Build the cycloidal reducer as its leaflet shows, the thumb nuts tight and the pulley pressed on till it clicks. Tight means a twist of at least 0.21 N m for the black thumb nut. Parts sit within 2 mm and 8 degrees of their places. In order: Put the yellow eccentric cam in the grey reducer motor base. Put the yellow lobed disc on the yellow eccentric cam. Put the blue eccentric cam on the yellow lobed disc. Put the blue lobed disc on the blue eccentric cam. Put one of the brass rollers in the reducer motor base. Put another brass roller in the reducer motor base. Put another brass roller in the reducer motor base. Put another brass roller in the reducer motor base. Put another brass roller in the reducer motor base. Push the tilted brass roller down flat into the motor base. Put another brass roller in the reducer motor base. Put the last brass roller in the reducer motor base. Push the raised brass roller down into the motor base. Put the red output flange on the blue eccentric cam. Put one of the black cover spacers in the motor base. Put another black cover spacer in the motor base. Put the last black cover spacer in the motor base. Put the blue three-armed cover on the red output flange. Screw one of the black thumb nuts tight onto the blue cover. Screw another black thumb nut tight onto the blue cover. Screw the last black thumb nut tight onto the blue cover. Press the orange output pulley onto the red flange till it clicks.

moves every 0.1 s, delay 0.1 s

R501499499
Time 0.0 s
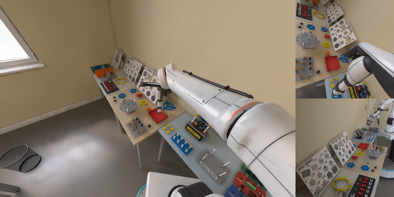C541 R521612367500600500513500599136t521485675i530648677m506649678r482650673l460647646e547537233

B499502498
B498507494
R500500500 B496514489
R499500500 B494521483
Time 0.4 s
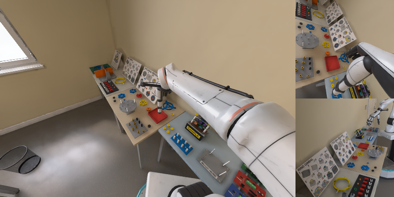C541 R521612367500600500513500599136t521485675i530648677m506649678r482650673l460647646e547537233

B492528477
B490535471
B489541467
B488546462
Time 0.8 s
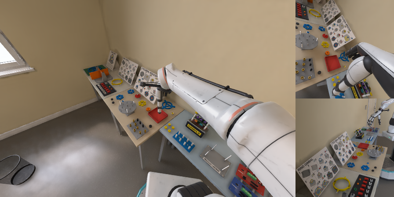C541 R521612367500600500513500599136t521485675i530648677m506649678r482650673l460647646e547537233

B486552458
B485556455
B484560451
B484564447
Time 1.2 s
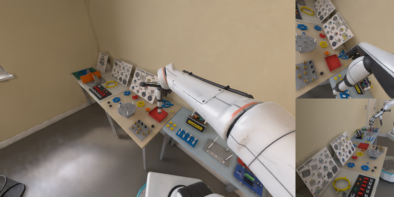C541 R521612367500600500513500599136t521485675i530648677m506649678r482650673l460647646e547537233

B483567445
B483568444
B483569443
B483570443
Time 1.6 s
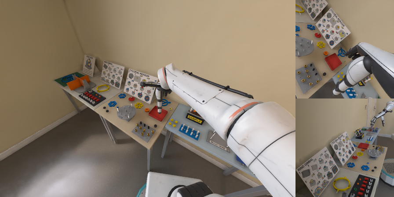C541 R522612367500600500513500599136t521484675i530648677m506649678r482650673l460647646e547537234

B482571443
B483568444
B483567445
B484563448
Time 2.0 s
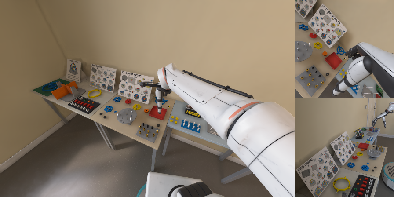C541 R522612367500600500513500599136t521484675i530648677m506649678r482650673l460647646e547537233

B484560450
B485556454
B486552458
B488547461
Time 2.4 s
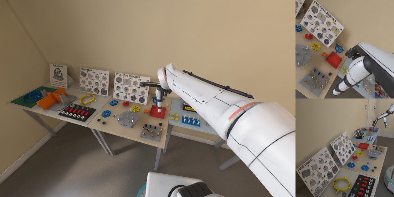C541 R522612367500600500513500599136t521484675i530648677m506649678r482650673l460647646e547537233

B489542465
B490535471
B492529477
B494522482
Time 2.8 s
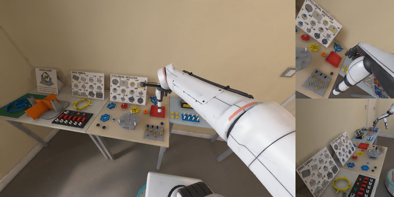C541 R522612367500600500513500599136t521484675i530648677m506649678r482650673l460647646e547537233

B496515487
B497508493
B499505498
B500509500
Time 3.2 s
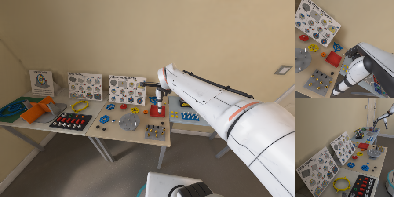C541 R522612367500600500513500599136t521484675i530648677m506649678r482650673l460647646e547537233

B500518501
B500529501
B500539500
B500547500
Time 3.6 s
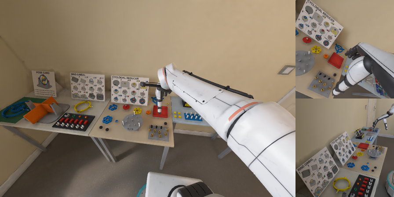C541 R521612367500600500513500599136t521484675i530648677m506649678r482650673l460647646e547537233

B500554500
B500560500
B500564500
B500567500
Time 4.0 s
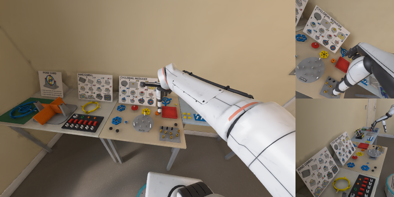C541 R521612367500600500513500599136t521484675i530648677m506649678r482650673l460647646e547537233

B500569500
B500569500
B500566500
B500563500
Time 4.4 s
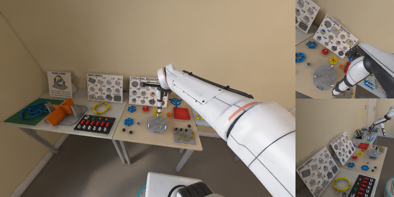C541 R522612367500600500513500599136t521484675i530648677m506649678r482650673l460647646e547537233

B500558501
B500552501
B500543500
B500535500
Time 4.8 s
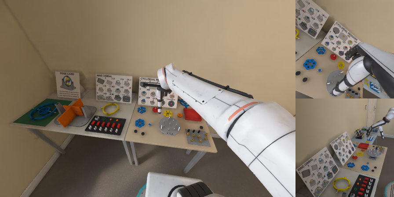C541 R522612367500600500513500599136t521484675i530648677m506649678r482650673l460647646e550537233

B500525500
B500516500
hold
hold
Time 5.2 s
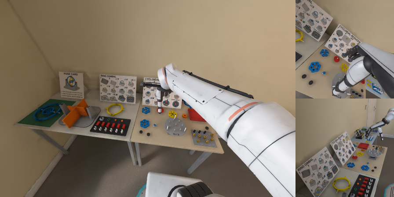C541 R522612367500600500513500599136t521484675i530648677m506649678r482650673l460647646e548537233

hold
hold
hold
R501502500
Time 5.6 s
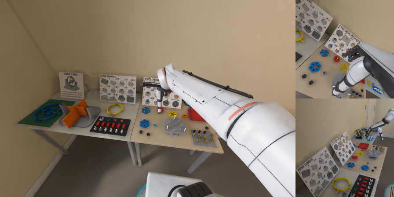C541 R521612367500600500513500599136t521484675i530648677m506649678r482650673l460647646e547537233

R501509499e500509500
R501517499e500518500
R501523499e500522500
R501524500e500521500
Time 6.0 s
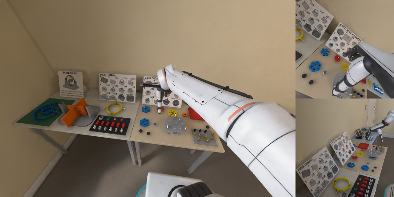C541 R522613367500600500513500599136t521484675i530648677m506649678r482650673l460647646e547537233

R501524500e500521501
R501520500e500521500
R500517499e500521499
R500513499e500520499
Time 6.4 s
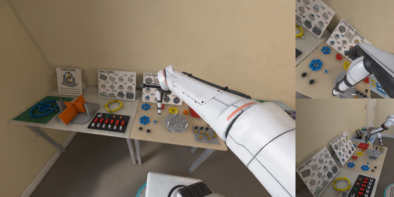C541 R522614367500600500513500599136t521484675i530648677m506649678r482650673l460647646e547535234

hold
hold
hold
hold
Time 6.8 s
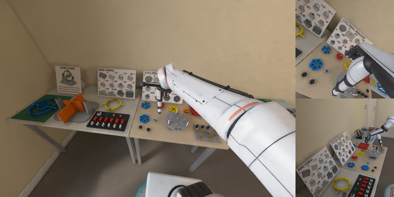C541 R522612367500600500513500599136t521484675i530648677m506649678r482650673l460647646e547537233

hold
hold
Ri498500500m500488500r500497501
Ri496500500m500457491r500465500l501486506
Ri493500500m501426462r501423476l505444506
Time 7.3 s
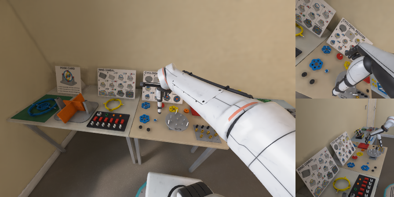C541 R522612367500600500513500599133t521485675i528648677m506629676r482637674l460643648e547537233

Ri494500499m503433441r503420439l510414475
Rm506464443r503452432l509432438
Rm502490474r502487456l505471442
Rm500497490l500498467
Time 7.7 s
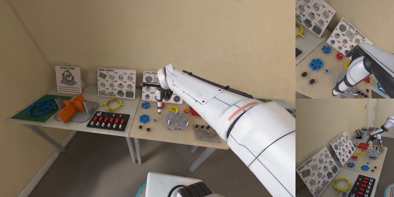C541 R522612367500600500513500599097t521484675i522643678m509562611r485557603l470554596e547537233

Rm500500495l501501493
R503501501t500503501i500499500r500501494l500501495
R512504505t500508501i500494500
R522507511500501500500t500511501i500492499
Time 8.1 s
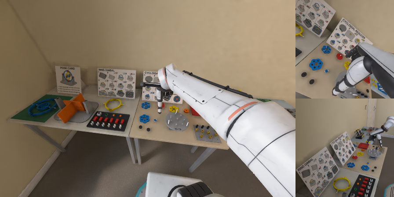C541 R524613368500600500513500599091t522488676i522638679m509562606r486557595l470555585e547537234

R532511517t500512501i500493499
R540515520500502500500t499512500i499492499
R544516522t499511500i499488500
R544516523501502500500t500510500i500488500
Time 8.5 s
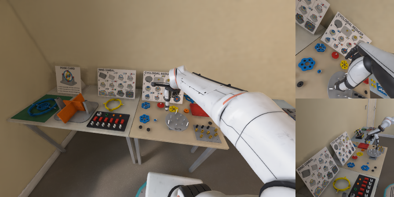C541 R537618375500600499514501599071t521503677i521628678m509562606r486557594l469555585e544536239

R545516523t500510500i500488500
R545516522501502499500t500510500i500488493
R544516522t500509500i500488487
R544516523501502499500t501508496i502488480
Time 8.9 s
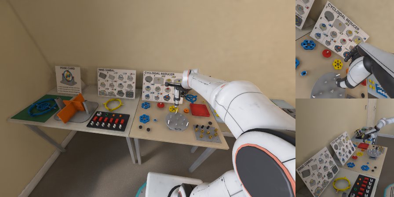C541 R556625385499600499516501599049t521515677i521609673m509562606r486557594l469555585e544535251

R545516523t500509490i502490486
R544516522502502499500t501510482i501497493
R544516522502504499500i500498499
R544516522501505499500t501507489i500498500
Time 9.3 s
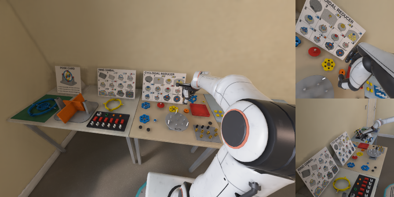C541 R577633396499600499520501598030t523530660i523599656m509562606r486557594l469555585e549538268

R544516523501508499500t501504495
R544516523501511499500t501503497
R543516522501514499500t500502499
R543515522501516498500t500502500
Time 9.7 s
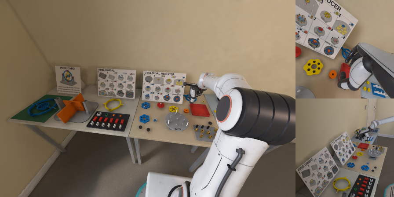C541 R596641406498600498534502594024t523534655i524597657m509562606r486557594l469555585e556543282

R543515523502518498500t500502500i500499500
R544515523502518498500t501502500
R544516523501518498500
R543515524501519498500
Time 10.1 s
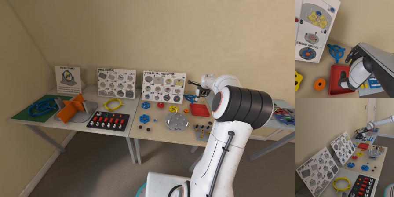C541 R615648416498600499558502582021t524536655i524596657m509562606r486557594l469555585e563552295

R543515523501518498500
R544515523501518498500
R544516523501518498500
R542516523501518498500
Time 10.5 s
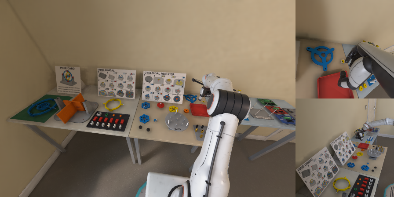C541 R634655426498600499577502563021t524537655i524596657m509562606r486557594l469555585e571567310

R536516520501516498500
R532517518501514498500
R520518512501509498500
R508519505
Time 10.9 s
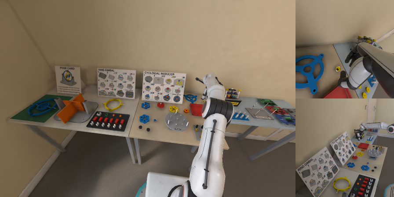C541 R647663433498600499588502547021t524537655i524596657m509562606r486557594l469555585e578586320

R501512501
hold
hold
hold
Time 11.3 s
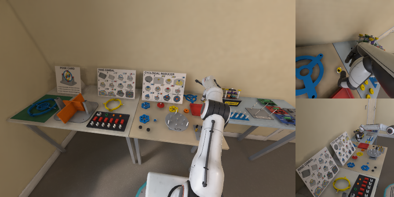C541 R648666434500600500589500547021t524537655i524596657m509562606r486557594l469555585e578587321

hold
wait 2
R499498498
hold
hold
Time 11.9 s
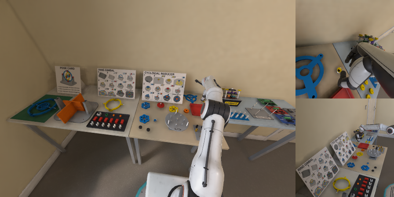C541 R648666434500600500589500546021t524537655i524596657m509562606r486557594l469555585e578586320

hold
R499500499
R499502499500502500500
R498503500
R498504500500502499500
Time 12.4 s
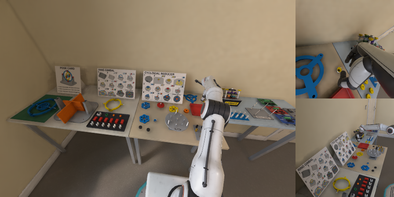C541 R648667434500600500589500545021t524537655i524596657m509562606r486557594l469555585e577587321

R498504499500503499500
R498505499500503500500
R499504499500502500500
R499504499500502500500
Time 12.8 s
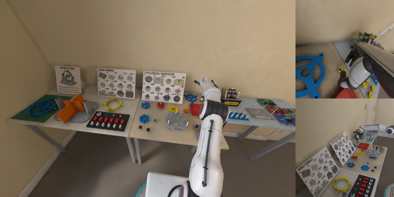C541 R647669434500600500591500542021t524537655i524596657m509562606r486557594l469555585e577588322

R498504500500502500500
R498504500500502500500
R499504499
R499504499500501500500
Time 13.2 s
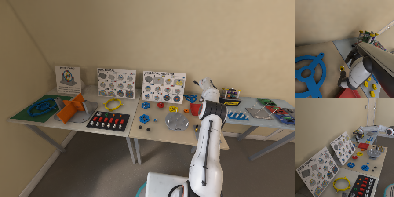C541 R647672434500600500592500539021t524537655i524596657m509562606r486557594l469555585e577590323

R499504499
R499504500
R500504499
R499504499
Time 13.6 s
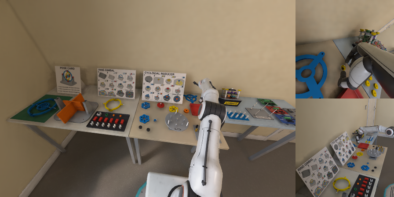C541 R646674434500600500592500538021t524537655i524596657m509562606r486557594l469555585e577591323

R499504499
R499504499
R500505499
R500505499
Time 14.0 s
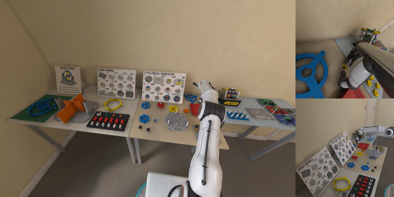C541 R646676434500600500592500539021t524537655i524596657m509562606r486557594l469555585e577592323

R500504499
R499498499
Ri500502501
hold
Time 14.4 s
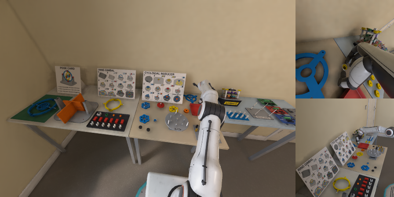C541 R647677434500600500592500538021t524537655i524595656m509562606r486557594l469555585e577592323

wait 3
Rt500505500i500495500
hold
Ri500495500
Rt500502500i500495500
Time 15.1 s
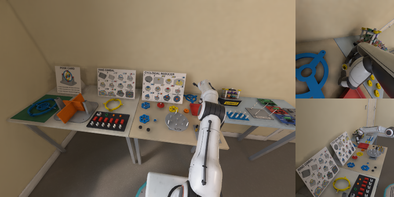C541 R646677434500600500592500538015t524541655i524593657m509562606r486557594l469555585e577592323

Ri500495500
Rt500502500i501495500
Rt500498500i500499500
R499500499t500501499i500498499m500500499r500500499l501500499
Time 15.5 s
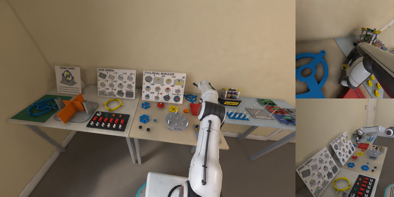C541 R647676434500600500592500538011t524542655i525588657m509562606r486557594l469555585e577592323

Rt500503498i500497498m500499495r500500496l501501496
Rr500500496
R500500499t501504499i501496499m500500495r500500496l501501496
Rm500500495r500500496l501501497
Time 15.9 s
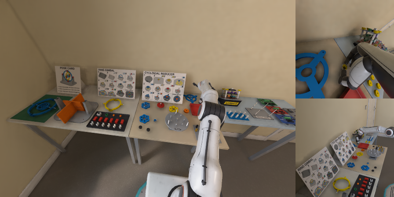C541 R646677434500600500592500538010t524543654i525588656m509561601r486557590l470556581e577592323

Rr500501496l501501497
R499500499i500497499m500500496r500501496l500501497
Rm500501496r500501496l500501497
hold
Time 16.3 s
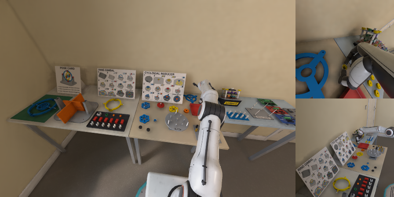C541 R647677434500600500592500538010t524543654i525587656m509561595r486558585l470558577e577592323

Rm500501497r500501497l500501498
hold
Rm500501499r499502498
R499493499
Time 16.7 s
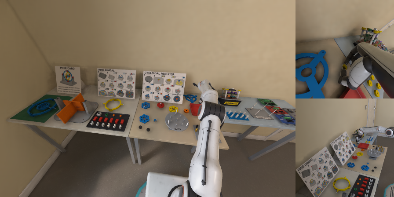C541 R646677434500600500592500538011t524543654i525587656m509563591r486559582l469559574e577592323

R498482498
R491473492500501499500
R478473481500502500500
R467476472500503500500
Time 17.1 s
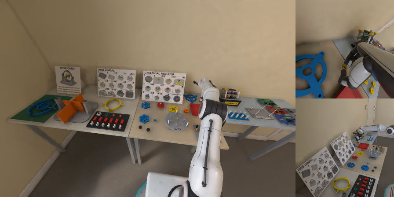C541 R642668430500600500593500537011t525543654i525587656m509563592r485560581l469559574e574581319

R463478467499503500500
R461479466499503500500
R460480465499504500500
R460480465498504501500
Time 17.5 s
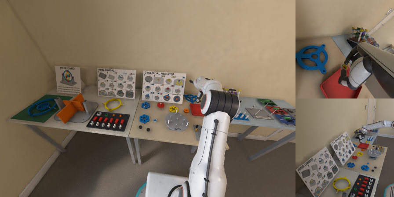C541 R625659417501600502595498532011t525543654i525587656m509563592r485560581l469559574e564561307

R461480466498503501500
R460480466498503501500
R460480465498503501500
R461480465498504501500
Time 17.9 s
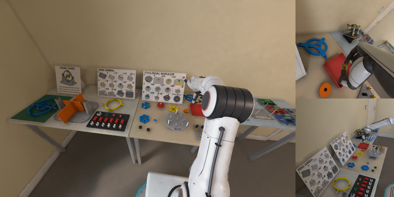C541 R608651402501600501596498528011t525543654i525587656m509563592r485560581l469559574e555549293

R461480466498504501500
R460481466498503501500
R459484465498503501500
R458488465499504501500
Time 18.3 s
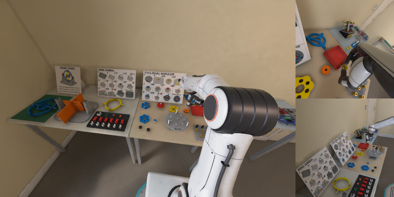C541 R591643388501600501597498523011t525543654i525587656m509563592r485560581l469559574e547541279

R457493466499505501500
R457497466498505501500
R456501466498505501500
R457506467498505501500
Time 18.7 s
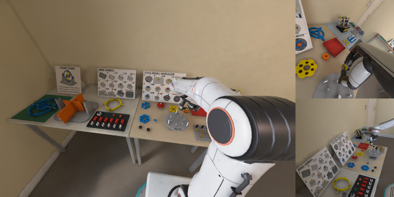C541 R572642373502600501599498516011t525543654i525587656m509563592r485560581l469559574e543537267

R460512469498505502500
R469517475498504502500
R484520487
R496518496
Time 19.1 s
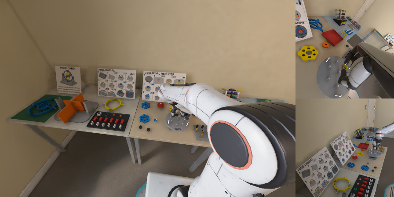C541 R560647364501600501599498510011t525543654i525587656m509563592r485560581l469559574e541537263

R500510500
R501502500
hold
hold
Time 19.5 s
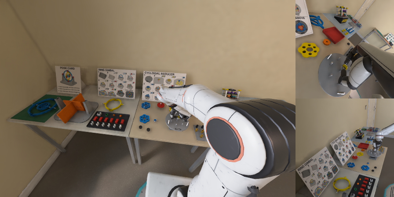C541 R559651363500600499599500510011t525543654i525587656m509563592r485560581l469559574e541537266

hold
hold
hold
R501500500
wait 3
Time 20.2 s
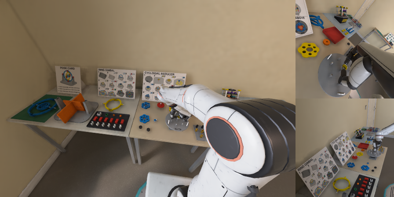C541 R560651363500600499599500510011t525543654i525587656m509563592r485560581l469559574e541537266

R500499499500499500500
R500500498500497500500
R500501498499496500500
R501501498499496500500
R501501498499496500500
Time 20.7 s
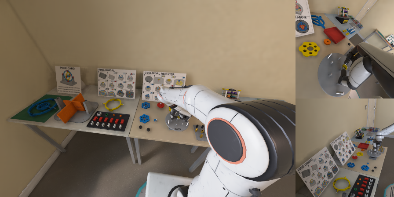C541 R559652363500600498599500515011t525543654i525587656m509563592r485560581l469559574e541537265

hold
hold
hold
R500500500
R500502500
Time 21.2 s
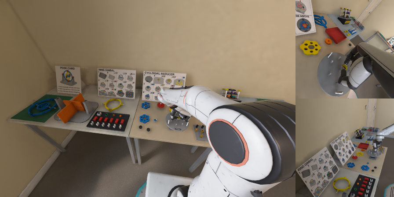C541 R560652363500600498598500517011t525543654i525587656m509563592r485560581l469559574e541537264

R500504499
R501505499
R501504499
R501504499
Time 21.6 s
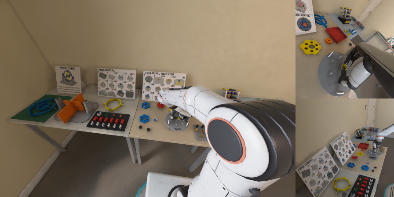C541 R559654363500600498598500517011t525543654i525587656m509563592r485560581l469559574e541537265

R500503499
R500502499
hold
R501500499
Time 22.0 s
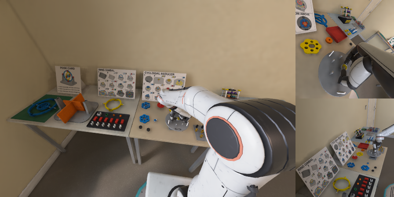C541 R559655363500600498598500517011t525543654i525587656m509563592r485560581l469559574e541537266

hold
hold
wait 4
Rt500502499i500498499
R501500499500500500500t500501500i500499500
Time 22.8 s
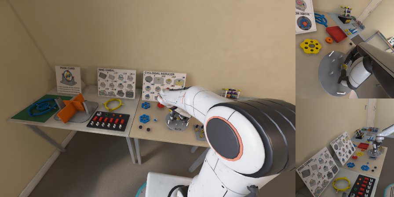C541 R559655363500600498598500517011t525543654i525587656m509563592r485560581l469559574e541537266

Rt500499500i500501500
Rt500498500i500502500
Rt500498500i500503500
Rt500497500i500503500
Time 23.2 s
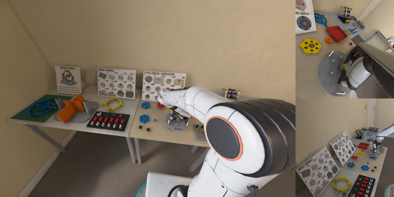C541 R560655363500600497598500517014t525541654i525589656m509563592r485560581l469559574e541537266

R500499500t499493502i499507500m500499504r500499502l500499502
Rt499493502m500499508r500498506l500500504
Rt498494501m500500509l501498506
Rt499496500m500500508l500499504
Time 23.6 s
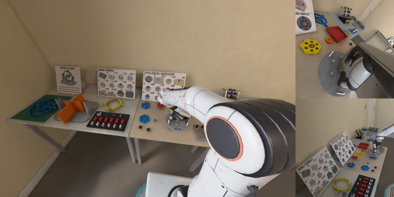C541 R559655363500600498598501517022t524535656i524596656m509562599r485558587l469558578e541537266

Rt499497499m500500505r500500503
Rt499498499m500500503r500500503l500500502
R500497499r500500503l501500502
R500489499m500500501r500500503l501500502
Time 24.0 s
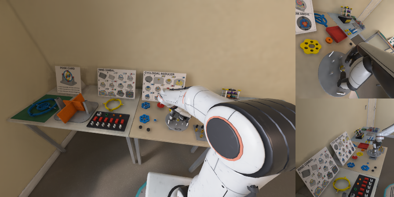C541 R559655363500600497599501517024t524534654i524596656m509562604r486558590l469557581e541537266

R500478499t500501500r500500503l501499502
R500470499t501503501
R501469500r500499502
R501475500t500502500l501499501
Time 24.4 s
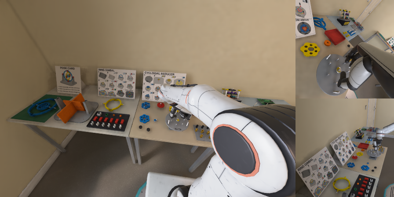C541 R559643363500600498598500517022t524535655i524596656m509562605r486557593l469556584e542536260

R501484499
R500492500
hold
hold
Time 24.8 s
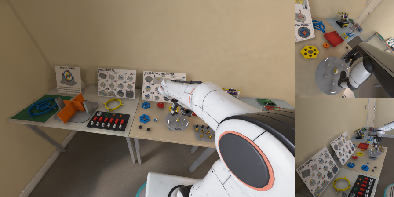C541 R559639363500600498598500517021t524536654i524596656m509562605r486557594l470555585e542536259

R501500499
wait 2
Rt500498503i499504505
Rt500487515i497518517
Rt501467522i497537520
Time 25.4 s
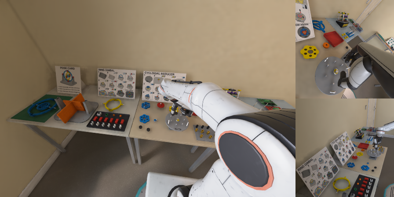C541 R559639363500600498598500517025t524535657i523600661m509562605r486557594l470555585e542536259

Rt499460517i499541512
Rt499465504i501529501
Rt497481498
hold
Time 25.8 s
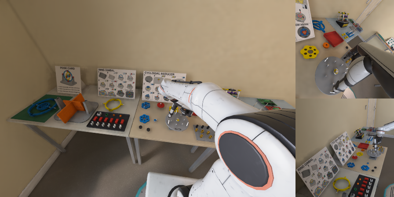C541 R559639363500600498598500517095t522487676i521644678m509562605r486557594l470555585e542536259

hold
R499498509500501500500t500502500i499500500
R498496521t500507501i500494500
R497495533501502500500t500512501i500490500
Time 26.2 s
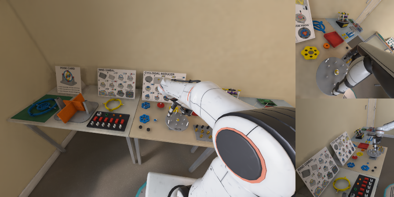C541 R559638367500600498599500516092t521488676i521641678m509562605r486557594l470555585e541536263

R497496540t500515501i500489500
R498501544t500513500i500489500
R500507545501498500500t500512500i500489500
R504514542502495500500t500512500i500489500
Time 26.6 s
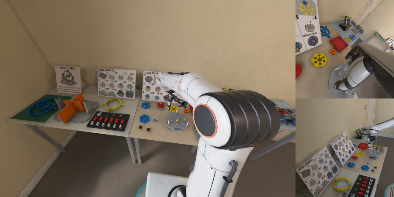C541 R558639386500600498599500516066t521506677i521625678m509562605r486557594l470555585e539541280

R507521539502493501500t500501500i500501500
R510526537502491501500t500504500i500497500m500500499r500501498l500500499
R510529534502490500500t500501500i500498500m500500501r500500499l501500500
R509530528503491500500t500504500l500500501
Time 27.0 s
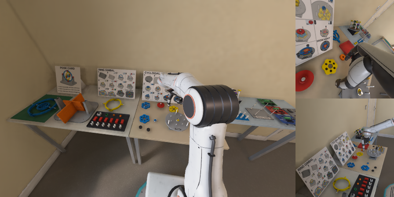C541 R561650402500600497596501528058t521512677i521620678m509562605r486557593l470555584e540548293

R508530523503493500500t500504500i500496500r500500501l500500501
R505525512t499500500i500500499
R502518503502498500500t500504500i500496500m500500498r500500499l501500498
R501509499t500502500i500499500m499500500r501500500l501500500
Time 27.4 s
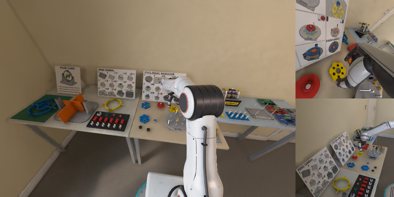C541 R563661409500600499594500534054t521515677i521617678m509562605r486557594l470555584e540552300

Ri500497500m500500499r500500499l501500500
Ri500501500m500500501r500500501l500500501
Ri500501500
Ri500501500
R500501499
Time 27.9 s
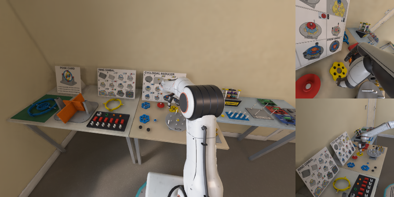C541 R563662409500600500594500534051t521517677i521616678m509562606r486557594l470555585e540552300

R500503499
R501505499
R501505499
R501505498501501500500
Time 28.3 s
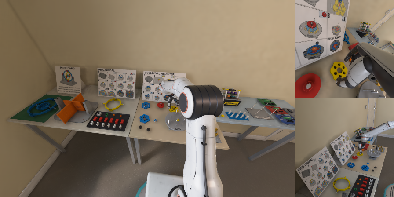C541 R563664409500600500594500535051t521517677i521616678m509562606r486557594l470555585e540552300

R500504498
R500504499
R501504500
R501504499
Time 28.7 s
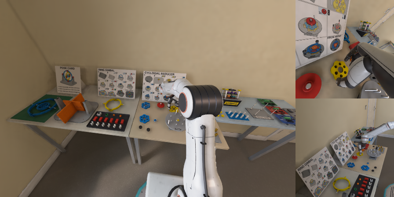C541 R563666409500600501594500534051t521517677i521616678m509562606r486557594l470555585e540553301

R500504499
R500504499
R500505499
R501504499
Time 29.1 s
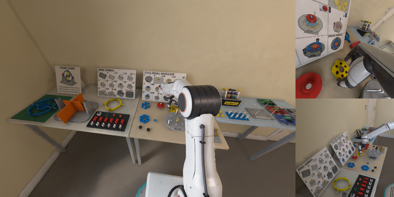C541 R563668409500600501594500534051t521517677i521616678m509562606r486557594l470555585e540554302

R501504499
R500499499
hold
Rt500501500
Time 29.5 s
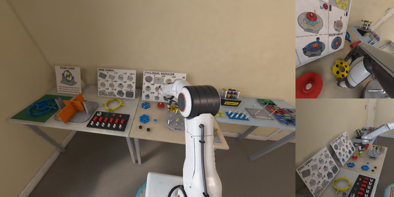C541 R563669409500600501594500534052t521516677i521616678m509562606r486557594l470555585e540554302

R501500499
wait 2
Ri500499500
Rt500505500i500495500
hold
Rt500505500i500495500
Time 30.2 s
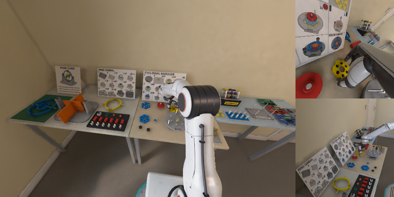C541 R563669409500600501594500534049t521518677i521614678m509562606r486557594l470555585e540554303

Rt500504500i500495500
Rt500504500i500495500
Rt500504500i500499500
R500500498t500505500
Rt500505500i500501500
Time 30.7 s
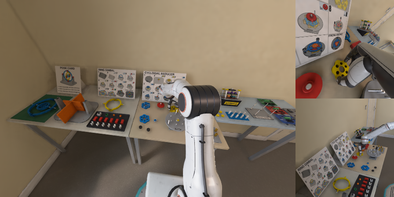C541 R563669409500600501594500534043t521522677i521611678m509562606r486557594l470555585e540554302

R500499499t500505500
Rt500501500i500499500
R501500499t501507499i501492499m500500498r500500498l500500498
Rt501513498i501485499m500499495r500500496l501500496
Rt501518497i502481498r500500496l501501496
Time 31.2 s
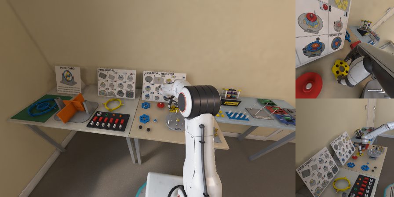C541 R563669409500600501594500534041t521525677i521612678m509562605r486557594l470555584e540554302

Rm500500495r500500496l501501496
Ri502481497m500500495r500500496l501501496
Rm500500496r500500496
Rm500500496r500501496l500501497
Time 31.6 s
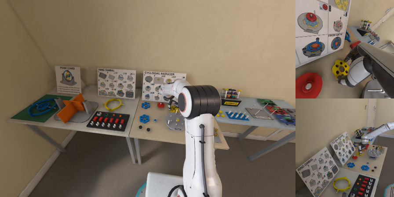C541 R563669409500600501594500534040t521525677i521611678m509562597r486557587l470557578e540554302

Rm500500496r500501496l500501497
R500499499m500500496r499501496l500501497
R500492499m500501496r499501497l500501497
R500480499
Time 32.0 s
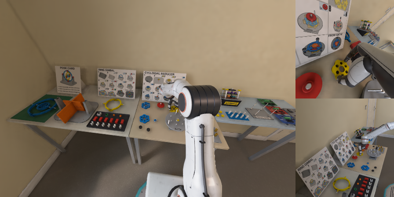C541 R563669409500600500594500534040t521525677i521611678m509562592r486558582l470558574e540553302

R500465497500496500500m500502498r500502498l500501498
R499453494500491500500
R498447491500487500500
R497446489500484500500m500500499r499502499
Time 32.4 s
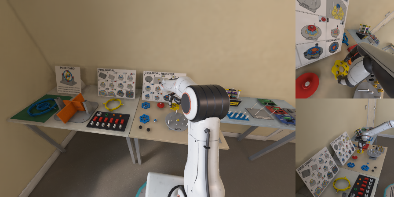C541 R563653407500600501591499542041t521525677i521611678m509564590r486560580l469559572e541546291

R497452481500480500500
R496460469499475501500
R496474457499471501500
R497489451500470501500
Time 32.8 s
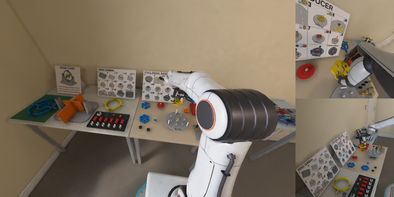C541 R561634397500600500572500570041t521525677i521611678m509564589r485561579l469559572e543537268

R497501450500472501500
R497505455500476501500
R498506459500479501500
R498509463499481501500
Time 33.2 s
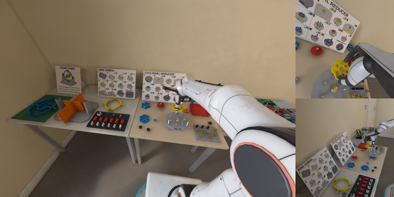C541 R559634380501600501542499591041t521525677i521611678m509564589r485561579l469559572e543535249

R498512466499482501500
R499514471499484501500
R500517483499491502500
R500519494
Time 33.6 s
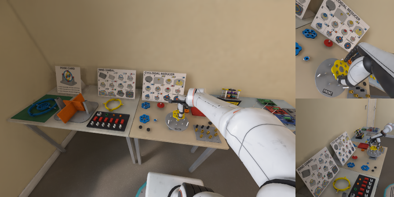C541 R559638365501600501516499599041t521525677i521611678m509564589r485561579l469559572e541536236

R500514499499500501500
hold
hold
hold
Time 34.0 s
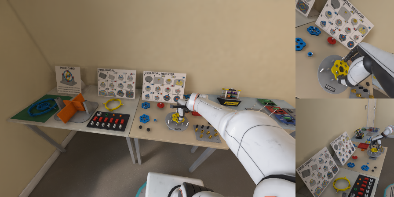C541 R558644364500600500513500599041t521525677i521611678m509564589r485561579l469559572e541536238

hold
R500502500
R500504500
R500505500
R500504500
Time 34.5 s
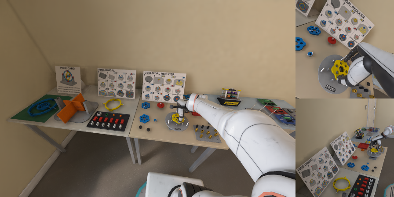C541 R558645364499600500513500599041t521525677i521611678m509564589r485561579l469559572e541536239

R501504499
R501504499
R500504500500499500500
R500505500
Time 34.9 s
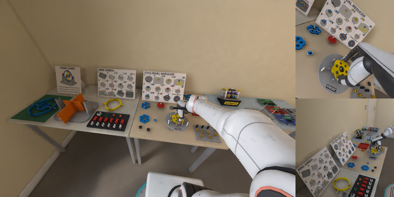C541 R558647364499600500513500599041t521525677i521611678m509564589r485561579l469559572e542536240

R500505500
R500505499
R500505500
R501505500
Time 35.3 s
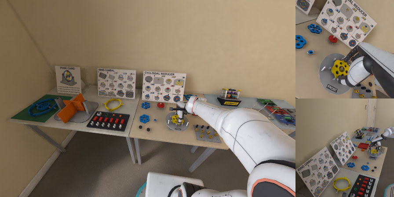C541 R558650364499600500512500599041t521525677i521611678m509564589r485561579l469559572e542536241

R501505500
R500504499
R500505499
R500504499
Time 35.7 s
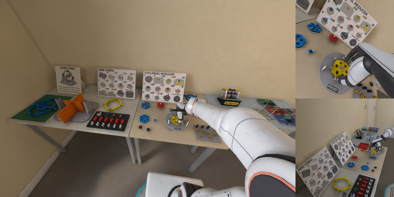C541 R558651364499600500512500599041t521525677i521611678m509564589r485561579l469559572e542535243

R500500500
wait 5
R500499499
Rt501515498i501485498m500500502r500500501l501499502
Rt501505499i501493499m500499508r501496504l501499504
Rt500496500i500501500m500498511r501495509l501499507
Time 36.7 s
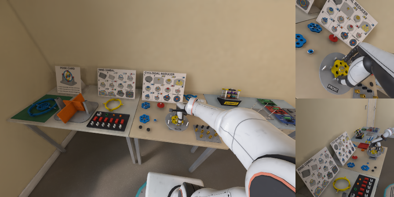C541 R558651364499600500512500599041t521524677i521611678m509564590r486560580l469559573e542535242

R500498500t500494500i500503500m500500509r500498507l501497510
R500497499t501493500i500504500m500500508r500500505
R501492499t500496500m500500506r500500503
R501486499t500499500i500501500r500500503l500500502
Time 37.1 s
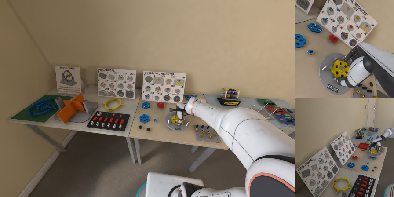C541 R558650364499600500512500599048t521519677i521614678m509562603r486557589l470555583e542536241

R500479500r500500503
R500477500r500500503
R500480500
R501487499
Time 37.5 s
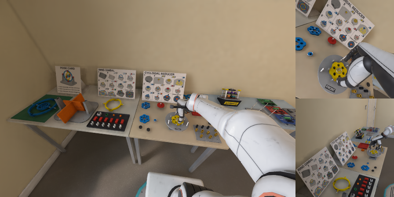C541 R558643364499600501512500599049t521518677i521615678m509562606r486557593l469556585e541536238

R500493500
R500497500
hold
hold
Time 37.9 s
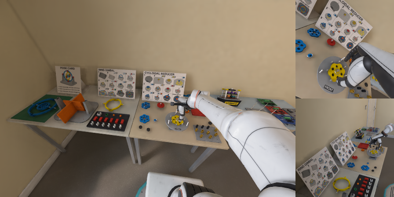C541 R558639364499600500512500599049t521518677i521615678m509562606r486557594l470556585e541536236

Rt500499500i500502500
Rt501492501i500510501
Rt500480501i500522501
Rt500472499i500526499
Rt500476497i500521497
Ri501510497
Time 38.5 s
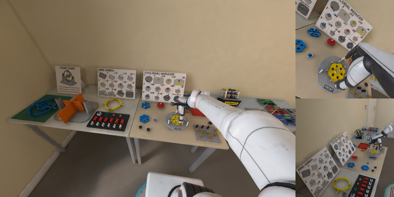C541 R558639364499600500512500599088t521493677i521642678m509562606r486557594l470556585e541536236

hold
hold
hold
hold
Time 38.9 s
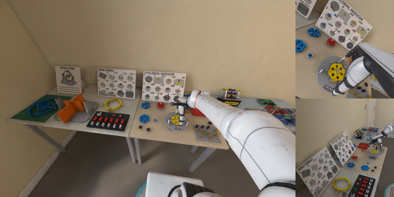C541 R558639364499600500512500599096t521484675i522642678m509562606r486557594l470556585e541536236

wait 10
R492498500500499500500t500508502i499500500
R482497500500497500500t500514502i499495500
R472496500500496500500t500516501i500491500
R465495500500495500500t500511500i500492499
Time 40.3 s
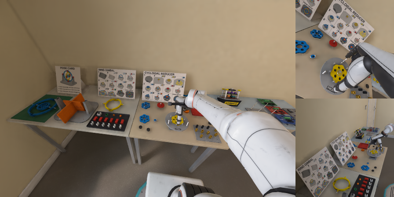C541 R551638364500600500509500600079t521498677i521635680m509562606r486557594l470556585e541536235

R461497501500493500500t500510500
R460501503500490501500t500512500i500495499
R461509507500485501500t500511500i500490500
R464516511500481501500t500510500i500489500
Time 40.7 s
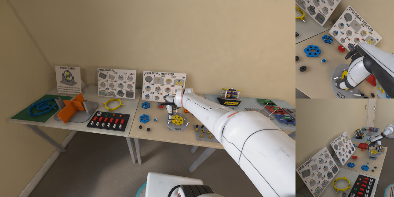C541 R534639366501600500493500600060t521512677i521625678m509562606r486557594l470556585e544536237

R472522513500479502500t500508498i500489500
R479524514500479502500t500509493i500489494
R484525514500480502500t500509487i500488488
R485525515501480502500t501507487i502488480
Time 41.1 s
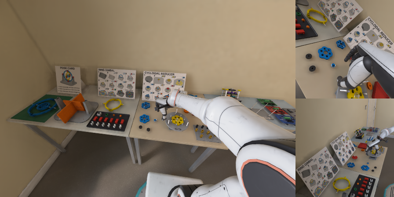C541 R524649371501600499463502593039t521525669i521608671m509562606r486557594l470556585e543535252

R486526515501480502500t500503492i502490485
R488528514501483502500t501506490i501497492
R491528510501487502500t502508493i501497499
R496523505501493501500t501504495i500497500
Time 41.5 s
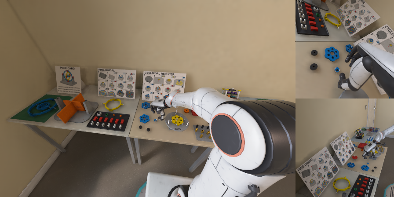C541 R518661377501600499440501580026t523533656i524599657m509562606r486557594l470556585e543538269

R500515502t500501499
R502507499t500501500
R502502499
Rt501502500
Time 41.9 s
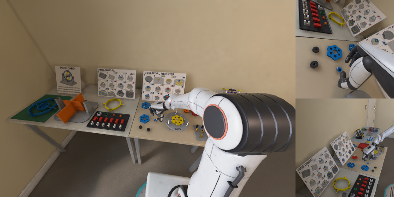C541 R518666377500600500439501579023t523535655i524597657m509562606r486557594l470556585e543539272

hold
hold
R500501499
R500504499
R500505499
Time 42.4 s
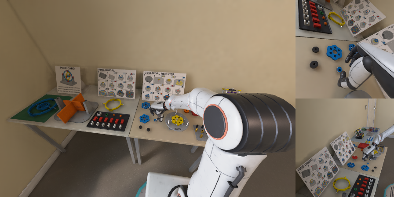C541 R518666377500600500439500579022t524536655i524597657m509562606r486557594l470556585e543539273

R500505498
R500504498501500501500
R500504499
R501505499
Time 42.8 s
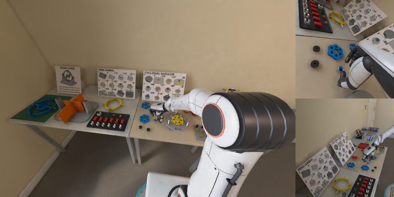C541 R517669377499600500439499579022t524536655i524597657m509562606r486557594l470556585e543539274

R500505498
R500504498
R500504499
R501504499
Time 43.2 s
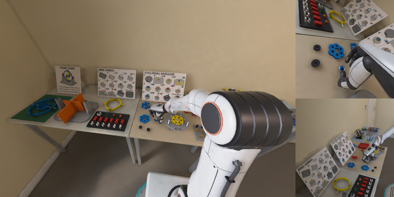C541 R517671377499600500439499579022t524536655i524597657m509562606r486557594l470556585e543540276

R501504499
R500505499
R500505499
R500504499
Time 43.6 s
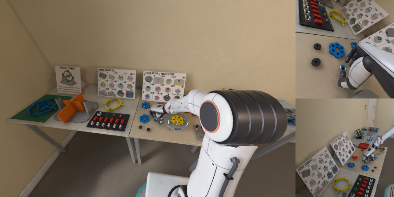C541 R517674377499600500439499579022t524536655i524597657m509562606r486557594l470556585e543540277

R501504500
R501504500
R501504500
R500504499
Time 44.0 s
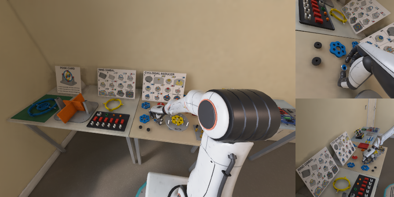C541 R517676377499600500439499579022t524536655i524597657m509562606r486557594l470556585e543541279

R500505499
R500499499
hold
hold
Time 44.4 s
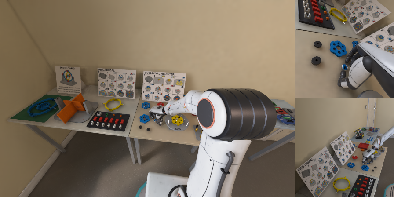C541 R517676377499600501439499579022t524536655i524596657m509562606r486557594l470556585e543541279

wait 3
Ri500499500
Rt500505500i500495500
hold
Ri500495500
Rt500502500i500495500
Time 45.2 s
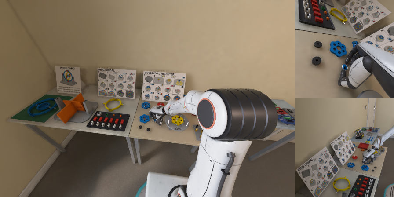C541 R517676377499600500439499579016t524540655i524593657m509562605r486557594l470556585e543541279

Ri501495500
Rt500502500i501495500
Rt500499500i500499500
R501500499t500501499i500498499m500500499r500501499l501500499
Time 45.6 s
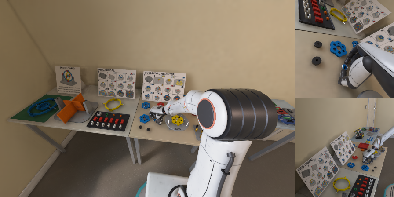C541 R517676377499600500439499579012t524542655i525588657m509562605r486557594l470556585e543541279

Rt500503498i500497498m500499495r500500496l501500496
hold
R500500499t501504499i501496499m500500495r499500496l501501496
Rm500500495r499500496l501501496
R500500499r500500496
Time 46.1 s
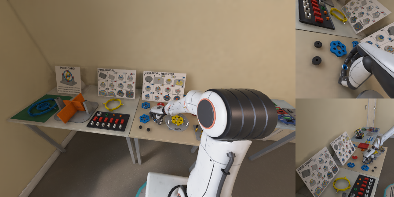C541 R517677377499600500439499579010t524542654i525587656m509562599r486557589l470556580e543541279

Rm500500496r500501496l500501497
Rm500500496r500501497l500501497
hold
Rm500501497r500502498l500501498
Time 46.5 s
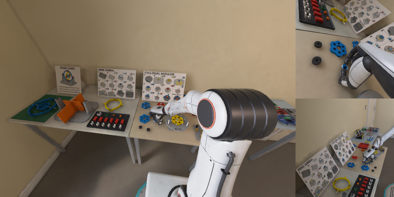C541 R517677377499600500439499579010t525542654i525587656m509561594r486557584l470558576e543541279

hold
R500499499
R501492499m500501500r499502499
R501482499
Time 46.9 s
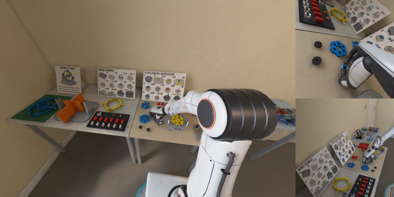C541 R517676377499600500439499579011t525542654i525587657m509563591r486559582l469559574e543541279

R500468498500502500500
R500457495500506500500
R502450492500508500500
R507450490500508500500
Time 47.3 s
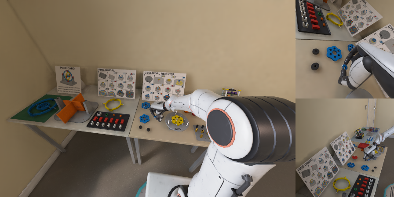C541 R517661376499600501444499583011t525542655i525587657m509563592r486560582l469559574e543538269

R518456489499506500500
R531464487499503500500
R541473486499500499500
R546482486499497499500
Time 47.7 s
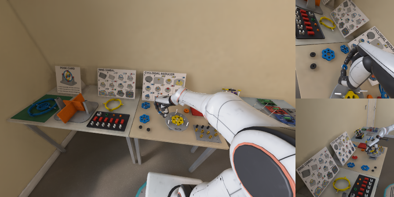C541 R527644371499600502450498587011t525542655i525587657m509563592r486560582l469559574e544535252

R550490488498494500500
R551497489498491500500
R548508492498489499500
R540520495499487499500
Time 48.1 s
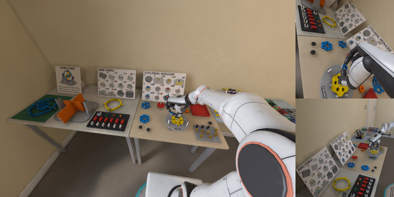C541 R550641366499600502440498580011t525542655i525587657m509563592r486560582l469559574e545535252

R527526497499490499500
R513524498
R503516499499499499500
hold
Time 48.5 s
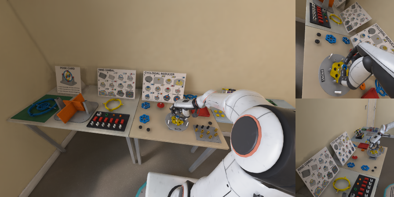C541 R557650365499600501433499574011t525542655i525587657m509563592r486560582l469559574e548536259

hold
R500499499
hold
hold
R500500500498501499500
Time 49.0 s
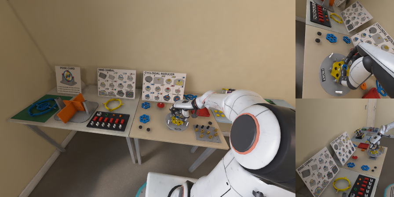C541 R557651365500600501432499574011t525542655i525587657m509563592r486560582l469559574e549536260

R500501500497502499500
R500501500497502498500
R500500500498502498500
hold
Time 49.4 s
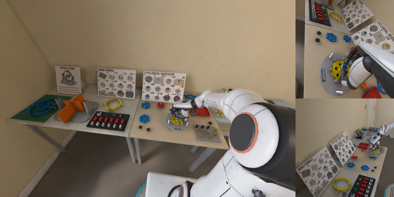C541 R557652365502600497434504575011t525542655i525587657m509563592r486560582l469559574e548536261

hold
R500499500500500500500
R500500499
R500502499
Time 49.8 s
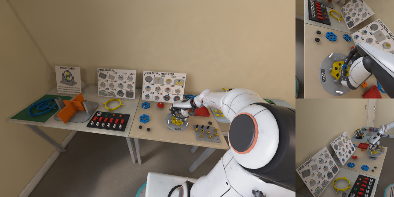C541 R557651365502600496435504576011t525542655i525587657m509563592r486560582l469559574e548536261

R500504499
R500505500
R500506499
R500506499
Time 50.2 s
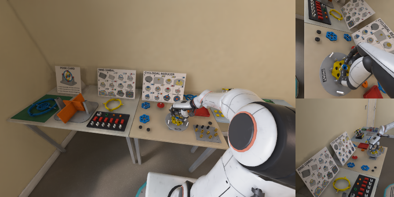C541 R557654365502600496435504576011t525542655i525587657m509563592r486560582l469559574e549537262

R500505499
hold
hold
hold
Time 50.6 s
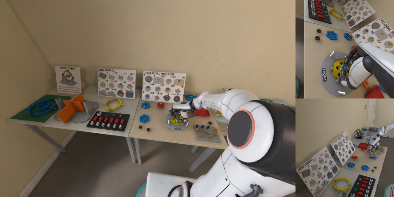C541 R557655365502600496435504576011t525542655i525587657m509563592r486560582l469559574e549537263

Rt500502499i500498499
Rt500499500i500501500
hold
Rt500498500i500502500
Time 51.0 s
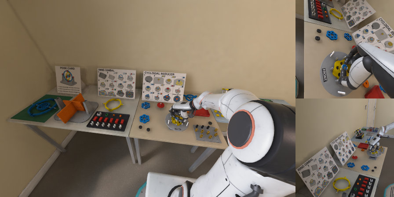C541 R557655365502600496435504576012t525542655i525587657m509563592r486560582l469559574e549537263

Rt500498500i500502500
Rt500496500i500504500
Rt500495500i499509500m500499506r500499502l500499502
Rt499497500i498510500m500500508r500501505l499500504
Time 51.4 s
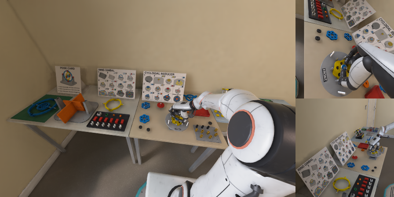C541 R557655365502600496435504576017t524538655i525591656m509563592r486560582l469559574e549537263

Ri498508500m500500509r500498508l501498507
Rm500499507r500499505l501499504
R501493500t500501500i500499500m500499505r500500503l501500502
R501484500i500497500r500500503l500500502
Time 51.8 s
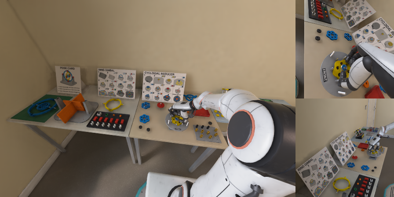C541 R557655365502600496435504576024t524536655i523600657m509562603r486559589l469557581e549537262

R500474499i500497500
R500468499i500498500m500500501
R500469500r500499502l501499501
R501476500l501499501
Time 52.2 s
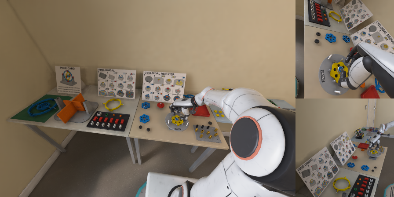C541 R557646365502600497435504576021t524537655i524597657m509562605r486559592l469557583e547536258

R500486499r500499501l501499501
R500495499l501500501
hold
hold
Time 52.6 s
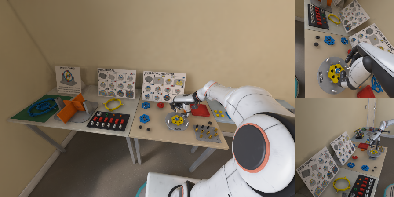C541 R557639365502600496435504576021t524537655i524597657m509562605r486557594l470556584e546536256

hold
Rt500498502i499502503
Rt501489512i498514514
Rt500472521i497533520
Rt501456517i499543514
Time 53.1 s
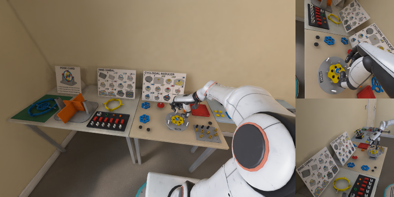C541 R557639365502600496435504576027t524533659i522602663m509562605r486557594l470556584e546536256

Rt499461507i501533504
Rt497478499i501515498
hold
hold
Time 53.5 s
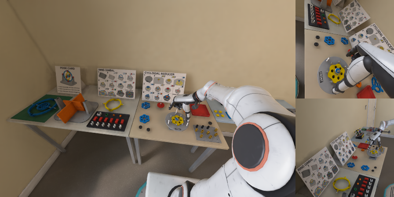C541 R557639365502600496435504576097t522486676i522645677m509562605r486557594l470556584e546536256

hold
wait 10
R498499500t500502501i500501500
R489498501t500511501i500496500
R477497504t500516501i500490500
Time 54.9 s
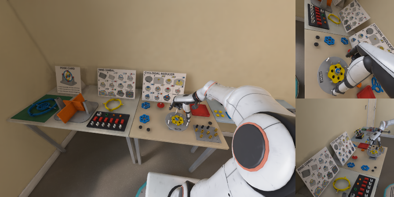C541 R556639365502600496435504576095t521486676i522643678m509562605r486557594l470556584e546536256

R464496506t500513500i500488500
R454494508501500501500t500511500i500489500
R449494508t500513500i500489500
R448495508502499501500t500514500i500489500
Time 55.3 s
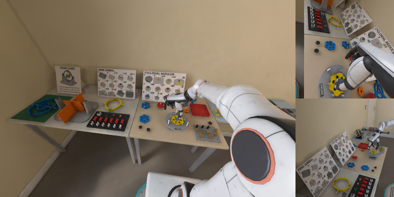C541 R540637368502600496435504576068t522505677i522627678m509562605r486557594l470556584e544535254

R449498509502497501500t500501500i499500500
R450503510502495502500t500504500i500496500m500500498r500500498l500500499
R451512512502491502500t500501500i500498500m499500500r500499500l500500501
R454519512502487502500t500504500m500500501r500500501l500500501
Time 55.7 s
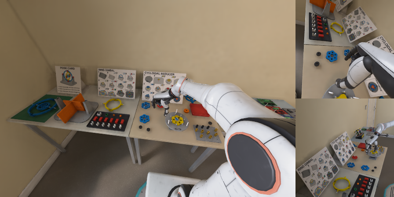C541 R518638373502600497431503572056t522513677i521620678m509562604r486557593l470556584e543536259

R459526513501484502500t500501500m500500501r500500501
R463531513501482503500t500504500i500496500m500500498r500500498l500500498
R467534513502482503500t500502500i500499500m500501500r499500500l501500500
R472534511502484502500t500502500i500498500m500500501r500500501
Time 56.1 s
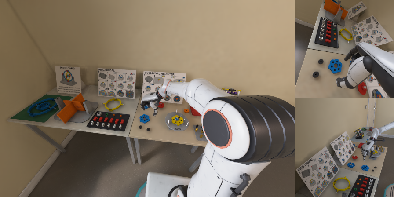C541 R500650378502600498415502552051t522517677i521617678m509562604r486557593l470556584e540540277

R484529506501490502500t500499500l500500501
R495522501
R501511499
hold
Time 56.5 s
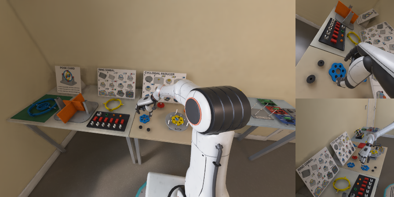C541 R494662381501600499409501541051t522517677i521616678m509562606r486557594l470556585e539543285

R501499499501500501500
hold
hold
hold
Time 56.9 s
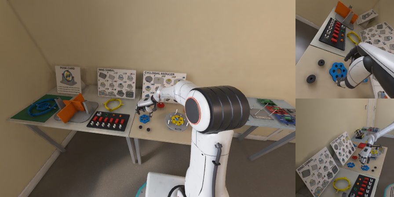C541 R494662381500600500409500542051t522517677i521616678m509562606r486557594l469556585e539543285

R501501499
R501504499
R501505499
R501505499
R501504499
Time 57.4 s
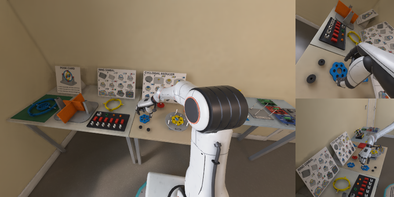C541 R494664381500600500409500542051t522517677i521616678m509562606r486557594l469556585e539544286

R501504499
R501504499
R501505499
R501504499
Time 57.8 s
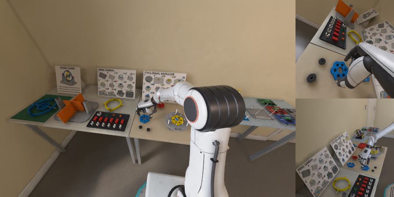C541 R494666381500600500409500542051t522517677i521616678m509562606r486557594l469556585e538544287

R501504499
R501504499
R501505499
R501505499
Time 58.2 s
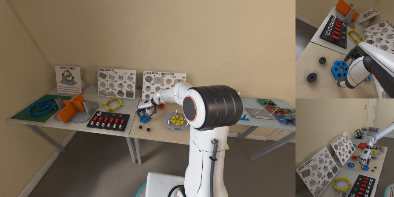C541 R494668381500600500409500542051t522517677i521616678m509562606r486557594l469556585e538545288

R501504499
R501499499
hold
Rt500501500
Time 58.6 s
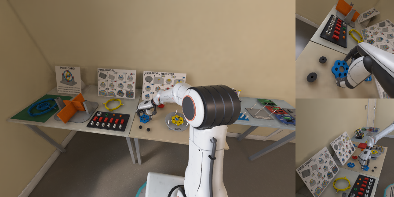C541 R494669381500600500409500542051t522516677i521616678m509562606r486557594l469556585e538545289

hold
Rt499501500
hold
Rt500502500i500498499
Rt500505500i500495500
hold
Rt500505500i500495500
Rt500504500i500495500
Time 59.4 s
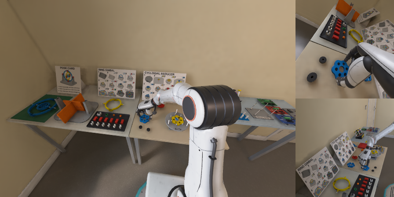C541 R494669381500600500409500542045t521521677i521612678m509562606r486557594l469556585e538545289

Rt500504500i500495500
Rt500504500i500495500
R501500499t500504500i500499500
Rt500502500i500497500
R501499499t501509499i501490499m500500497r500500497l501500497
Rt501515498i502483498m500499495r500500496
R501500499t501518497i502481497r500500496l501501496
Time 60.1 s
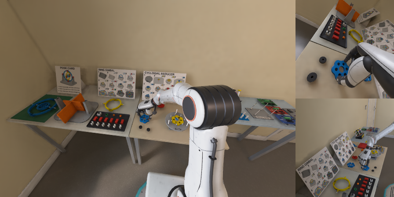C541 R494669381500600500409500542041t521523677i521610678m509562604r486557592l470556583e538545288

Rm500500495r500500496l501501496
Rm500500495r500500496
Rm500500496r500501496l501501497
Rm500500496r500501496l500501497
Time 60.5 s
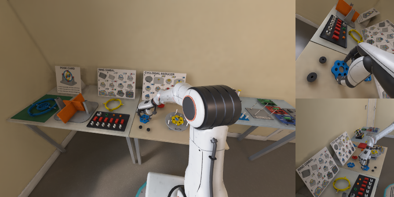C541 R494669381500600500409500542041t521523677i521610678m509561598r486557588l470557579e538545288

Rm500500496r500501496l500501497
Rm500500496r499501496l500501497
Rm500501496r499501497l500501497
R501498499
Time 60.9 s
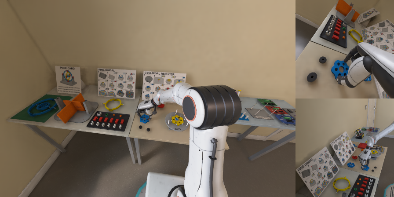C541 R494669381500600500409500542041t521523677i521610678m509561592r486558582l470559574e538545288

R501490499m500502498r500502498l500501498
R502478499500501500500
R512467496501507500500
R524462493500515500500r499502499
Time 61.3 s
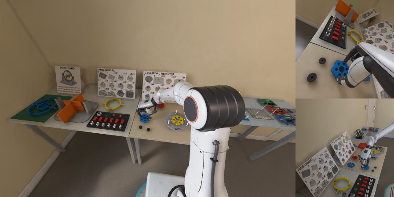C541 R495663381500600500410500543042t521523677i521610678m509564589r486560580l469560572e540542282

R532460490500519500500
R536461490500521499500
R537462489500522499500
R537463490499522499500
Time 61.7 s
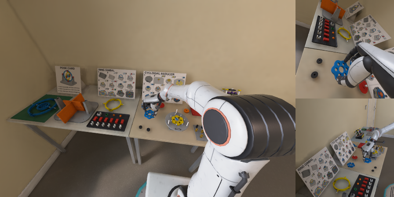C541 R509646377499600501426499568042t521523677i521610678m509564589r485561579l469560572e543536263

R540466489499521499500
R543471488499519499500
R547481487499516499500
R549491486499511499500
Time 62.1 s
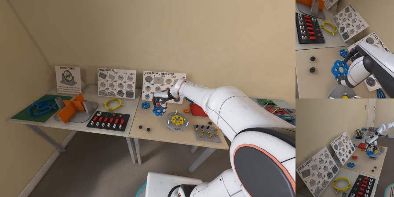C541 R526633373499600501450499587042t521523677i521610678m509564589r485561579l469560572e543535247

R551501486499507499500
R551507486499505498500
R546515487499503498500
R541519488499502499500
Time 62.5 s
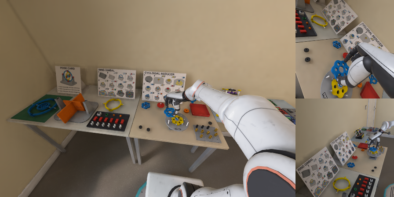C541 R548634367499600501460499592042t521523677i521610678m509564589r485561579l469560572e542535244

R527522492499501499500
R511521497
R501515499
hold
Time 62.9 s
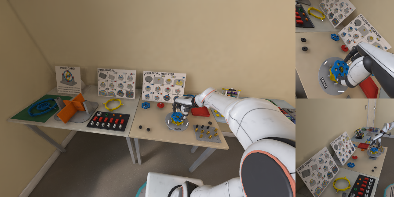C541 R557643364499600500461500592042t521523677i521610678m509564589r485561579l469560572e543535247

hold
hold
hold
R500501500
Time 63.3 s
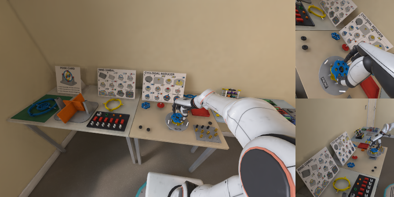C541 R557643364500600500461500592042t521523677i521610678m509564589r485561579l469560572e543535247

R500503500
R500505501499500500500
R501505501
R501504500
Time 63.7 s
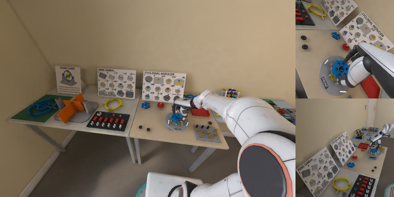C541 R557645364500600499461501592042t521523677i521610678m509564589r485561579l469560572e544535249

R500504499
R500504499
R500505500
R500507499
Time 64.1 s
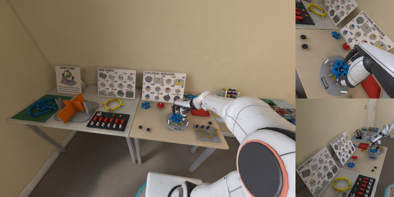C541 R557647365500600499461501592042t521523677i521609678m509564589r485561579l469560572e544535250

R500507499
R500504499
R500504499
R501504499
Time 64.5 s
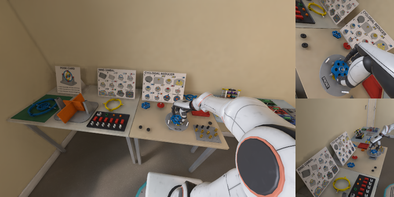C541 R557649365500600500461500592042t521523677i521609678m509564589r485561579l469560572e544535251

R500500500500500500500
hold
hold
R501500499
hold
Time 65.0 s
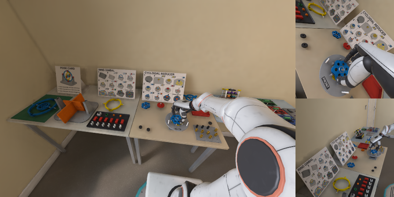C541 R557649364500600500461500592042t521523677i521609678m509564589r485561579l469560572e544535250

hold
R500499499499500500500
Rt501515498i501485498m500500502r500499502l501499502
Rt501506499i501495499m500499508l502497504
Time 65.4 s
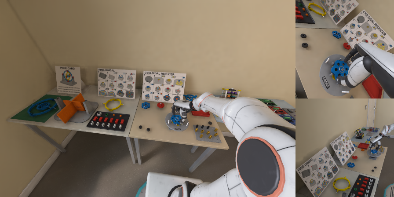C541 R557649364500600499461501592042t521523677i521609678m509564589r485561579l469560572e544535250

Rt500498500i500503500m500499508r501495509l502495508
Rt500495500i500505500m500498511r500498507l501498506
R500497500i500506500m500500508r500499505l500499504
R500492500i500505500m500500506r500500503l500500503
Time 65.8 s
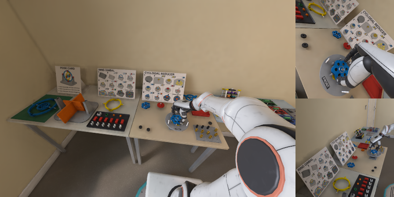C541 R557649364500600499461501592045t521520677i521613678m509561601r486557588l470556580e544535251

R501485499t500498500i500501500r500500503
R501479499r500500503l501500503
R500477499i500499500r500500503
R500481500r500500503l500500502
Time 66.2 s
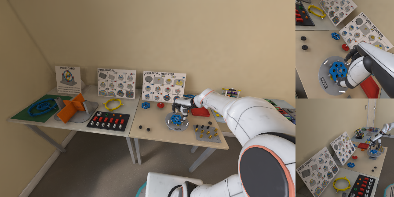C541 R557641364500600499461501592049t521518677i521615678m509562605r486557592l470555584e543535247

R500486500t500501500
R500493500
hold
hold
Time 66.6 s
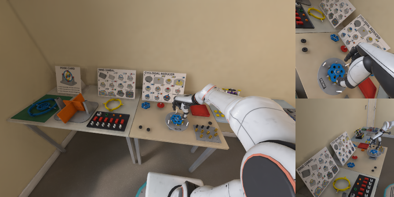C541 R557637364500600499461501592049t521518677i521615678m509562605r486557594l470555585e542535245

hold
hold
R511498494t500506500i500494500
R522496489501500501500t500511500i500489500
R534495483t500512500i500488500
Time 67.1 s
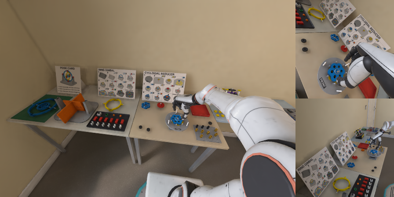C541 R560637363500600499461501592043t522522677i521611678m509562605r486557594l470555585e542535245

R542495479501499500500t500510500i500488500
R546495478501498500500t500507500i500495500
R546498477500498500500t500503500i500496500
R545507476500497500500t500499500
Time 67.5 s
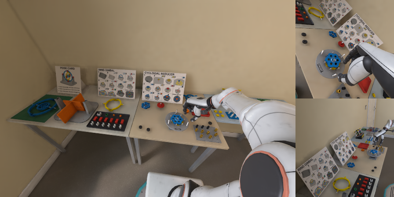C541 R577634354498600503459497591025t522534677i522600678m509562605r486557594l470555585e541535246

R542516475500496500500t500503499i500493499m500500499r500500498l501501499
R535528477500494500500t500502500i500498500m500500501r500499500l501500500
R528537478500493500500t500505499i500496499m500500499r500500499l500500499
R522541481500493500500t500500501i500502500m500500501r500500501l500500501
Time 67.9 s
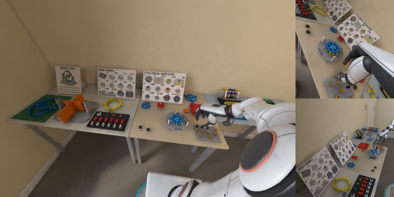C541 R594643344497600505453494588021t522536676i522596678m509561605r486557593l470555584e549536253

R517540485500494500500t500499500
R509533491500496500500
R503523496i499501500
R500511499
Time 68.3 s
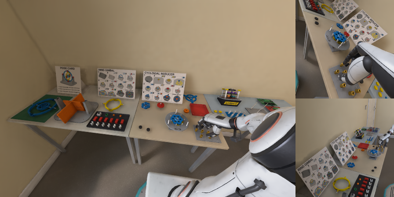C541 R600659339496600506447493584022t521536676i522597678m509562606r486557594l470556585e558537260

hold
hold
R499500499
R499501499t500502500i500499500
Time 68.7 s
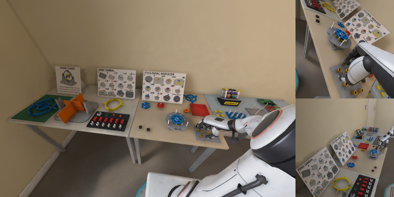C541 R600661339496600505447494584022t521536676i521597678m509562606r486557594l470556585e558537260

R498506499500500499500t500504500i500496500
R497512498
R497515498t500503500i500496500
R499514499t500503500i500496500
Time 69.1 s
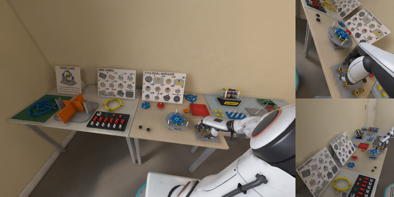C541 R599664339497600505447494584017t522539676i522594678m509561605r486557594l470556585e560538261

R500507500t500503500i500496500
Rt500503500i500496500
Rt500503500i500496500
Rt499503500i500496500
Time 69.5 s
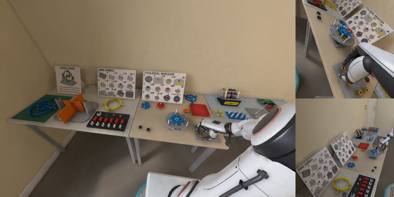C541 R599667339497600505447494584011t522543676i522589678m509561605r486557594l470556585e561538262

Rt499503500i500496500
Rt499503500i500496500
Rt500503500i500495500
Rt500504500i500495500
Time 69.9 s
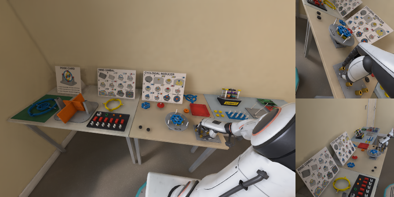C541 R599667339497600505447494584005t521547676i522584678m509561605r486557594l470556585e561538262

Rt500504500i500495500
Rt501502500i501497499l500500499
Rt501508498i501491497m500500497r500500497l500500497
Rt502514495i503486494m500499495r500500496l501500496
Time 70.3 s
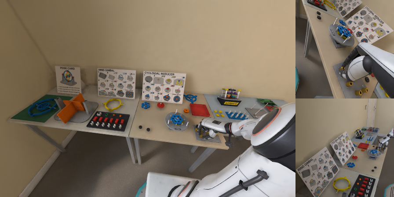C541 R599667339497600505447494584002t521548677i523581678m509562605r486557594l470556585e561538262

Rt501515495i502485495r500500496l501501496
Rt501517495i502484495m500500495r500500496l501501496
R500498500i502485495m500500495r500500496l501501496
R499489500t502516495m500500496r500501496l501501497
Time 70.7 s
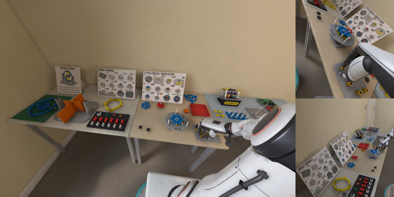C541 R599667339497600505447494584000t521549676i523580678m509561599r486557588l470557579e561538262

R498478501m500500496r500501496l500501497
R494467506m500500496r500501496l500501497
R488461513t503516495m500500496r499501496l500501497
R482460519m500501496r499501497l500501497
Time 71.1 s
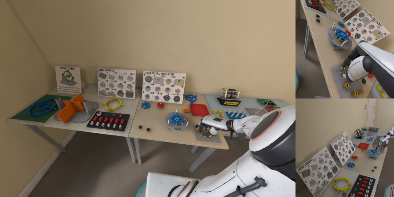C541 R597657341498600505447494584000t521549676i523580678m509561594r486558583l470558575e553536257

R478461523
R477461525m500501498r500502498l500501499
R477464524m500502498
R473469526
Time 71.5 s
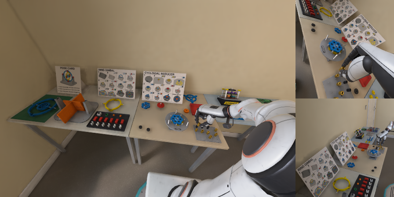C541 R588640351498600505447495584001t521549676i523580678m509563590r486559580l469559573e547535253

R469476529
R465487531
R462497531
R461506529
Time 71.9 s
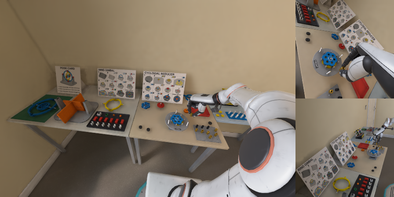C541 R574631363498600504446496584002t521549676i523580678m509565589r486560580l469560572e546535253

R462511528
R466516525
R473520520
R485521511
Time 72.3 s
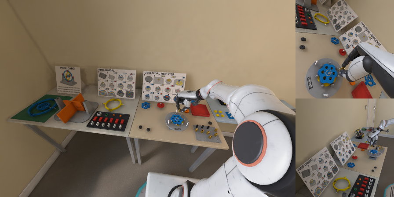C541 R558637375498600503446496584002t521549676i523580678m509565589r486560580l469560572e547536259

R495519503
R501512499
hold
hold
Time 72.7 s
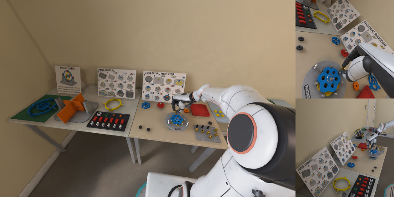C541 R556644377497600505446495584002t521549676i523580678m509565589r486560580l469560572e548536261

hold
hold
hold
R501500498500499501500
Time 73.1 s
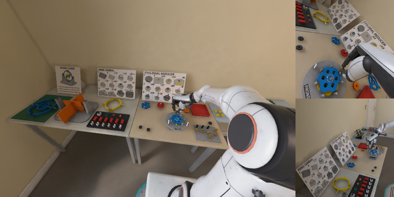C541 R556644377497600505447494584002t521549676i523580678m509565589r486560580l469560572e548536261

R501502498
R500504499
R500505499
R500505499
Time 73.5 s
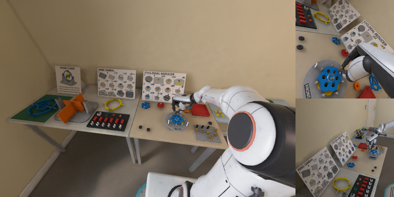C541 R556645377496600505446494584002t521549676i523580678m509565589r486560580l469560572e549537262

R500505499
R500504499
hold
hold
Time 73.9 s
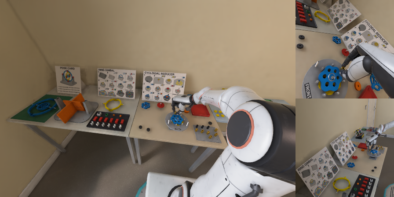C541 R556647377496600505446494584002t521549676i523580678m509565589r486560580l469560572e549537263

hold
Rt501508498i501492498
Rt500499500i500499500
R500499499i500501500
Rt500499500i500501500
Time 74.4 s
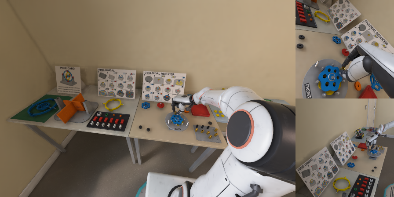C541 R556647377496600505446494584004t520548677i523581679m509565589r486560580l469560572e549537263

R500498499t501499500i500502500
Rt501498500i500502500
Rt501491500i499511499m500497504r500500504l501497503
R500497500t500488500i499514499m500499505r500498505l500498504
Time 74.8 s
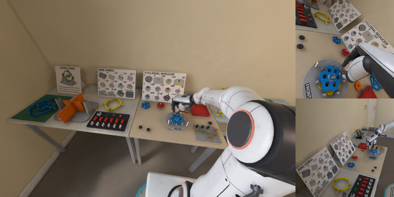C541 R556647377496600505446494584009t521544677i522586678m509564590r486560581l469559573e549537263

R501488499t500492500m499499510r500496506l501497508
R505479497500499500500m499500507r500498508l500499505
R519478488500496500500m500500504
R533484480500493500500m500500503r500501505l501500502
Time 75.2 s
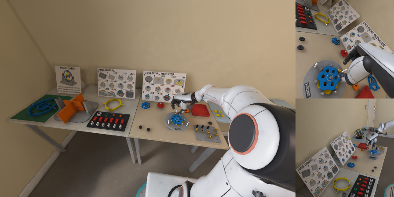C541 R560640375497600505444494582023t521536677i522598678m509562599r486557590l469556580e548536260

R542488475500491500500m500500503r500500503l501500502
R544491474499490500500m500500503l501500502
R545495474498491500500m500500503r500500501l500500502
R545500473498491500500m500500503
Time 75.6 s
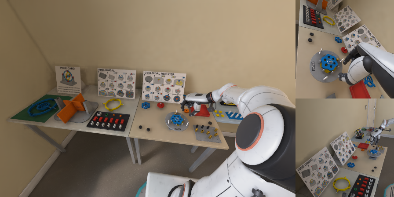C541 R578636364496600506433493574023t521536677i522598678m509562603r486557593l470556583e552536260

R544507472498492500500m500500503l500499502
R542512472498493500500
R540519472498494500500
R538523473498495500500
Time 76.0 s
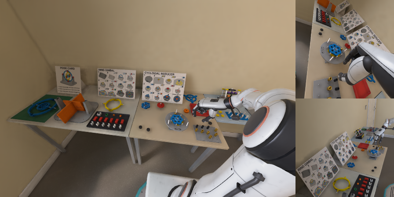C541 R596640352495600505426493566023t521536677i522597678m509562605r486557593l469555585e559538264

R536525473498496499500
R536526473499496499500
R534528475499496499500
R528528479499497500500
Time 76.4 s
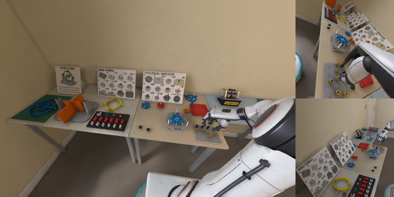C541 R609650342495600505422493562023t521536677i522597678m509562605r486557593l469555585e567541267

R516526487
R506521495499499499500
R500512499
hold
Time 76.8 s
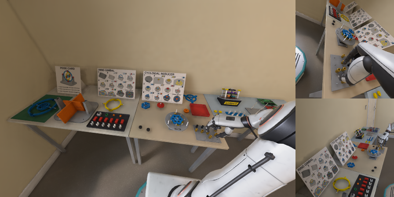C541 R615661338494600504421493560023t521536677i522597678m509562605r486557593l469555585e576545270

hold
hold
R498506497500500499500t500503500
R496513496t500505500i499497500
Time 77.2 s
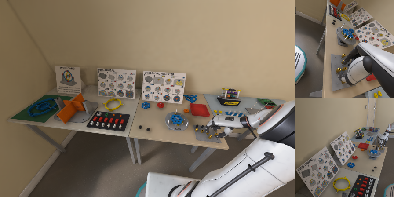C541 R615662337495600504421494560022t521536677i522597678m509562605r486557593l469555585e576544270

R497515497
R499513498t500504500i500496500
R499507499t500504500i500496500
Rt500504500i500496500
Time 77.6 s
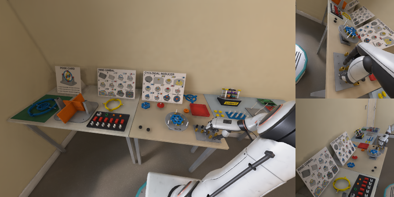C541 R614667337495600504421494560014t521542677i522594678m509562605r486557593l469555585e577545271

Rt500504500i500496500
Rt500504500i500496500
Rt500504500i500496500
Rt500504500i501496500
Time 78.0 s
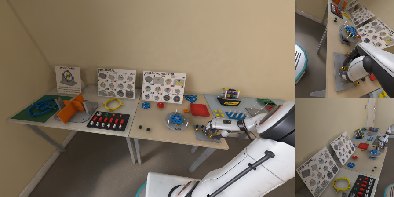C541 R614667337495600504421494560007t522547677i522589678m509562605r486557593l469555585e577545271

Rt500504500i501495500
Rt499504500i500496500
Rt500504500i500496500
Rt500502499i500497499
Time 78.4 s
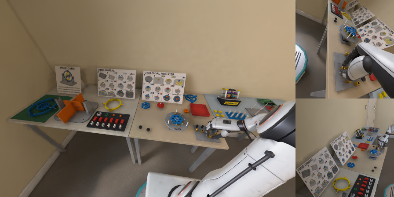C541 R614667337495600504421494560001t521551677i522585678m509562605r486557593l469555585e577545271

Rt501508497i501491497m500500497r500500497l501501497
Rt501514495i502486495m500499495r500500496l501501496
Rt502516495i503486495r500500496
Rm500500495r500500496l501501496
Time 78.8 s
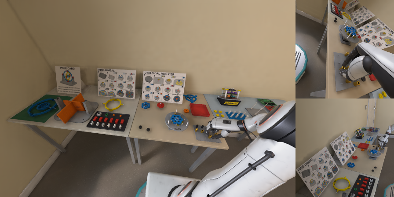C541 R614667337495600504421494560000t521552676i523583678m509561601r486557590l470556581e577545271

R500497500m500500495r500500496
R500488500m500500496r500501496l501501497
R497478500m500500496r499501496l500501497
R486470502500496500500m500500496r499501496l500501497
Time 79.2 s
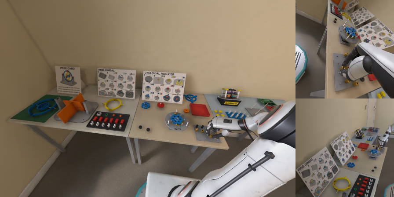C541 R614663337496600504421494560000t521552676i524583677m509562596r486558585l470557577e575544270

R474466505499492500500m500500496r499501496l500501497
R465467507499490500500m500501496l500501497
R460471508500489500500
R458473508500488501500m500502498r500502498
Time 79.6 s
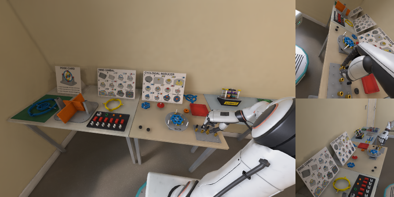C541 R603650339496600503414495551000t521552676i524583677m509562591r486558581l469559573e567541267

R457473508499487502500
R457473508499487501500
R457475509500488501500
R454478510500490502500
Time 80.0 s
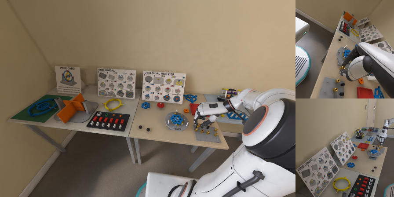C541 R585639343496600502406496534000t521552676i524583677m510564590r486560580l469559573e558538264

R453484511499491502500
R452493512499493502500t504516495i501487496m500500499r500501499
R454502513
R458512512501499502500
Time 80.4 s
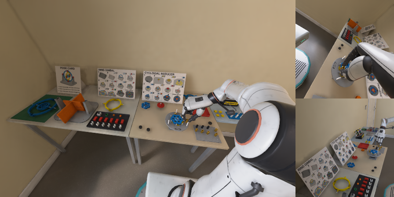C541 R565634348496600501403496522000t522552676i523583678m510564589r486560579l469559572e552537262

R465518510501499501500
R480521506
R493519502
R500511499
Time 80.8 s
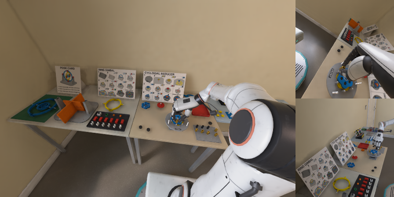C541 R553641352496600500402496521000t522552676i523584678m510564589r486561579l469559572e550537263

R501504499t502514495i502485495
hold
hold
hold
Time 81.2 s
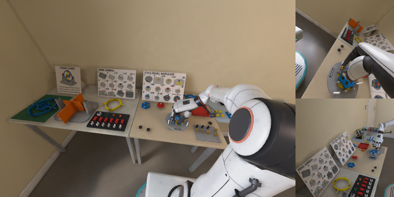C541 R553643352495600501402494521000t522552676i522583678m510564589r486561579l469559572e551537264

R503500499501500501500
R504501498
R503501499
hold
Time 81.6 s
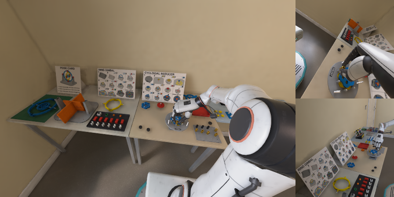C541 R554644352493600502403493521000t522552676i522583678m510564589r486561579l469559572e551537265

R500501499
R500503499
R500505499
R500505499
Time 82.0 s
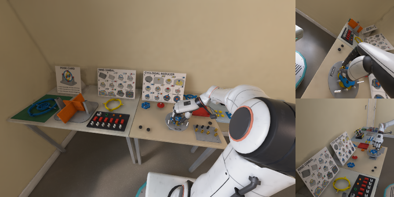C541 R554645352494600502402493521000t522552676i522583678m510564589r486561579l469559572e551537265

R500504499
R500503500
R500504500
R500504499t501514496
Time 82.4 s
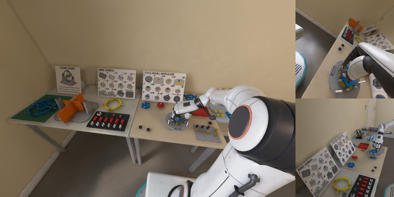C541 R554647352494600502402493521000t522552676i522583678m510564589r486561579l469559572e552537266

R501504499
R501504499
hold
R500500500
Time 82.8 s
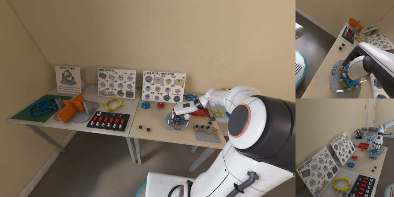C541 R554649352494600502402493521000t522552676i522583678m510564589r486561579l469559572e552538267

hold
hold
Rt501511497i502489497
R500498499t500504499i500496499
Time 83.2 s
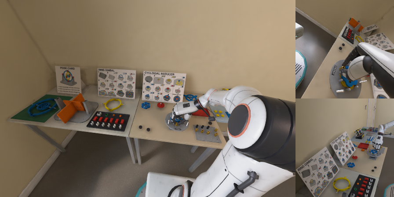C541 R554649352494600502402493521000t522552676i522583678m510564589r486561579l469559572e552538267

Rt500499500i500501500
Rt500499500i500501500
Rt500498500i500502500
Rt500498500
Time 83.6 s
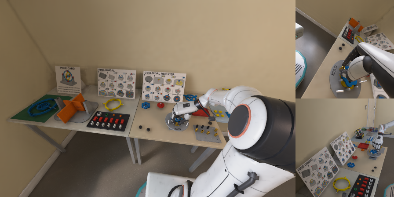C541 R554649352494600502402493521003t522550677i522585678m510564589r486561579l469559572e552538267

Rt500493500i499505500m500499502r500499502l500499502
R500497499t500488500i499511500m500500503r500496504l501497504
R501489499500501500500t500489500m499498510r500498508l501497508
R505480499500503500500t500493500m499499506r500499506l500499505
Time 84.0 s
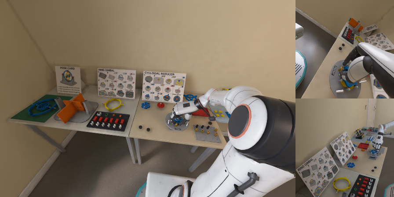C541 R554647351494600502403493522019t521539677i521595678m509563594r486557584l469556577e552537266

R519480496500511500500m499499510r500499504l500500503
R534485492500521500500m500500507r500500503l501500502
R544490490500526500500m500500507r500500503l501500502
R547494490500528500500r500500503l501500502
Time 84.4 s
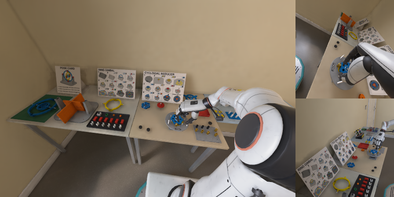C541 R567640349494600503412493547022t521536677i522598678m509561604r486557590l470556581e550536258

R547497491500529500500r500500503l500500503
R546501492499529499500r500500503
R543507495499528498500
R542513497500529498500
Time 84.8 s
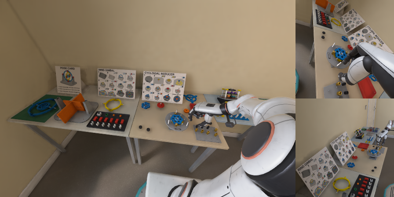C541 R586641346495600505440493579022t521536677i522598678m509561605r486557593l469556584e548536254

R540521501500529498500
R538527503500528498500
R532531505500525498500
R525532504500520498500
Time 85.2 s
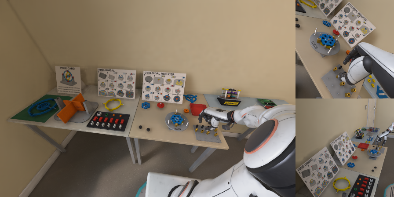C541 R601650347496600505472494596022t521536677i522598678m509561605r486557593l469556584e550536254

R514527502501512497500
R505520500
R500511499
hold
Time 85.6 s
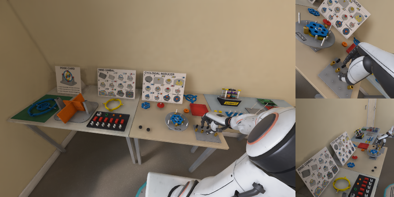C541 R607661348499600506487494599022t521536677i522598678m509561605r486557593l469556584e555537258

R499500500500500499500
hold
hold
R497506500t500503500i500496500
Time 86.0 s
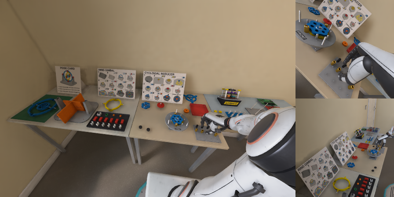C541 R607661348499600506487494599022t521536677i522598678m509561605r486557593l469556584e554537258

R494512500t500505500i500494500
R495515500i500494500
R498513500t500504500i500494500
R500507500t500504500i500494500
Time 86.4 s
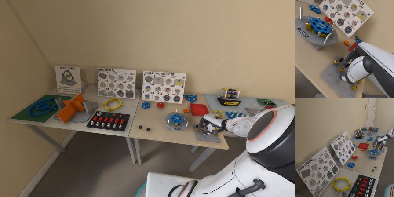C541 R605666348499600506487494599014t522541677i522591678m509561605r486557593l469556584e556537260

R500502499t500504500i500494500
R500499499t500504500i501493500
Rt500504500i501493500
Rt500504500i501493500
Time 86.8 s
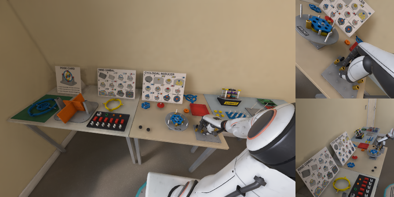C541 R605667348499600506487494599004t522546677i523583679m509562605r486557593l469556584e557537260

Rt499504500i500493500
Rt500503499i500495498
Rt501509497i502490496m500500497r500500497l501500498
Rt502515495i503485494m500499495r500500496l501501496
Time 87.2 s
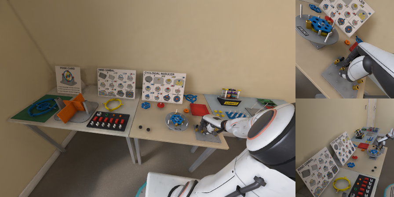C541 R605667348499600506487494599002t521547677i523579678m509562605r486557593l470556584e557537260

Rt502517495i503485494m500500495r500500496
Ri502484494m500500495r500500496l501501496
Rm500500496r500500496l501501497
Rm500500496r499501496l500501497
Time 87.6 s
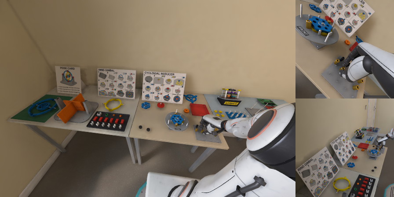C541 R605667348499600506487494599001t522548676i523579678m509562598r486557587l470557578e557537260

Rt502517495m500500496r499501496l500501497
R500498500m500500496r500501496l500501497
R500488500m500500496r500501496l500501497
R498477500500501500500m500500496l500501497
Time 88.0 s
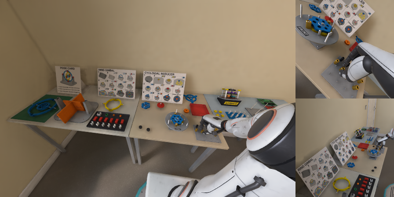C541 R605665348499600506487494599001t522548676i523579678m509562593r486558582l469559574e556537259

R489466501500508500500m500501497r499502498
R480463502500516500500
R477468502500517500500m500502498r500502499
R480477502500515500500
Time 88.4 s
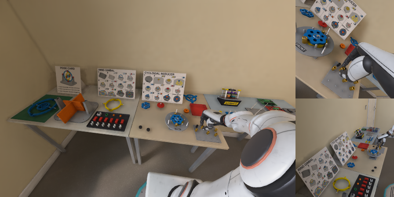C541 R599651349501600506505494600002t522548676i523579678m509564590r486560580l469560573e542535247

R483481502500513500500
R483482502500513500500
R483483502500512500500
R484486502500511501500
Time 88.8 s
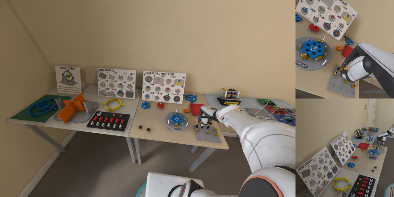C541 R591643350502600506525494597002t522548676i523579678m509564589r486561580l469559572e535537236

R485487502500511501500
R485487502500510500500
R485486502500510500500
R482488502500510500500
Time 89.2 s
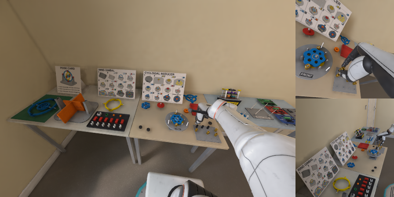C541 R585638351503600506538493592002t522548676i523579678m509564589r486561580l469559572e533538230

R479492502499510500500
R477494502499510501500
R478494503500510501500
R474500504500509500500
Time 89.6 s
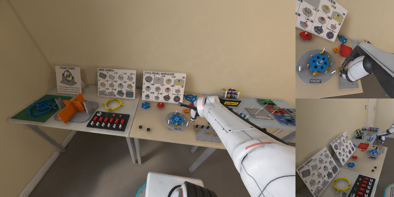C541 R575635352503600506553494584002t522548676i523579678m509564589r486561580l469559572e537539222

R469511504499508500500
R473519503499506500500
R486521502500503500500
R497517500
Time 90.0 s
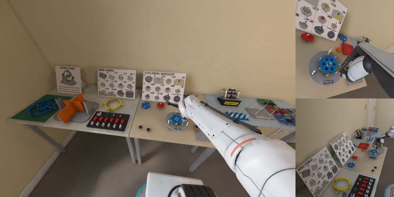C541 R565640353505600505560493579002t522548676i523579678m509564589r486561580l469559572e542539224

R501507500
hold
hold
R500500500500500501500
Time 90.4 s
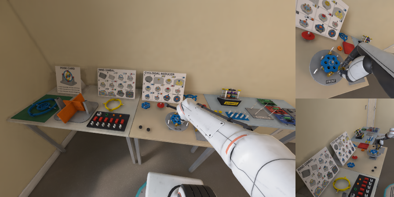C541 R565643353504600505561494579002t522548676i523579678m509564589r486561580l469559572e542538227

R500501500
R500502500
R500504500
R500505500
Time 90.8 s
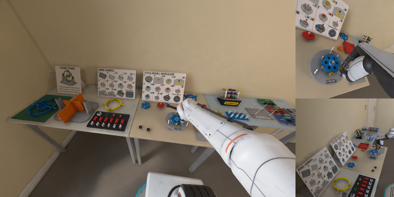C541 R565644353503600505561494579002t522548676i523579678m509564589r486561580l469559572e542538228

R501505500
R501505500
R500505500
R500505500
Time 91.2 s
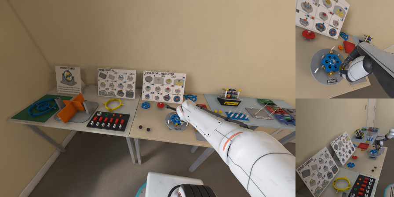C541 R565647353503600505561494579002t522548676i523579678m509564589r486561580l469559572e542537229

R500505500
R500505500
R500505500
R500504500
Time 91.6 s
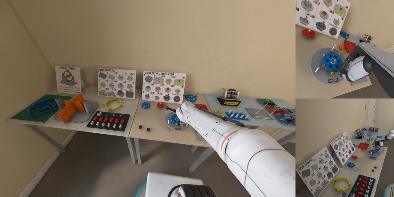C541 R565649353503600505561494579002t521548676i523579678m509564589r486561580l469559572e542537230

R500503500
hold
hold
hold
R500499500t501509498i501492498
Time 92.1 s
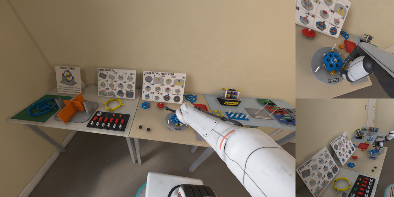C541 R565650353503600505561494579002t521548676i523579678m509564589r486561580l469559572e542537231

Rt501500500i500499500
R500499500t500499500i500501500
Rt500498500
Rt500498499i500502499
Rt500498500i499502500
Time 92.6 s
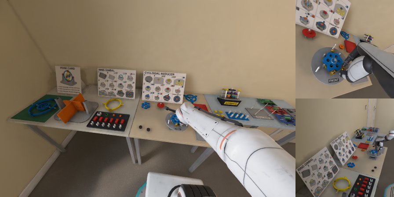C541 R565649353503600505561494579006t521546677i523581678m509564589r486561580l469559572e542537231

R501499499t500492500i498512499m500497504r500499502l501497503
R501497499t501489500i499515500m500499505r500497509l501497505
R502488499t500492500m500499510r500499507l501498508
R505480499500499500500t501498500m500501507r500499503l500499506
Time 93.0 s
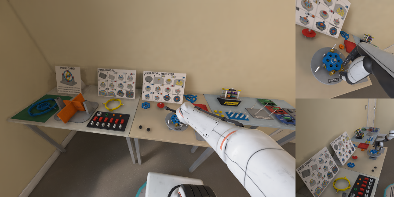C541 R565648353503600505561494579021t521536676i522594678m509563594r486558586l470556577e542537229

R516482497500495500500m500500504r500500503l500499505
R528489494500492501500t500501500m500500503
R532495493500491501500r500500503l501500503
R528499495500492500500m499500503r499500503
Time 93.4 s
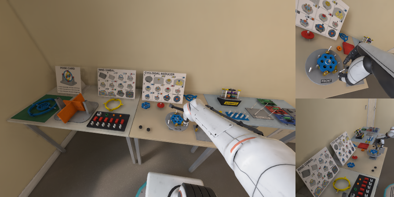C541 R573642352502600505554495584022t521536676i522597678m509562600r486558590l469555583e537539225

R524503496500493499500m499500503
R522505496500493499500m500500503r500499502
R521505496500493499500m500500503r500499502
R521505496501493499500
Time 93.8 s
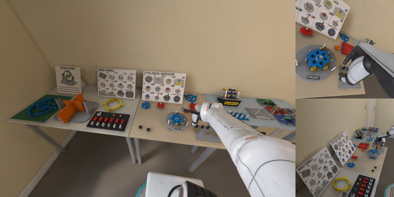C541 R583643350502600505544495590022t521536676i522597678m509562604r486557593l470556585e534538230

R521506496501493500500
R521507497500493500500
R521507498500493499500
R520506497500493499500
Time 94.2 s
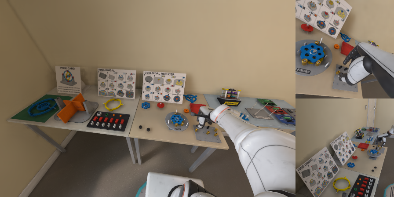C541 R592646349501600505534495594022t521536676i522597678m509562605r486557594l470556585e535536237

R523508496500492500500
R527509496500490500500
R530510496501489499500
R533513495501489499500
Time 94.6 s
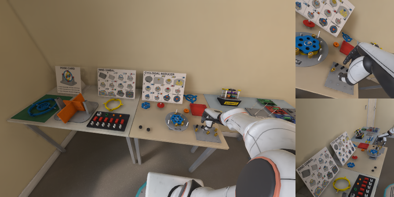C541 R601649347500600505523495597022t521536676i522597678m509562605r486557594l470556585e539536244

R536518495500487500500
R531521496500489500500
R515521497
R503515498500499499500
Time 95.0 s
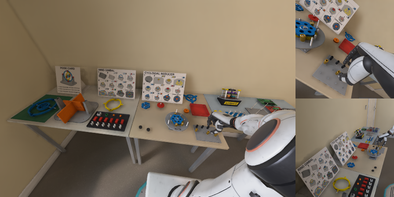C541 R616658346499600506505494600022t521536676i522597678m509562605r486557594l470556585e554536257

R499507499
hold
hold
hold
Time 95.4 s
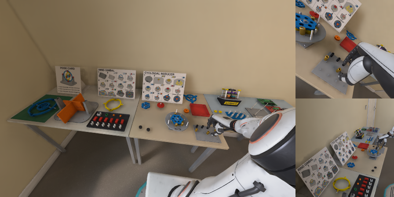C541 R616661345500600506504494600022t521536676i522597678m509562605r486557594l470556585e555537257

hold
R497505500t500502500i499497500
R495512500t500504500i499495500
R496515500t500504500i500495500
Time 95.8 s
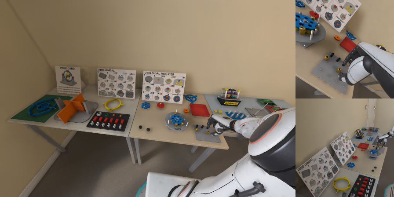C541 R615662346500600506504494600021t521537676i521596678m509562605r486557594l470556585e556537258

R498513500t500504500i500494500
R500507499t500503500i500494500
Rt500503500i500494500
Rt500503500i501494500
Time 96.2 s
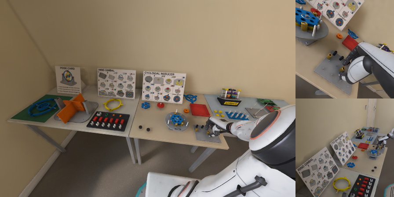C541 R615667345500600506504494600012t522542676i522589678m509562605r486557594l470556585e558537260

Rt500503500i501494500
Rt500504500i501494500
Rt500504500i501494500
Rt500504500i501494500
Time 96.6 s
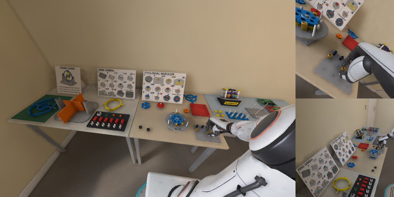C541 R615667345500600506504494600006t522545676i523582679m509562605r486557594l470556585e558537260

Rt500502500i500496499
Rt500508498i501491497m500500497r500500498l500500498
Rt501514495i502486494m500499495r500500496l501500496
Rt502516495i503485494m500500495r500500496
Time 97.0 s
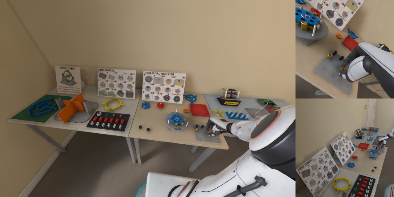C541 R615667345500600506504494600002t521547677i523579679m509562603r486557592l470556583e557537260

Rt502517495i503484494m500500495r500500496l501501496
Rm500500496r500500496l501501496
Rm500500496r500501496
R499497500m500500496r500501496l500501497
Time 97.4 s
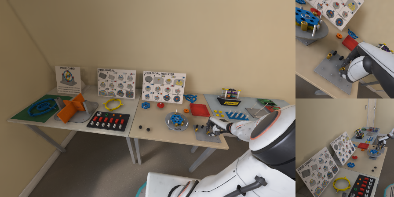C541 R615667345500600506504494600001t521548676i524578678m509562597r486557587l470557578e558537260

R499487500t503517495m500500496r500501496l500501497
R497475501m500500496r500501496l500501497
R486467506m500500496l500501497
R473464512m500501497r499502498
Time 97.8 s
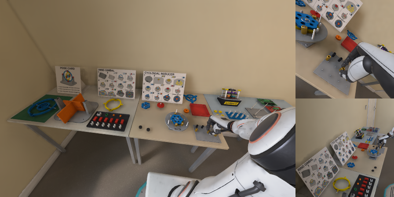C541 R614660346500600507504493600001t521548676i524579678m509562592r486558582l470558574e551536255

R464465515
R461466517500499500500
R459468518m500501499r500502499l500501499
R458470518
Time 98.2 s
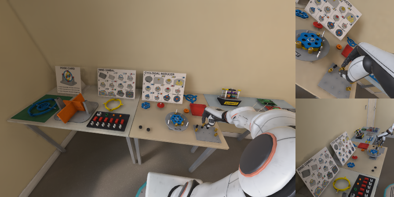C541 R601647352501600506504494600002t521548676i524579678m509563590r486559581l469559573e542535248

R456473517
R455480516
R456495515
R459510512
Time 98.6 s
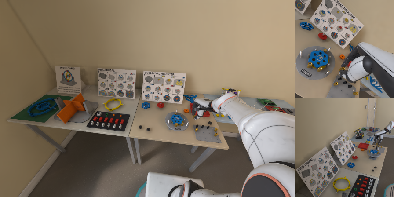C541 R579635360501600506504494600002t521548676i524579678m509564589r486561580l469560572e538536238

R475519507
R491520502
R500513499t504517495
R501505498500501501500
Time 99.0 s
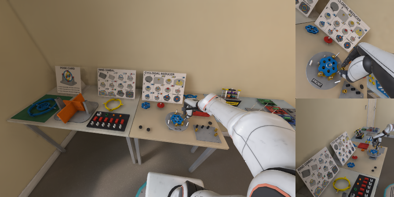C541 R570642363501600506503494600002t521548676i524579678m509564589r486561580l469560572e540536239

hold
R500499500
hold
R501501501
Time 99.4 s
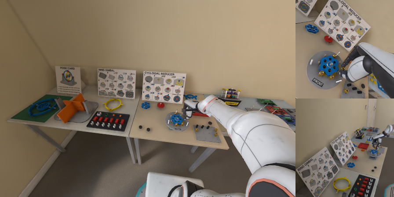C541 R570643363500600506504494600002t522548676i524579678m509564589r486561580l469560572e540536239

R501502502501500500500
R501503501
R501504500
R501505499
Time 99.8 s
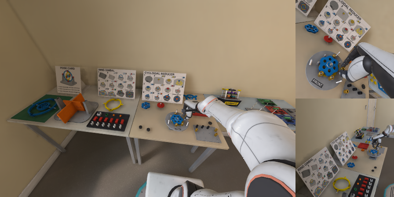C541 R571644363500600506504494600002t522548676i524579678m509564589r486561580l469560572e540536240

R500506499
R500507499
R500498500
hold
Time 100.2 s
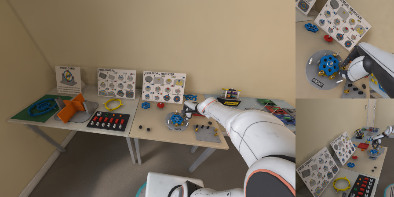C541 R571646363500600506504494600002t523548676i524579678m509564589r486561580l469560572e540536241

hold
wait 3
R500500499
R499501500
R499501500
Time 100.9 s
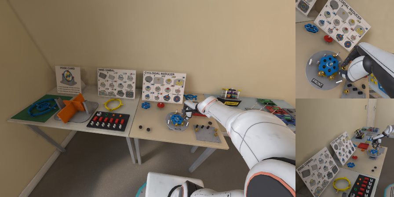C541 R571645363500600507504493600002t523548676i524579678m509564589r486561580l469560572e540536241

R500501499
R500502499
R500502499
R501502499
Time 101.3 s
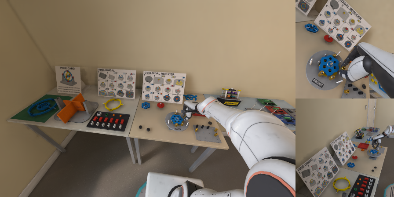C541 R570646363500600507504493600002t523548676i524579678m509564589r486561580l469560572e540536241

hold
R501502499
R501501500
R501501501
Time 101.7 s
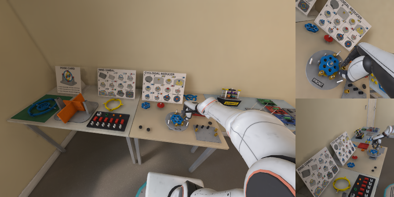C541 R571646363500600507504493600002t523548676i524579678m509564589r486561580l469560572e540536241

hold
R500501501
R499501500
R499501500
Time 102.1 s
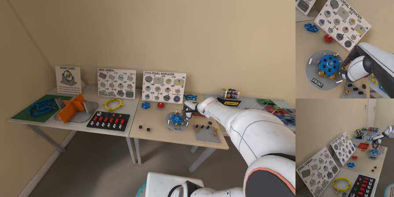C541 R571646364500600506504494600002t523548676i524579678m509564589r486561580l469560572e541536242

hold
R500501499
hold
hold
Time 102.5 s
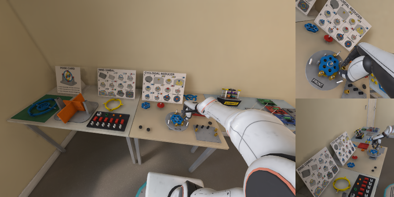C541 R571646364500600507504493600002t523548676i524579678m509564589r486561580l469560572e540536242

hold
R500502499
R500505499
R500507499
R500508499
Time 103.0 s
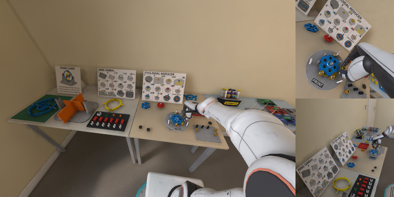C541 R571647364500600507504493600002t523548676i524579678m509564589r486561580l469560572e541536242

R500507500
R500506500
R500505499
hold
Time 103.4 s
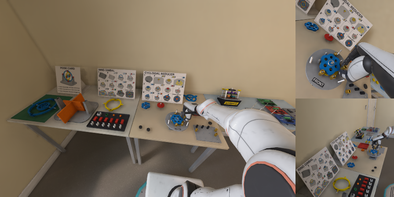C541 R571649364500600507504493600002t523548676i524579678m509564589r486561580l469560572e541535243

hold
R500500500
hold
hold
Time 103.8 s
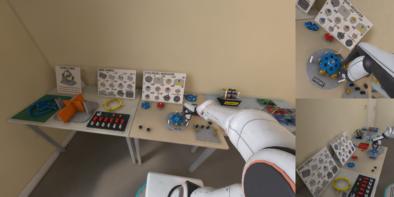C541 R571650363500600507504493600001t523549676i524578678m509564589r486561580l469560572e541535243

R502500500
hold
R500500501
R498500502t500516495
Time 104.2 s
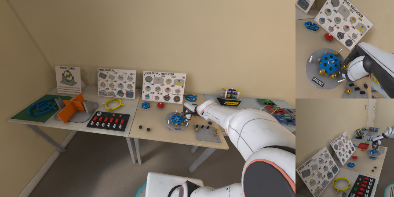C541 R571650364500600507504493600000t523549676i524578678m509564589r486561580l469560572e541535244

R497500501
R498500499t501516495i502487495
R499500498
R500500497
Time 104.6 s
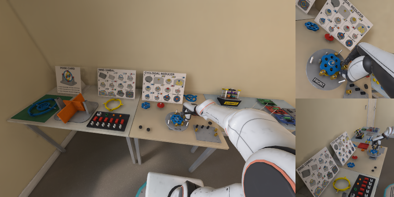C541 R570650364500600507504493600001t522549676i524578678m509564589r486561580l469560572e541535243

R502501497
R503500499
R503500501
R501500502
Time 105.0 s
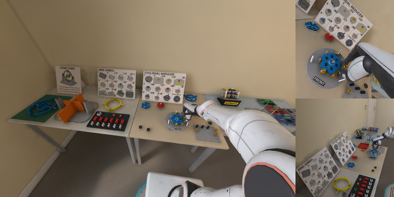C541 R571650363500600507504493600002t522549676i524579678m509564589r486561580l469560572e541535243

R499500501
hold
hold
R500499501t502515496i501486496
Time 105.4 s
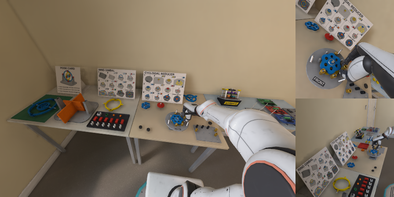C541 R571650363500600506504494600002t522548676i524579678m509564589r486561580l469560572e541535243

Rt501507498i500494498
R500499501t500500499i501500500
Rt500499500i501501500
R500499500t500499500i500502500
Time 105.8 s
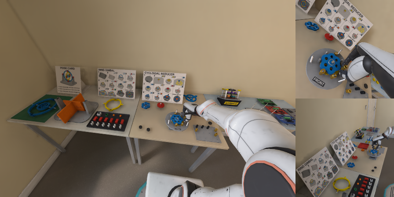C541 R571650363500600507504493600005t522546676i524580679m509564589r486561580l469560572e541535243

Rt500499500i499503500
R500499500t500498500i499504500
R500497500t500491500i498512500m500497505r500499502l501498505
R501488499t500487500i498514500m500499505r500497509l500498504
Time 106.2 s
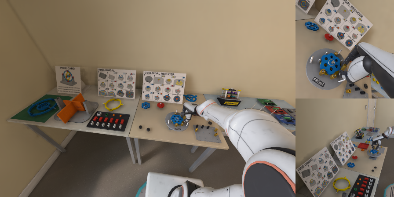C541 R571650363500600507504493600009t521543676i523584678m509564589r486561580l469560572e541535243

R506479497500499500500t500492500m500499510r500498506l501497508
R521483491500497501500t500499500m500500507l500500505
R536494485499495501500m500500504r500500503l500501504
R541509482499491500500m500500503l501500502
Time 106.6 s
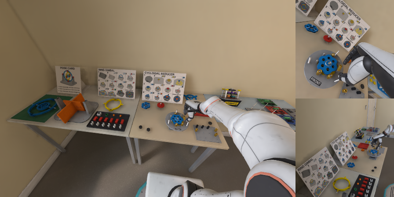C541 R575643362500600507502493600020t523538676i522597679m509562599r486558587l469557580e540536241

R539519482499488500500m500500503r500500503l501500502
R535527484499487500500m500500503r500500503l501499502
R532532484500487500500m500500503r500500503
R521530489500491500500m500500503
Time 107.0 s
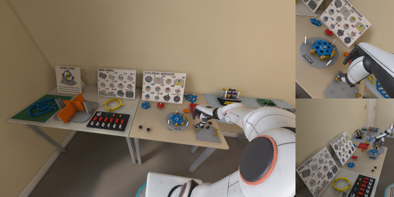C541 R593652354498600506483494598022t522536676i522597679m509562603r486558591l469557583e548536254

R509524495r500499502l501499501
R501515498499499499500
R499506499
hold
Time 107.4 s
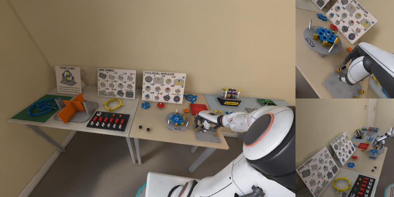C541 R596661352498600506477494597022t521536677i522597679m509561605r486557594l470556584e553536258

hold
R498505499t500501500i500497499
R496511499t500505500i500493499
R496514499i500494500
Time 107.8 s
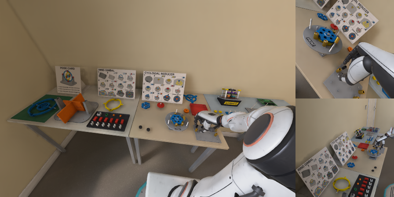C541 R596663352498600506478494597021t522536677i522595678m509561605r486557594l470555584e553537259

R498512499t500504500i500496500
R500507499t500504500i500496500
Ri500495500
Rt499504500i500495500
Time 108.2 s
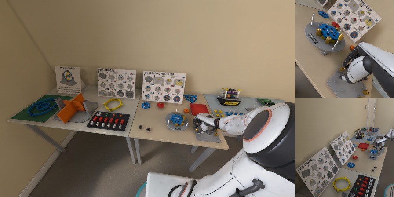C541 R595667351498600506478494597012t522542677i522589678m509561605r486557594l470555584e555537261

Rt499504500i500495500
Rt500504500i501495500
Rt500504500i500495500
Rt500504500i500495500
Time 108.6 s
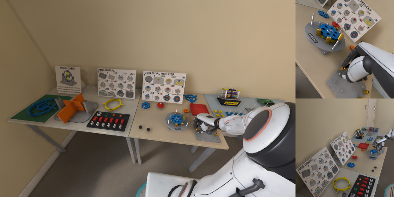C541 R595667351498600506478494597004t521547677i523583678m509562605r486557594l470555584e555537260

Rt500502499i500497499
Rt501508498i502491497m500500498r500500498l500500498
Rt501514496i502486495m500499495r500500496l501500496
Rt502516495i503485494r500500496
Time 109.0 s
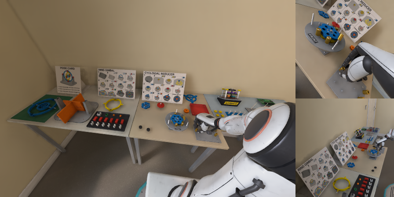C541 R595667351498600506478494597002t521548677i523580678m509562604r486557592l470556583e555537260

Rt502517495i503484494m500500495r500500496l501501496
Rm500500495r500500496l501501496
Rt501516495m500500496r500501496
R499497500m500500496r500501496l500501497
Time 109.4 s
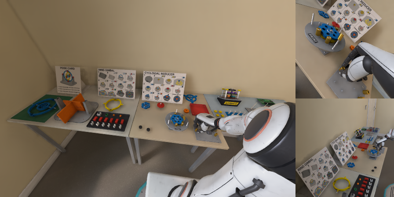C541 R595667351498600506478494597000t522549676i523580678m509561598r486557587l470556579e555537260

R499488500m500500496r499501496l500501497
R499477501m500500496r499501496l500501497
R496466508m500501496l500501497
R491460516r500502498l500501498
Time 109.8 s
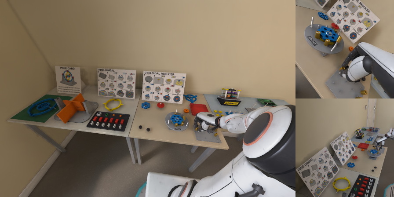C541 R595660352498600506478494597000t521549676i523580678m510561592r486558582l470558574e551536256

R487458523
R484460526t502516495m500502498r500502499l500501499
R481463527500499500500
R477465527500497500500
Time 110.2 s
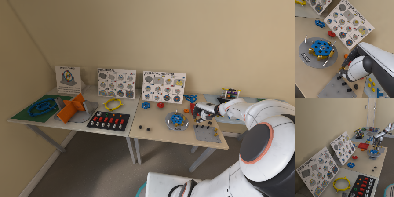C541 R589643362499600506478494597002t522549676i523580678m510564589r486560580l469559572e546535253

R467475524500494500500
R460489519501491501500
R459505513501490501500
R465516507501491501500
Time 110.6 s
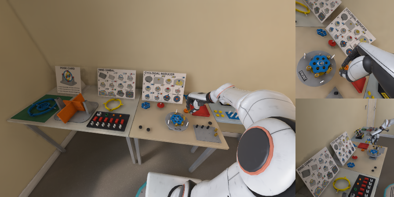C541 R574635372499600505468495595002t522549676i523580678m510564589r486560580l469560572e546535254

R480521503501495501500
R493519500
R500512499
R501504498501500501500
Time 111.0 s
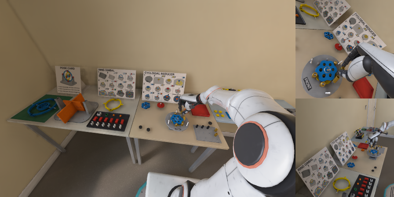C541 R567642373498600505462495592002t522549676i523580678m510564589r486560580l469560572e547536256

hold
hold
hold
R501501500
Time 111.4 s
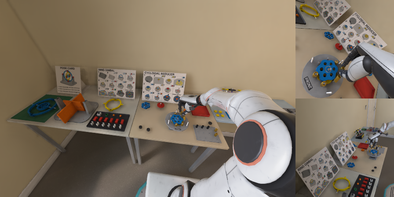C541 R567643373498600506462494592002t522549676i523580678m510564589r486560580l469560572e547536257

R501502500
R501503500
R501504500
R500505499
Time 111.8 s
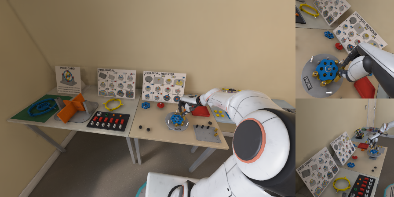C541 R567645374498600506462494592002t522549676i523580678m510564589r486560580l469560572e548536258

R500505499
R500499499
hold
hold
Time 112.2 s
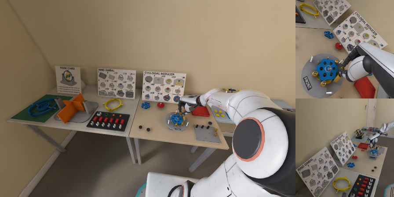C541 R567645374498600506462494592001t522550676i523581678m510564589r486560580l469560572e548536258

hold
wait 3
R500500499
R500501499
hold
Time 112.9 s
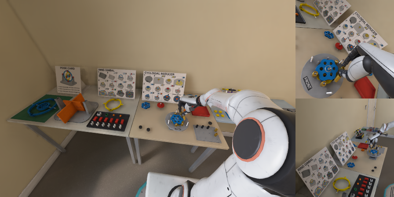C541 R567645374498600506462494592001t522550676i523581678m510564589r486560580l469560572e548536258

hold
R500501498
hold
R501501498
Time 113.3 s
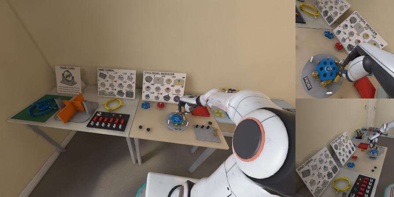C541 R567645374498600506462494592001t522550676i523581678m510564589r486560580l469560572e548536258

hold
hold
R501501499
R501501500
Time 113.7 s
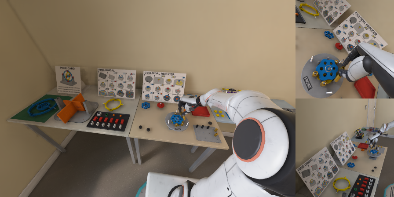C541 R567645374498600506462494592001t522550676i523581678m510564589r486560580l469560572e548536258

hold
R500501500
R499501500
R499501499
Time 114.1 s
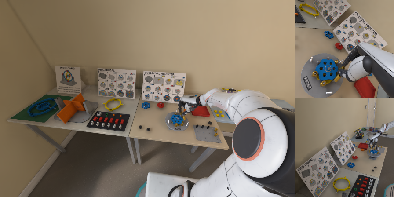C541 R567645374498600506462494592001t522550676i523581678m510564589r486560580l469560572e548536258

R500501498
hold
hold
hold
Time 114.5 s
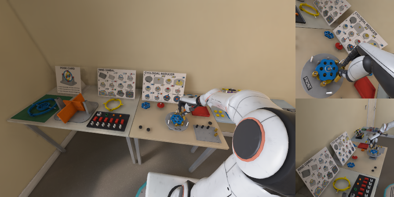C541 R567645374498600506462494592001t522550676i523581678m510564589r486560580l469560572e548536258

hold
R499501499
hold
R500501498
hold
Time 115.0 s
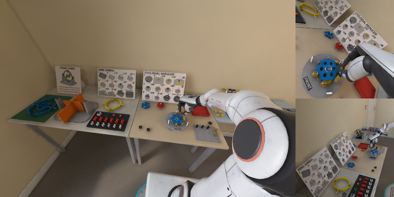C541 R567645374498600506462494592001t522550676i523581678m510564589r486560580l469560572e548536258

R501501497
hold
R502502498
R502502500
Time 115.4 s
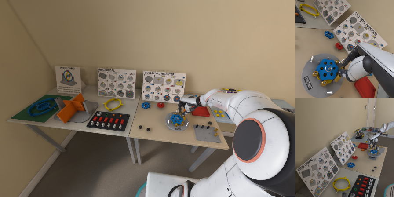C541 R567645373498600506462494592001t522551676i523581678m510564589r486560580l469560572e548536257

R502501500
R501501500
R500501501
R498501500
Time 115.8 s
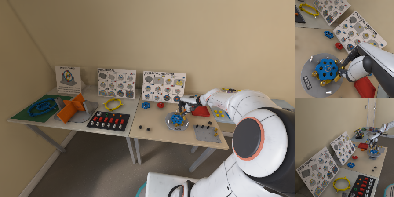C541 R567645374498600506462494592001t522550676i523581678m510564589r486560580l469560572e548536258

hold
hold
R500501498
hold
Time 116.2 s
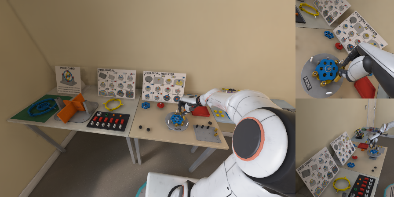C541 R567645374498600506462494592001t522551676i523581678m510564589r486560580l469560572e548536258

hold
hold
hold
R499501500
R499501499
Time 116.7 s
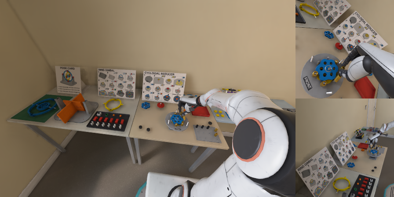C541 R567645374498600506462494592001t522550676i523581678m510564589r486560580l469560572e548536258

R499501498
R499501497
R500501497t501513496r499501499
R502501498
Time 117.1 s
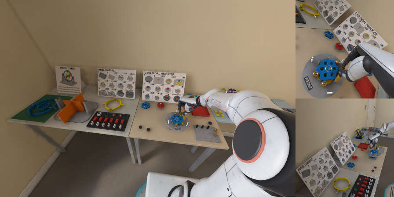C541 R567645373498600506462494592001t522551676i523581678m510564589r486561580l469560572e547536257

R503502498
R503502499
R503502500
R502501501
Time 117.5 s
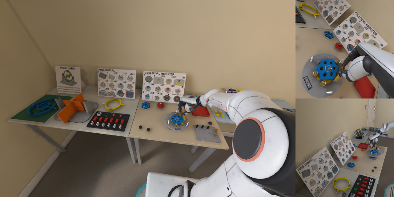C541 R568645374498600506462494592001t522551676i523582678m510564589r485561579l469560572e548536258

R500501501
R498501501
R497501500i502482494
R498500499
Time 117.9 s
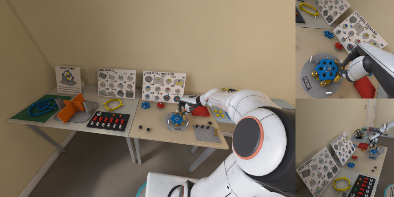C541 R567645374498600505462494592001t522550676i523581678m510564589r485561579l469560572e548536258

R500500498
R501501498
hold
hold
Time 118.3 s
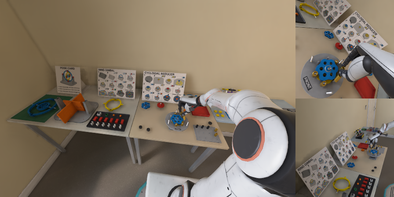C541 R567645374498600506462494592001t522550676i523581678m510564588r485561579l469560572e548536258

R497492497
R493486494
R482485487
R472489481
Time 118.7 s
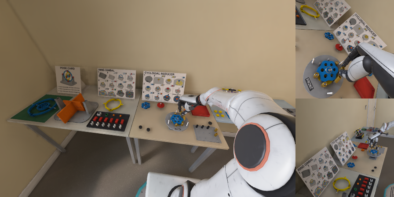C541 R563641371498600506462494592002t522550676i523581678m510564588r485561579l469560572e545535252

R465490478
R465492477
R469499479
R476508484
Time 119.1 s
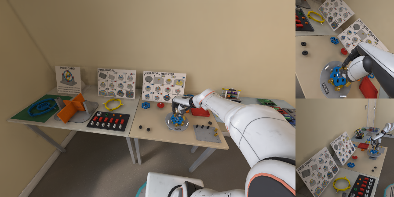C541 R549638362498600506462494592002t522550676i523581678m510564588r485561579l469560572e540536238

R487514492
R496514497
R500509500
hold
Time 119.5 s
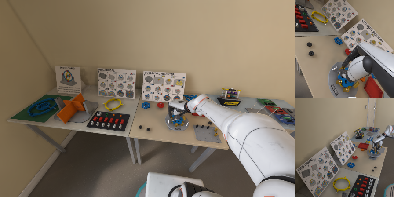C541 R545643360498600506462494592002t522550676i523580678m510564588r485561579l469560572e540536237

hold
R501499499
hold
R501500500
R501501501
R501502501
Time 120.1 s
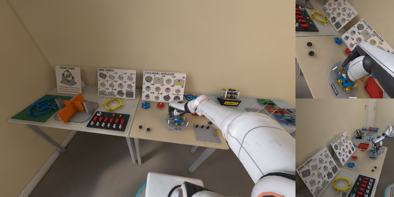C541 R545644360498600506462494592002t522550676i523580678m510564588r485561579l469560572e541536238

R501503500
R501504499
R501505499t500514496i503482494
R500506499
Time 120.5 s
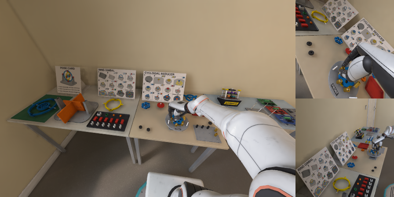C541 R546645360498600506462494592001t522550676i523581678m510564588r485561579l469560572e541536239

R500505499
R500503499500499500500
R501499499500500500500
hold
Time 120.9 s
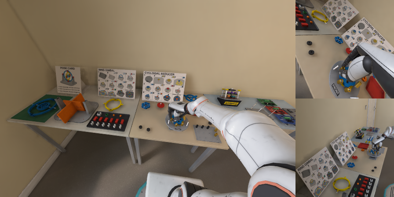C541 R545647360497600506461494592002t522549676i523580678m510564588r485561579l469560572e541536240

hold
hold
hold
hold
R500501499
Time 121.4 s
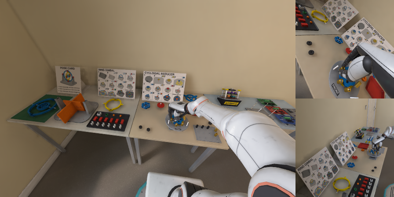C541 R546646360497600506462494592002t521549676i523580678m510564588r485561579l469560572e541536240

R500502500500499500500
R500503500
hold
R501499500
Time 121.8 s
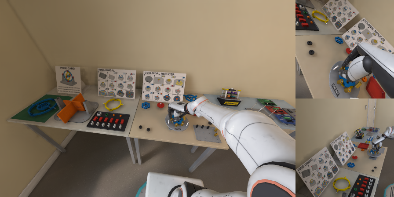C541 R545647360497600506461493592002t521549676i523580678m510564588r485561579l469560572e541536240

R501499500
hold
hold
hold
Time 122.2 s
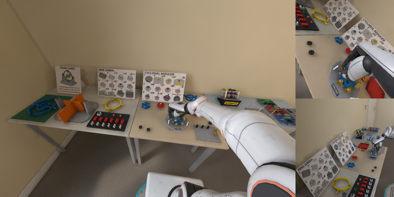C541 R545646360497600506461494592002t521549676i523580678m510564588r485561579l469560572e541536240

hold
R501500499t500512496i502487495
Rt500505499i501495499
Rt500499500i500501500
R500499499t500499500i500501500
Rt500498500i500501500
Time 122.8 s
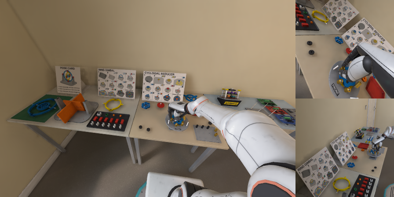C541 R546646360497600506461494592003t521548677i523581679m510564588r485561579l469560572e541536240

Rt500498500i499502500
R501499500t500495500i499506500m500499502r500499501l500499501
R501497500t500491500i498513499m500498507r500498506l501498505
R502488500500499500500t500490500i499514499m500499505r500498505l500498504
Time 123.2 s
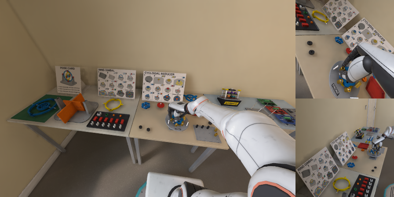C541 R546646360497600506461494592010t521543677i522586678m510564590r486560580l468559573e541536240

R504479500500496500500t500494500m499499509r500498509l501498507
R510480502500487500500t500498500i500503500m499500506l500500505
R517487505499477500500m499501506r500499506l500501504
R522493507499472500500m500500503l501500502
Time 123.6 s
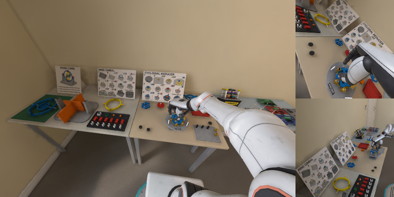C541 R548639361497600506449493586023t521535677i521598678m509562600r486557590l469557581e542535244

R523495507499470500500i500499500m500500503r500500503l501500502
R523496506499469501500m500500503
R523496506499469501500m500500503l500499501
R524496506499469500500m500500503
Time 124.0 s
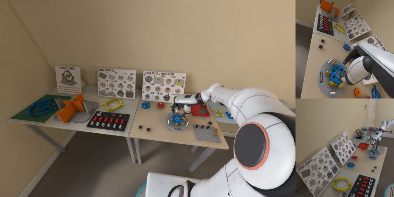C541 R558636363495600505417493555023t521535677i522598678m509562603r486557594l469557583e551537263

R524496506498469500500l501499501
R522499506498470500500
R521503506498472500500l501499501
R514510504498481500500
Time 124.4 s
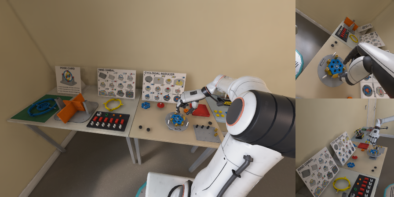C541 R567635365494600502401494512023t521535677i522598678m509562605r486557594l470556584e560543280

R506517502498491500500
R501514500
hold
hold
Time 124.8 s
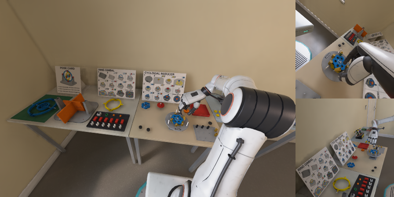C541 R570641366494600499400494500023t521535677i522597678m509562605r486557594l470555585e562546285

hold
hold
R499505496501498500500t501505500i500496500
R498510493501497500500
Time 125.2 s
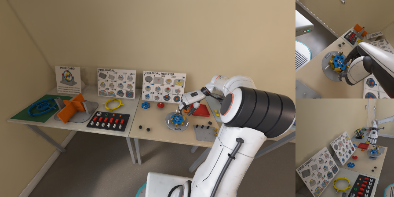C541 R570641366494600500400494499023t521536677i522597678m509562605r486557594l470555584e562545285

R498513495t500505500i500496500
R499511497t500504500i500496500
R500507499t500504500i500496500
Rt500504500i500495500
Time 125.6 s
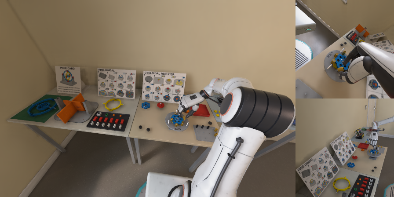C541 R569646365494600500400494497014t521542677i522593678m509562606r486557594l470555585e563546285

Rt500504500i500495500
Rt500504500i500495500
Rt499504500i500495500
Rt499504500i500495500
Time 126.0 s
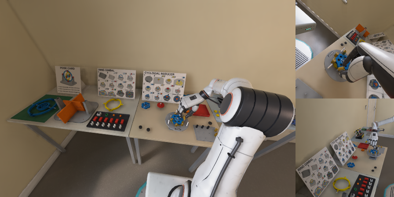C541 R569646365494600500400494497005t522547677i522586678m509562606r486557594l470555584e563546286

Rt500504500i501495500
Rt500502499i500498499
Rt501506498i501494498m500500498r500500498l500501498
Rt501511496i501490496m500499495r500500496l501500496
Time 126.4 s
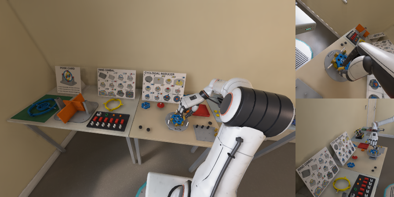C541 R569646365494600500400494497002t521549677i522583678m509562606r486557594l470555584e563546286

Rt502513496i502489496r500500496l501501496
R499499499m500500495r500500496l501501496
Rm500500495r500500496l501501496
Rr500501496
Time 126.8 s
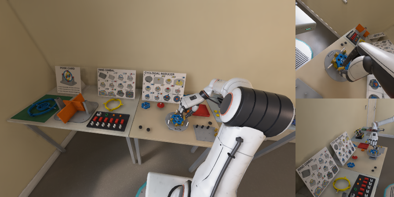C541 R569646365494600500400494497001t521550676i523581677m509562600r486557589l470557579e563546285

Rm500500496r500501496l500501497
R500499498i501490497m500500496r500501496l500501497
R500498497
R500498497m500500496r500501496l500501497
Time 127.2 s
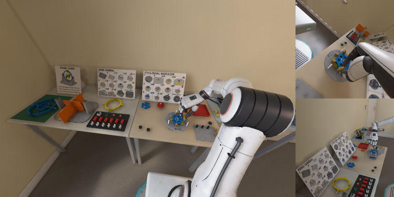C541 R569646365494600500400494497001t521550676i523582678m509562594r486558583l470558575e563546285

R500498497
R501498496m500501497r499502498l500501498
R501498496
R501499496m500502498r499502499
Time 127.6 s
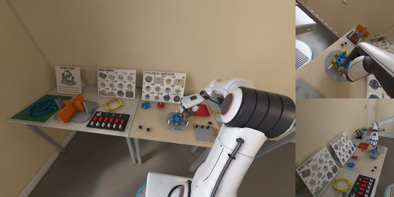C541 R570646363494600500400494497001t521550676i523582678m509563591r486559580l469559572e562545284

R501499496
R501499497
R501499497
R500500498
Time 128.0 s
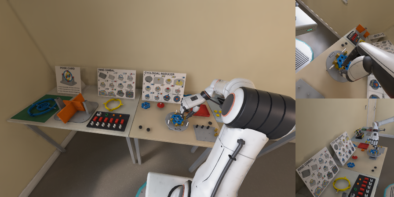C541 R570646363494600500400494497001t521551676i523581678m509564589r485560580l469559572e562545284

hold
hold
hold
hold
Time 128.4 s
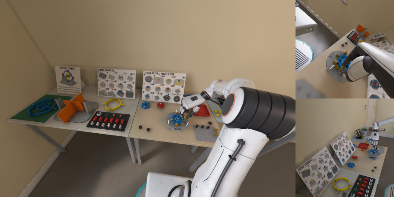C541 R570646362494600500400494497001t521550676i523582678m509564589r485561580l469559572e562545284

R500500498
R501500497
R501500498
R500501499
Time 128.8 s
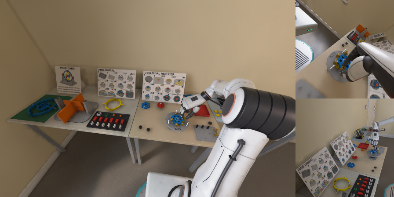C541 R570646362494600500400494497001t521550676i523582678m509564589r485561580l469559572e562545284

R500502499
R500503499
R500503499
hold
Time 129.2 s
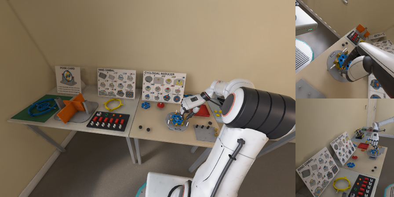C541 R570648362494600500400494497001t521550676i523582678m509564589r485561580l469559572e563545284

R500500498
hold
hold
hold
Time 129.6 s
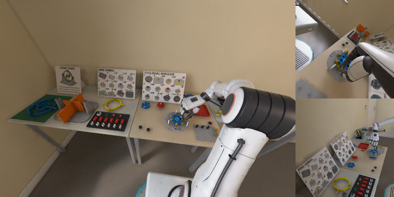C541 R570648362494600500400494497001t521550676i523582678m509564589r485561580l469559572e563545284

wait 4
Rt501506499i501495499
R499498498t500501500i500499500
Rt500499500i500501500
Rt500499499i500501499
Rt501499499i500502499
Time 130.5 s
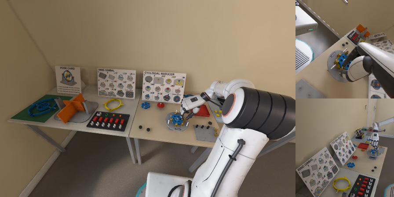C541 R570648362494600500400494497004t521548677i523583678m509564589r485561580l469559572e563545284

Rt500498500i499503500
Rt501491500i499509500m500497504r500499502l501498505
R501497499t500488501i499512501m500499505r500497509l500498505
R502487499t500491500m499499510l501498508
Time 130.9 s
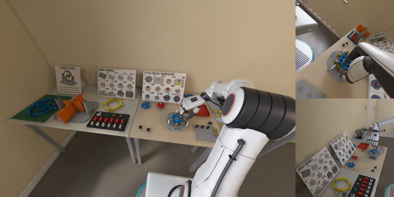C541 R570647362494600500400494497016t522540676i522592678m510562593r486559584l469557576e563545284

R505479498500503500500t500496500m499501507r500499504l501499506
R520481493500511500500t500499500m500500504r500500503l500500504
R537488488500518500500m500500503r500500503l500500502
R546494484500523500500m500500503r500500503l500500502
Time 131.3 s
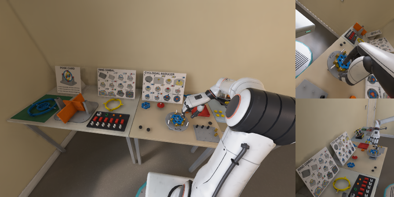C541 R579640359494600501401494512023t521536676i522597678m509562600r486557590l469557582e563543278

R548499483500525500500m500500503r500500503
R548504483500527499500m500500503r500500503l501499502
R547509483500527499500m500500503
R546513482500528499500m500500503
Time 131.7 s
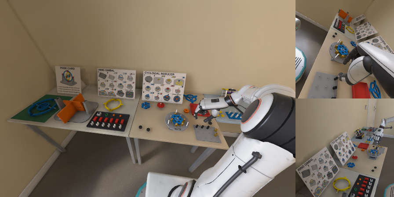C541 R597641353494600502411494545023t521536676i522597678m509562603r486557593l469556584e566542273

R544517482500529499500
R543519483501529498500
R542520483501529498500
R538522484500526498500
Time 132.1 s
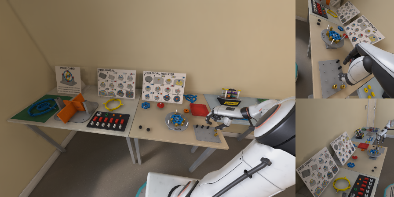C541 R617649346495600505438493578022t521536676i522597678m509562605r486557594l470555585e569541267

R533524486500523498500
R520524492500514498500
R506520497
R499512500
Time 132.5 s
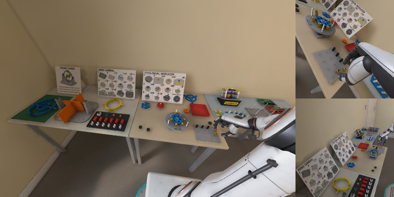C541 R628660342496600505462494592022t521536676i522597678m509562605r486557594l470555585e573542266

R499503500501500498500
hold
hold
hold
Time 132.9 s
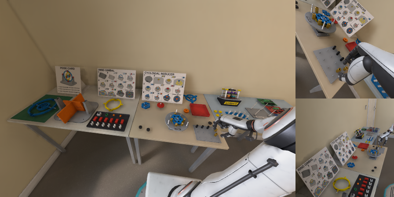C541 R628661342498600506462493592022t521536676i522597678m509562605r486557594l470555585e573542265

hold
R499500500
R498500501
hold
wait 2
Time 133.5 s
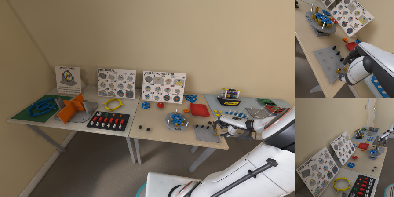C541 R628661342498600506462494592022t521536676i522597678m509562605r486557594l470555585e573542266

R499505498t500505500i500494499
R497512497
R497515498499500500500t500504500i500495500
R499512499t500504500i500497500
R500507500t500504500i500496500
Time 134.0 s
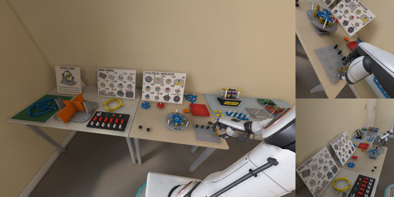C541 R627666341498600505462494592015t521541676i522592678m509562605r486557594l470555585e575543267

Rt500504500i500495500
Rt500504500i500496500
R499499499t500504500i500495500
Rt500504500i501495500
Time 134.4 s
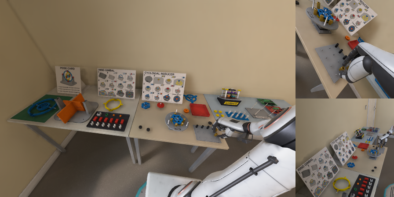C541 R628667341498600505462494592007t522546676i522586678m509562605r486557594l470555585e575543267

Rt500504500i501495500
Rt500504500i500498500
Rt500504498i500495498m500500499r500500499l500500499
Rt501510496i502489496m500500495r500500496l501500496
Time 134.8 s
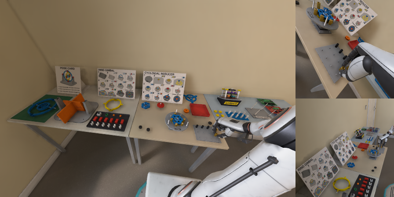C541 R628667341498600505462494592002t522549677i522583679m509562605r486557594l470555585e575543267

Rt501515495i503484494
Ri502486495m500500495r500500496l501501496
Rm500500496r500500496l501501496
Rm500500496r500501496
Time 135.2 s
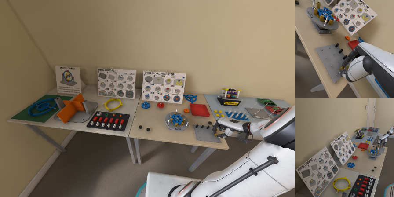C541 R628667341498600505462494592001t522550676i523581677m509562600r486557589l470556580e575543267

Rm500500496r500501496l500501497
R499497500m500500496r500501496l500501497
R499488500m500500496r500501496l500501497
R497477501m500500496r500501496l500501497
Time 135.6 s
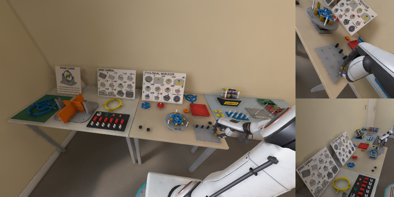C541 R627666341498600505462494592001t522550676i523581677m509563595r486558584l470558575e574543266

R486470507m500500496
R474468514m500501497r499502498l500501498
R465471519
R461475522
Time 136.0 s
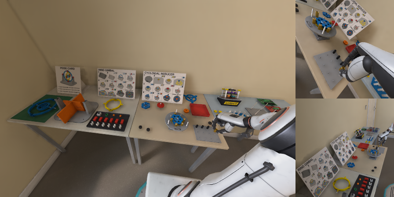C541 R620654346498600505462495592001t522550676i523581677m510564590r486560580l469559572e563539263

R459476523
R459476522
R460476522501499500500
R460477522
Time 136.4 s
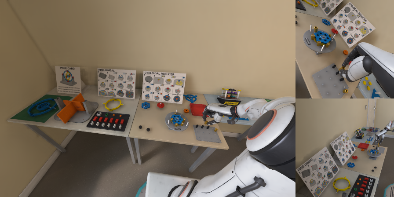C541 R603643356499600504462495592001t522550676i523581677m510564590r486560580l469559572e553536258

R459479523
R457481523
R455488521
R454496520
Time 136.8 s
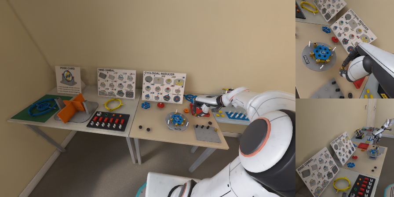C541 R584635366499600504461495592001t522550676i523581677m510564590r486560580l469559572e547536255

R457507518
R465514514502501501500
R479519508
R493519502
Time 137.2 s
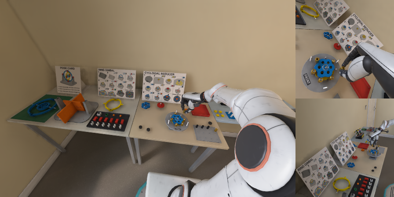C541 R567639373499600505462495592001t522550676i523581677m510564590r486560580l469559572e547536255

R501512499501500501500
hold
R501500499
hold
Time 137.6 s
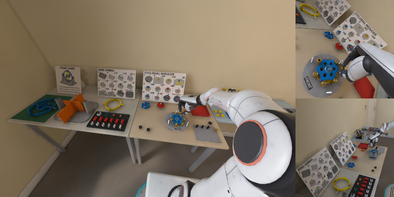C541 R567643373498600505462494592001t522550676i523581677m510564590r486560580l469559572e547536256

hold
hold
R501499499
hold
R501499500
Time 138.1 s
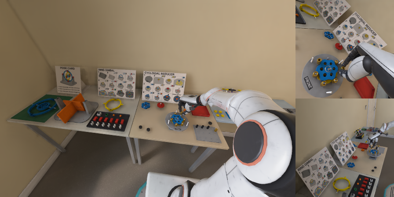C541 R567643373498600506462494592001t522550676i523581677m510564590r486560580l469559572e547536256

hold
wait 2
R500500499
R500502498
R500503499500499500500
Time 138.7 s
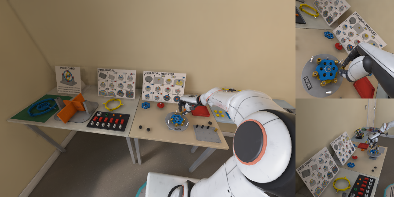C541 R567643373498600506462494592001t522550676i523581677m510564590r486560580l469559572e547536257

R501504499
R501504499
R500505499
R500505500
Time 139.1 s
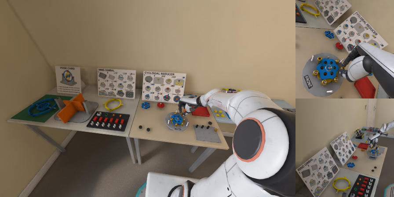C541 R567645373498600505461494592001t522550676i523581677m510564590r486560580l469559572e548536258

R500505499
R500505499
R500505499
R499505499
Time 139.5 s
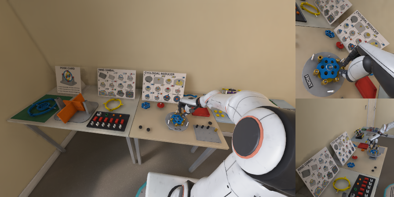C541 R567647373498600505461494592001t522550676i523581677m510564590r486560580l469559572e548536259

R500504499
R500503499
hold
hold
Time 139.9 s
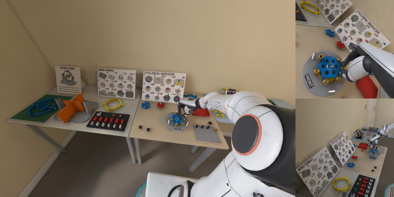C541 R567650373498600505461494592001t522550676i523581677m510564590r486560580l469559572e549536260

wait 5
Rt501507498i501493498
R499498499t500501500i500499500
Rt500499500i500501500
Rt500498500i500501500
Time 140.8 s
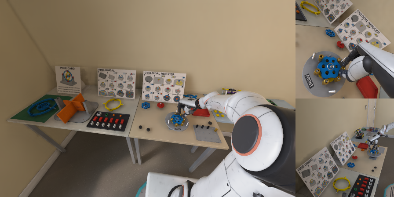C541 R567649373498600505461494592003t521549676i522582678m510564590r486560580l469559572e549536259

Rt500498500i500502500
Rt500498500i499503500
R501499500t500492500i499509500m500498504r500500504l501498504
R501497500t500490500i499512500m500497506r500498505l500498505
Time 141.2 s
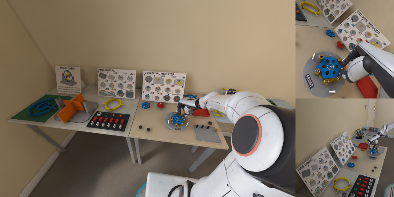C541 R567649373498600505461494592009t521544676i522587678m510563591r486560581l469558573e549536259

R501488499t500492500m499499511r501496506l501497505
R504480498500502500500t500496500m499500508r500498507l501499506
R519480493500507500500t500497500i500502500m499501506r500500506l501499505
R534486488500511500500m500500503r500501505l501500505
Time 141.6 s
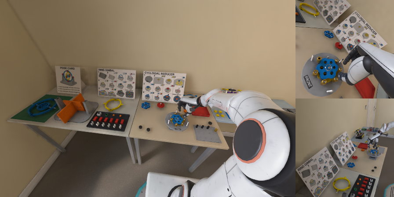C541 R571643372498600506465494594021t521537676i522597678m509561601r486557590l470556581e547536256

R542495486500510500500m500500503r500500503
R545503485500507500500m500500503r500500502l500500502
R547508485499504500500
R546510485499502499500r500500501
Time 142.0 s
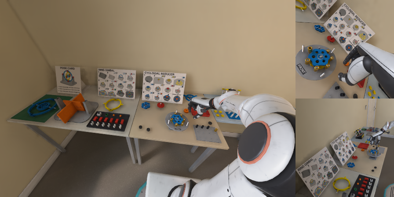C541 R590643366498600506476493597022t521536676i522598678m509561605r486557593l470556584e549536256

R546511485
R546512484500501499500
R545512484
R545512484
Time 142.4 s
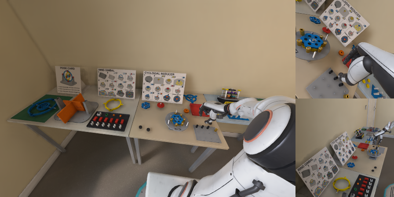C541 R607647360498600507478493597022t521536676i522598678m509561605r486557594l470556584e555537260

R546511485
R545512485
R540514486
R534517488
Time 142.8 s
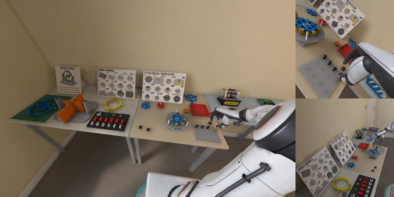C541 R629654353498600507478493597022t521536676i522598678m509561605r486557594l470556584e568541266

R520518493
R506517498499501499500
R500510500
hold
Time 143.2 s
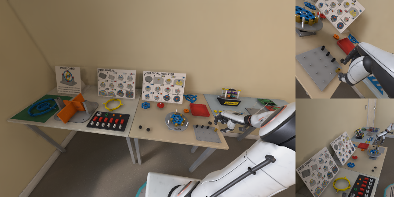C541 R634661351498600506478494597022t521536676i522598678m509561605r486557594l470556584e574543268

R499499499
hold
hold
hold
R496506500t500503501i499495500
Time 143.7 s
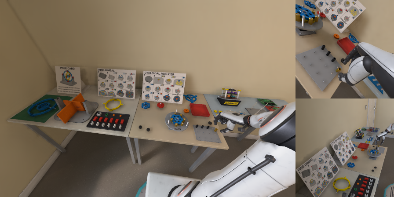C541 R634661351499600506478494597022t521536676i522598678m509561605r486557594l470556584e574543268

R494512500
R495514499t500504500i500495500
R498512499t500506500i500494500
R499508499i500494500
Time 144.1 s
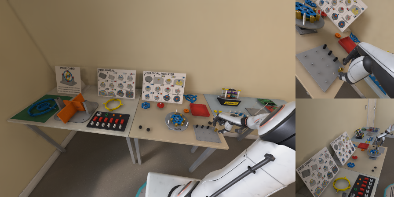C541 R633665351499600506478494597017t521539677i521594678m509561605r486557594l470556584e575544269

Rt500505500i500494500
Rt500505500i501494500
Rt500505500i501494500
Rt500505500i501494500
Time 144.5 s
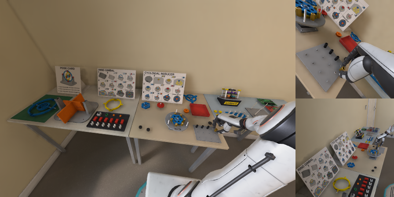C541 R632667351499600506478494597006t521546677i522585678m509561605r486557594l470556584e576544270

Rt500505500i501494500
Rt500503499i500496499
Rt501509497i501491497m500500497r500500498l501500498
Rt501515495i502486494m500499495r500500496l501501496
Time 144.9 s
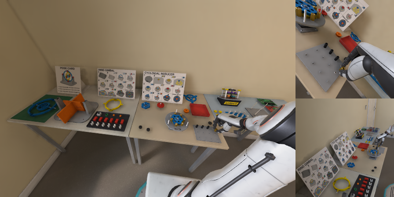C541 R632667351499600506478494597002t521548677i523581679m509561605r486557594l470556584e576544270

Rt502517494i503484494m500500495r500500496
Rt502517494i503484494m500500495r500500496l501501496
Rt502517495m500500495r500500496l501501497
Rm500500496r500500496l500501497
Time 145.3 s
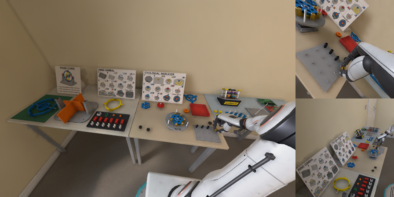C541 R632667351499600506478494597000t521550676i523581678m509562599r486557589l470557580e576544270

Rm500500496r500501496l500501497
R500497500m500500496r500501496l500501497
R499488500m500500496r499501496l500501497
R497477500m500501496r499501497l500501497
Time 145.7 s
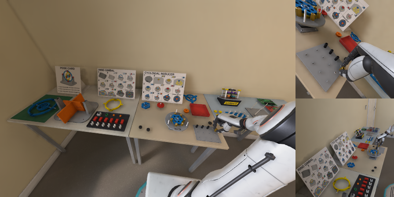C541 R632667351499600506478494597000t521550676i523581678m509562594r486558584l470558576e576544270

R486470503500498500500
R473467507500495500500m500502498r500502498
R462469509500494501500
R458473509500493501500
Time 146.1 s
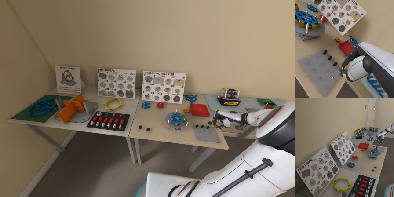C541 R625654353499600506474494596001t521550676i523581678m509564590r486560580l469559573e565540265

R456475510500493501500
R455475511500493501500
R455475511500493501500
R456475510500493501500
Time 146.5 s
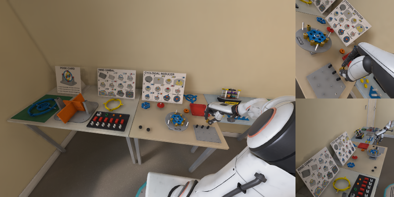C541 R606643358498600506464494593001t521550676i523581678m509564589r486560580l469559573e554537259

R456477510500493501500
R454480511500493501500
R452485511500494501500
R451491511500495501500
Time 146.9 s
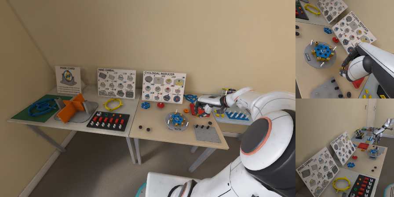C541 R586634363498600505455494589001t521550676i523581678m509564589r486560580l469559573e547536254

R450498510500496501500
R450503510501496501500
R451505510501496501500
R452507510501497501500
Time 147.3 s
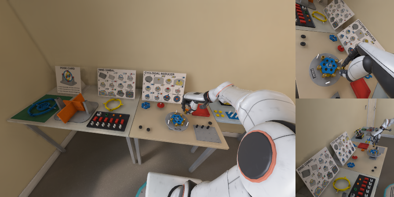C541 R567633367498600505450495587001t521550676i523581678m509564589r486560580l469559573e545535251

R456511510501497501500
R463516507
R479519504501499502500
R493519501
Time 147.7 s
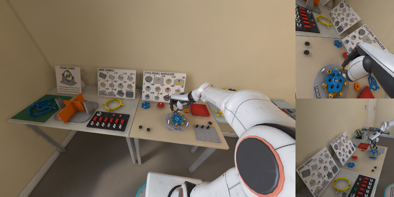C541 R547639371498600504446495584001t521550676i523581678m509564589r486560580l469559573e545535252

R500512500
R501504499
R501500499
hold
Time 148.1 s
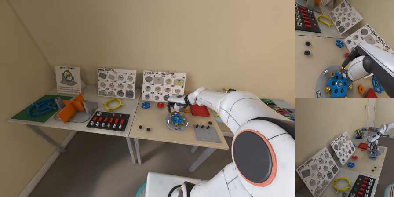C541 R546643371497600505446494584001t521550676i523581678m509564589r486560580l469559573e545535254

Rt503517495r499501499
hold
R501500499
R502502499
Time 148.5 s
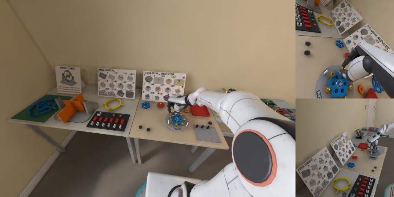C541 R546643371497600505446494584001t522550676i523581678m509564589r485561580l469559573e545535254

R502503499
R502504499
R501504499
R500504500
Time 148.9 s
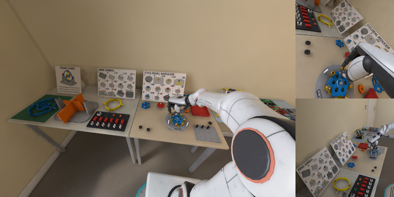C541 R547645371496600505446494584001t522550677i523581678m509564589r485561580l469559573e545536255

R500504500
R500505499
R500503499
hold
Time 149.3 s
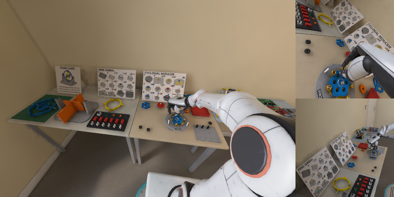C541 R547647371497600505446494584001t522550676i523581678m509564589r485561580l469559573e546536256

hold
Rt502513496i501488496
Rt501504499i501496499
Rt500499500i500501500
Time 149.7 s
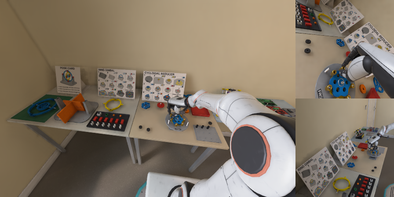C541 R547647371497600505446494584002t522550677i523581678m509564589r485561580l469559573e546536256

Rt500499500i500501500
R501498499t500498500i500501500
Rt500498500i500502500
Rt500495500i499506500m500499502r500499502l500499502
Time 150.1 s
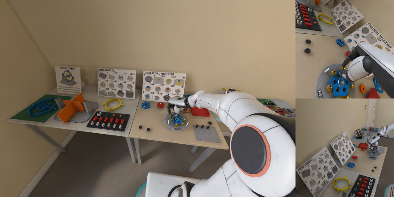C541 R547647371497600505446494584005t521547677i523583678m509564589r485561580l469559573e546536255

R500498500t500490500i498512500m500501505r501496504l500499504
R500489500t500490500i499512500m500500507r500498508l500498504
R500480498m500499505r500499506l502496505
R499478491500501499500t500498500m500496507r500500504l501497505
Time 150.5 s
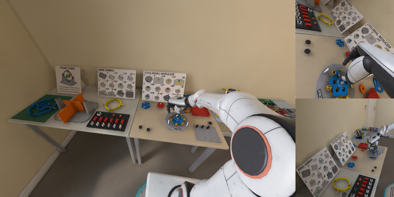C541 R547644371497600505446494584021t521537677i522595678m509564596r486557586l469557577e545535253

R498483482499502500500i499501500m500498506r500500503l501499504
R496491475500504500500m499500507r500500503
R496499473500505500500m499500503r500500503l501500503
R497508480m500501503r500500503
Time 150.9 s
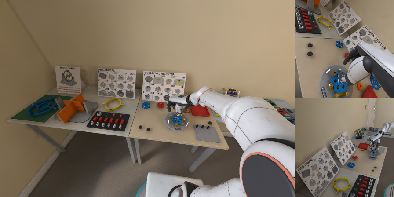C541 R546638363497600506450493586022t521536677i521597678m509561604r486557590l470555582e541536241

R499513490499501500500r500500503
R501510497l500501501
hold
hold
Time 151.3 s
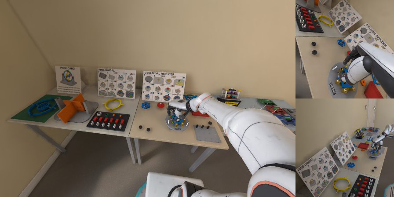C541 R545642359497600505452494587023t521536677i521598678m509562605r486557594l470555584e541536240

hold
R500504500t500503500i500496500
R499508501t500506500i500493500
R499510501i500493500
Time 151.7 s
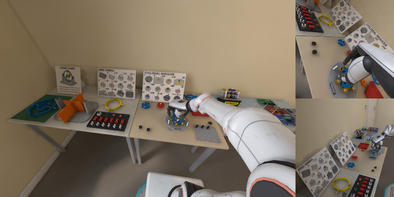C541 R545644359497600505452494587018t521539677i521594679m509562605r486557594l470555584e541536241

R500509500t500505500i500493500
Rt500504500i501493500
Rt500504500i501493500
Rt500505500i501493500
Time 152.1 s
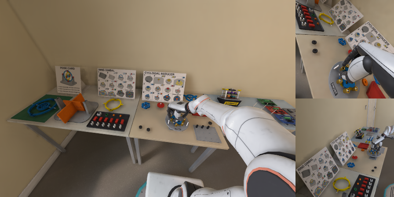C541 R545646360497600505452494587008t521545677i522585679m509562606r486557594l470555584e542535242

Rt500505500i501493500
R500500500t500505500i501493500
Rt500502499i500495498
Rt500507497i501491496m500500497r500500498l500500498
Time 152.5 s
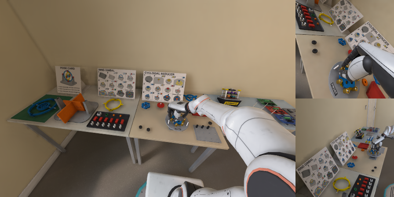C541 R545646360497600505452494587003t521547677i523580679m509562606r486557594l470556584e542536242

Rt501512496i502488495m500499495r500500496l501500496
Rt501514496i502487496r500500496l501501496
Rm500500495r500500496l501501496
Rt502512497m500500495r500500496l501501497
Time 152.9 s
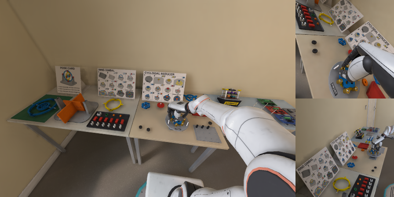C541 R545646360497600505452494587001t521549676i523580679m509562600r486557589l470556580e542535242

Ri502487495m500500496r500501496l501501497
Rm500500496r500501496l500501497
Rm500500496r500501496l500501497
hold
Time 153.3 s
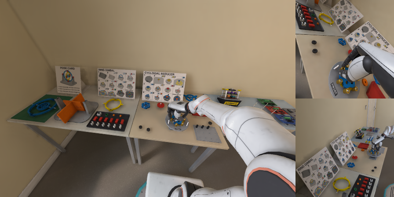C541 R545646360497600505452494587001t521548676i523580678m509562594r486558584l470558575e542535242

R501499500m500500496r499501496l500501497
hold
R501499501m500501497r499502498l500501498
R501499501
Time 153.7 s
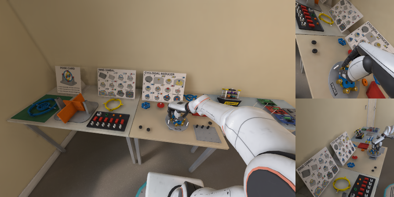C541 R545646360497600505452494587002t521548677i523579678m509563590r486559580l469559572e542535243

R501500501i502488496m500501499r500502499
R501501500
R500502500
R500503500
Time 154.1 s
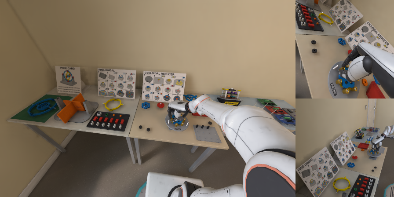C541 R545646360497600505452494587002t522548677i523579678m510564590r486561580l469559572e542535243

R500503500
R501503499
R501503499
hold
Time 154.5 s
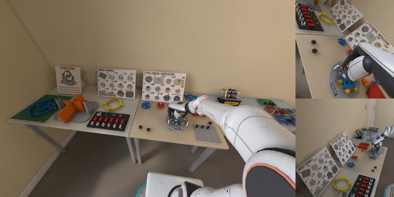C541 R545647360497600505452494587002t522548677i523579678m510564590r486561580l469559572e542535244

hold
R501500500
R501499500
R501499501
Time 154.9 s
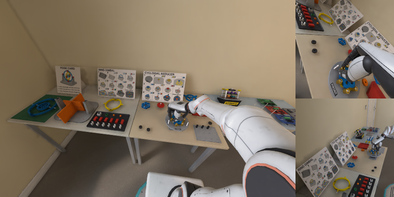C541 R545647360497600505452494587002t522548677i523579678m510564590r486561580l469559572e542535243

R501498501
hold
hold
R500500500
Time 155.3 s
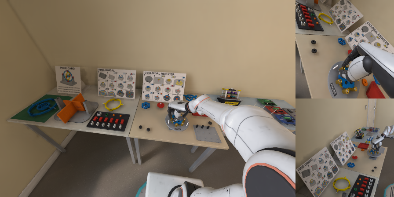C541 R546646361497600505452494587002t522548677i523579678m510564590r486561580l469559572e542535244

R500501500
R500501500
R500501500
R500501500
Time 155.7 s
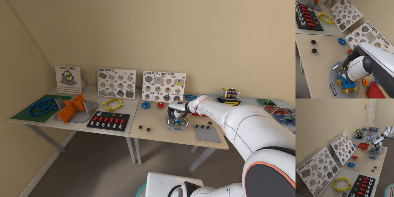C541 R545647361497600505452494587002t522548677i523579678m510564590r486561580l469559572e542535244

R500502500
hold
hold
hold
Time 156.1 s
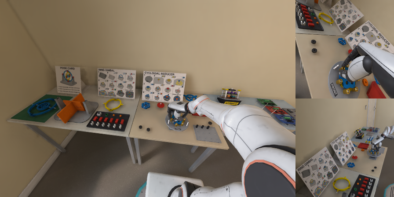C541 R545648361497600505452494587002t522548677i523579678m510564590r486561580l469559572e542535244

R501499500t501507498i501494498
R501498500t500499500i500499500
Ri500501500
Rt500499500i500502500
R500499499t500499500i500502500
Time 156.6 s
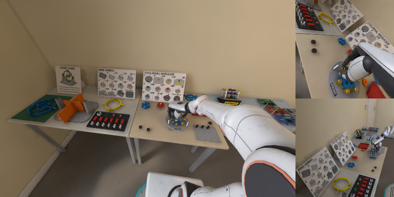C541 R546647361497600505452494587005t522546677i523581678m510564590r486561580l469559572e542535244

Rt500498500i499503500
Rt500492500i499510500m500498504r500499502l501498505
R500498500t500489500i499515500m500496506r500497509l500498505
R500492500t500492500i499512500m499499509r500499507l501498508
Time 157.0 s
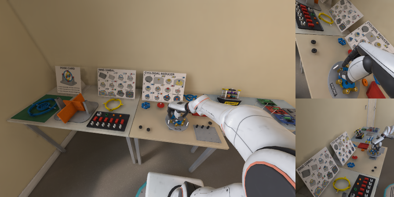C541 R545647361497600505452494587013t522540677i522588678m510562592r486560582l469558575e542535244

R500485499t500497500m499500506r500499503l501499506
R501483499m500500504r500500503l500500504
R501486500m500500503l500500503
R500492500t500501500m500500503r500500503
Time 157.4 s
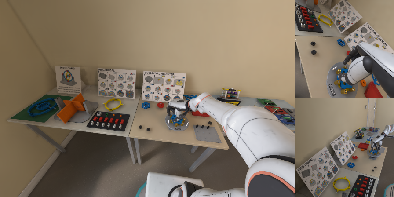C541 R546641361497600506452494587023t521535677i522598678m509560600r486558589l469557582e541536241

Rm500500503r500500503
Rm500500503l501499501
Rm500501503r500499502l501499501
Rr500499502
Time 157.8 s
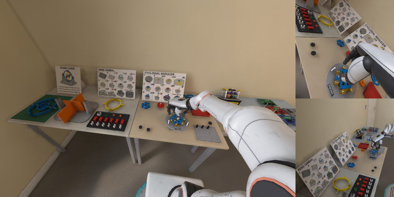C541 R545640361497600505452494587022t522536677i522597678m509560604r486558592l470556584e541536240

Rm500501502
R499498506t500495500i500505500
R495497517500501500500t500492500i500508500
R491495531
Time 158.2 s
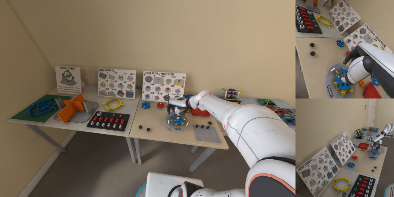C541 R544640364497600505452494588029t521531677i522602678m509561605r486557594l470555584e542535243

R487494543499500500500
R485494550
R484495552500500499500
R486500552500501499500
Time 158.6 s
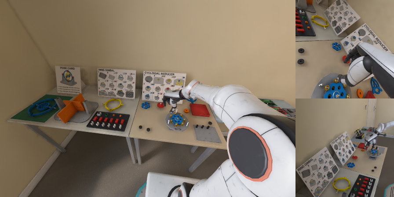C541 R539638381498600502452497588034t521528677i522605678m509561606r486557594l470555584e545536256

R488507552
R491515551501501500500
R493520549501501500500
R495525545501501500500
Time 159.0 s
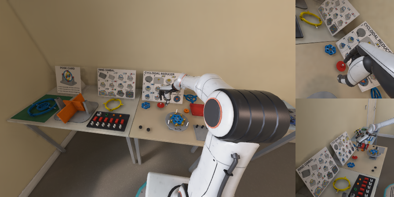C541 R534644406499600500453500588034t521528677i522605678m509561606r486557594l470555584e547543283

R497528541501501500500
R498528531
R499525515502500500500
R500516503
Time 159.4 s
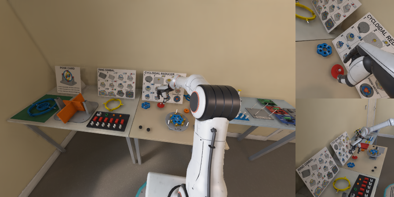C541 R533656419500600498453501588034t521528677i522605678m509561606r486557594l470555584e547551298

R501507499
hold
hold
hold
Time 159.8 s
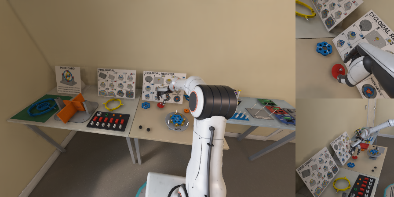C541 R533658420500600500454500589034t521528677i522605678m509561606r486557594l470555584e547551298

R500499499
hold
R500501499
R500503499
R500505498
R500505498500500499500
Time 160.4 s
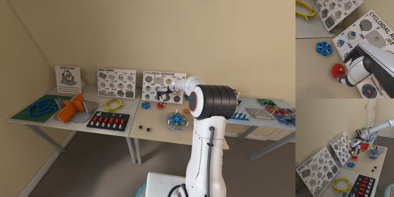C541 R533659420500600500454500589034t521528677i522605678m509561606r486557594l470555584e547551299

R501504498
R500504498
R501504498
R500504499
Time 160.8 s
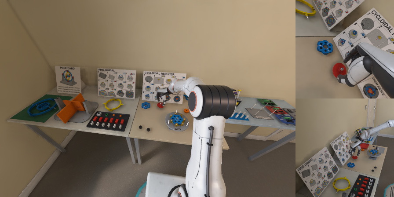C541 R533661419500600500454500589034t521528677i522605678m509561606r486557594l470555584e547552299

R501504499
R500505499
R501505499
R500504499
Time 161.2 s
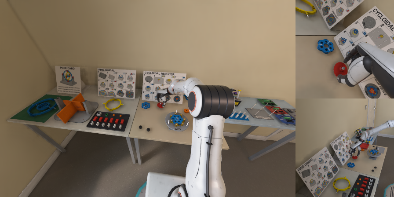C541 R533664419501600500454500589034t521528677i522605678m509561606r486557594l470555584e547552300

R501504499
R500504499
R501505499
R500499499
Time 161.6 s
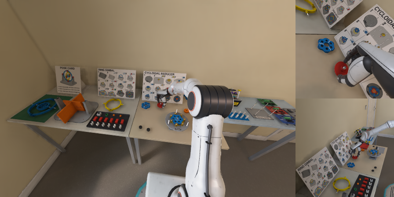C541 R533666419500600500454500589034t521528677i522605678m509561606r486557594l470555584e547553301

hold
hold
hold
hold
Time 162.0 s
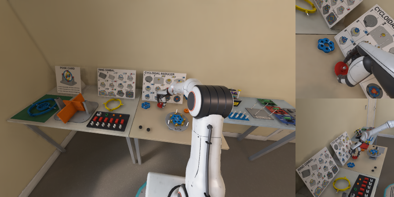C541 R533666419500600500454500589034t521528677i522605678m509561606r486557594l470555584e547553301

hold
Rt500504500i500498500
Rt500507500i500494500
Rt500507500
Rt500506500i500494500
Rt500505500i500494500
Rt500502499i500497499
Rt501509498i501490498m500500497r500500498l500500498
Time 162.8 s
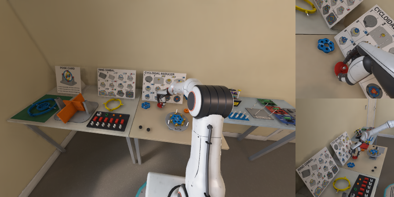C541 R533665419500600500454500589026t521534677i521601679m509561605r486557594l470555584e547553301

Rt501516496i502484496m500499495r500500496l501500496
Rt501519496i502481496r500500496
Rm500500495r500500496l501501496
Rm500500495r500500496l501501496
Rm500500496r500500496
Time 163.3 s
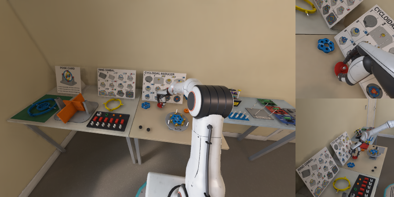C541 R533665419500600500454500589026t521534677i521601678m509561599r486557588l470556579e547553301

Rm500500496r500501496l500501497
R500498499m500500496r499501496l500501497
R501490499m500500496r499501496l500501497
R502480498m500501497l500501497
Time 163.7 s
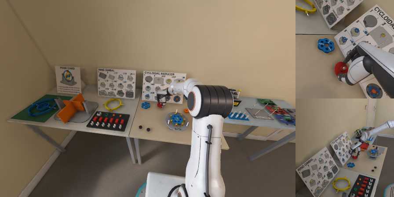C541 R533665419500600500454500589026t521534677i521601678m509561593r486558583l470558575e547552300

R506469490m500502498r500502498l500501498
R510463479
R514460471m500502498r500502499l500501499
R515462468
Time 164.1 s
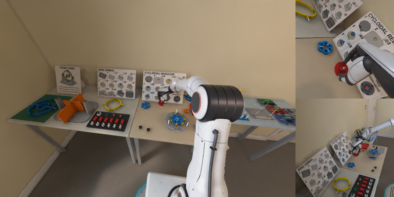C541 R535652413500600501454499589027t521534677i521601678m509563590r486559581l469559573e548545289

R516463467r499502499
R516464467
R517468465
R518472461
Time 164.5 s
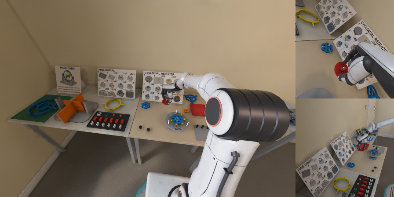C541 R542636400500600502454499589027t521534677i521601678m509564589r485561580l469559572e547539272

R520482456
R520491453
R519501453498500500500
R519507454
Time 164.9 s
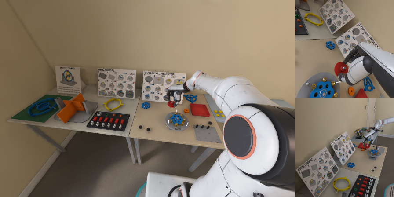C541 R550630381500600502454498589027t521534677i521601678m509564589r485561580l469559572e545536255

R518515457498501500500
R515520464
R509522477
R504520491
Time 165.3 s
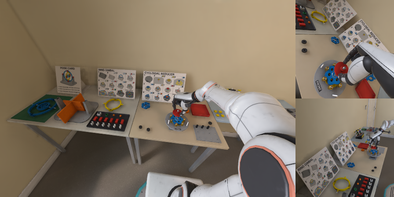C541 R557637365500600502455499589027t521534677i521600678m509564589r485561580l469559572e543535247

R501514498
hold
hold
hold
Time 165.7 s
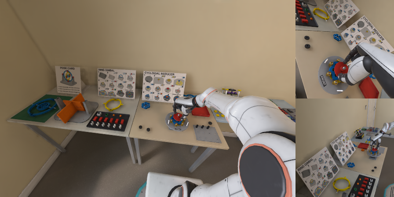C541 R558641364500600500455500589027t521534677i521601678m509564589r485561580l469559572e543535248

hold
R500501500500499501500
R500502501500498502500
R500503502
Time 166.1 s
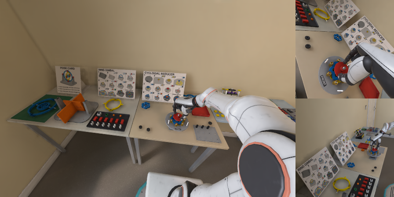C541 R557642364499600500453500589027t521534677i521601678m509564589r485561580l469559572e544535249

R500504501
R500504500
R500504499
R500504499500501500500
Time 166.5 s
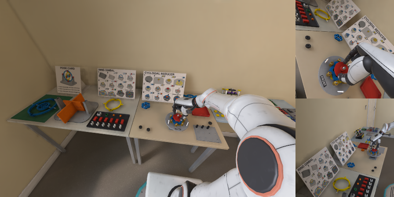C541 R557644364499600500453499588027t521534677i521601678m509564589r485561580l469559572e544535250

R500505499
R500505499
R500505499
R501504500
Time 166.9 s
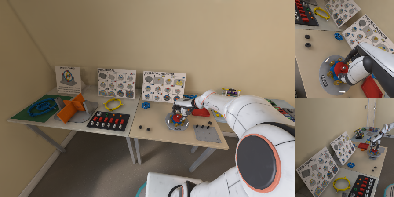C541 R557646364499600500454500589027t521534677i521600678m509564589r485561580l469559572e544535251

R501504500
R500504500
R500505499
R500499500
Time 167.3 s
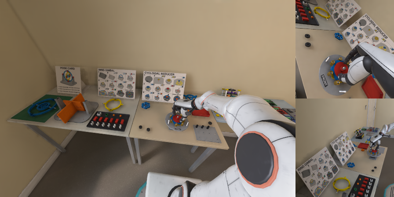C541 R557647364499600500454500589027t521533677i521600678m509564589r485561580l469559572e545535252

hold
hold
hold
hold
hold
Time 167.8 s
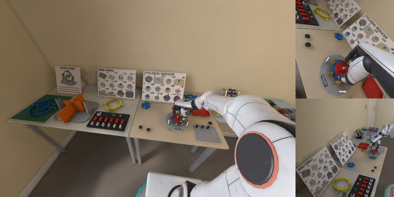C541 R557647364499600500454500589027t521533677i521600678m509564589r485561580l469559572e545535252

R500499499
Rt502515496i502485496m500499503r500499502l501499502
Rt501506498i501494498m500498509l501498505
Rt500498499i500502499m500499510r501495509l501497510
Rt500497500i500504500m500500509r500497511l501498506
R500497500t500496500m499500508l500500502
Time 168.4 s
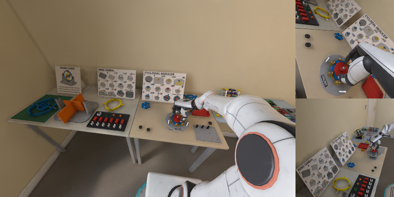C541 R557647364499600500454500589028t521532676i522601677m509562599r486557587l469556580e545535252

R500490500m499500503r500501505l500500502
R501483499t500499500m500500503
R500482499
R500485499l501500502
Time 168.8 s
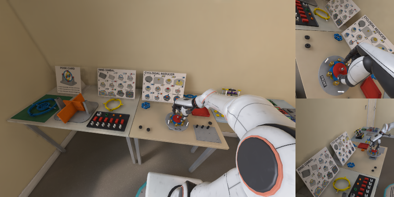C541 R557642364499600500454499589033t521529676i522604678m509562604r486557594l469556582e544535249

R500491500
Rl501499502
hold
hold
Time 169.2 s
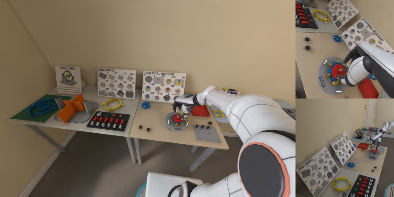C541 R557639364499600500454499589033t521529676i522604678m509562605r486557594l470556584e543535248

R513497499t500503500i499498500
R527494499501501500500t500505500i499496500
R540491498i500495500
R548491498501501501500t500504500i500495500
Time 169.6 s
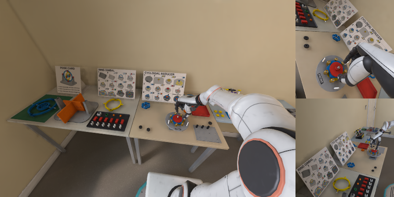C541 R565638364499600501455499589028t521533676i521602678m509562605r486557594l470555585e544535250

R554497497501501501500t500502500r500500499l500500499
R553506496501501500500t501507499i501492499m500500497r500500497l500501497
R547521495501500499500t500501500i500498500m499500500r499500500l500501500
R540533494502499499500t500506499i501493499m500500499r500500499l500500499
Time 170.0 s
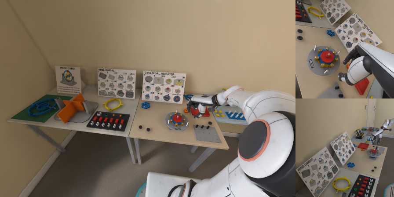C541 R587638363497600503456496590019t522538676i522595678m509562603r486557592l470556583e552536259

R532542494t499497501i499502501m500500502r500500502l500499502
R525542494501499500500i499503500
R514536496i499504500
R505526498t500499500
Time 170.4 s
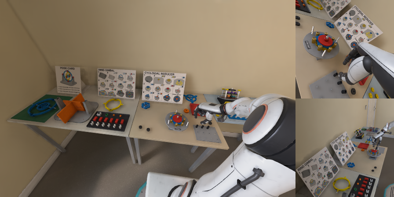C541 R600655361496600505454494589021t521536677i522596678m509562605r486557594l469555585e562540268

R499512499
hold
R499499499
hold
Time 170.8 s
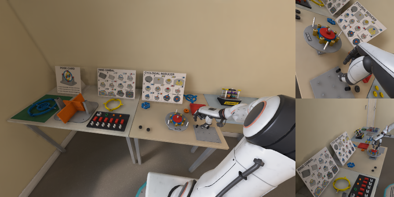C541 R600660360497600505454494589022t521536677i521597678m509562605r486557594l469555585e563540269

R499501499t500503500i500498500
R498506498501500499500t500506500i500496500
R497511497i500496500
R497514497t500505500i500496500
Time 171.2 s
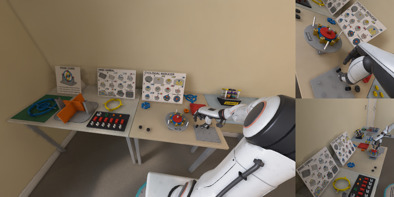C541 R600662360498600506454494589017t521540677i522595678m509562605r486557594l469555585e563540269

R498513499t500504500i500496500
R499508499t500504500i500496500
Rt500504500i500496500
Rt500504500i500495500
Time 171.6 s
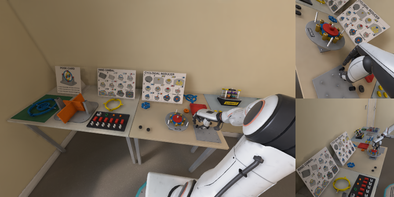C541 R599667360497600506454494589009t521545677i522590678m509562605r486557594l469555585e565541270

Rt500504500i500495500
R500499500t500504500i500495500
Rt500505500i501495500
Rt500505500i501495500
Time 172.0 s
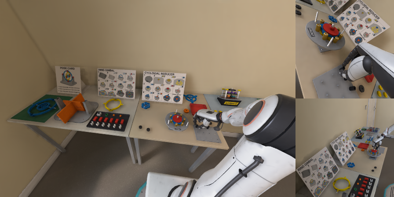C541 R599667360498600506454494589001t522550677i522584678m509562605r486557594l469555585e565541270

Rt500502499i500497499
Rt501508497i501492497m500500497r500500497l501501497
Rt501514495i502487495m500499495r500500496l501501496
Rt502517494i503486495m500500495r500500496
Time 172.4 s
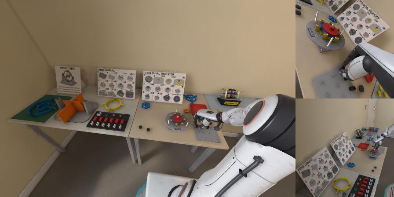C541 R599667360498600506454494589000t521551677i523581678m509562603r486557592l470556583e565541270

Ri502486495m500500495r500500496l501501496
Rt502516495m500500496r500500496
Rm500500496r500500496l501501497
R500497499m500500496r500501496l500501497
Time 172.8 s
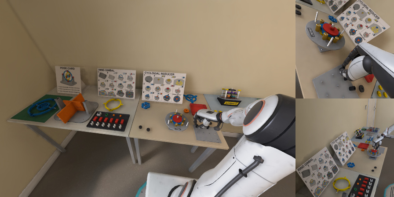C541 R599667360498600506454494589000t521552676i523581678m509562597r486557587l470557578e565541270

R500489500m500500496r500501496l500501497
R499478501m500500496r499501496l500501497
R493468506m500500496r499501496l500501497
R487462512
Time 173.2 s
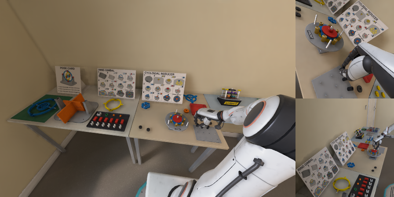C541 R599662360498600506454493589000t521552676i523581678m509562593r486558583l470558575e563540268

R482460519t503516495m500501497r500502498l500501498
R480461522
R477463523
R474464523
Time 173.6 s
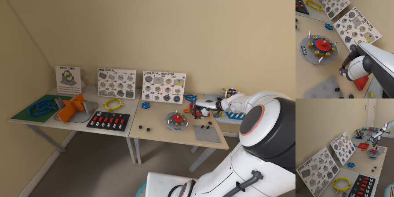C541 R591644369498600506454494589000t521552676i523581678m509563589r486560580l469560572e555537264

R469470523
R464475521
R459484517
R456493514
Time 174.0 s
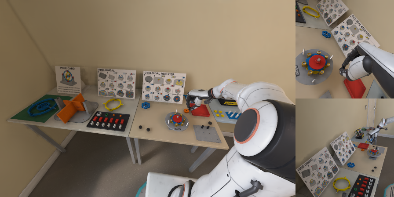C541 R579633377498600505454495589000t521552676i523581678m509564589r486560580l469560572e551537262

R458504512
R466511509
R480516504501499501500
R494517500
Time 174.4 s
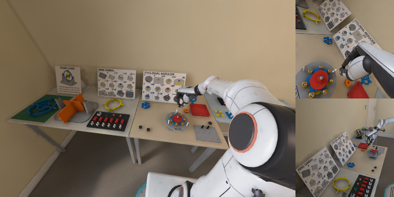C541 R560634383498600505454495589000t521552676i523581678m509564589r486560580l469560572e549537262

R500511499
R501504499
hold
hold
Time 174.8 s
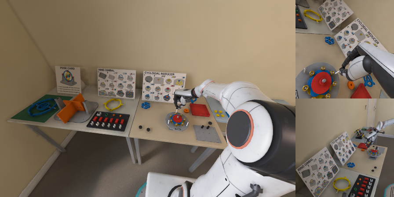C541 R560638384497600506453494588000t521552676i523581678m509564589r486560580l469560572e549537263

hold
R501500497
R501502496500501500500
R501503497
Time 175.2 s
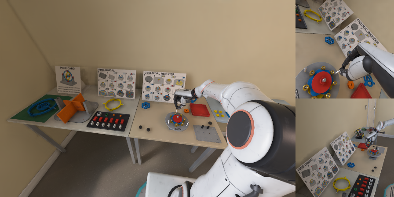C541 R560639383497600506454494589000t521552676i523581678m509564589r486560580l469560572e549537263

R501504499
R500504499
R500505499
R500506499
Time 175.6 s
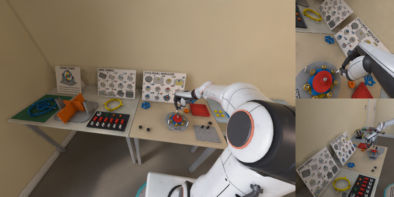C541 R560640383497600506454493589000t521552676i523581677m509564589r486560580l469560572e549537263

R500499499
hold
hold
hold
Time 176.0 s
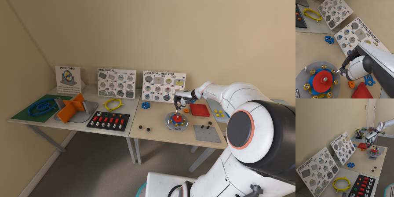C541 R560640383497600506454494589000t522552676i523581677m509564589r486560580l469560572e549537263

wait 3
R500499500
hold
R500500500
R500501500
R500502500
R500504499
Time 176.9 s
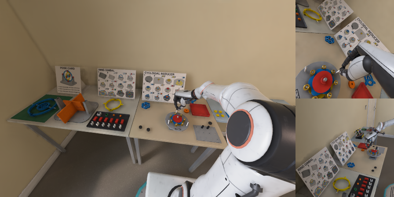C541 R560640383497600506454494589000t522552676i523581677m509564589r486560580l469560572e549537264

R500506499
R500505499
R500505499
R500504499
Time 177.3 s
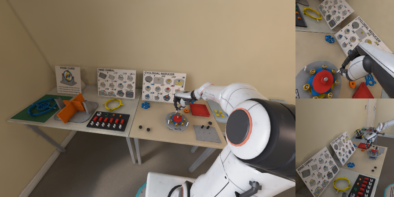C541 R560643383498600506454494589000t522552676i523581677m509564589r486560580l469560572e549537264

R500504499
R500504499
R500505499
R500505499t504516495i502487496m500501500r499501499
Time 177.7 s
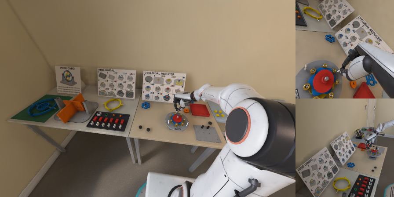C541 R560645383497600506454494589000t521552676i523581677m509564589r486560580l469560572e550537265

R499504499
R499504499
R499505499
R499505499
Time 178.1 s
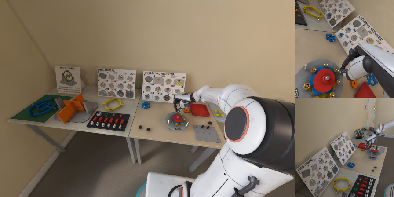C541 R560647383498600506454494589000t522553676i523581678m510564589r485561579l469560572e550537266

R499505499
R499505499
R499505499
R499505499
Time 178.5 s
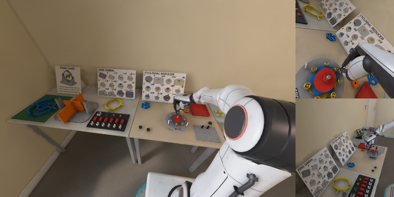C541 R560649383498600506454494589000t522553676i523581678m510564589r485561579l469560572e550538267

hold
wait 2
R499499499t502508498i501493498
R499498499t500499500i500499500
Ri500501500
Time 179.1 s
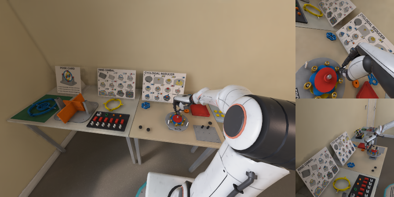C541 R560650383497600506454494589000t522552676i523582678m510564589r485561579l469560572e551538268

Rt500499500i500501500
Rt501499500i500502500
Rt501498500i500503500
Rt500491500i499509500m500497504r500500504l501498505
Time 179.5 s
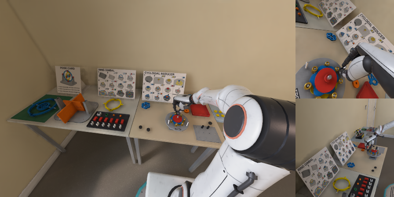C541 R560650383497600506454494589003t522550677i523584678m510564589r485561579l469560572e551538267

R501497499t500486500i499513500m500499505r500498505l500498504
R501487499m499499510r500497510l501497508
R502477499t500494500m499500507l500499505
R512471496m500500504r500500505l500501504
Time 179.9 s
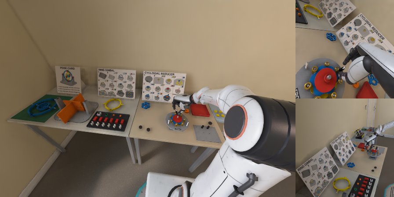C541 R560647383497600506454494589022t522536677i522597678m509562597r486558588l469556579e550537265

R524471492499499500500m500500503r500500503l501500502
R537481488499498501500m500500503r500500503l501500502
R545493485m500500503
R548504481499499500500m500500503r500500502l500499502
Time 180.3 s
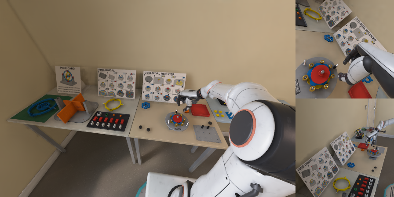C541 R570637380497600506453494588023t522536677i522598678m509562601r486557592l469557582e551537263

R547511479m500500503
R543518478m500500503l501499501
R541522477
R540524476499501500500
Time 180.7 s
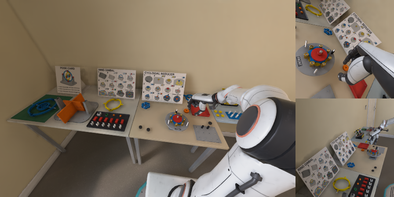C541 R589641372497600506452493587023t522536677i522598678m509562605r486557594l469556584e556538265

R540525476
R536525478
R530526482499501499500
R518525489
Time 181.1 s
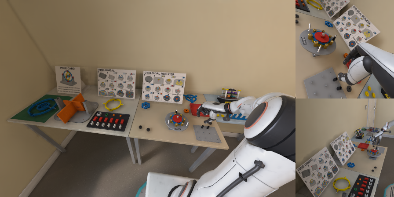C541 R608653361496600506453493588023t522535677i522598678m509562605r486557594l470556584e566541269

R506520496
R500511499
R499503499
hold
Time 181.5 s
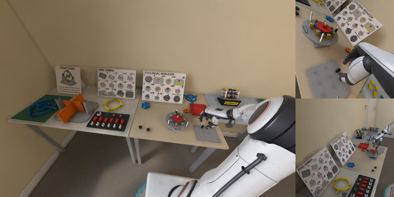C541 R611661359497600505453494588023t522535677i522598678m509562605r486557594l470556584e569542271

hold
R498505498t500503500i500497500
R496512497501500500500t500505500i500494500
R496515497
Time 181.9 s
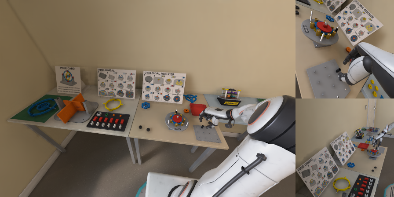C541 R610662359497600505453494588020t522537677i522596678m509562605r486557594l470556584e569542271

R498512498t500504500i500494500
R499507499t499504500i500494500
Rt499504500i500494500
Rt499504500i500494500
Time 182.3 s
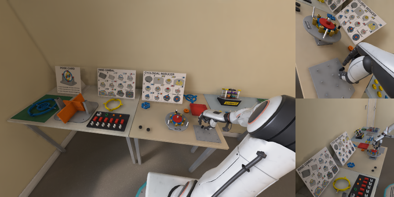C541 R609667358497600506453493588011t521543677i522588679m509562605r486557594l470556584e570543272

R500499499t500504500i500494500
Rt500504500i501494500
Rt500505500i501493500
Rt500505500i501493500
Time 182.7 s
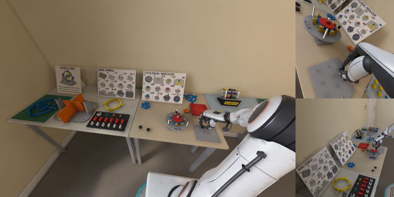C541 R609667358497600506453493588003t521548677i523581679m509562606r486557594l470556584e570543272

Rt501503499i501495498
Rt501509497i501490496m500500497r500500497l500500498
Rt502515495i503485494m500499495r500500496l501500496
Rt502517495i503485494r500500496l501501496
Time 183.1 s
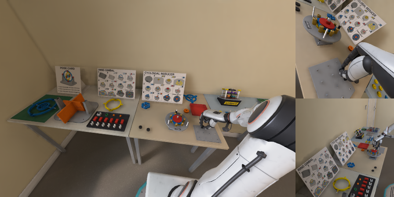C541 R610667358497600506453493588000t521549677i523578678m509562604r486557592l470556583e570543272

Ri503484494m500500495r500500496l501501496
Rt503517495m500500495r500500496l501501497
Rm500500496r500501496l500501497
R500498500m500500496r500501496l500501497
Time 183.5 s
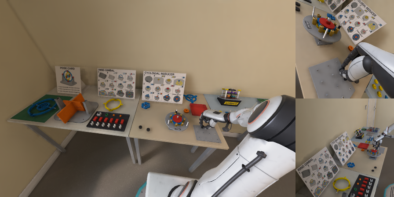C541 R609667358497600506453493588000t520549676i524578678m509561597r486557587l470557578e570543272

R500488500m500500496r500501496l500501497
R498477500m500500496r500501496l500501497
R489467499t504517495m500501496r500501497l500501497
R479463499
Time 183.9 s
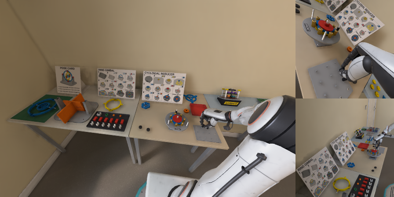C541 R609662358497600506453493588000t520549676i524578678m509561593r486558582l469558574e568542270

R471461500m500502498r499502498l500501499
R467462500
R465465499499501500500
R464466499
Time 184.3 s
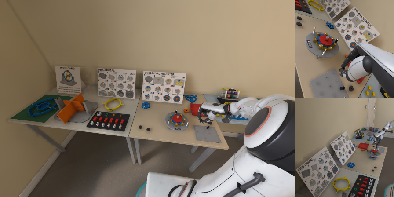C541 R597644358498600506454494588000t521550676i524578678m509564590r485560580l469560572e552536258

R461470499
R458474499
R455482499
R452488499
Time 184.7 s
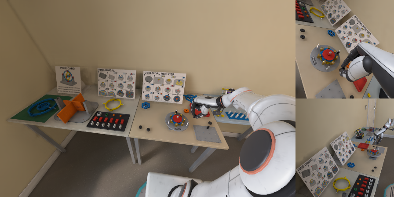C541 R579632358499600506455494589000t521550676i524578678m509564589r485560580l469560572e542535247

R451495498
R450499497
R450501497
R452502497501499501500t505517495r500501499
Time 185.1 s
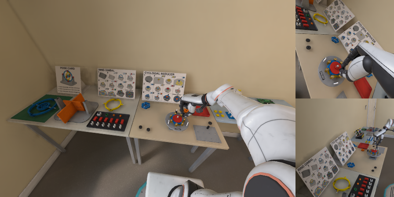C541 R558630357499600505454495589000t521550676i524578678m509564589r485560580l469560572e538536236

R456507497
R464513498
R479517499
R494517499
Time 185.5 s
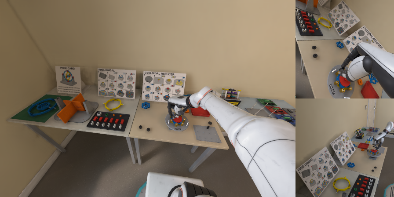C541 R540634357499600505454495588000t522549677i524578678m509564590r486561579l469560572e540537232

R500511500
hold
R501500500
hold
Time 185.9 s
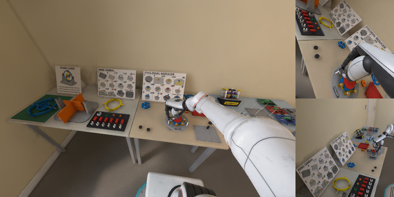C541 R539638357498600506454494588000t522549677i524578678m509564590r486561579l469560572e540537233

hold
hold
R501500500500500501500
R502501501
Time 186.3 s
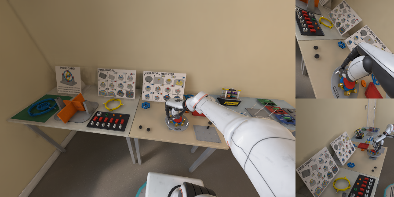C541 R540638357497600506454494588000t522549677i524578678m509564590r486561579l469560572e540537233

R502501502
R501501501
R500502500
R500503499
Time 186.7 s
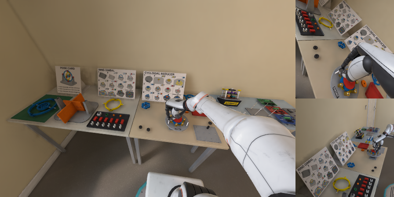C541 R540639357497600506454494588000t522549677i524578678m509564590r486561579l469560572e540536234

R501503499
R501504499
R500505500
R500506500
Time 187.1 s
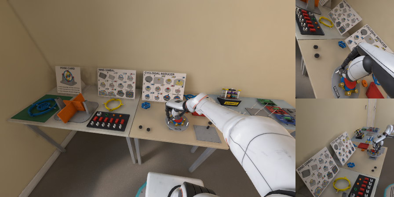C541 R540641357497600506454493588000t522549677i524578678m509564590r486561579l469560572e540536235

R500506499
R500505499
R500504500
R501505500
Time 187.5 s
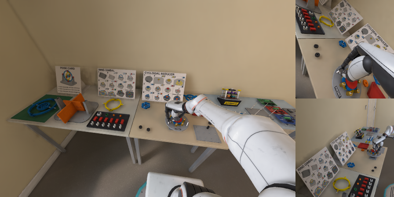C541 R540643357497600506454494588000t522549677i524578678m509564589r486561579l469560572e540536236

R501505500
R500505500t505517495i502485495
R500505499
R500505499
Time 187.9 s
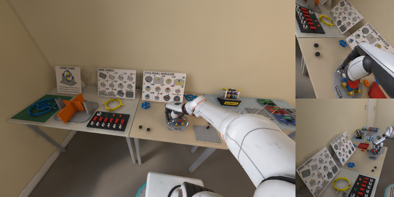C541 R540645357497600506454494588000t523550677i524578679m509564589r486561579l469560572e541536237

R500505499
R500505500
R500505500
R500505499
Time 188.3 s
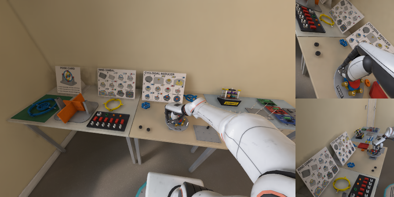C541 R540648357497600506454494588000t523550677i524579679m509564589r486561579l469560572e541536239

R500505499
R500505500
R500504500
hold
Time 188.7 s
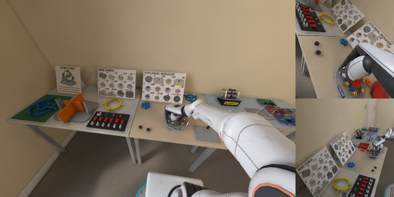C541 R540650357497600506454494588000t523550677i524579679m509564589r486561579l469560572e541536240

R500500499
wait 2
R500499500t501508497i501492497
Rt500499500i500499500
Ri500501500
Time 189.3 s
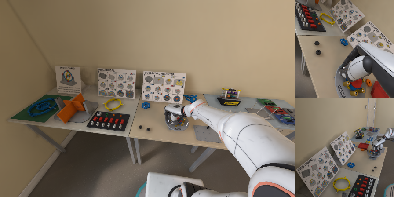C541 R540650357497600506454494588001t523549676i524579679m509564589r486561579l469560572e541536240

Rt501499500i500502500
Rt501499500i500502500
R501498499t501498500i500503500
Rt499492500i498510499m500498504r500498505l501497503
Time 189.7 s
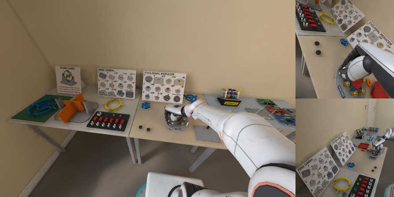C541 R540650357497600506454494588005t523547677i524582679m509564590r486561579l469560572e541536240

R500497500t499487500i498514499m500497506l500498504
R500488500t498489500i498513500m500499510r500496506l501497508
R503477500t499496500i499507500m500500506r500498507l501499505
R515471500r500499506
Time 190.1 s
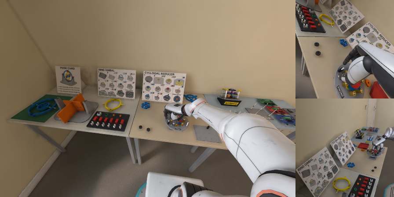C541 R540645357497600506454493588023t522535677i522597678m509562599r486557587l469556580e540536237

R528473501m499500503r500501505l501500502
R542480502r500500503l500500502
R550490502m500500503r500500503l500500502
R554494502m500500503l500500502
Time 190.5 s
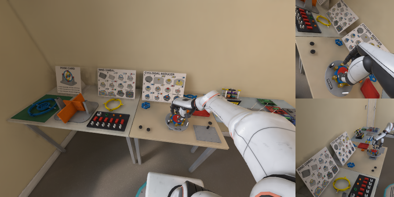C541 R556636358497600507454493588023t522536677i521598678m509561602r486557593l469556582e539536239

R554495501m500500503l501500502
R553498501m500501503
R553502501l501499501
R553509500
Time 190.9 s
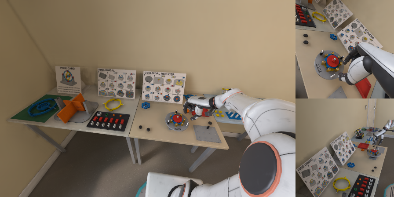C541 R579635358496600506454493588023t522536677i521598678m509562605r486557594l470556584e545535250

R552514500499500499500
R549520499
R548524499
R547526498
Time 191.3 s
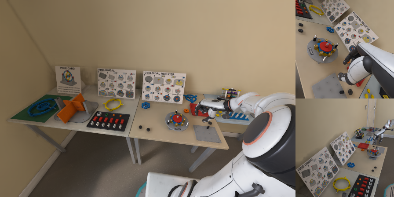C541 R600643358496600506453493588023t522536677i521598678m509562605r486557594l470555584e557537262

R546526498
R542527498
R537528499
R522526499
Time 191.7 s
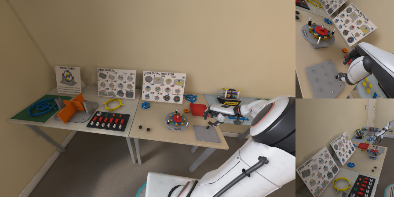C541 R619655357496600505453493588023t522536677i521598678m509562605r486557594l470555584e571543271

R507521499
R500512499
hold
hold
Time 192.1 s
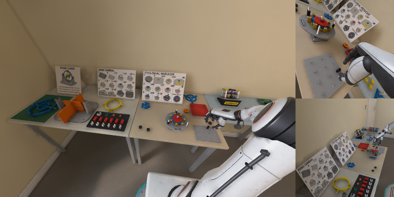C541 R621661357496600505454494588023t522536677i521598678m509562605r486557594l470555584e574545272

hold
R497506499t500503500i500497500
R495512498500500499500t500505500i500495500
R496514498t500505500i500495500
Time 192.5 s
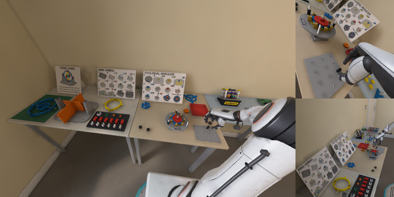C541 R620663357497600505454494588019t522538677i522595678m509562605r486557594l470555584e574545273

R498512498t500505500i500495500
R499507499t500504500i500495500
R500502499t499504500i500495500
Rt499504500i500494500
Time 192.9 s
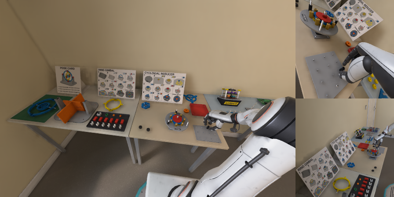C541 R620667357498600505454494588010t522544677i522589678m509562606r486557594l470555584e575545274

Rt500504500i501494500
Rt500505500i500494500
Rt500505500i500494500
Rt500505500i501494500
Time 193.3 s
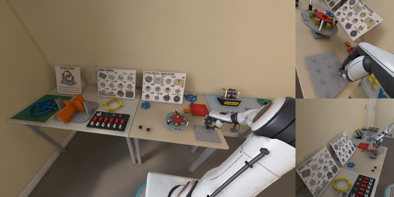C541 R620667357498600505454494588002t521549677i522582679m509562606r486557594l470555584e575545274

Rt500502499i500496499
Rt501508497i502491497m500500497r500501497l500501498
Rt502515495i503486494m500499495r500500496l501500496
Rt502517494i502485494r500500496l501501496
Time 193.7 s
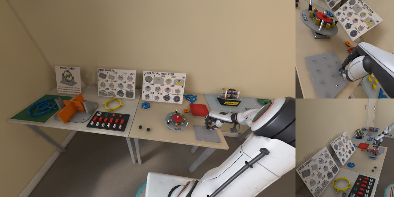C541 R620667357498600505454494588000t521550676i523579678m509562604r486557592l470556583e575545274

Rt502517495i502485495m500500495r500500496l501501496
Rm500500495r500500496l501501496
Rt503516495m500500496r500501496
R499497500m500500496r500501496l500501497
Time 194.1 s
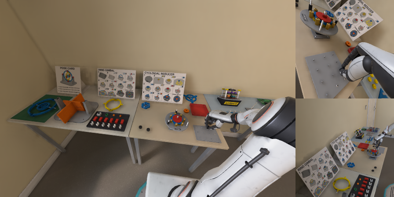C541 R620667357498600505454494588000t520551676i523579678m509562597r486557586l470557577e575545274

R499487500m500500496r500501496l500501497
R497475499m500500496r499501496l500501497
R485467498500499500500m500500496r499501497l500501497
R470464497500498500500
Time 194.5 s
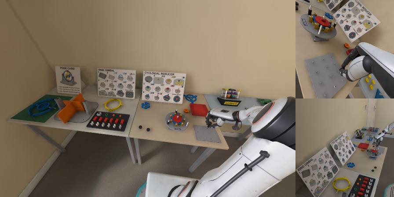C541 R617658357498600506453494588000t520551676i523579678m509562592r486558581l470558573e570542270

R460464496500497500500t504516495m500501497r500502498l500501499
R457467495500497501500
R455469495499496501500
R454469495499496501500
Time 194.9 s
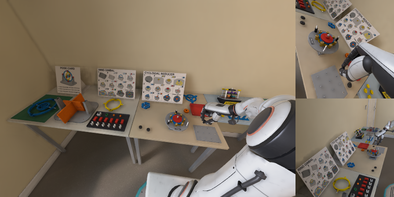C541 R600643355498600506449494586000t521551676i523579678m509563589r486560580l469559572e555537260

R453471495499494501500
R453475494500492501500
R454485495500488502500
R457496496499486502500
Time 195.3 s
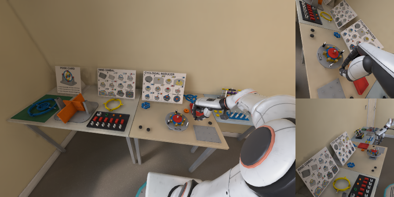C541 R580633353498600506439494579000t521551676i523579678m509563589r486560580l469559572e545535251

R474509498499490502500
R491517499
R499513499
hold
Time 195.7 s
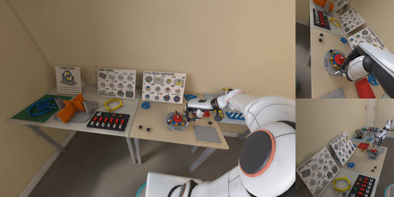C541 R573638352496600504433494574000t521551676i523579678m509563589r486560580l469559572e545535251

R500500499
hold
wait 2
R501500500
R502501501500499500500
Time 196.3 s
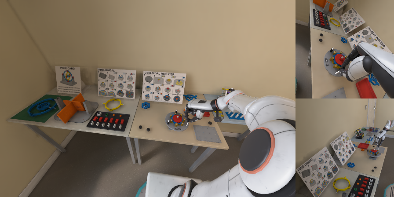C541 R573638352496600505433494574000t521551676i523579678m509563589r486560580l469559572e546535252

R502502502
R501502501
R500502500
R500502499
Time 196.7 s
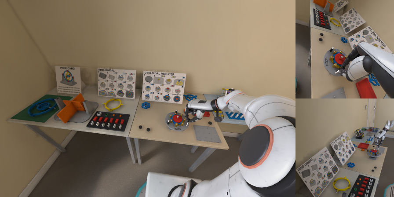C541 R573639353496600504432494573000t522551676i523579678m509563589r486560580l469559572e547535253

R500503499
R500505499
R500500500
R500499499
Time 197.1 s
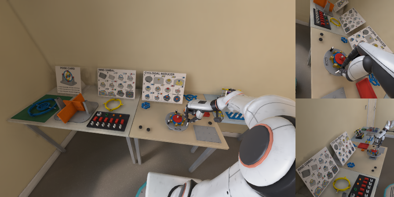C541 R573640353496600505432494573000t522552676i523580678m509563589r486560580l469559572e547535253

hold
hold
hold
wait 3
R499499499
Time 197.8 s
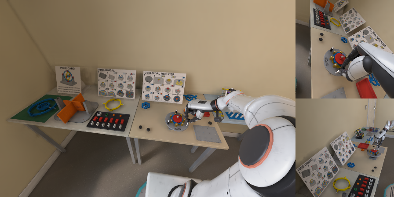C541 R573639353496600504432494573000t522551676i523580678m509563589r486560580l469559572e547535253

hold
R500500499
R500501499
R500502500
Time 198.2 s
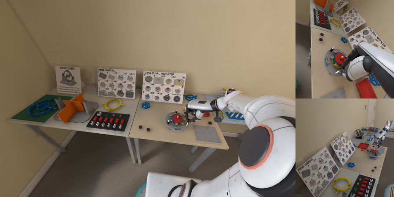C541 R573639353496600504432494573000t522551676i523580678m509563589r486560580l469559572e547535253

R500503500
R500504500
R499505499
R499505499
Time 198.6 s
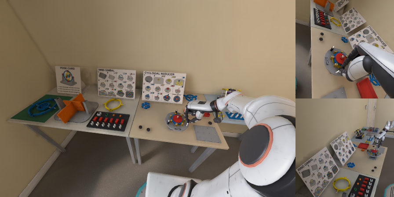C541 R573641353496600504432494573000t522551676i523580678m509563589r486560580l469559572e547536253

R500505500
R500505500
R500505500
R500505500
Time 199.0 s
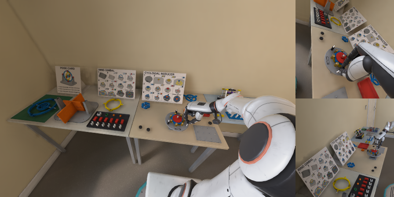C541 R573643353496600504432494573000t522551676i523580678m509563589r486560580l469559572e548536254

R499505500
R499505500
R499505500
R500506500
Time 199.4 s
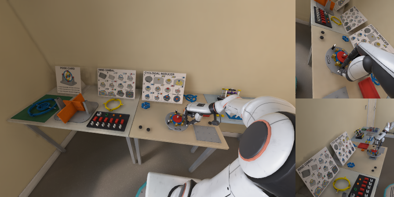C541 R573646353496600504432494573000t522551676i523579678m509563589r486560580l469559572e548536255

R500506500
R499505500
R499504499
R499505499
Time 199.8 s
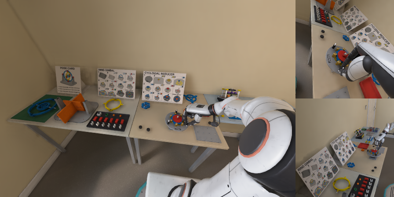C541 R573648353496600504432494573000t522551676i523579678m509563589r486560580l469559572e549536256

R500505500
R500505500
R500504500
hold
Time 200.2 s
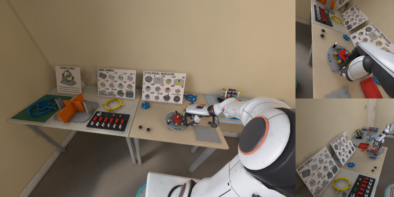C541 R573650353496600504432494573000t522551676i523579678m509563589r486560580l469559572e550536257

hold
Rt501514495m500501500r499501499
R499499500t501507498i501493497r500501500
Rt501500500i500501500m500499500r500499500
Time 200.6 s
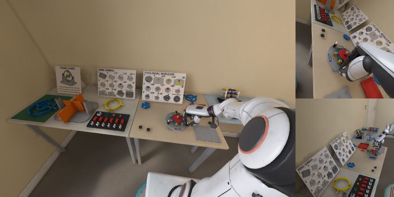C541 R573651353496600504432494573000t522550676i523579678m509564589r486560580l469559572e550536257

Rt500499500m500499500r500499500
R500498499t500499500i500502500
Rt500499500i500502500
Rt500498500i499504500
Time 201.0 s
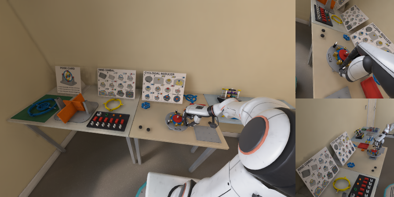C541 R573650352496600504432494573003t522548677i523581678m510563589r486560580l469559572e550536257

Rt500491500i499510500m500498504r500498503l500500503
R500497500t499487500i498514500m499499510r500498509l500499505
R500487500t499491500i499512500m499500508l502495506
R500476500i499506500m500500504l501497507
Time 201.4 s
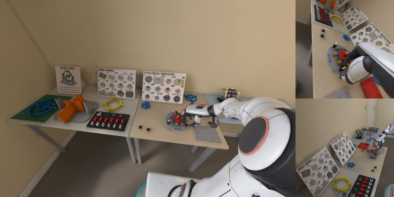C541 R573648353496600504432494573021t521536677i522595678m509562598r486557588l469557578e549536256

R500473499m500500503r500500503l500500504
R500477499m500500503r500500503l500501504
R500486500m500500503r500500503
Rm500500503r500500503
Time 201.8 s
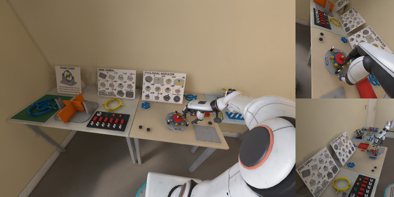C541 R573639353496600505432494573022t521536677i521598678m509561600r486557591l469556583e546535253

Rm500500503l501499501
Rm500500503
Rm500501503
hold
R503499505500503499500t500495500i500505500
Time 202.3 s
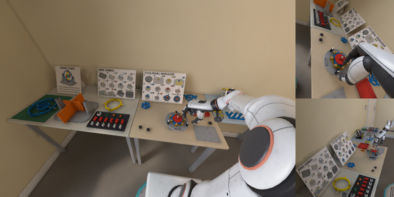C541 R573639353496600504432494573022t521536677i521598678m509561605r486557593l470555584e546535253

R507497516500509499500t500489500i500510500
R511496529499517499500t500485500i500515500
R516495541499523499500t500483500i500516500
R519495548500525499500t500483500i500517500
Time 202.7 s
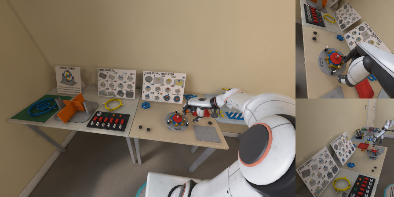C541 R577638362497600503446496584042t521523677i521611678m509562605r486557593l470555584e548536256

R520498550500525499500t500485500i500515500
R521502550501523498500
R522506548502520498500
R523508548502519499500
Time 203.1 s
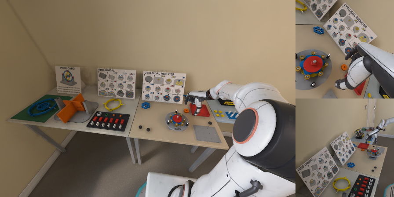C541 R586638383499600501479499598068t521505677i521628678m509562605r486557593l470555584e554538268

R523510547502518499500
R523511548502517498500
R523512547502517498500
R522511547502517498500
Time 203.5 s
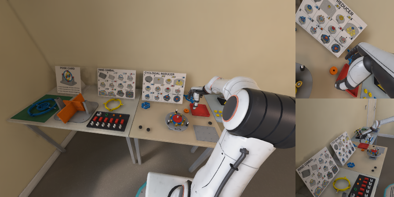C541 R596643404499600500505500600069t521505677i521628678m509562605r486557593l470555584e560545284

R522511547501517498500
R523511548501517498500
R523512547502516498500
R523511547502516498500
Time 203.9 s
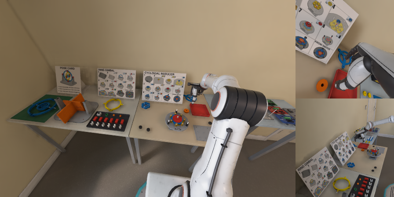C541 R606649424499600499530501595069t521505677i521628678m509562605r486557593l470555584e565557301

R522512546502517499500
R521512543501516499500
R519512537501513498500
R516512532501511498500
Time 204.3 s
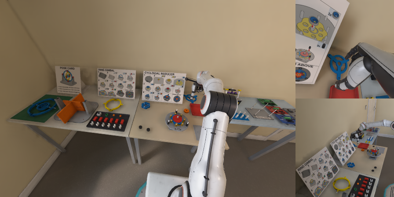C541 R615654443498600499551502586069t521505677i521628678m509562605r486557593l470555584e569576318

R511515521502508498500
R505519509
R502513502
R501505500
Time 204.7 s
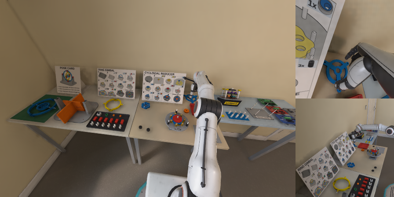C541 R619661451499600499559501581069t521505677i521628678m509562605r486557593l470555584e570586323

R500500499
hold
hold
R500501499
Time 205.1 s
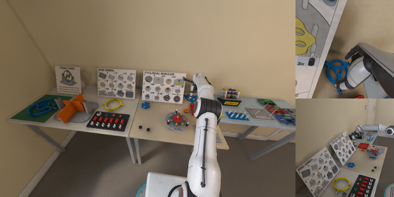C541 R619662451500600500559500581069t521505677i521628678m509562605r486557593l470555584e570586323

R500503499500501500500
R499504499
R499504499
R499504499
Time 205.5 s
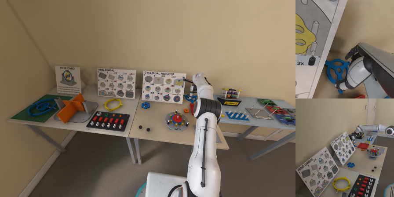C541 R619664451500600500559500581069t521505677i521628678m509562605r486557593l470555584e570586324

R499504499
R499504499
R499504499
R499505499
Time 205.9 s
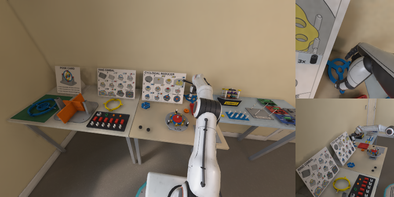C541 R619666451500600500559500581069t521505677i521628678m509562605r486557593l470555584e570587324

R499505499
R500504499
R500503499
R500504499
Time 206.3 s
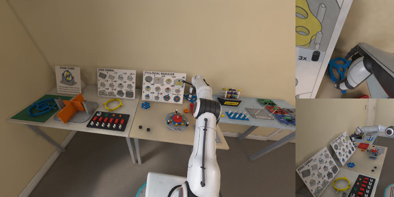C541 R619668451500600500559500581069t521505677i521628678m509562605r486557593l470555584e570587324

R500504499
R500504499i500501500
R500499499t500504500i500498500m500500499
Rt500508500i500494500m500500496r500501496l500501497
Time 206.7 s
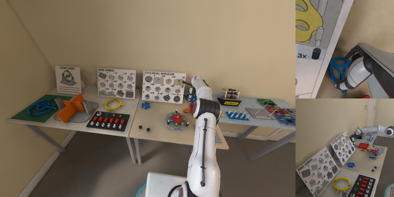C541 R619670451500600500559499581069t521504677i521629678m509562605r486557593l470555584e570588324

Rt501510500i501492500m500499495r500500496l501500496
Ri500492500m500500495r500500496l501501496
Rm500500495r500500496l501501496
Rt500508500i500492500m500500496r500500496
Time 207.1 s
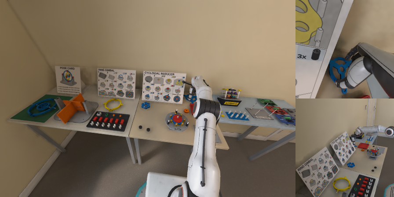C541 R619669451500600500559500581058t522513677i522622678m509562599r486557589l470556580e570588324

Rt500511500i501489500m500500496r500501496l500501497
Rt500516499i501484499m500500496r500501496l500501497
Rt500517499i501483499m500500496r499501496l500501497
Rt501517499m500500496r499501496l500501497
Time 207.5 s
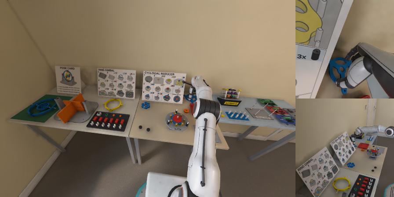C541 R619669451500600500559500581058t521513677i521622678m509562594r486558584l470558576e570588324

Rm500501497
Rm500502498r500502498l500501498
hold
R500495499
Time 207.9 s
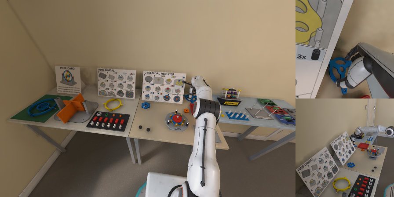C541 R619669451500600500559500581058t521513677i521622678m509564590r486560580l469559573e570588324

R499485498
R498473492500499500500
R496466479500497500500
R494466466500495500500
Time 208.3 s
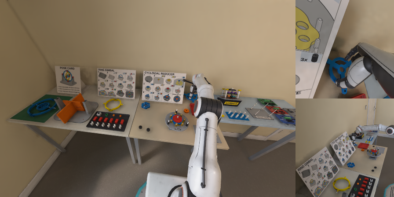C541 R618660447500600500558500582059t521513677i521622678m509564590r486560580l469559572e569579320

R493467460500494500500
R492469457499494500500
R492470457499493501500
R491471457499493501500
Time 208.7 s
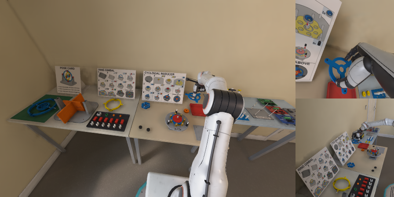C541 R615649432501600501551498586059t521513677i521622678m509564590r486560580l469559572e566563308

R490471456498493501500
R487473457498492501500
R482477457498490501500
R475482459498487501500
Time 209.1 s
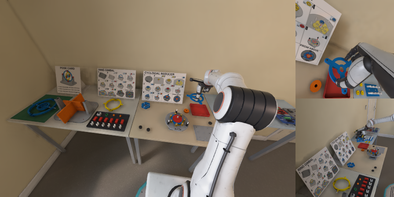C541 R609636411501600501539498592059t521513677i522622678m509564590r486560580l469559572e560546286

R468488462499485501500
R464492464499484501500
R462495464498483502500
R461497465498483502500
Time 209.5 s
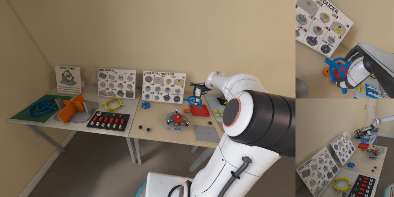C541 R594632395501600501516499599059t521513677i521622678m509564590r486560580l469559572e553539270

R461498466499483501500
R459497466499483502500
R459497466498483502500
R460497466498483501500
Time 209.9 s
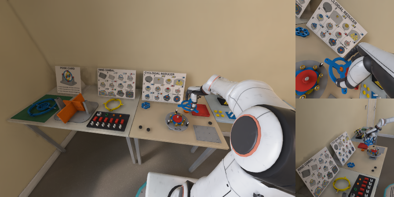C541 R579632383501600501494499600059t521513677i521622678m509564590r486560580l469559572e548536260

R460497466498482501500
R461499467499483502500
R466505471499485502500
R473511477498488502500
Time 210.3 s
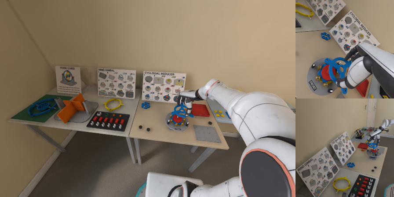C541 R563631368502600501470499595059t521513677i522622678m509564590r486560580l469559572e543535247

R486517488498493502500
R496516497
R500509500
R500502500
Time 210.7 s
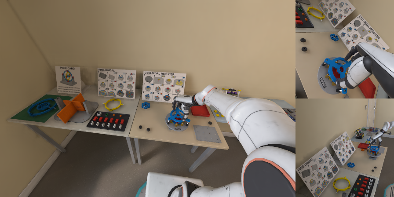C541 R557638364500600500462500592059t521513677i521622678m509564590r486560580l469559572e542535244

hold
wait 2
R501501500500500501500
R502503500499500502500
R502503501499500502500
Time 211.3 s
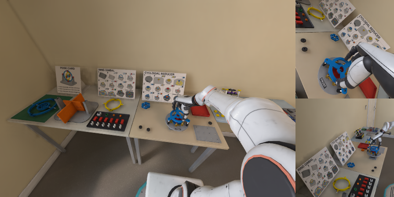C541 R557638364499600500462500592059t521513677i521622678m509564590r486560580l469559572e542535246

R502502501500500502500
R501500500500500501500
R500500499
R500502499
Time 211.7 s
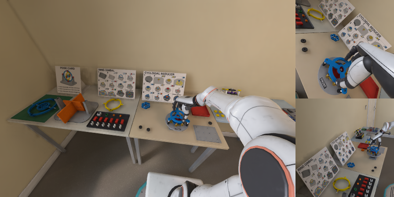C541 R558639364497600499462500592059t521513677i521622678m509564590r486560580l469559572e543535247

R500504499
R500505499
R500505500
R501504500
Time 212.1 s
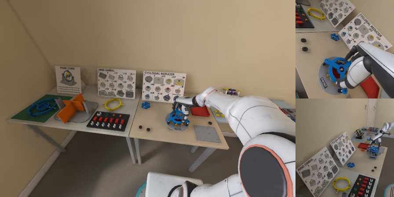C541 R557641364497600499462500592059t521513677i521622678m509564590r486560580l469559572e543535248

R500504499
R500505499
R500505499
R500504500
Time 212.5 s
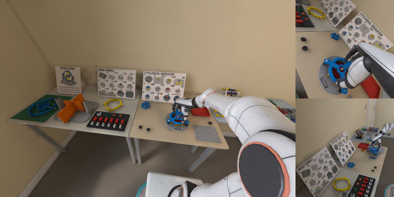C541 R557644364497600499462500592059t521513677i521622678m509564590r486560580l469559572e544535249

R500504500
R500504499
R500505499
R500499500
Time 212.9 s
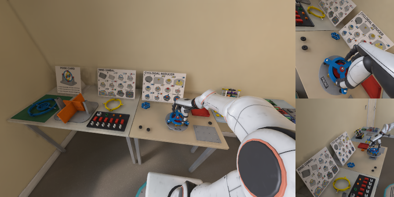C541 R557645364497600499462500593059t521513677i521621678m509564590r486560580l469559572e544535250

hold
hold
hold
hold
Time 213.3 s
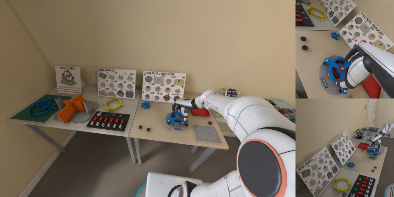C541 R557645364497600499462500593059t521513677i521621678m509564590r486560580l469559573e544535249

hold
R500499499t501516499i501485500l500500501
Rt501508500i501493500m500499505r500500504l501498504
R500498499t500498500i500502500m500497511r500498506l502496506
Rt500494500i500505500m500499509r500498508l501497510
Rt500493500i500506500m499501509r500499505
R500498500m499501506l500500505
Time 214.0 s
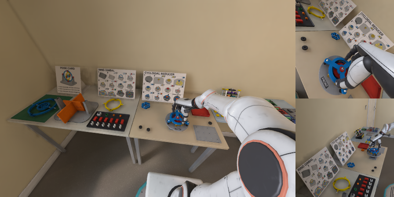C541 R557644364497600499462500592065t521508677i521626678m509562601r486558589l470555583e544535249

R500491500i500501500m500500504r500500503
R500484499
R500482499r500500503
R501485499r500499502
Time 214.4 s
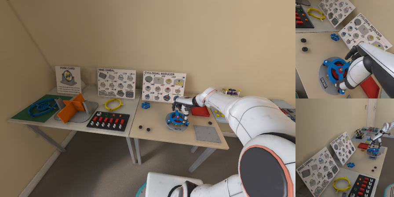C541 R557639364497600499462500592068t521506677i521627678m509562605r486558592l470555584e543535247

R501491500r500499502
Rt500501500
hold
R500500499
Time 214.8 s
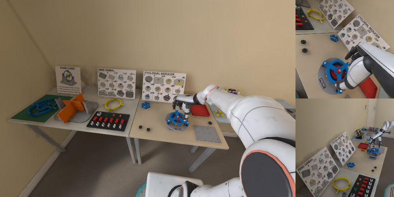C541 R558637364497600499462500592067t521506677i521627678m509562605r486557594l470556584e542535246

R502499499500501500500t500501500i500498500
R511498499500507500500t500507500i500492500
R522497499500514500500t500511500i500489500
R533497498501521499500t500510500i500489500
R541496498501527499500t500510500i500488500
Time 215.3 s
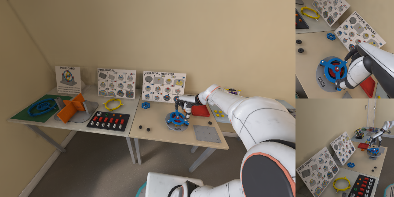C541 R564636364497600499476500597054t522515677i521617678m509562605r486557594l470556584e541535244

R546498499501530499500t500509500i500488500
R546502500501531498500t500509500i500488500
R542506501500528497500t500509500i500494500
R536508501500525497500t500510500i500494500
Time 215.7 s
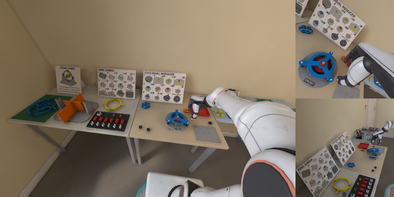C541 R583636364497600501520499598035t522526677i521603678m509562605r486557594l470556584e541535244

R534510502500523497500t500501499i500495499
R532512502500522497500t500500499i500498500
R531513502500521498500t499500500
R531514502500521498500t500508499i500494499m500500499r500500499l500500499
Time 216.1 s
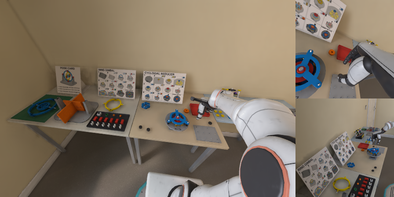C541 R598641365498600502552499585029t521530676i522599678m509562605r486557594l470556584e544535249

R531514502500521497500t500500501i500498500m500500501r499500500l501500500
R532514503500521497500t500499500m500500501
R534516503500523497500t500505499i500495499m500500499r500500499l500500499
R540519503499527498500t500502500i499500500m499500500r500500501l500500501
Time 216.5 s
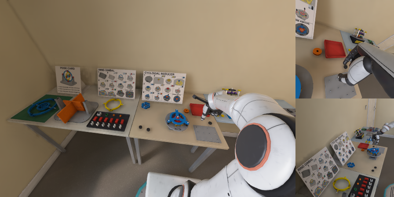C541 R610647365499600502573499568026t521532677i522597678m509562605r486557593l470556584e547536256

R543522503499530498500t500503500i500498500r500501500l501500500
R542524504499529497500t500499501i500503501m500500501r500500501l501500501
R532524503500522497500
R517523501500511497500
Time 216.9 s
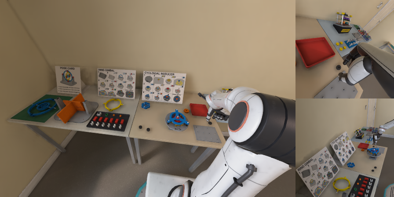C541 R629658367501600501596499528022t521536677i522596678m509562605r486557594l470556585e558541275

R505517499500504498500
R500508499
hold
hold
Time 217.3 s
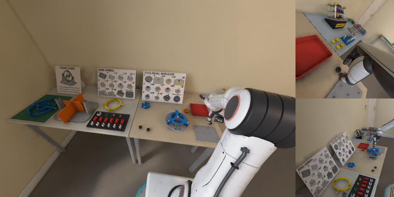C541 R632664367502600501598498522023t521535677i522597678m509562605r486557594l470555585e559542278

R499499500
R499501501
R499503502
R499503502
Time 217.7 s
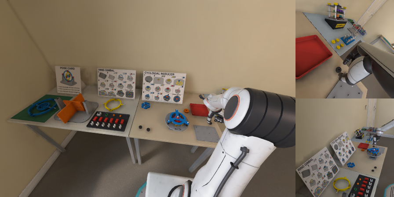C541 R632664367502600501598498522023t521535677i522597678m509562605r486557594l470555585e559542279

R498503502499500499500
R498504502
R499504502
R500504500
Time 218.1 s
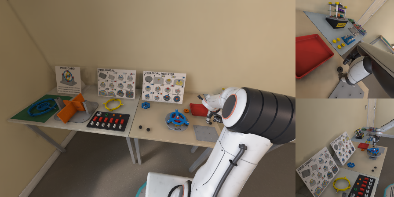C541 R631666369503600500598497522023t521535677i522597678m509562605r486557594l470555585e560543281

R500504500
R500504499
R500504499
R500505499
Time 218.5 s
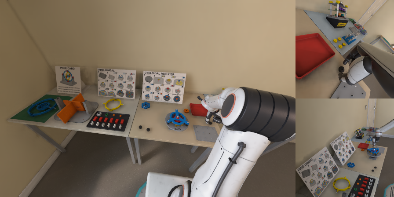C541 R631668369503600500598497522023t521535677i522597678m509562605r486557594l470555585e560544282

R500505499
R500504499
R499504499
R499504499
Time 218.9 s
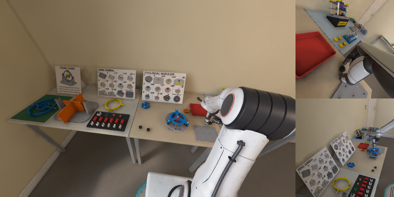C541 R631671369503600500598497522023t521535677i522597678m509562605r486557594l470555585e561544283

R500499499
hold
hold
hold
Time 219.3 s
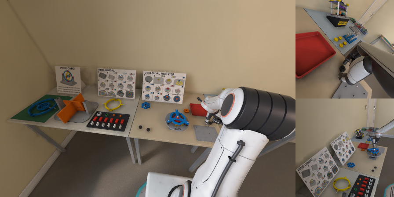C541 R631671369503600500598497522023t521536677i522597678m509562605r486557594l470555585e561544283

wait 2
Rt500506500i499494500
hold
Rt500506500i500493500
Rt500505500i501493500
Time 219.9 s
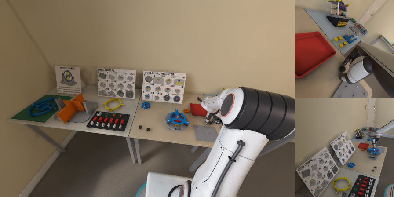C541 R631671369503600500598497522015t521541677i521592679m509562605r486557594l470555585e561544283

Rt500504500i501493500
Rt500501499i500497499
Rt500505498i500494498m500500499r500500499l500500499
R499500499t501510497i502490497m500500496r500500496l500500496
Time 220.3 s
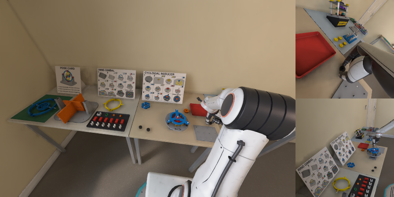C541 R631670369503600500598497522012t521542677i522588679m509562605r486557594l470555585e561544283

Rt501514496i502487496m500499495l501500496
R500500499t501513497m500500495r500500496l501501496
Rm500500495r500500496l501501496
R500500499m500500496r500500496
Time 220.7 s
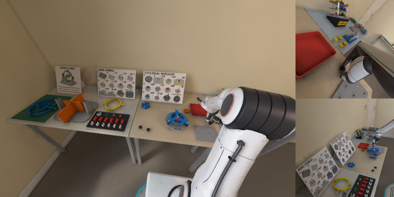C541 R631671369503600500598497522010t522543676i522586678m509562600r486557589l470556580e561544283

Rm500500496r500501496l500501497
Rm500500496r500501496l500501497
Rm500500496r500501496l500501497
Rm500500496r500501497l500501497
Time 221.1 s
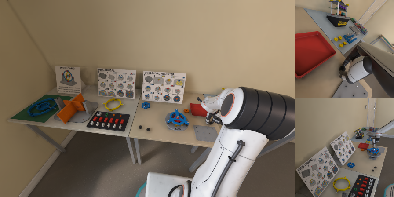C541 R631671369503600500598497522010t522543676i522586678m509562594r486557584l470558576e561544283

Rm500501496r499501497
R499495499
R498484500500499500500m500502498r499502499l500501499
R492474502500497500500
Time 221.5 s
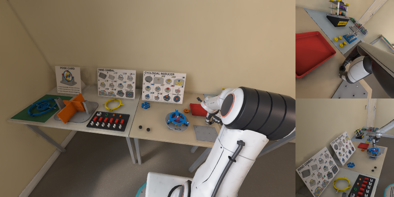C541 R631669369503600500597497522010t522543676i522586678m510563590r486558580l469559573e560544281

R477470504500492500500
R463469507500487500500r500502499
R456470509500484500500
R454471510500483500500
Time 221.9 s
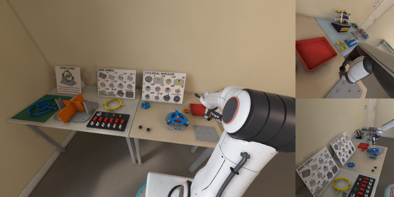C541 R622658371504600501594497533011t522543676i522586678m510564589r486560580l469559573e555540274

R454472510500483501500
R454473510500484501500
R454473510500484501500
R454474510499483502500
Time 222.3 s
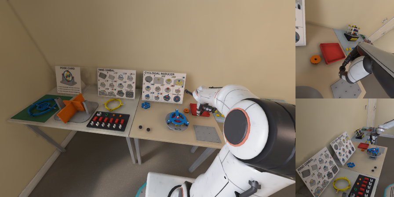C541 R600645376505600502582495557011t522543676i522586678m510564589r486561580l469559572e547536261

R453476509499481502500
R450479509500479502500
R448484509500477502500
R449492509500475502500
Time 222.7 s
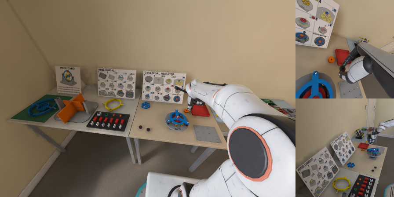C541 R582636380504600502565496576011t522543676i522586678m510564589r486561580l469559572e545536255

R452501508500475502500
R462510505500479502500
R479517502501488502500
R494517500
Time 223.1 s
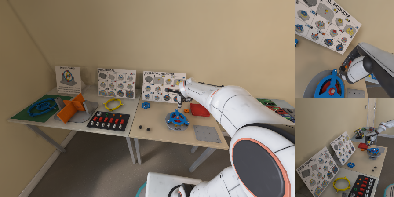C541 R561637383503600502534497594011t522543676i522586678m510564589r486561580l469559572e544535253

R500511499
R500503500500500501500
hold
R500499499
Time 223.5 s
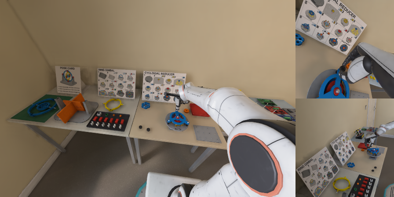C541 R560641384502600503533497595011t522543676i522586678m510564589r486561580l469559572e544535255

hold
R501500499500501501500
R501502500
R501503500
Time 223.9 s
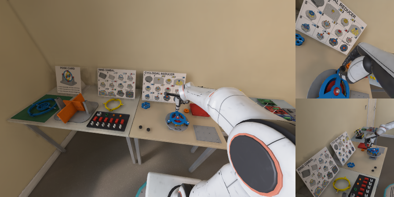C541 R560641383501600502533497594011t522543676i522586678m510564589r486561580l469559572e544536255

R501504499
R500504499
R500505499
R500505499
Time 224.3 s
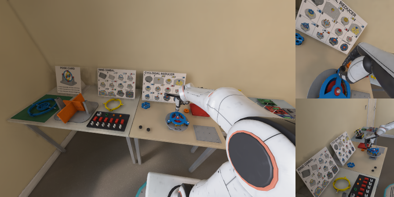C541 R560643383501600502533497594011t522543676i522587678m510564589r486561580l469559572e544536256

R500504499
R500499499
hold
hold
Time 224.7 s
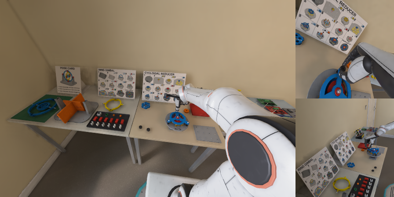C541 R560643383501600503533497594011t522543676i522587678m510564589r486561580l469559572e544536256

hold
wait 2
R500500499500507500500
R500501499500515500500
R500501499500522500500
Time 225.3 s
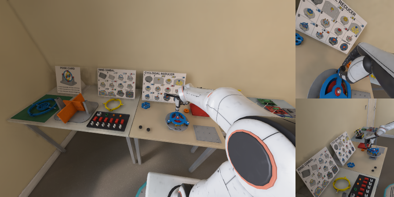C541 R560643383501600502540497592011t521544676i522587678m510564589r486561580l469559572e544536256

R500500499500527500500
R500500499500531499500
R500501499500535499500
R500501499499536499500
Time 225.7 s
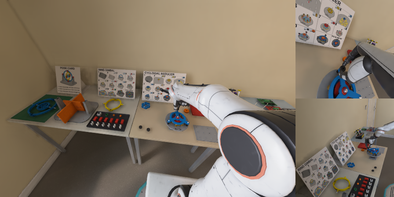C541 R560643383502600502574497567011t521544676i522587678m510564589r486561580l469559572e542537263

R500500499499528499500
R500500499499519499500
R501500499499509500500
hold
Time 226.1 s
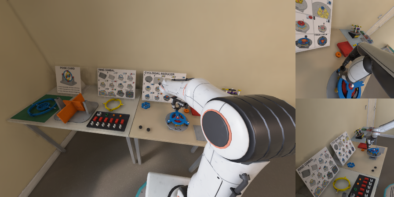C541 R561643383503600502593497535011t521544676i522587678m510564589r486561580l469559572e541538271

hold
R500500498t501511497i502488497
R499500498t500505499i501495499
R497500497499500502500t500499500i499500500
R495500497499501503500i500500499
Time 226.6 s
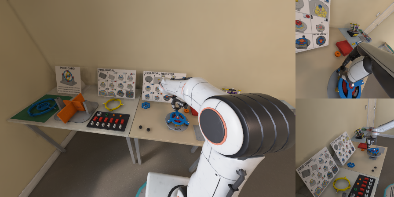C541 R560643383502600501593498535011t522544676i522590679m510564589r486561580l469559572e541538271

R493500496499501504500t500497500i500500499
R491500496499500504500t500496500i500499499
R491500496498500504500t500495500i500497499
R492500495498500504500t500491500i501501498m500498507r500497504l501497504
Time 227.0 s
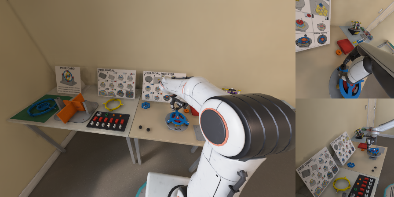C541 R557643382497600499594503535022t521540676i520601679m510564589r486561580l469559572e541538271

R495501491i501499498m500497510r500497509l500498504
R497501487m499498511r500497509l501498508
R497501487i501492498m499500508r500499503l501499505
R495500489i501490498m500500505r500500503l501500502
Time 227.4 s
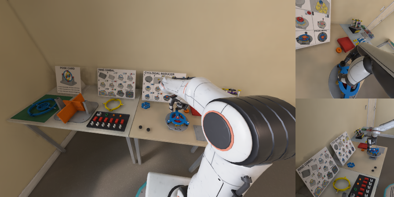C541 R556643378496600498594505535030t521533676i521607678m509562602r486557589l469556580e541538268

R493499492i502489499m500500503r500500503l500500502
R491499494i502488499m500500502
R489499498i502488499r500500503l500500502
R488499502i502489499l501500502
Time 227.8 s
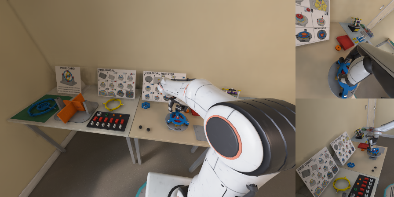C541 R554643375495600498594505534028t521533676i521602678m509561605r486557592l469556582e541537266

R489499505i501495500r500500502
R491499507i501498500
R493499509i500501501l500499501
R495499509i500503501
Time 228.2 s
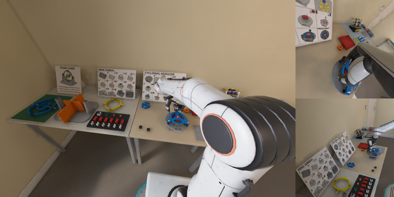C541 R549643378495600498594505534023t521533676i522593677m509561605r486557594l470556584e540538269

R498499510i499505501
R502500510i499506501
R505500509i499507501
R507500507i499508501
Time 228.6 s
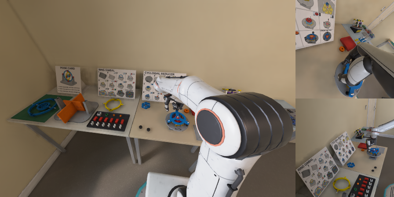C541 R549643382495600498594505535023t521533676i522593677m509561605r486557594l469555585e539539273

R509500505i499510501
R511499502i498511501
R512499499i498512501
R512500495i497514502
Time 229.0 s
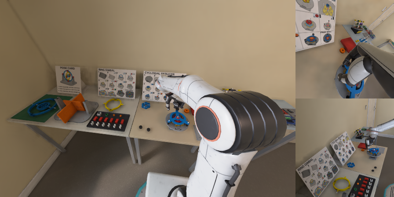C541 R551643384495600498593506536024t521533676i523595677m509562605r486557594l469555585e540539273

R512500491i497513502
R511500487i496512501
R508501485i496502500
R504500487i498496499
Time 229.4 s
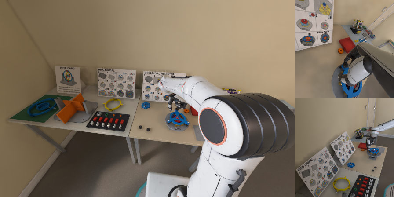C541 R555643381495600498593505536033t521533676i520612679m509562605r486557594l469555585e541538270

R501500488i499492499
R499499489i500490499
R496498491i501489499
R494499493i502488499
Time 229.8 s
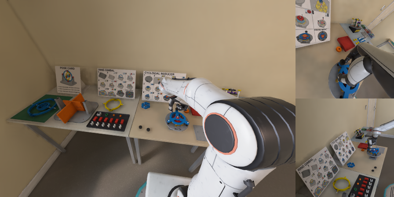C541 R555643377495600498594505535032t521532676i519609679m509561605r486557594l469555585e541537267

R492499495i502487499
R490499498i502486499
R489499502i502486498
R489499505i502492499
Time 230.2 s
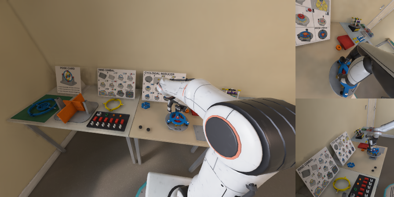C541 R551643376495600498594505534026t521532676i521598678m509561605r486557594l469555585e540537267

R491499508
R494498510i501500500
R497499510i500503501
R500499510i499506501
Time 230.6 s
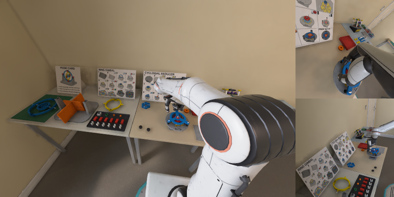C541 R548643380495600498594505535024t521533676i522594677m509561605r486557594l469555585e540538270

R503500509i499506501
R506500508i499507501
R508500506i499509501
R510499504i498510501
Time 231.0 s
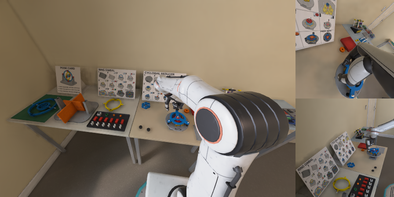C541 R549643383495600498594505535023t521533676i523593677m509561605r486557594l469555585e540539273

R512499501i498512502
R512500497i497513502
R512500492i497514502
R511500489
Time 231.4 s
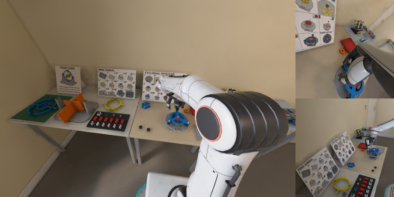C541 R553643384495600499593505536027t521533676i523600679m509562605r486557594l469555585e540539272

R510501485i496509500
R506501485i497498499
R502500487i498494499
R500499488i500491499
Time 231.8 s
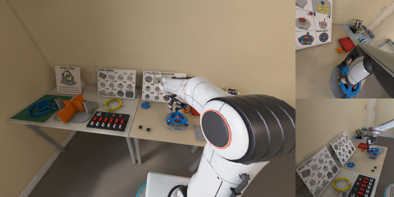C541 R555643380495600498593505535033t521532676i519611679m509562605r486557594l469555585e541538269

R498499490i501489499
R496499491i501488499
R493500493i502487499
R490499496i502486499
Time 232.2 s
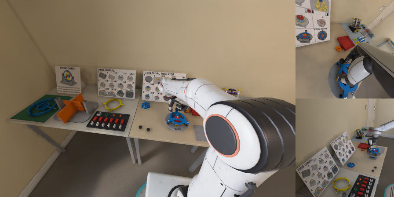C541 R554643376495600498594505535031t522532676i519607678m509561605r486557594l469555585e541537266

R489499500i502486499
R488499504i502487498
R491499506i502494499
R492499509i501497500
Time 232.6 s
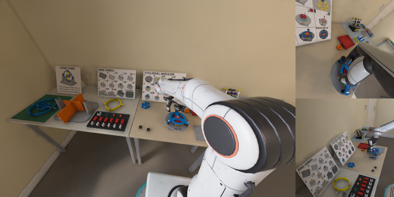C541 R550643377495600498594505534024t521532676i522594677m509561605r486557594l469555585e540537268

R496500509i500503501
R498499510i499505501
R502499509i499506501
R504500509i499507501
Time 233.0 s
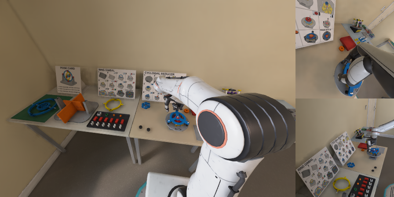C541 R548643381495600498594505535024t521533676i522594677m509561605r486557594l469555585e539538272

R507500507i499508501
R510499505i499510501
R511499502i499511501
R511500499i498512501
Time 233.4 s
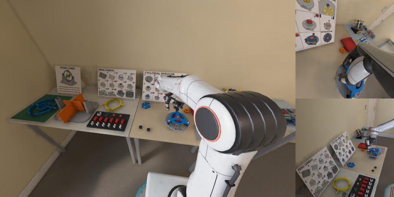C541 R551643384495600498593506535024t521533676i523595677m509562605r486557594l469555585e540539274

R508500497i497512501
hold
R504500495i497508501
R503500495
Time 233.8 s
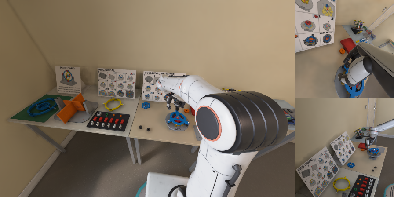C541 R552643384495600498593505536030t521533676i522607678m509562605r486557594l469555585e540539273

Ri498500500
Ri498497500
Ri498495500
Ri498494499
R503501495i499492499
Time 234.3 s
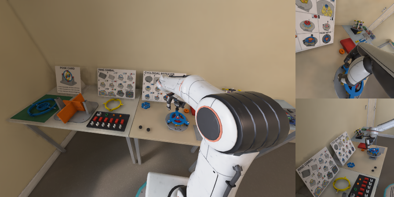C541 R552643384495600498593505536031t521532676i521608679m509562605r486557594l469555585e540539273

R506501494i499491499
R507501493i499491499
R505501491i499490499
R504500490i500489498
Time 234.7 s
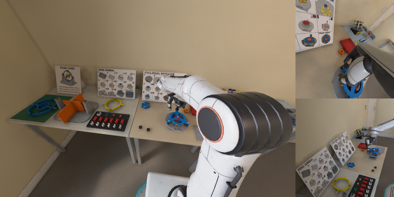C541 R554643384495600499593505536030t521532676i521606679m509561605r486557594l469555585e541539272

R503500490i500488498
R502501490i500486498
R500501490i500485498
R499500491i501484497
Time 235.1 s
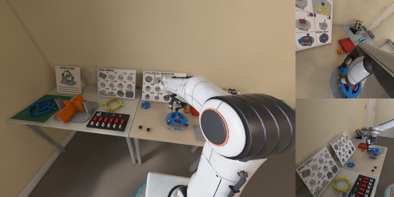C541 R556643381495600498593505536030t521532676i520606679m509561605r486557594l469555585e541538270

R498500491i502483497
R497500492i502482497
R496499492i503482497
R495499493i503482497
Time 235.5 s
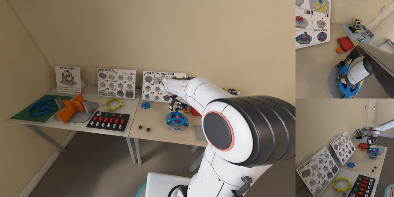C541 R556643378495600498594505535029t521532676i520604678m509561605r486557594l469555585e541538268

R494499494i503482497
R493499496i503483497
R493499497
R494499498i501498500
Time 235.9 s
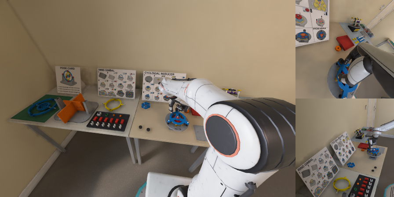C541 R554643376495600498594505534021t521532676i522589676m509561605r486557594l469555585e541537267

R495499498i500503501
R495499498i499509502
R495499499i499510502
R495500500i499510501
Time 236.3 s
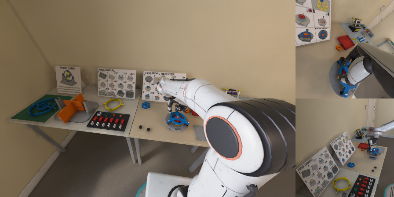C541 R552643376495600498594505535022t521533676i523591677m509562605r486557594l469555585e541537266

R495500502i499509501
R495500503i499508501
R496500504i499507501
R497500505i500507501
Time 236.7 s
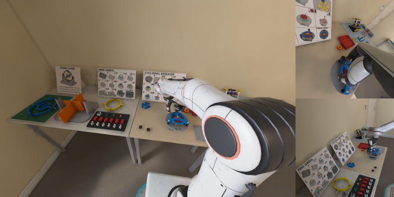C541 R550643376495600498594505534026t521533676i521598678m509562605r486557594l469555585e540537267

R497500506
R498500506i500508501
R499500506
R500500506
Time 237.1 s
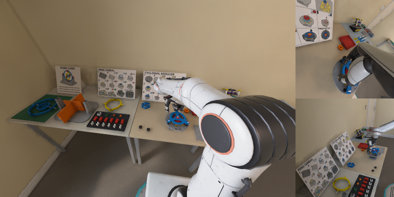C541 R548643378495600498594505534026t521532676i521598678m509562605r486557594l469555585e540538269

R501501506i500508501
R502501506i500509501
R503501506
R504500506i499510502
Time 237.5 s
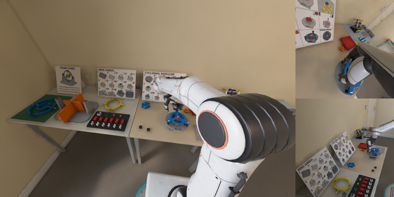C541 R547643380495600498594505535026t521532676i522598678m509562605r486557594l469555585e539538271

R505500505
R506500504i499511502
R507501503
R508501502i498511501
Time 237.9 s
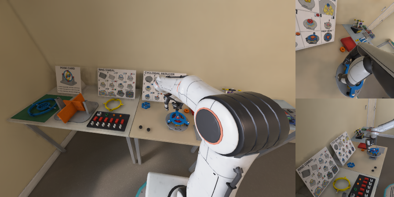C541 R548643383495600498593505535027t521532676i523599679m509562605r486557594l469555585e539539273

R508501501
R509500500i497508500
R509500499
R509500498
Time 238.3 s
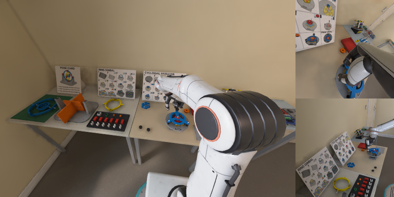C541 R550643384495600498593505536029t521532676i522604679m509562605r486557594l469555585e540539274

R509500496i497504499
R508500495i498501499
R507500494i498498499
R506500493i499495499
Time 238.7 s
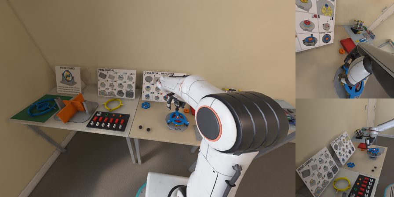C541 R553643384495600498593505536031t521532676i521609678m509562605r486557594l469555585e540539273

R505500493i499493499
R504500492i500491499
R503500492i500490499
R503500491i500488499
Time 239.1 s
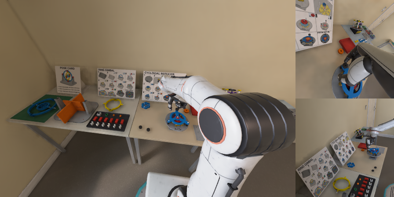C541 R555643382495600498593505536031t521532676i520609678m509562605r486557594l469555585e541538271

R501500491i501486499
R500500491i501485499
R499500492i502484499
R498500492i502483498
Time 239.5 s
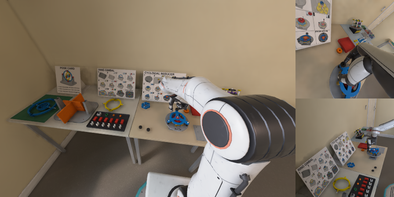C541 R556643380495600498593505535030t521532676i520607679m509561605r486557594l469555585e541538269

R497500492500500500500i502482498
R496500492i502482497
R495500494i503482497
R494499495i503483497
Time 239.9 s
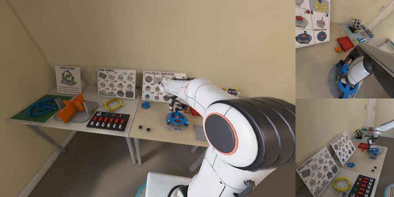C541 R556643377496600498594505535028t521532676i520602678m509561605r486557594l469555585e541537267

R493499497i503485497
R493499498
R493499499i502492498
R494499499i501500500
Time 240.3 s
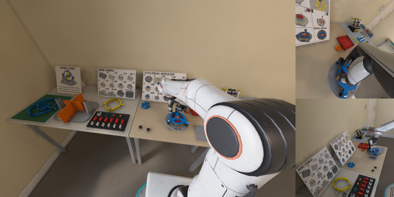C541 R553643376496600498594505535020t521532676i523587676m509561605r486557594l469555585e541537266

R495499499i499510502
R495499500i498512502
R495500501i498510502
R496500502i499508501
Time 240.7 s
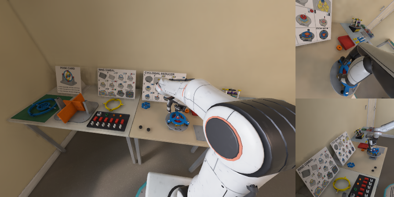C541 R551643376496600498594505535024t521533676i522594677m509562605r486557594l469555585e540537266

R496500503i499507501
R497499504i499507501
R497499505i500507501
R498499506i500507501
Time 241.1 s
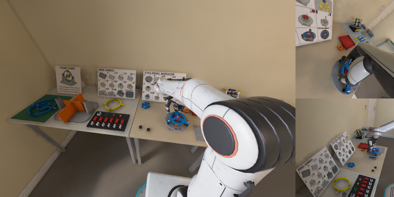C541 R549643377495600498594505535026t521533676i521597677m509562605r486557594l469555585e540537268

R498499507i500508501
R500500506
R501500506
R502500506i500508501
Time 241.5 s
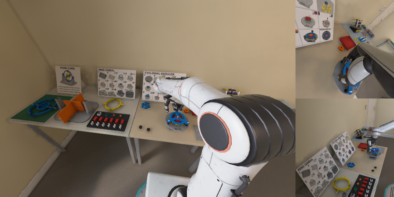C541 R548643379496600498594505535026t521532676i521598678m509562605r486557594l469555585e540538270

R503501506
R504500506
R505499506i499510501
R505499506i499511502
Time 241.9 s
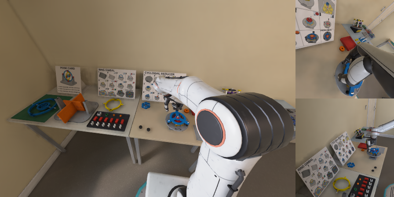C541 R548643382495600498594505535026t521532676i522597677m509562605r486557594l469555585e539539272

Ri498512502
hold
Ri498512501
Ri498513501
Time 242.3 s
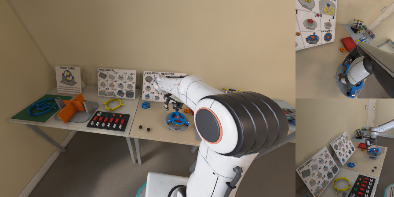C541 R548643383495600498593505535026t521532676i522598678m509562605r486557594l469555585e539539273

hold
R501499499
R498499499i498514501
R496500499
R497500500
R504500505
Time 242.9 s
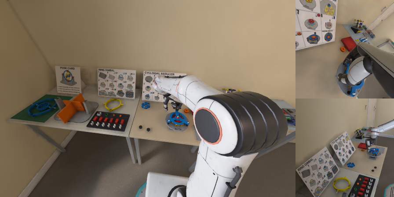C541 R546643383495600498593505535031t521532676i521607679m509562605r486557594l469555585e539539273

R512499510i499501500
R517499509i500496499
R518499505i501492499
R519499499i501492499
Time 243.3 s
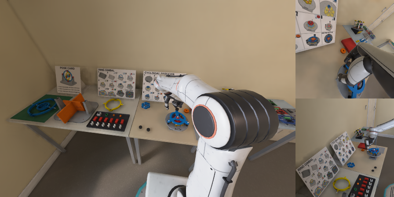C541 R551643386495600498593505535031t521532676i520608679m509562605r486557594l469555585e540540276

R518499495i501494500
R517500490501500499500
R514501488502500497500i500498500
R509502491503500494500
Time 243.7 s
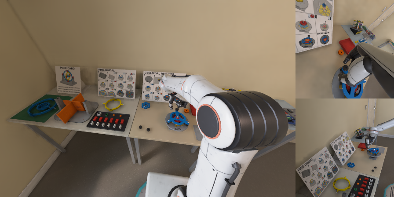C541 R558643384496600499593504535028t521532676i522601678m509561605r486557594l469555585e541539272

R503504496503500491500
R500503499
hold
R501499500
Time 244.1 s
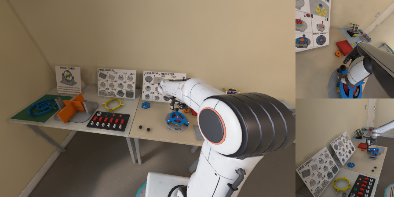C541 R560645383504600502593495535027t521532676i522601678m509561605r486557594l469555585e541538272

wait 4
R501499499
hold
hold
hold
Rt500503501i500495500
hold
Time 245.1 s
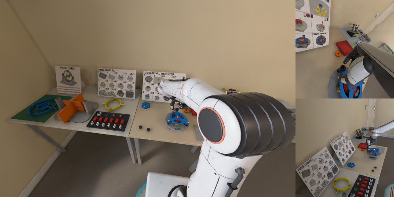C541 R560645383505600502593495535027t521533676i522601678m509561605r486557594l469555585e540539272

Rt500504500i500495500
Rt500506500i500494500
hold
Rt500505500i500494500
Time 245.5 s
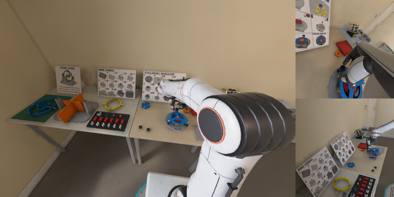C541 R560645383505600502593495535018t522539677i522593678m509561605r486557594l469555585e540539272

Rt500505500i500494500
Rt500505500i500494500
Rt500505500i500499500
Rt499502499i500496499
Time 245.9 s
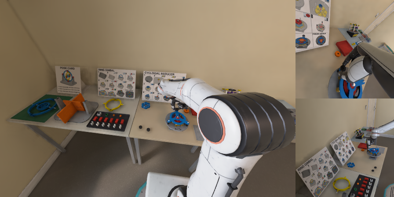C541 R560645383505600502593495535010t522544677i522589679m509562605r486557594l469555585e540539272

Rt500513496i502483495m500500498r500500498l501501498
Rt502525491i504471490m500499495r500500496l501501496
Rt504534487i507463485r500500496
Rm500500495r500500496l501501496
Rm500500495r500500496l501501497
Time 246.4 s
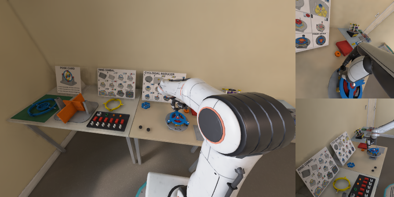C541 R560645383505600502593495535007t522546676i522587679m509561600r486557589l470556580e540539272

Rr500500496l501501497
Rm500500496r500501496l500501497
Rm500500496r500501496l500501497
hold
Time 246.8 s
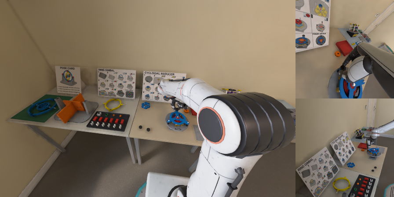C541 R560645383505600502593495535007t522546676i522587679m509562594r486558584l470558576e540539272

R500499499500504500500m500500496r499501496l500501497
R500499499500510500500
R500500499500515500500m500501497r499502498
R500499499500516500500
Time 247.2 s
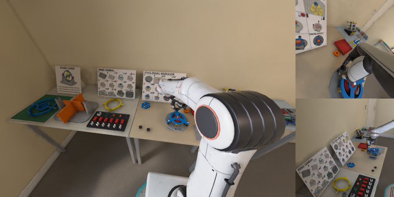C541 R560645383505600501597495523007t520546676i522587679m509562590r486559580l469559573e540540276

R500499499500516500500m500502499r500502499l500500499
R500500498500516500500
R500499498500516500500
R500499498499516500500
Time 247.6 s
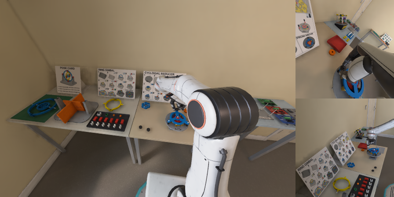C541 R560645383505600501600495499008t520546676i522587679m510564589r486560580l469559572e538543283

R500499498499516500500
R500499498499516500500
R500499498500516500500
R500500498500516500500
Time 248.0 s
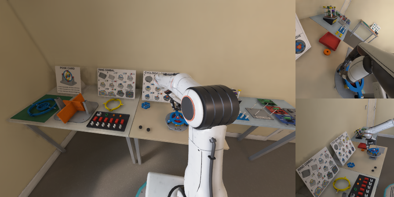C541 R560645383506600499597494475008t520546676i522587679m510564589r486560580l469559572e537546290

R500499498499516501500
R500499498499516501500
R500499498500516500500
R500499498500517500500t508533488r500501499
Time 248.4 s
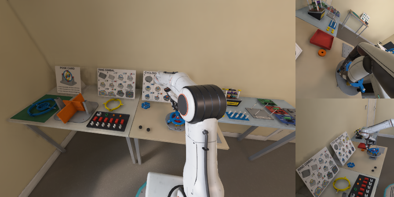C541 R560645383505600498588494453008t518546676i522587679m510564589r486560580l469559572e537550297

R500499498499513501500
R499499498499506501500
hold
R499499497
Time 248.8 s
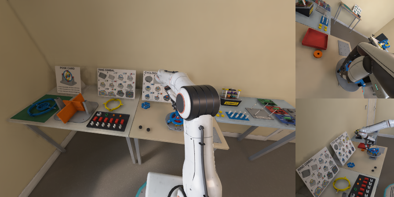C541 R560645383505600497582494444008t519546676i522587678m510564589r486561579l469559572e538553300

hold
Rt505517495i503482494
Rt499500500i499500500
R500498498t499499500i499501500
Rt499499500i499501500
Rt500499499i500501499
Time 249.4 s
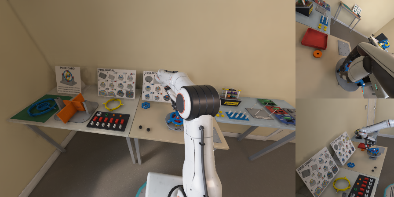C541 R560644383504600497582495443012t518544677i521590679m510564589r486561579l469559572e538553300

Rt500498499i500502499
R501500499500494500500t501492500i500507499m500498504r500498505l501498505
R501500499500484500500t502490501i500510500m500497506l500498504
R500499499500477500500t502493501i500507500m499499511r500497510l501498508
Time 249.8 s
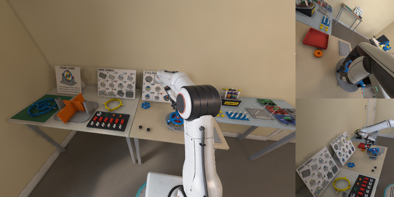C541 R560645383505600497586494449019t519539676i521595678m510562592r486560582l469558575e538552300

R500499499501475500500i500502500m499500509l501499504
R500499498501475500500m500501508r500500505
R500498498501474500500t501500500m500500503r500500503l500500502
R500498499501474500500m500500503r500500503
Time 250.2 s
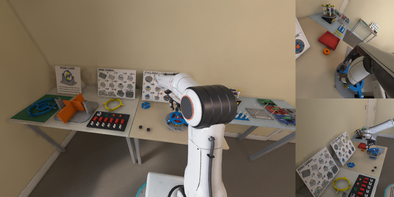C541 R560645383505600499599495484026t521534677i522600678m509562603r486558590l469556580e538546290

R501499499501475500500l500500502
R501499498501475500500r500500502l501500502
R501498498501475500500l501500502
R500498498501480500500
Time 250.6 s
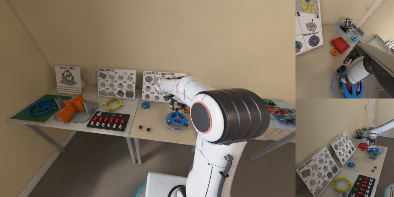C541 R560645383505600501596495527026t521534677i522600678m509561605r486558594l470556583e540540275

Rl500499502
Rl500499501
R501499500500500500500
hold
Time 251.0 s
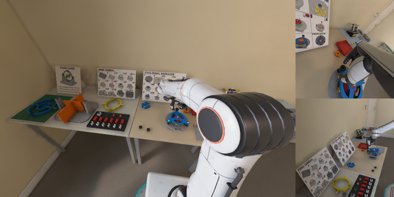C541 R560645383505600502594495535026t521534677i522600678m509561605r486557594l469555585e540539272

hold
Rt500505500i500495500
hold
Rt500505500i500495500
Rt500504500i500495500
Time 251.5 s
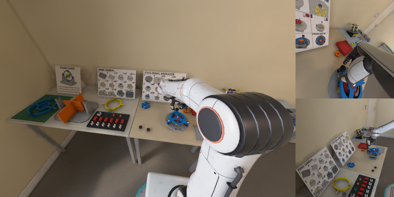C541 R560645383505600502594495535019t521538677i522596678m509561605r486557594l470555585e540539272

Rt500504500i500495500
Rt500504500i500495500
Rt500504500i500495500
Rt500505500i500494500
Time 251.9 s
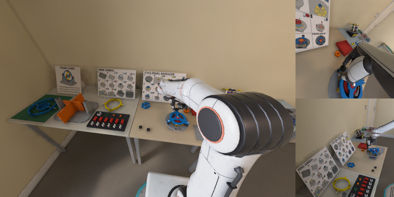C541 R560645383505600502594495535012t522543677i522591678m509561605r486557594l470555585e540539272

Rt500506498i500493498r500500499
Rt502518494i503481493m500500497r500500496l501501497
Rt503530489i505470488m500500495l501501496
Rt503533488i506467487r500500496l501501496
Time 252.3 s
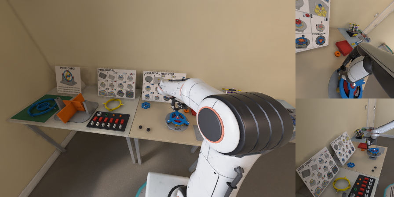C541 R560645383505600502594495535008t522545676i522588678m509562602r486557591l470556582e540539272

Rt503534488m500500495r500500496l501501496
Rm500500496r500500496
Rm500500496r499501496l500501497
R500499499m500500496r499501496l500501497
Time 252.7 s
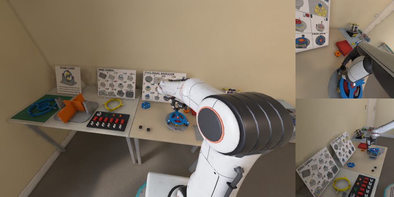C541 R560645383505600502594495534008t522546676i525587678m509562597r486558587l470557578e540539272

Rm500500496r500501496l500501497
R500499499500503500500i503467486m500500496r500501496l500501497
R501499499500510500500t504532487m500501496l500501497
R501499499500514500500r499502498
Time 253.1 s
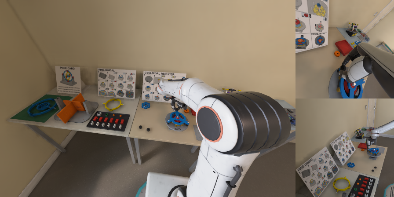C541 R560645383505600502595495531008t521546676i524588678m509562592r486559582l469559574e540539273

R500499498500516500500m500502498r499502498
R500499498500516500500
R500499498500516500500
R500499498500516500500t508533488r500501499
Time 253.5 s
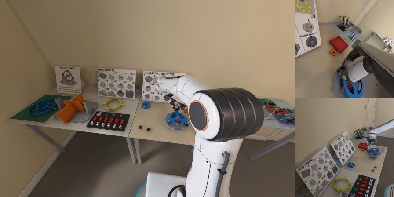C541 R560645383505600501600495508008t519546676i524587678m509564589r485560580l469559572e539541279

R500499498499516500500
R500499498499516500500
R500499498500516500500t511532488i504468487
R500499498500516500500
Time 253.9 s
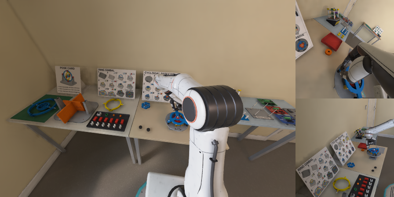C541 R560645383506600500598494481008t517546675i524587678m509564589r486561579l469559572e537545288

R500499498499516501500
R500499499499517501500
R500499499500517500500t513533488
R500499498500514500500
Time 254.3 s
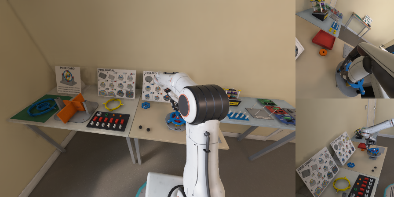C541 R560645383505600498592494461008t517546676i523587678m509564589r486561579l469559572e537548294

R500499498500510501500
R500499499500507501500
R499499499500506500500
R499499498500506500500t515533488
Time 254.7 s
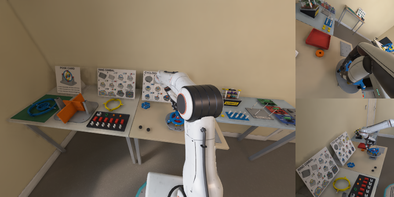C541 R560645383505600498586495449008t517546676i523587678m509564589r486561579l469559572e538551299

R499499499500506501500
R501498500500505500500
hold
hold
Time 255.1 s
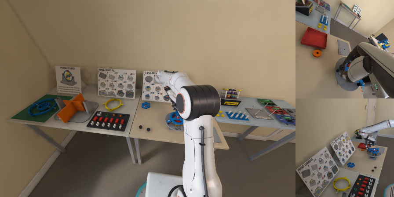C541 R560645382505600497582494443007t520547676i522587678m509564589r486561579l469559572e538552300

Rt509524492i504476492
R502497502t503508498i501492498
Rt500499500i500501500
Rt500499500
Rt501498500i500501500
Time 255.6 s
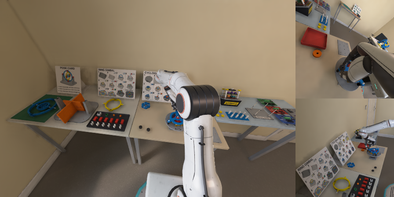C541 R560645383505600497582494443011t519545676i522590678m509564589r486561579l469559572e538553301

R502498500t501498500i500501500
Rt502494500i500504499m500499502r500499502l500499502
R501497499t502490500i500509499m500501505
R501491499t502492500i500507500m500500507r500497508l501497507
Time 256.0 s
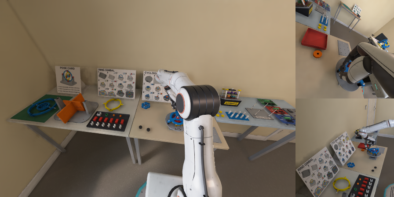C541 R560644383505600497582494443019t521538676i522595677m509564592r486560581l469558574e538553300

R501485499t501497501i500503501m500496508r500498506l501498505
R500484499m500498509l502497505
R500487498m499500507r500500503l501498504
Rm499501505
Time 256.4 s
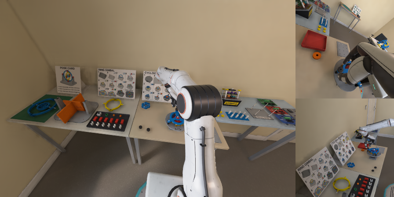C541 R560638383505600497582495443023t522535677i522598678m509562602r486558588l470554580e538551299

R501497499r500500503l500500502
Rm500500502r500500503l501501502
Rr500500503
Rt500498500i500501500r500500503l500501502
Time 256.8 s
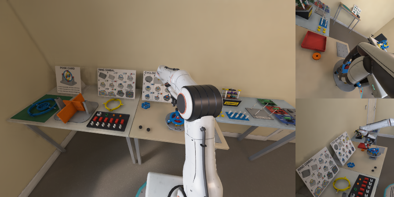C541 R560638383505600497582494443023t522535677i522599678m509562605r486558592l470555583e538551299

R500500499500497500500r500499502
R500501499500493500500i499500500
R500501499500488500500
R501501499500485500500
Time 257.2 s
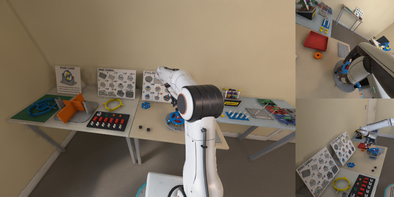C541 R560638383505600497587494452026t521533677i521599679m509562605r486557594l469555585e538550296

R501501499501484500500
R500501498501484500500
R500501498500484500500
R501501499500484500500
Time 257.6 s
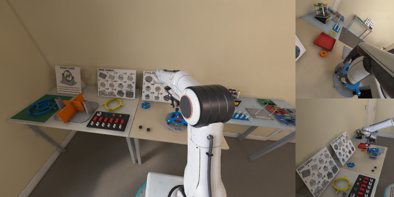C541 R560639383505600498597494475026t521533677i521599679m509562605r486557594l469555585e538546290

R501502499501484500500
R500501498501484500500
R500501498500484500500
R500501498500484500500
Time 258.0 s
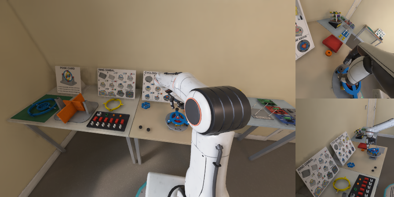C541 R560641383506600500600494499026t521533677i521599679m509562605r486557594l469555585e538542282

R501503499501484500500
R501504499501484501500
R501506498501484501500
R501506498501486500500
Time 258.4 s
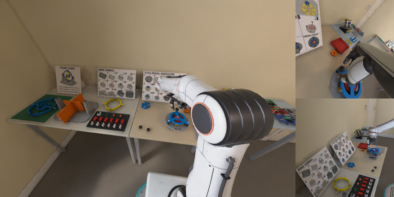C541 R560643383505600501597495524026t521533677i521599679m509562605r486557594l469555585e540540275

R501504499501489500500
R500503499500493500500
R500501499500497500500
R501500499
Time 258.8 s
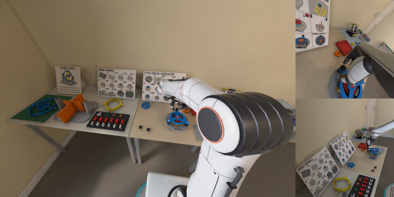C541 R560645383505600501594495535026t521533677i521599679m509562605r486557594l469555585e540539273

hold
hold
Rt500505500i500495500
R501499500501499500500t500507500i500493500
Ri500493499
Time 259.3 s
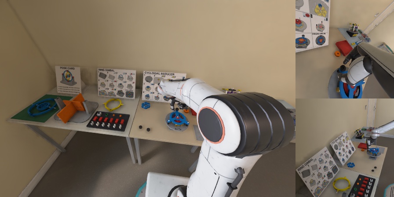C541 R560645383505600502594495535024t522535677i521598679m509562605r486557594l469555585e540539272

R501498499500500500500t500506499i500492499
Rt500505500
Rt500504500i500496500
Rt500499500i500499500
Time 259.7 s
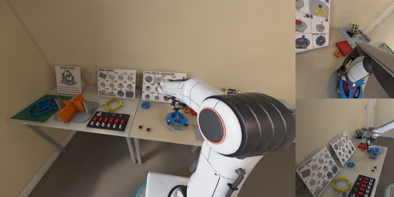C541 R560644383505600502593495535011t522543677i522589678m509562605r486557594l469555585e540539272

Rt501511496i502488496m500500498r500501498l501500498
R500500499t502524492i504476491m500499495r500500496l501501496
Rt503533488i506468487r500500496
Rm500500495r500500496l501501496
R500499500i504468487m500500495r500500496l501501497
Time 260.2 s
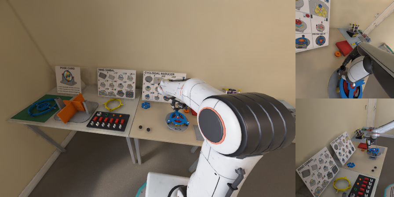C541 R560645383505600502594495535007t522545676i525587678m509561601r486557590l470556581e540539272

Rm500500496r500500496l501501497
Rm500500496r500501496l500501497
Rm500500496r500501496l500500497
Rm500500496r500501496l500501497
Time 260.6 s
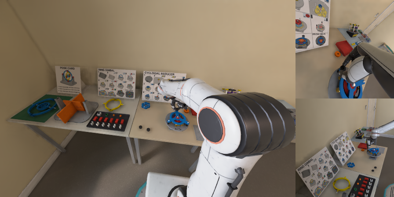C541 R560645383505600502594495535008t522545676i522587677m509561595r486558585l470558576e540539272

Rm500501496r499501496l500501497
hold
R500499499500501500500m500502498r499502498l500501498
R500499499500506500500
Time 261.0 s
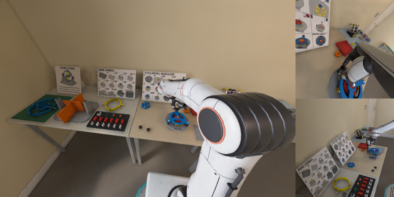C541 R560645383505600502594495535008t522545676i522587677m509562590r486559581l469559573e540539272

R500499499500511500500
R500499499500514500500
R500499499500515500500
R500499498500515500500
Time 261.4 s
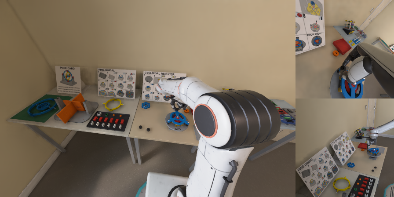C541 R560645383505600502598495519008t519546676i522587677m509564590r486560580l469560572e539540278

R500499498500515500500t509531489m500500499r500502499
R500499498499515500500
R500499498499515500500
R500499498500515500500
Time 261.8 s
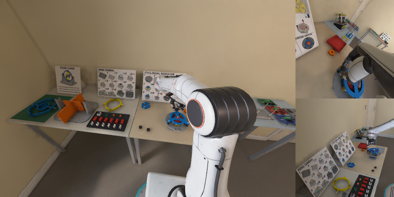C541 R560645383505600500600495497008t516546675i523587677m509564589r486561579l469560572e538543285

R500499497500515500500t514531489i505470488
R500499497499510500500
hold
Rt516531488i502469487
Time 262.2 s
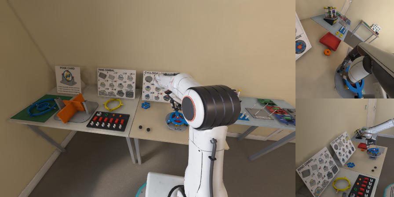C541 R560645383506600499598494481007t515546675i526586678m509564589r486561579l469560572e538545289

hold
R500499499500502500500t516532488
R500499499500506500500
R500499499500509501500t517531489
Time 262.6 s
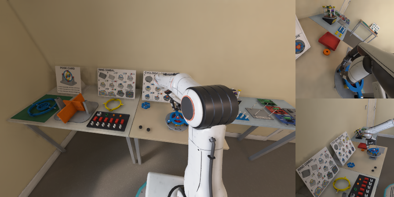C541 R560645383506600499597494478007t516546675i529586678m509564589r486561579l469560572e537546290

R500499499500512501500
R500499499500512500500t519532488
R500499499500508500500
hold
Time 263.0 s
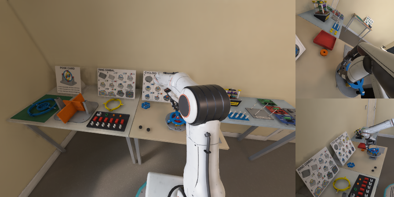C541 R560644383506600499593494465001t534552674i528585677m509564589r486561579l469560572e537548294

Rt498523491i499470487
Rt488507498i500473488
Rt493505499i503474489
Rt491496502i502484494m500500503r500499502l501499502
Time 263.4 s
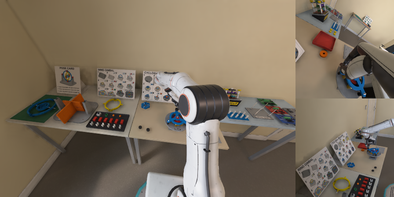C541 R561645383506600499593494464000t537571668i527579676m509564589r486561579l469560572e537548294

R494498496t488478507i496502499m500499508r500498506l501497507
R494498496t486466509i495516502m500496512r500495510l501498508
R493497495t485464509i497518502m499499512r500497510l501498509
R495499495t483464507i498515501
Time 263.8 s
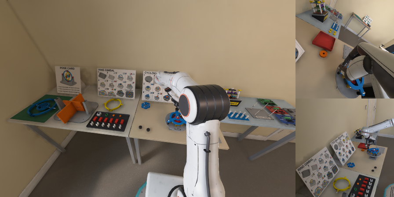C541 R561643383505600499593495463000t534555673i522590678m509560599r486557588l470557579e537548294

R500500498t488481501i499505500m500500503r500500503l500499504
R501497500t498499500m500500502r500500502
R501495499t502506499i500499500
R501493499t503507500
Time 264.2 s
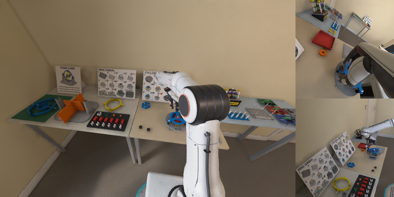C541 R560643383505600498593495464027t519532677i521599678m509561605r486557593l469555585e538548294

R501490499
R500489499
R501489499
R501491499
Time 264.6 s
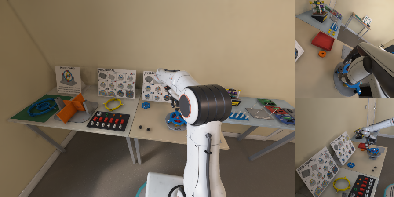C541 R560638383505600498593495464024t521535677i522599678m509561605r486557593l469556585e538547292

R501494499
R500497499
hold
hold
hold
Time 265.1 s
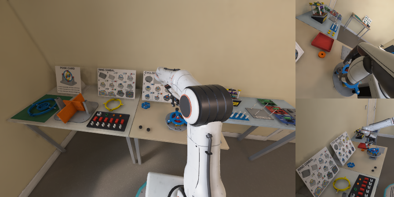C541 R560637383505600498593495464024t521535677i522599678m509561605r486557593l469556585e538547292

R490498497500494500500
R477496494500486500500
R464493492501479501500
R455493491501474501500
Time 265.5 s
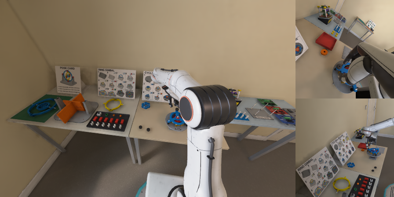C541 R551636381505600499598495482024t521535677i522599678m509561605r486557594l469556585e536544286

R452496489500471501500
R452501488500471501500
R453507485500470501500
R454512483500470501500
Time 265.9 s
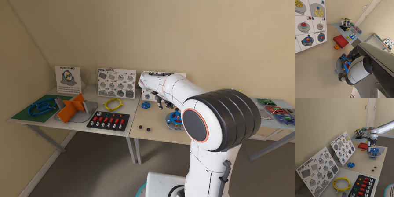C541 R530637377505600501597495525024t521535677i522599678m509561605r486557594l469556585e534539273

R456516481500470502500
R457520481500470502500
R459522481500471502500
R459522480500470502500
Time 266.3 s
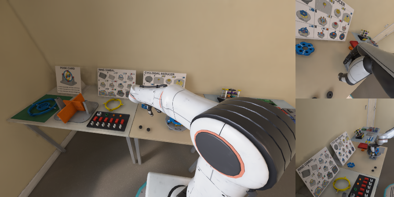C541 R511645369504600502576496565024t521535677i522599678m509561605r486557594l469556585e535537263

R459521480500471502500
R460522481500471502500
R462524483499473502500
R468525485499477502500
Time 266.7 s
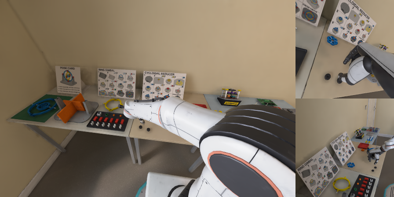C541 R493655361503600503542496591024t521535677i522599678m509561605r486557594l469556585e536536259

R481523491500486502500
R494520496500495502500
R501511499
R502503500
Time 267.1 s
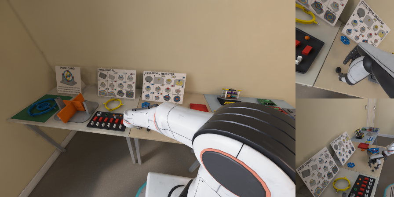C541 R488664359501600502530497595024t521535677i522599678m509561605r486557594l469556585e534537261

hold
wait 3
R500500500
R500502500
R499504501
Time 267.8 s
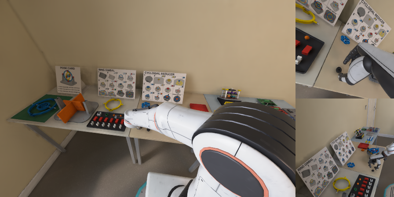C541 R488664359501600503530497595024t521535677i522599678m509561605r486557594l469556585e533537261

R499505501
R499504500
R499504500
R500504500
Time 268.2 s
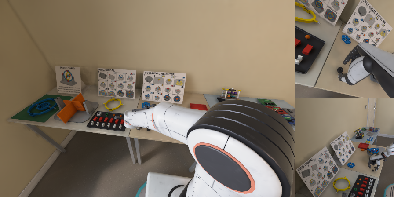C541 R487666359501600502530497595024t521535677i522599678m509561605r486557594l469556585e532537263

R501504500
R501504499
R501505499
R501505499
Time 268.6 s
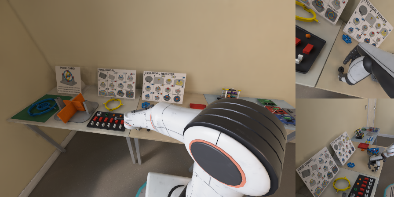C541 R487668360501600502530497595024t521535677i522599678m509561605r486557594l469556585e531537264

R501504500
R501504500
R501504499
R501505499
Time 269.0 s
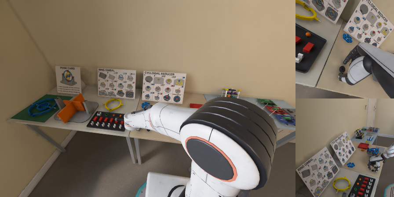C541 R487671360501600502530497595024t521535677i522599678m509561605r486557594l469556585e530538265

R501499500t501500500
hold
hold
hold
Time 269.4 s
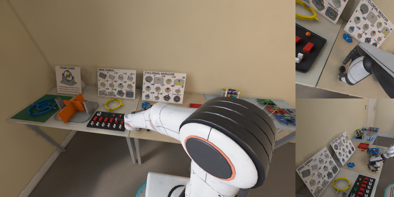C541 R487670360501600502530498595023t521535677i522599678m509561605r486557594l469556585e530538265

R501499499
hold
Rt500503500i500497500
Rt500505500i500495500
Rt500505500
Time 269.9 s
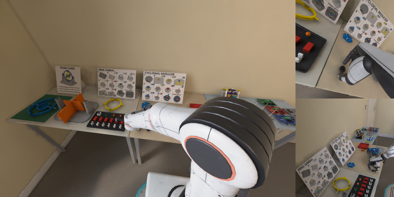C541 R487670360501600503530497595019t522538677i522596678m509561605r486557594l469556585e530538265

Rt500505500i500495500
Rt500504500i500495500
Rt500504500i500495500
Rt500504500i500495500
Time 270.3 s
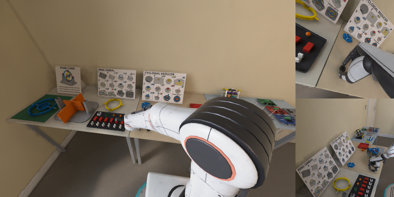C541 R487670360501600503530497595011t522544677i522591678m509561605r486557594l469556585e530538265

Rt500505500i500497500
R501500499t500503499i500496499m500500499l501500499
Rt500508497i501491497m500500496r500501497l501501497
Rt501512496i502487496m500499495r500500496l501501496
Rm500500495r500500496l501500496
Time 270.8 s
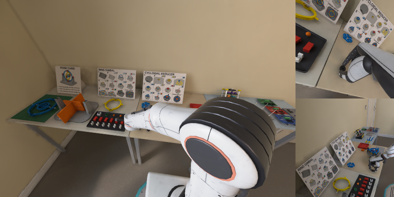C541 R487671360501600503530497595009t522545676i522588678m509562603r486557592l470556583e530538265

R501500500t501513497m500500495r500500496l501501496
R501501500m500500496r500500496
Rt501512497m500500496r500501496l500501497
Rm500500496r500501496l500500497
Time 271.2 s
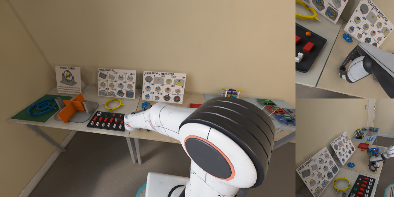C541 R487671360501600502530497595008t522545676i522588678m509561597r486557586l470557578e530538265

Rm500500496r500501496l500501497
R501500499m500500496r499501496l500501497
hold
Rm500501497r499502498l500501498
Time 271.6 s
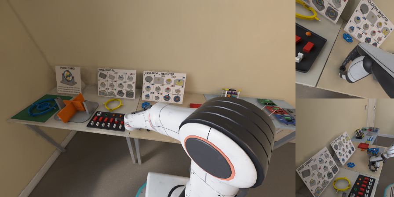C541 R487671360501600502530498595008t522545676i522588678m509562592r486558581l470558574e530538265

hold
R501497500m500502498r500502499
R502487499500499500500
R505476499500496500500
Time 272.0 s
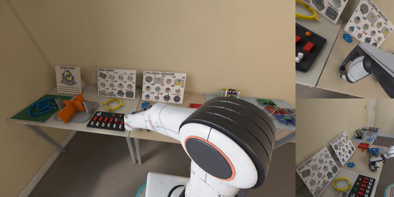C541 R487670359501600502530498595009t522545676i522588678m509564589r486560580l469559573e531537264

R518470499500488500500
R529471498500481500500
R528477498500481500500
R521484498500486500500
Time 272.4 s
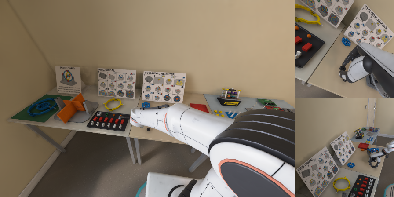C541 R493659359501600502514498599010t522545676i522588678m509564589r486560580l469559573e540535254

R517489499500489500500
R517489499500489500500
R517489499500489500500
R516489498500490500500
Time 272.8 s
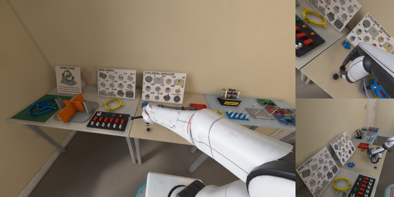C541 R502653359500600503492497600010t522545676i522588678m509564589r486560580l469559573e546535243

R514490499500490500500
R514491499500491500500
R514491499500491500500
R514491499500491500500
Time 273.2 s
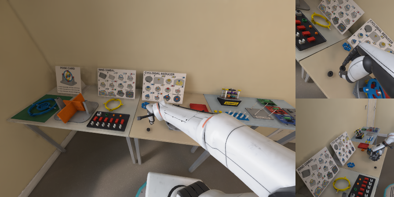C541 R508649358500600503478497597010t522545676i522588678m509564589r486560580l469559573e546536238

R513491499499491500500
R513492499499491500500
R515490499500489500500
R517489499500487500500
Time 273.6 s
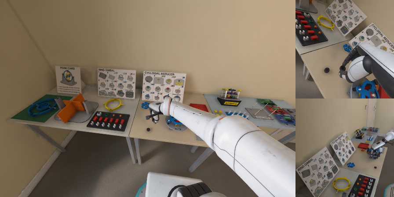C541 R514646358499600502464498593010t522545676i522588678m509564589r486560580l469559573e545536235

R518488499500486500500
R518488499500486500500
R519488499499485500500
R521488499499480500500
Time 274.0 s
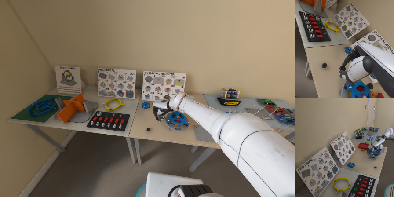C541 R521640358499600503446496584010t522545676i522588678m509564589r486560580l469559573e543536236

R524488499499476500500
R523489499499473500500
R520491499498470499500
R517495499498469499500
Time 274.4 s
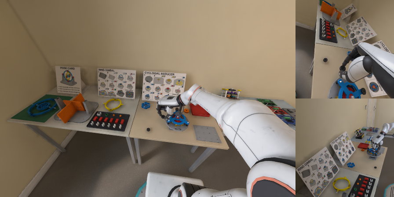C541 R530635357497600504419496558010t522545676i522588678m509564589r486560580l469559573e543535247

R515497499498468499500t502512497r500501499
R513499499498469499500
R512500499497469499500
R511504499497470499500
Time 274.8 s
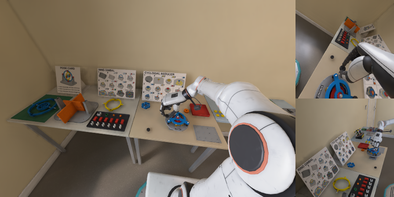C541 R536633357497600503401497515010t522545677i522588678m509564589r486561579l469559572e547537263

R510510500497472499500
R507516499498482499500
R503520499498493499500
R501514498498498499500
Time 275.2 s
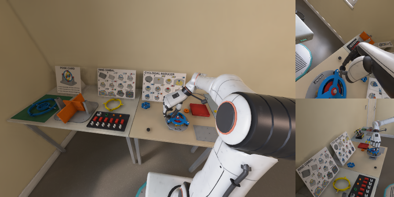C541 R539638357497600501402497482010t522545677i522588678m509564589r486561579l469559572e550539274

hold
R501500499
hold
hold
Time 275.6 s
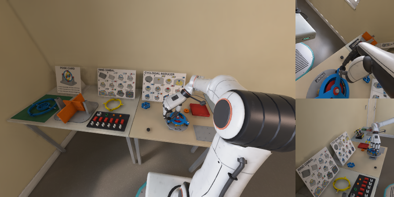C541 R540640357498600499402498482010t522545677i522588678m509564589r486561579l469559572e550540275

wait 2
R501500497
R502502497500499501500
R502503498
R501504499
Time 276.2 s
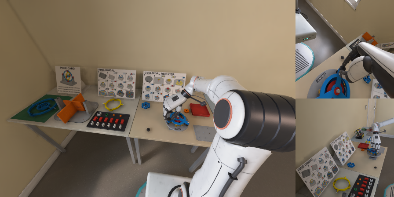C541 R540641356497600499402497481010t522545677i522588678m509564589r486561579l469559572e550540275

R500505499
R500505499
R500504499
R500499499
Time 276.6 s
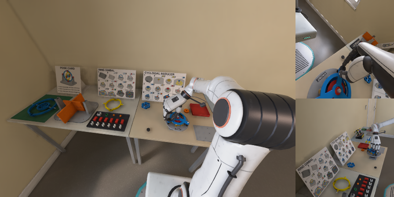C541 R540643356497600499402497481010t522545676i522588678m509564589r486561579l469559572e550540276

hold
hold
hold
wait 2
R500500498500507500500
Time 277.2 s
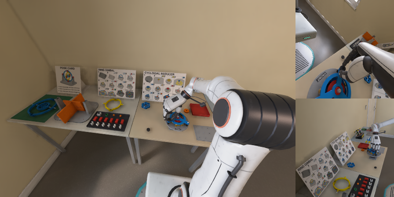C541 R540643356497600499402497481010t522545677i522588678m509564589r486561579l469559572e550540276

R501501498500516500500
R501501498501528500500
R500500498501537500500
R500500498501541500500
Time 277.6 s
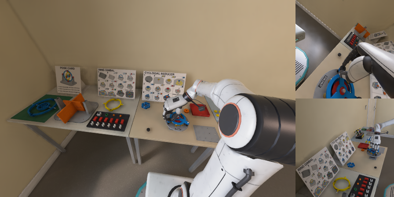C541 R540643356497600500401497511010t522545676i522588678m509564589r486561579l469559572e549538269

R500500498501540500500
R501500498502532500500
R501500498502521500500
R500500499502511499500
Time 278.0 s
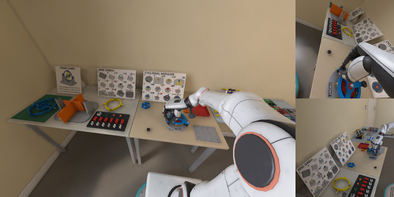C541 R540643356497600501419497559009t521546676i522589678m509564589r486561579l469559572e545535253

hold
hold
R501501499t502509498i501491498
Rt500503499i500497499
R503500497499500499500t500499500i500501500
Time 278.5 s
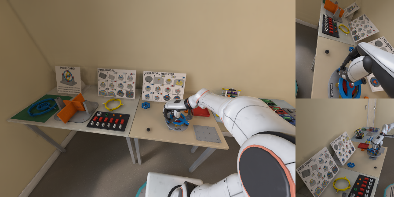C541 R540643356498600502423497564009t522546676i522589678m509564589r486561579l469559572e543535248

R505500496498500498500t500498500
R506500495497500497500t500497500i500500499
R507500495497500496500t500497500i500499499
R507501495497500496500t500493500i501499499m500499503r500499502l500499502
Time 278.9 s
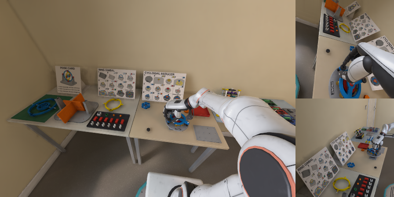C541 R542643355501600499423501564016t521544676i521598679m509564589r486561579l469559572e543535248

R508501496498500497500t500490500i501501499m500499508l500500504
R510501499m500499508r500497508l500499505
R512501502i500496498m500500509r500498506l501497508
R513502503i500492498m499500508
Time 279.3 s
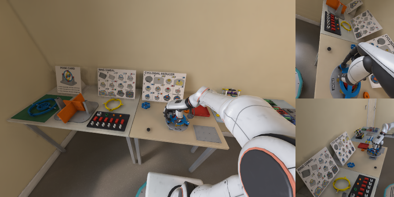C541 R544643354504600498423504564030t521534676i522608679m509563597r486558585l469558577e544535249

R513501501i500489498m499499507r500500503l501498504
R511500498i501488499m500499504r500500503l501500502
R509500494i501487499r500500503l501500502
R507500491i502487499r500500503
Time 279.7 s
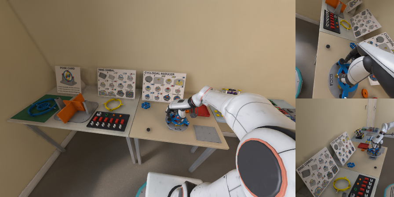C541 R549643355504600498423505564029t521533676i520606678m509561605r486558590l470556583e544535250

R505500488i502487499r500500503l500500501
R501500487i501494500
R499500487499499500500i501498500r500499502
R496500488i501501500
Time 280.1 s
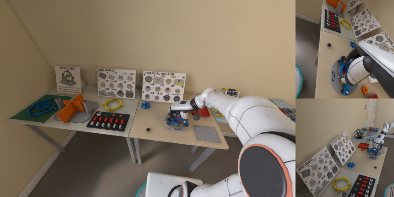C541 R551643351504600498424505564023t521533676i521594677m509561605r486558593l470556584e542535246

R494500490i500504501
R492500493i500506501
R490500495i500507501
R489500498i499509501
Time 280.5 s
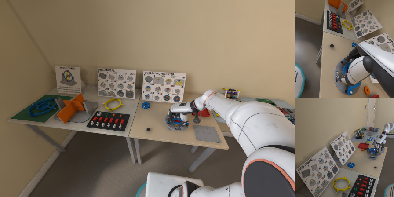C541 R548643347504600498423505564023t521533676i523593677m509561605r486557594l470556584e541535243

R489500501i499510501
R491500504i498511502
R493500507i498513502
R496500509i497513502
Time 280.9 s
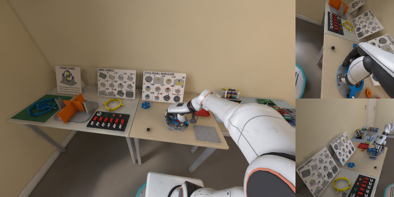C541 R544643347504600497423505563024t521533676i523595677m509562605r486557594l470556584e541536243

R499500511i497512501
R503500513i497511501
R506500513
R508500510i498498500
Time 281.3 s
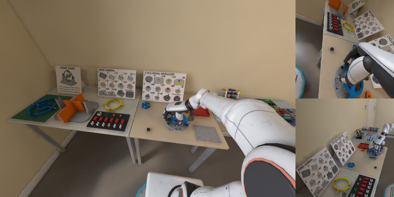C541 R543643351504600497422505563032t521533676i521611679m509562605r486557594l470556584e543535247

R509499508i499494499
R510499506i500491499
R511499504i501489499
R511499501i501488499
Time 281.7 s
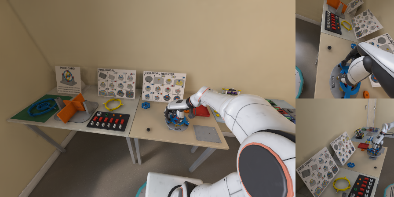C541 R546643354504600497423505563032t521533676i520611679m509562605r486557594l470556584e544535249

R509499497i501487499
R508500494i502486498
R507500491i503485498
R504500488i503484498
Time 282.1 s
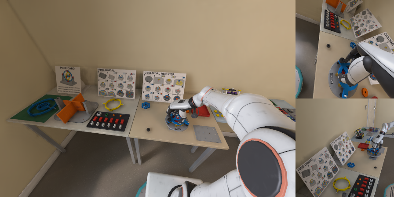C541 R549643354504600497423505564030t521533676i519608678m509561605r486557594l470556584e544535249

R501499486i502492499
R497500487
R495500489i500501501
R493500492i500504501
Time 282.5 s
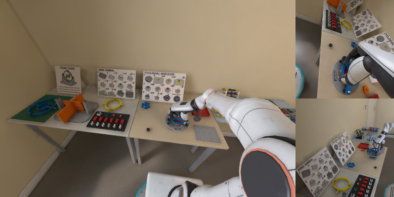C541 R550643349504600498423505564022t521533676i522592676m509561605r486557594l470556584e542535245

R492500494i499505501
R490500497i499506501
R489500499i499508501
R490500502i499509502
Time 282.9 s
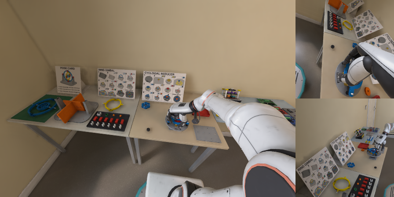C541 R546643347504600497423505564023t521533676i522593677m509561605r486557594l470556584e541536242

R492500505i499511502
R495499508i498512502
R498499510i498511501
R501500512i497509501
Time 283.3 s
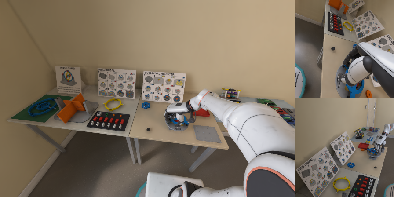C541 R543643348504600496423506563025t521533676i523598678m509562605r486557594l470556584e542535244

R505499513i497509500
R508500512i497503500
R509500510i498496499
R510499508i499492499
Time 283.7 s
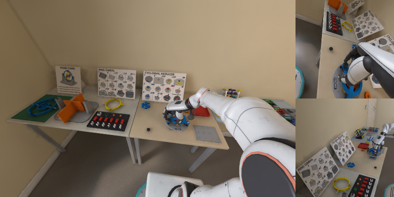C541 R544643352504600497422505563032t521533676i520612679m509562605r486557594l470556584e543535248

R511499505i500490499
R511499502i501489499
R511499499i501487499
R510500495i502486499
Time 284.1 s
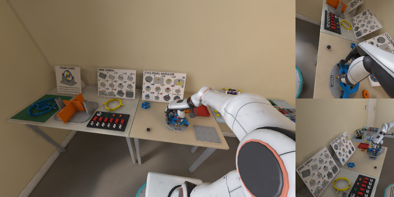C541 R547643355504600497423505563031t521533676i519610679m509561605r486557594l470556584e544535250

R508500492i502485498
R505500489i503484498
R502500487i503486498
R498500487i502495499
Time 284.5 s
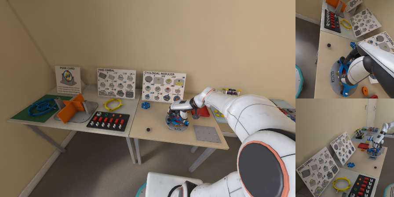C541 R551643352504600498423505564025t521533676i521597677m509561605r486557594l470556584e543535247

R496500488i501499500
R495499491i500504501
R493500493i499506501
R491500495i499506501
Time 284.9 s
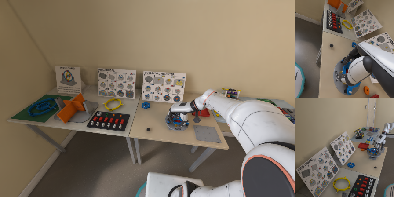C541 R549643348504600497423505564023t521533676i523593677m509561605r486557594l470556584e541535243

R490500498i499508502
R490500501i499508502
R491500504i498511502
R493500507i498512502
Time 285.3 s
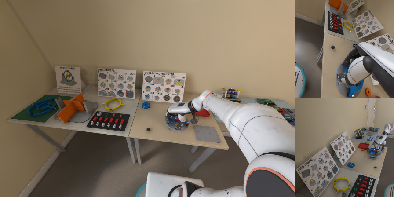C541 R545643347504600497423505563023t521533676i523594677m509562605r486557594l470556584e541536242

R496500509i497512501
Ri497512501
Ri497511501
hold
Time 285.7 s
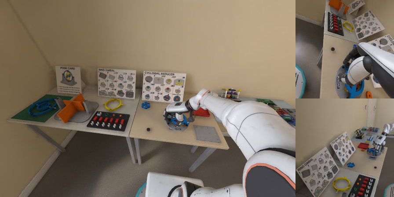C541 R543643349504600497422505563028t521533676i522604679m509562605r486557594l470556584e542535244

Ri498502500
Ri498499499
R502500502i499496499
R502500504i499495499
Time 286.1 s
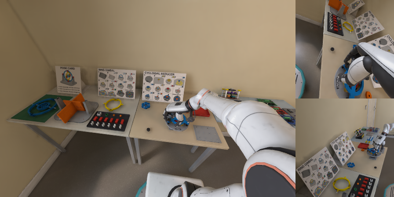C541 R543643349504600497422505563031t521533676i521608679m509562605r486557594l470556584e542535244

R502500506i499494499
R503499507i499493499
R504499507i499492499
R505500506i499491499
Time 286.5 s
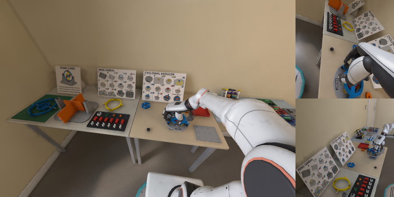C541 R542643351504600497422505563030t521533676i521607678m509562605r486557594l470556584e543535246

R506500506i500490499
R507499506i500489499
R508499505i500487499
R509500504i501486498
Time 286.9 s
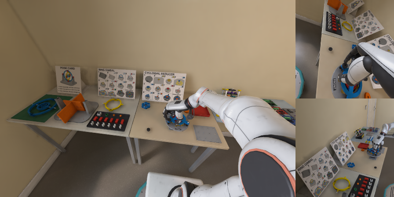C541 R543643353504600497422505563030t521533676i520607678m509562605r486557594l470556584e543535247

R509500503i501484498
R508500502i502483498
R508499500i502482497
R509499499i503481497
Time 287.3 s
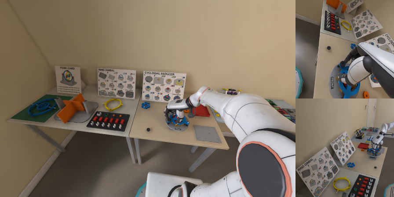C541 R545643355504600497423505564029t521533676i519606679m509561605r486557594l470556584e544535250

R509500498i503481497
R508500497i503481497
R506500495i503483497
R505500494
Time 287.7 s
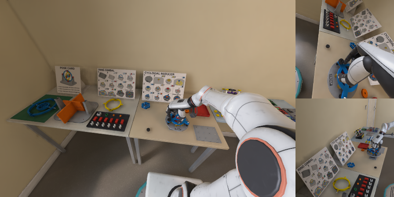C541 R548643355504600497423505564022t521533676i522592677m509561605r486557594l470556584e544535250

R504500495i501500500
R504500494i500504501
R503499494i499510502
R502500494i499511502
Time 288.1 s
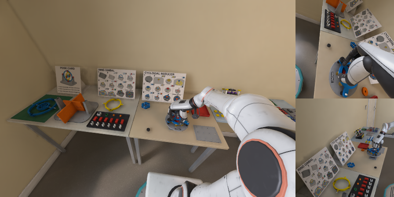C541 R550643353504600497423505564021t521533676i523590676m509562605r486557594l470556584e544535249

R501500494i499511501
R500500494i499510501
R499501493i499509501
R497501493
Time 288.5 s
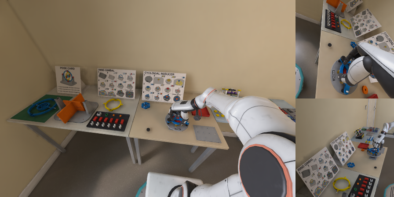C541 R551643351504600498423505564025t521533676i521597677m509562605r486557594l470556584e543535248

R496501493i500508502
R495501494
R495501494i500509502
R494501495
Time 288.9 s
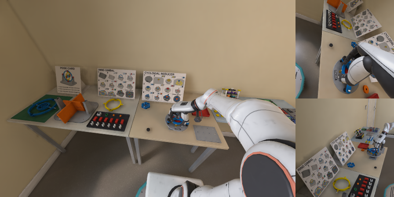C541 R551643349504600498423505564025t521533676i521598678m509561605r486557594l470556584e542535245

R493501496i500509501
R493501497i500510501
R494501498
R494501499i499511501
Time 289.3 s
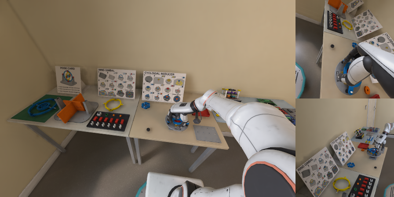C541 R548643347504600497423505564025t521533676i522598678m509561605r486557594l470556584e541536243

R493501500
R492500501i499512501
R493500502
R494500504i498513501
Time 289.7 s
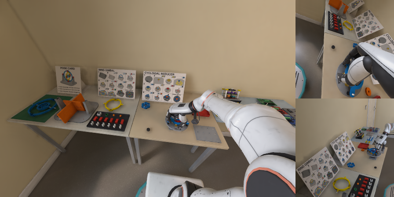C541 R546643346504600497423505564025t521533676i523598678m509561605r486557594l470556584e541536242

R495500505
R495500505i497507500
R497499506i497504500
R498499506i498501500
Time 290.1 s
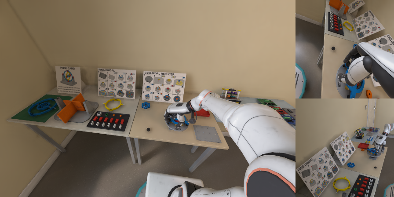C541 R543643347504600497423505563030t521533676i521608679m509562605r486557594l470556584e542535243

R499499506i498499500
R500499507i499497499
R501499508i499496499
R502499508i499495499
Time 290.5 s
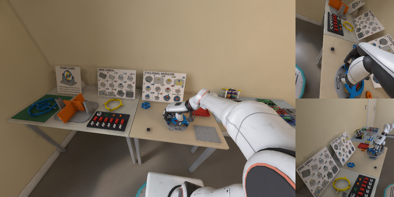C541 R542643349504600496423505563030t521533676i521607679m509562605r486557594l470556584e542535244

R504499507i499494500
R506499507i499493499
R506499507i500491499
R506499506i500489499
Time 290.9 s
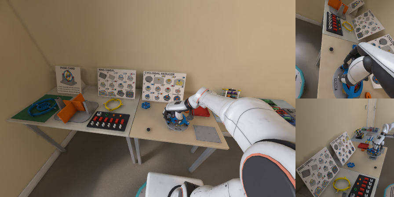C541 R543643352504600496422505563030t521533676i520608679m509562605r486557594l470556584e543535247

R507499505i500488499
R508499504i500486498
R508500503i501485498
R508500502i502483497
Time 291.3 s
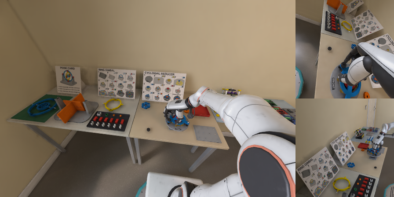C541 R544643354504600497423505563030t521533676i519607679m509561605r486557594l470556584e544535249

R509500501i502482497
R509499500i503482497
R508499498i503481497
R508500497i503481497
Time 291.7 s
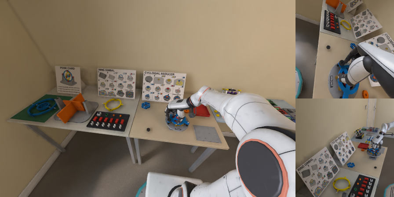C541 R547643355504600497423505564028t521533676i520604678m509561605r486557594l470556584e544535250

R507500495i503481497
R506500494i503483497
R505501492
R504501493i501497499
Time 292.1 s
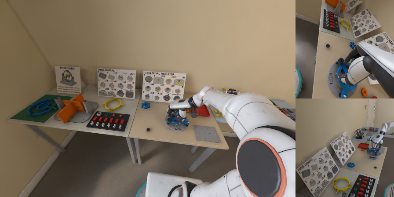C541 R549643354504600497423505564020t521533676i523587676m509561605r486557594l470556584e544535250

R503499495i499510502
R502499495i498513503
R502499495i499511502
R501500494i499508501
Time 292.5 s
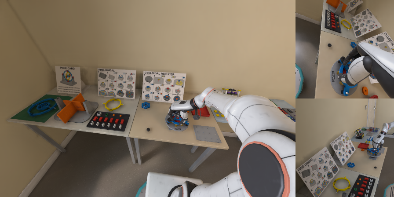C541 R551643352504600497423505564023t521533676i522594677m509562605r486557594l470556584e543535248

R499500494i499508501
R498500493
R496500493i500506501
R495500493i501506501
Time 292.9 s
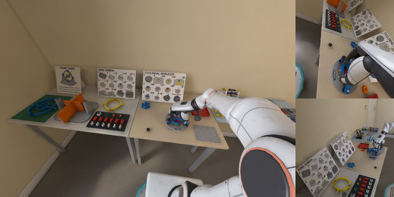C541 R551643350505600498423505564025t521533676i521598678m509562605r486557594l470556584e542535246

R494500494
R494501495i500507501
R494501496i500508501
R493501496
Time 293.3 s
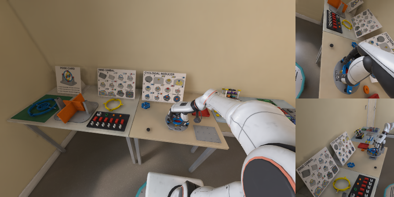C541 R550643348505600498423505564025t521533676i522597678m509562605r486557594l470556584e541535244

R494501497i499509501
R493500499
R493500500i499510501
R493500500
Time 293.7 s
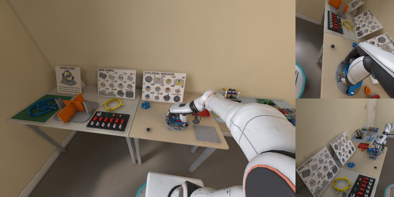C541 R547643346505600497423505564025t521533676i522597677m509562605r486557594l470556584e541536242

R494500501i499512501
Ri499513502
R497499501i499515502
Ri498516502
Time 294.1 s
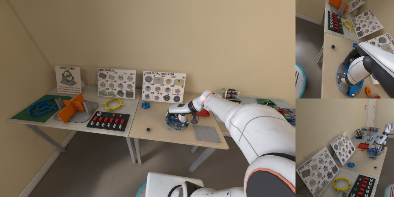C541 R546643346505600497423506564024t521533676i522596677m509562605r486557594l470556584e541536242

Ri498517502
hold
R499499499i498518502
R501499497i499518502
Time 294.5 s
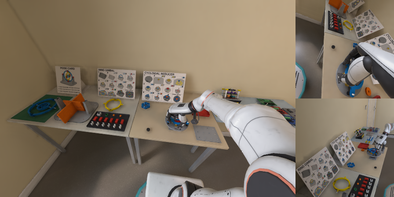C541 R547643346505600497423506564025t521533676i522597678m509562605r486557594l470556584e541536242

R503500496i499517501
R504500495
R497499498
R487499502i499504500
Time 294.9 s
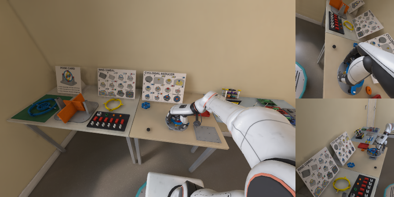C541 R547643344504600497423505564032t521533676i521612679m509562605r486557594l470556584e540536240

R482500507i499497500
R483500511i500491499
R488499515i501489499
R493499518i501492499
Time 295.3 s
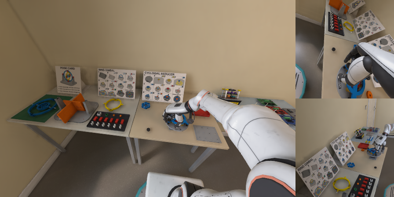C541 R540643348505600496423506563029t521533676i521605678m509561605r486557594l470556584e542536242

R498500519501500501500
R502501519502500502500i500497500
R503503512504500505500
R502504504506500507500i500499500
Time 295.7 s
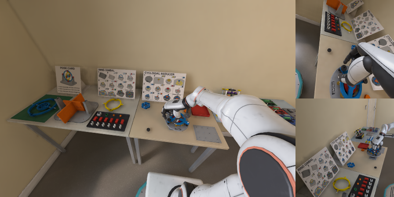C541 R540643355503600498423504563027t521533676i521601678m509561605r486557594l470556584e543535248

R501503499506501506500
hold
hold
R500500500
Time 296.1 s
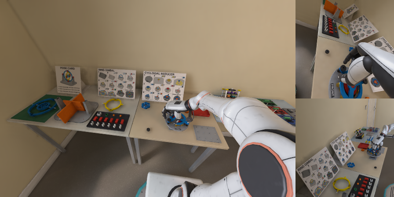C541 R540645356496600504423495564026t521533676i522601678m509561605r486557594l470556584e544535249

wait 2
R500499500500499500500t500503500i500496500
Rt500504500i500495500
Ri500495500
R500500500t500503500i500495500
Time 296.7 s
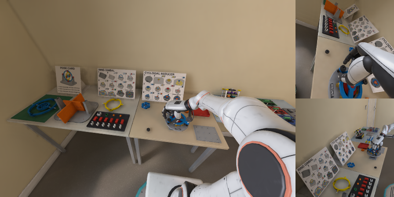C541 R540645356496600504423495563021t521536676i522597678m509561605r486557594l470556584e544535249

Rt500503500i500495500
Rt500503500i500495500
Rt500503500i500495500
Rt500503500i500495500
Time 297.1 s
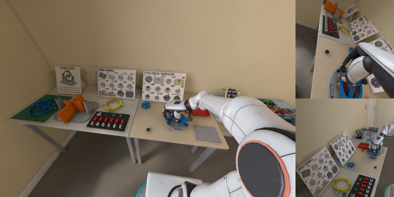C541 R540645357496600504423495563015t522540676i522591678m509561605r486557594l470556584e544535250

Rt500503500i500494500
Rt500504500i500499499
Rt500504500i500500499
Rt500505499i501490498r499500499
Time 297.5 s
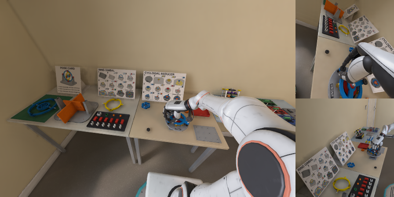C541 R540645357496600504423495563011t522543677i522589678m509562605r486557594l470556584e544535250

Rt501517495i503477494m500500496r500501496l501500497
Rt503529489i506466487m500499495r500500496l501501496
Rt504532488i507465485m500500495r500500496
Rt504533488i506464485m500500495r500500496l501501496
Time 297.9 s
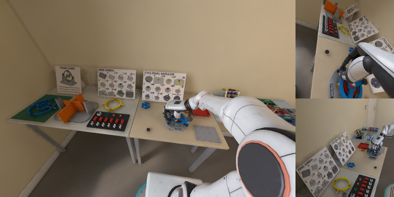C541 R540645357496600504423495563008t521544676i522586678m509561600r486557590l470557581e544535250

Rm500500496r500500496
Ri507465485m500500496r500501496l500501497
R502499499500501500500m500500496r500501496l500501497
R502499499500506500500m500500496r500501496l500501497
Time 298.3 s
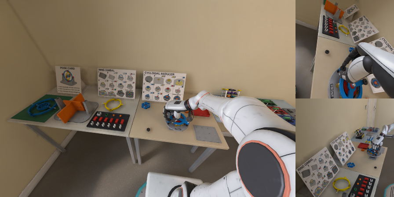C541 R540645357496600504423495563008t521544676i522586678m509562595r486558585l470558576e544535249

R501499499500513500500m500500496r499501496l500501497
R501499499500516500500m500501496l500501497
R502499499501516500500r499502498
R502499499501516499500t506533488m500502498
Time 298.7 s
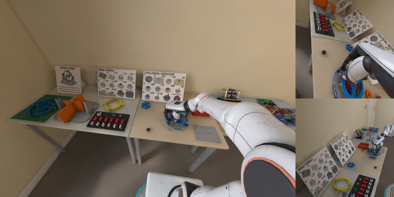C541 R540645357496600504437494578009t520544676i522586678m509563590r486559580l469559573e542535243

R502499499500517499500
R502499499500517499500r500502499
R502499499501516499500
R502500499501516499500
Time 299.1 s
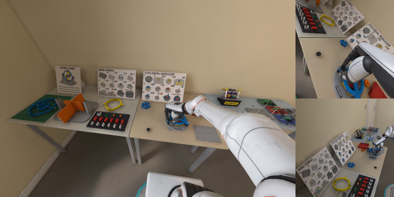C541 R540645357498600504458495590009t520544676i522586678m510564589r486561580l469559572e541536236

R502499499500517499500
R502499499500517499500
R503500499501516499500
R503500498501515500500
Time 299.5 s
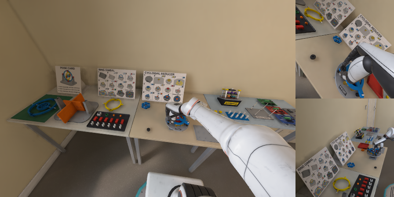C541 R540645357499600505481495598009t519544676i522586678m510564589r486561580l469559572e541537230

R503499498500514499500t508533488
R503500498500514499500
R502500498500514499500
R501499498500512500500
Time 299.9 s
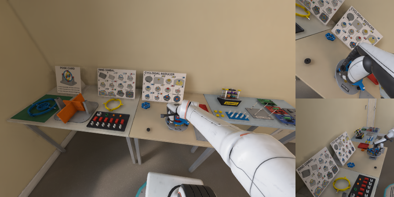C541 R540645357500600505501495600009t519545676i522586678m510564589r486561580l469559572e543538227

R501499499500507500500
Rt510533488
R501499499500501499500
hold
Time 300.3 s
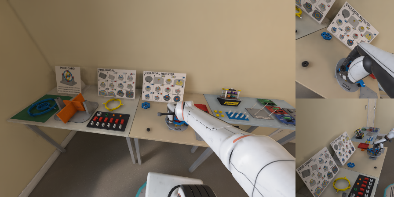C541 R540645357500600505507495600009t519545676i522586678m510564589r486561580l469559572e543538226

hold
Rt507524492i504475491
R501498499t502507498i501493498
Rt500499500i500501500
R501499499t500499500i500501500
Rt500498500i499501500
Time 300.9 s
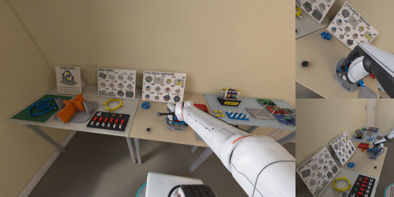C541 R540645357501600505507495600012t518543676i522589679m510564589r486561580l469559572e543538226

R501500499500499500500t500498500i499501500
R501500499500495500500t501494500i500506499m500500503r500499502l500499502
R501500499500490500500t502490501i500512499m500497506r500496505l500498505
R500500500500488500500t502494501m499498511r500497509l500498504
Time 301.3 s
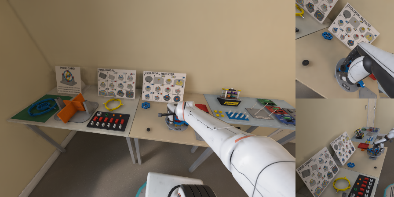C541 R540645356500600505499495600021t519537676i522595678m510563593r486559582l469558575e543538226

R500500501500487500500i500504500m499500507r500499506l501498507
R501499500500486501500t501500500m500500504r500500503l501500505
R501499500500485501500m500500503r500500503l500501504
R500499500500485501500m500500503l500500502
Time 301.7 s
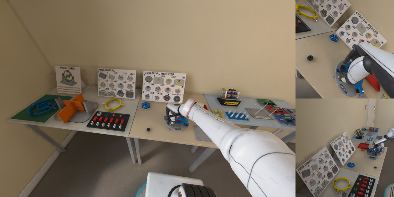C541 R540645356499600505478495597025t521534677i522600678m509562601r486558589l469557582e541537230

R500500500500482500500m500500503r500500503l501500502
R501500500500479500500m500500503r500500503l501499501
R501500500500476501500m500500503r500500503l501499501
R501499500500475501500l500499501
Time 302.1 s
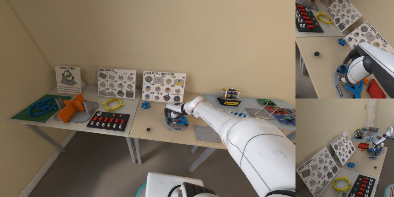C541 R540645357498600505450494586025t521534677i522600678m509562604r486557593l470556584e541536238

R501500500499475501500
R500501500499475500500
R501501500499481500500
R501500499
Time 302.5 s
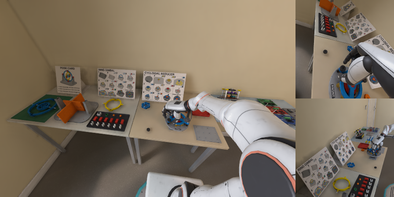C541 R540645357497600505425494566025t521534677i522600678m509562605r486557594l469556584e543535246

R501500499499498501500
hold
hold
Rt500501500
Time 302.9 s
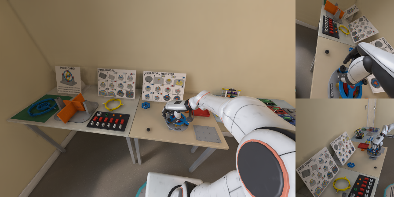C541 R540645357496600504422494563025t521534677i522600678m509562605r486557594l469556584e544535250

Rt500505500i500495500
hold
R500499499t500505500i500495500
Rt500504500i500495500
Rt500504500i500495500
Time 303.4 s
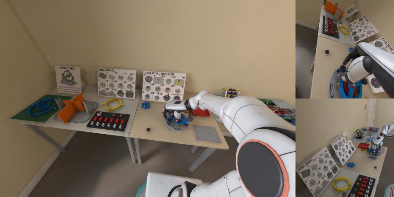C541 R540645357496600504422494563016t522541677i522594678m509562605r486557594l469556584e544535250

Rt500504500i500495500
Rt500504500i500494500
Rt499500500i500494500
Rt500501499i500498499
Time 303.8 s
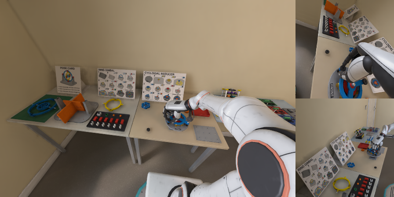C541 R540645357496600504422494563011t521543677i522589679m509562605r486557594l469556584e544535250

Rt501515495i502486495m500500498r500500498l501500498
Rt502528491i504474490m500499495r500500496l501501496
Rt504535488i506467487r500500496
Rt504534488m500500495r500500496l501501496
Rm500500495r500500496l501501497
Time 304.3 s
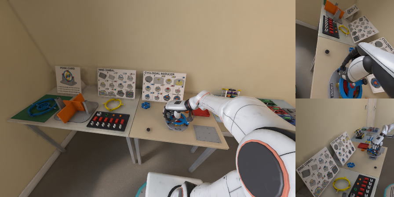C541 R540645357496600504422494563007t522546676i528587678m509561600r486557589l470557580e544535250

Rm500500496r500500496l501501497
Ri499468486m500500496r500501496l500501497
Rt504533488m500500496r500501496l500501497
R500499499500504500500m500500496r499501496l500501497
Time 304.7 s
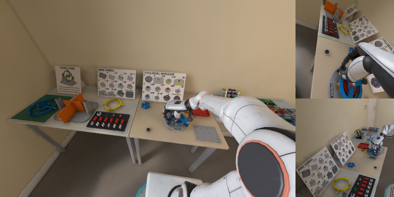C541 R540645356496600504423495563007t520545676i522587678m509562594r486558584l470558575e544535250

R501499500500511500500t507533487m500501496r499501497l500501497
R501499500500515500500
R502499501501516500500m500502498r500502498
R502499501501517500500
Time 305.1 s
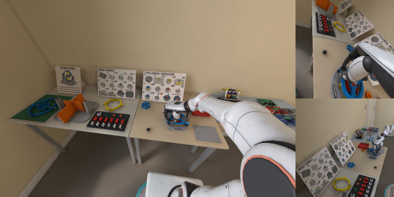C541 R540645356496600504435495576008t518545676i522587678m509563590r486559581l469559573e542535244

R502499500501517499500
R502499500501517499500
R502499500501517499500t511534488r499501499
R503499500501518499500
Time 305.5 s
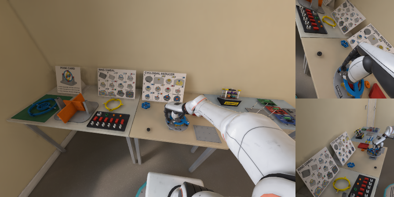C541 R540645356497600504453495588009t517545676i522587678m509564589r486560580l469559573e541536238

R503499501501517499500
R504500500500517499500
R505499500501517499500i505469488
R505499501501513499500
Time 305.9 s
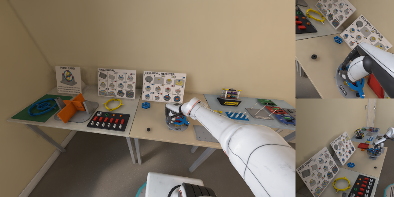C541 R539645356498600504476496597007t522546676i523587678m509564589r485561580l469559572e541537231

hold
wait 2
R505499501t506523492i502478492
R505498501t502507498i500493498
Rt500499500i500501500
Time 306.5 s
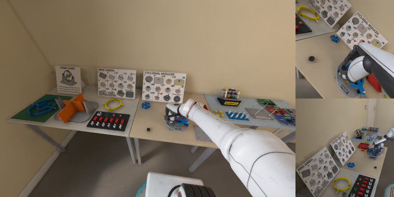C541 R539645356499600505483495598008t521546676i524587678m509564589r485561580l469559572e542537229

Rt500499500i500501500
Rt500499500i500501500
R502499500500501500500t500499500i500501500
Rt499494500i499505500m500499503r500499502l500499502
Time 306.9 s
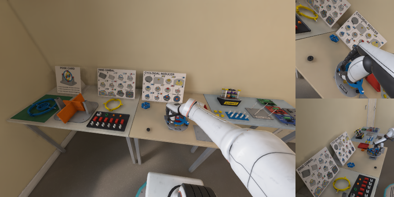C541 R540644357499600505484495599012t522543676i524590678m509564589r485561580l469559572e541538229

R500498499t499490500i498509500m500499508r500499505l501497504
R498489499t500493500i498507500m500498510r500499505l501497508
R493481499500498500500i498503500m499499510r500498509l501499505
R478487499500493500500m499500507l500500502
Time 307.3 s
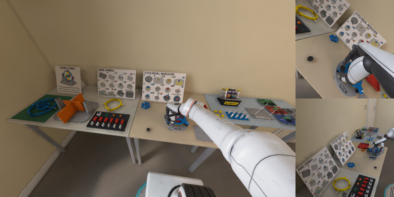C541 R539641356499600505484495599024t521535677i522598678m509562599r485559585l469556579e541538226

R462501499499489500500t500501500m500500503r500499506l500500502
R455515499498485500500m500501503
R456523498499483500500r500500502l501500502
R457528498499481501500l501500502
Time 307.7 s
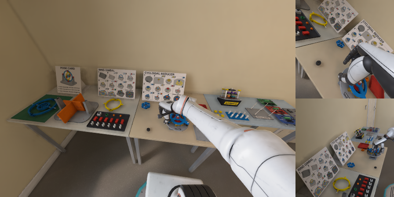C541 R524643356500600504466497594023t521535676i521599679m509562604r486557593l469556581e544537232

R458529498500481501500m500500501r500500501l501500502
R462530498500483502500l501500502
R467531498500486502500
R480527499500492502500
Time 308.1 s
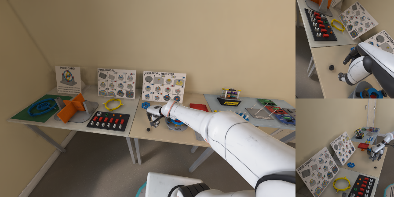C541 R506656355500600502443498582023t521536676i521599679m509562605r486557594l470556584e544535247

R494521499
R500510499l500499501
R501503499501500501500
hold
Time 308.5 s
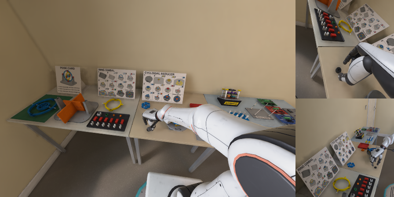C541 R503664355499600502439498579023t521536676i521599679m509562605r486557594l470555585e543535252

hold
hold
R500501499
R500503498
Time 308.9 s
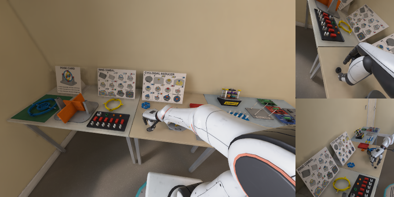C541 R503664355499600503439497579023t521536676i521599679m509562605r486557594l469555585e543535252

R499504497
R499504497499500501500
R500504497
R500504498
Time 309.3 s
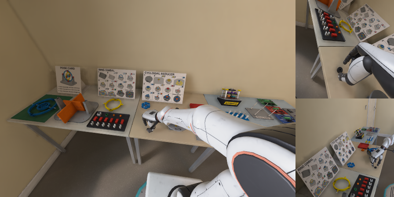C541 R502666354498600502439497579023t521536676i521599679m509562605r486557594l469555585e543535253

R500504499
R500504500
R501504500
R501504499
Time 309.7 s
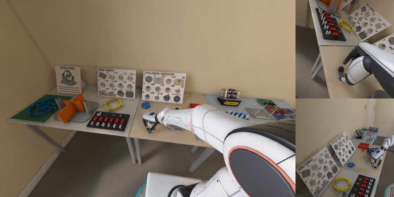C541 R502668354498600502439497579023t521536676i521599679m509562605r486557594l469555585e542535254

R501505499
R500505500
R500505500
R501504499
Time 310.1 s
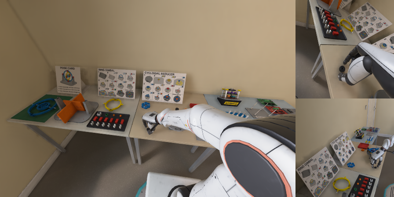C541 R502670354498600502439498579023t521536676i521599679m509562605r486557594l469555585e542536256

R501504499
R500499499
R500499499
Rt500499501
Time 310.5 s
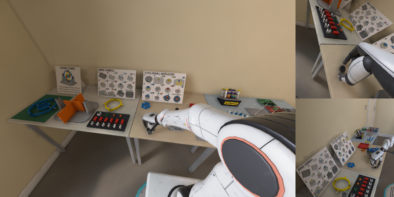C541 R502671354498600501439498579023t521536676i521599679m509562605r486557594l469555585e542536257

Rt500499500
Rt500499500
hold
Rt500504500i500493499
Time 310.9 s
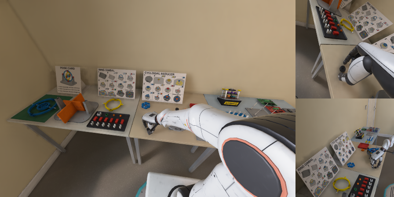C541 R502671354498600502439498579023t521536676i521599679m509562605r486557594l469555585e542536256

hold
Rt500504500i500494500
Rt500504500i500496500
Rt500504500i500496500
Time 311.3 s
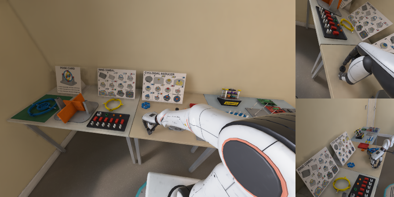C541 R502671354498600502439498579017t521539677i522592678m509562605r486557594l469555585e542536256

Rt500504500i500495500
Rt500504500i500495500
Rt500502499i500498499
Rt500506498i501494498m500500497r500500498l501501498
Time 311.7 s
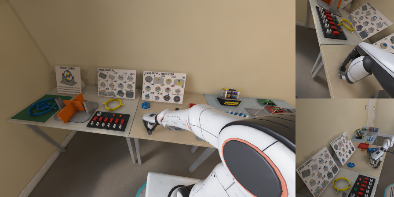C541 R502670354498600502439498579012t521542677i522588679m509562606r486557594l469555585e542536256

Rt501511497i502490497m500499495r500500496l501501496
Rt501513497i502489497m500499495r500500496
R501500499t501511498i501491498m500500495r500500496l501501496
Rt500506499i500495499m500500495r500500496l501501496
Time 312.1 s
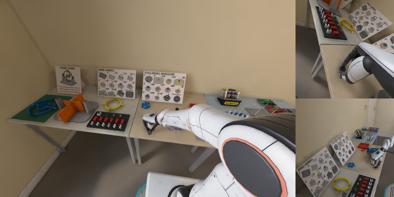C541 R502671354498600502439497579010t521543676i522587678m509561601r486557590l470556581e542536256

R501501500m500500496r500501496
Rt501504499m500500496r500501496l500501497
R501500500t501506499i501493498m500500496r500501496l500501497
Rt500507498i501492497m500500496r500501496l500501497
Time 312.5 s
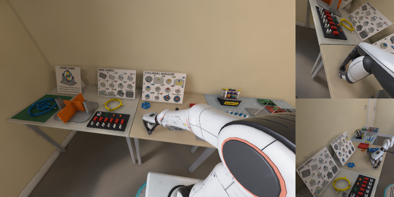C541 R502671354498600502439497579010t522543676i522588678m509562595r486558585l470558576e542536257

Rt500509498i501491497m500501496l500501497
Rt500510497i501490497r499501497
Rt501511497i502489497m500502498r499502498
Rt501512497
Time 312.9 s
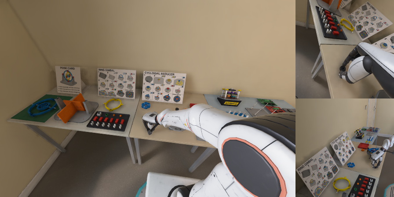C541 R502671354498600502439498579011t522543676i522587678m509563590r486559581l469559573e542536257

R501494500m500501499r500502499
R501484499
R506474498t500507498i500492498r500501499
R517467496t500506499i500493499
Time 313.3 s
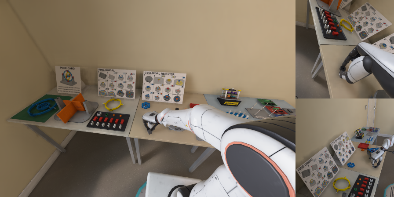C541 R503666354498600502439497579011t522544676i522588678m510564589r486561580l469559573e543535251

R527464495500499500500t500507498i501492498
R533463494t501509498i502490497
R536464493t501511498i502489497
R537465493499499499500t501512497i501489497
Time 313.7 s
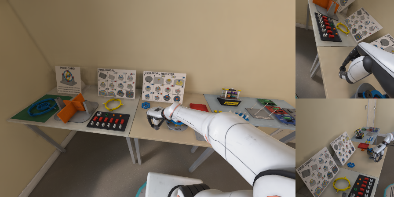C541 R514651351497600503438496579011t521543676i522587678m510564589r486561580l469559573e544536235

R538467493
R541470495498499499500
R544475497498499499500
R547481500498498499500
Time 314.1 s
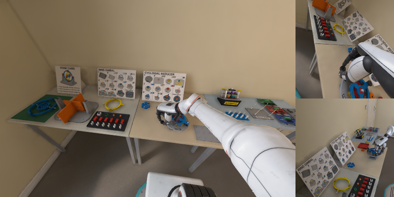C541 R531637349497600504437496578011t521544676i522588678m510564589r486561580l469559573e539537229

R548488503
R550495506498499499500
R551499506498498499500
R551500506
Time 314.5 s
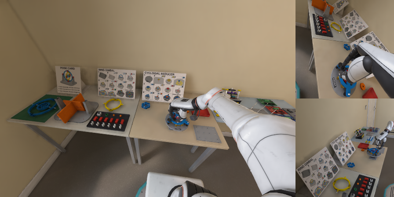C541 R551633350497600503436496577011t521544676i522588678m510564589r486561580l469559573e539536239

R549503506499499499500
R543509506
R532515504500499499500
R516518502
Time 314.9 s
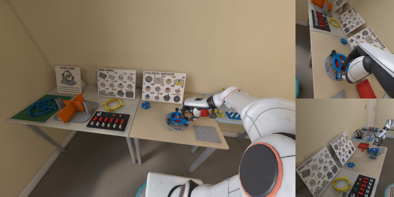C541 R571635352497600502435496576011t521544676i522588678m510564589r486561580l469559573e545535251

R504515501
R500507500
Rt501509498i502490497
Rt501505499i501494498
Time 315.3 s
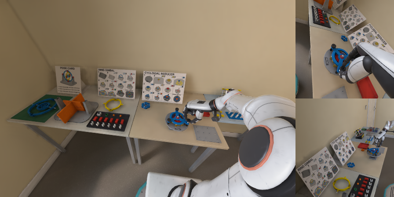C541 R573640353498600502434497575011t521544676i522588678m510564589r486561580l469559573e546535253

Rt501504499i501495498m500500501r500500501
Ri500495499m500499502l501500501
Rt500505499m500499502r500499502
R499500500m500499502l501499502
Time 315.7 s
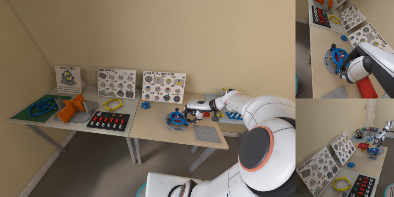C541 R573640353498600502434497575011t522543677i522588678m510563590r486561581l469559573e546535252

hold
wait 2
R500500499
R500501498499501500500
R500503498
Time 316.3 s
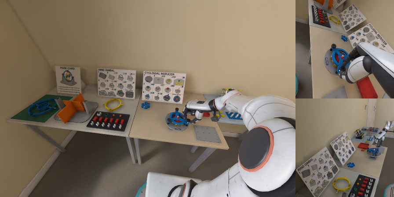C541 R573641353498600502434497575011t522543677i522588678m510563592r486560582l470558575e546535252

R499504499
R500505500
R500505499
R500506499t500506498i501493498
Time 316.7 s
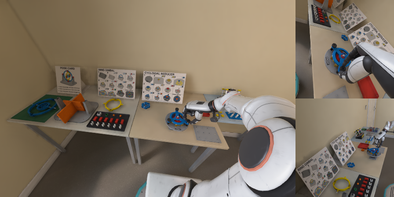C541 R573642352498600501435498576011t521543677i522588678m510563592r486560582l470558575e546535253

R500505500t500508498i501492498m499501499r500501499l500501499
R500504500t501510498i501492498r499501498l500501498
R500499500t501511497i501491497m500501498
Rt501512497r500501498
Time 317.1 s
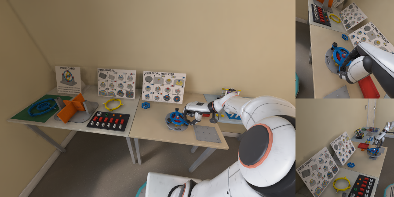C541 R573644352498600501435498576011t521543676i522587678m509563591r486561581l469559574e547536254

hold
Rt501511497
hold
hold
R500500500500507500500t500507499i501495499m500500499
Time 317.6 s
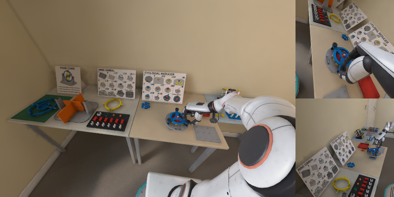C541 R573644352498600501435498576011t522543676i522586677m510564589r486561580l469559573e547535253

R500500500500515500500t500505499i500497499m500500501r499500500
R500500500500525499500t500506499i500496499r500499501l501500501
R500500500501532499500t502509498i501494499
R499500499501532499500t502510498i501493499
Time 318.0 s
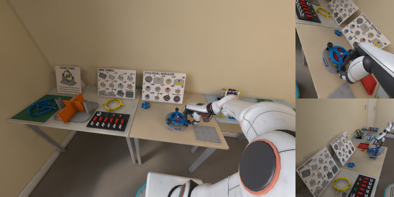C541 R573644353498600501465498593011t520542677i522587678m510564590r486560581l469559573e541535244

R499500499501527499500t502511497i501492498m500500499r499501499l500500499
R500500500501524499500t503512497i501490497
R500500499501522499500
R499500499500519499500t503512497
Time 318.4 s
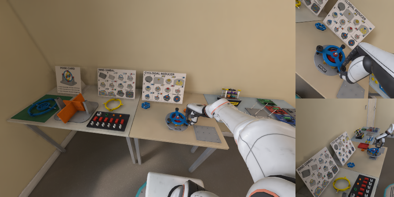C541 R573644352499600502502498600010t520543676i522587678m510564589r485561580l469559572e536537234

R499500500500515499500r500500499
Ri502489497
hold
R500500500500500500500
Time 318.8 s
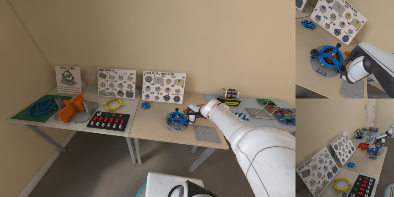C541 R573644353500600502515498599010t520543676i522587678m510564589r485561579l469559572e536537232

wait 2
Rt502507498i500494498
R499500499t500501500i500499500
R499500496498500500500t500499500i500501500
R500499494497500500500t500499500i500501500
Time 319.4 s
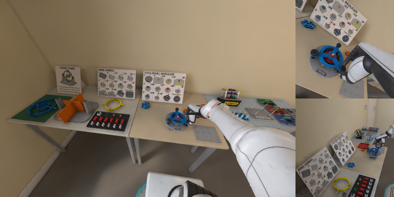C541 R573644352500600502515498599011t520543676i522587678m510564589r485561579l469559572e536537231

R500499492496500500500t500497500i500500499
R500500491496500500500t500497500i500499499
R500500491496500500500t501493500i501503499m500498504r500498503l501498503
R501500491t501492500i501503498m499499508r500499505l500499505
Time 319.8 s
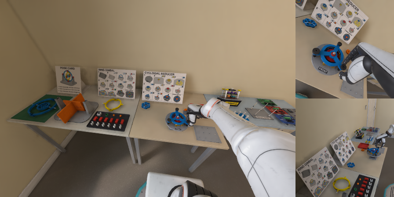C541 R573643350500600498515502599019t520540676i521597679m510564589r485561579l469559572e535537230

R505501492498500500500m499499508r501496507l501496506
R509501493m500500509r500498508l501498507
R510500492i500493499m500500508r500499506
R508500490i500491499m500500506r500501505l501501504
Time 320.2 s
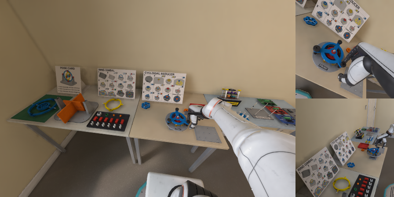C541 R575643347499600495515505599030t521533676i522607678m509562601r486557589l469555581e534538230

R504500489i500490499r500500503l501500503
R501500489i501489499r500500503
R497500489i502488499m500500501l500500501
R493500490i502488499
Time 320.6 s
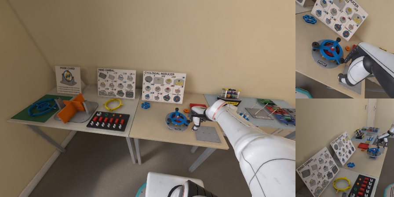C541 R577643343500600495516505599029t521533676i520604678m509562605r486557593l470555584e532539227

R490500492
R489501495i501497500
R487501498i501500500
R488500500i500504501
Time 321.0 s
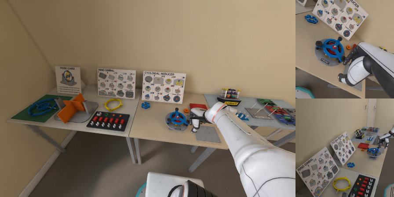C541 R574643340500600495516505599023t521533676i522592677m509561605r486557594l470555584e531540224

R490500503i500506501
R491501506i500508502
R493501509i499509502
R496501510i499511502
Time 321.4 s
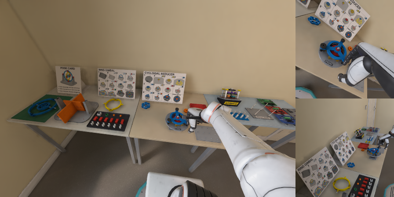C541 R569643341500600495516505599023t521533676i523592677m509562605r486557594l470555584e533540222

R499501511i498513502
R503500511i498514502
R507500509i497515502
R510500507i497512501
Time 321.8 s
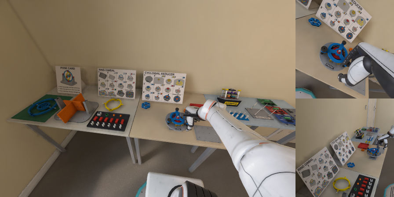C541 R568643345499600494515506599026t521533676i523598678m509562606r486557594l470555584e535539226

R513500504
R514500502
R513500499i498497499
R512500497i499494499
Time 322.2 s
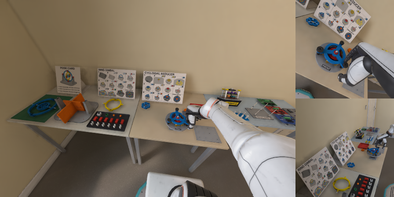C541 R572643347499600495515505599032t521533676i520611679m509562605r486557594l470555584e535538229

R510500495i500492499
R508500494i501490499
R506500492i501489499
R503500491i501488499
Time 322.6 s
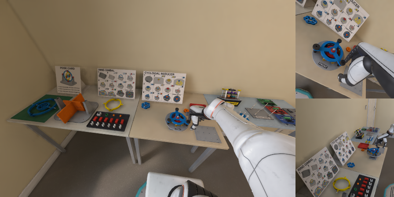C541 R576643345499600495515505599031t521532676i520608678m509562605r486557594l470555584e533538229

R500500490i502487499
R496500490i502487498
R492500490i502487498
R489500492i503486498
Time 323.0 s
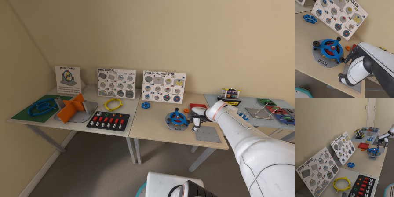C541 R576643342500600495516504599029t521532676i520604678m509561605r486557594l470555584e531539225

R486500495
R486500499
R489500503i500502501
R490500505i500504501
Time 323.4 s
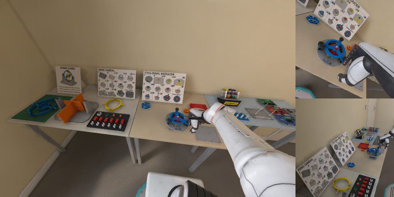C541 R571643340500600495516505599022t521532676i523590676m509562605r486557594l470555584e531540222

R492500507i499506501
R494500508i499508502
R498500509i498509502
R501500510i498511502
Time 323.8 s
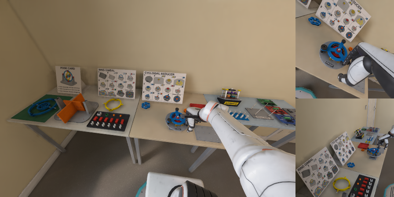C541 R568643343500600495515505599023t521533676i523592677m509562605r486557594l470555584e534539224

R505500510i498512502
R508500508i498514502
R511500506i497514501
R514499504i496514501
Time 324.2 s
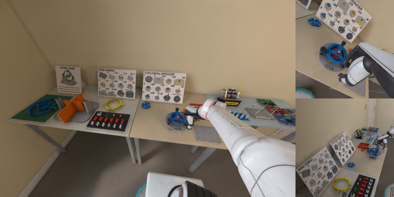C541 R568643346499600494515506599025t521533676i524596678m509562606r486557594l470555584e535538227

R516500501i496508500
R514501498i497500500
R512500495i499496500
R509499494i500493500
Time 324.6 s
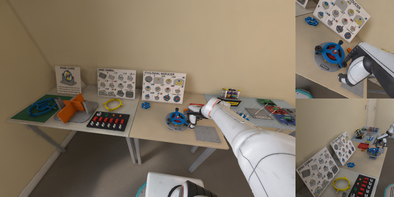C541 R573643347499600495515505599032t521532676i519611679m509562605r486557594l470555584e535538229

R507499493i501491499
R504500492i501490499
R501500491i502489499
R498501490i502489499
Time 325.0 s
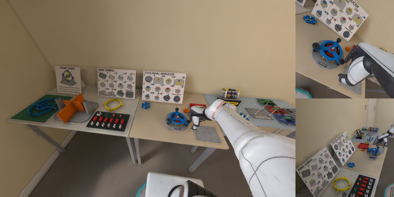C541 R576643344500600495515505599031t521532676i519608679m509561605r486557594l470555584e533538228

R494501490i502488499
R491500492i503487498
R488500494
R486501497
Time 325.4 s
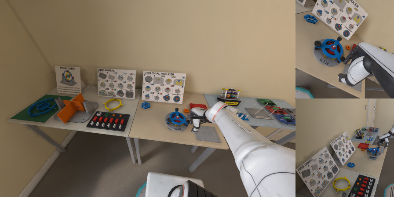C541 R575643340500600495516504599026t521532676i521597677m509561605r486557594l470555584e530540224

R486500501i501500501
R488500504i500504501
R491501507i500506502
R493501508i499508501
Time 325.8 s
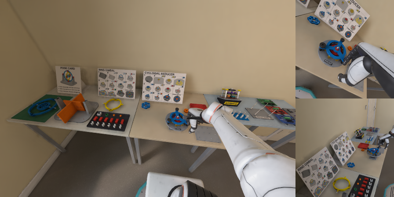C541 R570643341500600495516505599023t521533676i523592677m509562605r486557594l470555584e532540222

R496500510i499509502
R499500511i498511502
R503500511i498513502
R506500509i497514502
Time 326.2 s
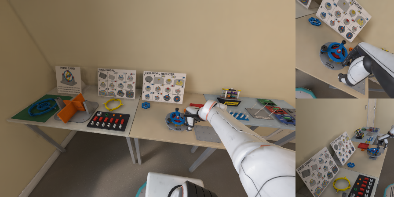C541 R568643344499600494515506599023t521533676i523592677m509562605r486557594l470555584e534539224

Ri497514502
Ri496513501
Ri497508500
Ri497502500
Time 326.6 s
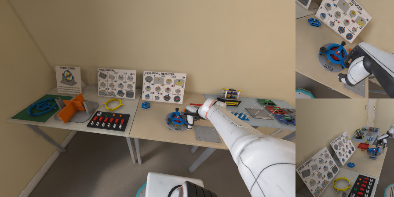C541 R568643346499600495515505599031t521533676i521608679m509562606r486557594l470555584e535538227

Ri498498500
Ri499495499
R504500501i500493499
R506500502i500492499
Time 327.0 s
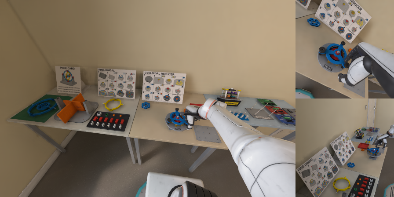C541 R569643346499600495515505599032t521532676i520609679m509562605r486557594l470555584e535538227

R507500502i500491499
R507500501i500491499
R508499500i500490499
R508499498i500489499
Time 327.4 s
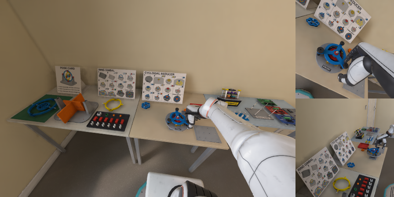C541 R571643348499600495515505599030t521532676i521606679m509562605r486557594l470555584e535538229

R508500498i500488498
R507500497i500486498
R507500496i501486498
R506500495i502485498
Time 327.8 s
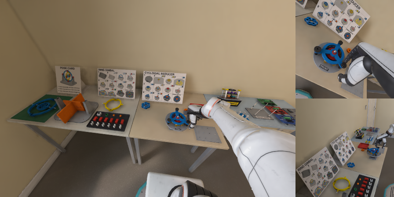C541 R573643348499600495515505599030t521532676i520605678m509562605r486557594l470555584e535538230

R506500494i502484498
R505500493i502484497
R503500493i502483497
R502500493
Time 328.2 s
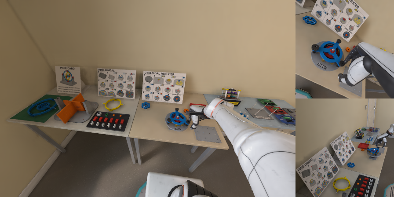C541 R576643346500600495516505599028t521532676i520603678m509561605r486557594l470555584e534538230

R501500492i503484497
R499500492
R498500492
R498500494i501499500
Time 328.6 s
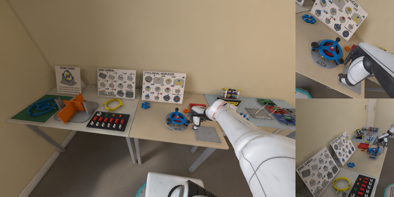C541 R577643344500600495516505599022t521532676i522589676m509561605r486557594l470555584e532538228

R497501494i500503501
R497500495i499506502
R496500495i499507502
R496501496i499507501
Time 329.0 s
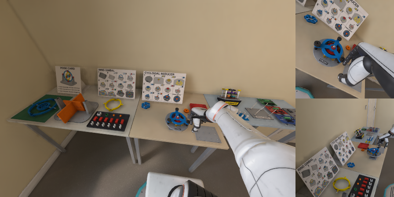C541 R576643341500600495516505599023t521533676i522592677m509562606r486557594l470555584e531539226

R495501497i500507501
R494501498i500507501
R493501498i500507501
R493501500i500508501
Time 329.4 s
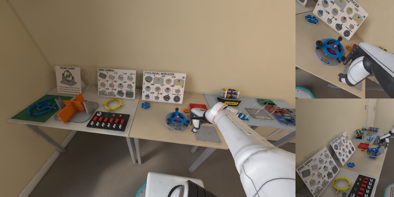C541 R574643340500600495516505599025t521533676i521595677m509562606r486557594l470555584e530540223

R493500501i500509501
R493500502i500510501
R493501503i500511502
R494501504i500512502
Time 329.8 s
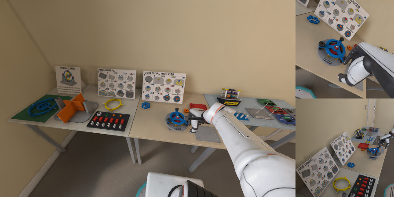C541 R571643340500600495516505599025t521533676i522595677m509562606r486557594l470555584e531540222

R495501504i499513502
R496501505i499513502
R497501506i499514501
R497501507
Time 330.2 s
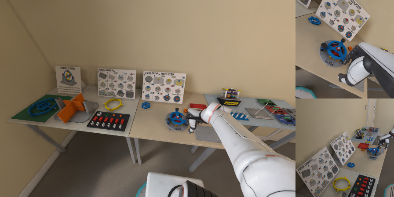C541 R569643341500600495516505599025t521533676i522596678m509562606r486557594l470555584e532540222

R498501507i498516501
R499500508i497516502
R501500508i497515502
R503500508i497511501
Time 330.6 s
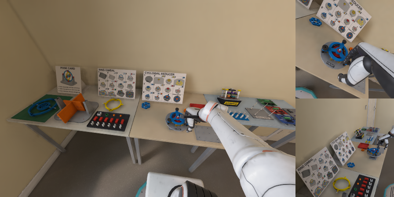C541 R567643343499600495515505599029t521533676i522604679m509562606r486557594l470555584e534540223

R503500507i497507500
R504500506i497503500
R505500505i498500500
R506500505i499498500
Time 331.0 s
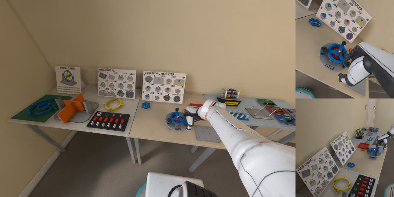C541 R567643345499600495515505599032t521532676i520609679m509562606r486557594l470555584e535539226

R507500504i499496499
R507500503i499495499
R508500503i499494499
R508499502i499493499
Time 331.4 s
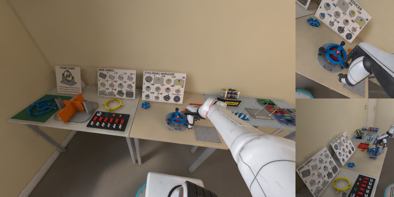C541 R569643347499600495515505599031t521532676i521607679m509562605r486557594l470555584e535538228

R508499500i500492499
R508499499i500491499
R508500498i500489499
R508500497i500488498
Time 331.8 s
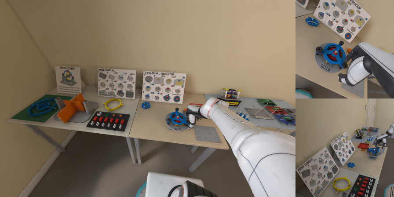C541 R572643348499600495515505599031t521532676i520607679m509562605r486557594l470555584e535538229

R507500496i501487498
R506500496i502486498
R506500495i502485498
R505500494i502484498
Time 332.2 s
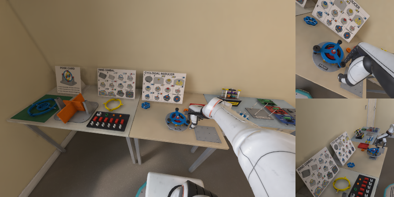C541 R574643347500600495515505599030t521532676i520606678m509562605r486557594l470555584e534538230

R504500493i502484497
R503500493i502484497
R501500492i503484497
R500500492i503485498
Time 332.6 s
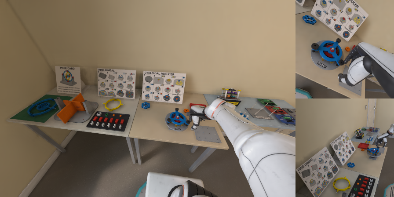C541 R576643345500600495516505599028t521532676i520601678m509561605r486557594l470555584e533538229

R499500492i503486498
R497501493
R495501493
R496500494i500503501
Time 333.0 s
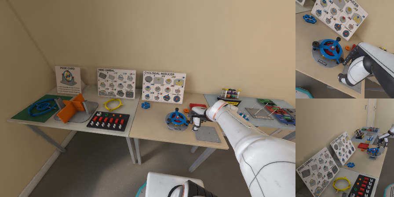C541 R576643342500600495516505599021t521532676i523587676m509562605r486557594l470555584e532539227

R497500496i499509502
R497500496i498511502
R496500497i498510501
R495500497i499510501
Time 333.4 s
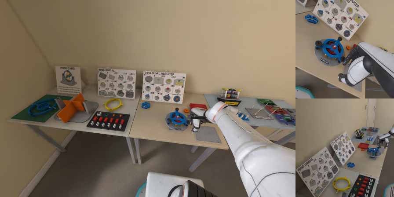C541 R575643341500600495516505599023t521533676i522592677m509562606r486557594l470555584e531539225

R494500499i499509501
R493500500i500509501
R492500501
R491500502i500509501
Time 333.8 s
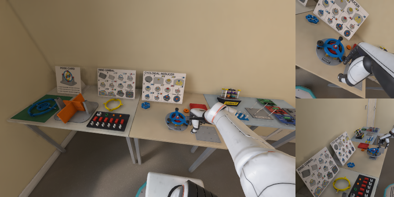C541 R573643339500600495516505599025t521533676i521597677m509562606r486557594l470555584e530540223

R491500504i501510502
R493500504
R495501504i500512502
R495502505
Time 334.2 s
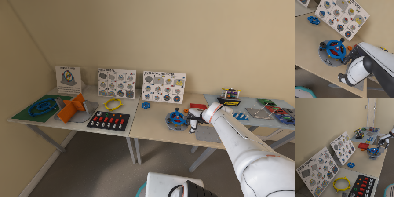C541 R570643340500600495516505599025t521532676i522597677m509562606r486557594l470555584e531541221

R495502506i499513502
R496501507i499514502
R497499508i499515502
R499499507i498516501
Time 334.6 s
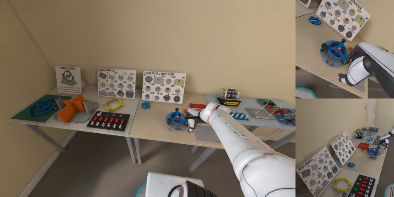C541 R568643341499600494516506599025t521532676i523597678m509562605r486557594l470555584e533540222

hold
Ri497514501
Ri497512501
hold
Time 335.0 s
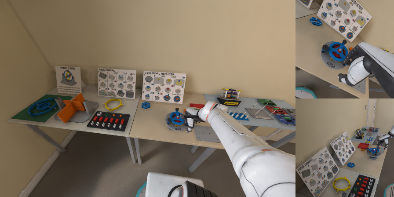C541 R567643342499600494515506599028t521532676i522602679m509562605r486557594l470555584e533540222

R504499504i497510500
R504499507
R503499509i496510500
R504499509
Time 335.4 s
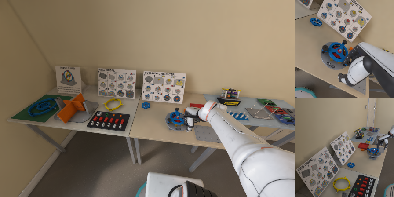C541 R567643343499600494515506599027t521532676i522600678m509562605r486557594l470555584e534539224

R506499508i496512501
R506499506i497508501
R507499506
R509499506i497509501
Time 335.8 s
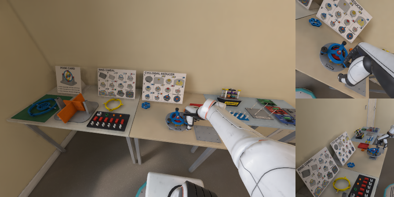C541 R567643346499600494514506599029t521532676i521603679m509562605r486557594l470555584e535539226

R510499505i497506500
R509500503i498500499
R507500502i500496499
R506500501i500494499
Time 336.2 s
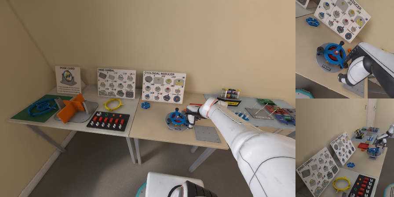C541 R571643347499600495515505599032t521532676i519610679m509562605r486557594l470555584e535538229

R506499500i501493500
R507499499i501492500
R507500498i501490499
R506500497i501489499
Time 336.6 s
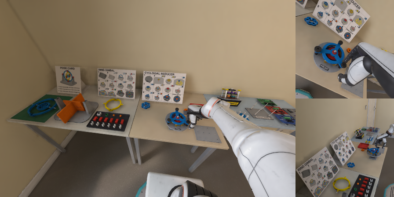C541 R573643347499600495515505599031t521532676i520607679m509562605r486557594l470555584e535538230

R505500496i501489499
R505500495i501488499
R505500494i501487498
R504500494i502486498
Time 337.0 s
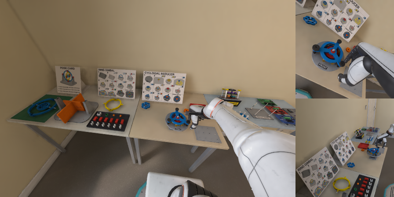C541 R575643346500600495515505599030t521532676i520605679m509561605r486557594l470555584e534538230

R503500494i502486498
R502500493i502486498
R500500492i502485497
R498500492
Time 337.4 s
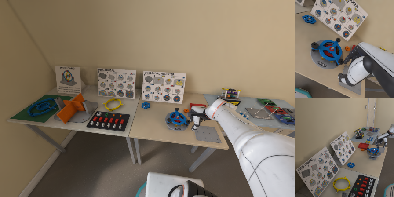C541 R577643344500600495516505599027t521532676i520600678m509561605r486557594l470555584e533538229

R497501492
R496501493i502493499
R497500495i501501501
R496500495i500504501
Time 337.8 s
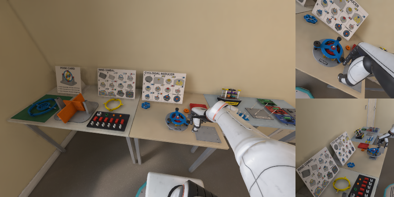C541 R576643342500600495516505599022t521533676i523591676m509562605r486557594l470555584e531539226

R495500496i500505501
R495500497i499506501
R494500497i499507501
R493500498i500507501
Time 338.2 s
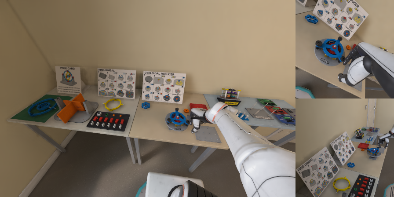C541 R574643340500600495516505599024t521533676i521595677m509562606r486557594l470555584e530540224

R492500499i500507501
R492500501i501507502
R490500502i501507502
R489500503
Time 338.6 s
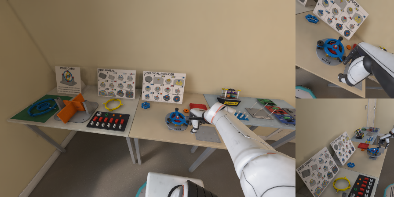C541 R572643339500600495517505598025t521533676i521596678m509562605r486557594l470555584e530540222

R501500500500499500500i501508501
R503500500500499501500i502509501
Ri501509501
Ri500509501
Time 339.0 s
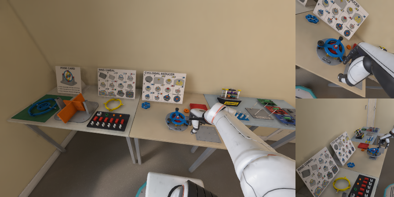C541 R573643339500600495517505598026t521533676i522598678m509562606r486557594l470555584e530540222

R499500502
Ri500510501
R499500501500498501500i499510501
R499501499
R499501497i499510501
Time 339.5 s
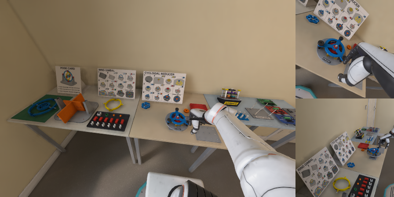C541 R573643338499600495516505599027t521532676i522599678m509562606r486557594l470555584e529540222

R499501496500500501500
R502502498
R509501504i500504500
R513501510
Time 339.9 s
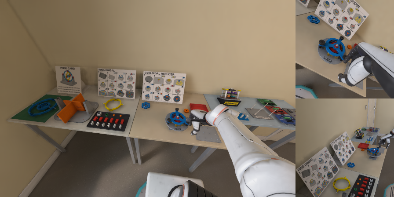C541 R573643337499600495516505599029t521532676i521605679m509562606r486557594l470555584e529541222

R513501515i499503500
R509500517i499502501
R504500518i499500500
R500499518i500495499
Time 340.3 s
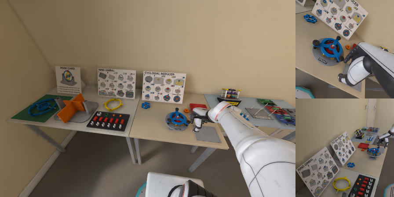C541 R578643343498600494515506599030t521532676i521606679m509562605r486557594l470555584e533538231

R495499517i501495499
R491500515i500496500
R487500512503500500500
R488502509505500499500
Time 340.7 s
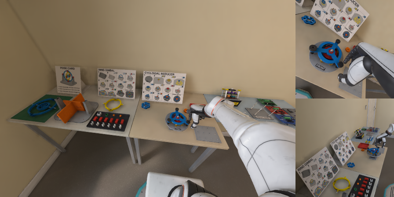C541 R575644350499600494515506599028t521532676i521601678m509562605r486557594l470555584e537537234

R493504504508500499500i500499500
R498504501509500499500
hold
hold
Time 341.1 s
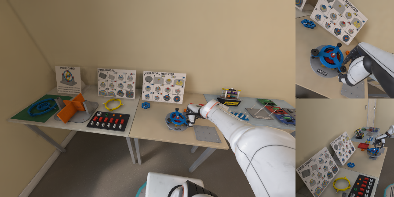C541 R573645353500600504515497599028t521532676i521601678m509562605r486557594l470555584e536537232

hold
hold
R501500498t501503501i500494500
R502500498500499500500t501504501
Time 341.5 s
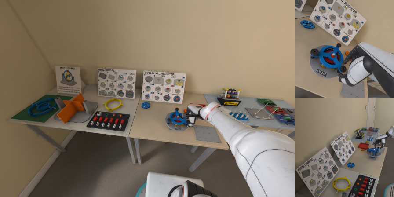C541 R573645353500600505515495599026t521533677i521599678m509562605r486557594l470555584e535537231

Rt500505500i500494500
R501500499t500506500i500493500
Rt500505500i500494500
Rt500505500i500493500
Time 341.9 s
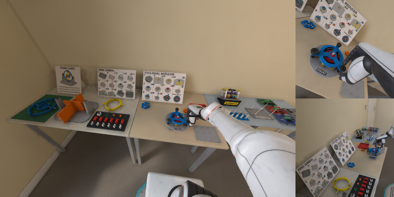C541 R573645352500600505514495599016t521539677i522592679m509562605r486557594l470555584e535537231

Rt500505500i501493500
Rt500505500i500498500
Rt500502499i501496499
Rt501513496i502484495m500500498r500500498l501500498
R500500500t502526491i505471489m500499495r500500496l501501496
Rt503534487i506464484r500500496
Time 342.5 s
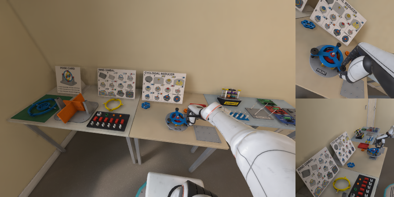C541 R574645352500600505515495599009t522544677i522587679m509562604r486557593l470555583e535537231

Ri506465485m500500495r500500496l501501496
Ri504465485m500500495r500500496l501501497
Rt503533488m500500496r500500496l501501497
Rm500500496r500501496l500501497
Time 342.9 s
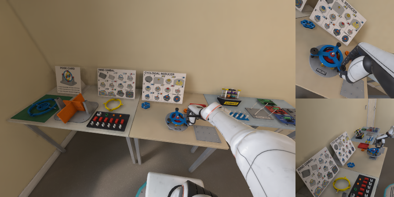C541 R574645352500600505515495599008t522545676i525586679m509561597r486557587l470557578e535537231

Rm500500496r500501496l500500497
Rm500500496r499501496l500501497
R499499499500500500500m500501496r499501496l500501497
R499500499500505500500
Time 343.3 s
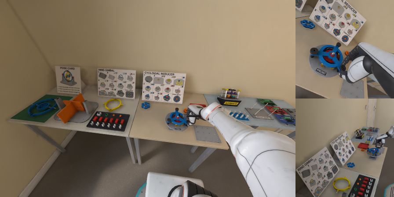C541 R574645352500600505515495599008t522545676i525586679m509561592r486558582l470558574e535537231

R499500499500510500500t504533488m500502498r500502498l500501498
R498500499500512500500
R499500499500513500500
R499499500500513500500
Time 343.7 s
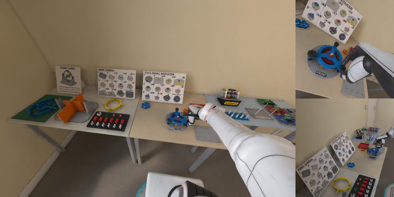C541 R574645352501600505530495595008t520545676i526586679m509564590r486560580l469559572e536538228

R499499500500513500500t508533488r499501499
R499499499500513500500
R500499499500513500500t512533488i502465485m500500499
R500500499499515500500
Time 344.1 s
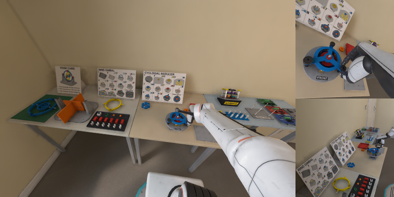C541 R573645352501600505546495589008t517546676i526586679m509564590r485561579l469559572e537538227

R500499499499516499500
R500499499500517499500t515533488
R501499499500517500500
R501499499499517500500
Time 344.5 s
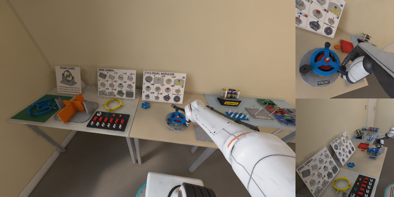C541 R573645352502600505564495576008t517546676i525586678m509564589r485561579l469559572e540538228

R500499499499517499500t516534487i503466485
R500499499500517499500
R500499499500516500500
R501499499499516500500t518534487
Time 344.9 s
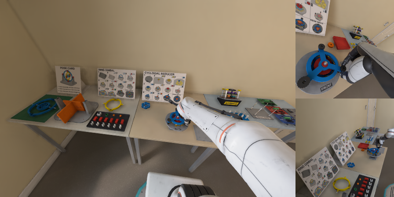C541 R573645352504600504581494559008t517545676i525586678m509564589r485561579l469559572e542537233

R500499499499512500500
R500499499499506500500
hold
Rt519535487i504466486
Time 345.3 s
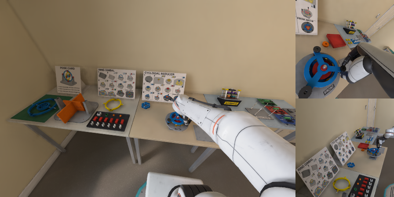C541 R573645352504600503589495545008t517545676i525586678m509564589r485561579l469559572e543536238

Rt516532489i503468487
Rt507515496i503485496
R499498503t496500499i503500500
Rt496499500i503501500
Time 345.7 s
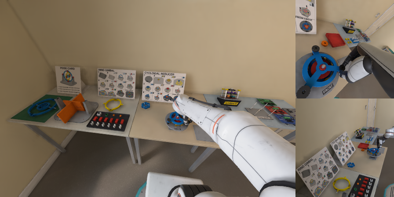C541 R574645351504600502589495545008t521545676i522586678m509563588r485561579l469559572e543536238

Rt498498500i502501500
Rt499498500i500501500
Rt500497500i500503500
R500499499t502492500i498510499m500499507r500498506l501498505
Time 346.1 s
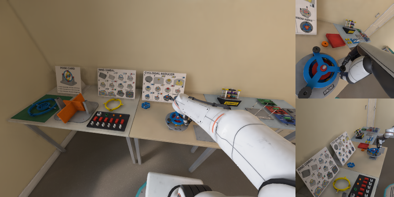C541 R574645352504600503589495545013t517542676i525589679m509564589r485561579l469559572e543536239

Rt503494500i498509499m500499508r500498505l500498504
R500494500t503497500i498505499m500500508r501498509l500497508
R500487500i499501500m500500509l500499504
R500484500t501500500i499500500r500500505l501500502
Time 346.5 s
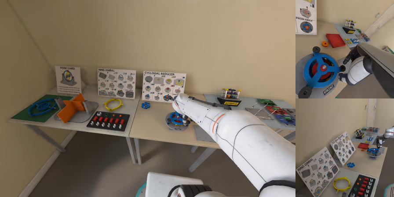C541 R573644352504600503589495545024t520535676i522598678m509563597r486558586l469557577e543536238

R500486500t501500500m500499505r499500503l501500502
R501491499m500500503r500500503
R501496499l500500502
Rr500499502l500500503
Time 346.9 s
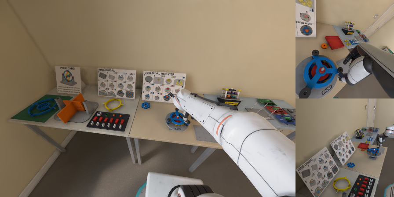C541 R574638352504600503589495545023t521535676i522598678m509562605r486558592l469556582e543536235

R500500500
hold
Rl501499501
hold
R501500500
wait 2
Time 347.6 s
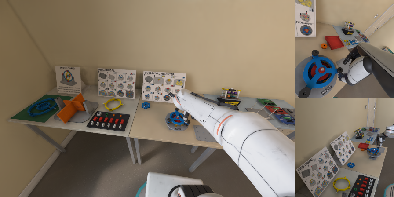C541 R574638352504600503589495545023t521535676i522598678m509562605r486557594l470555585e543536235

R506497511500495500500
R512494523500489500500t500502500i500498500
R517492534500484501500t501506499i501494499m500500498r500501497l500501498
R519492541500481501500t500501500i500499500m499500500r500501500l500501500
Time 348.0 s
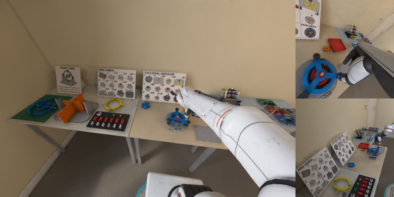C541 R578637361503600502582496557020t521538676i522596678m509562605r486557593l470555584e543536240

R521495547500478501500t500498500r500500501l500500501
R521501548500477501500t500497501
R518509546501477501500m500500501
R514516542502479500500
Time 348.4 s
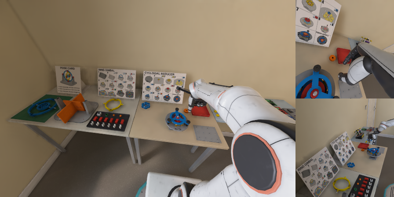C541 R586637381500600500558500581022t521536677i522597678m509562605r486557594l469555585e546536258

R512522539502480500500
R510526535502481500500
R508529533502483500500
R506532532502483500500
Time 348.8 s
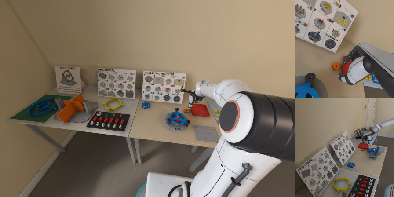C541 R589647395500600499536501593022t521536677i522597678m509562606r486557594l469555585e551539271

R505532526501486500500
R503527513502493501500
R500518503
R500507498502500500500
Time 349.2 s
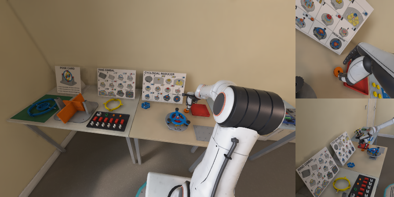C541 R591660404500600499520501598022t521536677i522597678m509562606r486557594l469555585e558545286

R500501499
hold
hold
R499500499t500504500i499496500
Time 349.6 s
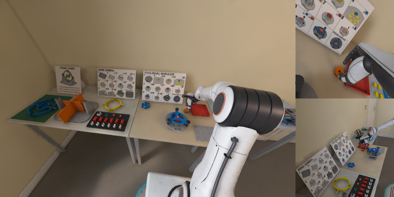C541 R591661404500600500520500598022t521536677i522597678m509562606r486557594l469555585e558545286

R500502499t500507499i500495499m500500499r500500499l501500499
R500504498t500502500i500499500m500500499r500500499l501500500
R501505498t500504499i500496499l501500499
R501504498t501512497i501488497m500500497r500501497l500501497
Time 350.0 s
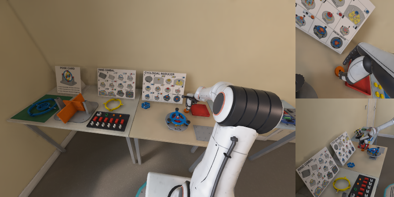C541 R591663404500600500520500598016t522541676i522594678m509562605r486557593l470555584e558546287

R501504498t499500500i500501500m500500501r500500501l500500501
R501504498t499495501i499504501l500500501
R501504499i499506502r500500502
R500504499
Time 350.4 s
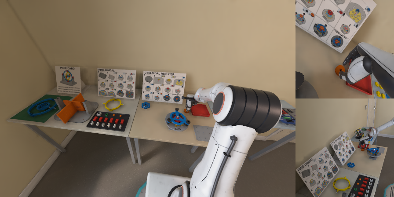C541 R592665404500600500520500598015t521541676i522593678m509562605r486557594l470556584e559546288

R500505499
R500505498
R500504499
R500504499
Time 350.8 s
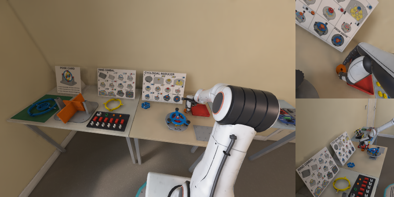C541 R592667403500600500520500598016t521540676i522593678m509562605r486557594l470556584e559547289

R500504499
R500504499
R500499499
Rt501499500
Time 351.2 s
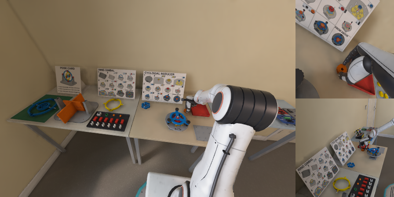C541 R592668403500600500520500598016t521540676i522593678m509562605r486557594l470556584e559547289

Ri499500500
Ri499500500
hold
hold
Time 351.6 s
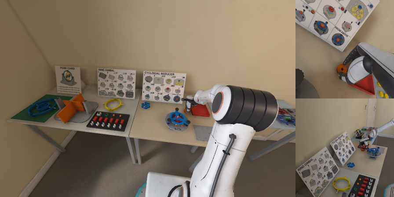C541 R592668403500600500520500598017t522539676i521593678m509562605r486557594l470556584e559547289

Rm499500500
Rt500504500i500495500
hold
Rt500504500i501495500
Rt500504500i501494500
Ri501494500m501500500
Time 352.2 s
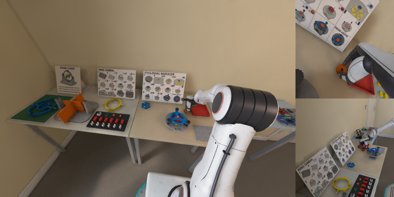C541 R592668403500600500520500598011t522543677i522589679m508562605r486557594l470556584e559547289

Rt500499500i500493500
Ri500493500
Rt500502500i500497499
Rt500510498i501492497m500500498r500500498l500500499
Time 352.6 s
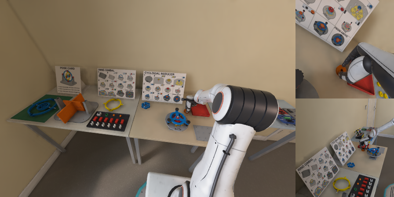C541 R592668404500600500520500598010t521541677i522583679m509562605r486557594l470556584e559547289

R500500499t501517496i502487495m500499495r500500496l501500496
Rt502521494i503482493r500500496l501501496
Rm500500495r500500496l501501496
Rm500500495r500500496l501501496
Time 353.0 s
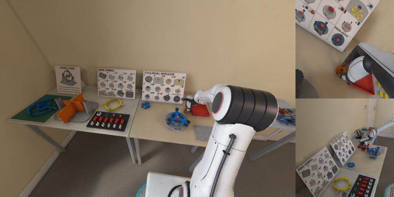C541 R592668403500600500520500598010t521542677i522584678m509561600r486557589l470557580e559547289

Rr500500496
Rm500500496r500501496l500501497
Rm500500496r500501496l500501497
R500499499
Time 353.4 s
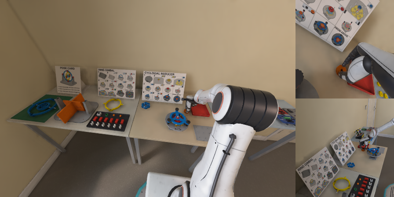C541 R592668403500600500520500598010t521542677i522584678m510562595r486558584l470558576e559547289

R500492499m500500496r499501497l500501497
R500480498
R496467493m500501497r499502498l500501498
R491458486t501518495i503483495m500502498r500502498
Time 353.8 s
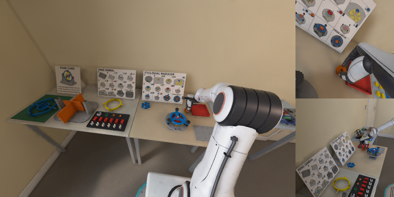C541 R591660402500600500520500598010t521542677i522584678m510562591r486559581l469559573e557544284

R487453480t501517495i502485495
R486453477t502518495i503483494r500502499
R483456474t502520494i503481493
R479460471
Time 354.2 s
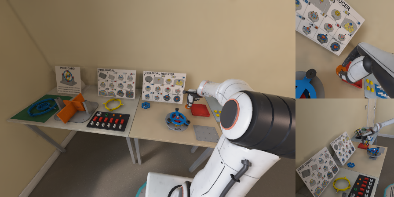C541 R585641393500600501520499598011t522542677i523585679m510564589r486561579l469559572e551538269

R473467467
R468476465
R464486463
R462493462
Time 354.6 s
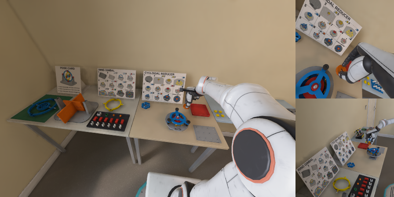C541 R572630379501600502520498598011t522542677i522585678m510564589r486561579l469559572e544535249

R462501464498501501500
R465507467
R475514476
R489519489
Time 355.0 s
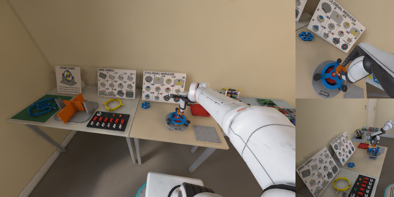C541 R558632366501600501521499598011t522542677i522585678m510564589r486561579l469559572e541536234

R498516498
R500508500t501517496i502484495
Rt501515496i502486495
Rt500510497i501491497m499501499
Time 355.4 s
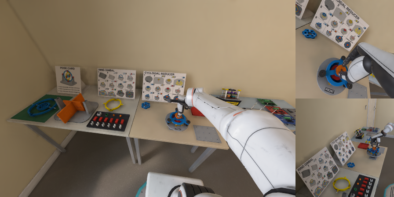C541 R558637365500600500521500598011t522542677i522585678m510564589r486561579l469559572e541536236

hold
R500500500500500501500
R501502500501500502500t501510498
R501503500501500502500
R501504500
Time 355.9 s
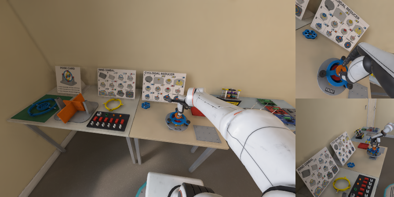C541 R558637365498600501521500598011t521542677i522585678m509565588r486561579l469559572e541536236

R500505500
R500506500
R500505499
R500505499
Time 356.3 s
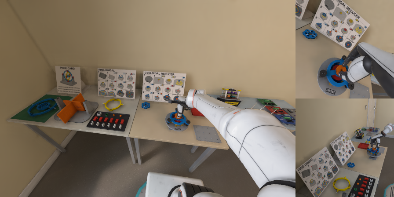C541 R558640365497600501521500598011t521542677i522585678m509565588r486561579l469559572e541536237

R500505499
R500505500
R500506499t501512497i502489497
R500499499t501515496i502487496m500499501
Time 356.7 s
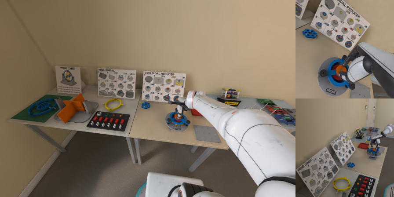C541 R558641366498600501521500598012t521542677i522584678m509565588r486561579l469559572e541536238

hold
R500500500
hold
hold
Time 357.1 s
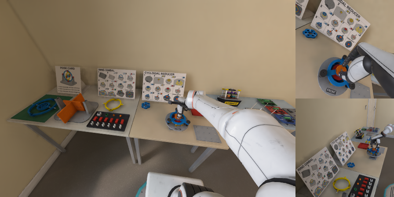C541 R557640365497600501521500598011t521542677i522585678m509564589r486561579l469559572e541536237

hold
R501502500
R501505500
R500507499t501516496i502486496
R500509499t501518495i502484495
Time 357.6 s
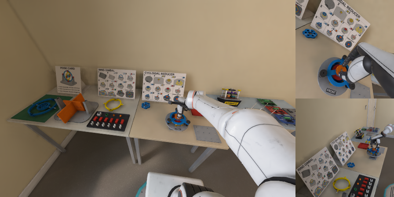C541 R558641366497600501521500598011t521542677i522584678m509564589r486561579l469559572e541536238

R500511499t502520495i503483494
R500513499i503482494
Rt502521494
hold
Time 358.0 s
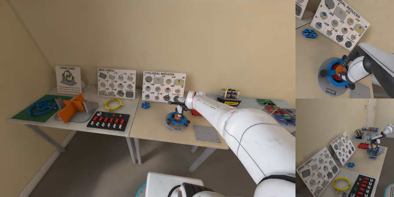C541 R558641366498600501521499598011t521541677i522584678m509564589r486561579l469559572e542536238

R500508499
R500504499
R500501499
R500498499
R500496499
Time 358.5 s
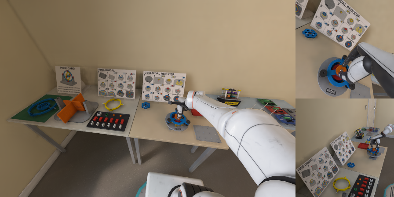C541 R558640365498600501521500598011t521542677i522584678m509564589r486561579l469559572e541536237

R500496500
R500497500
hold
hold
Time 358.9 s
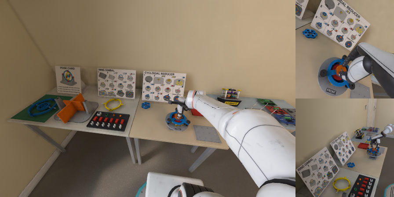C541 R557640365497600501521500598011t521542677i522584679m509564589r486561579l469559572e541536237

R500499500
R500501500
hold
hold
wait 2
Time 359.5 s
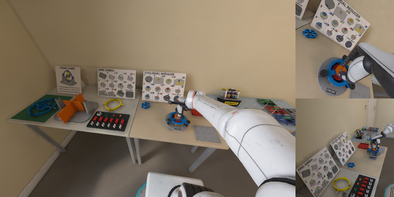C541 R557640365497600501521500598011t521542677i522584679m509564589r486561579l469559572e541536237

hold
hold
R500501499
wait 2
R500499500
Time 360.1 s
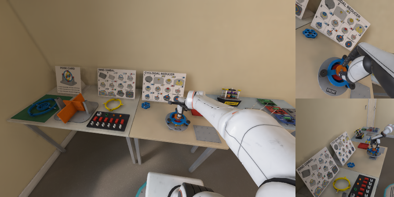C541 R557641365498600501521500598011t521542677i522584679m509564589r486561579l469559572e541536237

Rt501513496i502489496m500500503r500499502l501499502
Rt501502499i500503499m500500506r499499506l501498504
Rt500494500i499512500m500499513r500497510l501497510
R500499500t500492500i498514500m500499507r500498507l500498506
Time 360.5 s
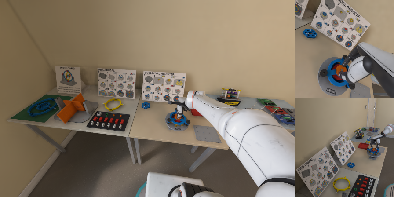C541 R557640365497600501521500598013t521541676i522589678m509563597r486559586l470557578e541536237

R500497500t500492500i499510500m500500503
R500491499t500497500m500500503r500500503l500500503
R501484499l501499503
R501482499r500500503l501500503
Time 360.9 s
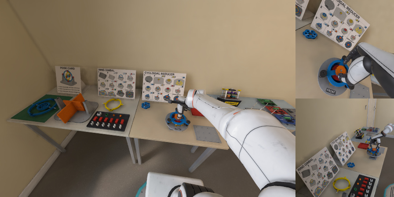C541 R557637365498600501521500598025t521534677i521599678m509562603r486558591l469556583e541536236

R500484500i500499500m500500503r500499502
R500491500
hold
hold
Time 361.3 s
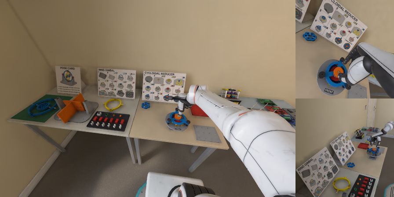C541 R557633365498600501521500598025t521534677i522599678m509562605r486557593l470556584e541536234

R500488500t500497500i500503500
R500476500499500499500t500491500i500508500
R500465500t500486500i499513500
R500461499500500498500t500485500i499515500
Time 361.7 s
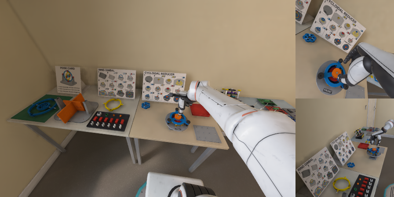C541 R557626365498600500521500598034t521528677i522605678m509562605r486557593l470556584e541537233

R500466499i500510500
R500476500
R501489500
hold
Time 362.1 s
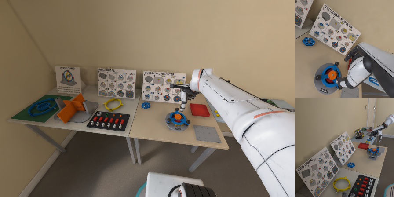C541 R557613365500600501521499598052t521516677i521617678m509562605r486557593l470556584e540537229

hold
R500500500
hold
hold
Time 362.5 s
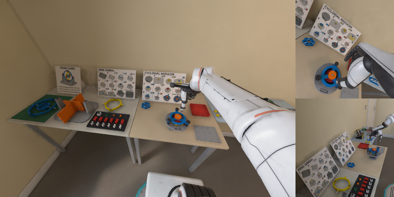C541 R557613365500600500521500598052t521516677i521617678m509562605r486557593l470556584e540537230

hold
hold
hold
hold
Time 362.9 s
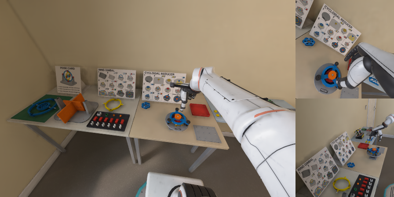C541 R557613365500600500521500598052t521516677i521617678m509562605r486557593l470556584e540537230

done
